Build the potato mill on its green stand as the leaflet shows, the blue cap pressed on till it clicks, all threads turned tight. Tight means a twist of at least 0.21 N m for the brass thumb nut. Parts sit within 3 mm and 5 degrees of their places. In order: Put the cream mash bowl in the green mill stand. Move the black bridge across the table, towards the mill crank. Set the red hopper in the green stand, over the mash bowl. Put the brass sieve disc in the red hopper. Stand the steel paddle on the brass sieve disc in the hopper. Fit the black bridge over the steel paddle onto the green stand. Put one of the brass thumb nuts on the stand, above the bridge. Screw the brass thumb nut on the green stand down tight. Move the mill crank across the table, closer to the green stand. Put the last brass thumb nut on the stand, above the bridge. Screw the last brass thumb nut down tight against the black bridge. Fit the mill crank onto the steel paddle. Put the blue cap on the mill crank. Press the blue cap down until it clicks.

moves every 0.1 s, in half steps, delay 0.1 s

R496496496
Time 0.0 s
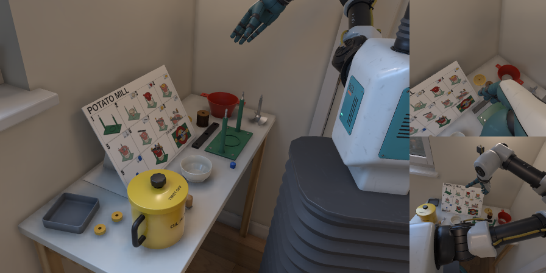C531 R531553483446576463481532593096t515488623i521606624m504606625r487607622l472604602e624523521

hold
Ri501500500r500489501l500498501
Ri502500500m501500500r500458494l502476507
Ri502500500m502500500r502437467l506446496
Rm502500500r503451448l507440468
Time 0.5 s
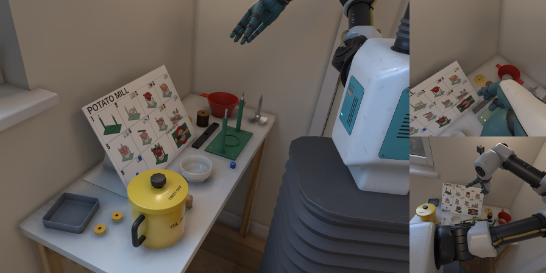C531 R531553483446576463481532593096t515488623i523605624m505606625r487575619l473588608e624523521

Rl505463455
Rl501490466
Rl500500486
Rt500501500i500499500m500499500r500501495l500501494
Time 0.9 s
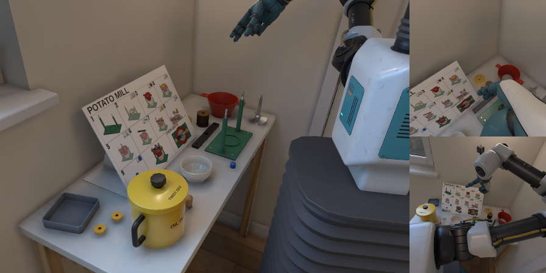C531 R531553483446576463481532593096t515488623i523606624m506606625r490539571l479538564e624523521

R488500495494502500500t500512501i500485501m500488500
R472504496482508501500
R456508496470512500500t500514501i501488500m500488500r500500499
R446512498464516499500t500512500i501489500m500488500
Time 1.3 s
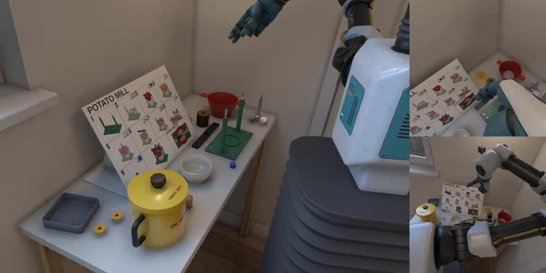C531 R528554483445573459484539591079t515499624i523591625m506595625r490540566l479539560e622523522

R444514497462518499500t500513500i500488500m500488500
R446516500462518499500t500512500i500488500m500488500
R448518500462520499500t500511500i500488500m500488500
R450520502462520497500t500510500i500488500m500488500
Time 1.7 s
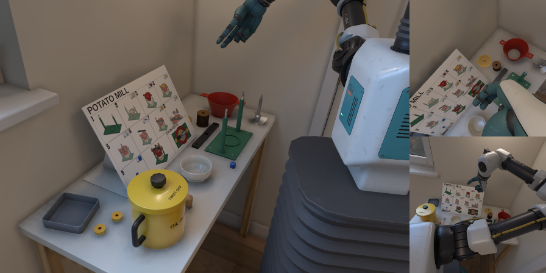C531 R517557483441562448495561579049t515514625i524577625m506580625r490540566l479539560e617522523

R452522504462522497500t500509500i500495500m500489500
R454522504462522497500t500508500i500496500m500495500
R455522506464522497500t500503500m500496500
R455522506464522497500
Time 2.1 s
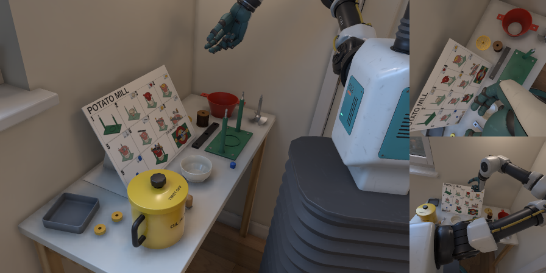C531 R508561484434549443507579561028t515525625i524568626m506569625r490540566l479539560e611523524

R457524507464522497500t500505499i499496499m500495499r500500499l500501499
R459526505462524497500t500502500i500499500m500499500r499500500l501500500
R463526507464524495500i500501500m500501500r499500500
R465524507464524495500r500500501
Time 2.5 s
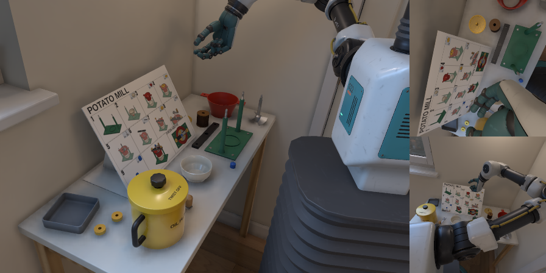C531 R500566485426537443517591538023t515528624i524565625m506565625r490540566l479539560e606526525

R467522505464522495500i500501500
R469522506464522497500
R472522504464522497500
R474520504464522497500
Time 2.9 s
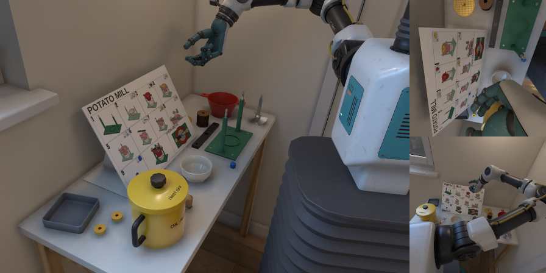C531 R493571487419526448524596512025t515527625i524567625m506567625r490540567l479539560e602529526

R474516500462522495500
R476514498462522495500
R478510496462522495500
R480508494462520497500
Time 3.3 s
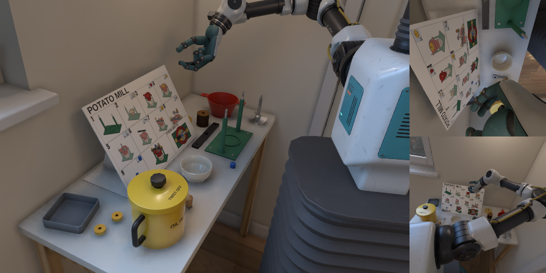C531 R488574488412517455527595484025t515527625i524567625m506567625r490540567l479539560e599532527

R483502493462518497500
R485500491462518497500
R487498491462518497500
R487500493462520497500
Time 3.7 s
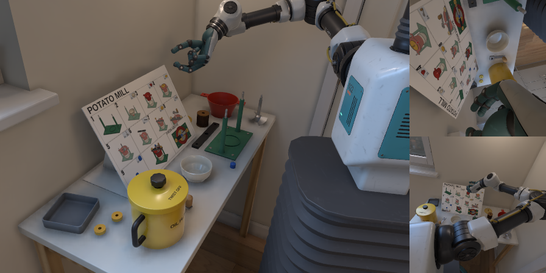C531 R484575487407509463526586457025t515527625i524567625m506567625r490540567l479539560e598536528

R486500497462520499500
R486502503462522499500
R488504505466522499500
R490504505470520498500
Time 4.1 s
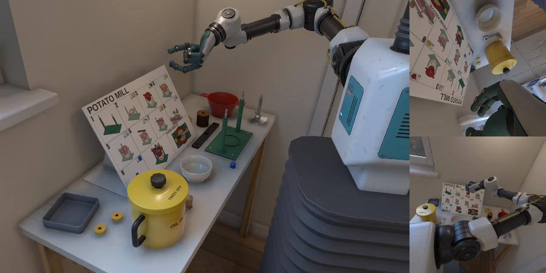C531 R481575488403503475519572433025t515527625i524567625m506567625r490540567l479539560e599541529

R494502503478514498500
hold
hold
hold
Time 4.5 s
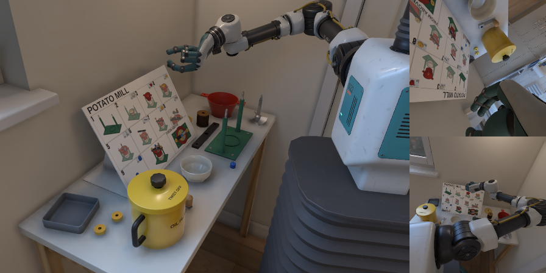C531 R480576489402501483514563423025t515527625i524567625m506567625r490540567l479539560e600546530

hold
hold
R500496496
R500494494
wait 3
R498500502490508499500
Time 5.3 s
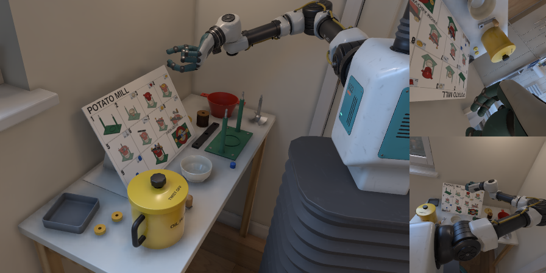C531 R480576489402501483514563423025t515527625i524567625m506567625r490540567l479539560e600545530

R496504506480516498500
R495508508472522498500
R495510510468524499500
R497510510466526499500
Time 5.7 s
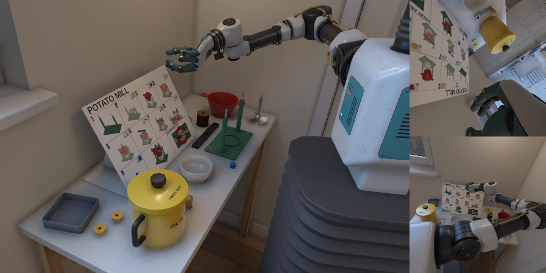C531 R479577491400501493506552415025t515527625i524567625m506567625r490540567l479539560e601550531

R497510508466526499500
R500508506466526499500
R502508504466526499500
R504506502466526501500
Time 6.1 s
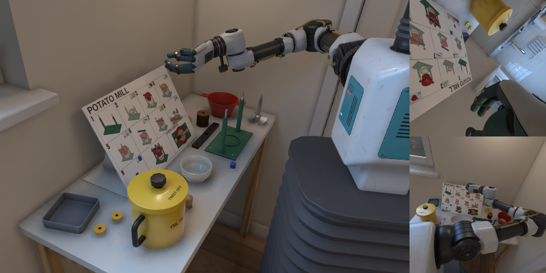C531 R479579493401502510491531405025t515527625i524567625m506567625r490540567l479539560e604560531

R504504498468524503500
R504500496466524503500
R504496494466526503500
R504496494466526503500
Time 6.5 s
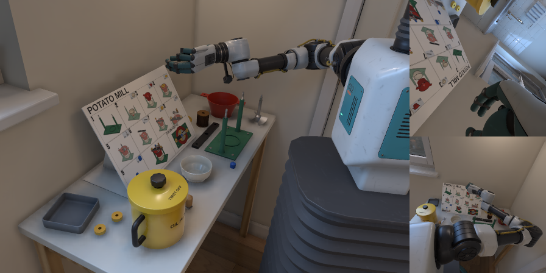C531 R480580495403505526475508404025t515527625i524567625m506567625r490540567l479539560e608576528

R506496495466526503500
R506496497466524503500
R506496498466524503500
R506498500466524501500
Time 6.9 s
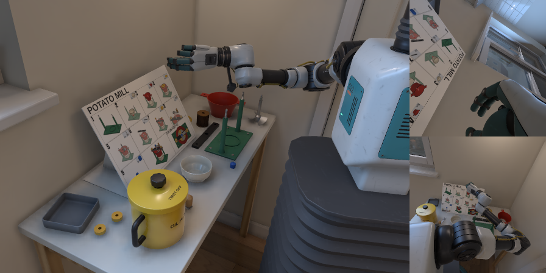C531 R482580495409511540459485410025t515527625i524567625m506567625r490540567l479539560e608595521

R508498503466524501500
R508502505466524501500
R508502505466524499500
R508504505466524499500
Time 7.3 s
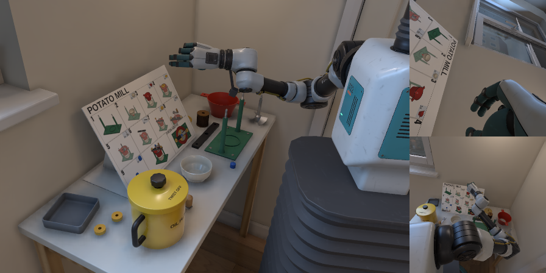C531 R484581497416521550446465424025t515527625i524567625m506567625r490540567l479539560e607608512

R509506507466524499500
R509508509464524499500
R509510509466524497500
R511512509466526497500
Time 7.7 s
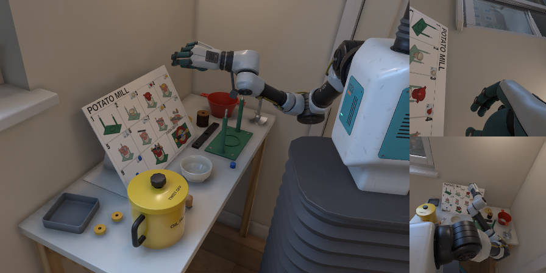C531 R486583499425535556434450443025t515527625i524567625m506567625r490540567l479539560e604618503

R511516509466526497500
R511516509466526497500
R511520511466524497500
R513522511466524497500
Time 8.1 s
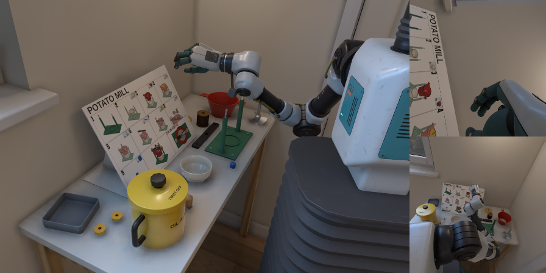C531 R489588502436550558426441468025t515527625i524567625m506567625r490540567l479539560e599625493

R515524511466524497500
R515526509466526497500
R515528507466526497500
R515530507466526497500
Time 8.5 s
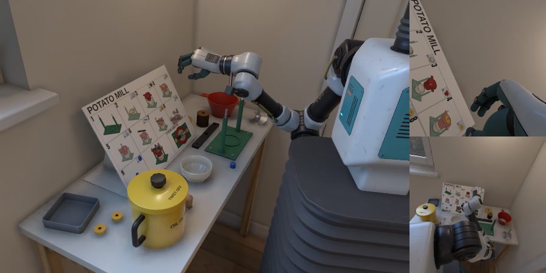C531 R492594504446564554421438495025t515527625i524567625m506567625r490540567l479539560e597629486

R515530507468526499500
R517530509468528499500
R517532509468528499500
R519532508468528499500
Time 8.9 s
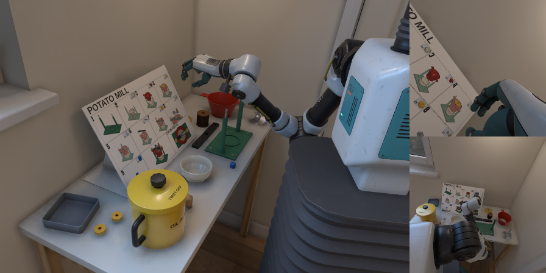C531 R495600506455576547423441523025t515527625i524567625m506567625r490540567l479539560e595631481

R519532508470530500500
R521532508472530500500
R521532510474532500500
R519530510476530500500
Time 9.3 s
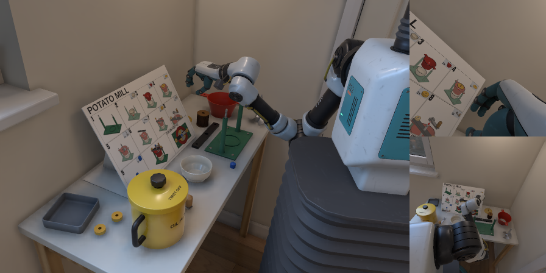C531 R500608508464585538430448549025t515527625i524567625m506567625r490540567l479539560e593633477

R517524507480526502500
R512512503488516501500
R506504500
hold
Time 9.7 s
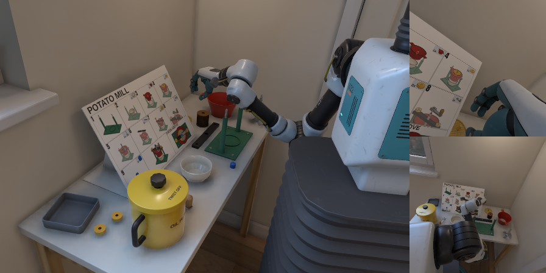C531 R503612510468589533438454564025t515527625i524567625m506567625r490540567l479539560e593633476

R500496498500500500500
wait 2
B500502500
B498509499
B496519497
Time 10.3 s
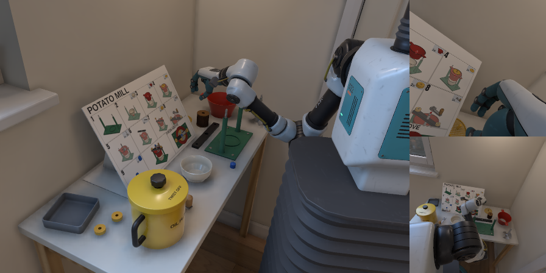C531 R503613510469589533439455565025t515527625i524567625m506567625r490540567l479539560e593633476

B494530496
B493539495
B492547494
B491553493
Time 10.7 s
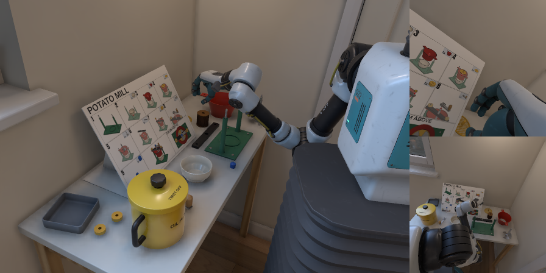C531 R505612499469589533439455565025t515527625i524567625m506567625r490540567l479539560e594634463

B490557493
B489559493
B489560493
B489559493
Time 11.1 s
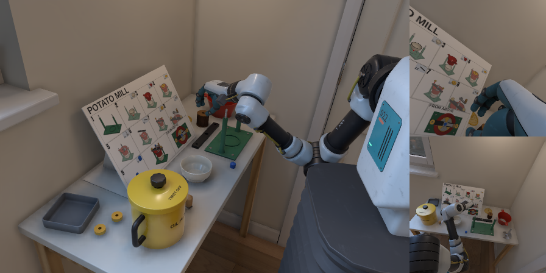C531 R509612477470589534441455566025t515527625i524567625m506567625r490540567l479539560e598633440

B490556493
B491550493
B492544494
B494536496
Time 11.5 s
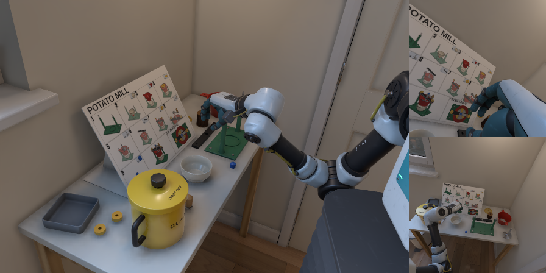C531 R513612455470589535442454567025t515527625i524567625m506567625r490540567l479539560e601633418

B495526497
B497516498
hold
hold
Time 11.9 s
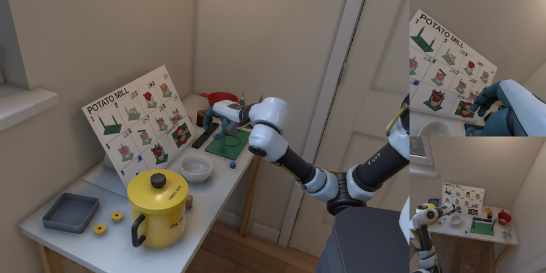C531 R514612444471589535443454568025t515527625i524567625m506567625r490540567l479539560e603633406

R500502502 B500500500
R500516496496498504500
R499534488493496509500
R501564488491496513500
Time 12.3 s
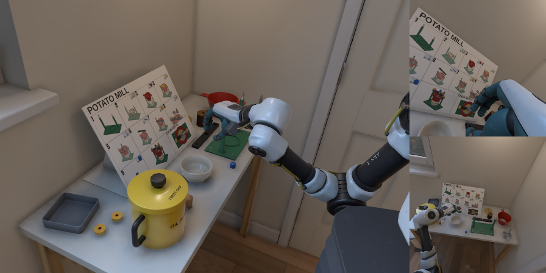C531 R514614445470589534443455568025t515527625i524567625m506567625r490540567l479539560e604633405

R502590496491496513500
R504606500498500504500
R502604500504502494500
R498584496509504489500
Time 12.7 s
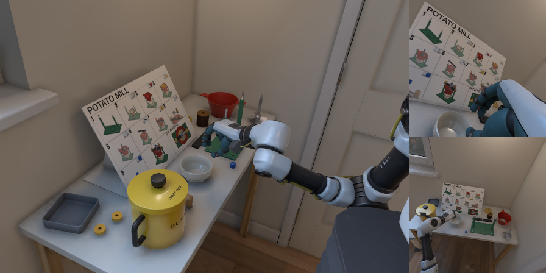C531 R514629443463589529444454569025t515527625i524567625m506567625r490540567l479539560e617633404

R496558496509504487500
R498528496
R498510498502502496500
hold
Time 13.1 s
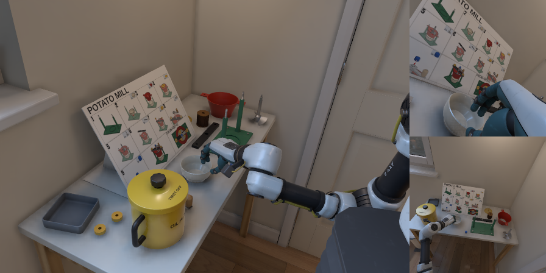C531 R514643443471589534443455569025t515527625i524567625m506567625r490540567l479539560e617636396

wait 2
R500496498
hold
R500496500
hold
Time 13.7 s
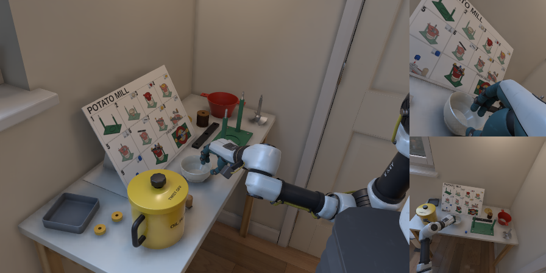C531 R514643443471589534443455569025t515527625i524567625m506567625r490540567l479539560e617636395

hold
hold
R498508500502500500500
R494520500
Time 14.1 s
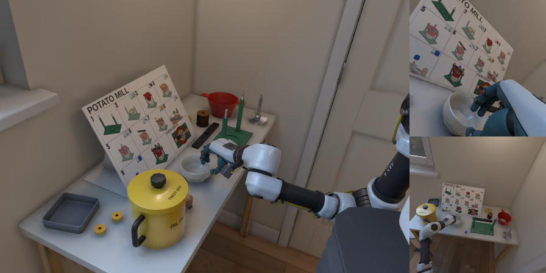C531 R514643444471589534443455569025t515527625i524567625m506567625r490540567l479539560e617636396

R492532501
R492536503
R494534505
R496532504
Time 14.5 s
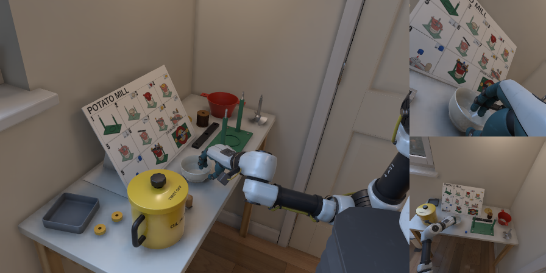C531 R513649444471589535443455569025t515527625i524567625m506567625r490540567l479539560e617636395

R496518502
hold
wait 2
Rt500506500i500495500m500495500
hold
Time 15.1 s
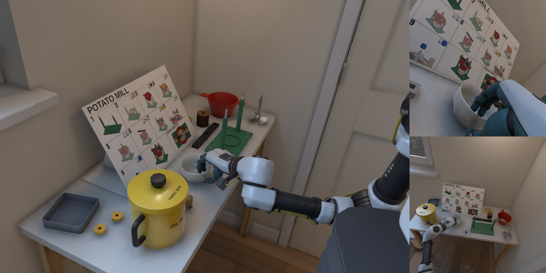C531 R512653445471589535443455568025t515527625i524567625m506567625r490540567l479539560e617636394

Rt500505500i500495500m500495500
Rt500505500i500495500m500495500
Rt500505500i500495500m500495500
Rt500505500i500495500m500495500
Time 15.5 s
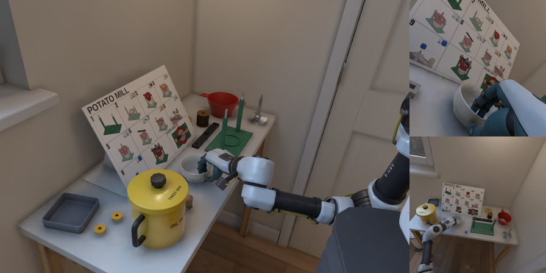C531 R512653445471589535443455569012t515534625i524561625m506561625r490540567l479539560e617636394

Rt500505500i500495500m500495500
Rt500500499i500495500m500495500
Rt500502499m500499499
Rt500508498i499497499m500497498r500500499l500500499
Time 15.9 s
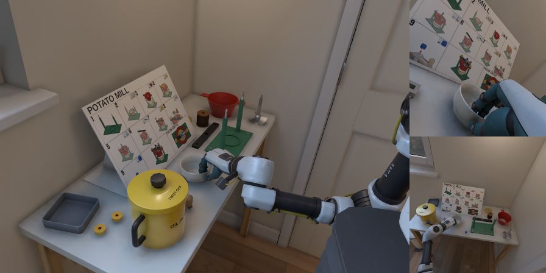C531 R512653445471589535443455568003t515537625i524556626m506556626r490540567l479539560e617636394

Rt501515495i499496497m500495497r500500497l500500497
Rt502518494i498494497m500493497
R500494498i498493497r500500497l501500497
R500476498i498492497m499492496r500500497l501501497
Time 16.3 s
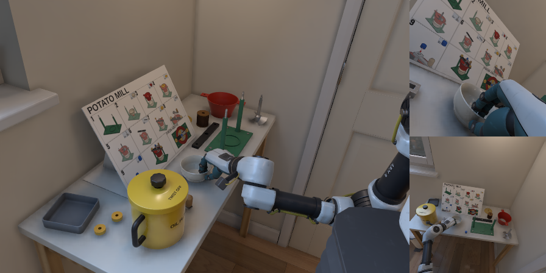C531 R512653445471589535443455569001t515539624i524555625m507555625r490540564l479539557e617636394

R500454500r500500497
R502432506502504500500r500500497l500500498
R505418514502510502500r500500497l500500498
R512406529504520502500
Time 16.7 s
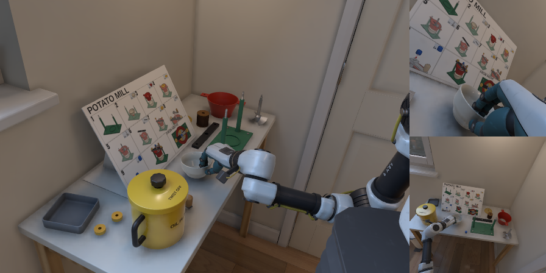C531 R512646446471589535443455569000t515540624i523555625m506555626r490540561l479540554e616636396

R517400543506530502500t502514495r500501497l500501498
R528400546506538500500
R541406539506542500500
R556416527508542503500r499501499l500501499
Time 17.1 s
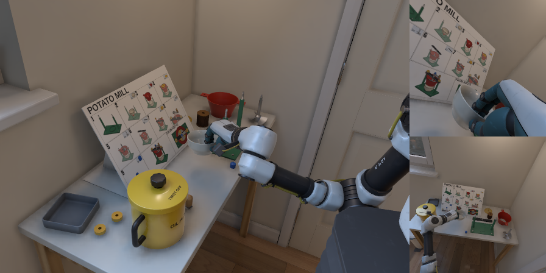C531 R516629453477588542457452576000t515540624i523555625m506555626r490541557l479540552e609634403

R569428514510542503500
R582442507510542503500
R590456507510542501500r500502499l500501500
R590486525508536501500
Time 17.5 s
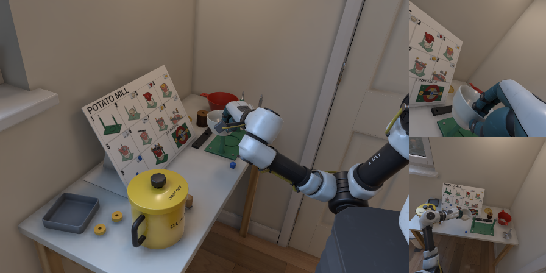C531 R529615458488585551480448583000t515540624i523555625m506555626r490542556l478541551e605632407

R584520549506528498500
R569550570504518498500
R548568578
R530578579498500500500
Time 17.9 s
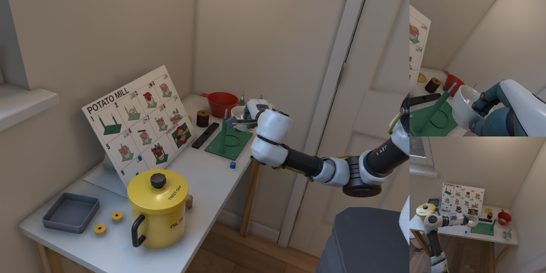C531 R545617467498583555496445583000t515540624i523555625m506555625r490543556l478542551e619625421

R520582580498494500500
R512580579498494500500
R502578578498494500500
R474566572
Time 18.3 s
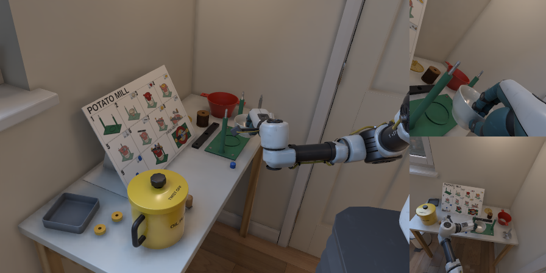C531 R549633483497584554494446584000t515540624i523555625m506555626r490543556l478542551e633609436

R449550562498496500500
R434532545
R439518529
R461504511
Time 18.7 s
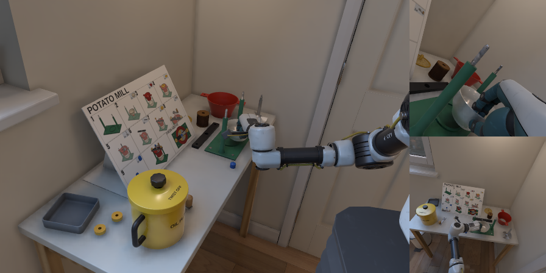C531 R542645496496585553492447585000t515540624i523555625m506555626r490543556l478542551e625615432

R482496501
hold
hold
hold
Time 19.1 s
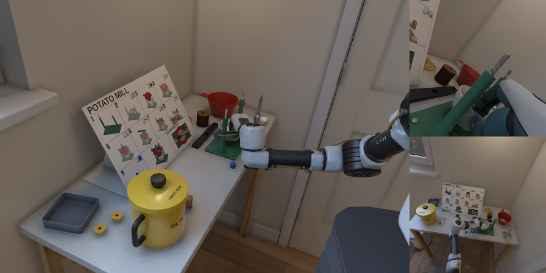C531 R537646498496585553492447585000t515540624i523555625m506555626r490543556l478542551e619619429

hold
hold
R498496496
hold
hold
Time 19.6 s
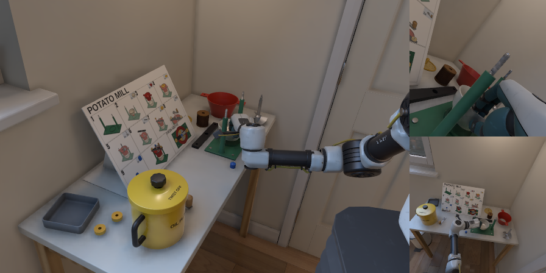C531 R537646497496585553492447585000t515540624i523555625m506555626r490543556l478542551e619619429

hold
R502504498506500500500
R504514498508500501500
R504518498508500499500
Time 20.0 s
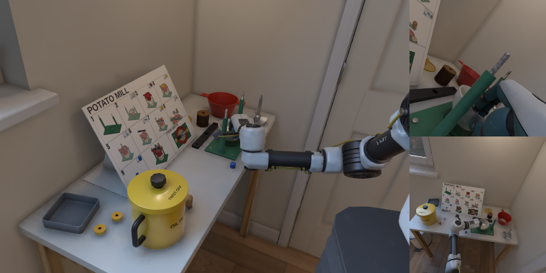C531 R537647498496584554492445583000t515540624i523555625m506555626r490543556l478542551e619619429

R502514498
R500512498
R500512496
hold
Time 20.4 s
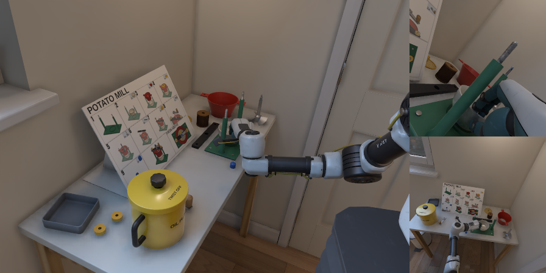C531 R538650498497583556492444582000t515540624i523555625m506555626r490543556l478542551e619621426

R500500498t502513495m499491495
hold
hold
hold
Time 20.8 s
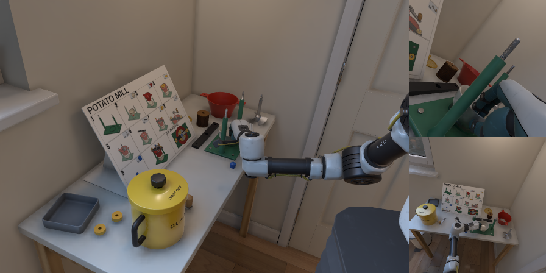C531 R538651498496582556492443582000t515540624i523555625m506555625r490543556l478542551e618622425

Rt501507498i499496499m500496498
Rt500500501i500500501m500500501
Rt500498500i500502500m500502500
Rt500496499i500504499m500504499
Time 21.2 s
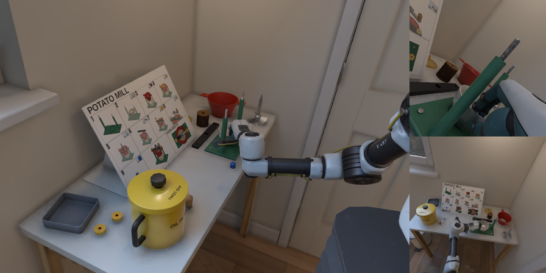C531 R538651498496582556492443582003t515539625i524557626m506556626r490543556l478542551e618622425

Rt500489499i500510499m500510499r500499502l500499501
Rt500482499i500516499m500516499r500497503l501498505
Rt500487500i500511500m500512500r500499505l500499503
Rm500505500r500499503l501499505
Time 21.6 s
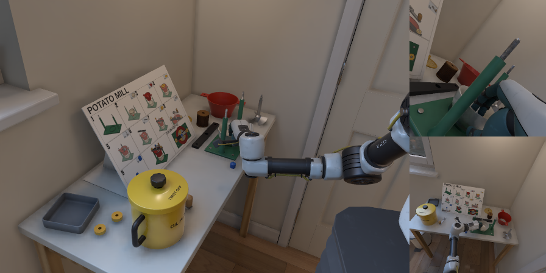C531 R538651498496582557492443582029t515525624i523569625m506570625r490541558l478540554e618622425

Rt500498501r500500502l501499504
Rr500500502
Rr500500502l500499502
Rr500500502
Rr500500502l500500501
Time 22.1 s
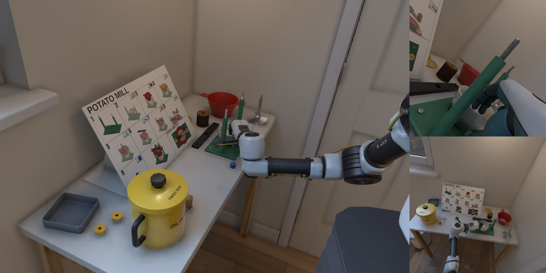C531 R538651498496582557492443582036t515521625i523572625m506572625r490541563l478539559e618622425

R500494498r500500502
Rr500500502
hold
R500486494r500499501
R501470488
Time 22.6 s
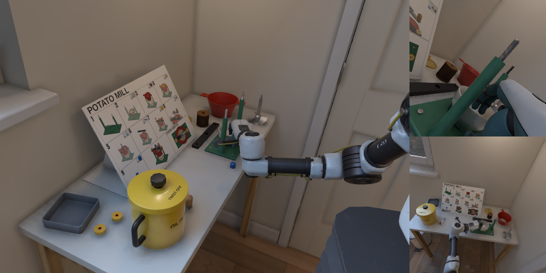C531 R538651498496582556492443582036t515521625i523572625m506572625r490541565l478539559e618622426

R499448482
R500434478
R500416476
R500402474498500498500
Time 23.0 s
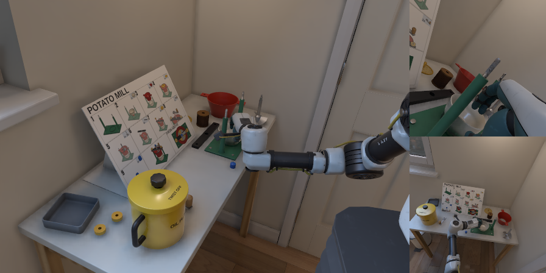C531 R538641494496582557492443582036t515521625i523572625m506572625r490540566l478539559e620620428

R500388476
R497384482497500494500
R492388497493502487500
R484394519490502481500
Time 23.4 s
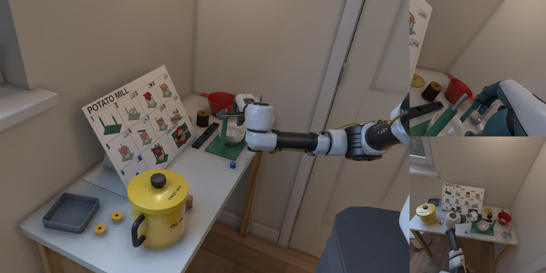C531 R538621491498583555490445583036t515521625i523572625m506572625r490540566l478539559e621611437

R469414530484498481500
R452440524475492486500
R435466505470486494500
R429478486468482501500
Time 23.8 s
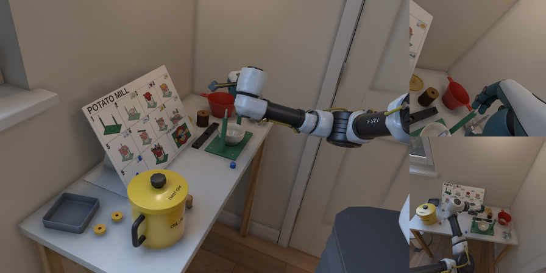C531 R531607495507590544483458589036t515521625i523572625m506572625r490540566l478539559e609604443

R430486474467480507500
R432488470469480510500
R436494469469480510500
R436494467469480510500
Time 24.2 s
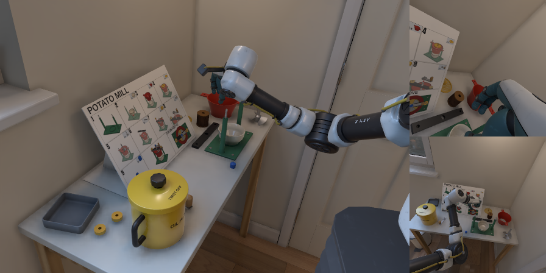C531 R517605490499597524472477593036t515521625i523572625m506572625r490540566l478539559e594606440

R444494469473484510500
R456496474479488508500
R475496482488492505500
R491496489494496502500
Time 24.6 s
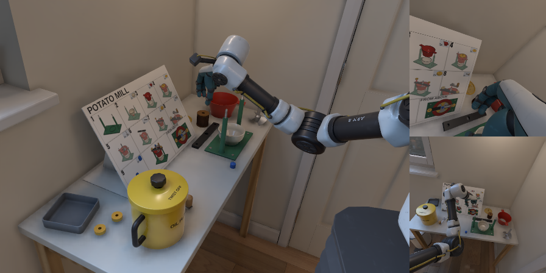C531 R507605484492600506463491593036t515521625i523572625m506572625r490540566l478539559e584605437

hold
hold
hold
R500496498
B501499499
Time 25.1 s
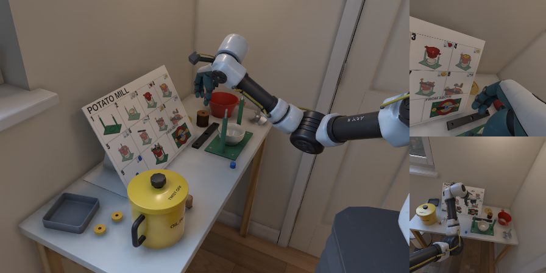C531 R506605483492600505462493592036t515521625i523572625m506572625r490540566l478539559e582605437

B506492490
B515480474
B523469460
B526465456
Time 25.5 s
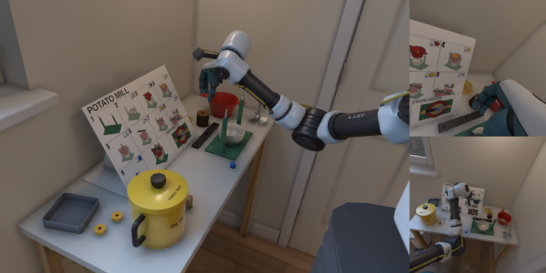C531 R511603493492600506467492594036t515521625i523572625m506572625r490540566l478539559e584605441

B523469462
B514480476
hold
hold
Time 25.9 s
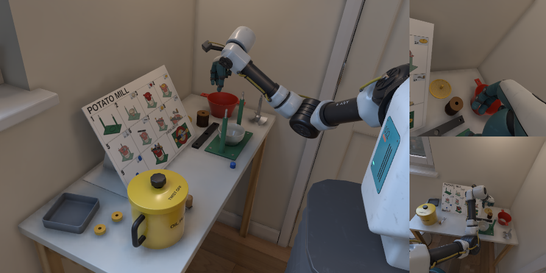C531 R519606517493600505476494597035t515521625i523572625m506572625r490540566l478539559e589604458

hold
hold
hold
hold
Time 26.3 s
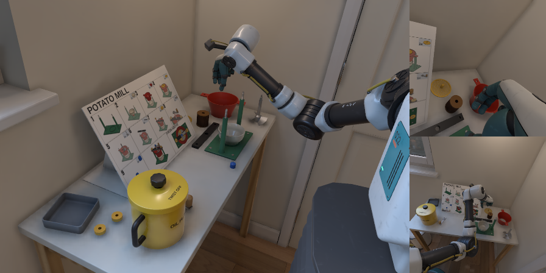C531 R520604513493600506475492597035t515521625i523572625m506572625r490540566l478539559e589605457

hold
R502494494
hold
hold
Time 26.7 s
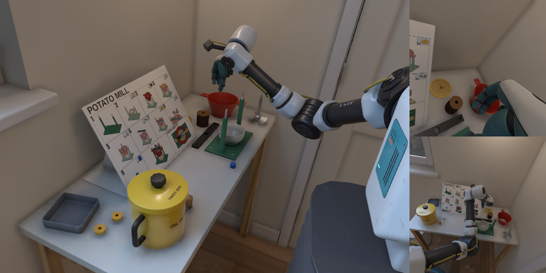C531 R520605514493600506475493597035t515521625i523572625m506572625r490540566l478539559e589605457

hold
R500494502498494498500
R498490504494486496500
R495486508493478491500
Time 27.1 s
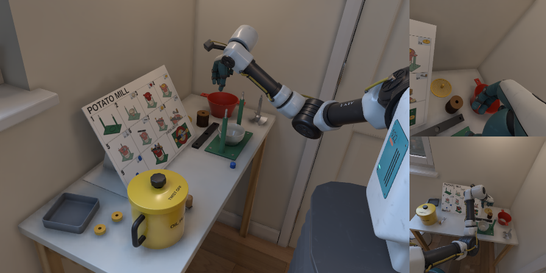C531 R520605515494600505473494596035t515521625i523572625m506572625r490540566l478539559e589604457

R493484509491470489500
R491486511489466487500
R491488513489464487500
R489496511491464487500
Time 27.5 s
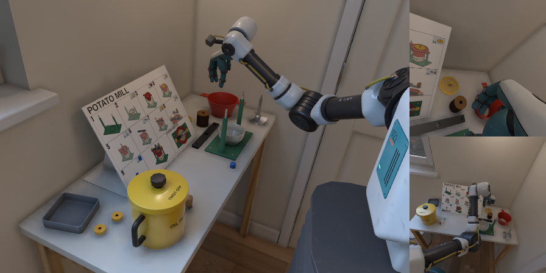C531 R519603517501600497455503589035t515521625i523572625m506572625r490540566l478539559e586600460

R489502511491462487500
R489510509493462487500
R489518509495462490500
R488536505495462494500
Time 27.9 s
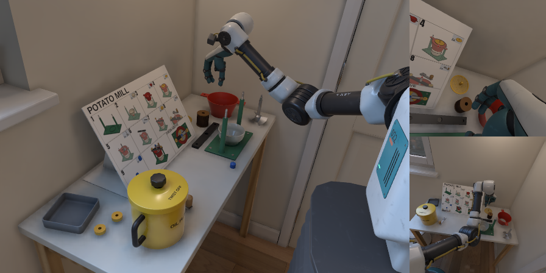C531 R517604519511599493434513574035t515521625i523572625m506572625r490540566l478539559e581595461

R488554503494462496500
R488576501494462500500
R488596499496466504500
R490608495495472510500
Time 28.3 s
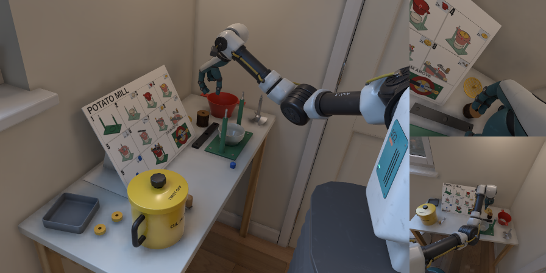C531 R514617520516598493418517555035t515521625i523572625m506572625r490540566l478539559e579595460

R493612491495480514500
R497610490495488518500
R499604488495492518500
R499584490495496516500
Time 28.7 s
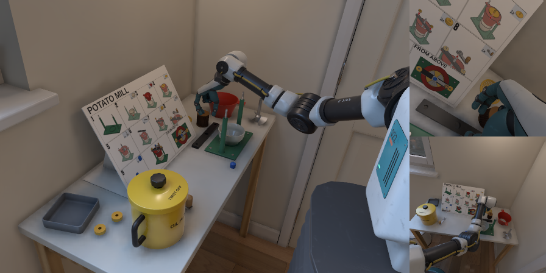C531 R512639519508599490411512543035t515521625i523572625m506572625r490540566l478539559e585601459

R499560492497498512500
R498532494
R500510494500500504500
hold
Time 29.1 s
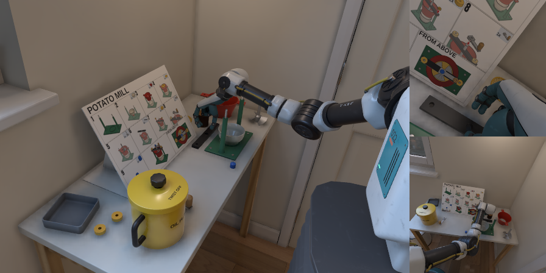C531 R512650518502599488409507542035t515521625i523572625m506572625r490540566l478539559e588605457

hold
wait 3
R502494498
R504494498
hold
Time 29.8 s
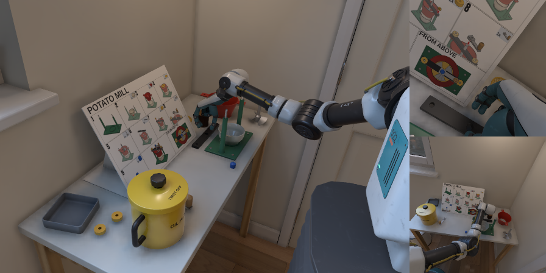C531 R512650518501599488409506542035t515521625i523572625m506572625r490540566l478539559e589605457

hold
hold
R500512496
R500530494
R500542494
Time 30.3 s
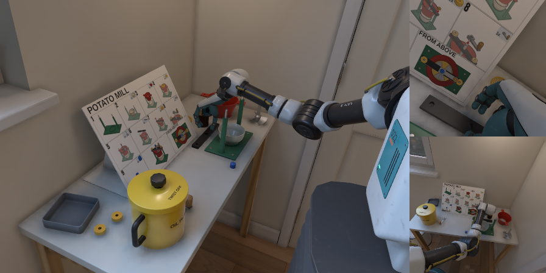C531 R512651518501599488409506542035t515521625i523572625m506572625r490540566l478539559e589605457

R502540494
R502526496
hold
hold
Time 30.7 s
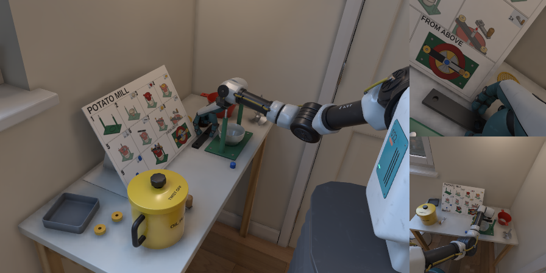C531 R512659518501599488409506542035t515521625i523572625m506572625r490540566l478539559e588607455

hold
Rt500506500i500495500m500496500
hold
Rt500505500i500495500m500496500
Rt500505500i500495500m500496500
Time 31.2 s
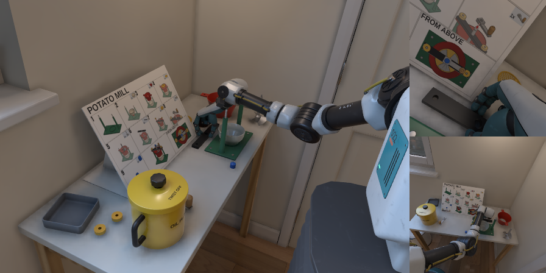C531 R512659518501599488409506542028t515525625i523568625m506569625r490540566l478539559e587607455

Rt500500499i501500500m500496500
Rt500504499i500499500m500499500
Rt501511498i499496499m500497499r500501498l501500499
Rt502518496i499492498m500495498r500500497l501500497
R500484496t502518495i499491498m500493497r500500497
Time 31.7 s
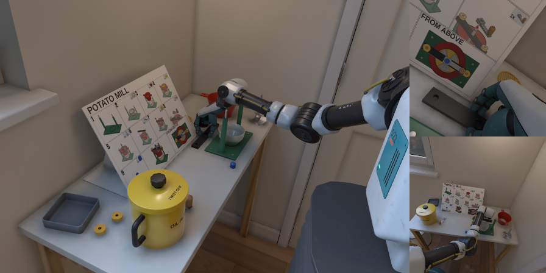C531 R512659518501599488409506542024t515528624i524566626m506567625r490540565l479539559e587607455

R500464496t501518495i499490498m499491497r500500497l501500497
R499440486i499490497r500500497
R495424467498500498500t502514496r500500497l501501498
R489420439498502498500t503516495i499493498m500493498r500500497l500500498
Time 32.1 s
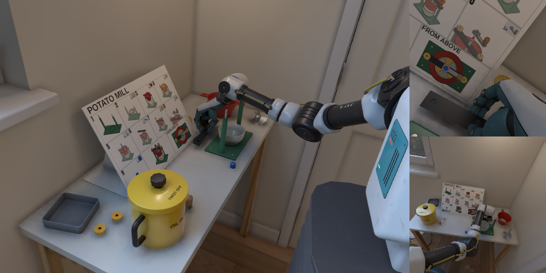C531 R512652516501599488409506542016t514532624i524562625m506564624r490540561l479539555e589606456

R483424414500504496500i499494499l500500498
R480442396503506492500r500501497l500500498
R480462382505508490500
R482490376507508491500
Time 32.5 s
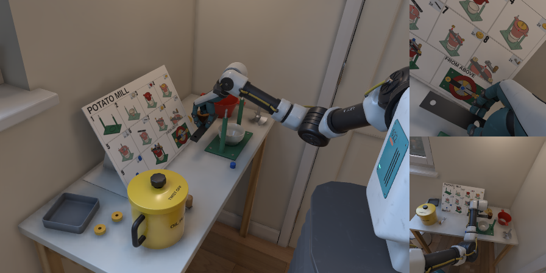C531 R509639500505599489411509544015t514532624i524562625m506563625r490540558l479540553e594609455

R490514375r499501499l500501499
R501534386502500498500
R516552397498492504500
R523556420493488509500i499493498r500502499l500501499
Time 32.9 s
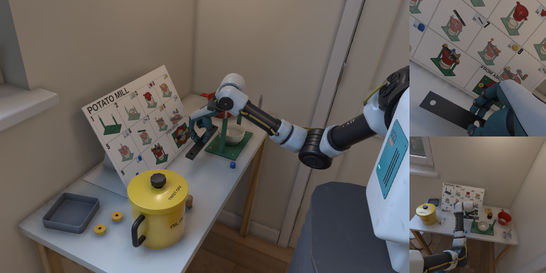C531 R507643477507599492412510547015t514532624i524562625m506563625r490541557l478541552e593621442

R525550442491486511500
R517532465493490507500
R509514483t504517495
hold
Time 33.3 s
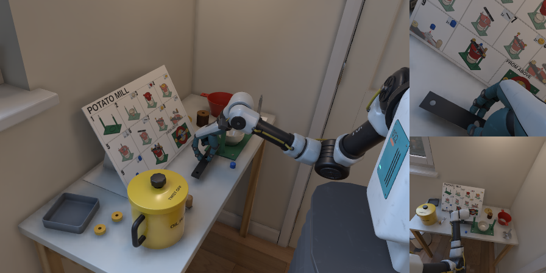C531 R511652467502599488408507540015t514532624i524562625m506563625r490543556l478542551e604626437

hold
hold
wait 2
R500498500
hold
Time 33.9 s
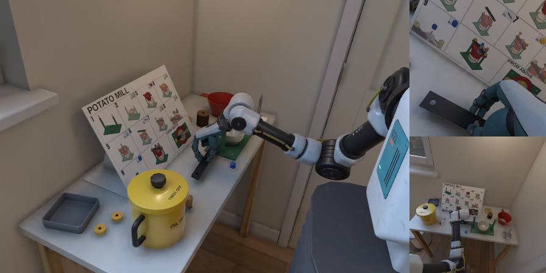C531 R511653467502599488408507539015t515533624i524562625m506563625r490543556l478542551e605626437

hold
hold
R493496483498500498500
R486498469497500494500
R479498456495498490500
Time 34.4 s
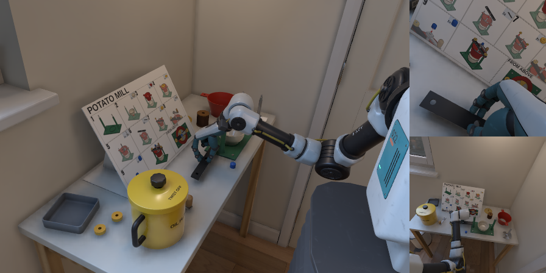C531 R511653467503599488408508539015t515533624i524562625m506563625r490543556l478542551e604626436

R480500454495498488500t504517494
R479502458495498486500
R483508466493500481500
R488512477493500481500
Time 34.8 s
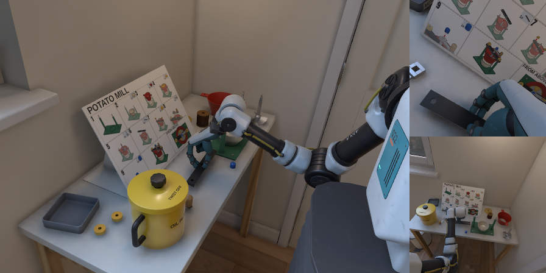C531 R507654459511598484409516538015t516532624i524562625m506563625r490543556l478542551e594630428

R493514485493500481500
R499516492
R498516496498500494500
hold
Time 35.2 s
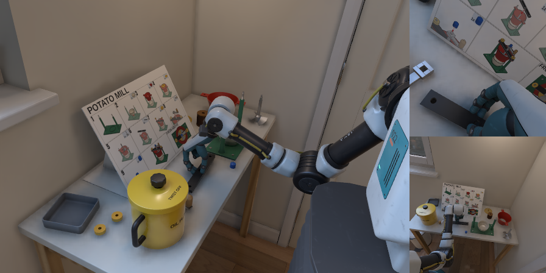C531 R506657455522596480412528537015t516532624i524562625m506563625r490543556l478542551e585629424

R500502498
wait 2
Rt502509497i499496499m500497499
R502496498t500501500i500500501m500499500
Rt500498500i500502500m500502500
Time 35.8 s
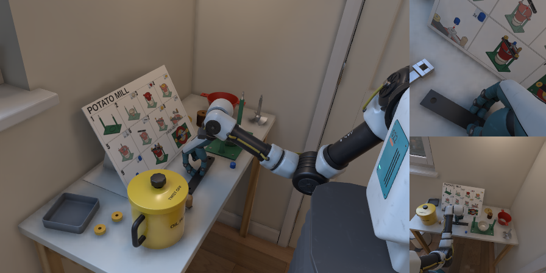C531 R506659455523595480412529537015t516532624i524562625m506563625r490543556l478542551e585629423

Rt500496500i500504500m500505500
Rt500488500i500511499m500511500r500499502l500499501
Rt500488500i500510500r500497503l501498505
Rt500492500i500510500m500508501r500499505l500499504
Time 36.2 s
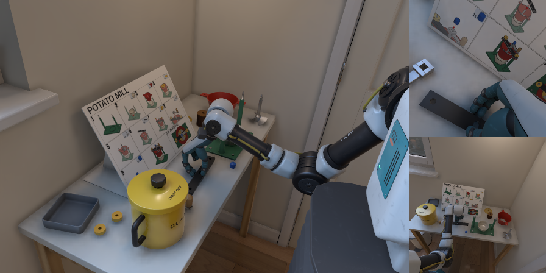C531 R506658455523595480412529537025t515527625i524566625m506568624r490543556l478541551e585629423

Ri500507500m500506501r500499503l501498504
Ri500506500m500506501r500500502l501499504
Rr500500502l501500504
Ri500504501m500505502r500500502
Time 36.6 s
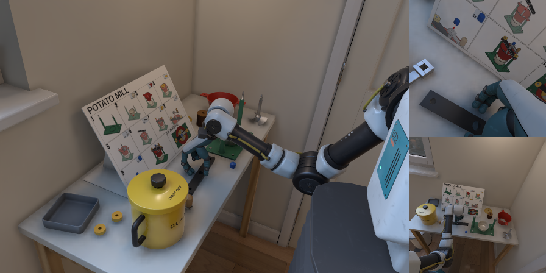C531 R506658455522595480412528537040t515519625i524574625m506573624r490541561l479539556e585629423

R500500498m500505502r500500502
R500488498r500500502l500500501
R500470498498500500500r500500502
R500448498i501500500r500500502
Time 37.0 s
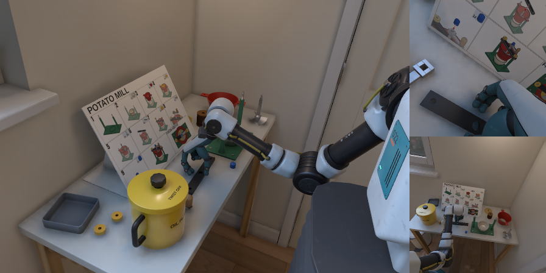C531 R506658455522595480412529537042t515519625i523577626m506576625r490541564l479539559e585629423

R500432498i500497500m500498500
R500426502502502502500m500496499r500499501
R503428512505504508500
R504434526511508517500
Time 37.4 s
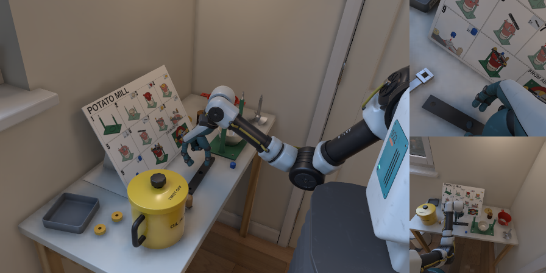C531 R506647456522595480412528538042t515519625i524575626m506576626r490541566l479539560e583627426

R507442541516512523500
R508448551520516528500
R508452553522518530500
R506452553522518530500
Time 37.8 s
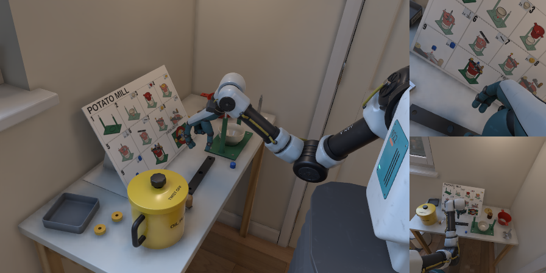C531 R506636463507599488412512546041t515519625i524575626m506575625r490540566l479539560e589625433

R506454551522518530500
R506458553524518528500
R508460555524520528500
R507464557522522526500
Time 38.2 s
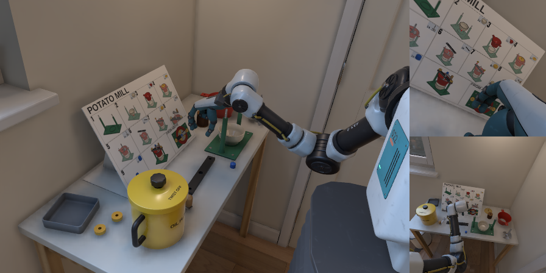C531 R506627475487599503418487556041t515519625i524575626m506575625r490540566l479539560e599623440

R509464561522524526500
R511470565520528524500
R513476567516530521500
R514482569512532521500
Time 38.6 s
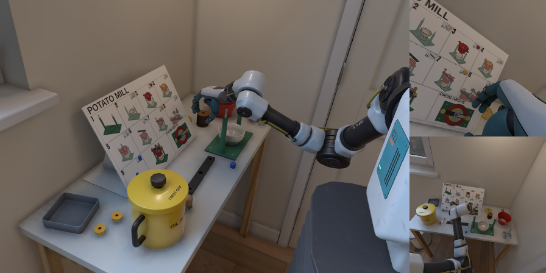C531 R507621487472594520432466565041t515519625i524575626m506575625r490540566l479539560e607621444

R516486572510534519500
R518492574509536517500
R518496574507538517500
R518500572505538516500
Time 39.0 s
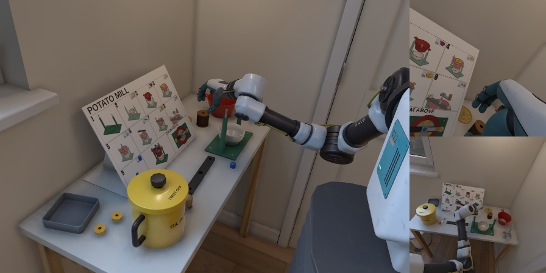C531 R510618502466588533453454575041t515519625i524575626m506575625r490540566l479539560e609619447

R519504568501536514500
R517506558499532512500
R515504543499526510500
R510502527500518506500
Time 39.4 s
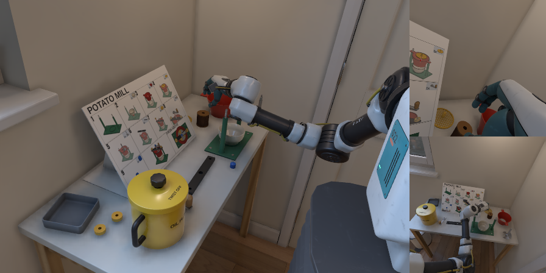C531 R513619516466585541477450583041t515519625i524575626m506575625r490540566l479539560e606618447

R505498512
hold
R502496498502500500500
R500496496
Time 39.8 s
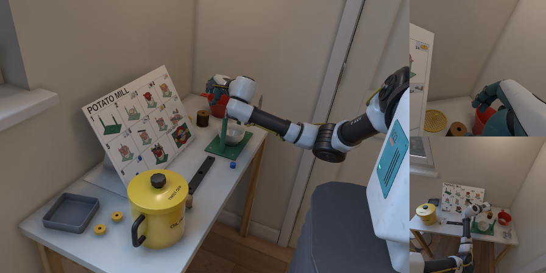C531 R514620520467584544485450585041t515519625i524575626m506575625r490540566l479539560e604618447

hold
hold
B499495500
B497486500
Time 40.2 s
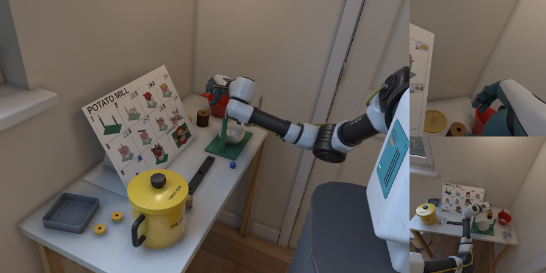C531 R514620520467584544485449585041t515519625i524575626m506575625r490540566l479539560e604619447

B495476499
B494468498
B493462498
B492459499
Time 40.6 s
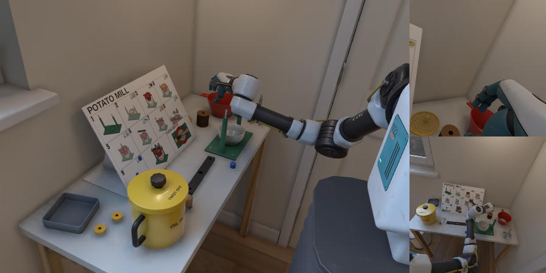C531 R519620528468584544485449585041t515519625i524575626m506575625r490540566l479539560e609618455

B492461499
B493465499
B495471499
B496479499
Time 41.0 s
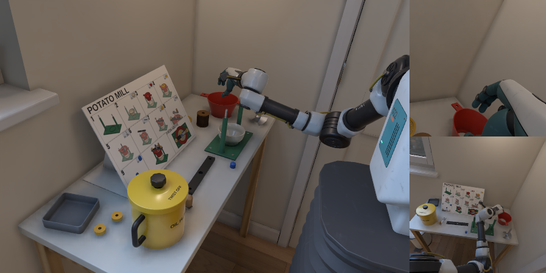C531 R528620544467584544485449585041t515519625i524575626m506575625r490540566l479539560e617619469

R498496496500500500500 B498489499
hold
hold
hold
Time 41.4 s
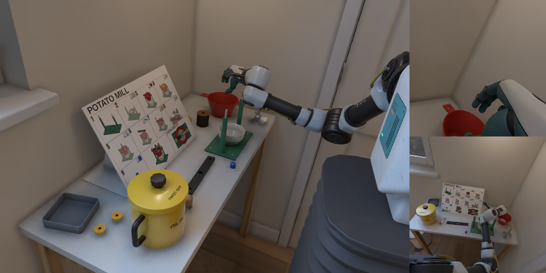C531 R531620549467584544485449585041t515519625i524575626m506575625r490540566l479539560e620619475

hold
hold
hold
hold
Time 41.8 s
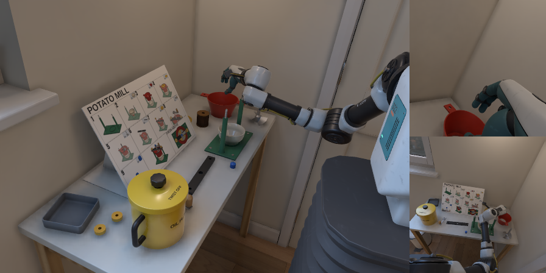C531 R530620549468584544485449585041t515519625i524575626m506575625r490540566l479539560e620619475

hold
hold
hold
R502496500
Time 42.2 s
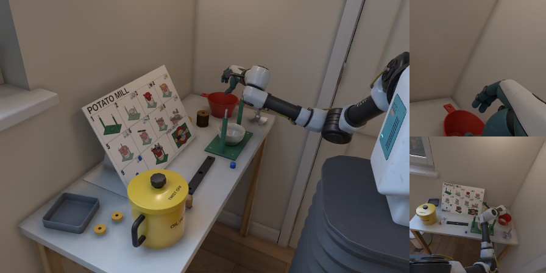C531 R530620549468584544485449585041t515519625i524575626m506575625r490540566l479539560e620619475

R509494517502496496500
R519494538507490491500
R531496559511480485500
R538500569516474481500
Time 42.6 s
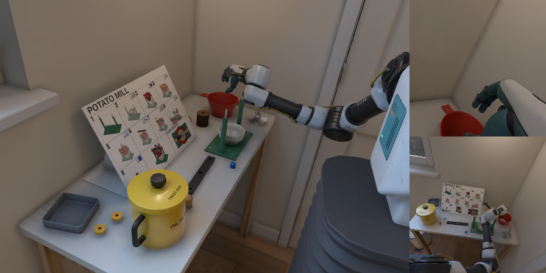C531 R532620552469584545482448584041t515519625i524575626m506575625r490540566l479539560e622616477

R541508558521470484500
R538518531525470490500
R527532488528470500500
R516540453526472506500
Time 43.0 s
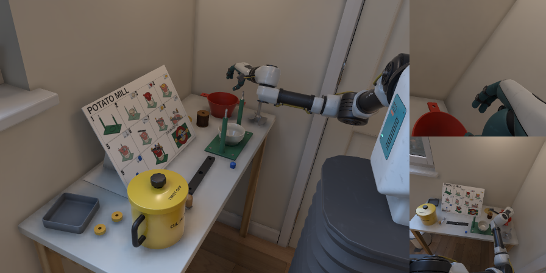C531 R539622563469581550462441571041t515519625i524575626m506575625r490540566l479539560e636606486

R507542436519478510500
R501534442511486509500
R497518464505492506500
R497506484
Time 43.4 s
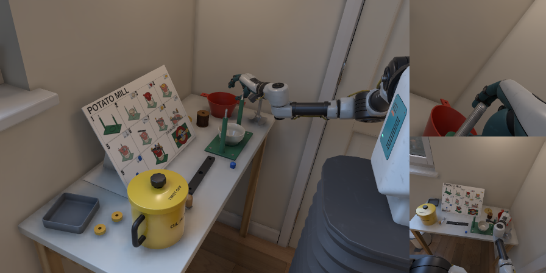C531 R541630554457572555455430556041t515519625i524575626m506575625r490540566l479539560e646604484

hold
hold
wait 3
R498494498
hold
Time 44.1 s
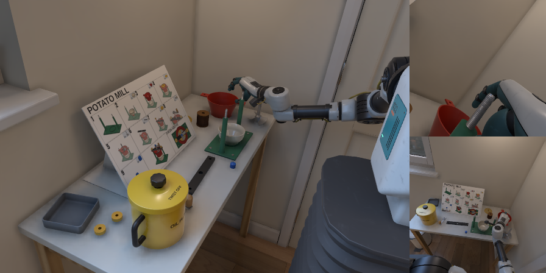C531 R541631552455571555455429555041t515519625i524575626m506575625r490540566l479539560e647605484

hold
hold
R496514498t500505500i500494500m500495500
R494534500
R494554502t500505500i500494500m500495500
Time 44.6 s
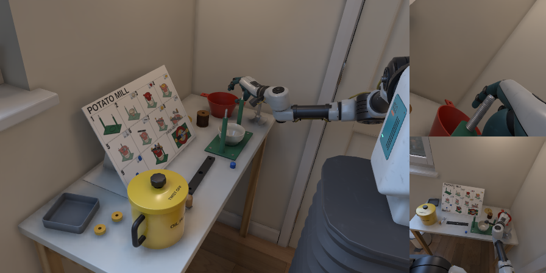C531 R540631553455571555455429555039t515520625i524573626m506573625r490540566l479539560e646606483

R492558503t500505500m500496500
R491560507500498502500t500504499i500497499m500498499
R489552509t500502500i500499500m500498500
R489546511
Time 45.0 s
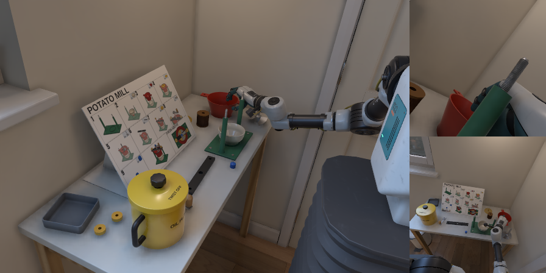C531 R539643554455571555455429555026t516526624i524567625m506568625r490540566l479539560e641613478

R489538509
R494522505
R496506500
hold
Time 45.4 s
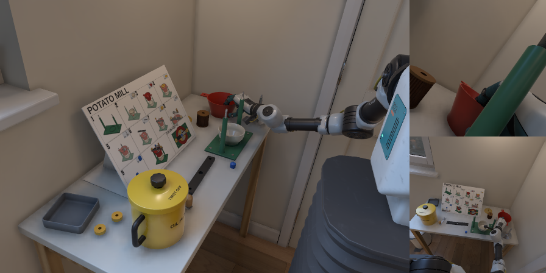C531 R537651556454570554455429554025t516527625i524567626m506567625r490540566l479539560e636615477

hold
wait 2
Rt499505500i500494500m500495500
hold
Rt500505500i500493500m500495500
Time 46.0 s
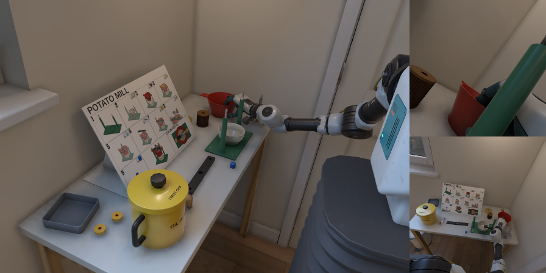C531 R537651556454570554455429554023t515528625i524566626m506565625r490540566l479539560e635615477

Rt500505500i500493500m500495500
Rt500505500i500498500m500495500
Rt500505500i500500499m500495500
Rt500505500m500495500
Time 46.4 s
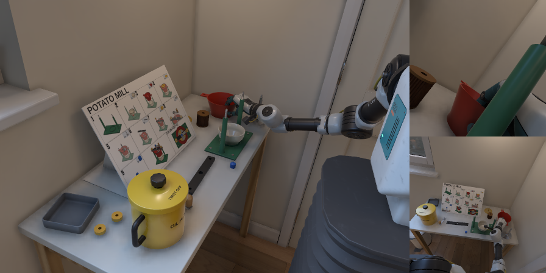C531 R537651556454570554455429554009t515534625i524559626m506558625r490540566l479539560e635615477

R500496496t500500499m500495500
Rt500502499i500499500m500499500
Rt500506498i499497499m500499499r500500499l500500499
Rt501510498i499495499m500498498r500500497l500500497
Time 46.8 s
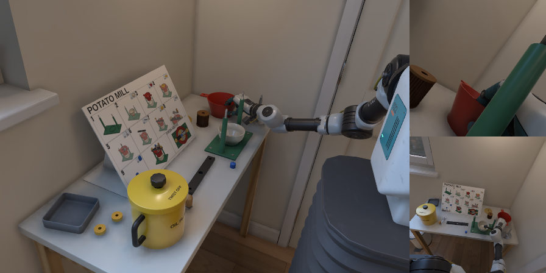C531 R537651556454570554455429554005t515537624i524560625m506554626r490540566l479539560e636615477

Rl501500497
R500492498r500500497
R500480496t500508497i499495498m500497498r500500497l501501498
R500464496t500509497l501500498
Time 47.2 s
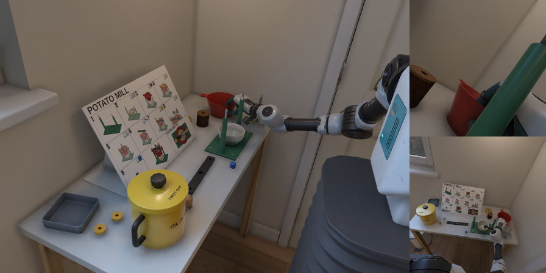C531 R537651556454571554455429555002t516539624i523559625m506553625r490540562l479539557e636615477

R500450496r500500497l500500498
R500440498i500497499l500500498
R500434496502498500500m499495498r500501497l500500498
R500428496502496500500i500498500m499493496l500501498
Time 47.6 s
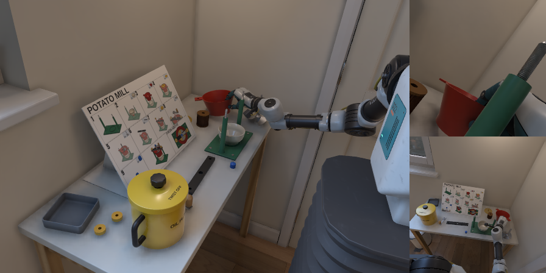C531 R537643556454571554455429555003t514539624i523557624m507556626r490540559l479540554e638614478

R498432496502496500500
R498444496502496500500
R498464496t503509497r499501499l500501499
R500482496
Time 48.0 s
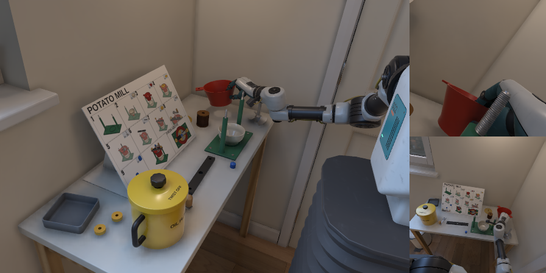C531 R537632556453571553453429553003t514538624i524558625m507555625r490541557l479541552e642608482

R500492498
Rt503510497m499493497r500502499
hold
R498482496
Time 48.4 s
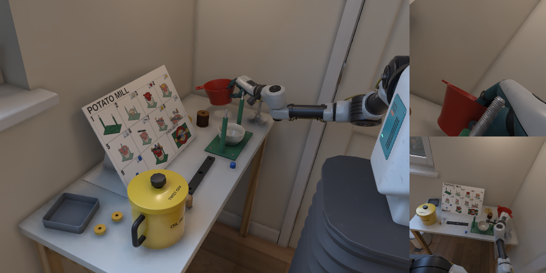C531 R537631556453571553453429553003t514538624i524558625m506555625r490542556l478542551e642607483

R498464496
R489440493502498504500
R473418488502494506500
R453406480501488510500
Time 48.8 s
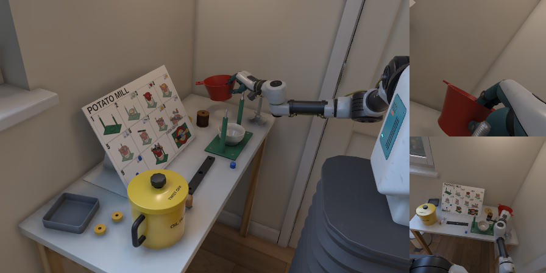C531 R536625555452570552453429552003t514538624i524558625m506555625r490543556l478542551e643604485

R438402475501486512500
R430408468501484512500
R427412458503482510500
R432416444503480508500
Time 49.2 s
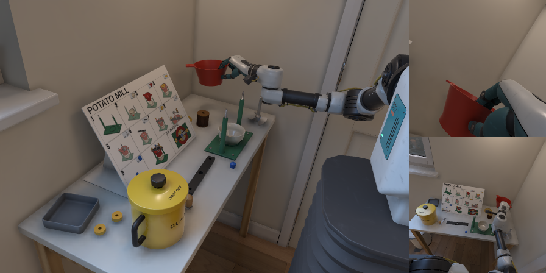C531 R524607551442567547453426548003t515538624i524558625m506554625r490543556l478542551e638604487

R439420431506480504500
R448422420508480503500
R455428412508480501500
R461434407510480499500
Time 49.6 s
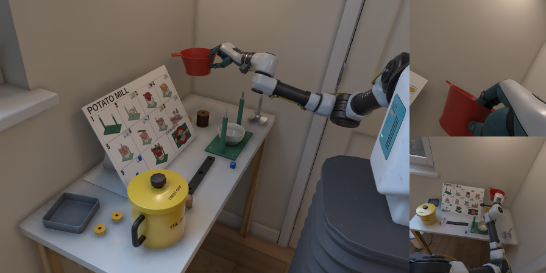C531 R512593537435564541450423539003t515538624i524558625m506554625r490543556l478542551e628609484

R466438405510480497500
R473446414510482497500
R481458432508486497500
R490472455506492498500
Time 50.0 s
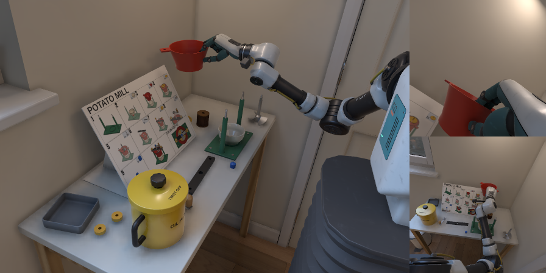C531 R506582520431563536444422528003t515538624i524558625m506554625r490543556l478542551e619613480

R496484478
hold
hold
hold
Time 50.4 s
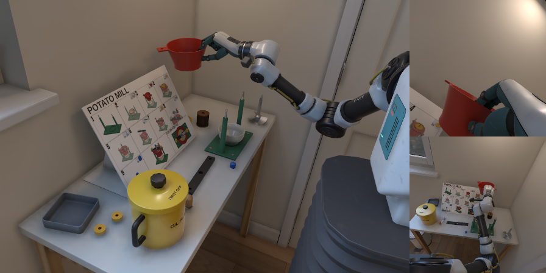C531 R505580516431563536442422526003t515538624i523558625m506554625r490543556l478542551e616615478

hold
R502494494
R502496494
hold
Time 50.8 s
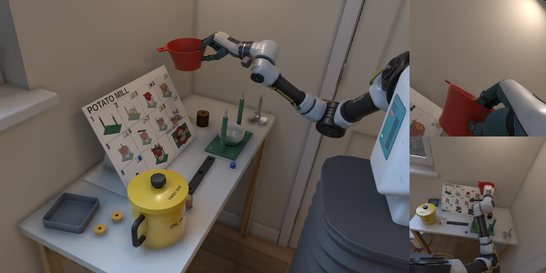C531 R505580516431563536442422526003t515538624i523558625m506554625r490543556l478542551e616615478

hold
hold
B499500496
B495501483
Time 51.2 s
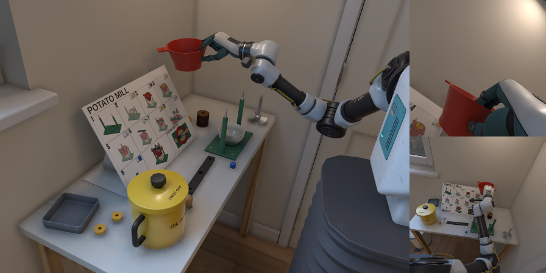C531 R505581516431563536442422526003t515538624i523558625m506554625r490543556l478542551e616615478

Rt503511496i500498499 B490501465
B485502448
B482502438
B480503434
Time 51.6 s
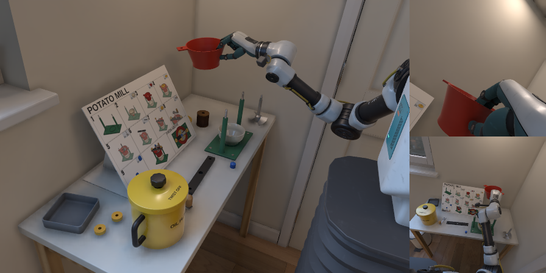C531 R525581526436563543446422532003t515538624i524558625m506555626r490543556l478542551e629615476

B481503437
B484503446
B489502460
B494501478
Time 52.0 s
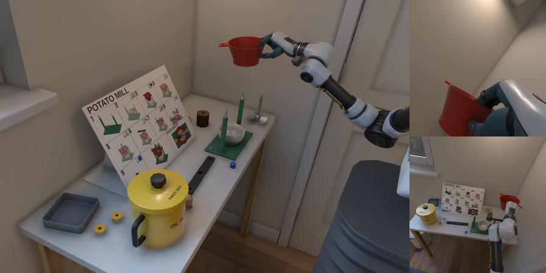C531 R560580535444563554452422541003t515538624i524558625m506554625r490543556l478542551e653615468

hold
R496498502500500500500
hold
hold
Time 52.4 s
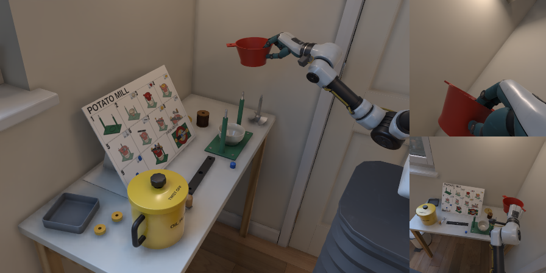C531 R564581537445563555453423542003t515538624i524559625m506554625r490543556l478542551e658615466

hold
R500492494
R491490491502492500500
R479486486500484498500
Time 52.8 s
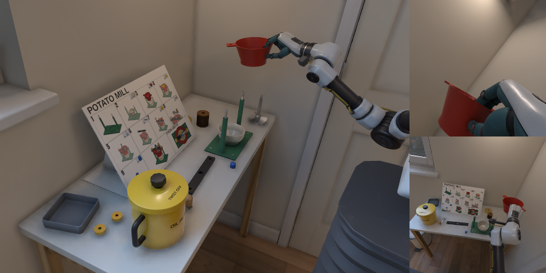C531 R564580536445563555453422542003t515538624i524559625m506554625r490543556l478542551e658615467

R468482477500472498500
R460478471500464496500
R457476466502458498500
R455478466502458498500
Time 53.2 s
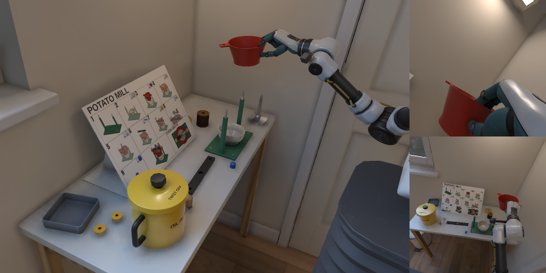C531 R557578532437565543444424532003t515538624i524559625m506554625r490543556l478542551e657612469

R457484466500456498500
R459488467500456498500
R465496467498456500500
R471504466498456502500
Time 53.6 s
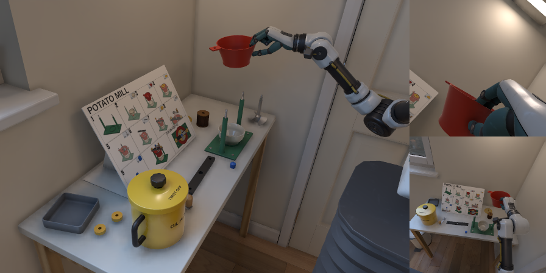C531 R548576525429566524435425514003t515538624i524559625m506554625r490543556l478542551e654608474

R481518468496456502500
R490534469492458503500
R508560473485460507500
R526586474481464509500m499493496
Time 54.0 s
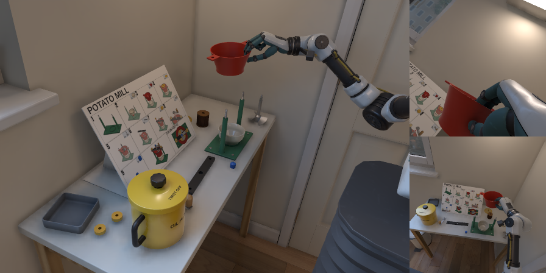C531 R544581519424566501434424499003t515538624i524559625m506554625r490543556l478542551e653604477

R540606477479468508500
R542610481481472509500
R529614486488480505500
R515610491494490503500
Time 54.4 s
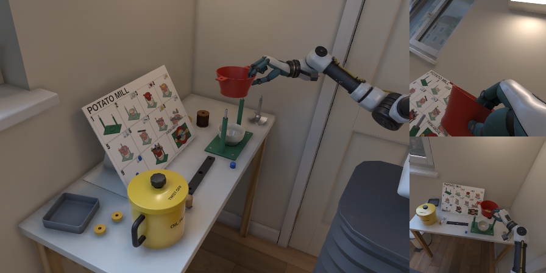C531 R551602515424560477439421496003t516538624i524559625m505553625r490543556l478542551e660603476

R505594492
R502570494m500496498
R500538494
hold
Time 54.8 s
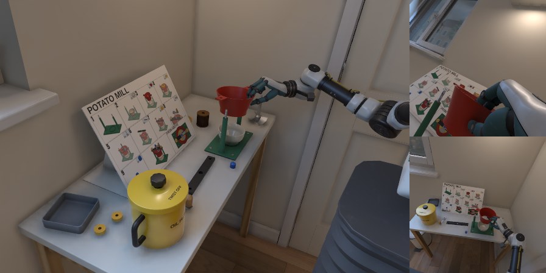C531 R552620514424560474439421496003t516538624i524559625m505553624r490543556l478542551e658608473

hold
hold
Rt500510497
R500494498500498500500
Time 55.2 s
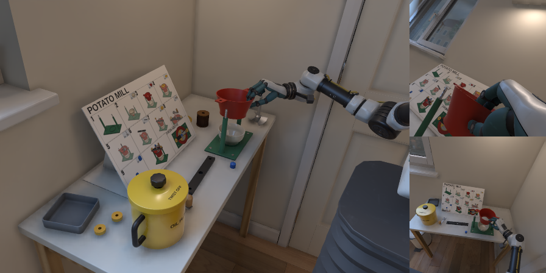C531 R552620514424560474439421495002t516538624i524559625m505553625r490543556l478542551e657609472

R500494500500492502500
R500496500502486502500
R498496500506482502500
R498496500508480501500
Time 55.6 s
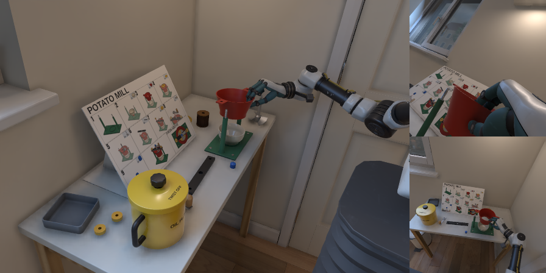C531 R552621514426560470440421491003t516538624i524559625m505553625r490543556l478542551e654608473

R498494502508480501500
R500496502506480500500
R500496502506482502500
R500496500504484502500
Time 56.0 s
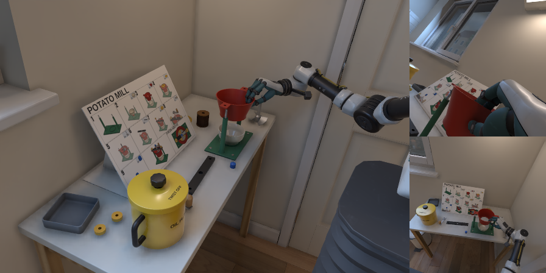C531 R552621515430561463442421480003t516538624i524559625m505553625r490543556l478542551e645606476

R498494498504488502500
R500494496502494500500
R500494496
hold
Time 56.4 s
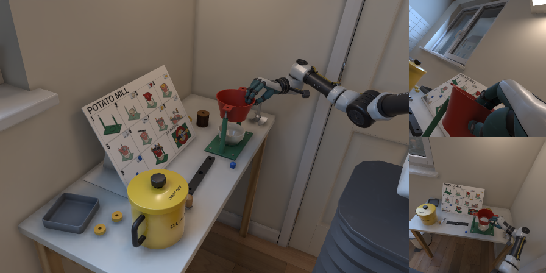C531 R551621515432562460444421474003t516538624i524559625m505553625r490543556l478542551e639603477

hold
R502494496498504502500
R502494496496506502500
R504496494496506502500
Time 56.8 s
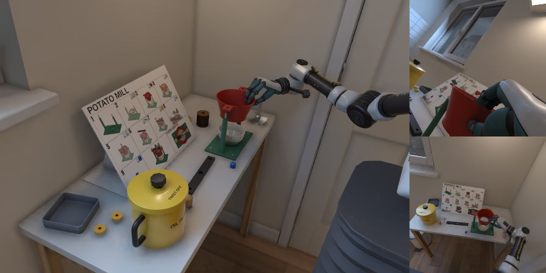C531 R551621515432561460444421476003t515538624i524559625m505553625r490543556l478542551e639603477

R504496494496506502500t500511496
hold
hold
hold
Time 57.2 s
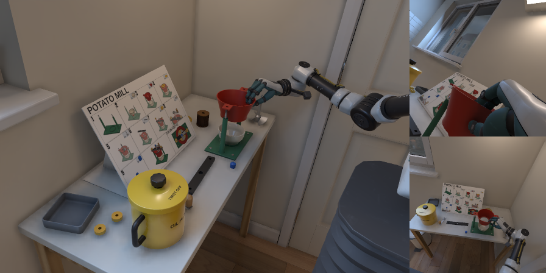C531 R552621515430560461443420479003t515538624i524559625m505553625r490543556l478542551e643604476

R500500498
R500504498498500500500
R500510498
R500508496
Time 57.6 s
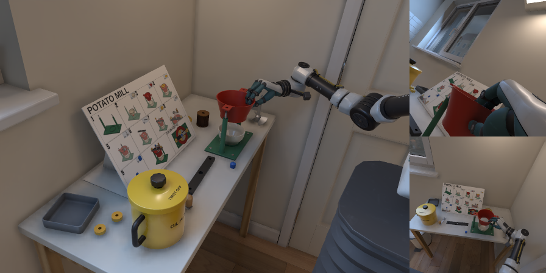C531 R552622515431560461443421480003t515538624i524559625m505553625r490543556l478542551e642604476

R500504496
hold
hold
hold
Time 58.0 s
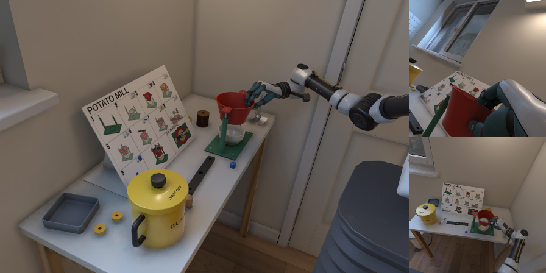C531 R552624515431560461443421480003t515538624i524559625m505553625r490543556l478542551e641605476

R500508496
R500522494
R502532494500502500500
R502530494
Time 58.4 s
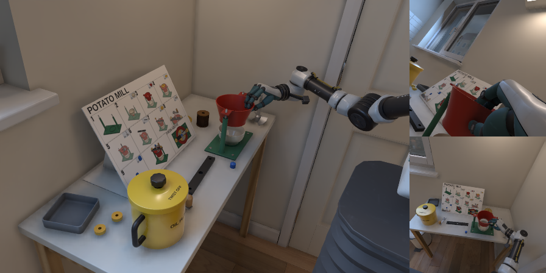C531 R551627515430560460443421480003t515538624i524559625m505553625r490543556l478542551e640605476

R502518496
hold
hold
hold
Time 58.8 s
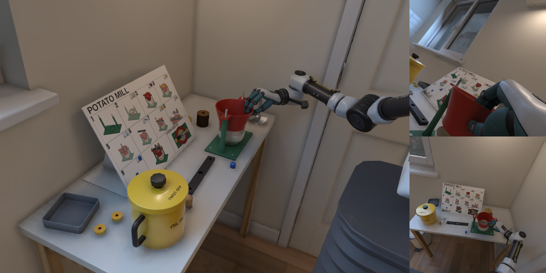C531 R552631515430560461442421481003t515538624i524559625m505554625r490543556l478542551e639605475

Rt500505499i500499500m500497499
Rt500499500i500499500m500499500
Rt500498500i500502500m500502500
Rt500496500i500504500m500504500
Rt500491500i500510500m500513500r500499502l500499501
Rt500491500i500508500r500497503l500499504
Rt500494500i500503500r500498506l500499503
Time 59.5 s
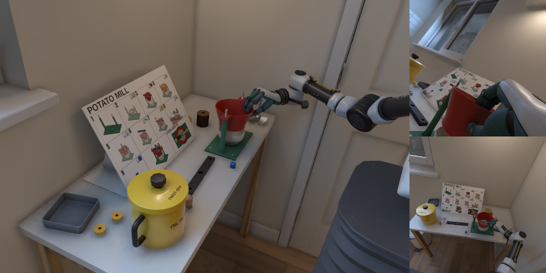C531 R552631515430560461442421481014t515533624i524564625m505559625r490543556l478541552e639605475

Rm501502500r500499504l501499505
Rl501499504
Rr500500502l501499504
Rr500500502l500500502
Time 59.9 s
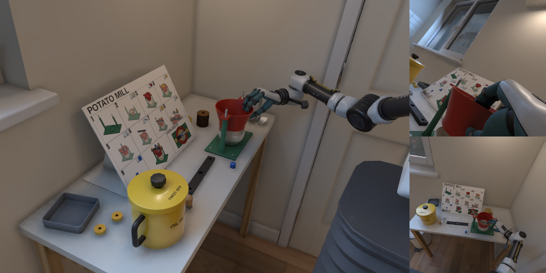C531 R552631515430560461442421481025t515527624i524567625m506567625r490540562l479540557e639605475

R502496496r500500502
R506484498r500500502l500500501
R514466503r500500502
R523446510
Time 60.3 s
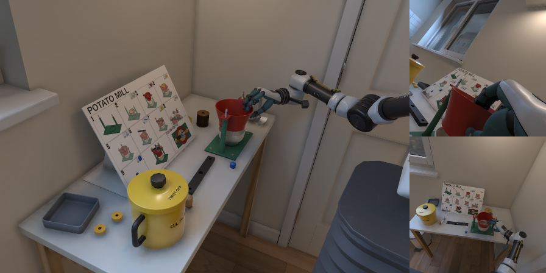C531 R552630515430560461442421481025t515527624i524567625m506567625r490540565l478539560e640605475

R529436512r500500501
R529444514506506495500
R525462514517516489500
R523478514525522486500
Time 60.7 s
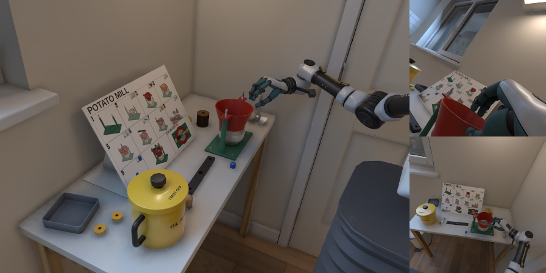C531 R557620518431563464440422480025t515527624i524567625m506567625r490540566l479539560e646603477

R521486512527524484500
R521488514530526482500
R519490514530526480500
R519492514530526480500
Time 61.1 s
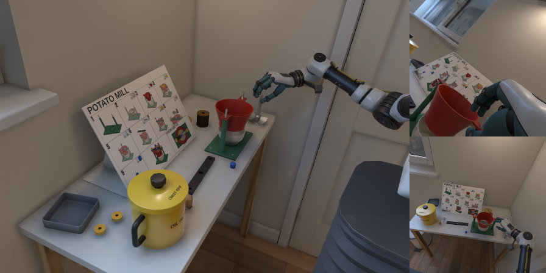C531 R562618523434575489428434477025t515527624i524567625m506567625r490540566l479539560e660602477

R519492514528526480500
R521494518528528480500
R520494522526528480500
R524496528526530480500
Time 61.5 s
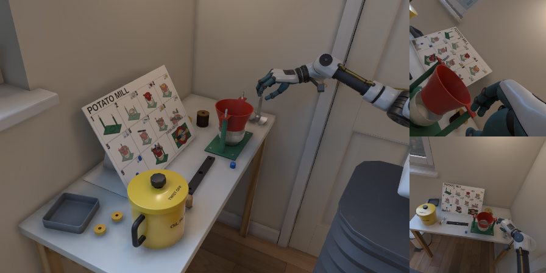C531 R566618527445583514417448480025t515527624i524567625m506567625r490540566l479539560e671600476

R527496536524532480500
R532500547522534482500
R537502557517536485500
R544504572515540489500
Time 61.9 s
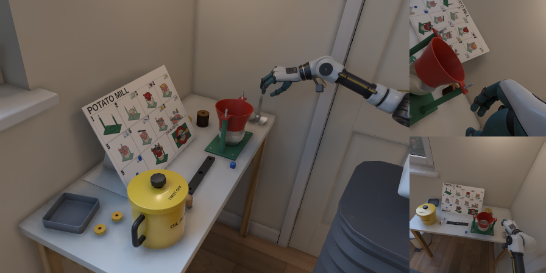C531 R572618536461585536408461492025t515527624i524567625m506567625r490540566l479539560e674600474

R551508584513540493500
R549508584508536497500
R540506570504528500500
R524502544504518502500
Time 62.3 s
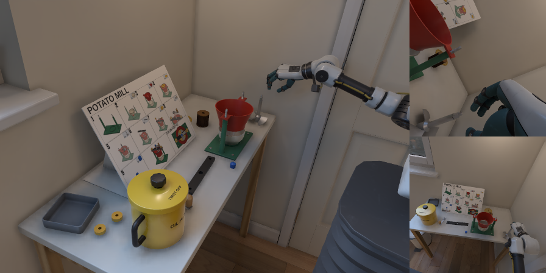C531 R582620552475583549407465513025t515527624i524567625m506567625r490540566l479539560e674602473

R512500519
hold
hold
hold
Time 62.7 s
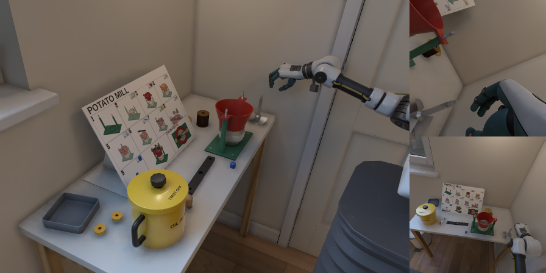C531 R584620557477582552408464518025t515527624i524567625m506567625r490540566l479539560e673602473

B501500501
B504498508
B510494522
B516491539
B523488553
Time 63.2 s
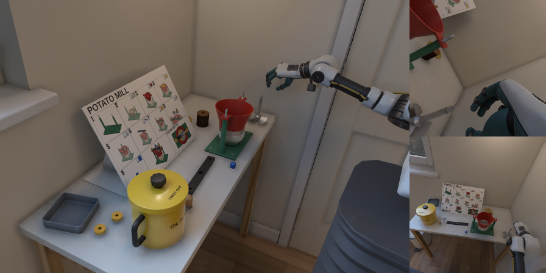C531 R578620556476582552408463515025t515527624i524567625m506567625r490540566l479539560e669602476

B528485563
B531484570
B532484573
B532484572
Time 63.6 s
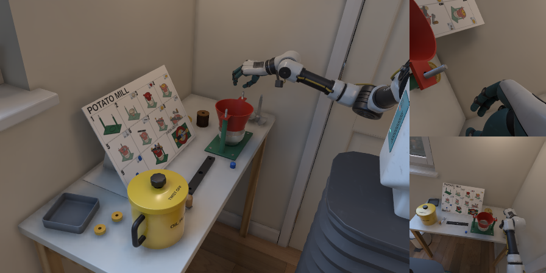C531 R540621557467582546407464499025t515527624i524567625m506567625r490540566l479539560e644602493

B529485566
B525488556
R502494494500500500500 B519491543
R504492494 B512494529
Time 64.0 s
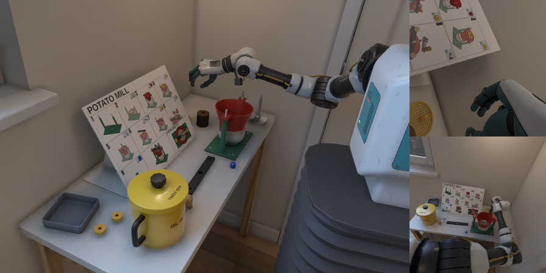C531 R498621549459583539409464481025t515527624i524567625m506567625r490540566l479539560e613602506

B505497512
hold
hold
hold
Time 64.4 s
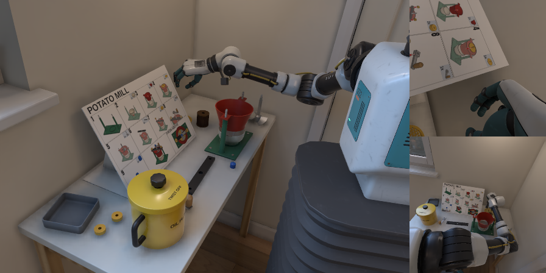C531 R487620545457583537410464476025t515527624i524567625m506567625r490540566l479539560e604602508

hold
hold
hold
hold
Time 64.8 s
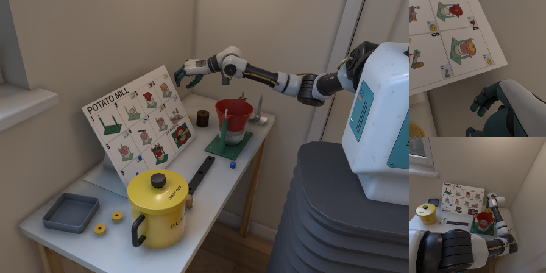C531 R488620545457583537410464476025t515527624i524567625m506567625r490540566l479539560e604602508

hold
R500512500498502498500
R496532502494506496500
R494552505487512489500
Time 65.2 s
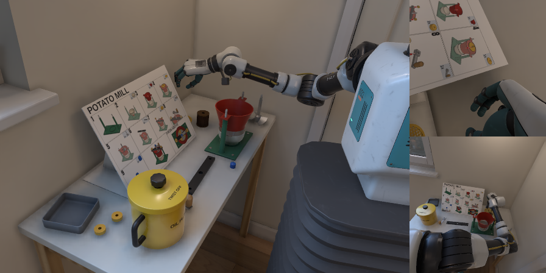C531 R488621545458583537410464477025t515527624i524567625m506567625r490540566l479539560e604603508

R491558507479514482500
R493558509476516478500
R493554509472516474500
R497548508472516474500
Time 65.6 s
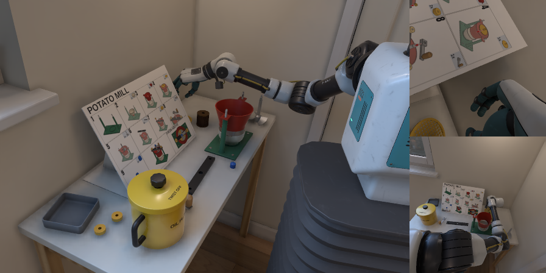C531 R486633547470591529405472489025t515527624i524567625m506567625r490540566l479539560e595608502

R497544508472516474500
R499542508472514476500
R497536508474514478500
R500526506477510482500
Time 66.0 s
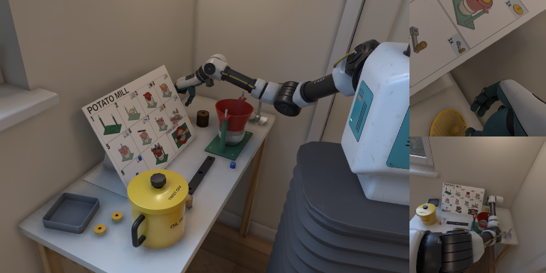C531 R486643548489598513401488503025t515527624i524567625m506567625r490540566l479539560e581607498

R500518502483508485500
R502508500491504491500
hold
hold
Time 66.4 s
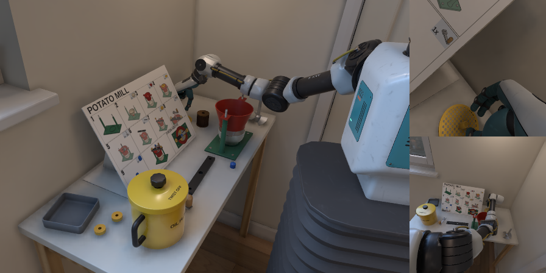C531 R486648549500600501400499509025t515527624i524567625m506567625r490540566l479539560e572603497

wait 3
R502494498
hold
hold
R502514500
R502532500498500500500
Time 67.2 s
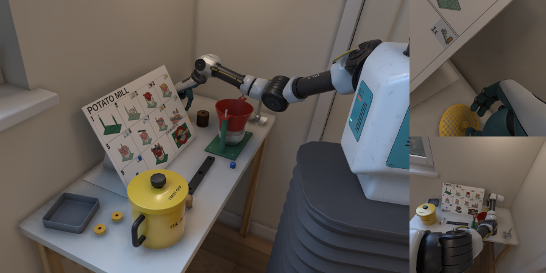C531 R486648549500600501400500509025t515527624i524567625m506567625r490540566l479539560e572603497

R502546500
R500540500
R502526498
R502508496
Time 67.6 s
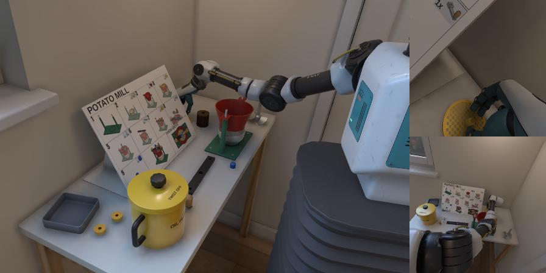C531 R486656550500600500400500509025t515527624i524567625m506567625r490540566l479539560e569602495

hold
hold
hold
Rt500505500i500495500m500495500
hold
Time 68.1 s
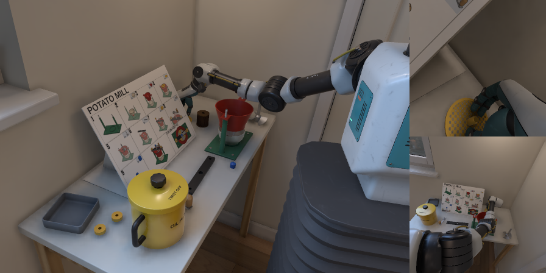C531 R486657550500600500400500509025t515527624i524567625m506567625r490540566l479539560e568602495

Rt500505500i500495500m500495500
Rt500504500i500495500m500495500
Rt500504500i500495500m500495500
Rt500504500i500495500m500495500
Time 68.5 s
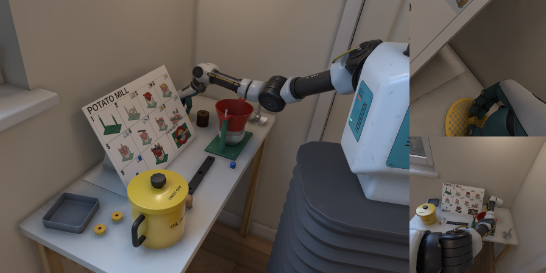C531 R486657550500600500400500509013t515532624i524561625m506560625r490540566l479539560e568602495

Rt500500499i500495500m500495500
Rt500499500i500495500m500495500
Rt500501500i499499500m500497500
Rt501507499i499499499m500499499r500500499l500500499
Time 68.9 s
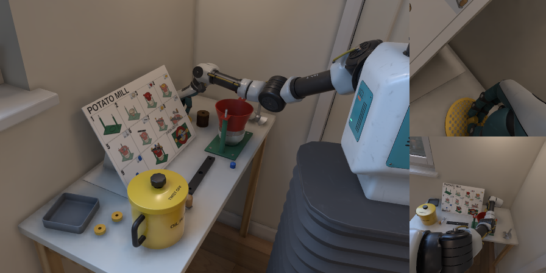C531 R486657550500600500400500509006t515533624i524555626m506554626r490540566l479539560e568602495

Rt501510497i499498498m500499498r500500497l501500497
hold
R502484496i499495499m499496499r500500497l501500497
R502466496r500500497
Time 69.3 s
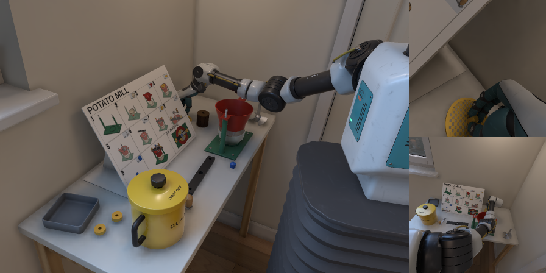C531 R486658550500600500400500509004t515536624i524556625m507555625r490540563l479539557e568602495

R502440498502504500500t500507499r500500497l500500498
R502420498502512500500m500498499r500500497l500500498
R500404498502522500500
R500400498504530498500r500501498l500501498
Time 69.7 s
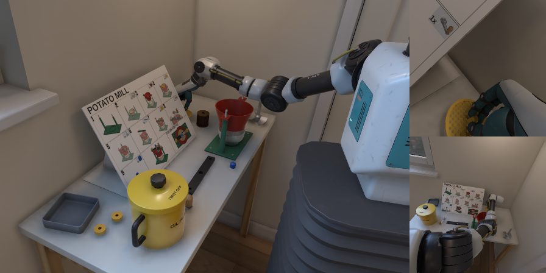C531 R486649550500600501401500512003t515536624i524556626m506553625r490540560l479539555e571603496

R500404496504536498500
R502410494504540498500
R509412491502540498500i499494498r499501499l500501499
R517414487502540496500
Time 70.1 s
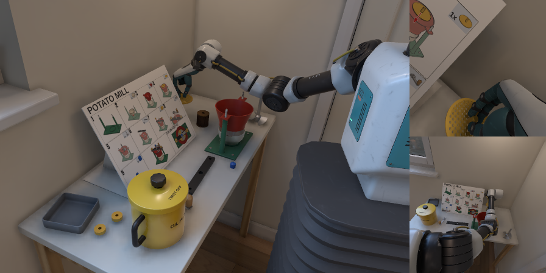C531 R486631550501600503406500534003t515536625i524556626m506553625r490541558l479540553e572603497

R530418480500540498500
R540422471498538498500
R549434468498532500500
R545448470498524500500
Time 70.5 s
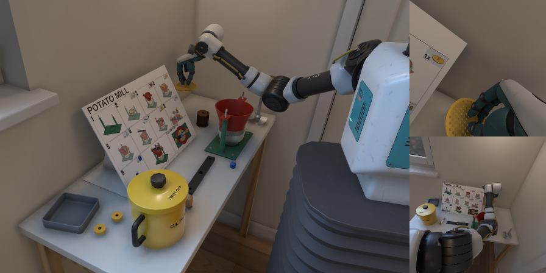C531 R491616547503600503418501558003t515536625i525555626m506553625r490542557l478541552e572603497

R532468479498514500500
R515484487
R504494494
hold
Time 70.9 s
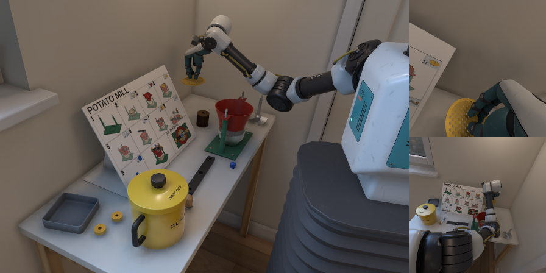C531 R497609543503600502426501567003t515536625i525555626m506553625r490542557l478541552e576604499

hold
hold
B496506497
B489516492
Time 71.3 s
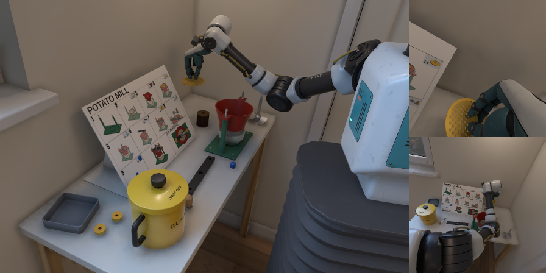C531 R497609543503600501425501567003t515536625i525555626m506553625r490542557l478541552e576604499

B482527486
B476536481
B472543478
B470547477
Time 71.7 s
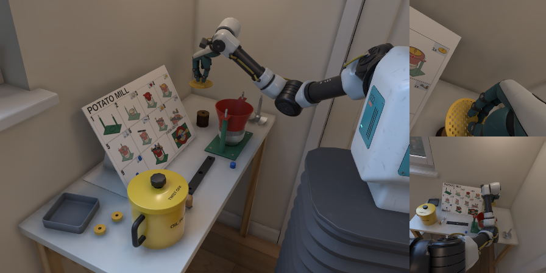C531 R507609536503600501428502569003t515536625i525555626m506553625r490542557l478541552e585604489

B471545477
B474541479
B478534482
B485524487
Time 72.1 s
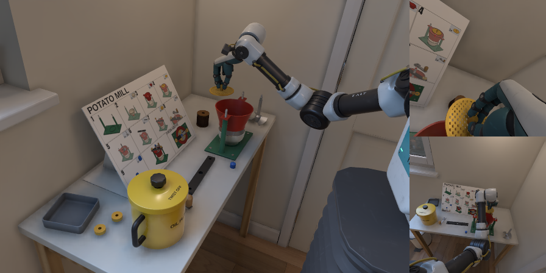C531 R526609521503600501433501574003t515536625i525555626m506553625r490542557l478541552e600604470

B492512493
hold
hold
hold
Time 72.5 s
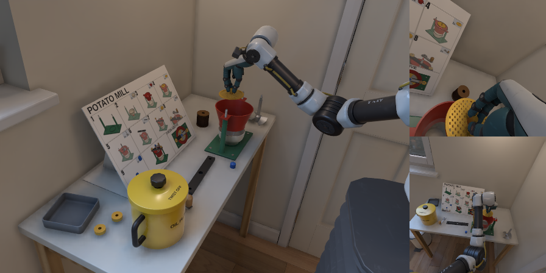C531 R533609516503600501434501575003t515536625i525555626m506553625r490542557l478541552e605603463

hold
hold
hold
hold
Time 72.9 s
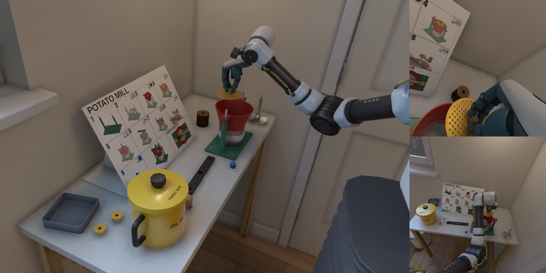C531 R532609516503600501434501575003t515536625i525555626m506553625r490542557l478541552e605604463

hold
hold
hold
hold
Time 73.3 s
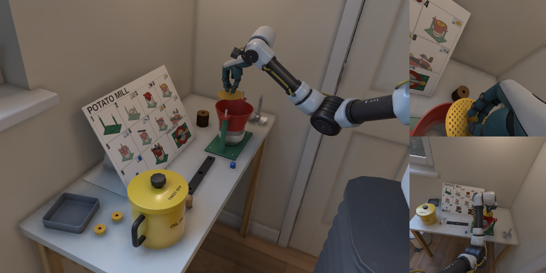C531 R532609516503600501434501575003t515536625i525555626m506553625r490542557l478541552e605604463

R507498491502506502500
R511504483502514502500i498494497m500499499r500501500
R518510475504526502500
R523510470504534504500
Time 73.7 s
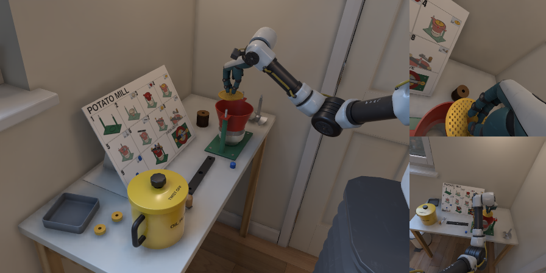C531 R533610515503600501437500578003t515536625i524555626m506554625r490542557l478541552e606605462

R520510472502538504500
R518510479500538502500
R511540487498530500500
R507572493498520500500
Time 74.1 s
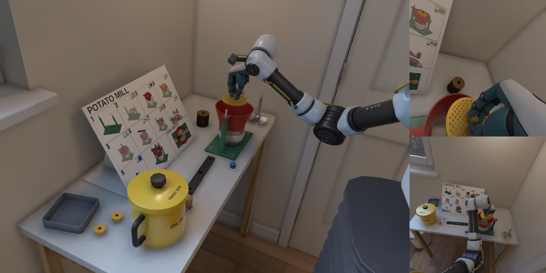C531 R536613511500600502457498590003t514536625i524555625m506554625r490542557l478541552e606610458

R502582496
R502564496
R502534496
hold
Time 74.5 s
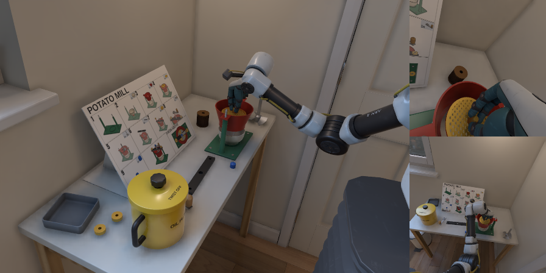C531 R537627510501600501466499594003t514536625i524555625m506554625r490542557l478541552e609616453

R500496498t502507497i498494498
hold
hold
R498506496504500498500
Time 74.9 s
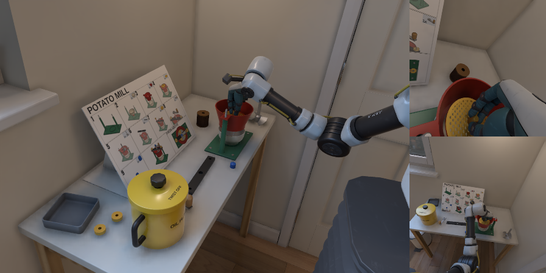C531 R537629510501600501465499594003t515537624i524556625m506554625r490542557l478541552e610616453

R498518496506500497500
R497526494
R498524496504500498500
R500520496
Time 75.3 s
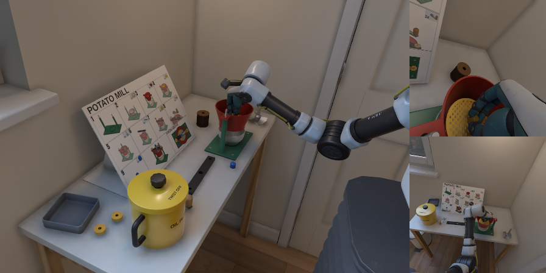C531 R537632510502600504465497594003t515537624i524556625m506554625r490542557l478541552e609618450

R502516496
R500508496
R500502498
hold
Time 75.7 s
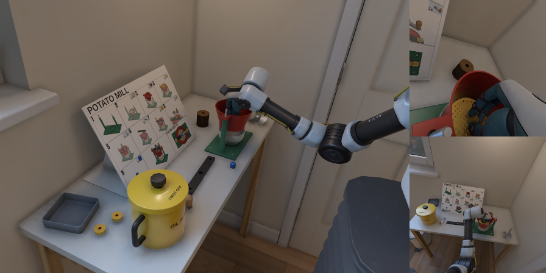C531 R536636510503600505465496594003t515536624i524556625m506554625r490542557l478541552e610620449

hold
Rt501505499i499496499
Rt500502500i500498500m500499500
Rt500499500i500501500m500501500
Rt500497500i500503500m500504500
Rt500495500i500505500m500506500
Rt500487500i501514500m500517500r500498503l501498502
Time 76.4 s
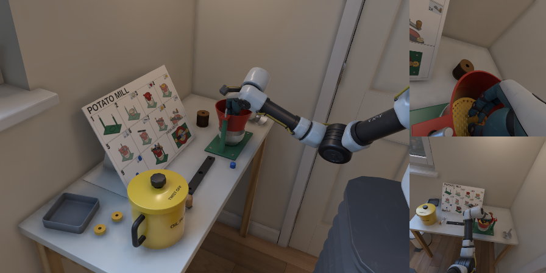C531 R536636510502600505465496594007t514535624i524557626m506555625r490542557l478541552e610620449

Rt501491500i500512499m500513500r500497504l501498503
Ri499507499r500499506l500499505
Rm500501500r500500505l500500504
Rl500500503
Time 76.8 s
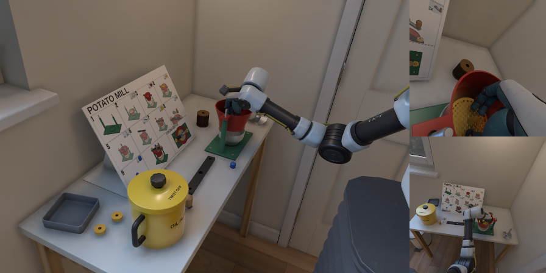C531 R536636510502600505465496594031t515524624i524570625m506570625r490540562l479539556e610620449

Rr500500502
Rl501500502
R500492496r500500501
R500474496
R500454498
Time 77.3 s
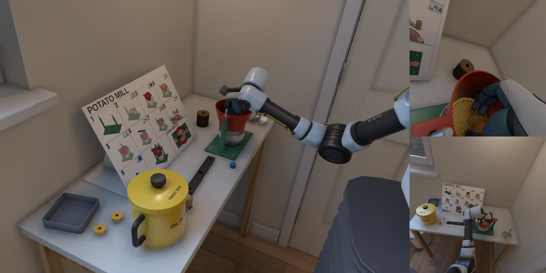C531 R536636510503600505465496594031t515524624i523570625m506570625r490540566l479539560e610620449

R502436498
R502430500500502500500
R507428507504506504500
R514430519509514511500
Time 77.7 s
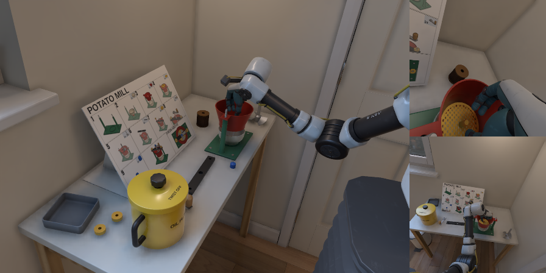C531 R536627510502600505466496594031t515524624i523570625m506570625r490540566l479539560e607617451

R522434530513520517500
R527436538516524521500
R528440546518526522500
R530446551518530520500
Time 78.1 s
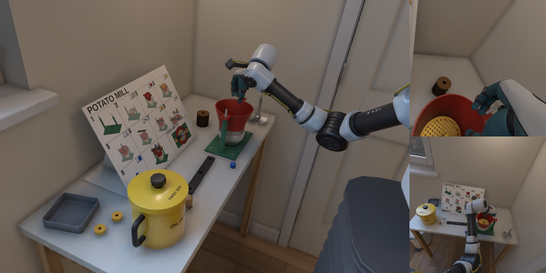C531 R539614515493599512478486597031t515524624i523570625m506570625r490540566l479539560e610613457

R531454561515532517500
R534462573513534515500
R537478585507536511500
R541494592500538506500
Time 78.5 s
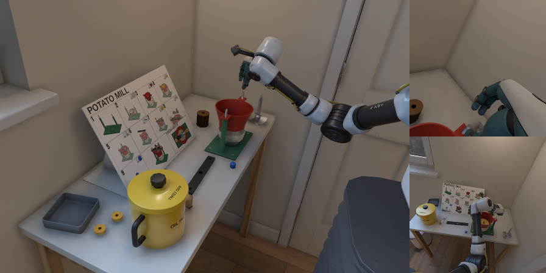C531 R545605528485596525500475597031t515524624i523570625m506570625r490540566l479539560e614608462

R549516586492536501500
R554536575484534495500
R559552563481532492500
R560558553477530490500
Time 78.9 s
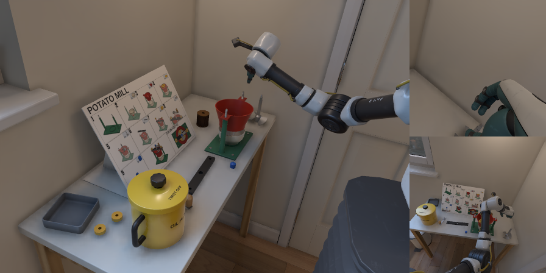C531 R554608545490597523524480595031t515524624i523570625m506570625r490540566l479539560e611602466

R562562547475528490500
R557560539475524492500
R546550528480518494500
R535538517484514495500
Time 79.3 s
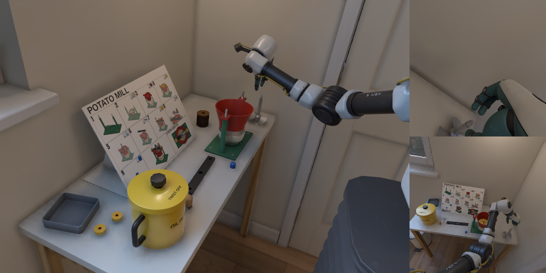C531 R565621555499600508541494591031t515524624i523570625m506570625r490540566l479539560e605597468

R519518508
hold
hold
hold
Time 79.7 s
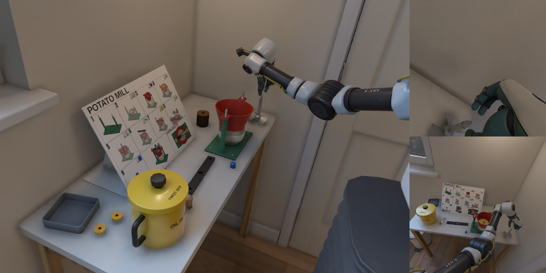C531 R570626558502600500546499589031t515524624i523570625m506570625r490540566l479539560e602593468

R502496496
hold
hold
R502496494
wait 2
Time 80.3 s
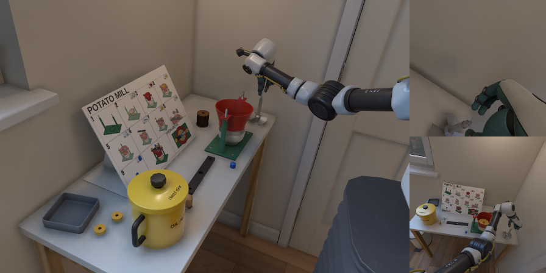C531 R570626558502600501546499589031t515524624i523570625m506570625r490540566l479539560e602594468

hold
R500494498500494500500
R496490498500488500500
R490488497500478500500
R486486497500470500500
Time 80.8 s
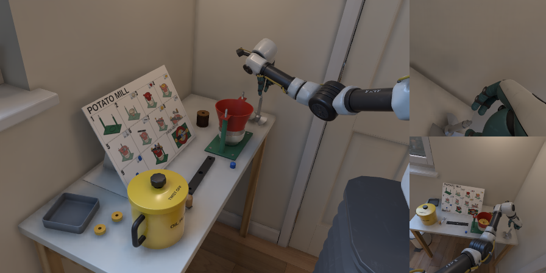C531 R569626558502600500543499590031t515524624i523570625m506570625r490540566l479539560e603594469

R480486494500464500500
R479486490500462500500
R473488486500462500500
R473490482500462500500
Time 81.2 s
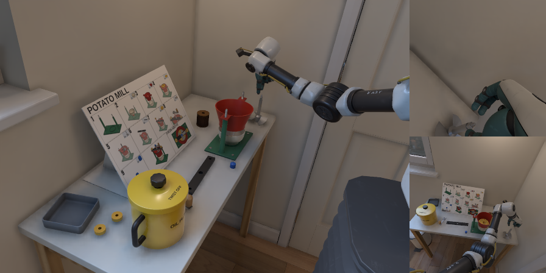C531 R566624557502600501522499597031t515524624i523570625m506570625r490540566l479539560e607595469

R470492477500462500500
R470494475500462502500
R470496473500462502500
R472496474500466502500
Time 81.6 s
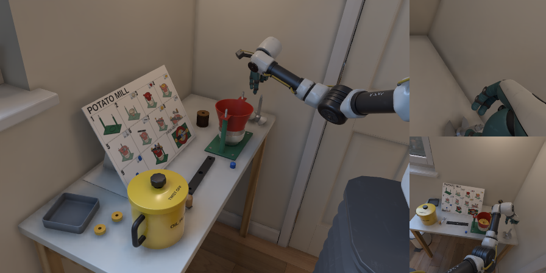C531 R560623554502600501497499600031t515524624i523570625m506570625r490540566l479539560e612597469

R476496476500472500500
R482496480500480500500
R489496487500488502500
hold
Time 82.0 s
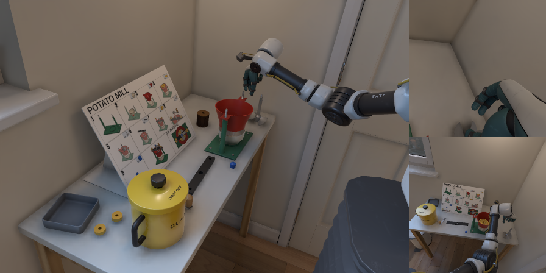C531 R555624550502600502477499597031t515524624i523570625m506570625r490540566l479539560e615598470

hold
hold
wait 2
B502500495
B506500481
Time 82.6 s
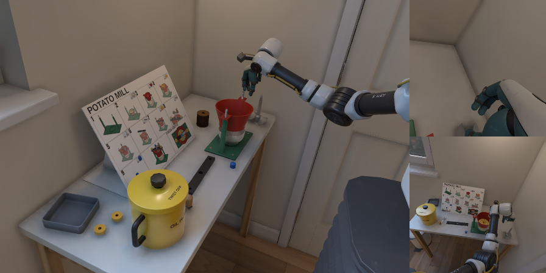C531 R554624549501600501475499597031t515524624i523570625m506570625r490540566l479539560e616598470

B511500464
B515500453
B515501453
B511501466
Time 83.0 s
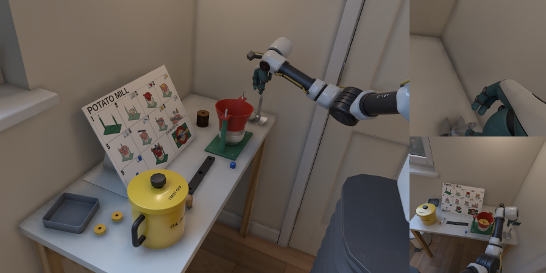C531 R568623556501600502484499599031t515524624i523570625m506570625r490540566l479539560e622598471

hold
hold
hold
hold
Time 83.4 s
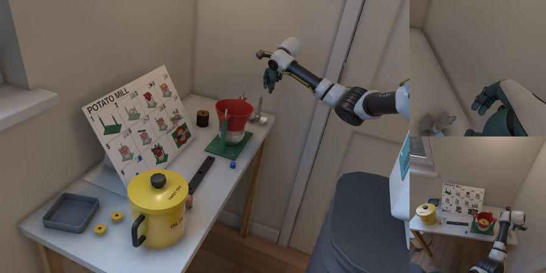C531 R577624559501600501490499599031t515524624i523570625m506570625r490540566l479539560e627598471

hold
R498498498
hold
hold
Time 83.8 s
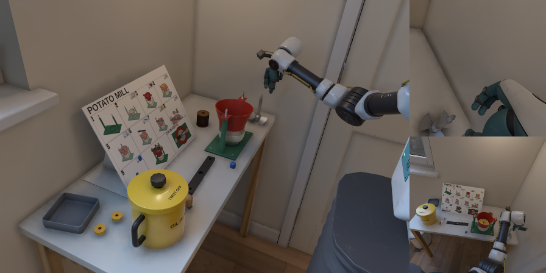C531 R577624559501600501490499599031t515524624i523570625m506570625r490540566l479539560e626598471

hold
R498496496500494500500
R494496498500488500500
R490496497500478500500
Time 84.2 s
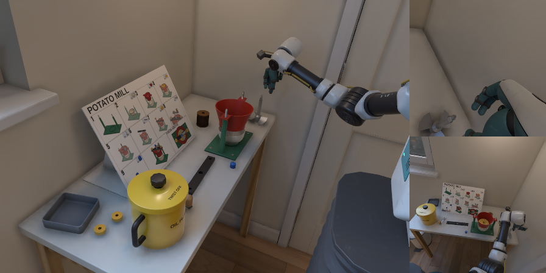C531 R577624559501600501488499599031t515524624i523570625m506570625r490540566l479539560e626598471

R488496497500472500500
R486498497500466500500
R486498497500464502500
R486500495500462502500
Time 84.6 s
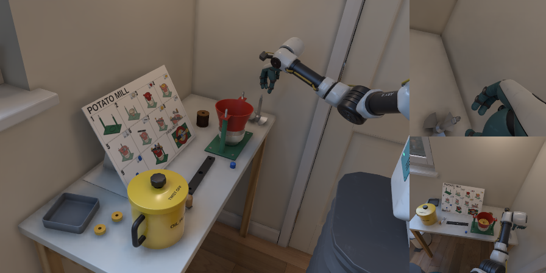C531 R574624559501600501469499595031t515524624i523570625m506570625r490540566l479539560e628597472

R488500495500462500500
R489500493500462500500
R491500493500462500500
R493502491500464502500
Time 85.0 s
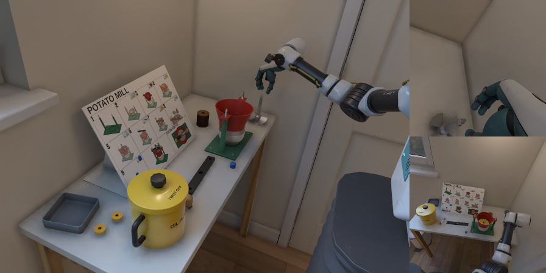C531 R572625559501600501446499584031t515524624i523570625m506570625r490540566l479539560e630596473

R495502494502468502500
R497502494500474502500
R497500494500480500500
hold
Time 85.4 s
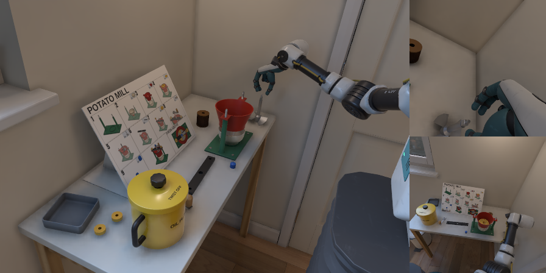C531 R570626558500600501430499571031t515524624i523570625m506570625r490540566l479539560e631594474

hold
hold
R502516496500500500500
R502536496
R502552494498500500500
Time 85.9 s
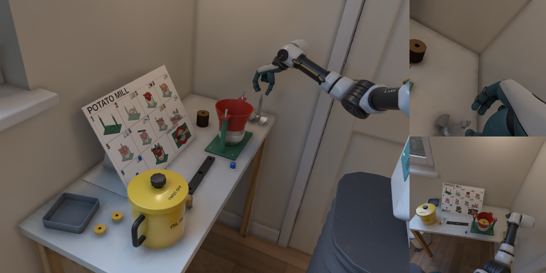C531 R570627558500600501428499569031t515524624i523570625m506570625r490540566l479539560e631594474

R500552496
R500550496
R500544496
R500526496
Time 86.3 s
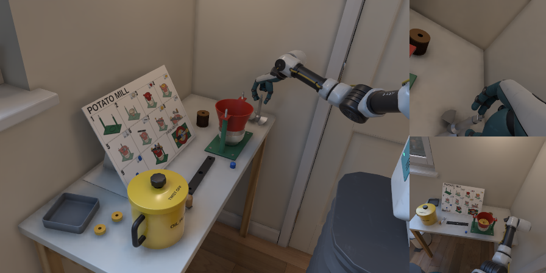C531 R570638558500600500428500569031t515524624i523570625m506570625r490540566l479539560e629597472

hold
hold
hold
hold
Rt500504500i500497500m500495500
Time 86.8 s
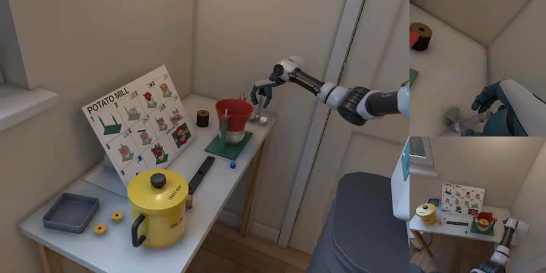C531 R570642558500600500428500569031t515524624i523570625m506570625r490540566l479539560e628598472

hold
Rt500504500i500497500m500495500
Rt500504500i500497500m500495500
Ri500497500m500495500
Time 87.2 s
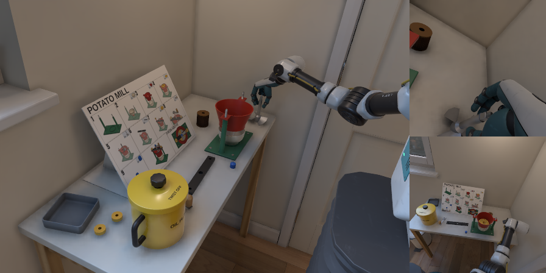C531 R570642558500600500428500569022t515528624i523566625m506564625r490540566l479539560e628598472

Rt500503500i500497500m500495500
Rt500504500i500497500m500495500
Ri500497500m500495500
Rt499504500i500496500m500495500
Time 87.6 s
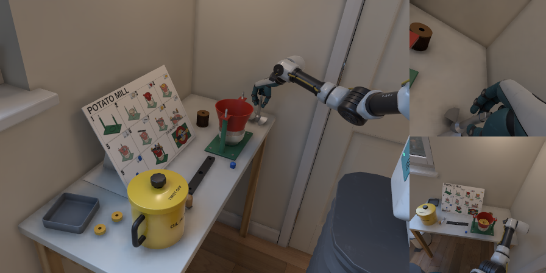C531 R570642558500600500428500569013t516533624i523563625m506558625r490540566l479539560e628598472

R502496496t499499500m501500500
Ri500496500
Rt500499500i500496500
Ri500496500
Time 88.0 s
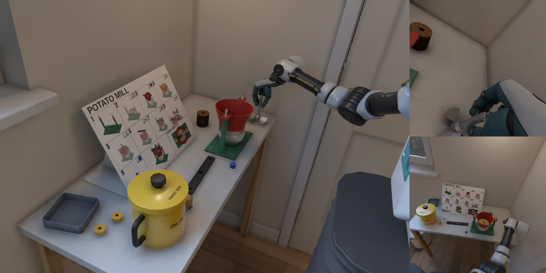C531 R570642558500600500428500569011t515532624i523558625m507557626r490540566l479539560e628598472

Rt500501500i500499500m500499500
Rt501506499m499497499r500500499l500500499
Rt501507498i500499499r500500497l500500497
R502492496t500505499
R500474496t500505499i499497499m500498499r500500497l500500497
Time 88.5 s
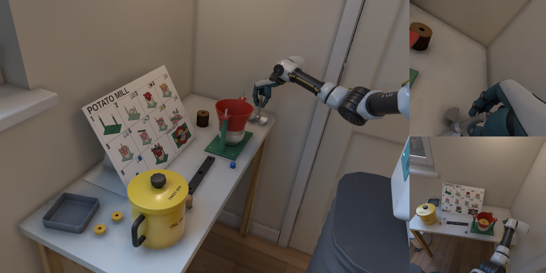C531 R570642558500600500428500569008t515534624i524557625m506556625r490540565l479539559e628598472

R500454496m500497499r500500497
R497434494500508500500t500506498m500497498l501501498
R495424490500516500500i499495498m500497498r500500497l501501498
R487420483500526500500t501508497m500497498l501501498
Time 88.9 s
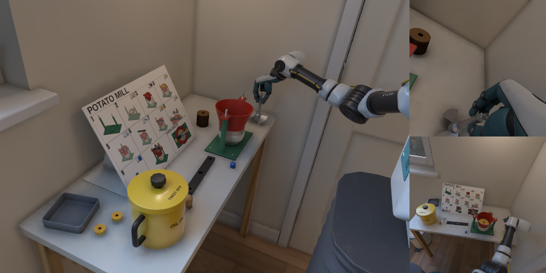C531 R570636557500600500429500570007t515534624i523557625m506555625r490540561l479540555e630597473

R486420479502534500500r500501497l500500498
R482422478502540500500l500500498
R482424478500540500500r500501498l500501498
R478424476500540500500
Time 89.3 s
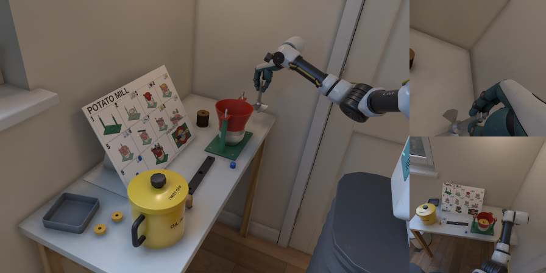C531 R567621554500600501445499584006t515535624i523557625m506555625r490541558l479540553e629596473

R478426476500540498500
R474428476500540498500t500507498m500497499r500501499l500501499
R472430476500540500500
R468432475500540500500
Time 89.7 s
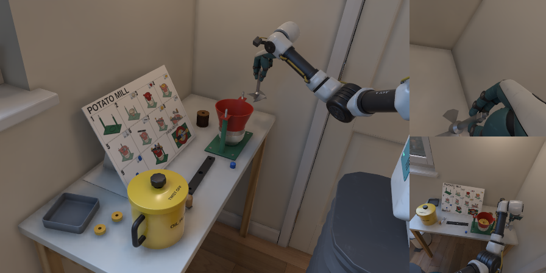C531 R563608551500600501469499595006t515535624i523557625m506555625r490541557l478542551e617596472

R466434475500538500500r499501499
R462436475500536500500
R462440475500536500500
R468454479500530500500
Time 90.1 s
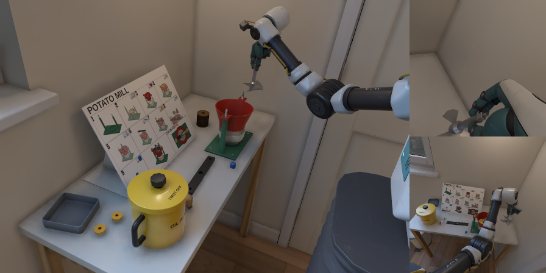C531 R556596546500600501495499600006t515535624i523557625m506555625r490543556l478542551e599592468

R475466484502522500500
R489480491
R496488496500504500500
hold
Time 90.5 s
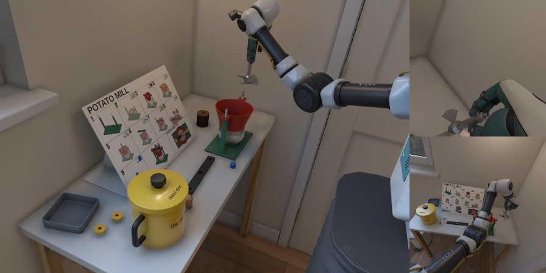C531 R551589544500600501511499599006t515535624i523557625m506555625r490543556l478542551e588586465

hold
hold
B499504500
B497515500
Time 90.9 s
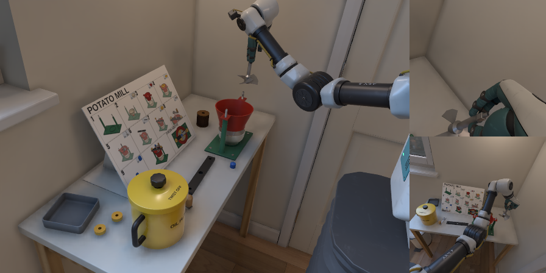C531 R551589544500600500511500599006t515535624i523557625m506555625r490543556l478542551e588586465

B494530500
R499488484502500500500 B492542501
B490549501
B490550501
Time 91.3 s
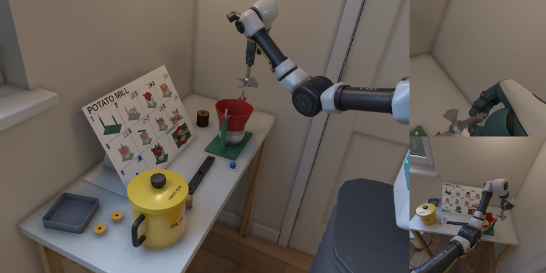C531 R548589534500600500511500599006t515535624i523557625m506555625r490543556l478542551e585586454

B492543500
B494531500
B497515500
R505502510
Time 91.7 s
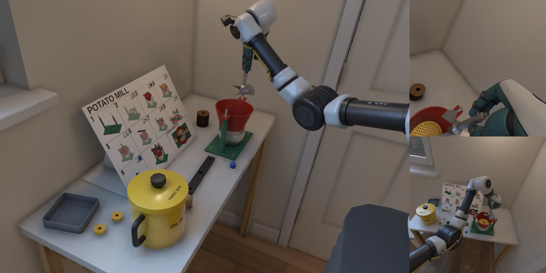C531 R543588513500600501511499599006t515535624i523557625m506555625r490543556l478542551e581586437

hold
hold
hold
hold
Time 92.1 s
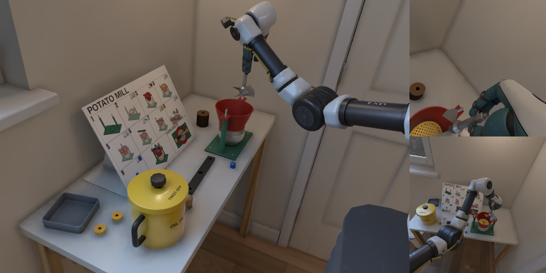C531 R544590516500600500511500599006t515535624i523557625m506555625r490543556l478542551e581586436

hold
hold
hold
hold
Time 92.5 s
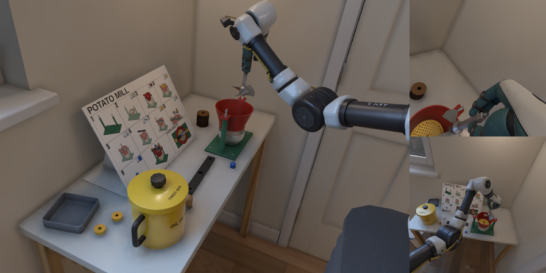C531 R543589514500600501511499599006t515535624i523557625m506555625r490543556l478542551e581586436

hold
R499496492500508500500
R495500488498516500500
R491506483498528500500
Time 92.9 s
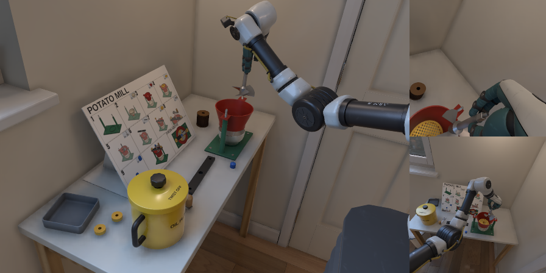C531 R543589514500600501512499599006t515535624i523557625m506555625r490543556l478542551e580586436

R487510483496534500500
R485514483498540498500
R485518483498542498500
R483524485500544498500
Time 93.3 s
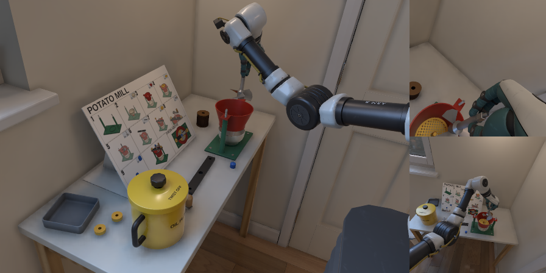C531 R541592512500600498533502594006t515535624i523557625m506555625r490543556l478542551e575583433

R483530489502542498500
R483548491504536498500
R487562493504528498500
R493568493502516498500
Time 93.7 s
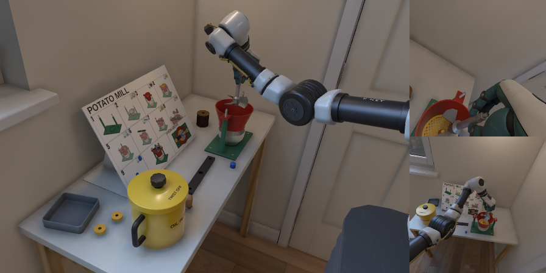C531 R537599510501600499558500582006t515535624i523557625m506555625r490543556l478542551e569579429

R500556496
R502534496500502500500
R502512496
hold
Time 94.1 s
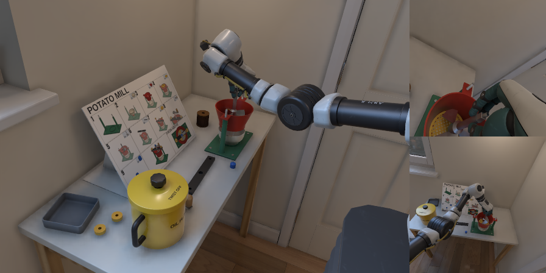C531 R536611510502600500564499577006t515535624i523557625m506555625r490543556l478542551e568582428

hold
hold
hold
R502496498504498498500
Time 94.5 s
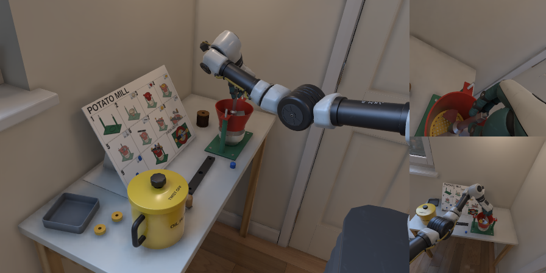C531 R536612510502600500564499577006t515535624i523557625m506555625r490543556l478542551e568581428

R504496498506496497500
R502502496i499494498
R502506496502498498500
R502510496
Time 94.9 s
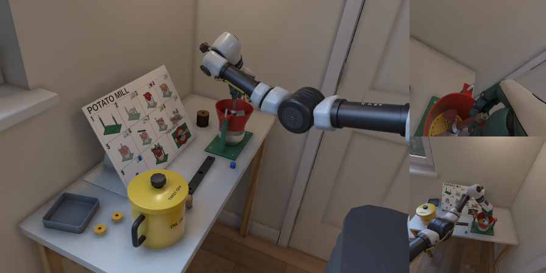C531 R536612510503600502563496578006t515535624i523557625m506555625r490543556l478542551e569583427

R502508496
R502504496
hold
hold
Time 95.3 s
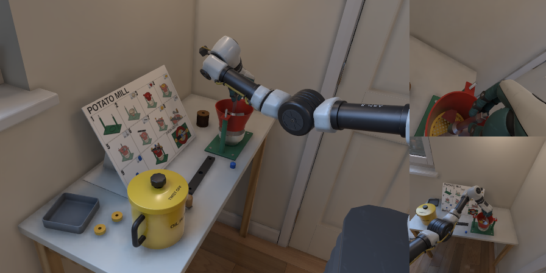C531 R536614510503600503562496578006t514535624i523556625m506555625r490543556l478542551e569585427

hold
R502502496
R502510496
R502514496500502498500
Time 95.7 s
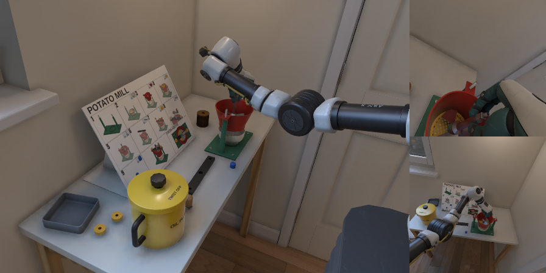C531 R536615510503600503562496578006t514535624i523556625m506555625r490543556l478542551e569585427

R502510496
R500504496
hold
hold
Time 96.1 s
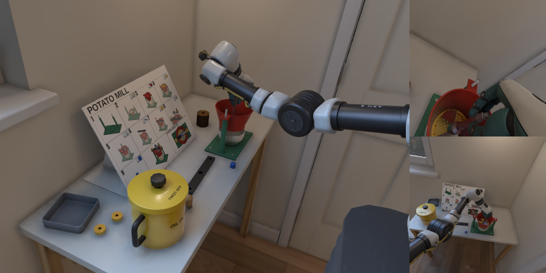C531 R536618510504600503563495577006t514535624i523556625m506555625r490543556l478542551e569585427

R502498496t500505498i499496498m500498499
Rt500502500i500499500m500499500
Rt500499500i500501500m500501500
Rt500497500i500503500m500503500
Rt500495500i500505500m500505500
Rt501484500i501516500m500517500r500499504l500498503
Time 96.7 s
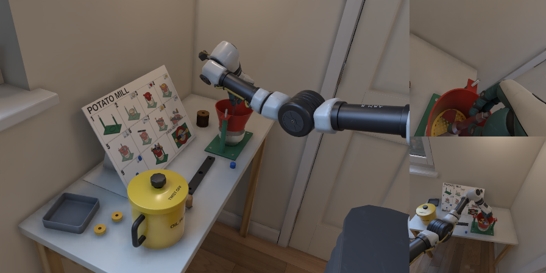C531 R537618510504600503563495577009t514533624i524558625m506557625r490543556l478542551e569585427

Rt501487500i500515500m500517500l500499503
Rt501492500r500498506l501498506
Rm500504500r500499504l500499504
Rl500500503
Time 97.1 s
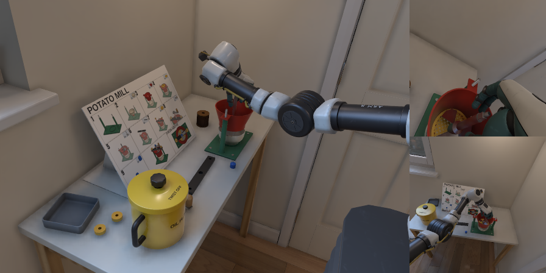C531 R537618510504600503563495578039t515519624i524574625m506574625r490541560l478540554e569585427

Rr500500502l500500502
Rr500500502
R502494496r500500502
Rr500500502l501500501
R502490496
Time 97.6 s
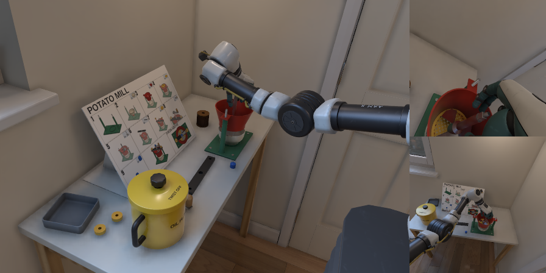C531 R537618510504600503563495577041t515519624i523575625m506575625r490540565l478540558e569585427

R500474496
R500452496l500499501
R502432496
R502426494502498500500
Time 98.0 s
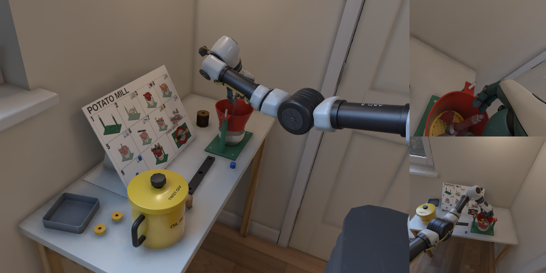C531 R536613510504600503563495578041t515519624i523575625m506575625r490540566l478539560e568584427

R497434488508488501500
R492452477514478499500
R488470469520470500500
R489482467522466500500
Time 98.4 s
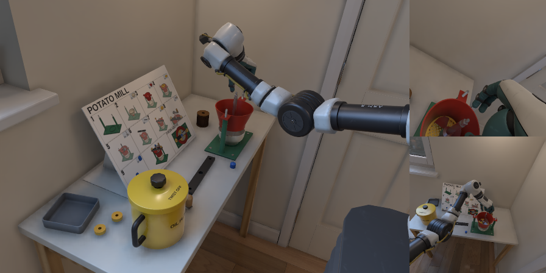C531 R535602508504599509555490583041t515519624i523575625m506575625r490540566l478539560e569585427

R489490467524464502500
R489494467524464504500
R489496467522464504500
R489498467522464506500
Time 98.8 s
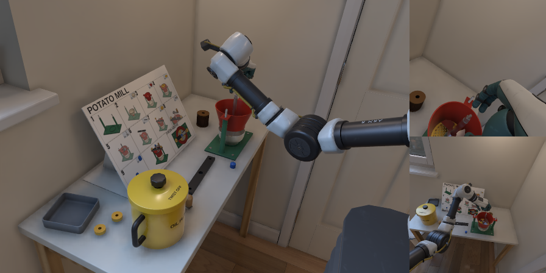C531 R533600502498597525535477591041t515519624i523575625m506575625r490540566l478539560e575600422

R487500467521464508500
R487504465521464508500
R487506463519464508500
R487510461517464509500
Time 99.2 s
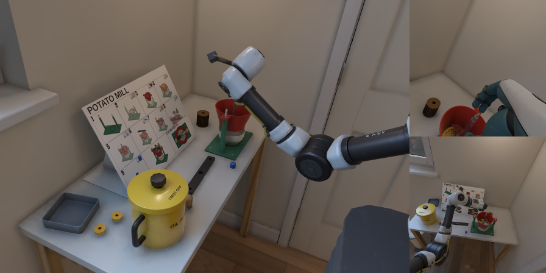C531 R530601497486592537514465593041t515519624i523575625m506575625r490540566l478539560e583612417

R485516457517462509500
R482524452515462507500
R478536444514460505500
R473546438512460503500
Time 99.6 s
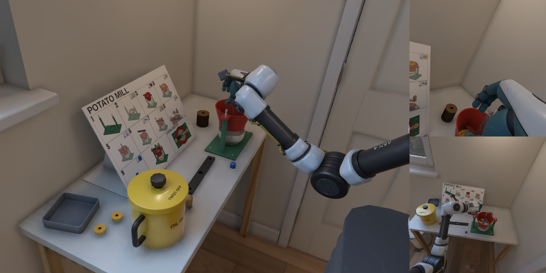C531 R526605489472586542493455589041t515519624i523575625m506575625r490540566l478539560e594622412

R471560431506460497500
R469566433501460490500
R473566442493462485500
R476560454489462483500
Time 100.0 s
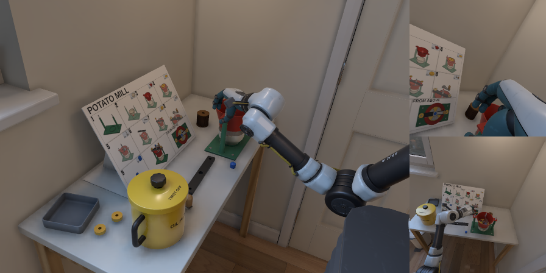C531 R520617476464586536468453582041t515519624i523575625m506575625r490540566l478539560e602629404

R477554462489464483500
R479550466490464481500
R481550466488464481500
R481546468488464479500
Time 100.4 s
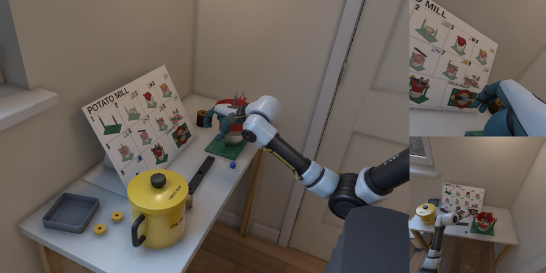C531 R516628469469593521444464574041t515519624i523575625m506575625r490540566l478539560e604630402

R480546470490464477500
R480544472492466477500
R480544472492466477500
R482544472492466475500
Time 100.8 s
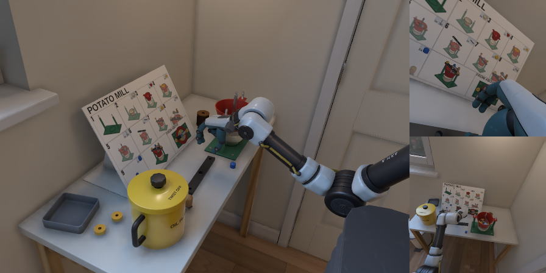C531 R512638463480598509423479561041t515519624i523575625m506575625r490540566l478539560e602629403

R482542472494466475500
R482540474496468478500
R486532481497474482500
R489522485499482486500
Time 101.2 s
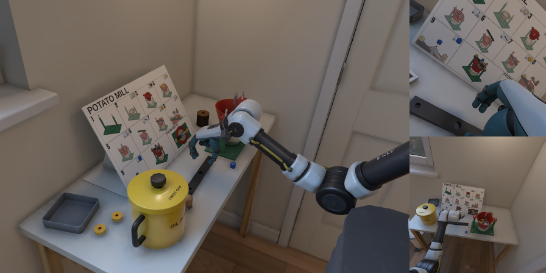C531 R509647458494600502410494542041t515519624i523575625m506575625r490540566l478539560e596627404

R495510490499490492500
hold
hold
hold
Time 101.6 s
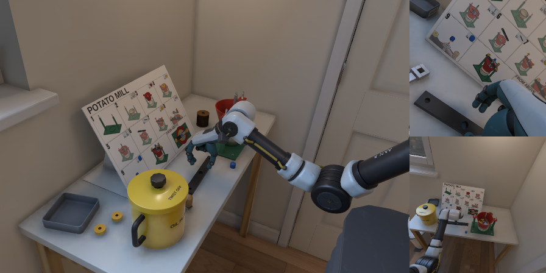C531 R508650456499600501407499537041t515519624i523575625m506575625r490540566l478539560e592626403

hold
hold
hold
R500498500
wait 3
R502512498500500498500
R504530498
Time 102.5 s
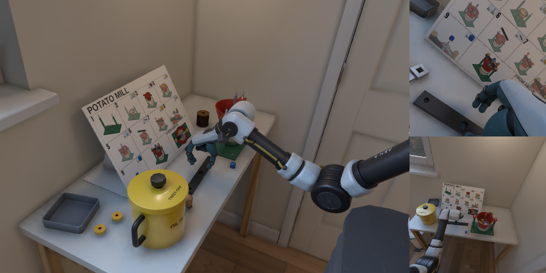C531 R508650457499600501407499537041t515519624i523575625m506575625r490540566l478539560e592626404

R504544496
R502542496
R500528496
R500510498500500500500
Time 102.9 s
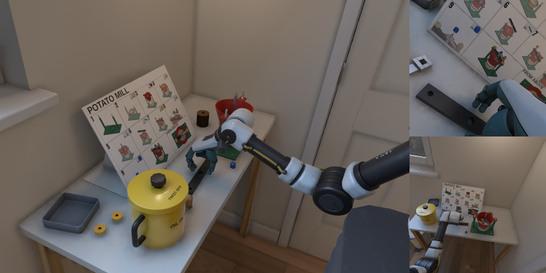C531 R509657457500600501407500537041t515519624i523575625m506575625r490540566l478539560e594627402

hold
hold
Rt500504500i500497500m500496500
hold
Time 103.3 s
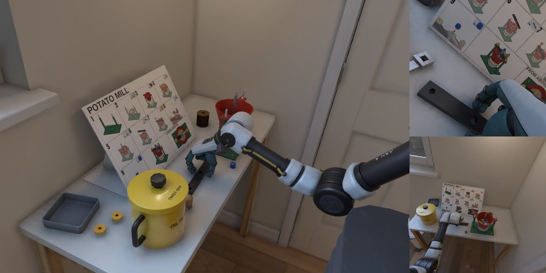C531 R509659457501600501407500537040t515519624i523575625m506575625r490540566l478539560e594627402

Rt500504500i500497500m500496500
Rt500503500i500497500m500496500
Rt500503500i500497500m500496500
Rt500503500i500497500m500496500
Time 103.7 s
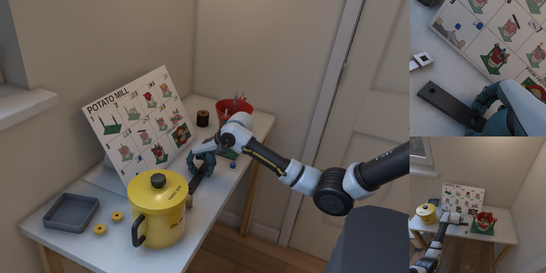C531 R509659457500600501407500537031t515524624i523570625m506569625r490540566l478539560e594627402

Rt500503500i500497500m500495500
Rt500503500i500497500m500498500
Rt500499500i500497500m500501500
Ri500497501
Rt500503499i500501500m500498499
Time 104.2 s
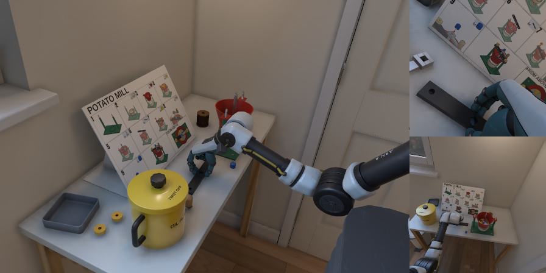C531 R509659457500600501407500537026t515525624i524567625m506567626r490540566l478539560e594627402

Rt501511498i500498499m500494498r500500498l501501498
Rt501517496i499495498m500492497r500500497
Rt501517496i499493498m500491497r500500497l501501497
R500492496r500500497
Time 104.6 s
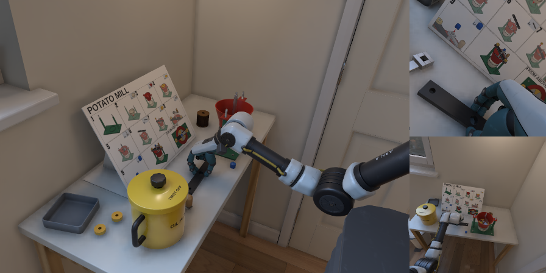C531 R509659457500600501407500537023t516528624i523567625m507566625r490540564l479540558e594627402

R500476496i499492498r500500497l501500498
R500454498m499491497r500500497l500500498
R500428500r500500497l500500498
R502410500
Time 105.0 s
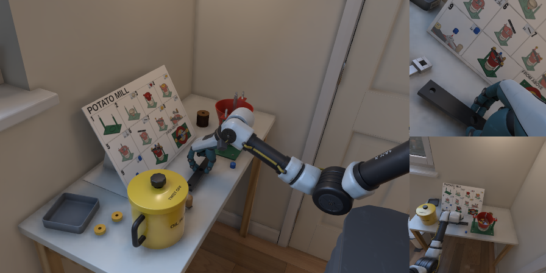C531 R509654457500600501407500537023t516528624i523566625m506566625r490540560l479540555e593626403

R502394500i499493498r500501497l500501498
R504384502
R504380504
R507380509r500501499l500501498
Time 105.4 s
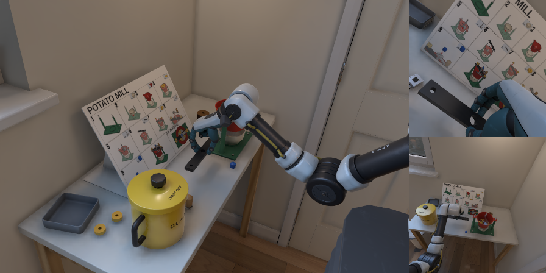C531 R509635457500600501407500537023t516528624i523566625m506566625r490541557l478541553e590623407

R511382517
R516386525
R525396540r500501499
R535412557
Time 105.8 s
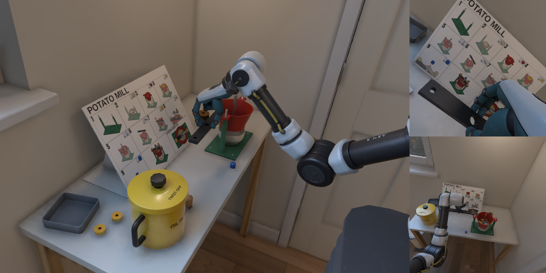C531 R511613462500600501407500537023t516528624i523566625m506566625r490542556l478542551e584614415

R548436574500502500500
R555454587500504500500
R559466591500504500500
R559468593500506500500
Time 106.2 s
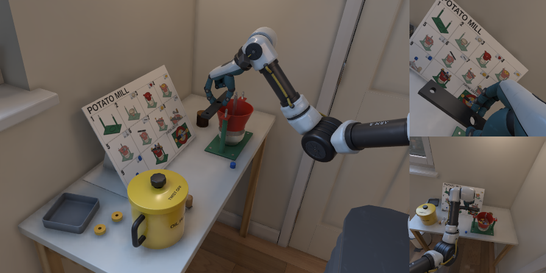C531 R520602477501600501408500538023t516528624i523566625m506566625r490543556l478542551e589605429

R556480595500506500500
R552494597
R548510596502502500500
R543516590504502500500
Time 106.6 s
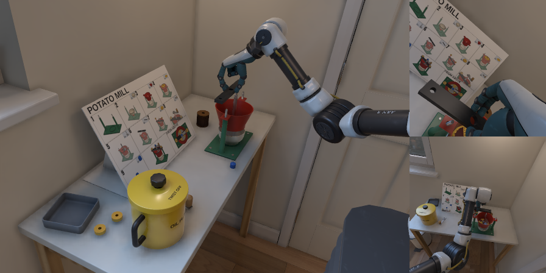C531 R531599496501600500409501541023t516528624i523566625m506566625r490543556l478542551e598596440

R534516571
R524512550
R512504525
R505498506502500502500
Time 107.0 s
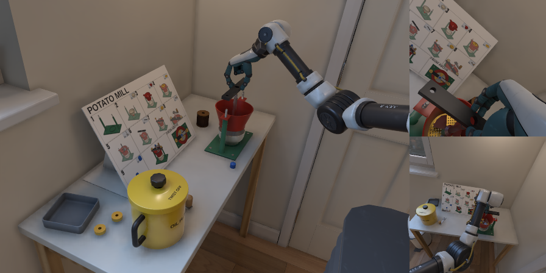C531 R536603510501600501409500541023t516528624i523566625m506566625r490543556l478542551e601590443

hold
Rt499515495
hold
hold
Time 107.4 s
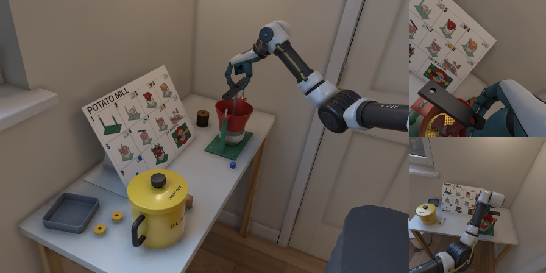C531 R537603510500600502409499541023t515528624i523566625m506566625r490543556l478542551e602590444

R500508498500500498500
R498518496500498498500
R498524496
R500522496
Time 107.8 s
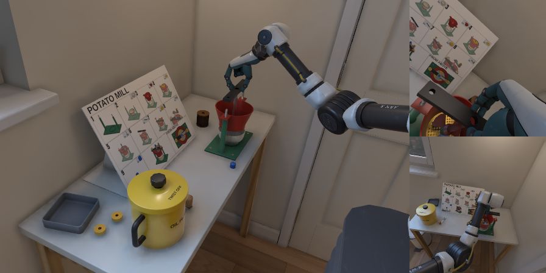C531 R536606510501600502409500541023t514528624i523566625m506566625r490543556l478542551e601591443

R502520496t501515496
R502516496
R500508496
hold
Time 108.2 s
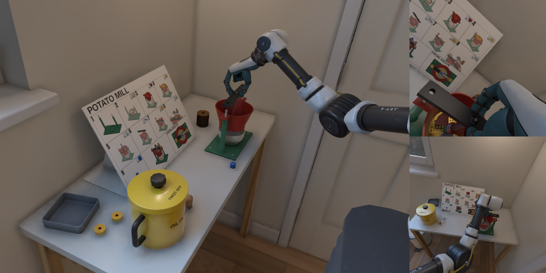C531 R536610510501600502409500541023t514528624i523566625m506566625r490543556l478542551e603593443

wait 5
R502494496
hold
hold
hold
R502500496
R502504494500502502500t502515496
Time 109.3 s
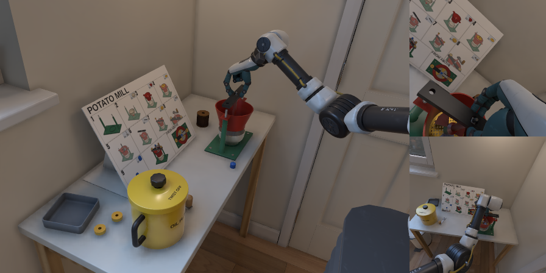C531 R536610510501600502409500541023t514528624i523566625m506566625r490543556l478542551e603593442

R502506496
R502508496502502502500
R502510498
R502510498
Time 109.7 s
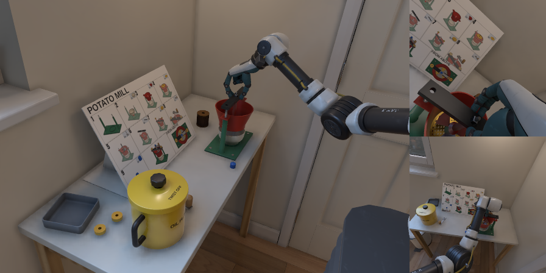C531 R537613510500600502409499542023t515527624i523566625m506565625r490543556l478542551e604594442

R502504498
R500500496
hold
hold
R502508496498500500500
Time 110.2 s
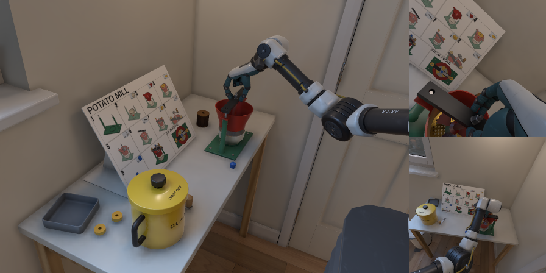C531 R536614510500600503409499542023t515527624i523566625m506565625r490543556l478542551e605595442

R502520496496498502500
R500530496
R500526498496500504500
R500516496498500502500
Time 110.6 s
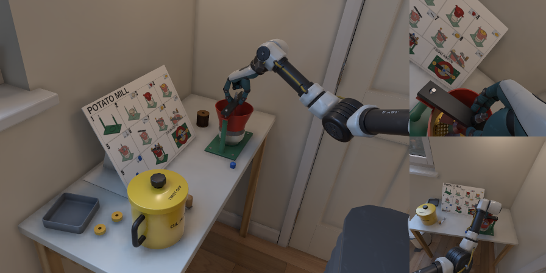C531 R536618510499600501409499541023t515528624i523566625m506565625r490543556l478542551e606596442

hold
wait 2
Rt500508498i500497499m500495498
Rt501500500i500500501m500499500
Rt500498500i500502500m500502500
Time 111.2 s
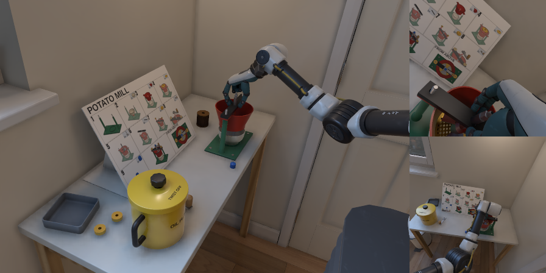C531 R536621510498600500409499541025t515527624i523567625m506566625r490543556l478542551e606597441

Rt500496500i500504500m500504500
Rt500493500i500508500m500509500r500499502l500499501
Rt500493500r500497503l501497503
Rt500496500r500498506l500499504
Rr500499504l500499503
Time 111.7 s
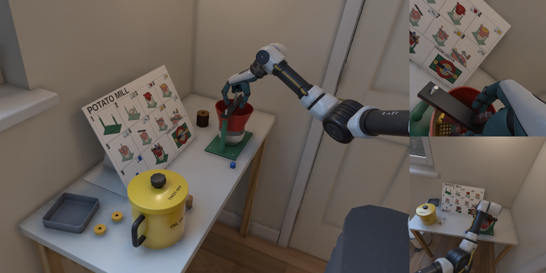C531 R536621510498600500409499541039t515520624i523574625m506574625r490541558l478540552e606597441

Rr500500503l500501504
Rr500500502
R502482498r500500502
R502462498r500500502l500500501
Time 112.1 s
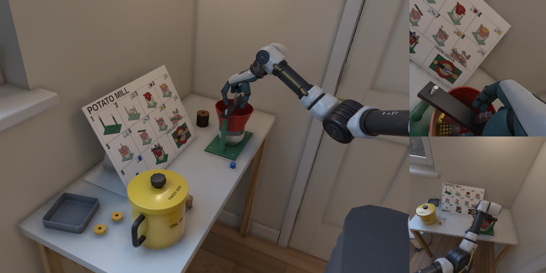C531 R536621510498600500409499541042t515519624i523575625m506575625r490540562l478540557e606597441

R500442498r500500502
R500430496r500500502l501499502
R497430492502504502500
R491440481503510506500
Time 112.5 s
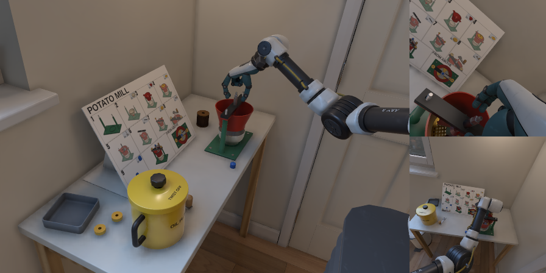C531 R536612510498600500409498541042t515519624i523575625m506575625r490540565l478540558e604593443

R482462470507520511500
R475480460509528515500
R468494449513532517500
R466498445514534519500
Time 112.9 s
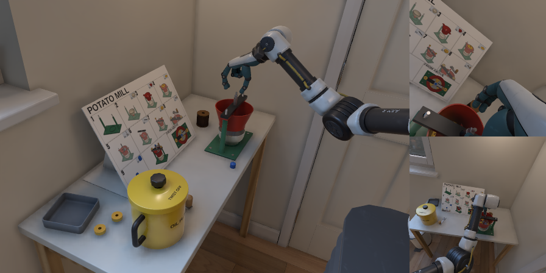C531 R533604506492600504414491551042t515519624i523575625m506575625r490540566l479539560e606596442

R462502445512534519500
R458506444511536517500
R453512442509536515500
R449516438505538512500
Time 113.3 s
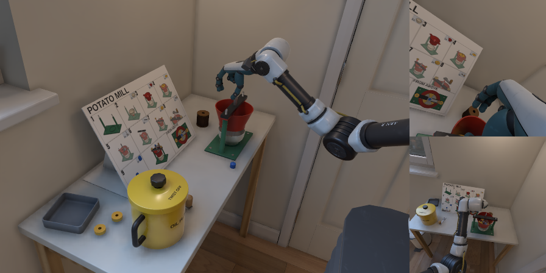C531 R525605496482597515430476568042t515519624i523575625m506575625r490540566l479539560e605608433

R447520435503538512500
R445522435499538512500
R450522444499534510500
R460518455497526508500
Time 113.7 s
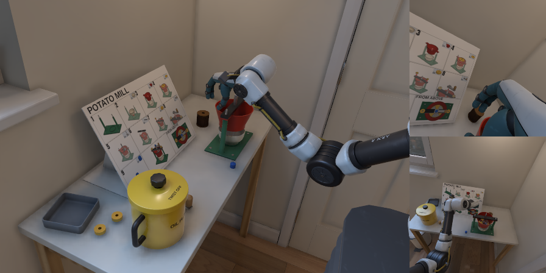C531 R515609485478595522452470582042t515519624i523575625m506575625r490540566l479539560e590617416

R474510470498516506500
R489504485
hold
hold
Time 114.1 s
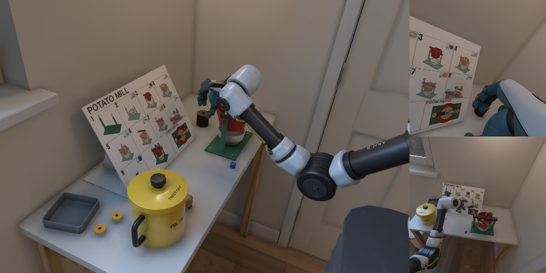C531 R509612478477594523464470588042t515519624i523575625m506575625r490540566l479539560e583619406

hold
B500500501
B501502509
B502505523
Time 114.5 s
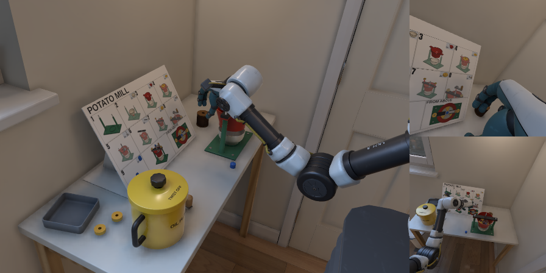C531 R509612478477595523464470588042t515519624i523575625m506575625r490540566l479539560e583619406

B503509539
B503512554
B504515565
B504516570
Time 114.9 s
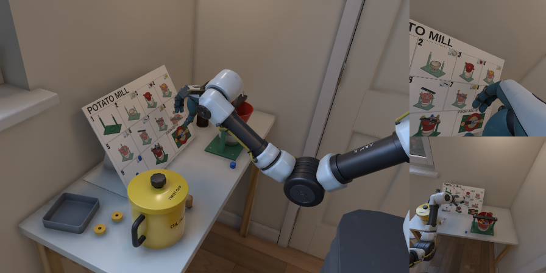C531 R488612461474595520453470583042t515519624i523575625m506575625r490540566l479539560e572619400

B504516571
B504516568
B504514560
B503511549
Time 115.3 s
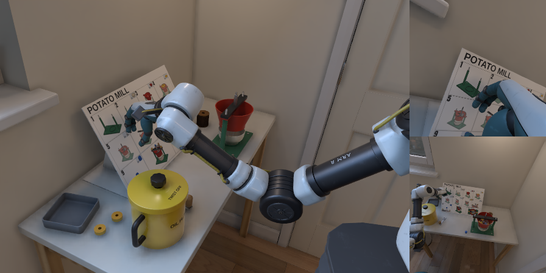C531 R459612429471595514437470572042t515519624i523575625m506575625r490540566l479539560e554619386

B502507535
B501504518
hold
hold
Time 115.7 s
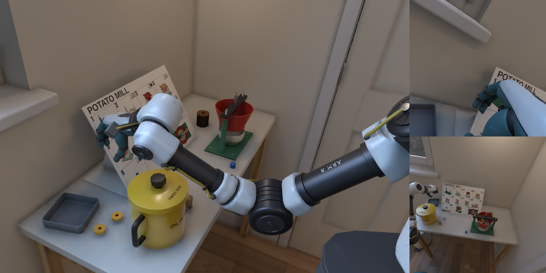C531 R449612413470595512431470566042t515519624i523575625m506575625r490540566l479539560e546619378

hold
hold
hold
R493494485498506500500
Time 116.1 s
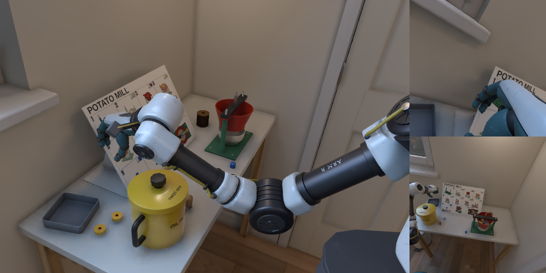C531 R450612414470595512431470566042t515519624i523575625m506575625r490540566l479539560e546619377

R486494477496512500500
R477500462492520499500
R472510452490528497500
R472526446488532495500
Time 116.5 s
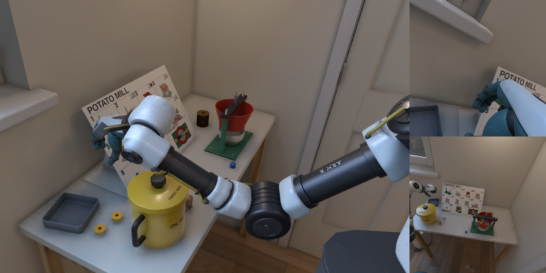C531 R446613409471595511438473573042t515519624i523575625m506575625r490540566l479539560e542617372

R476540446491534491500
R484558451491536487500
R489570457489536485500
R497582464489534483500
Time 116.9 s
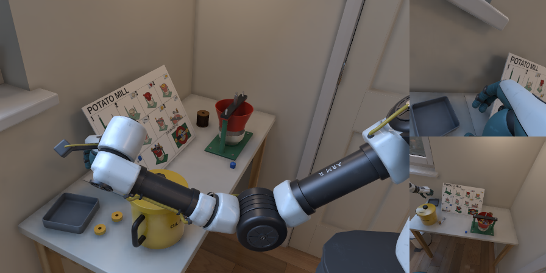C531 R442622399480598510455482588042t515519624i523575625m506575625r490540566l479539560e536612361

R501588468489532483500
R504590470488530481500
R506588474487526483500
R508572481489522485500
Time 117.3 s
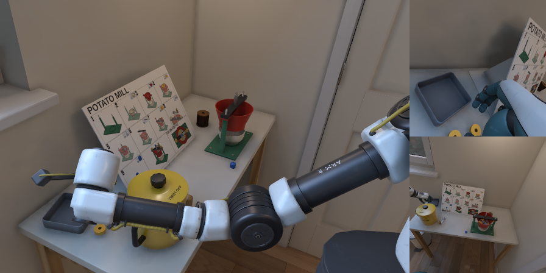C531 R442640393494600505473494596042t515519624i523575625m506575625r490540566l479539560e532607357

R507554489493516489500
R504526494497508494500
R504508496
hold
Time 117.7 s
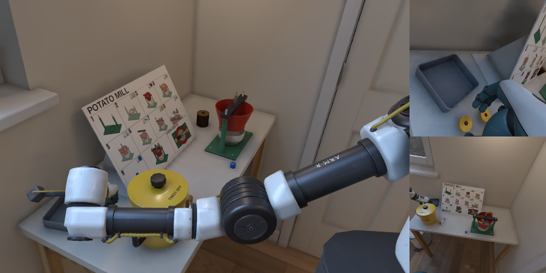C531 R443650391501600501482499598042t515519624i523575625m506575625r490540566l479539560e528602356

hold
hold
R502514502500500502500
R504532504498500502500
R506544504
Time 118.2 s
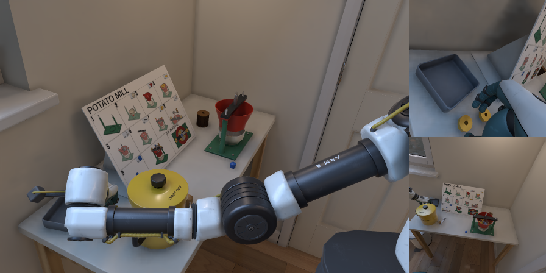C531 R443650391501600501482499598042t515519624i523575625m506575625r490540566l479539560e528602356

R504542500
R502528498
hold
hold
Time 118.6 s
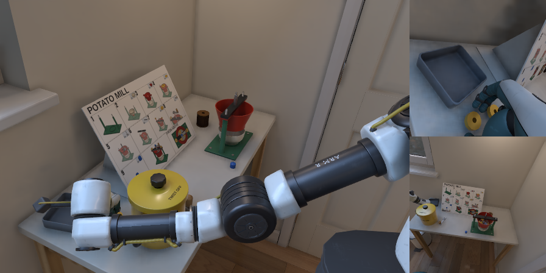C531 R444659392501600500482500598042t515519624i523575625m506575625r490540566l479539560e528602357

hold
hold
Rt500504500i501495500m500495500
hold
Rt500504500i500495500m500495500
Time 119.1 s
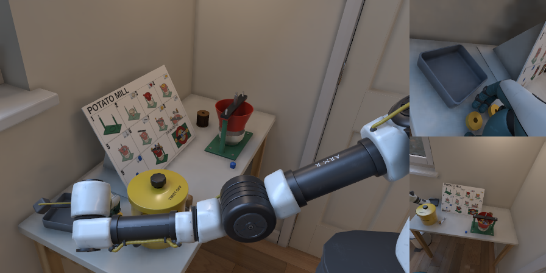C531 R444659392500600500482500598037t515520624i524572625m506573625r490540566l479539560e528602357

Rt500503500i500495500m500495500
Rt500503500i500495500m500495500
Rt500503500i500495500m500495500
Rt500503500i500495500m500495500
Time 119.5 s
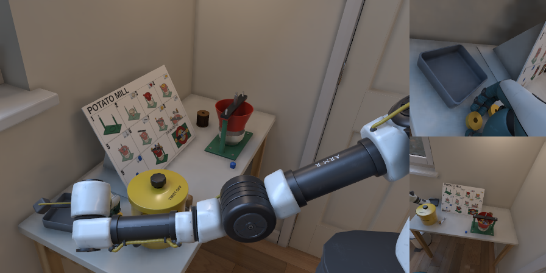C531 R444659392500600500482500598027t515524624i524566625m506566625r490540566l479539560e528602357

Rt500503500i500495500m500495500
Rt500499500m500500499
Rt500508498i499497498m500497498l500500499
Rt501517496i499494498m500493497r500500497l500500497
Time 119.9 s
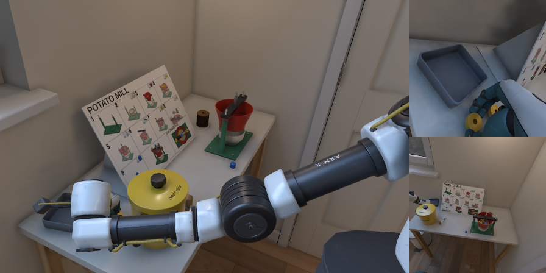C531 R444659392500600500482500598024t515524624i524562626m506564625r490540566l479539560e528602357

Rt502520495i498493497m500492497
R502484498t502517495r500500497l501500497
R502466498t501518495i498491497m499490496r500500497l501501498
R500440502500496500500i499490497l501501498
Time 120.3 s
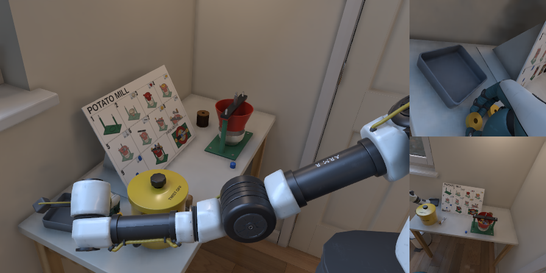C531 R444658392500600500482500598021t516527624i523563625m506564625r491540562l479540556e528602357

R495420510500490500500r500500497l500500498
R488404519498482498500t501520494i499490497m500489496l500500498
R482392525498474498500r500501497l500500498
R479386530498468496500l500501498
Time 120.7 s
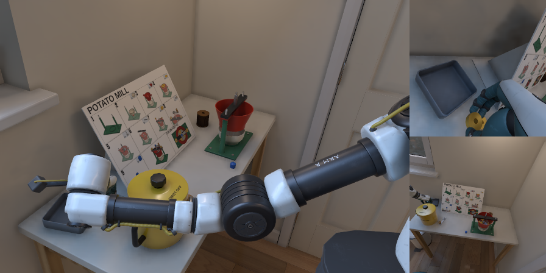C531 R442643394501600499474501597021t515527624i524562625m506563625r491540559l479540553e528602358

R483386535498466496500
R492392546498464496500r499501499l500501499
R505404559500462498500
R520420572502460500500
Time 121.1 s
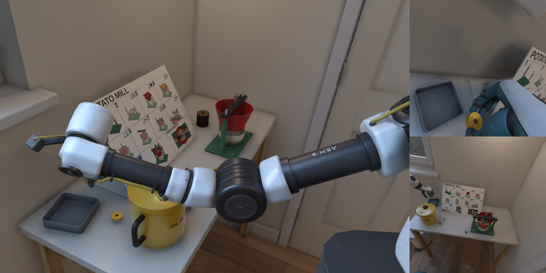C531 R439622402504600499453503588021t515527624i524561625m506563625r490541557l479541552e525596364

R535436583502460502500r500501499l500500499
R547452590502460502500
R554462595504460504500
R558474595504462504500
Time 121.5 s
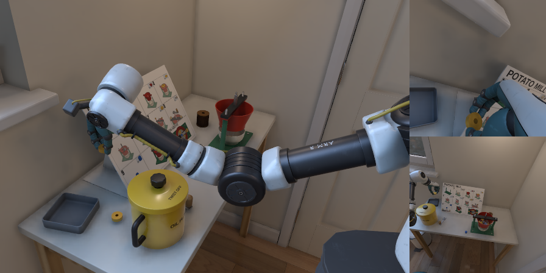C531 R445611419503600501431501572021t515527624i524561625m506563625r490542556l478542551e528599377

R561480593502464506500
R556486581502470504500
R545490564502478504500
R529494538500486502500
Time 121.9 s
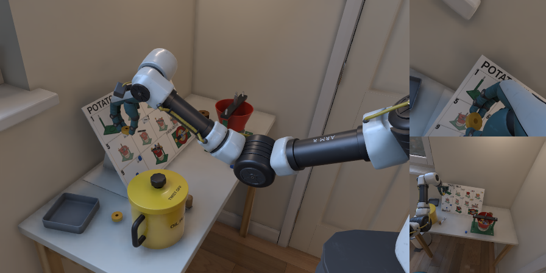C531 R456608437499600503416498555020t515527624i524561625m506563625r490542556l478541551e539603397

R515496515
R506496500500498500500
hold
R502496498
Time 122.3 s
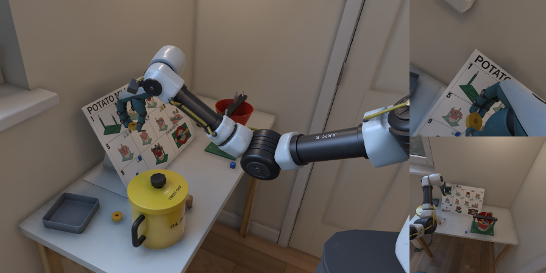C531 R458608440498600503414497551020t515527624i524561625m506563625r490542556l478541551e544603404

hold
hold
hold
R502496498
hold
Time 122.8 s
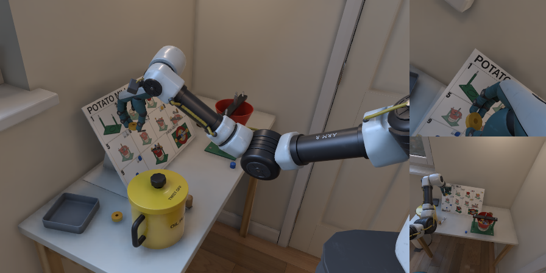C531 R458608440498600503414497551020t515527624i524561625m506563625r490542556l478541551e544603404

hold
R502496498 B501498496
B503493485
B505487468
B507480452
B509474440
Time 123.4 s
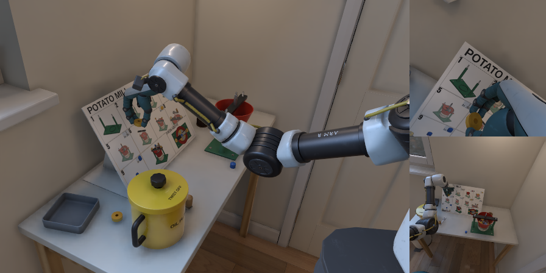C531 R463608448498600503416497555020t515527624i524561625m506563625r490542556l478541551e547603409

B511470432
B511469429
B511470431
B510473437
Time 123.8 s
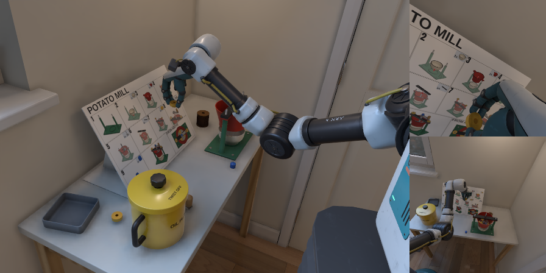C531 R487609486499600503428497569020t515527624i524561625m506563625r490542556l478541551e562603430

B508478448
B505484462
B503491479
hold
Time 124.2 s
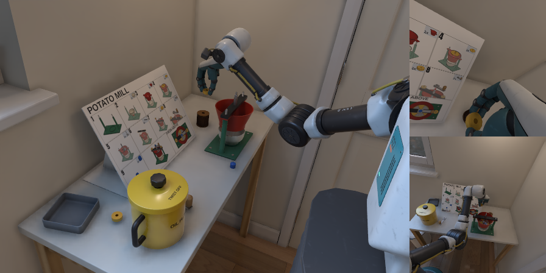C531 R512609511499600503440497580020t515527624i524561625m506563625r490542556l478541551e577603444

hold
hold
hold
hold
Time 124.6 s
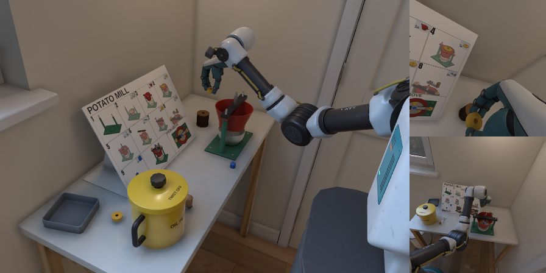C531 R513608512499600503441497580020t515527624i524561625m506563625r490542556l478541551e578603445

hold
hold
hold
hold
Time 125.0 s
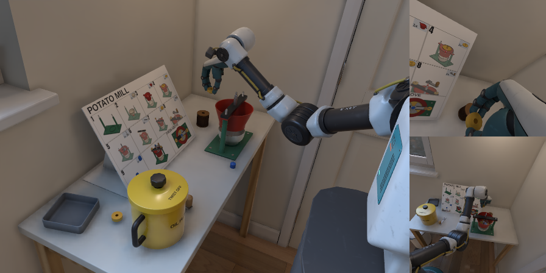C531 R514609513499600503441497581020t515527624i524561625m506563625r490542556l478541551e578603445

R510494503500494500500
R519492510498488498500
R534488521498478496500
R542486526496472496500
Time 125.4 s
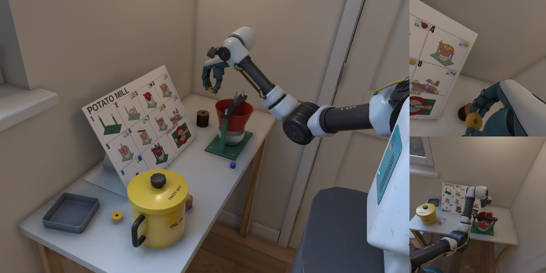C531 R515608513500600503438498578020t515527624i524561625m506563625r490542556l478541551e580602447

R550486530496466496500
R552488530496464496500
R556488531498464498500
R558490531498464498500
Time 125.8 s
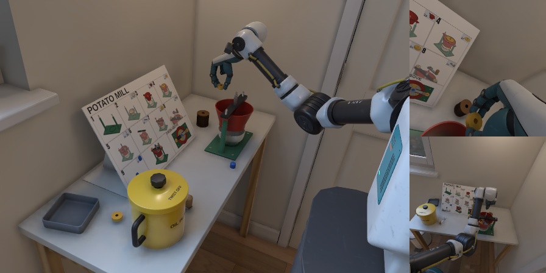C531 R524607519503600501423502563020t515527624i524561625m506563625r490542556l478541551e590597454

R560494529500462498500
R562500529500462500500
R564506527500466502500
R564512525500470504500
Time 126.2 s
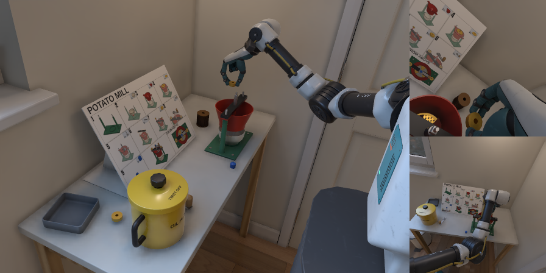C531 R535606526504600501409503542020t515527624i524561625m506563625r490542556l478541551e601590460

R555518517500476506500
R539516509499484508500
R522510502
hold
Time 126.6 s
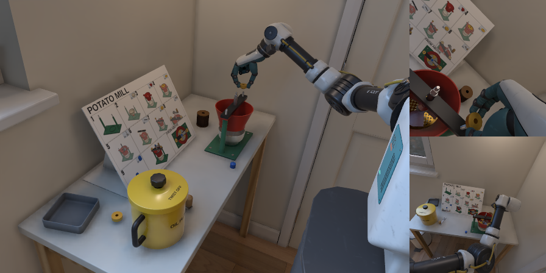C531 R545610530501600501403500526020t515527624i524561625m506563625r490542556l478541551e612585463

hold
hold
hold
hold
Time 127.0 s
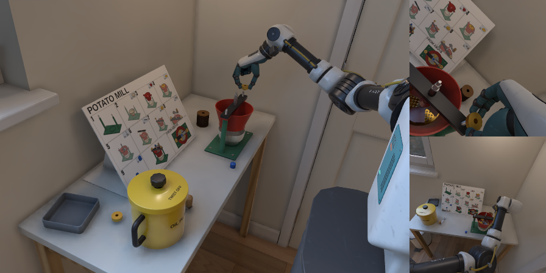C531 R546611530500600501403499525020t515527624i524561625m506563625r490542556l478541551e614585463

hold
Rt501521493m500490496r500501500
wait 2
R498504494504500500500
R497510492506500500500
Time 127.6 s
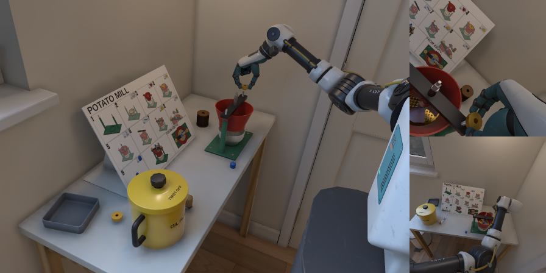C531 R546611530500600501403499526020t515527624i524562625m507563625r490543556l478541551e614585463

R497514492506500500500
R500512494
hold
R500500496
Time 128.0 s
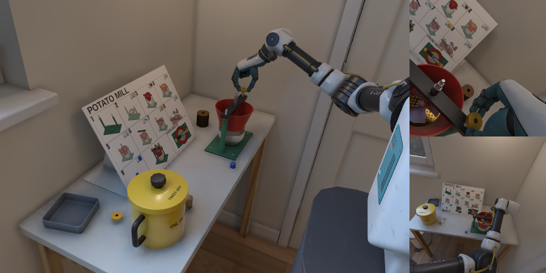C531 R545614530500600504403498525020t515527624i524562625m507563625r490543556l478541551e617586462

hold
R500496496
hold
R502500496
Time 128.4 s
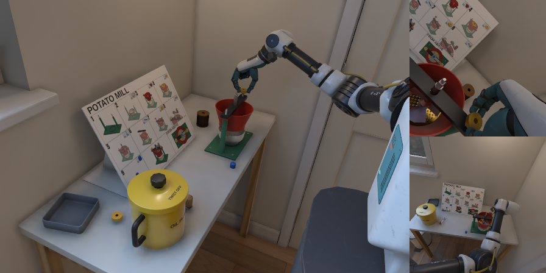C531 R545615530499600504403498525020t515527624i524562625m507563625r490543556l478541551e617586462

R502510498
R502512498500504500500
R502508498498510500500
R502500498496518500500
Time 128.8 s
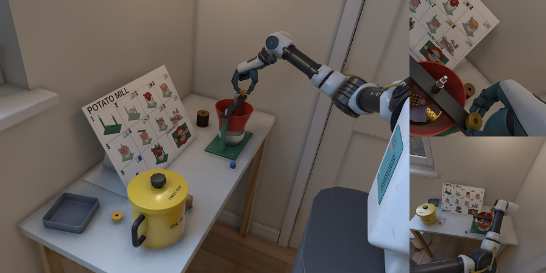C531 R545616530499600504403498526020t515527624i524562625m507563625r490543556l478541551e617587462

R502498498496530500500
R502498498496548500500
R504498498498568500500
R502498498500582500500
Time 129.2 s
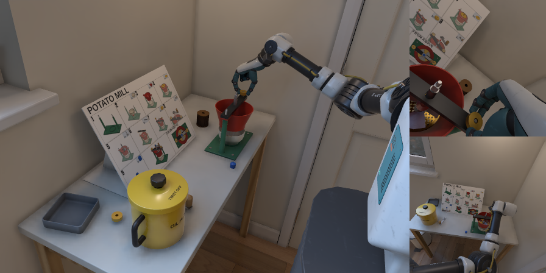C531 R545617530500600501410499544020t515527624i524562625m507564625r490543556l478541551e619588461

R502498498500596500500
R502498498500608500500t503520494m499488496
R502498498500618498500
R502498498500622498500
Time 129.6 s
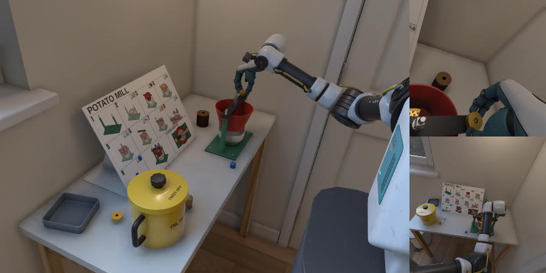C531 R545617530500600501452499587020t515527624i524562625m507564625r490543556l478541551e614596458

R502498496500626498500
R500498494500626498500
R500498494500614496500
R500498494500594496500
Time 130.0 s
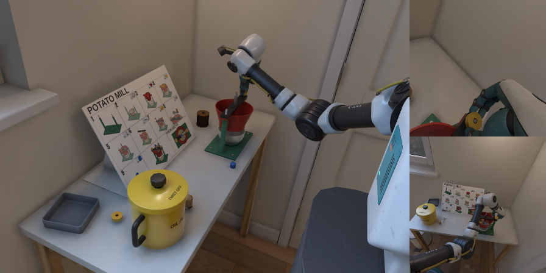C531 R546617531500600500532500595020t517527624i524562625m506563625r490543556l478541551e586601450

R500498494498582498500
R500498494498566500500
R498498494500538500500
hold
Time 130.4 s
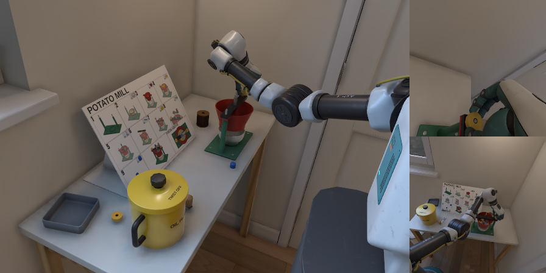C531 R546617531501600500578500563020t516527624i524562625m506563626r490543556l478541551e569589449

R498498494500502500500
hold
hold
R498500494498486500500t500518495i498492498m500491496
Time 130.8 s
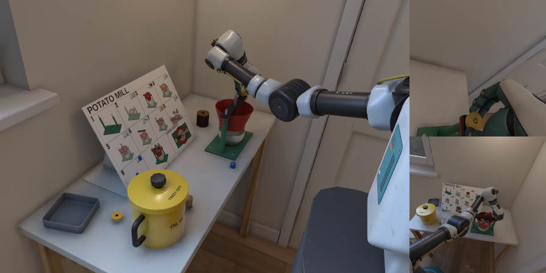C531 R546617531501600500582499557020t516527624i524562625m506563626r490543556l478541551e567586449

R498502494498468500500t500508498i499497499m500496498
R500502496500442500500t500499500i500500499m500501500
R500502496500424502500t500497500i500502500m500502500
R500502496498408502500t500495500i500504500m500504500
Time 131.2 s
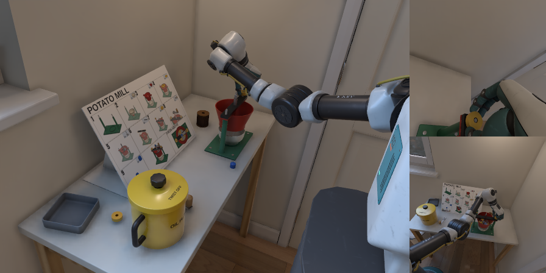C531 R546617530502600500571499571022t517527624i524563625m506564626r490543556l478541551e571593448

R502498496498396500500t499490500i500511500m500511500r500499502l500499503
R502494496500390500500t499492501i500510500r500498506
R502494496500386500500t499497501i500506500m500505500r500499505l501498506
R500494496500386502500t499501500l500499504
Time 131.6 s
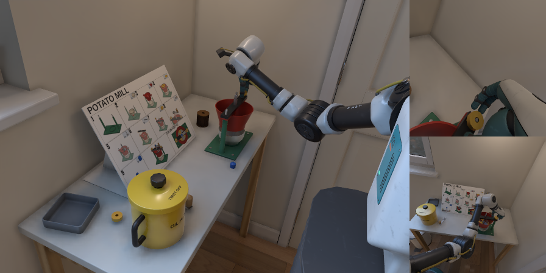C531 R546618530502600500513499599041t516518624i524573625m506574626r490542559l478541553e592603451

R500494496500388502500r500500502l500500502
R500492496500392502500r500500502l500500502
R500492498500398502500i499500500l501499503
R498494498500408504500r500500502
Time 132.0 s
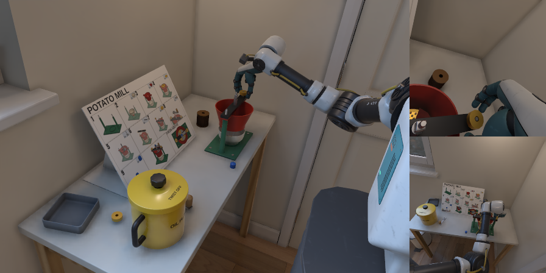C531 R546618530502600501442500582041t515519624i524575625m506575626r490541563l478540557e616595458

R494494502500428504500
R490494503500448502500
R488496501500462500500r500499501
R484496497500468500500
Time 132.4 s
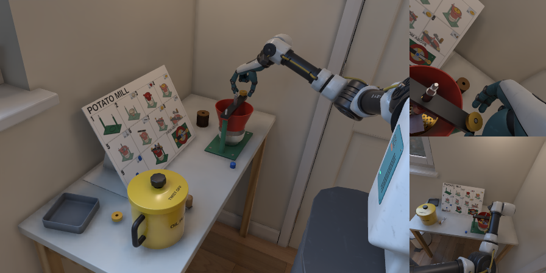C531 R545617531500600502410499543041t515519624i523575625m506575626r490541565l479539560e617589461

R479496488500478500500r500499501
R474496480t500502500
R465496485t501505500
R462496501t502508500
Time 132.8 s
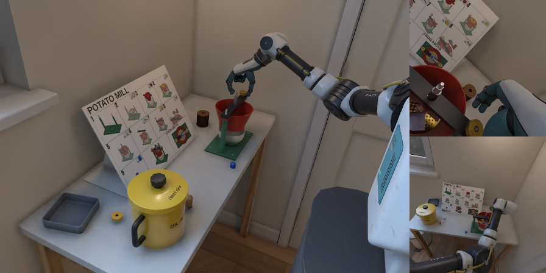C531 R542618530500600501404500529047t513513624i523575625m506575626r490540566l479539560e610589461

R468496519t501511500
R481498533t498514499
R503498536t493515498
R523498534t491512498
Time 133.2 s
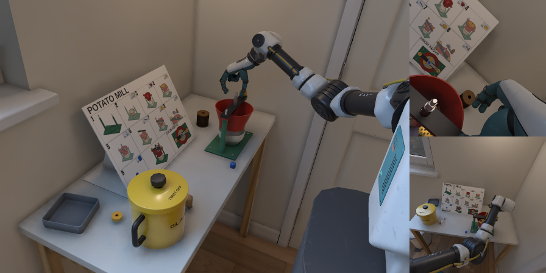C531 R536617531500600501404500529046t526514625i523575625m506575626r490540566l479539560e599589460

R541498517t488504499
R546498498t489496500
R540498475t491491502
R523498462t496485503
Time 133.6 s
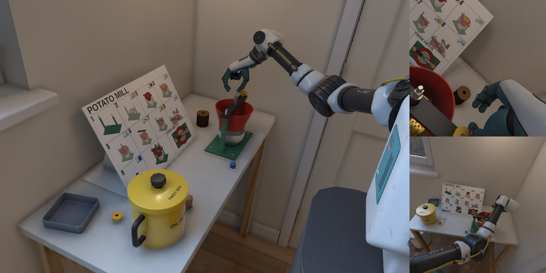C531 R540617536500600501404499529025t513535621i523575625m506575626r490540566l479539560e601587462

R498496456t501485503
R477496462t505489502
R464496479t509494501
R460498499t511501501
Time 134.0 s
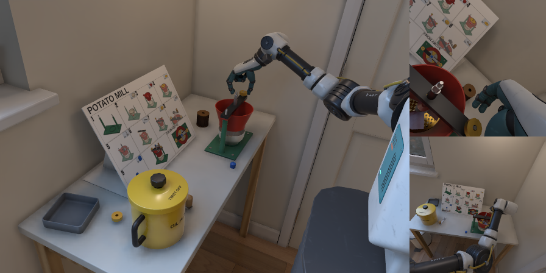C531 R542617530500600502404500528046t505514624i523575625m506575626r490540566l479539560e610589461

R466498517t511508500
R479498530t507515500
R501498534t500520500
R519498532t496523499
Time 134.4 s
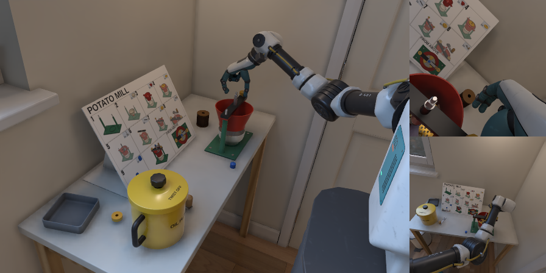C531 R536617531500600501404500529058t525502624i523575625m506575626r490540566l479539560e600589460

R534498521t491522499
R540498505t486521499
R535498489t481517499
R522498478t478511499
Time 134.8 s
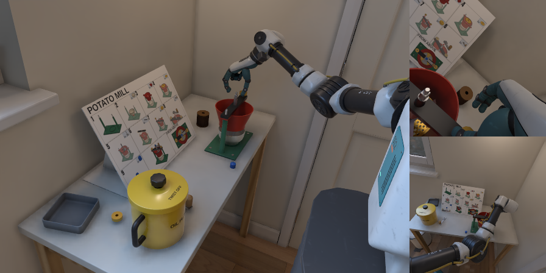C531 R540617533500600500404500529039t537520623i523575625m506575626r490540566l479539560e602588461

R502498474t477504499
R488498477t479499500
R475496492t478497500
R469496508t478497499
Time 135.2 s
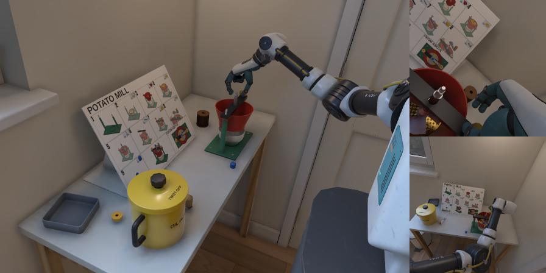C531 R541618529500600501404500529031t522529623i523575625m506575626r490540566l479539560e610590461

R474496524t480498498
R487496537502500500500t480501497
R511496543t480499497
R530500531t489493499
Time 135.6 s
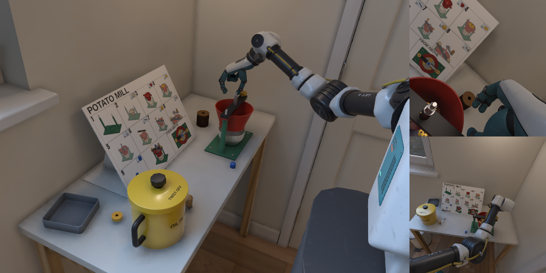C531 R535617531499600501404499529031t508528622i523575625m506575626r490540566l479539560e599589460

R537496509t507494502
R539492489t515496503
R528492472t514497503
R513494461t508499501
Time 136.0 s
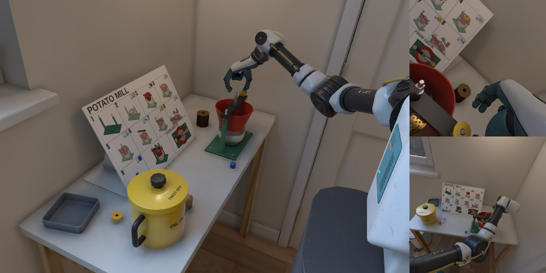C531 R541618536500600501404499529040t507520623i523575625m506575626r490540566l479539560e602587462

R493496459t506500500
R477498466t507502500
R463496483t507504500
R460496501t505507500
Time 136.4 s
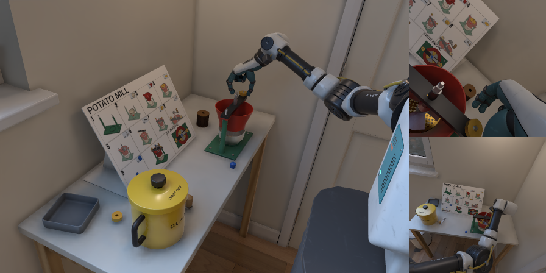C531 R542618529500600502404499529046t513514624i523575625m506575626r490540566l479539560e611589461

R468496521t502509500
R483498533t498510499
R505498537t495510499
R526498530
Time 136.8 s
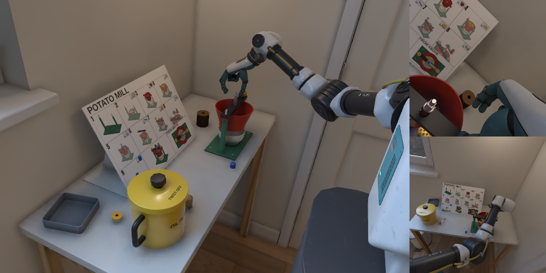C531 R535617531499600501404499529041t525519625i523575625m506575626r490540566l479539560e600589460

R541498515t490499500
R545498496t489493501
R538498477t490487502
R521500462t495481503
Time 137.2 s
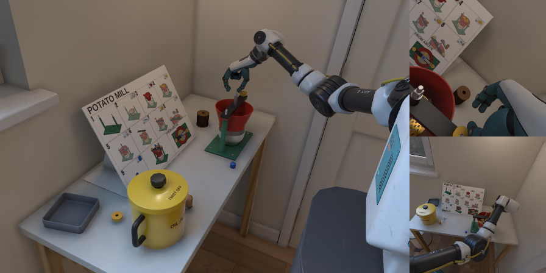C531 R540617536499600501404499529024t515536621i523575625m506575626r490540566l479539560e602587462

R498500456t501480503
R477498462t506486502
R463496481t508494501
R462496501t506500500
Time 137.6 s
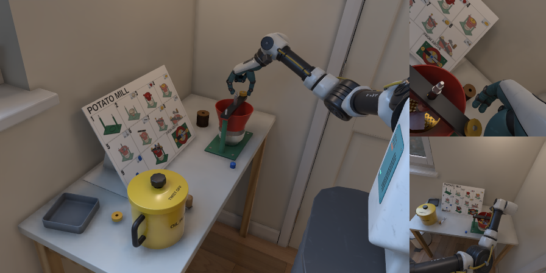C531 R542618529500600502404499529047t509512624i523575625m506575626r490540566l479539560e611590461

R470496522t506506500
R483496533t503512500
R503496534t497517500
R520498530t491523500
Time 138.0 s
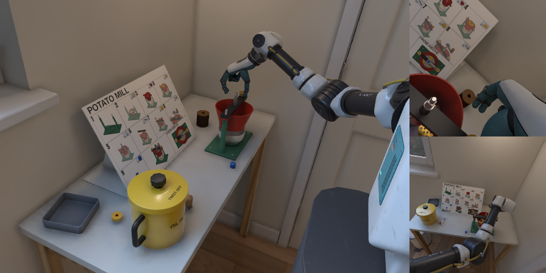C531 R536617531500600501404500529059t525500624i523575625m506575626r490540566l479539560e600589460

R532498521t487526500
R535496509t484527499
R531496492t478527498
R514496477t479526496
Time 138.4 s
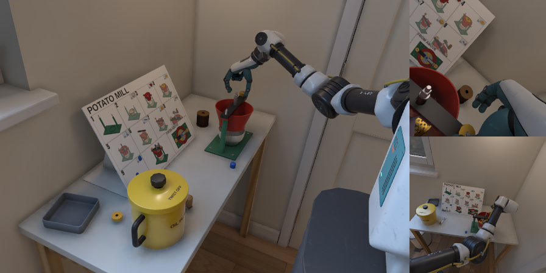C531 R541617533500600501405500530051t532509624i523575625m506575626r490540566l479539560e602588461

R489496465t486523495
R479494466t495517496
R497492482t501515497
R520492498
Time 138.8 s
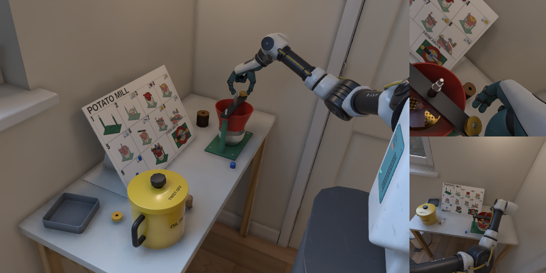C531 R543618530500600501404500529039t502521623i523575625m506575626r490540566l479539560e612589461

R522492504t509515498
Rt509510498
Rt509505499
Rt510502500
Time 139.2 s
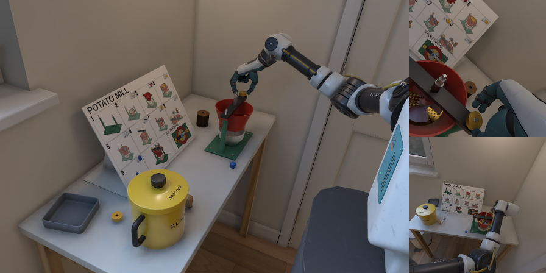C531 R546618530500600501404499529030t506530622i523575625m506575626r490540566l479539560e616587462

Rt511500501
Rt509502501i500499500m500498500
R498496496500502500500t503498501i500488500m500488499
R498498496500506500500t501507499i500495499m500495498r500500499l500501499
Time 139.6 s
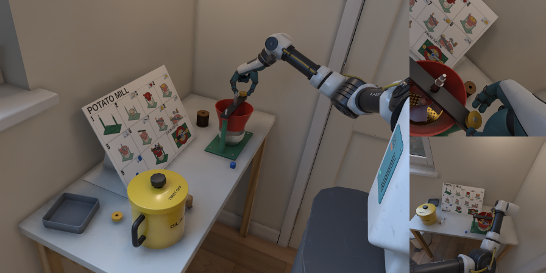C531 R546617530500600501404499529033t515527623i523575625m506574626r490540566l479539560e616587462

R500498498500510500500t501520494i499492497m500492496r500500497l500501498
R500496498500512500500t503532488i499490496m499490495l501500497
R500496498500512502500t504533486i499489497m499489496r500500497l501500497
R496496498500512502500t504533486i498486496m499487496r500500497
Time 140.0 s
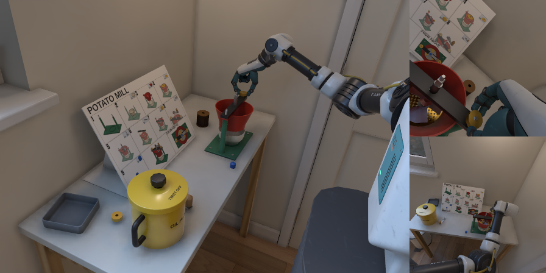C531 R546618530500600501406500534021t515530623i523567624m506566623r490540563l479539558e617588462

R496496498502518500500i498485496r500500497l500500498
R496496498502530500500m500487495r500500497l500500498
R498496500500552500500r500500497l500501498
R498496500500572500500t505531487i499487496m501489496l500501498
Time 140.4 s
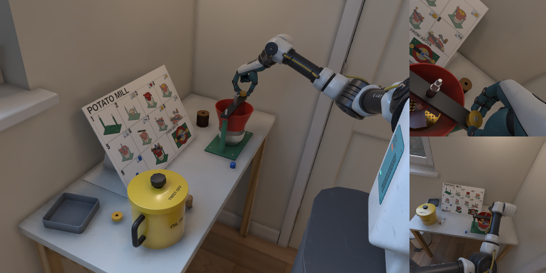C531 R546618530500600501411499545020t514530623i523566624m505565623r491540560l479539555e620588461

R498496500500588500500t505529488i498488496m500490496r499501498l500501498
R498498500502600500500t505528489i498489497m500491497l500501498
R498496500502606500500t505527490i498490497
R498496500500608498500t504526490m500492497r500501499l500501499
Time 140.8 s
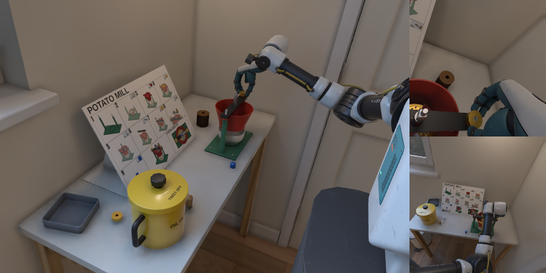C531 R546618530500600501446499584020t514530623i523566624m506565624r490541557l479541552e616595458

R498498500500608498500
R498496500500608498500t504525491i499490497r500502499
R500496500502606498500
R500496500500604498500
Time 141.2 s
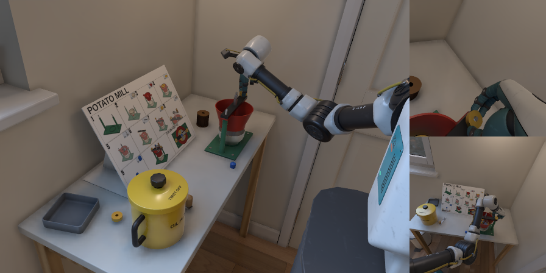C531 R546618530500600500514500599021t514530624i523566624m506565624r490542556l478542551e592603451

R500496500500598498500
R500496500500582496500
R502496498502566496500
R504496498502556498500
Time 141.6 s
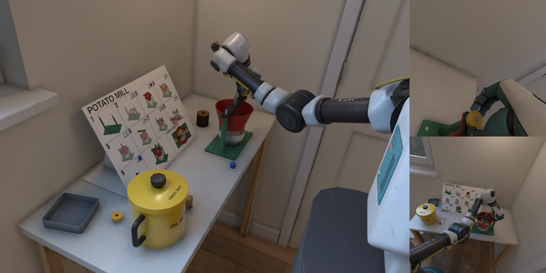C531 R545618530501600499570500571021t513530624i523565624m506565624r490543556l478542551e572593448

R504496498500548500500
R504496498500530500500t508525491
hold
R504496496
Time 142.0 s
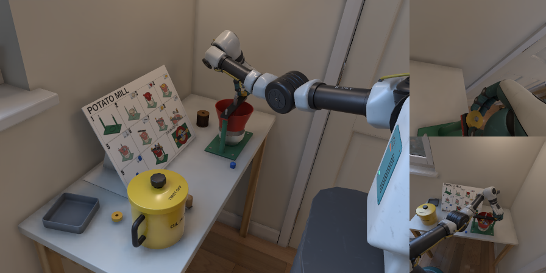C531 R545618530501600499588500547021t512530623i524565624m506566624r490543556l478542551e563580449

hold
hold
Rt508523492i498492498
R504496496500498500500t504511497i499496499m500496499
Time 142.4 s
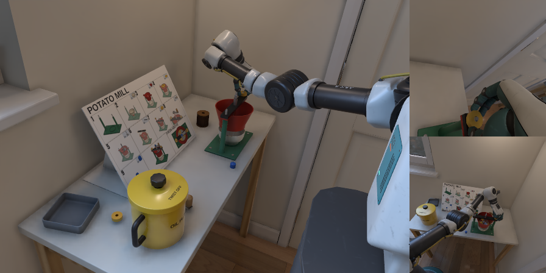C531 R545618530501600499589500546021t512530623i524566624m506566624r490543556l478542551e563580449

R504496496500496500500t500499500i500501500m500501500
R504496498500494500500t500497500i500502500m500502500
R504496498500484500500t500497500i500504500m500504500
R502496496500470500500t500498500
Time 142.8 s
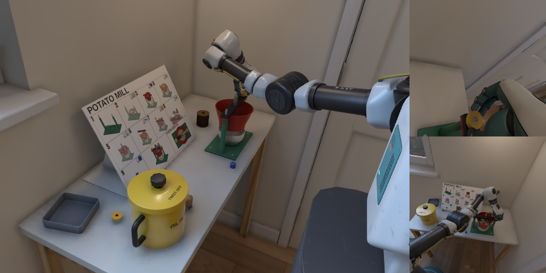C531 R545618530501600499587500549025t512527624i523567624m506567624r490543556l478542551e564581449

R502496494500450500500i501500500m500501500
R502496494500434500500i500498500m500499500
R502496496500422500500t501497500i500499500m500500501r500500503l501498502
R502496498500406500500t502497501i500502501m500501501r500499504l501497503
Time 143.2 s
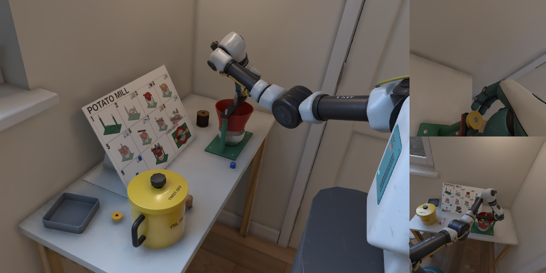C531 R546618530501600499570500572029t512525624i524569625m506569624r490543556l478542551e572593448

R502494498500392500500r500498507l500498505
R502494498500384502500t502499500m500501500
R500494496500388502500t501500500i500501500r500501503l500500502
R500494494500426502500m500501500r500500502l501500502
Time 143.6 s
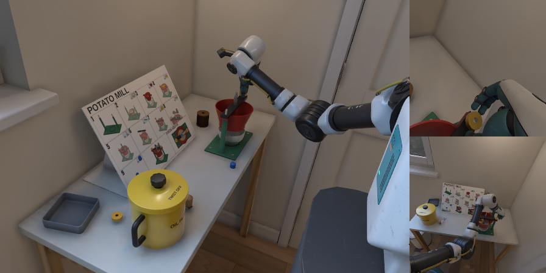C531 R546618530502600500509499600033t514522624i524570625m506570625r490541563l478539556e594603451

R498494496500466502500r500500502
Rl500500502
R498496498r500499501l500500502
Rr500499501
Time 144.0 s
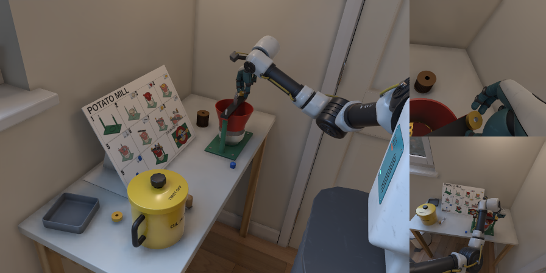C531 R546618530501600501475499597034t515522624i524571625m506571625r490541565l479539558e606601455

R502496498500504500500t500511500i500489500m500489500
R500496500500508500500t501509498i499496499m500496499r500500499
R498496500500510500500t500504500i500496500m500497500r499500500
R496496500502510500500t501508498i499496499m500496499
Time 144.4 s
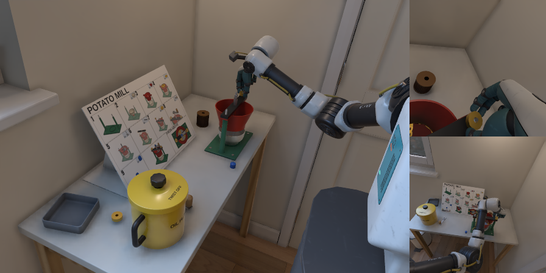C531 R546618530501600501477500597023t515527625i524565625m506566625r490540566l479539559e605601454

R496496500502518500500t503522493i499488497m500489496r500500498l500501498
R496496500500530500500t505535486i498483494m499484493r501500497l501500497
R496496500500550500500t506538483i498484494m499483492l501501497
R496496500500574500500t507538483r500500497l501501497
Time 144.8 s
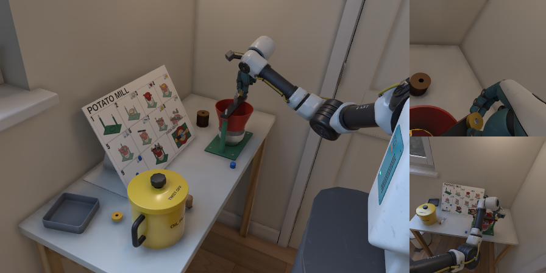C531 R545618530501600501489500599020t513528624i524561625m506565625r490540564l479539558e600602453

R498496500502592500500r500500497
R498496500502600500500t512536484i497488495r500500497l500500498
R498494498502596498500t514534486i497489496r500500497l500500498
R500494498500584498500t516531488i497490496m499483493l500500498
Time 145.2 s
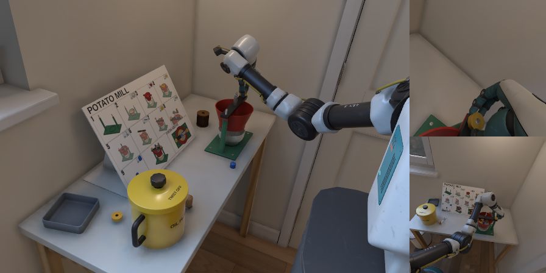C531 R545618531501600500542500591018t506530623i524559624m506565625r490540560l479540555e581600449

R500494496500574500500t517529489i497491497m499484493r500501498l500501498
R500494496500556500500t518528490l500501498
R500494494500532500500t518527490i498491497m500484493r499501498
Rr499501499l500501499
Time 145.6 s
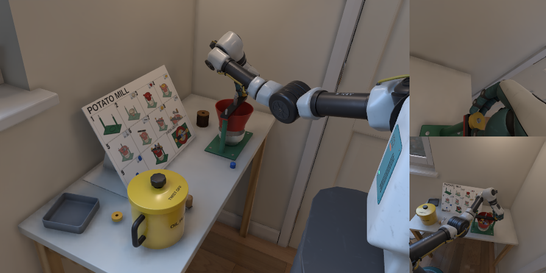C531 R545618531501600499580500560019t507530623i524560624m505567625r491541558l478541552e566586449

Rt518526491
Rr500502499
Rt514520494i498493497m500487495r500501499
R502496494500500500500t505507499i499497499m500495499r500499500
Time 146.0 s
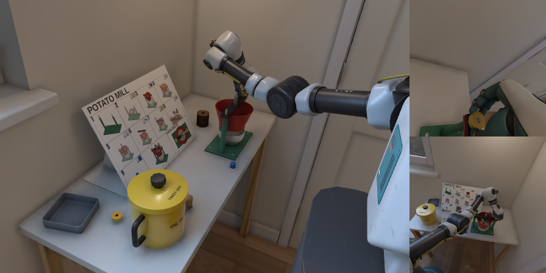C531 R544618531501600499582500557019t509530623i525560625m505567625r490542556l478542551e565584449

R505496492500498500500t492497499i500501500m500501500
R507496491500496500500t490495500i500504501m500503500
R509496491500494500500t493494499i500505500m500504499
R509496493500484500500t500492500i500509500m501506499r500499503l500499501
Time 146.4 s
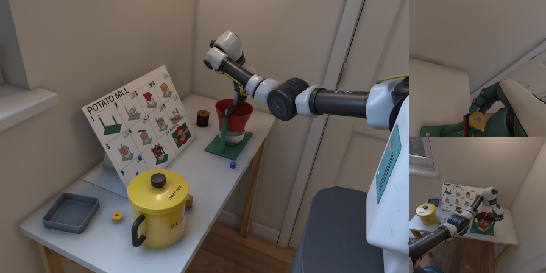C531 R544618531501600500581499558024t509528623i525563625m505571626r490541557l478542551e566586448

R508496495500468500500t504494501i499509500m501503500r500499506l501497503
R506496497500444500500t505497501i499506500m501499500l501498506
R504496498500424500500t504500500i499501500l500499503
R502498496500406500500t503501500r500500502l500500502
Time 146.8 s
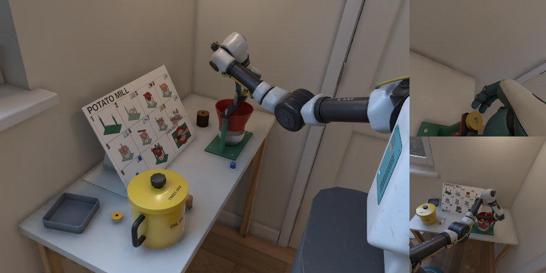C531 R546618530501600500563499577037t512521624i524573625m506573625r490540562l479539556e572594448

R502496498500394500500m500499500r500500502l500500502
R502496496500384500500r500500502
R502494498500380502500r500500502
R500494496500400502500r500500502l500500502
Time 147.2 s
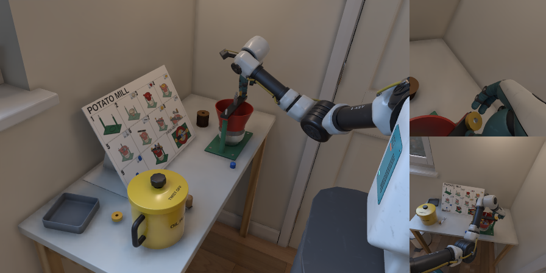C531 R546618530502600501497499600034t515522624i524571625m506572625r490540564l478539558e594603452

R500494496500442502500
hold
hold
Rl501500500
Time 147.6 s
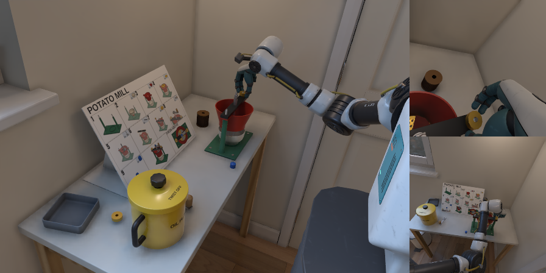C531 R546618530501600501462499592034t515522624i524571625m506572625r490540566l478539559e611599456

R502496498
hold
R500496498500502500500t500510500i500491500m500490500
R498496498500506500500t500511500i500489500m500489500
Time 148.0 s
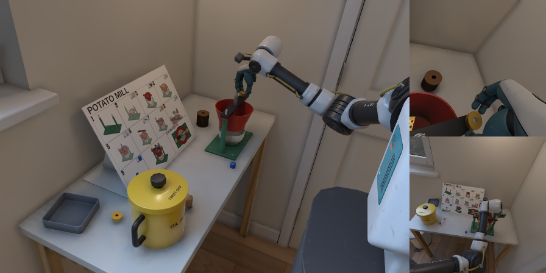C531 R546618530501600501462499593034t515523624i524571625m506571625r490540566l479539559e611599456

R496496498500510500500t501502500i499500500m500499500
R496496498500510500500t502512497i499499499m500498498r500501498l500500499
R496496498500516500500t504526490i498492496m500491494r500500497l500500497
R496496500500528500500t505535485i498485495m499485493r500500497
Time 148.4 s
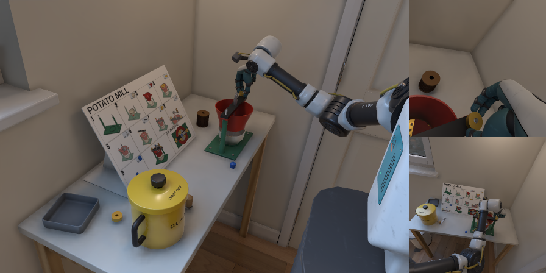C531 R545618530501600501468500595023t514527624i523565625m506566625r490540565l479539559e608600455

R496494502502548500500r500500497l501500497
R496494502502572500500t506535485i498486496m499483494r500500497
R496494502502590500500t509535485m500483493r500500497l501501498
R498494500500602500500r500500497l500500498
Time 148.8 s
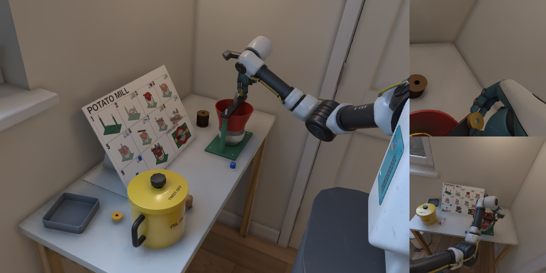C531 R545618530501600500502500600019t507529623i523562624m505565624r490540561l479540555e598603452

R498494498500600498500t516535485l500500498
R498494498502596498500t518533486i498489496m499485493r500501497l500500498
R498492496502584498500t522531487i498490496l500501498
R498492494502556498500t525530488i498492497
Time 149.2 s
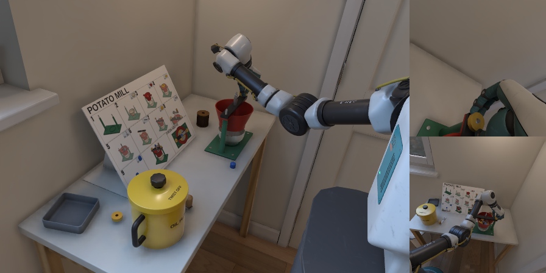C531 R545618531501600500562499579016t500532621i523560624m507565624r490541558l479540552e576597449

Rt527528489r499501499l500501499
Rt528527489l500501499
Rt528527490r500501499
Rt524526491m498485494
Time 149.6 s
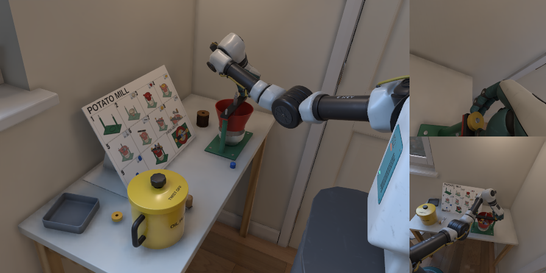C531 R545618531502600500573498568016t502533621i524562624m507565624r490542557l478541551e570591448

R494492498500502502500t512512497i499494498m500493497
R496492498500500502500t498499500i499499500m501501501
R500492498500498502500t499497500i499501500m501503500r499500501
R502494498500496502500t500495500i499503500m501504500
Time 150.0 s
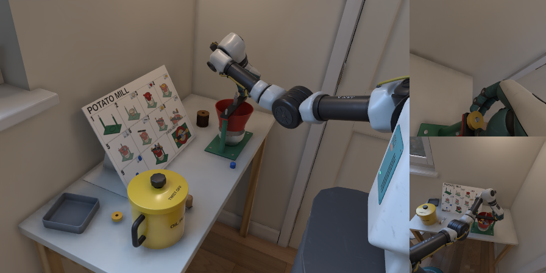C531 R545618530502600500573499569019t500532621i524564625m506567625r490542556l478542551e570591448

R504494496500490500500t505490501i500506500m501505499r500499502l500499501
R506494495500478500500t511490502i500508500m500506500r500499504l501498505
R508496497500452500500t511495502i500505500m500502500l500499504
R506498498500420500500t508499502i500501501m499498501r500499506l500499503
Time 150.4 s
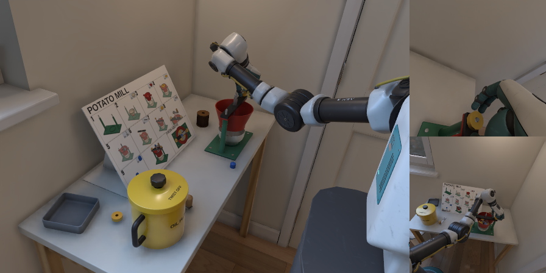C531 R545618530501600500565499576036t508522623i524572625m507574625r490541560l479540554e572594448

R504496498500398500500t504501501l500500502
R502494496500386500500t502501500r500500504
R500494494500402502500t502501500r500500502l501500502
R498494494500442502500t501500500
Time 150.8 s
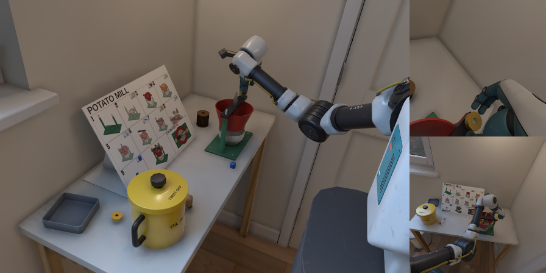C531 R546618531502600501504499600034t514522624i524571626m506571626r490540565l478540557e592603451

Rr500500501l500500502
Rl500500502
R500496498500500500500
hold
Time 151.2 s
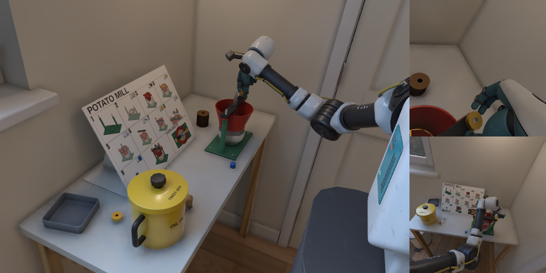C531 R545618530501600501488499599034t515522624i524571626m506571626r490540566l478540559e602602453

hold
hold
hold
R500496498
hold
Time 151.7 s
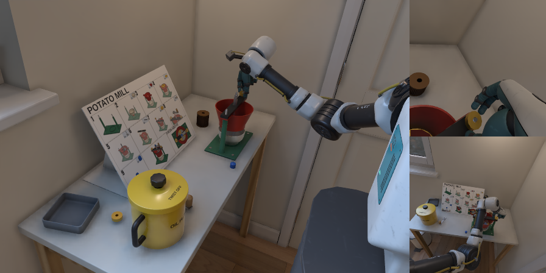C531 R546618530501600501487499599034t515522624i524571626m506571626r490540566l478540559e602602453

hold
hold
R500496498500504500500t500510500i500494499m500494499
R498496500500508500500t500511500
R496496500500510500500t500504500i500495500m500494500
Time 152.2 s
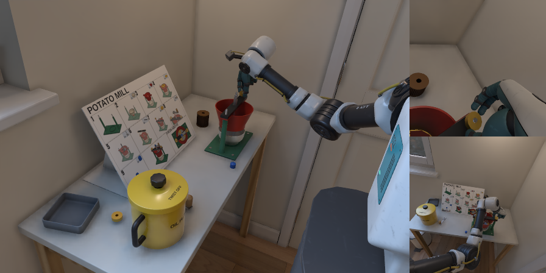C531 R546618530501600501489499599027t514526625i524568625m506568625r490540566l478540559e601602453

R496496500500512500500t501498499i500496500m500496500
R496496500500524500500i500496500m500501500
R496498500500538500500t502503499i499500500m500499499
R496496498500562500500t502519496i499495498m500494497r500500498l501500499
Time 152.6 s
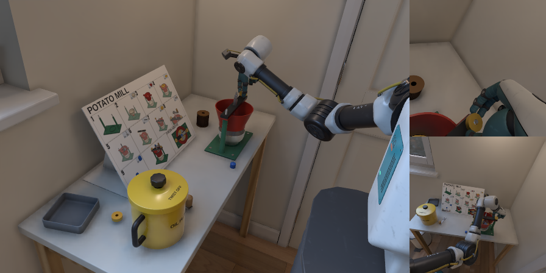C531 R545618531501600500501500600026t514523624i524563625m506565625r490540566l478540559e597602452

R498496498500584500500t504532490i498489496m499486495r500500497l501500497
R498494498502596498500t506540484i498484494m499482492r500500497
R498494498502594498500t508538484r500500497l500500498
R502494496502580498500t505529489i498489496m500482492r500500497l500500498
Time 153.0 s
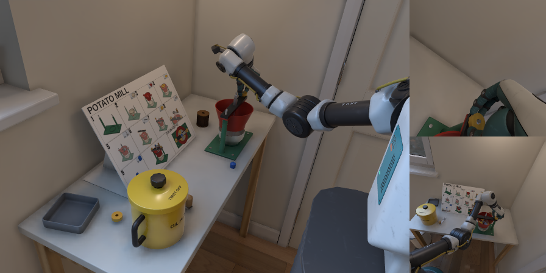C531 R544618531501600500553500585018t513530624i523559624m506566625r490540563l479540557e579599449

R504494494500560500500t507527490i498492497r500500497l501501498
R506494495500548500500t510529489i498492497m498479491r500500497l501501498
R504494494500546500500t512530488i499492497r500501497l500501498
R505494492500538498500t514528489i499494497m498482492l500500498
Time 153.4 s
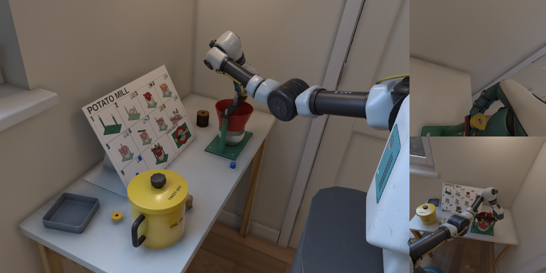C531 R544618532501600500582500558017t507530623i523557623m507567626r490540560l479541554e566586449

R505494490500524500500t515527490i499496498m499482492r500501498l500500498
Rt505519493m499478491r500501498l500501498
Rt497514494i499495498m498481493
Rt494507498i500495499r500501499
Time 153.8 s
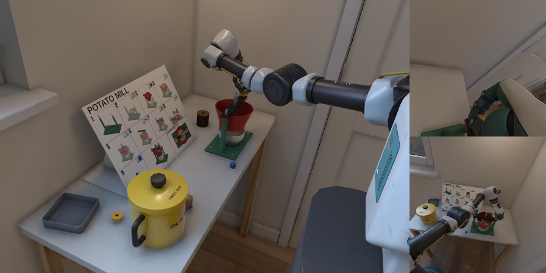C531 R545618533501600500589499546000t524549617i522556623m507565626r490541557l478541551e561576449

R501496482498500500500t495505499
R501490482t494499501i500497499m499489495r500501501l500500501
R501484482t492485505i500506501m500498498r500499504
R501476484t491473506i501514501m500507499r500498508l501498504
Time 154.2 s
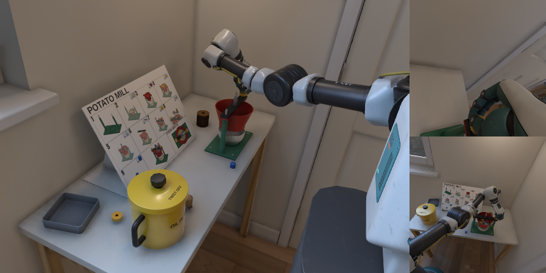C531 R545617533501600500589499546000t524550618i523559624m506565626r490542557l478542552e562576449

R499472484t490470506i501514501m500508499r500499505l501498507
R501466488t491475503m500507499
R502458494500498500500t498491501i500503500m500503500r500500502l500499504
R497462494502488496500t500499500
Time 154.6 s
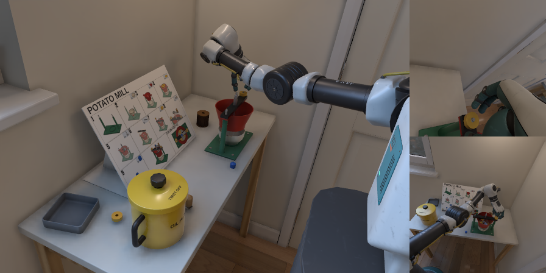C531 R544612530501600500589499546041t514518625i524573625m506574625r490541563l479540558e561574449

R487474485505474492500t501503500m500499500r500500502
R478486474509464491500
R474486472511460491500
R472488472511460491500
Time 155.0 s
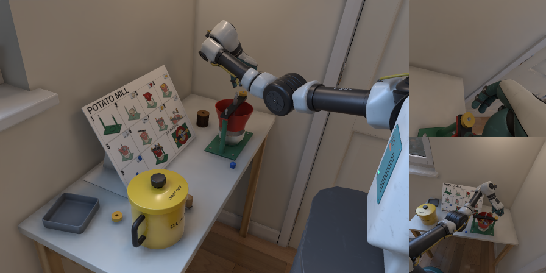C531 R541607529506600504580493560038t515520625i524573625m506574625r490540565l479539560e562582447

R474488474511460491500
R474490474511460493500
R474490474513460493500
R474490474512460495500
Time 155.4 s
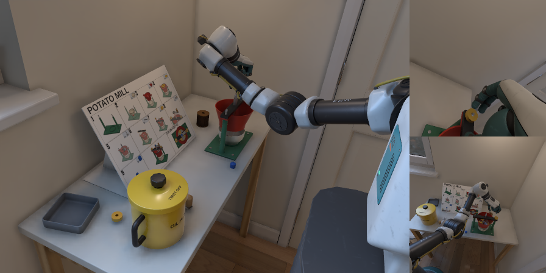C531 R536606524509599514560484578038t515520625i524573625m506573625r490540565l479539560e565594443

R476490474514460495500
R476492474514462497500
R476492474514462497500
R476492474512460497500
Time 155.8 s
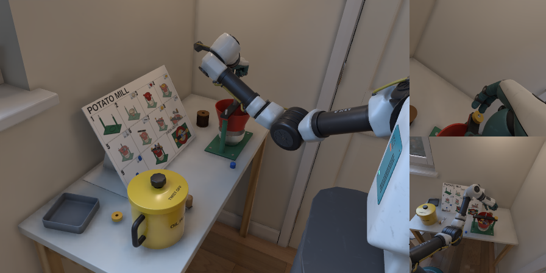C531 R531605520507597525537474589038t515520625i524573625m506573625r490540565l479539560e569604439

R476492474514460499500
R476492472514460501500
R476492472514460501500
R476494470514460501500
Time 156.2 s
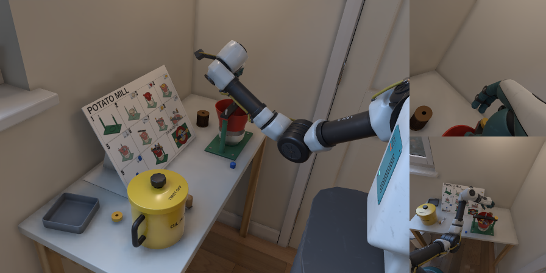C531 R526604516499594535512466593038t515520625i524573625m506573625r490540565l479539560e575611436

R477496468514460503500
R477498464513460507500
R477498460511460509500
R478502450511462511500
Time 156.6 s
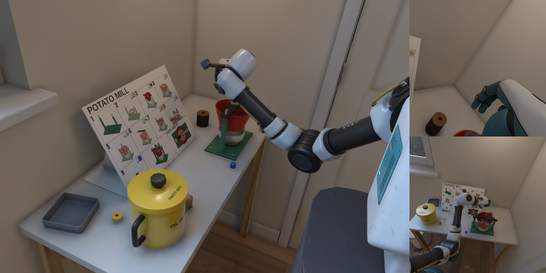C531 R520603510487590542488457590038t515520625i524573625m506573625r490540565l479539560e583618433

R479508438509462513500
R487522419503472514500
R496534403495486516500
R504546400489488511500
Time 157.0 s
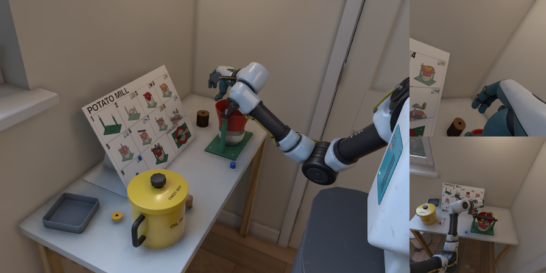C531 R517607497471587541473452583038t515520625i524573625m506573625r490540565l479539560e593624429

R510552406484482503500
R510548421484470497500
R509542437485464493500
R506534448489460491500
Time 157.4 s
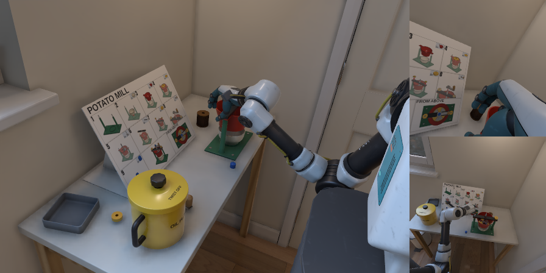C531 R518616480464589528462459583038t515520625i524573625m506573625r490540565l479539560e601631418

R504530456491460491500
R501528458493460489500
R501526460493458489500
R501526462495458490500
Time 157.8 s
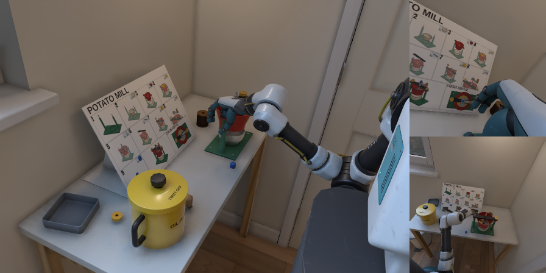C531 R519623471465593513439467572038t515520625i524573625m506573625r490540566l479539560e613630422

R501526464497460490500
R499524466497460490500
R499522466499460488500
R499522466499460488500
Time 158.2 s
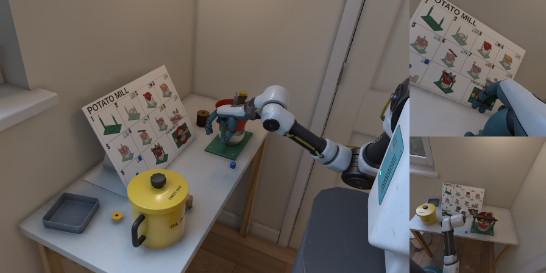C531 R519629464470595502419474553038t515520625i524573625m506573625r490540566l479539560e621626428

R499524466499460488500
R499524468501458490500
R498522470503458490500
R498520470503460490500
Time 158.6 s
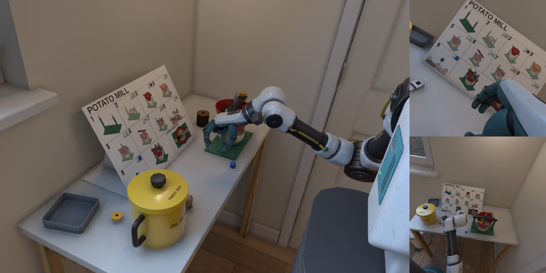C531 R519634457478597495406480529038t515520625i524573625m506573625r490540566l479539560e624623432

R499520468503460490500
R499522468503460490500
R497520468505458490500
R497520468507460491500
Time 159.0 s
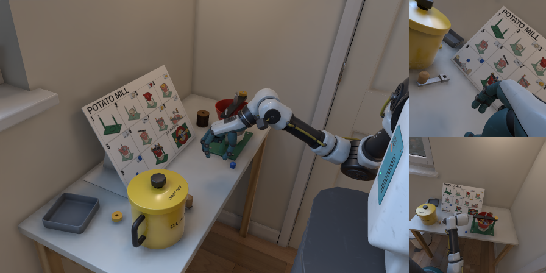C531 R520639452486599493401486502038t515520625i524573625m506573625r490540566l479539560e622623433

R499520468507460491500
R499522468507460493500
R498520470507458493500
R498520470509460493500
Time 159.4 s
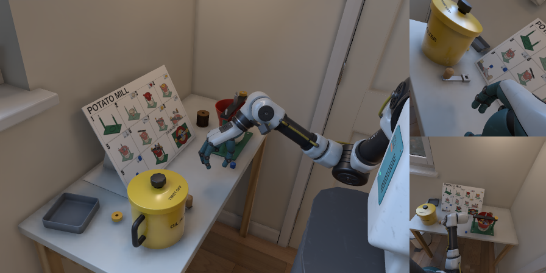C531 R520643446494600495404493475038t515520625i524573625m506573625r490540566l479539560e615625430

R498518470508460495500
R500516474508468495500
R500510480506474497500
R499506488504484498500
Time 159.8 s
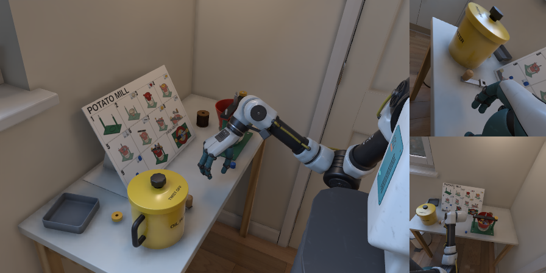C531 R520647441498600500412498452038t515520625i524573625m506573625r490540566l479539560e608628426

hold
hold
hold
B500499503
B502495513
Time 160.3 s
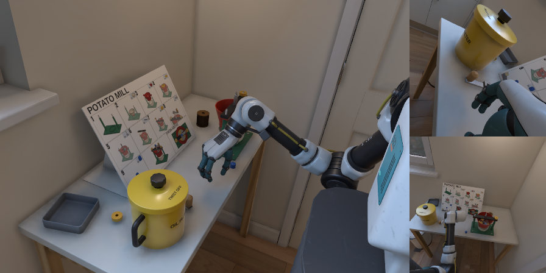C531 R519648440498600501415499447038t515520625i524573625m506573625r490540566l479539560e606629424

B504488528
B506480545
R500500504 B508474558
B509471566
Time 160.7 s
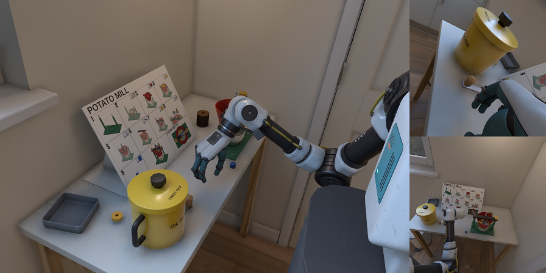C531 R513648438498600501419499441038t515520625i524573625m506573625r490540566l479539560e601628430

B510469571
B510470570
R498496494 B510473564
B508477554
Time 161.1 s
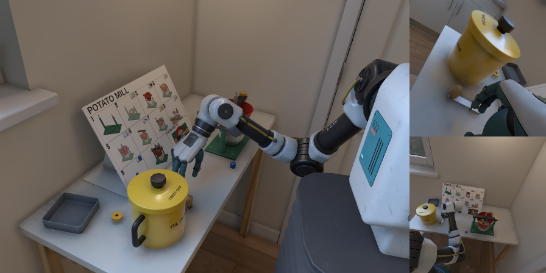C531 R496648434498600500432499426038t515520625i524573625m506573625r490540566l479539560e584629442

B505483539
B503490523
hold
hold
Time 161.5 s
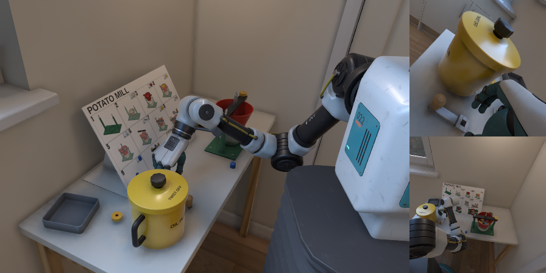C531 R486648429498600500442499419038t515520625i524573625m506573625r490540566l479539560e572629447

hold
hold
hold
hold
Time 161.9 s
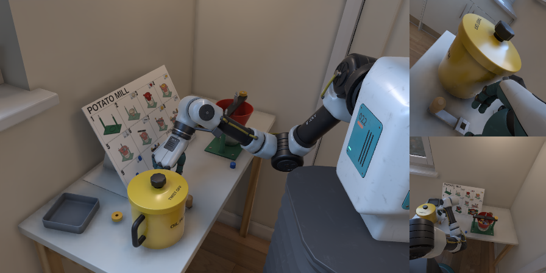C531 R486648428498600500442499418038t515520625i524573625m506573625r490540566l479539560e572629447

hold
hold
hold
hold
hold
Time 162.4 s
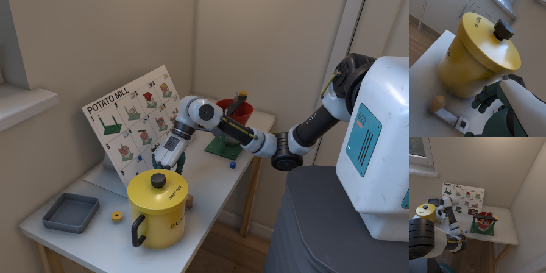C531 R486648428498600500442499419038t515520625i524573625m506573625r490540566l479539560e572629447

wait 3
R500510498500500498500
R500524498
R500538498500500498500
R500542496500500498500
R500540496
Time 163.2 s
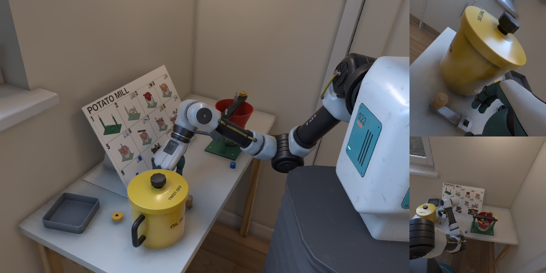C531 R486652429499600500442500419038t515520625i524573625m506573625r490540566l479539560e573630446

R502532498
R502520498
hold
hold
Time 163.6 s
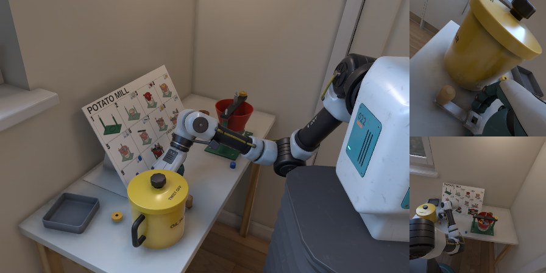C531 R486659428500600500442500419038t515520625i524573625m506573625r490540566l479539560e574631443

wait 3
R500498498t500501500
hold
hold
Rt500506500i500496500m500495500
hold
Rt500506500i500495500m500495500
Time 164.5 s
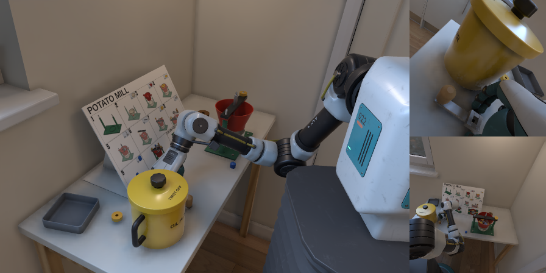C531 R486660428500600500442500419036t515521625i524572625m506572625r490540566l479539560e574631443

R500498498t500506500i500495500m500495500
Rt500506499i500496500m500495500
Rt500506499i500495500m500495500
Rt500501500i499500500m500499500
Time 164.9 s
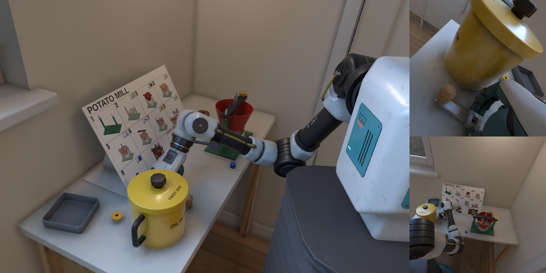C531 R486660428500600500442500419024t515527625i524566625m506566625r490540566l479539560e574631443

Rt501510498i499496499m500496498r500500499l500500499
Rt502519494i499492497m499492496r500500497l500500497
Rt502526491i499489496m499489495l501500497
R500486498r500500497
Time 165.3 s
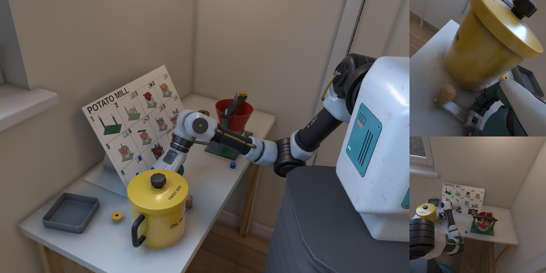C531 R486660428500600500442500419021t515528624i524565625m506565625r491540564l479539558e574631443

R500464498i498489497m500489496r500500497l501501497
R506454504502494500500
R517460513500482500500i498488497r499500497l500500498
R530476525500470498500r499500497l500500498
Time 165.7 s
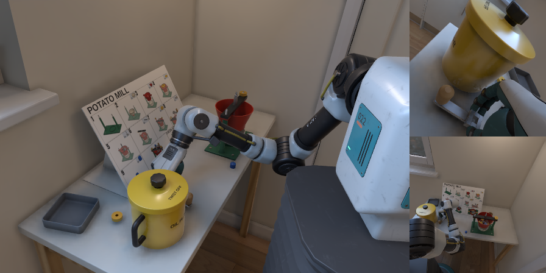C531 R486655429500600500443500418020t515529624i524565625m506565625r491540560l479540555e573630445

R538488531498460496500
R541498535498458496500
R541500535496456496500r500501499l500501499
R543500538496458496500
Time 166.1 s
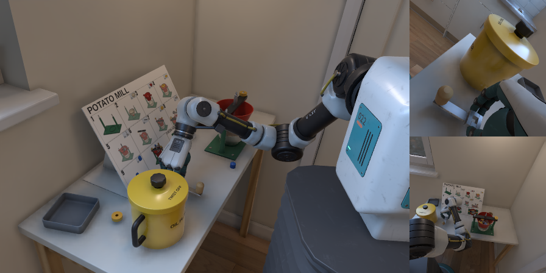C531 R492653435502600500464501407020t515529624i524565626m507565625r490540558l479540553e574624456

R545498540496456496500
R547500542498458496500r500501499l500501499
R545498542498456496500
R539498537498458496500
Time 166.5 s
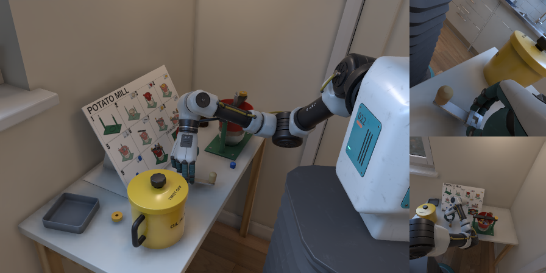C531 R501653443504600499492500400020t515529624i524565626m507565625r490541557l478541552e575618465

R532496531498458496500r500502499
R524496524500464496500
R519496518500470496500
R511496509500480498500
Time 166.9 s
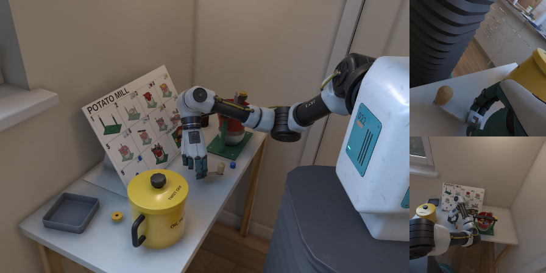C531 R507653449506600500519498402020t515529624i524565626m507565625r490543556l478542551e574616467

hold
R502496500
hold
hold
R502504498500500504500
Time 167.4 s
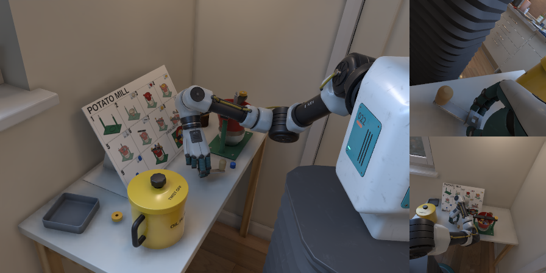C531 R509653451507600500528498404020t515529624i524565626m507565625r490543556l478542551e572616466

R502512498499502510500
R504518498499502512500
R504520498497502512500
R504520498
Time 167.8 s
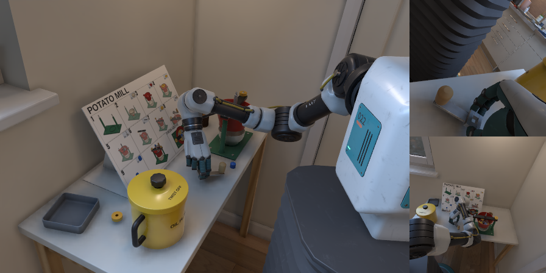C531 R509656451502600500527499404020t515529624i524565626m507565625r490543556l478542551e575616468

R502518498
R500510498
hold
R500498498
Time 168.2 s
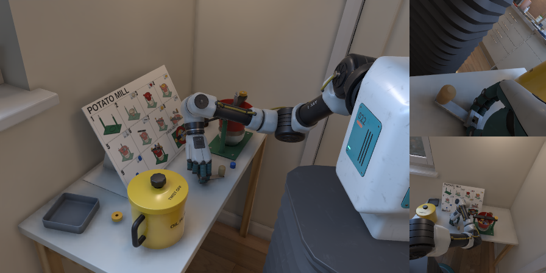C531 R509660451499600498527498404020t515529624i524565626m507565625r490543556l478542551e577617467

R502498498
hold
Rt501512497i499494498m499494498
Rt501500500i500500501m500499500
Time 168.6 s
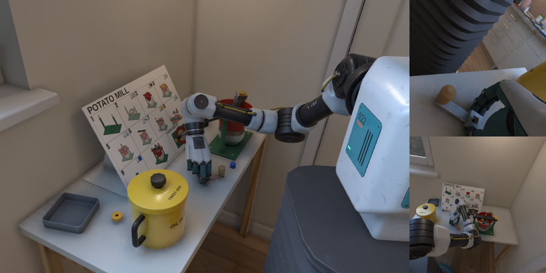C531 R509660451499600498527499404021t514529624i524565626m507565625r490543556l478542551e577617467

Rt500498500i500502500m500502500
Rt500496500i500504500m500504500
Rt500490499i500510499m500510499r500499502l500499501
Rt500489500m500509500r500496504l500499504
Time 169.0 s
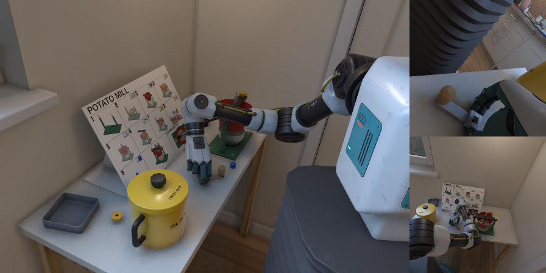C531 R509660451499600498527499404027t515526624i524568626m506569626r490543556l478541551e577617467

Rt501490500m500505500r500499505l500499503
Rt501494500r500499503l501499505
Rr500501504l500500503
Rl500500503
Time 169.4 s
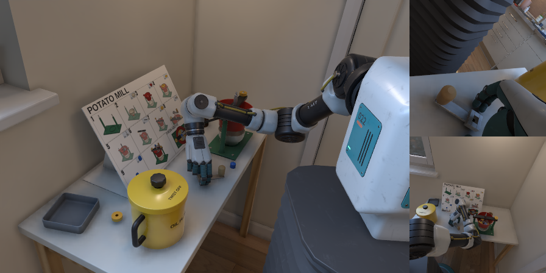C531 R509660451499600498527499404045t515515624i524576625m506576625r490541561l478540556e577617467

R500484498t500500501r500500503
R500464498t500501501i500499500
R498442496500500502500t500503500r500500502l501500501
R493428493500502504500t500503500r500499501
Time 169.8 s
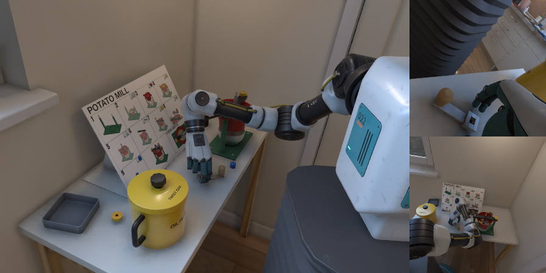C531 R509656451499600498527499404045t515515625i524575625m506576625r490541564l478540558e577615469

R479416484499504510500r500499501
R458410473501508518500l500499501
R441406461500512526500
R433408456500514530500
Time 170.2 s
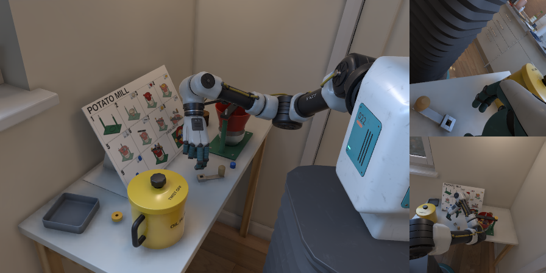C531 R503640448491600499523501403043t516518625i524575625m506575625r490540566l479539559e576609474

R431410454500514530500
R428414452500514530500
R424420452500514530500
R416426451502514530500
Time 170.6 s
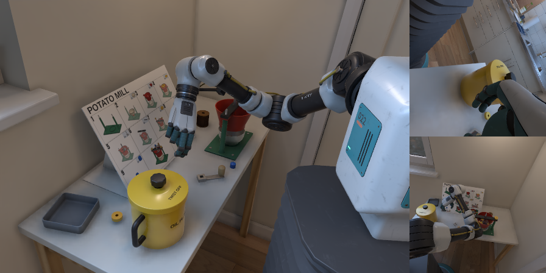C531 R489623439471596500514504401043t516518625i524575625m506575625r490540566l478539560e568609472

R410438448500514528500
R402452448500514526500
R396472449498514522500
R392494451497512518500
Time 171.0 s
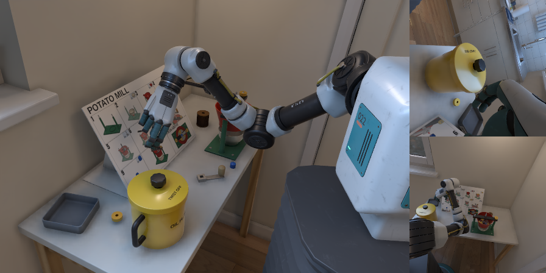C531 R470612430455589503503505400043t515518625i524575625m506575625r490540566l478539560e552615455

R397520454493510509500
R406544452492508501500
R428568448493508487500
R454584444494506473500
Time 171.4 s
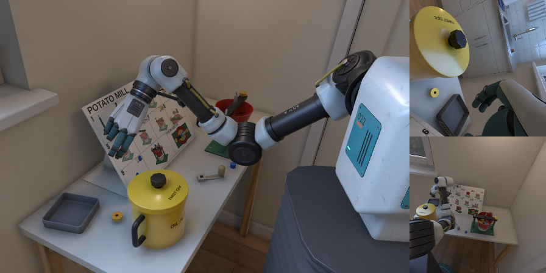C531 R450617420451587502497500400043t515518625i524575625m506575625r490540566l478539560e538615434

R480592444495504463500
R498592450497504460500
R512588455497504460500
R522582458497502460500
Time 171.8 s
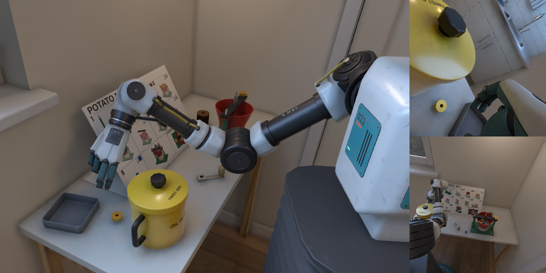C531 R447635410474597500493498400043t515518625i524575625m506575625r490540566l478539560e532612422

R523570464497502464500
R520554472498500472500
R513534483499500482500
R509514491
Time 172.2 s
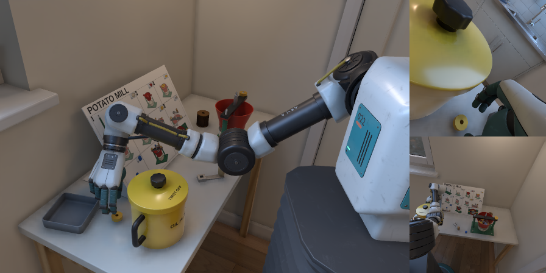C531 R451649404496600499492499400043t515518625i524575625m506575625r490540566l478539560e529610416

hold
hold
hold
R500512498502502498500
R500530500
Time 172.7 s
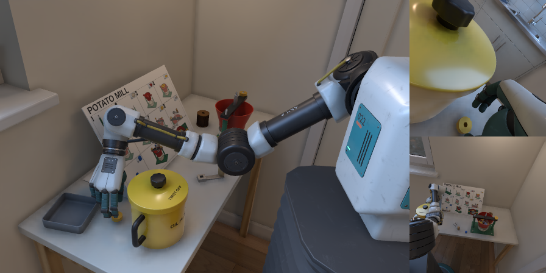C531 R452650404498600499492499400043t515518625i524575625m506575625r490540566l478539560e528610416

R500542498502502498500
R500540500
R502526498
hold
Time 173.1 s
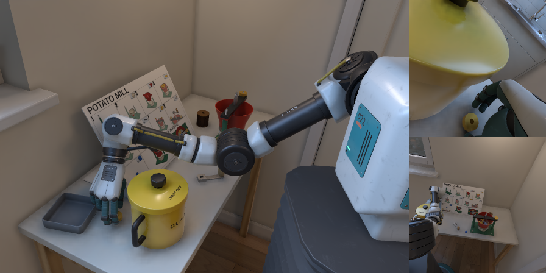C531 R452657404500600500491500400043t515518625i524575625m506575625r490540566l478539560e528609415

hold
R502496498
hold
Rt500505500i500496500m500495500
hold
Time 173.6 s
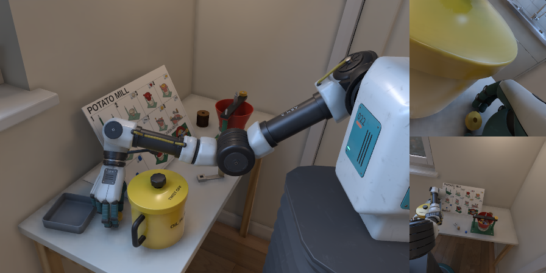C531 R452659404500600500491500400042t515518625i524575625m506575625r490540566l478539560e528610415

Rt499505500i500496500m500495500
Rt499505500i500496500m500495500
Rt500505500i500496500m500495500
Rt500505500i500496500m500495500
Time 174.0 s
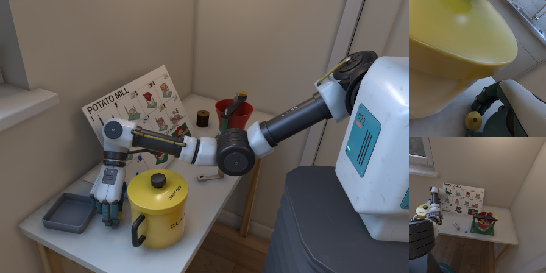C531 R452659404500600500491500400029t515524625i524569625m506568625r490540566l478539560e528610415

Rt500505500i500496500m500495500
Rt500500499i500496500m500499500
Rt500503499i500499500m500498499
Rt501511497i499497499m500495498r500500499l501500499
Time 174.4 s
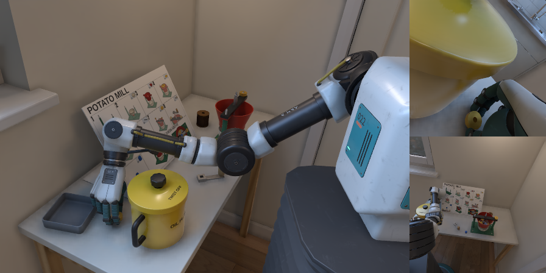C531 R452659404500600500491500400025t515525625i524565625m506565626r490540566l478539560e528610415

Rt502520495i499494498m499492497r500500497l501500497
Rt502523493i499491497m499489496
R502486498i499490497r500500497l501500497
R502464498i498489497r500500497l501500497
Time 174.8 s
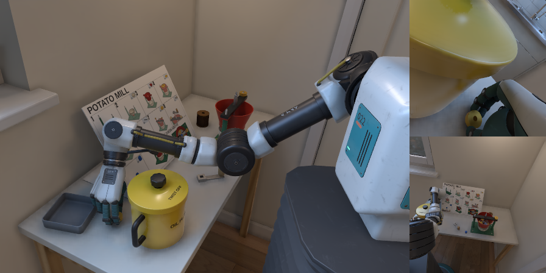C531 R452659404500600500491500400021t516529624i524566625m506564625r490540563l479539557e528610415

R501442510500506500500r500500497
R504424530500514500500r500500497l500500498
R506416555500524500500
R508410571500530502500t501520494r499501498l500501498
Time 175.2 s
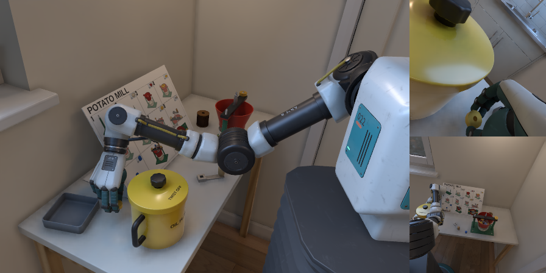C531 R452648407499600500485500401021t516529624i523566625m506564625r491540559l479539554e529610417

R509412581500534502500
R511412587498536502500
R513418589500534502500r500501498l500501499
R514424593500530502500
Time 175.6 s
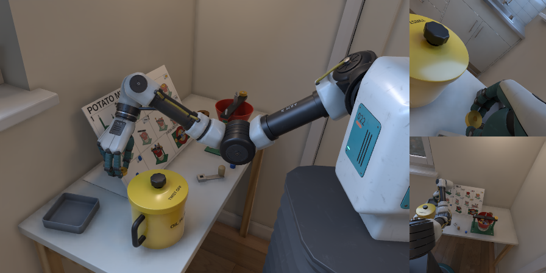C531 R453632424498600499463499407021t516529624i523566625m506564625r490540558l479540552e532611429

R518432598502528500500
R520440600502526500500t500520494r500502499l500501499
R519452588502520500500
R517464568502514500500
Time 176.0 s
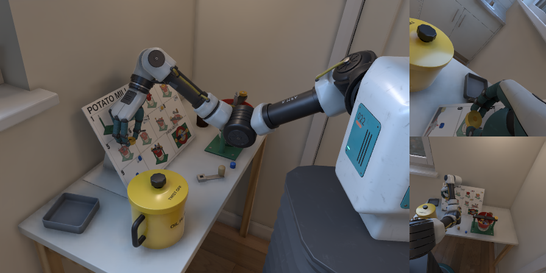C531 R456620443497600501447499415021t515529624i523566625m506564625r490542556l478542551e535608445

R513476541502508500500
R507488519
hold
hold
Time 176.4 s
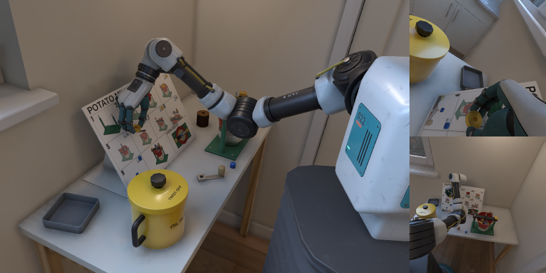C531 R458616451497600502442500418021t515529624i523565625m506564625r490543556l478542551e538605453

hold
B500501499
B498506493
B495516481
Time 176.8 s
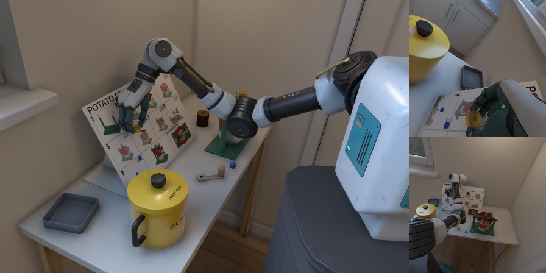C531 R458616451497600502442500418021t515529624i523566625m506564625r490543556l478542551e538605453

B491528468
B488538456
B485546447
B484553439
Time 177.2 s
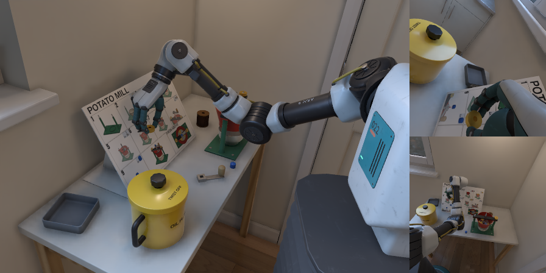C531 R471616452497600502434500425021t515529624i523565625m506564625r490543556l478542551e548605447

B484556436
B484555436
B485552440
B487546447
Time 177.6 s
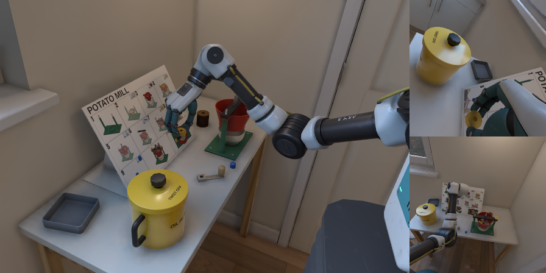C531 R494616449498600503422500438021t515529624i523565625m506564625r490543556l478542551e569605431

B489538456
B491528467
B494516480
hold
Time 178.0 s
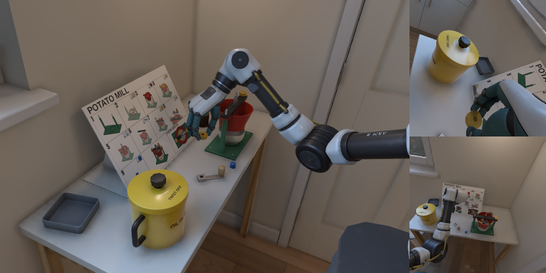C531 R508616446498600503415500448021t515529624i523565625m506564625r490543556l478542551e582605418

Rt500520494
hold
hold
hold
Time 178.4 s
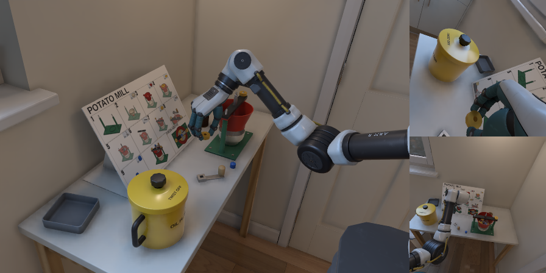C531 R509617448498600502414500448021t514529624i523565625m506564625r490543556l478542551e583605417

hold
hold
hold
hold
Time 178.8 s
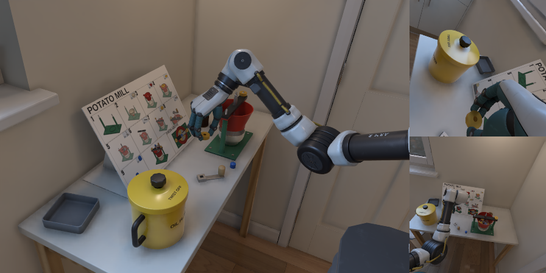C531 R509616446498600503414500448021t514529624i523565625m506564625r490543556l478542551e583605416

hold
hold
R507490511500506500500
R514486529500512500500
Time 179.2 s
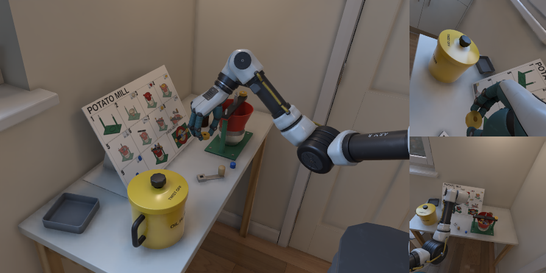C531 R509616447498600503414500448021t514529624i523565625m506564625r490543556l478542551e583605416

R526480554498520502500
R534478573498526502500
R541476588498530502500
R545478594500530500500
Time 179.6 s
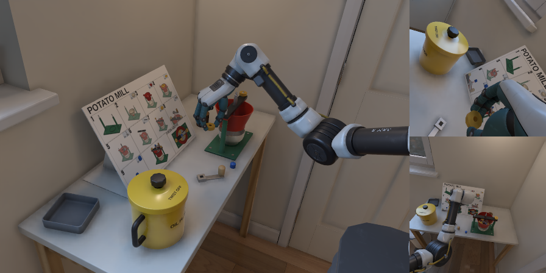C531 R514613458498600502408499461021t514529624i523565625m506564625r490543556l478542551e588601421

R546482594500530500500
R546484594500530500500
R547490590500528500500
R543494582502524500500
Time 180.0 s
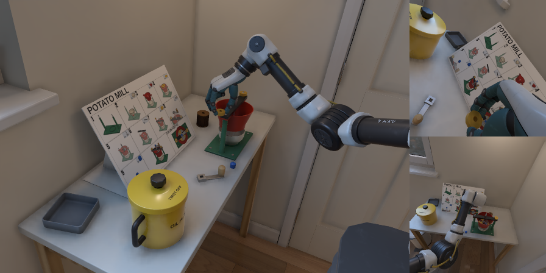C531 R522611477498600501402498480021t514529624i523565625m506564625r490543556l478542551e593594428

R535498563502516500500
R524498544502512500500
R514498521
hold
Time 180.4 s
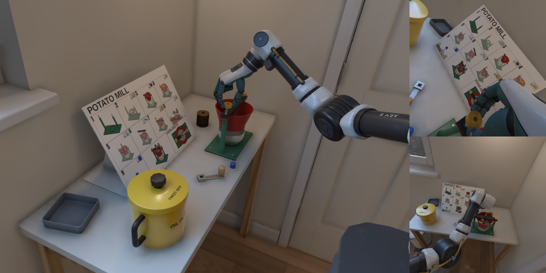C531 R528611489498600501400498491021t514529624i523565625m506564625r490543556l478542551e595589431

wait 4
R502494496
hold
hold
hold
R496502498498500500500
R494510500494500502500
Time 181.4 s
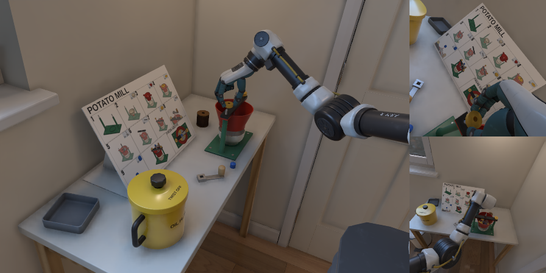C531 R529611490498600502400499491021t514529624i523565625m506564625r490543556l478542551e595589431

R494514500
R498512498
R500506496
hold
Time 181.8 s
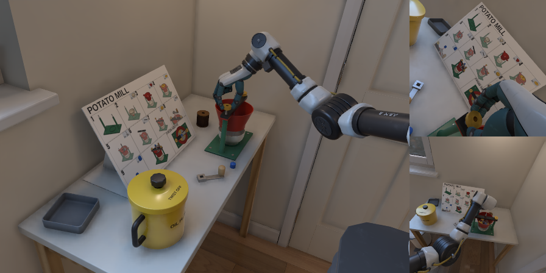C531 R528614490498600499400498491021t514529624i523565625m506564625r490543556l478542551e593588431

hold
hold
R500500496500500502500
R500506496
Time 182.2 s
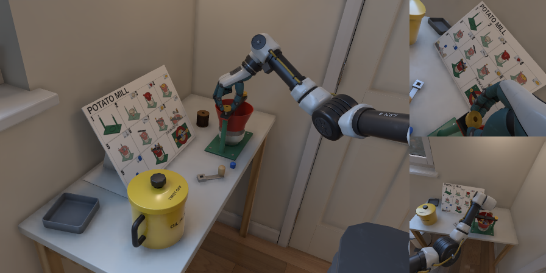C531 R528614490498600499400498491021t514529624i523565625m506564625r490543556l478542551e593588431

R502510498500502502500
R502508498
R500502496502506500500
R498498494502512498500
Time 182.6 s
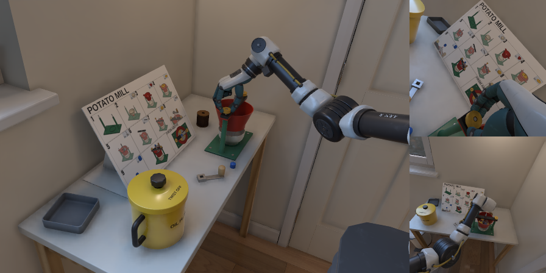C531 R528617491497600499400497492021t514529624i523565625m506564625r490543556l478542551e594589431

R498498494504524496500
R498498496502538494500t503520494i499489497
R498498496502564496500
R498498496500586498500
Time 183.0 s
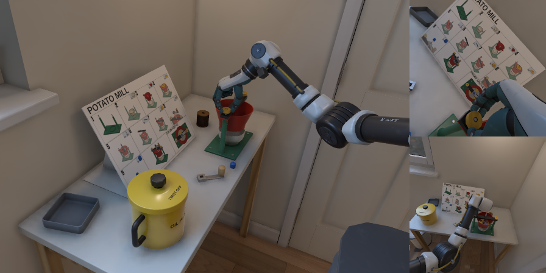C531 R527617490499600501401499511021t513528624i523564625m506564625r490543556l478542551e597593430

R500498496502606500500t504521493
R500498496502616500500
R498498496502622500500
R498498496500624500500
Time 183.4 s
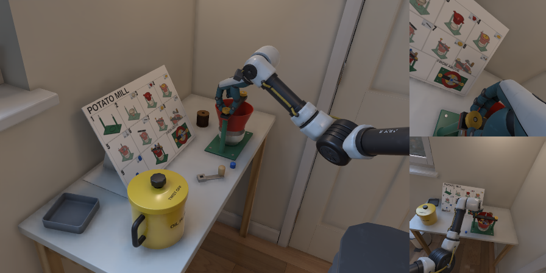C531 R527617490500600501431499573021t513528624i524564625m506564625r490543556l478542551e597603424

R498498496500626498500
R498498496500626498500
R498498496500620498500
R498496496500608498500
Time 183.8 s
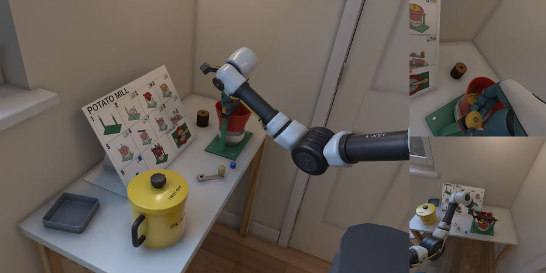C531 R527617490501600500507500600021t513528624i524564625m506564625r490543556l478542551e578604414

R500496496500594498500
R500496496500562498500t505521493i498490496
R500496496500528498500
hold
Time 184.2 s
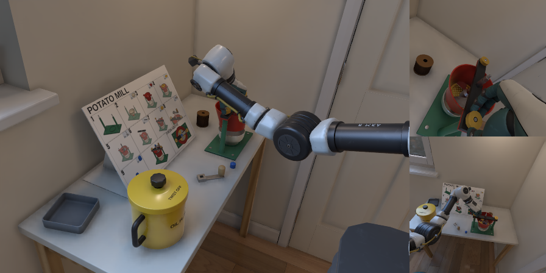C531 R527617490501600500557499582021t514528624i523565625m506564625r490543556l478542551e564593411

hold
R500498498500486500500t503516496i499492498m500493497
R500500498500468500500t501505499i500497499m500498499
R500502498500438500500t499499500i500501500m500501500
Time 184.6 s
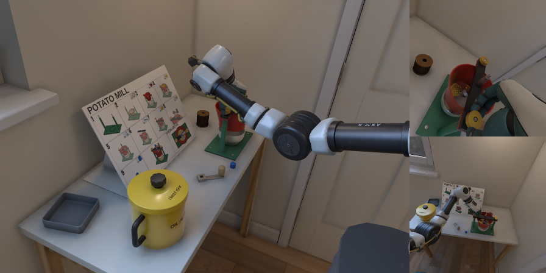C531 R527617490502600500554499584021t515528624i523565625m506564625r490543556l478542551e564592411

R500502498498414500500t499497500i500503500m500503500
R500500498498398500500t499495500i500505500m500505500
R502496498500394500500t500491500i500510500m500510500r500500503l500498504
R502494496502394502500t501494500i500506501m501509500r500499504l500499503
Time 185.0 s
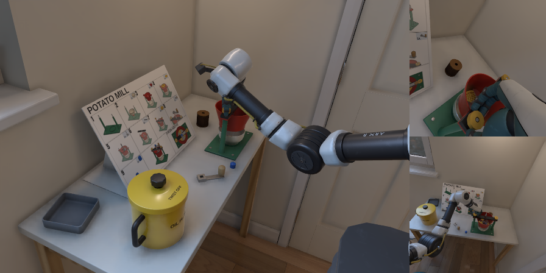C531 R527618490502600500500500600030t514524624i523570625m505568625r490543556l478542551e575603413

R502494496500392502500m501505500r500498507l501498505
R502494496500394502500i501499500m501500500r500499504l500500503
R502494496500394500500m500499500r499501503l500500503
R502496496500394502500r500500502l500500502
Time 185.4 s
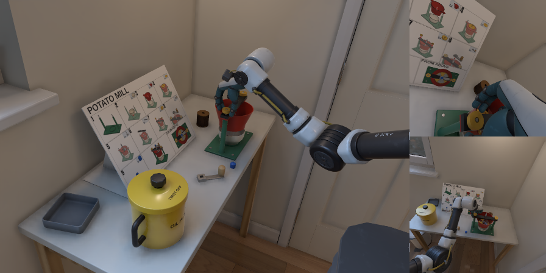C531 R527618490501600502435499576040t515519624i524574625m507575625r490541562l478540556e593605420

R500494498498398502500r500500502
R496494500498420502500l501500501
R490494499500444502500r500499501l501500501
R488496497500460502500r500499501
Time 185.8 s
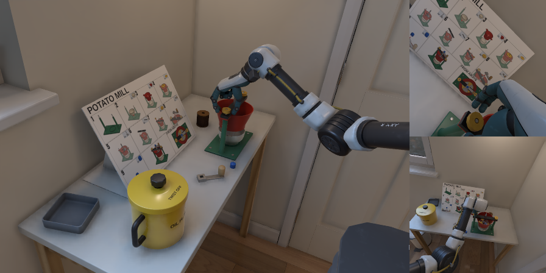C531 R526618490500600502403500525040t515519624i524574625m506575625r490541565l479540558e598598427

R488496495500466500500r500499501l500499501
R485496485500478500500
R478496474500490500500
R470496477t500504500
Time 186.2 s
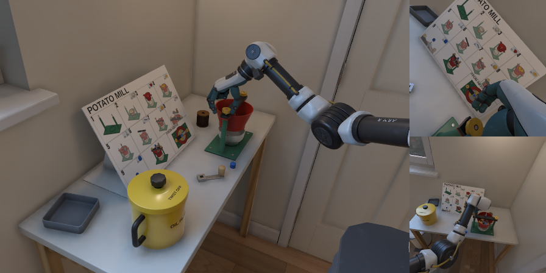C531 R524618489500600502400500506045t514515625i524574625m506575625r490540566l478539559e593593428

R463496491t501507500
R463496509t500510499
R472496526t498513499
R493496538t493513498
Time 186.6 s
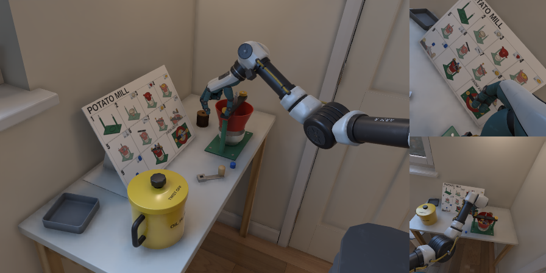C531 R518618488499600501400499505045t522514625i524574625m506575625r490540566l478539559e587592426

R515496539t490510499
R536498525t489502499
R546498506t491496500
R543498485t494491501
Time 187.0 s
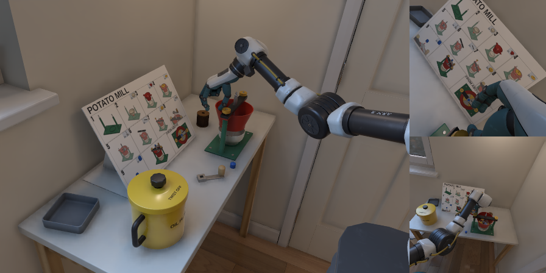C531 R519617494499600501400499505027t513532622i524574625m506575625r490540566l478539559e583586428

R531498468t499487502
R509498459t503487503
R487498457t507490502
R470496469t510496502
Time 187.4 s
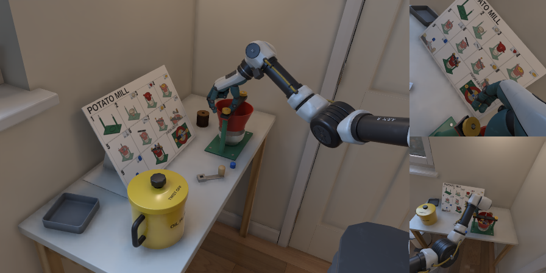C531 R524617490499600502400499505043t505516624i524574625m506575625r490540566l478539559e592593429

R461498487t511502501
R463498509t509508500
R474498526t505514500
R493498536t498516499
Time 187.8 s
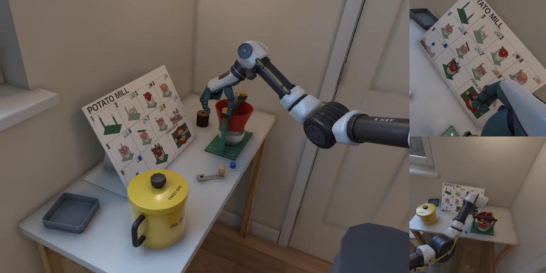C531 R518617488500600501400500505052t523508625i524574625m506575625r490540566l478539559e587592427

R513496535t496514499
R530496527t489514499
R541496515t485509500
R545498496t484498501
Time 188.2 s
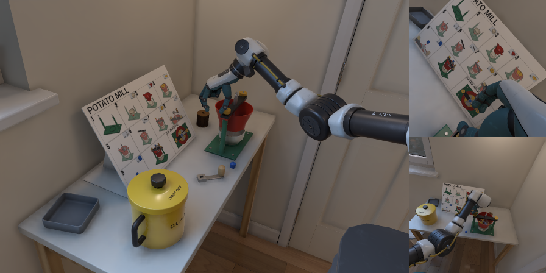C531 R518617493499600501400499506028t530531622i524574625m506575625r490540566l478539559e583587428

R538500477t485488503
R521500466t482480504
R505500464t484472505
R488500477t488466505
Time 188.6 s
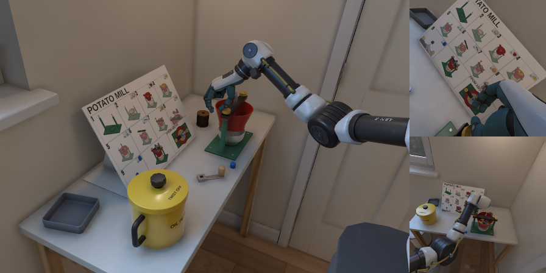C531 R521617489498600502400498505016t513544618i524574625m506575625r490540566l478539559e591593428

R479500492t493463505
R479500512t496463504
R490502527t499466502
R507504537t502469500
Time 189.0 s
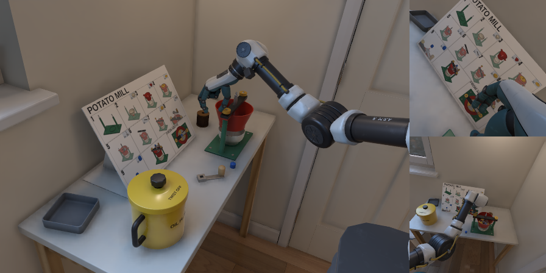C531 R516616488498600501400498505036t509524624i524574625m506575625r490540566l478539559e586592427

R527506536t500473499
R544506528t497475498
R557506513t493474499
R557506493t491469499
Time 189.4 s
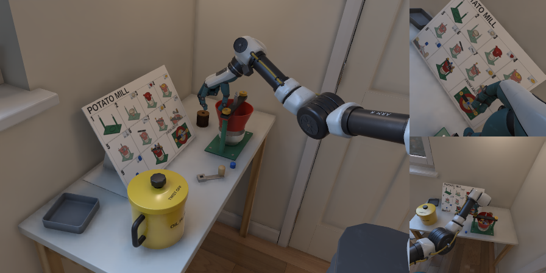C531 R517616493498600501400498505033t517526623i524574625m506575625r490540566l478539559e583586428

R546506472t498466499
R511498459t503497500
R485494461t505518501
R466496473t505522501
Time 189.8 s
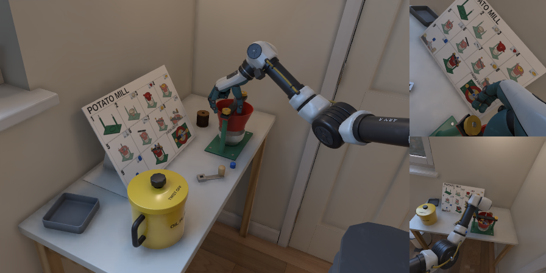C531 R525617489499600502400499506060t511499624i524574625m506575625r490540566l478539559e593593429

R461498491t503516500
R467496513t501510500
R480496528t498511500
R499496538t494511499
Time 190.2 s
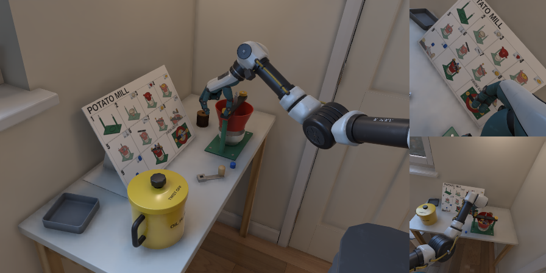C531 R517618488500600501400500506045t523514625i524574625m506575625r490540566l478539559e587593426

R517496538
R536498525t488500500
R546498508t490494501
R543498487t493490501
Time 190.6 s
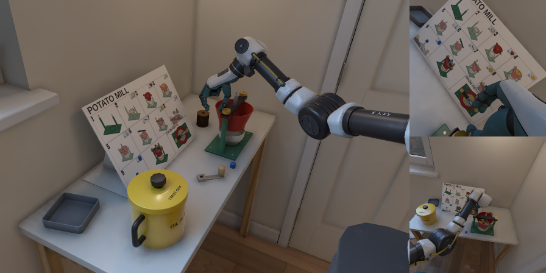C531 R519617494499600501400499506028t514532622i524574625m506575625r490540566l478539559e583587428

R533498469t498486502
R511498459t503486502
R489498457t507490502
R470496471t510496501
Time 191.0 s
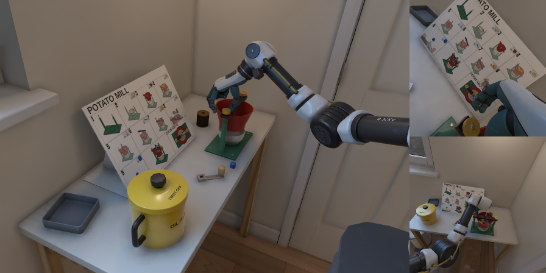C531 R524617490499600502400499506044t505515624i524574625m506575625r490540566l478539559e593593428

R461498489t510502500
R463498509t508507500
R476498526t504513500
R495496536t498517500
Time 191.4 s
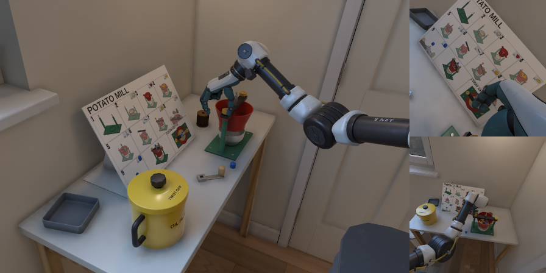C531 R518618488500600501400500506055t522505624i524574625m506575625r490540566l478539559e587592426

R511496537t496520499
R526496528t490522499
R535496517t485522499
R534496499t481520499
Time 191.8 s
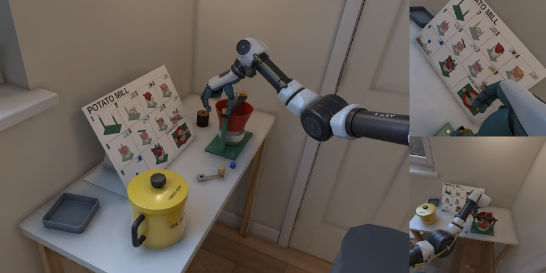C531 R520617492500600500400500506046t537514623i524574625m506575625r490540566l478539559e584588428

R527496486t478516499
R510496477t477510499
R498496476t478505499
R510494495t478502498
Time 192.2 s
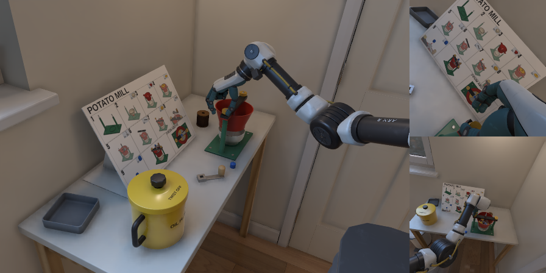C531 R523618488500600501400499506032t525527623i524574625m506575625r490540566l478539559e592593428

R529494514t477502497
R532494523t479501497
Rt478498498
R505496506t488501498
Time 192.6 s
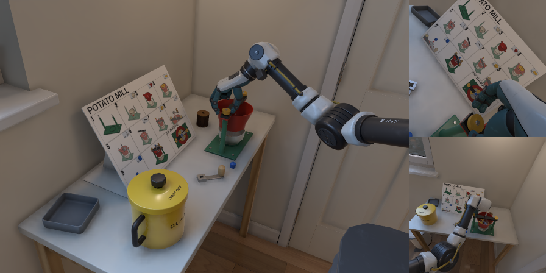C531 R527618490500600502400499506034t504526622i524574625m506575625r490540566l478539559e596594429

Rt508494502
Rt514493503
Rt514495503
hold
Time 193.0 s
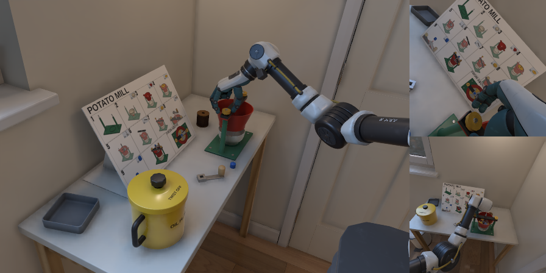C531 R527618490499600501400499506039t510521623i524574625m506575625r490540566l478539559e596594429

R504496496
hold
hold
hold
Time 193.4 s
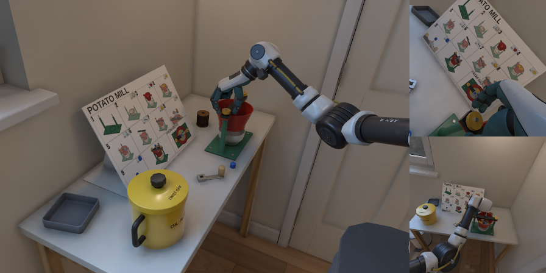C531 R527618490499600501400499506040t514520625i524574625m506575625r490540566l478539559e597594429

R500496496500504500500t501506500i500489500m500488500
R500496496500508500500
R500496496500510500500t500506500i500495500m500494500
R502496496500510500500t500505500i500497500
R502496498500510500500t500505500
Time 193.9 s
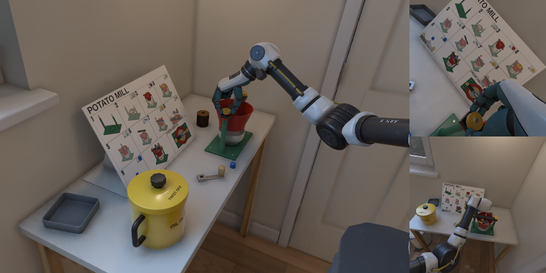C531 R527618490499600501400499510025t515525625i524565625m506566626r490540566l478539559e597594429

R502496498500512500500t501509498i499495499m500493498r500500499l500500499
R500496498502524500500t502518494i498490497m499487495r500500497l501500497
R500496498502540500500t502520493i498489496m499486494
R502496498500566500500t502517494i498492497m499489495r500500497l501501497
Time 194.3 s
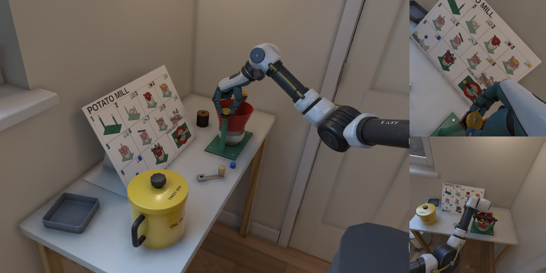C531 R527618490500600501402499519021t515528624i524563625m506565626r490540564l479539558e599596428

R502496498500590500500t501515496i499493498m500491497r500500497
R502496498500606500500t500514496i499494498l501501498
R502496496502610500500i499493498r500500497l500500498
R502496496502610498500l500500498
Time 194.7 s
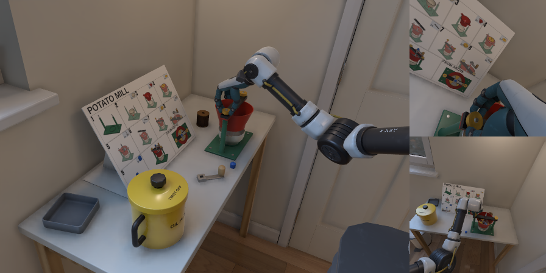C531 R527618490500600501426499567021t516528624i524563625m506565626r490540561l479540555e597604423

R502496496500610498500t500513496r500501497l500500498
R502496496500612498500i499494498l500501498
R504496496500610498500t502512497
R504494496500608498500r499501499
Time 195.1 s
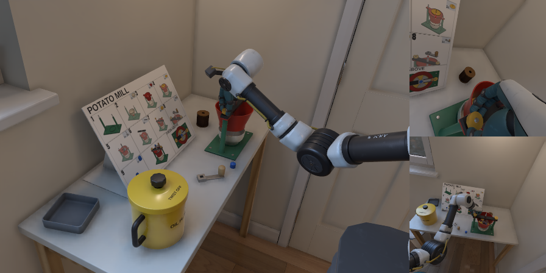C531 R527618490500600501489499599021t513528624i524563625m506566626r490541558l479540552e581605414

R504494496500604498500t505513497l500501499
R504494494500586498500
R504494494500568498500t507512497m500490496r500501499
R504494494500556498500
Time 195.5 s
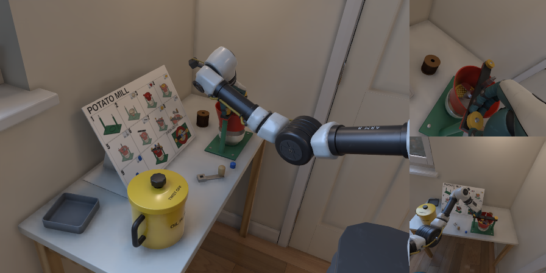C531 R527618490501600500553499585021t511528624i525563625m506565626r490542557l478542551e565594411

R500494496498550500500
R500494496498540500500t509512497i498493498m499493497r500501500
R500494496500524500500
Rt512512497m499492497
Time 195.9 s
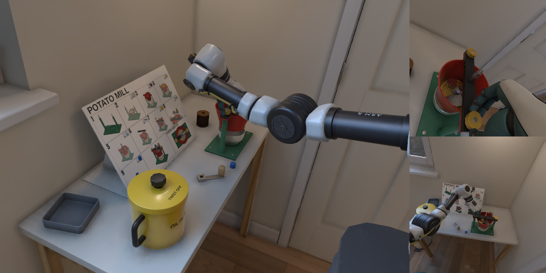C531 R527618490502600499578499563021t509528623i525563625m507564625r490542556l478542551e558580412

hold
Rt513513497i497492498
Rt510510498i498494498m500494498
R500494496500498502500t504503499i499498499m500498499
R500494496500496502500t500499500i500501500m500501500
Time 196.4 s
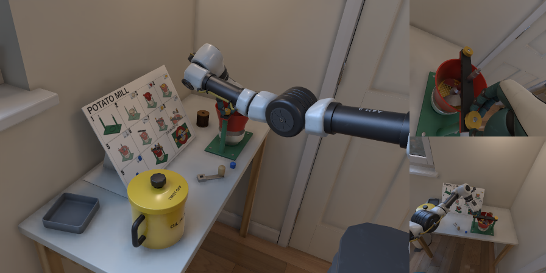C531 R527618490502600500580498560021t510528623i524564625m506564625r490543556l478542551e557577412

R500496496500494502500t500497500i500503500m500503500
R502496496498492500500t499495500i500504500m500504500
R502496496498484500500t502494501i500505500m500505500r500499502l500498504
R502496498500470500500t504497501i499504500m500504499r500498506l500499503
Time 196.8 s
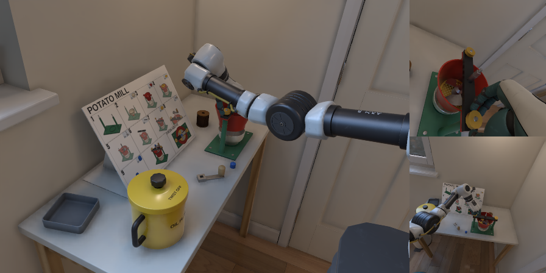C531 R527618490502600499578499563028t509525623i525568625m506568626r490543556l478542551e558580412

R504498496500450500500m500502499r500499504l501498506
R504496496500436500500t503501500l501499504
R502496496500426500500r500500502l500500503
R500496498500410502500l500500502
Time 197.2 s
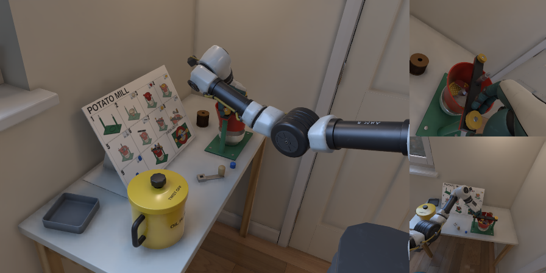C531 R527618490502600500556499583035t513522624i524572625m506572625r490541561l479539557e564592411

R502498498500394502500t501500500r500500502
R502496496500384500500r500500502
R502494496500386500500r500500502l501500501
R500494496500420502500
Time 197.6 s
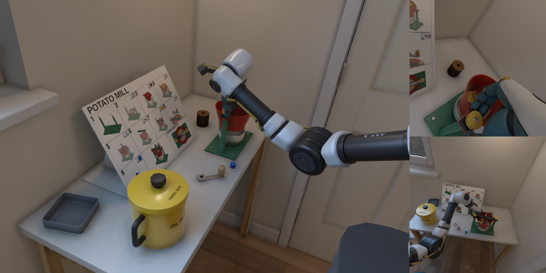C531 R527618490502600501494500600034t515522624i524572625m506572625r490541564l478539559e579605414

R500494496500462502500r500499501
R498496496r500499501
Rr500499501
hold
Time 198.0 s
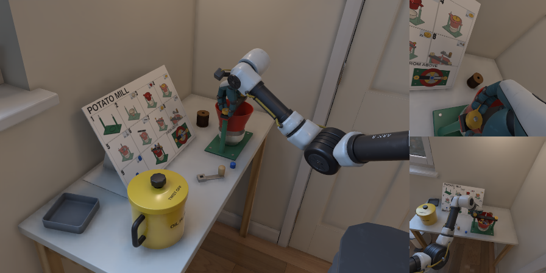C531 R527618490501600501459499591034t515522624i524572625m506572625r490540565l479539559e588606418

hold
hold
R502498502
R502498502
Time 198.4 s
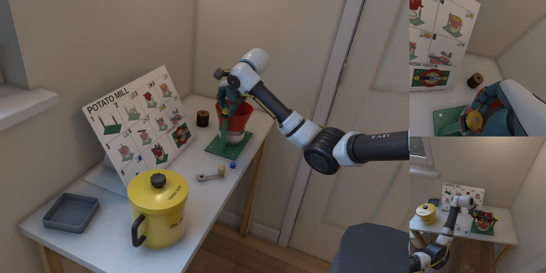C531 R527618490501600501460499591034t515522624i524572625m506572625r490540566l479539559e588606418

hold
hold
R500496498500504500500t500502500i500498500m500498500
R498496498500508500500t500511500i500489500m500489500
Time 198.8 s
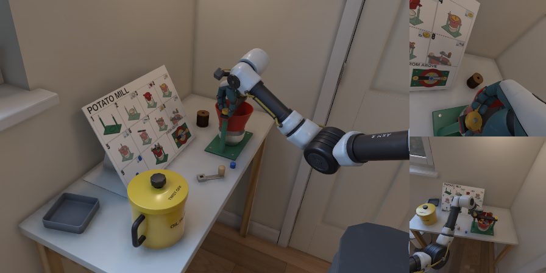C531 R527618491501600501460499592034t515522624i524572625m506572625r490540566l479539559e588606418

R496496496500510500500t500506500i500494500m500494500
R494496496502512500500t501509498i499497499m500498499r500500499l500500499
R494496498502522500500t503521493i499494497m500496497r500500497l500500498
R494496500500538500500t505533486i498487495m500488494l500500497
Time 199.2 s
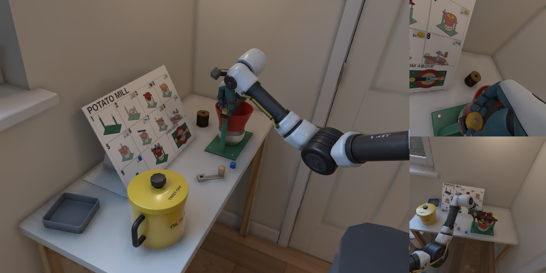C531 R527618490501600501467499594024t513527624i523565625m506566624r490540565l479539559e586606417

R494494500500564500500t507534485i498487495m500487494r500500497
R496494502502586500500t509536485i498485495m499485494r500500497l501501498
R496494502502598500500t512535485r500500497l501501498
R498492500502598500500t516535485m499484494r500500497l501501498
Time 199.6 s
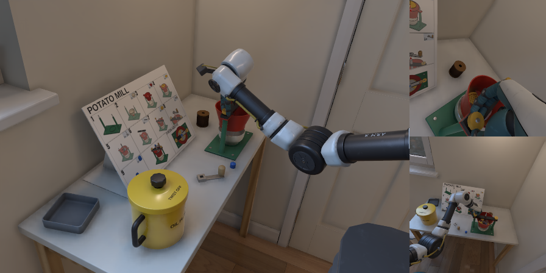C531 R526618490502600500510500599018t504530623i523561623m506565624r490540561l479540556e576603413

R500492498502588500500t520535485i498489496r500500497l500500498
R500492498502578498500t522534486m499483493l500500498
R500492496500568500500t524532487i498490497r500501498l500500498
R498492496500546500500t525532487i498491497l500501498
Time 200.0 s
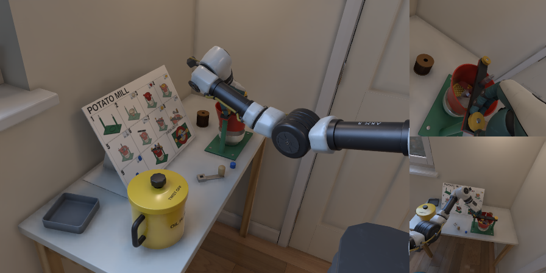C531 R526618491502600500561499579017t501531622i524560623m508566625r490540558l479540553e563591411

R502494494t520530487i498492497
Rt512527489r499501499
R505494488500502500500t494513495i498492497m498483494l500501499
Rt492507498r499501499
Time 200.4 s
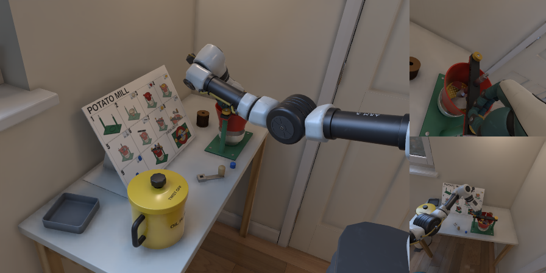C531 R526618492501600500572499570000t527551616i523558623m507564624r490541557l479541551e559582412

Rr500502499
R501492486t495504499i500492498m499487495r500501500
R501484486t492492503i501499499m500494497r500499502l501499503
R501478486498498500500t490477506i501508501m500503499r500498507l501497507
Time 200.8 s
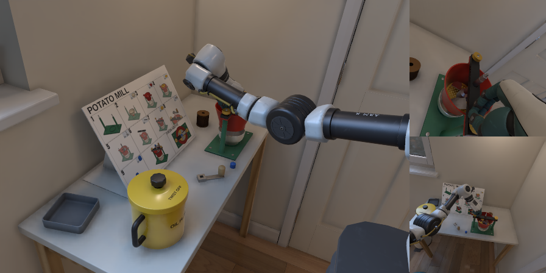C531 R526618492502600500572499570000t526552617i523559624m506564625r490542556l478542551e559582412

R501474486498494500500t489471507i501512501m500507500r500499505l501498505
R505480486500484500500t488472506m500506500
R511488493500472500500r500500502l500500502
R512496499500454500500t499496500m500501500
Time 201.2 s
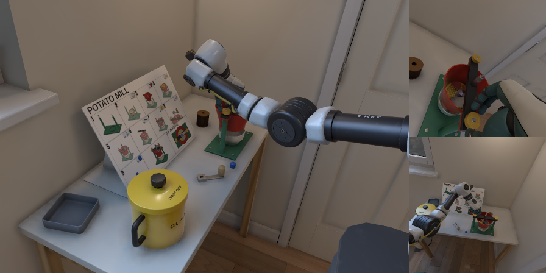C531 R526614490502600500567499574034t515522625i524570625m506571625r490541562l479540556e559583411

R508498501500432500500t501502500r500500502
R504498498500414500500r500500502l500500502
R502496496500402500500r500500502
R502494496500398500500
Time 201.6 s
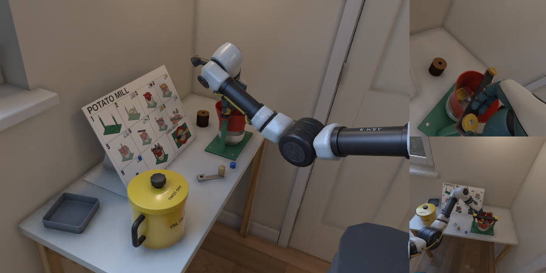C531 R527614491502600500526499597034t515522625i524571625m506572625r490541565l478539559e569597412

R502496496500396502500
R502498496500404502500
R500504496500424502500
R500510496500450500500
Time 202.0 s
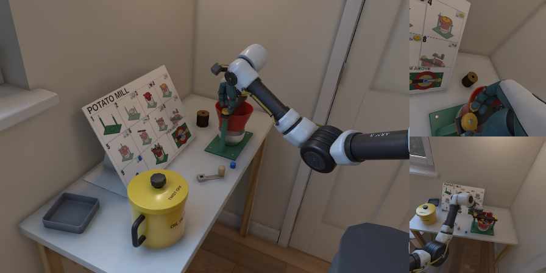C531 R528614490501600502461499592034t515522625i524571625m506572625r490541566l478539560e586605417

R498514498500476500500
R500512498
R500506498
hold
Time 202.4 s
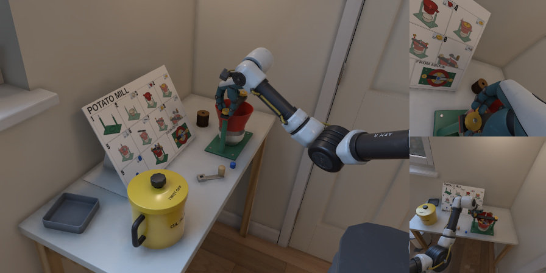C531 R527617490501600502447499585034t515522625i524571625m506572625r490541566l478539560e591606420

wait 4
R500496496
hold
hold
hold
R498496496500502500500t500506500i500493500m500492500
R496496496500508500500i500489500m500488500
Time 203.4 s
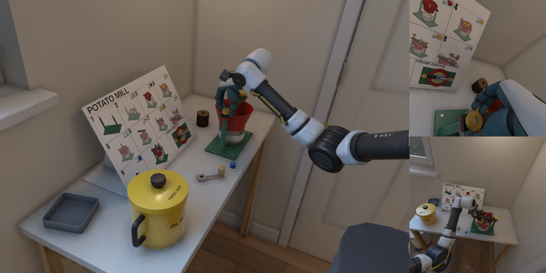C531 R527618490501600502447499585034t515523625i524571625m506571625r490541566l478539560e592606419

R496494498500510500500t500506500m500495500
R496494498500512500500t500500499
R496496496500522500500t502516496i499496499m499493497r500500499l501500499
R496496496500538500500t503527491i498492497m499488495r500500497l501500497
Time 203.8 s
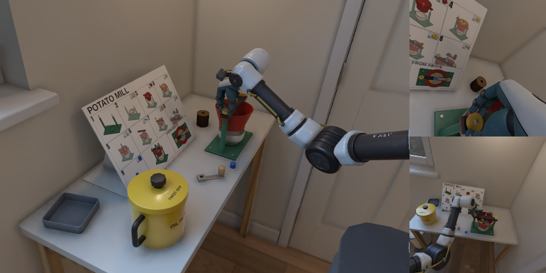C531 R526618490501600501453499588023t514525625i524562625m506565626r490541566l478539560e589606418

R496496498500564500500t504530489i498490496m499486494
R498494498500584500500t505532488i498489496m500484493r500500497l501500497
R500494498502598500500t508534487i498489496m499482492r500500497
R502494498502600498500t511533486m499480491l500500498
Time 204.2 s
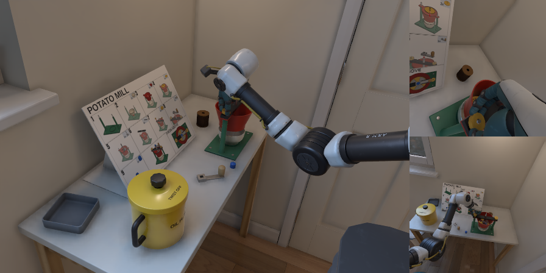C531 R526618490501600500496500600018t508529624i524558624m507566626r490541562l479539556e579605414

R504494496502596498500t515531488i498493497m498481492r500500497l500500498
R504494496500590498500t518527490i498496498m498482493l500500498
R504492496500566500500t522524492i498497499m498482493r500501497l500501498
R508494495500536498500t511519493i499499499l500501498
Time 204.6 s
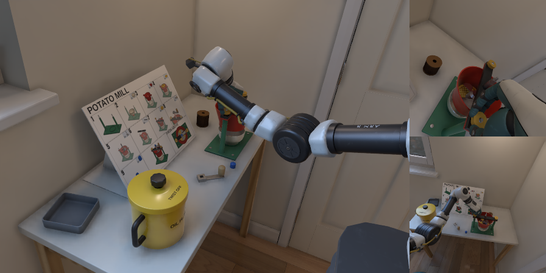C531 R524618491501600500553499584012t516536622i523555623m507570627r490541559l479540554e564594411

R511494489t498510497i499498500m498474489
Rt494507498i499495499m499483494r500501499l500501499
Rt493505499l500501499
R503496484t494504498i500496498m501486494
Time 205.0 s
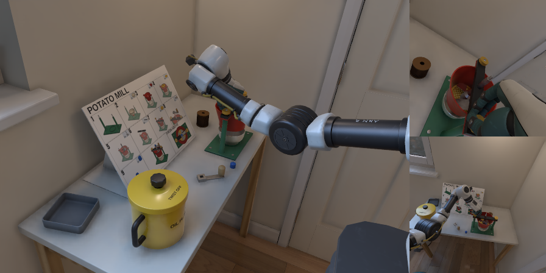C531 R525617492501600501561498579000t525547619i523556624m505565626r490542557l478541552e562589411

R503490486t492495502i500502500m500492496r500499502l500500501
R505482486t490481504i501512501m500502498r500498507l501498506
R505476486t490474506i501516502m500507499r500499505l500498505
R503472488t489473505i500514501m500507499l500499503
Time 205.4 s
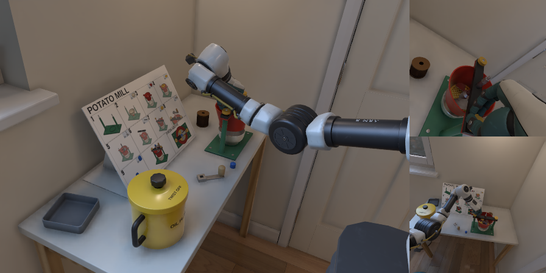C531 R526616491502600501562498579009t525542620i524563625m506567626r490540561l479540555e561588411

R501462492t492481502i500507500r500500502l500500502
R498456494502494502500t498494500i500502500m500502500r500499503
R495464484508486505500t500501500r500500502
R490480469515476507500r500500502l500500502
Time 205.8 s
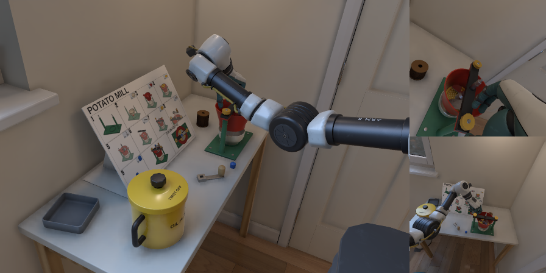C531 R526609489501600501560498580040t514519624i524574625m506574625r490540564l478539558e561586411

R489492459521470510500
R490496455523468512500
R490502453521466514500l501500500
R488508449519466512500
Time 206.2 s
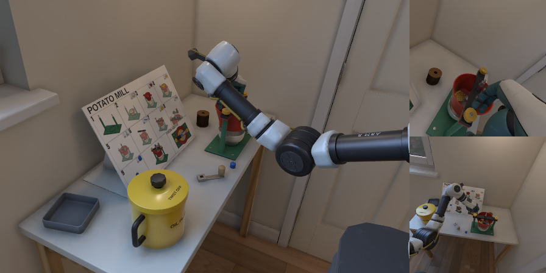C531 R523608483493599514544490589038t515521624i524573626m506574625r490540566l478539559e566601407

R484516445517464511500
R481528436513464509500
R476548430508464503500
R472568427500464494500
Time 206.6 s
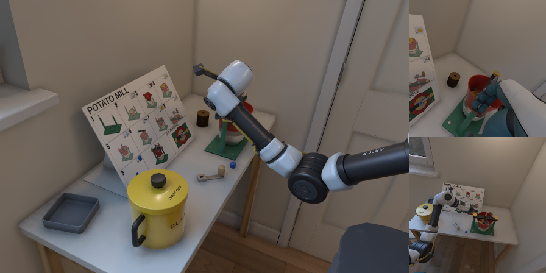C531 R519612472482596521522483596038t515521624i524573626m506574625r490540566l479539559e574614399

R469580433495464488500
R471584443489464483500
R474584454486466481500
R475584458486466481500
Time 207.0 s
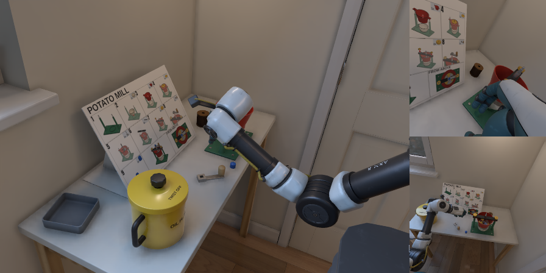C531 R514628460486598514497486599038t515521624i524573626m506574625r490540566l479539559e578623388

R477580460488468481500
R479576462490470481500
R483560468491476485500
R488540477493484489500
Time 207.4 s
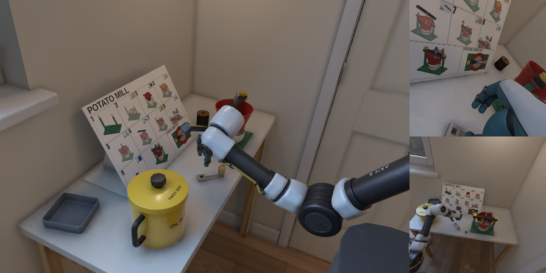C531 R510644453498600504475496597038t515521624i524573626m506574625r490540566l479539559e579625384

R495518488
hold
hold
R500496498500500500500
hold
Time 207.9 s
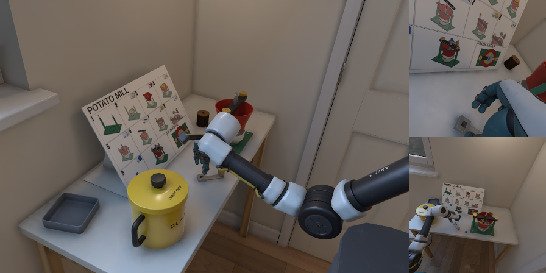C531 R509648451501600501470499596038t515521624i524573626m506574625r490540566l479539559e578625382

hold
R502504500
R502516500500500502500
R504530500
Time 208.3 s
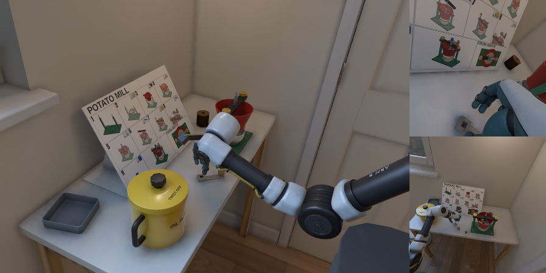C531 R509649451501600501470499596038t515521624i524573626m506574625r490540566l479539559e578625382

R504538500498500502500
R502540500
R500534500
R500522498
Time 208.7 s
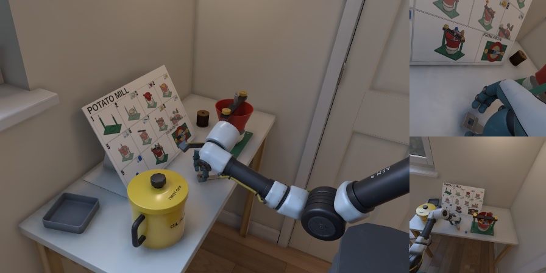C531 R509657451500600500470500595038t515521624i524573626m506574625r490540566l479539559e580626382

hold
hold
hold
Rt500505500i500495500m500495500
hold
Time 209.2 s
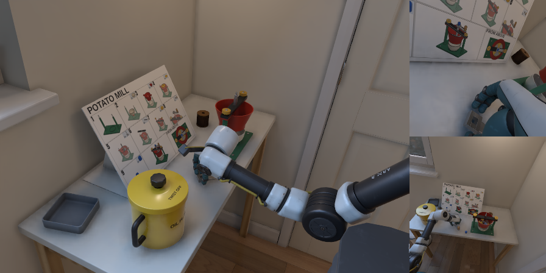C531 R509659451500600500470500596037t515521624i524573626m506574625r490540566l479539559e581627382

Rt500505500i500494500m500495500
Rt500504500i500494500m500495500
Rt500504500i500494500m500495500
Rt500505500i500494500m500495500
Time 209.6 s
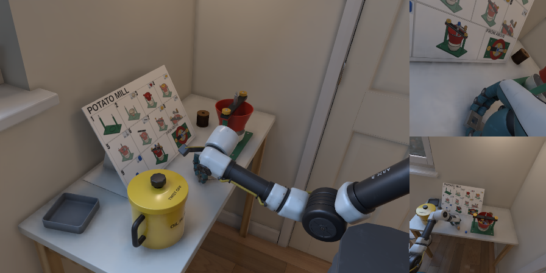C531 R509659451500600500470500595024t515527625i524566626m506566626r490540566l479539559e581627382

Rt500502500i500498500m500499500
Rt501511497i499494498m500496498r500500499l500500499
Rt502521493i498491496m499492496r500500497l500500497
Rt503526491i498487496m499489495
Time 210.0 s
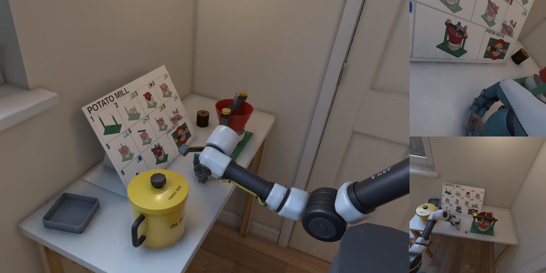C531 R509659451500600500470500595022t515528625i524564626m506565625r491540565l479539559e581627382

R502490498t503524492i498487496r500500497l501500497
R502472498t503524492i498486496m500488496r500500497
R502450500l500500498
R506426504500496500500m500488495r499500497l500500498
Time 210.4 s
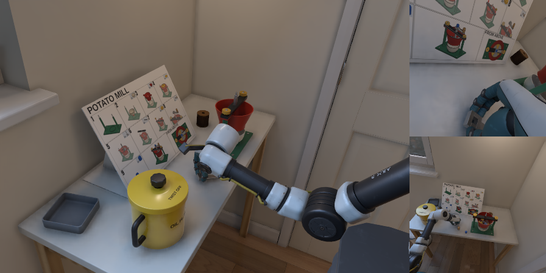C531 R509657451500600500470500595020t515528624i524564626m506564626r491540561l479539555e581627382

R513408515500490498500
R524396528500484498500r500501497l500501498
R531394539500478496500
R536398547500472496500
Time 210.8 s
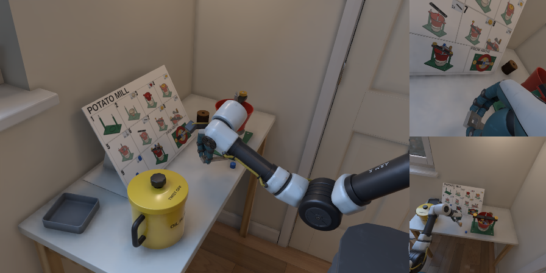C531 R512640455501600500464500593020t515528624i524563626m507564626r490540558l479540553e580624387

R540398553500470494500t503525491r499501499l500501499
R539400559500470494500
R537402563502470496500
R533406567502470496500r500501499l500501499
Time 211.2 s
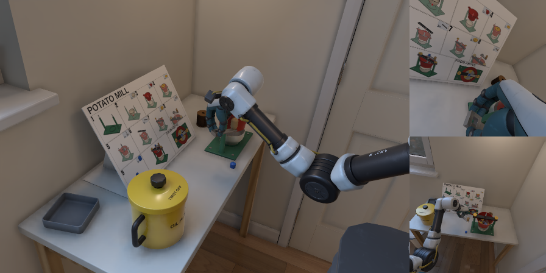C531 R519621466504600501446502584020t515528624i524563626m507564626r490541557l478541552e584617403

R530410573502470498500
R526418578504470498500
R527430586504468498500
R532450595504464498500
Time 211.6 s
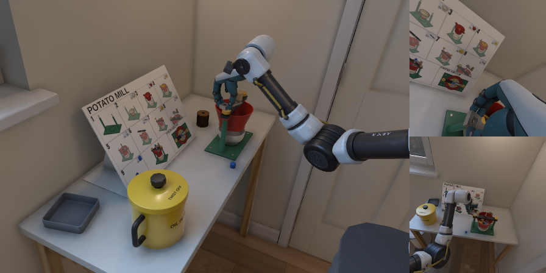C531 R525605482506600504430501571020t515529624i524563626m507564626r490542556l478542551e588605419

R540470600504462498500
R544492598506462500500
R545504590506466500500
R536512569504474502500
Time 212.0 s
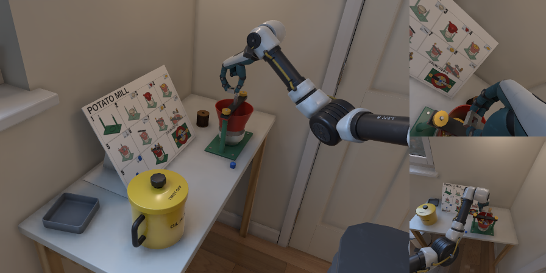C531 R532601501505600507414501551020t515529624i524564626m507564626r490542556l478542551e592591429

R526510546504482500500
R512504521502490500500
hold
hold
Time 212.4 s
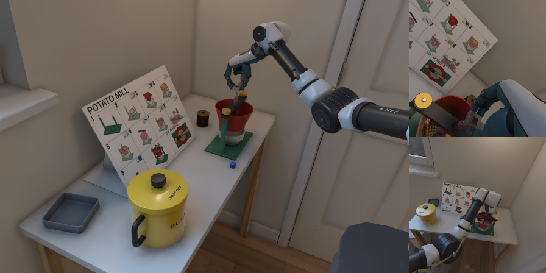C531 R536603510504600509409500542020t515529624i524564626m507564626r490542556l478542551e592584432

R502496494502500500500
R502496496
hold
R502502496500502500500
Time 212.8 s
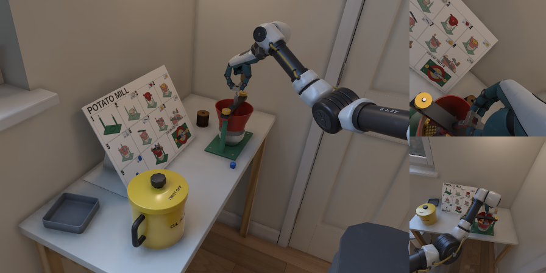C531 R536603510504599510409499541020t515529624i524564626m507564626r490542556l478542551e593584432

R502510496498504500500
R502516496
R502516496
R500512496
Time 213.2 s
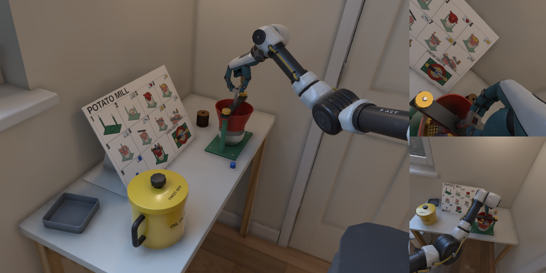C531 R536606510504600508410500543020t515529624i524564626m507564626r490542556l478542551e593585432

hold
hold
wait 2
R502496494
R502500494
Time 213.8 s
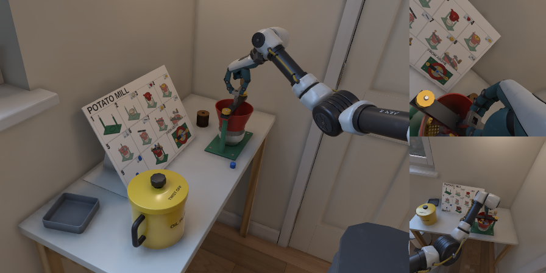C531 R536608510504600508410500543020t515529624i524564626m507564626r490542556l478542551e593586432

R502502496500500500500
R502504496
hold
hold
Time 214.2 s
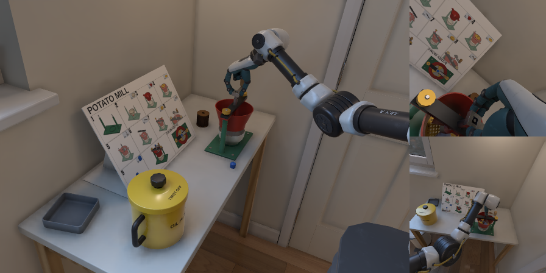C531 R536609510504600508410500543020t515529624i524564626m507564626r490542556l478542551e594587432

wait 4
R502494496
hold
hold
hold
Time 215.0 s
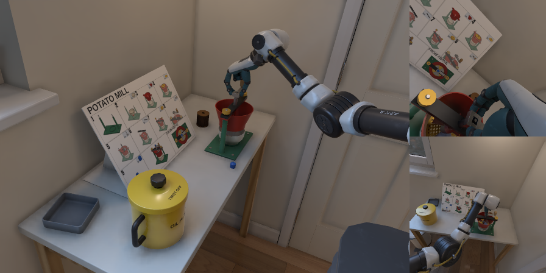C531 R536609510504600508410500543020t515529624i524564626m507564626r490542556l478542551e594587432

R502500496500500500500
R500504496
R500508496
R500508496498500502500
R502504496t504524492i498487496r500501500
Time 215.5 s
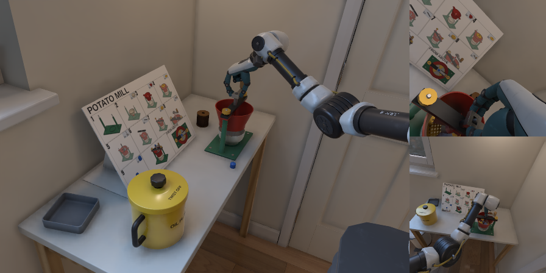C531 R536611510504600508410500543020t515529624i524564626m507564626r490542556l478542551e594587432

R502500496500500500500
hold
hold
hold
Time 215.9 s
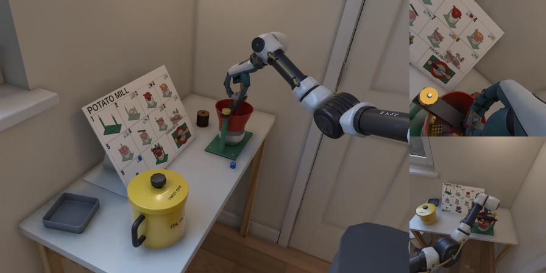C531 R536611510503600507410500543020t516528624i524564626m507564625r490543556l478542551e594587432

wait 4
Rt501513496i499493498m499494497
Rt501500500i500499500m500499500
Rt500498500i500502500m500502500
Rt500497500i500504500m500504500
Rt500493500i500509500m500508500r500499502l500499501
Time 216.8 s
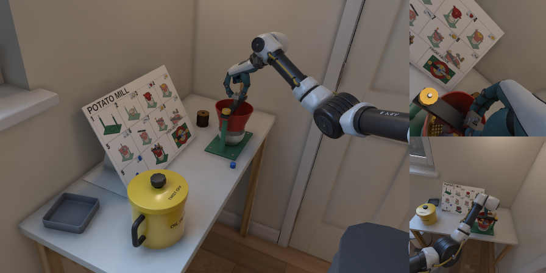C531 R536611510504600507410500543025t516526625i524565626m507566626r490543556l478542551e594587432

Rm500507500r500498504l501498505
Rt500497500i499504500m500504500r500499503l500499503
Rr500499506l501498505
Rl501499504
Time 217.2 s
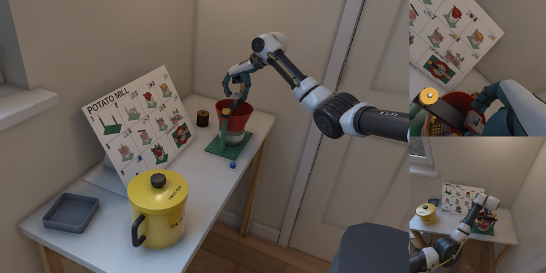C531 R536611510504600507410500543038t516520625i524573626m507573626r490541560l478541554e594588432

Rt499501500r500499505l501499504
Rr500500502
Rr500500502
R500484496l500500501
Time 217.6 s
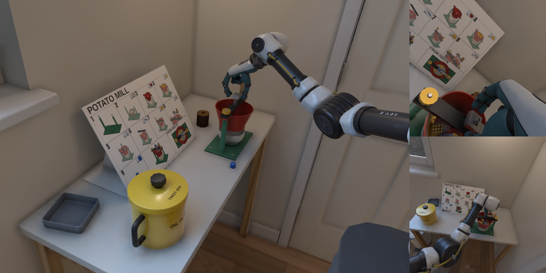C531 R536612510504600507410500543037t515521625i523573626m507573626r490540565l479539559e594588432

R500464496
R500444494502500502500
R499436488506500504500
R494448477513502509500
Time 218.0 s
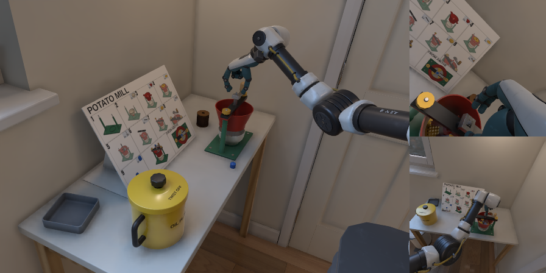C531 R536605510503600508410499543037t515521625i523573626m507573626r490540566l479539560e593586432

R487470463523502516500
R483492440526504522500
R485502418524504524500
R488510401518506522500
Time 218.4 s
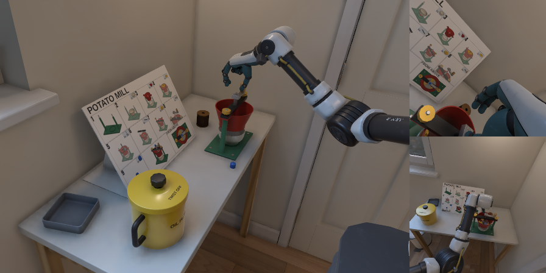C531 R533600502492597522412483544037t515521625i523573626m507573626r490540566l479539560e605593432

R493516385511506517500
R500524382501508510500
R505540388492508505500
R510560404486508501500
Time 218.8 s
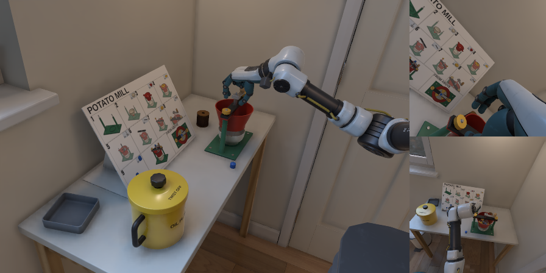C531 R532604481484594529416472546037t515521625i523573626m507573626r490540566l479539560e626599428

R512586433482508495500
R510604457479506490500
R508616481477506488500
R506616495479504486500
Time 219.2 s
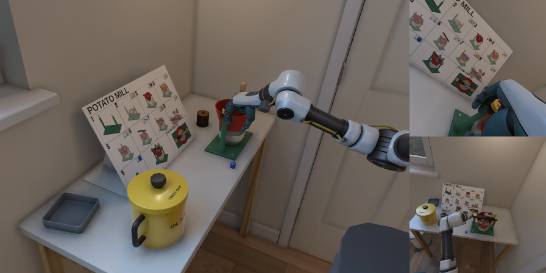C531 R535622469489598518418481553037t515521625i523573626m507573626r490540566l479539560e631606422

R505616506479504486500
R505604510481502486500
R505584510485502489500
R503558506491500493500
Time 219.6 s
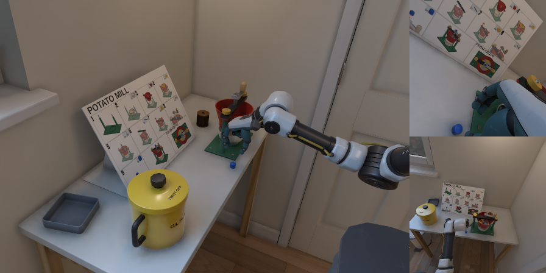C531 R536644470498600504418496557037t515521625i523573626m507573626r490540566l479539560e625615415

R502528502
hold
hold
hold
hold
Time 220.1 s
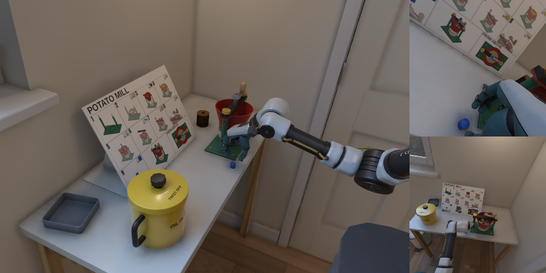C531 R536650471500600501418499557037t515521625i523573626m507573626r490540566l479539560e623617413

hold
R500494500
hold
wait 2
R498514498498502500500t500502500i500498500m499498500
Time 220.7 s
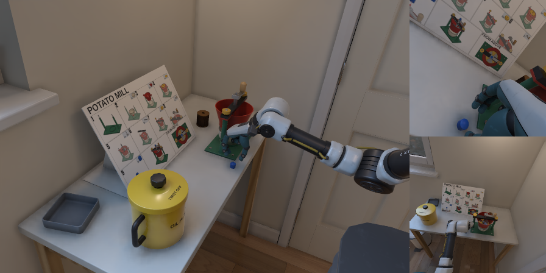C531 R536650471500600501418499557037t515521625i523573626m507573626r490540566l479539560e623617413

R498532498
R500546496
R500542496500500498500
R500526496
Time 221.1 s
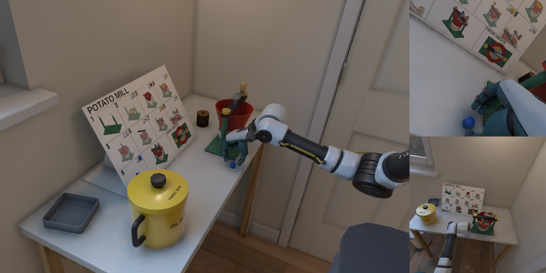C531 R536656471500600500418500558033t515523625i523571626m506571626r490540566l479539560e621619411

R500508498
hold
hold
Rt500505500i500493500m500494500
hold
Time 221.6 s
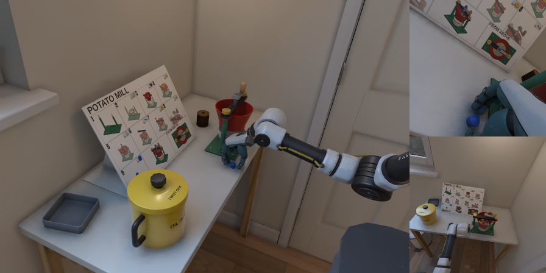C531 R536659471501600500418500558033t515523625i523571626m506571626r490540566l479539560e620620410

Rt500505500i500493500m500494500
Rt500505500i500493500m500494500
Rt500505500i500493500m500494500
Rt500505500i500492500m500494500
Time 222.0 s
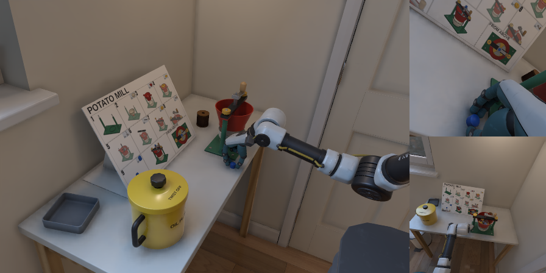C531 R536659471501600500418500558018t515529625i524562626m506563626r490540566l479539560e620620410

Rt500500499i500497499m500494500
Rt500504499i500495498m500498499
Rt501511497i499494498m500497498r500500498l500500499
Rt502517496i499493498m500496497r500500497l501500497
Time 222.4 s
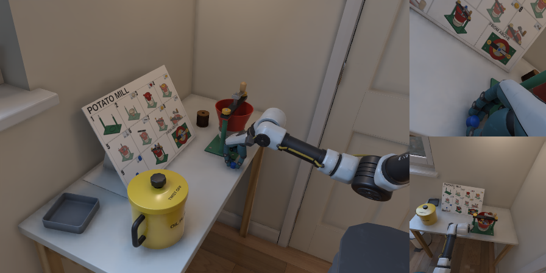C531 R536659471501600500418500558014t515529625i524558626m506558626r490540566l479539560e620620410

R500486498r500500497
R500464498i498492497m500494497r500500497l501501497
R502436496500502500500r500500497
R507414493502504500500t502512497m500495498r500500497l500500498
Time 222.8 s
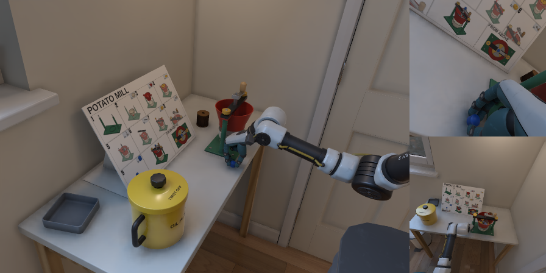C531 R536657471501600500418500558011t515532625i525558626m506558625r490540563l479539557e621620411

R513396489504504498500r500500497l500500498
R519384488506506497500t502513496l500500498
R519378488506506495500t502515496r500501497l500501498
R517376491506508497500t502516495i498492497m500494497l500501498
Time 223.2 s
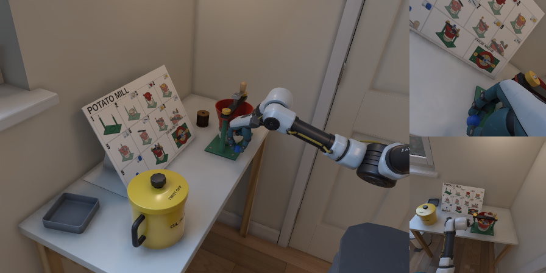C531 R538639470501600503420499560012t515531625i524557626m506558625r490540559l479540554e625613417

R505380506502506496500t502517495i498491497l500501498
R492386527498506500500r499501499
R473402556496504502500t502514496i498492498m499494498l500501499
R461422581494502503500t502512497i498493498m499495498r500501499
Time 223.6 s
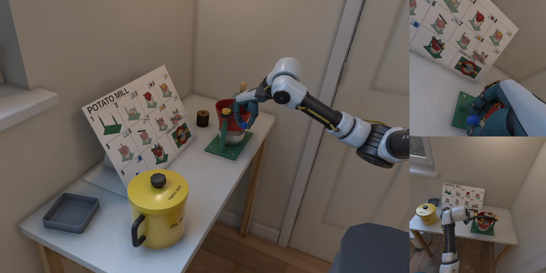C531 R540616471503600505423500563011t515532625i525557626m507559625r490541557l478541551e624604425

R460442597492500501500r500501499
R471456604494498498500t502514496i498492497r500501499
R491468608t503515495m500494497
R511486607504498500500t503517494i498491496
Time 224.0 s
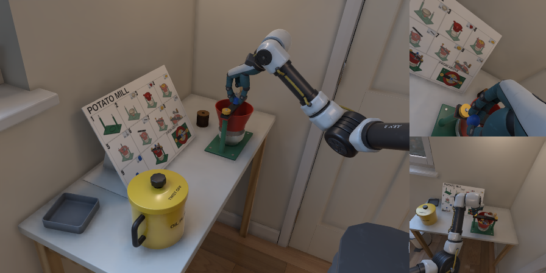C531 R533604489503600500423502564012t515531625i524557626m506558625r490542556l478542551e601597428

R522498596506500502500
R524504576506502504500t502516495
R516504547
R510502521
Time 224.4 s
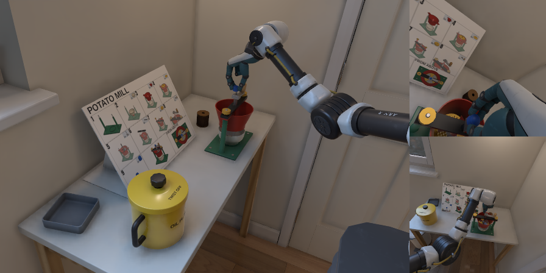C531 R535602508502600500423501563011t515532624i525558626m506559625r490543556l478542551e592587431

R504498504
R502498496502500500500
hold
hold
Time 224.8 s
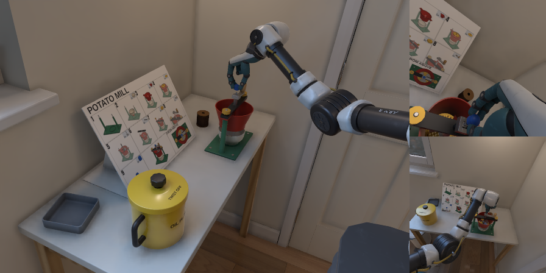C531 R536603511501600501423500564011t515532624i525558626m506559625r490543556l478542551e592586432

hold
hold
R500498498496500498500
R500502498491500493500
R500506496491500493500
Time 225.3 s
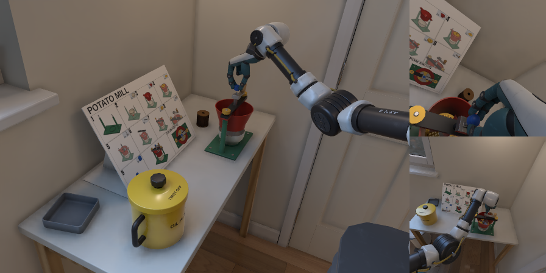C531 R536604511501600501423501564011t515532624i525558626m506559625r490543556l478542551e591585432

R500510494494500496500
R502512494498500498500
R502512496
R502510496
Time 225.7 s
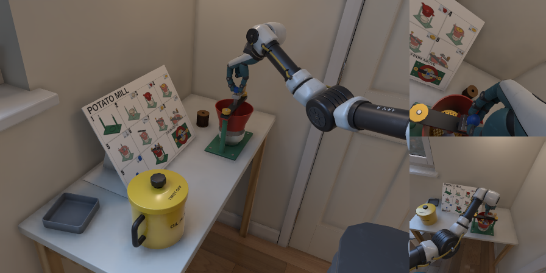C531 R536606511505600496423506564011t515532624i525558626m506558625r490543556l478542551e588583431

hold
hold
hold
hold
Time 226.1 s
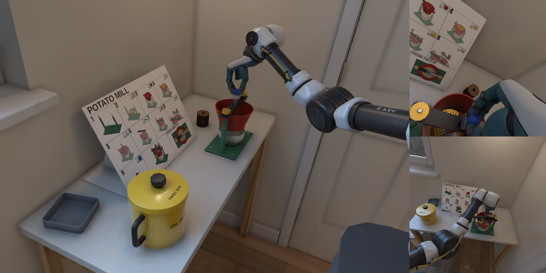C531 R536608511505600496423506564010t515532624i525557626m506558625r490543556l478542551e588583431

Rt502511497i498493498m500496499
hold
R502496494i498492498
hold
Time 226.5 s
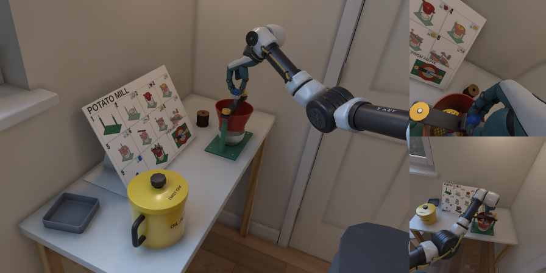C531 R536608511505600496423506564011t516532624i525558626m506558625r490543556l478542551e588583431

hold
R502494496
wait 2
Rt501506499i499496499m500498499
Rt500499500i500499500m500499500
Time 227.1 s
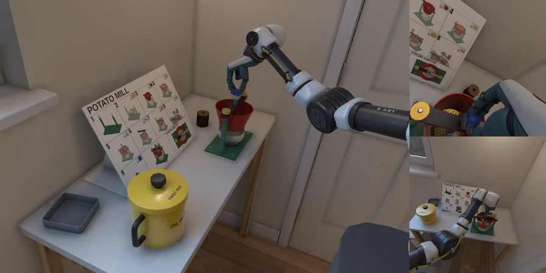C531 R536607510505600496423506564011t516532624i525558626m506558625r490543556l478542551e589584431

Rt500498500i500502500m500502500
Rt500496500i500504500m500504500
Rt500495500i501512500m500508500r500499502l500499501
Ri499508499r500497503l501497503
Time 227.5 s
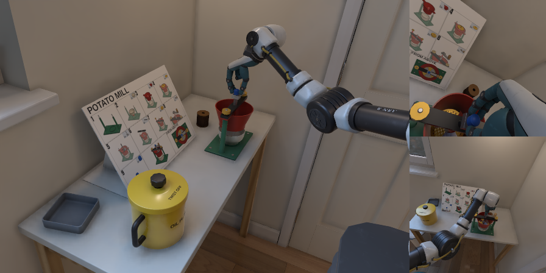C531 R536607510505600496423506564018t516528625i525561627m506562626r490543556l478542551e589584431

Rt499500500i499503499m500503500r500498506l500499504
Rt500502500r500499504l500499503
Rl500501504
Rr500500502l501499504
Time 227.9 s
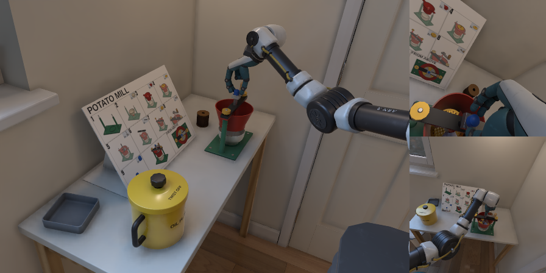C531 R537607510505600496423506564024t515527625i524567626m506566626r490540561l478540555e589584431

R500490496502500502500i499499500r500500502l501499504
R502482494504502504500r500500502
R504476494505502506500r500500502
R504474494505502506500r500500502
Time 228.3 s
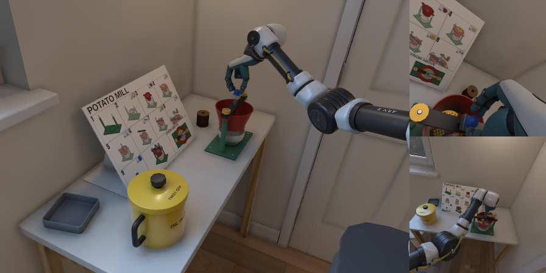C531 R536606510503600497424504564023t515528625i523566626m506566626r490540564l479539559e590584431

R502476494505500506500
hold
hold
hold
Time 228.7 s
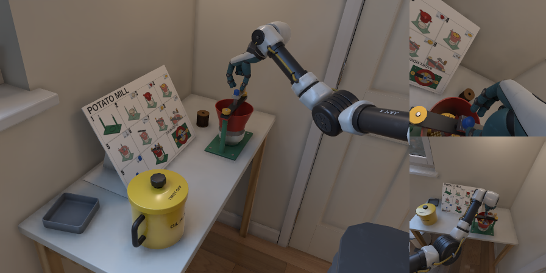C531 R537603510500600500424500565023t515528625i523566626m506566626r490540565l479539560e593586432

Rt500506500i500494500m500494500
hold
Rt500506500i500494500m500494500
Rt500506500i500494500m500494500
Rt500506500i500494500m500494500
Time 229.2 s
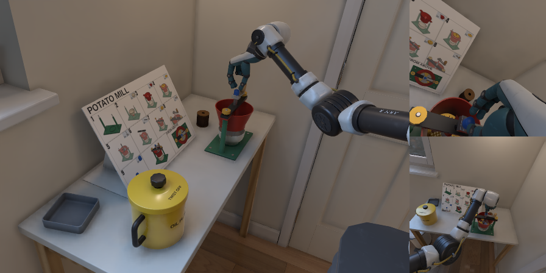C531 R536603510500600500424500564012t515533625i523560626m506560626r490540565l479539560e593586432

Rt500506499i500493499m500494499
R502496498t500506499i500494499m500494499
R502502498500502500500t500506498m500497499
R502508498t501516494i498493497m499493496r500501498l500501498
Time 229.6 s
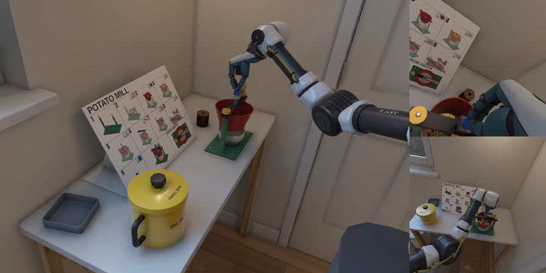C531 R537603510500600500424500564000t515540624i524552625m506553625r490540565l479539560e593586432

R500516496t503528487i496486494m499488493r500500497l501500497
R500520496t502520491i497490495m499491495r500500497l501500497
R500530496t502513495i499492497m499495498r500500497l501500497
R502540498t501507497i500495498m498498499r500500497
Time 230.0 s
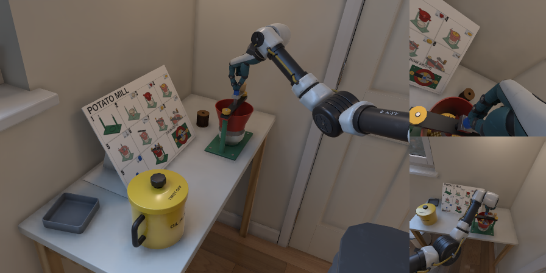C531 R537604510499600501424499565000t515544623i522551625m507550624r490540563l479539557e593587432

R500546498496500498500t501504499i500497499m500499500r500501498l500501499
R500548500r500501500
Rr500501502l500500501
R498548502
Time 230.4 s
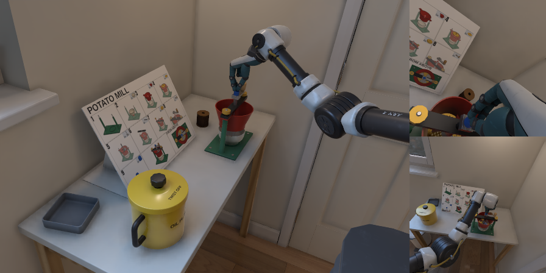C531 R537605510498600502424498565000t515544623i524552626m506550623r490541560l479540555e594587431

hold
hold
R498528500t500503499m500500501l500500501
R500508500t500494501i500505501m500508503r500499501
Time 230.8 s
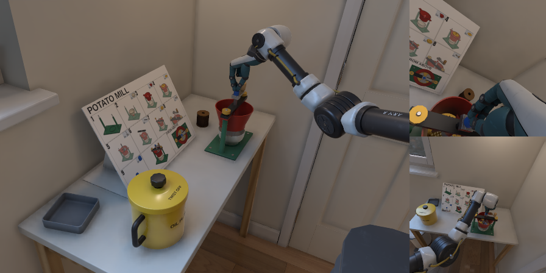C531 R537605510499600502424498565000t515544623i524552626m506550623r490541562l479540556e593587432

R498482500t500477502i502520502m501522503r499500502l500500502
R502454496500500500500t500468502i500529501m501534503r500499503
R505426482508500505500t499471500i500524499m500529501r500500502l500500502
R517414467515500507500i498515498m499515499r500500502
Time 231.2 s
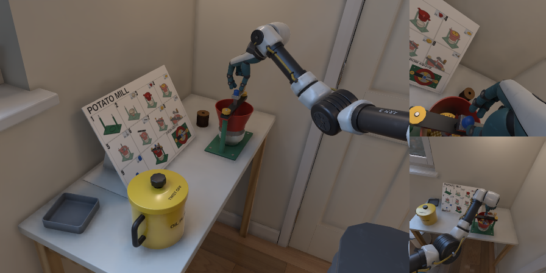C531 R537602511500600499424500565031t515525625i525571628m507570626r490541564l479540558e592585432

R526418452523500512500t500493499r500500501
R530428448529500514500l500499501
R526444450525500514500
R519456459519500512500
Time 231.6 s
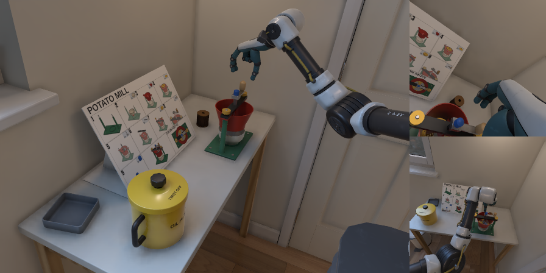C531 R540587504493599514425486564062t515508624i523585626m506585625r490540566l478539559e607588434

R508472475
R501486486504500504500
hold
hold
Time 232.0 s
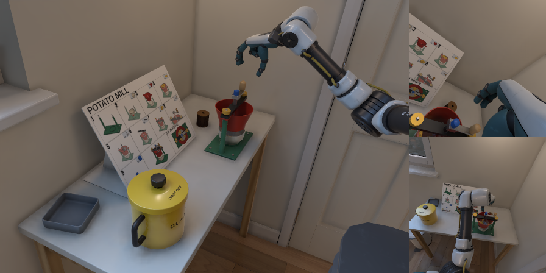C531 R543582499488597522426476563063t515508624i523586626m506585625r490540566l478539560e621586435

hold
hold
hold
hold
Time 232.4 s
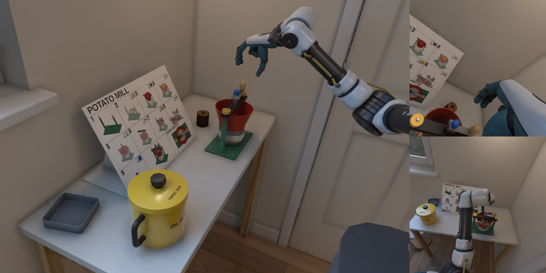C531 R542582499488597522426476563063t515508624i523586626m506585625r490540566l478539560e622586435

hold
hold
hold
hold
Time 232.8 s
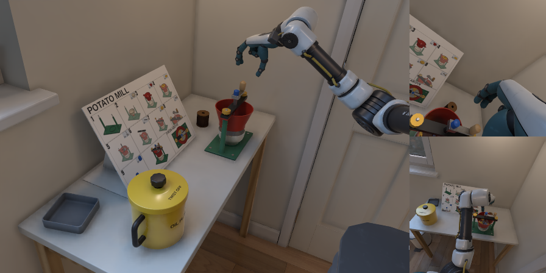C531 R543582499488597522426476563063t515508624i523586626m506585625r490540566l478539560e622586435

hold
hold
hold
hold
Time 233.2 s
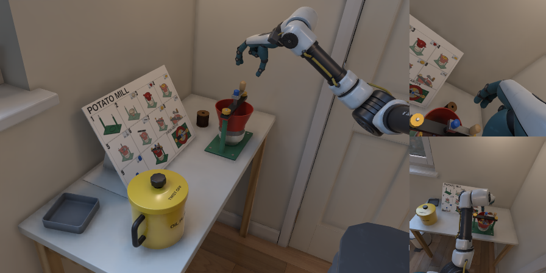C531 R543582499488597522426476563063t515508624i523586626m506585625r490540566l478539560e622586435

done
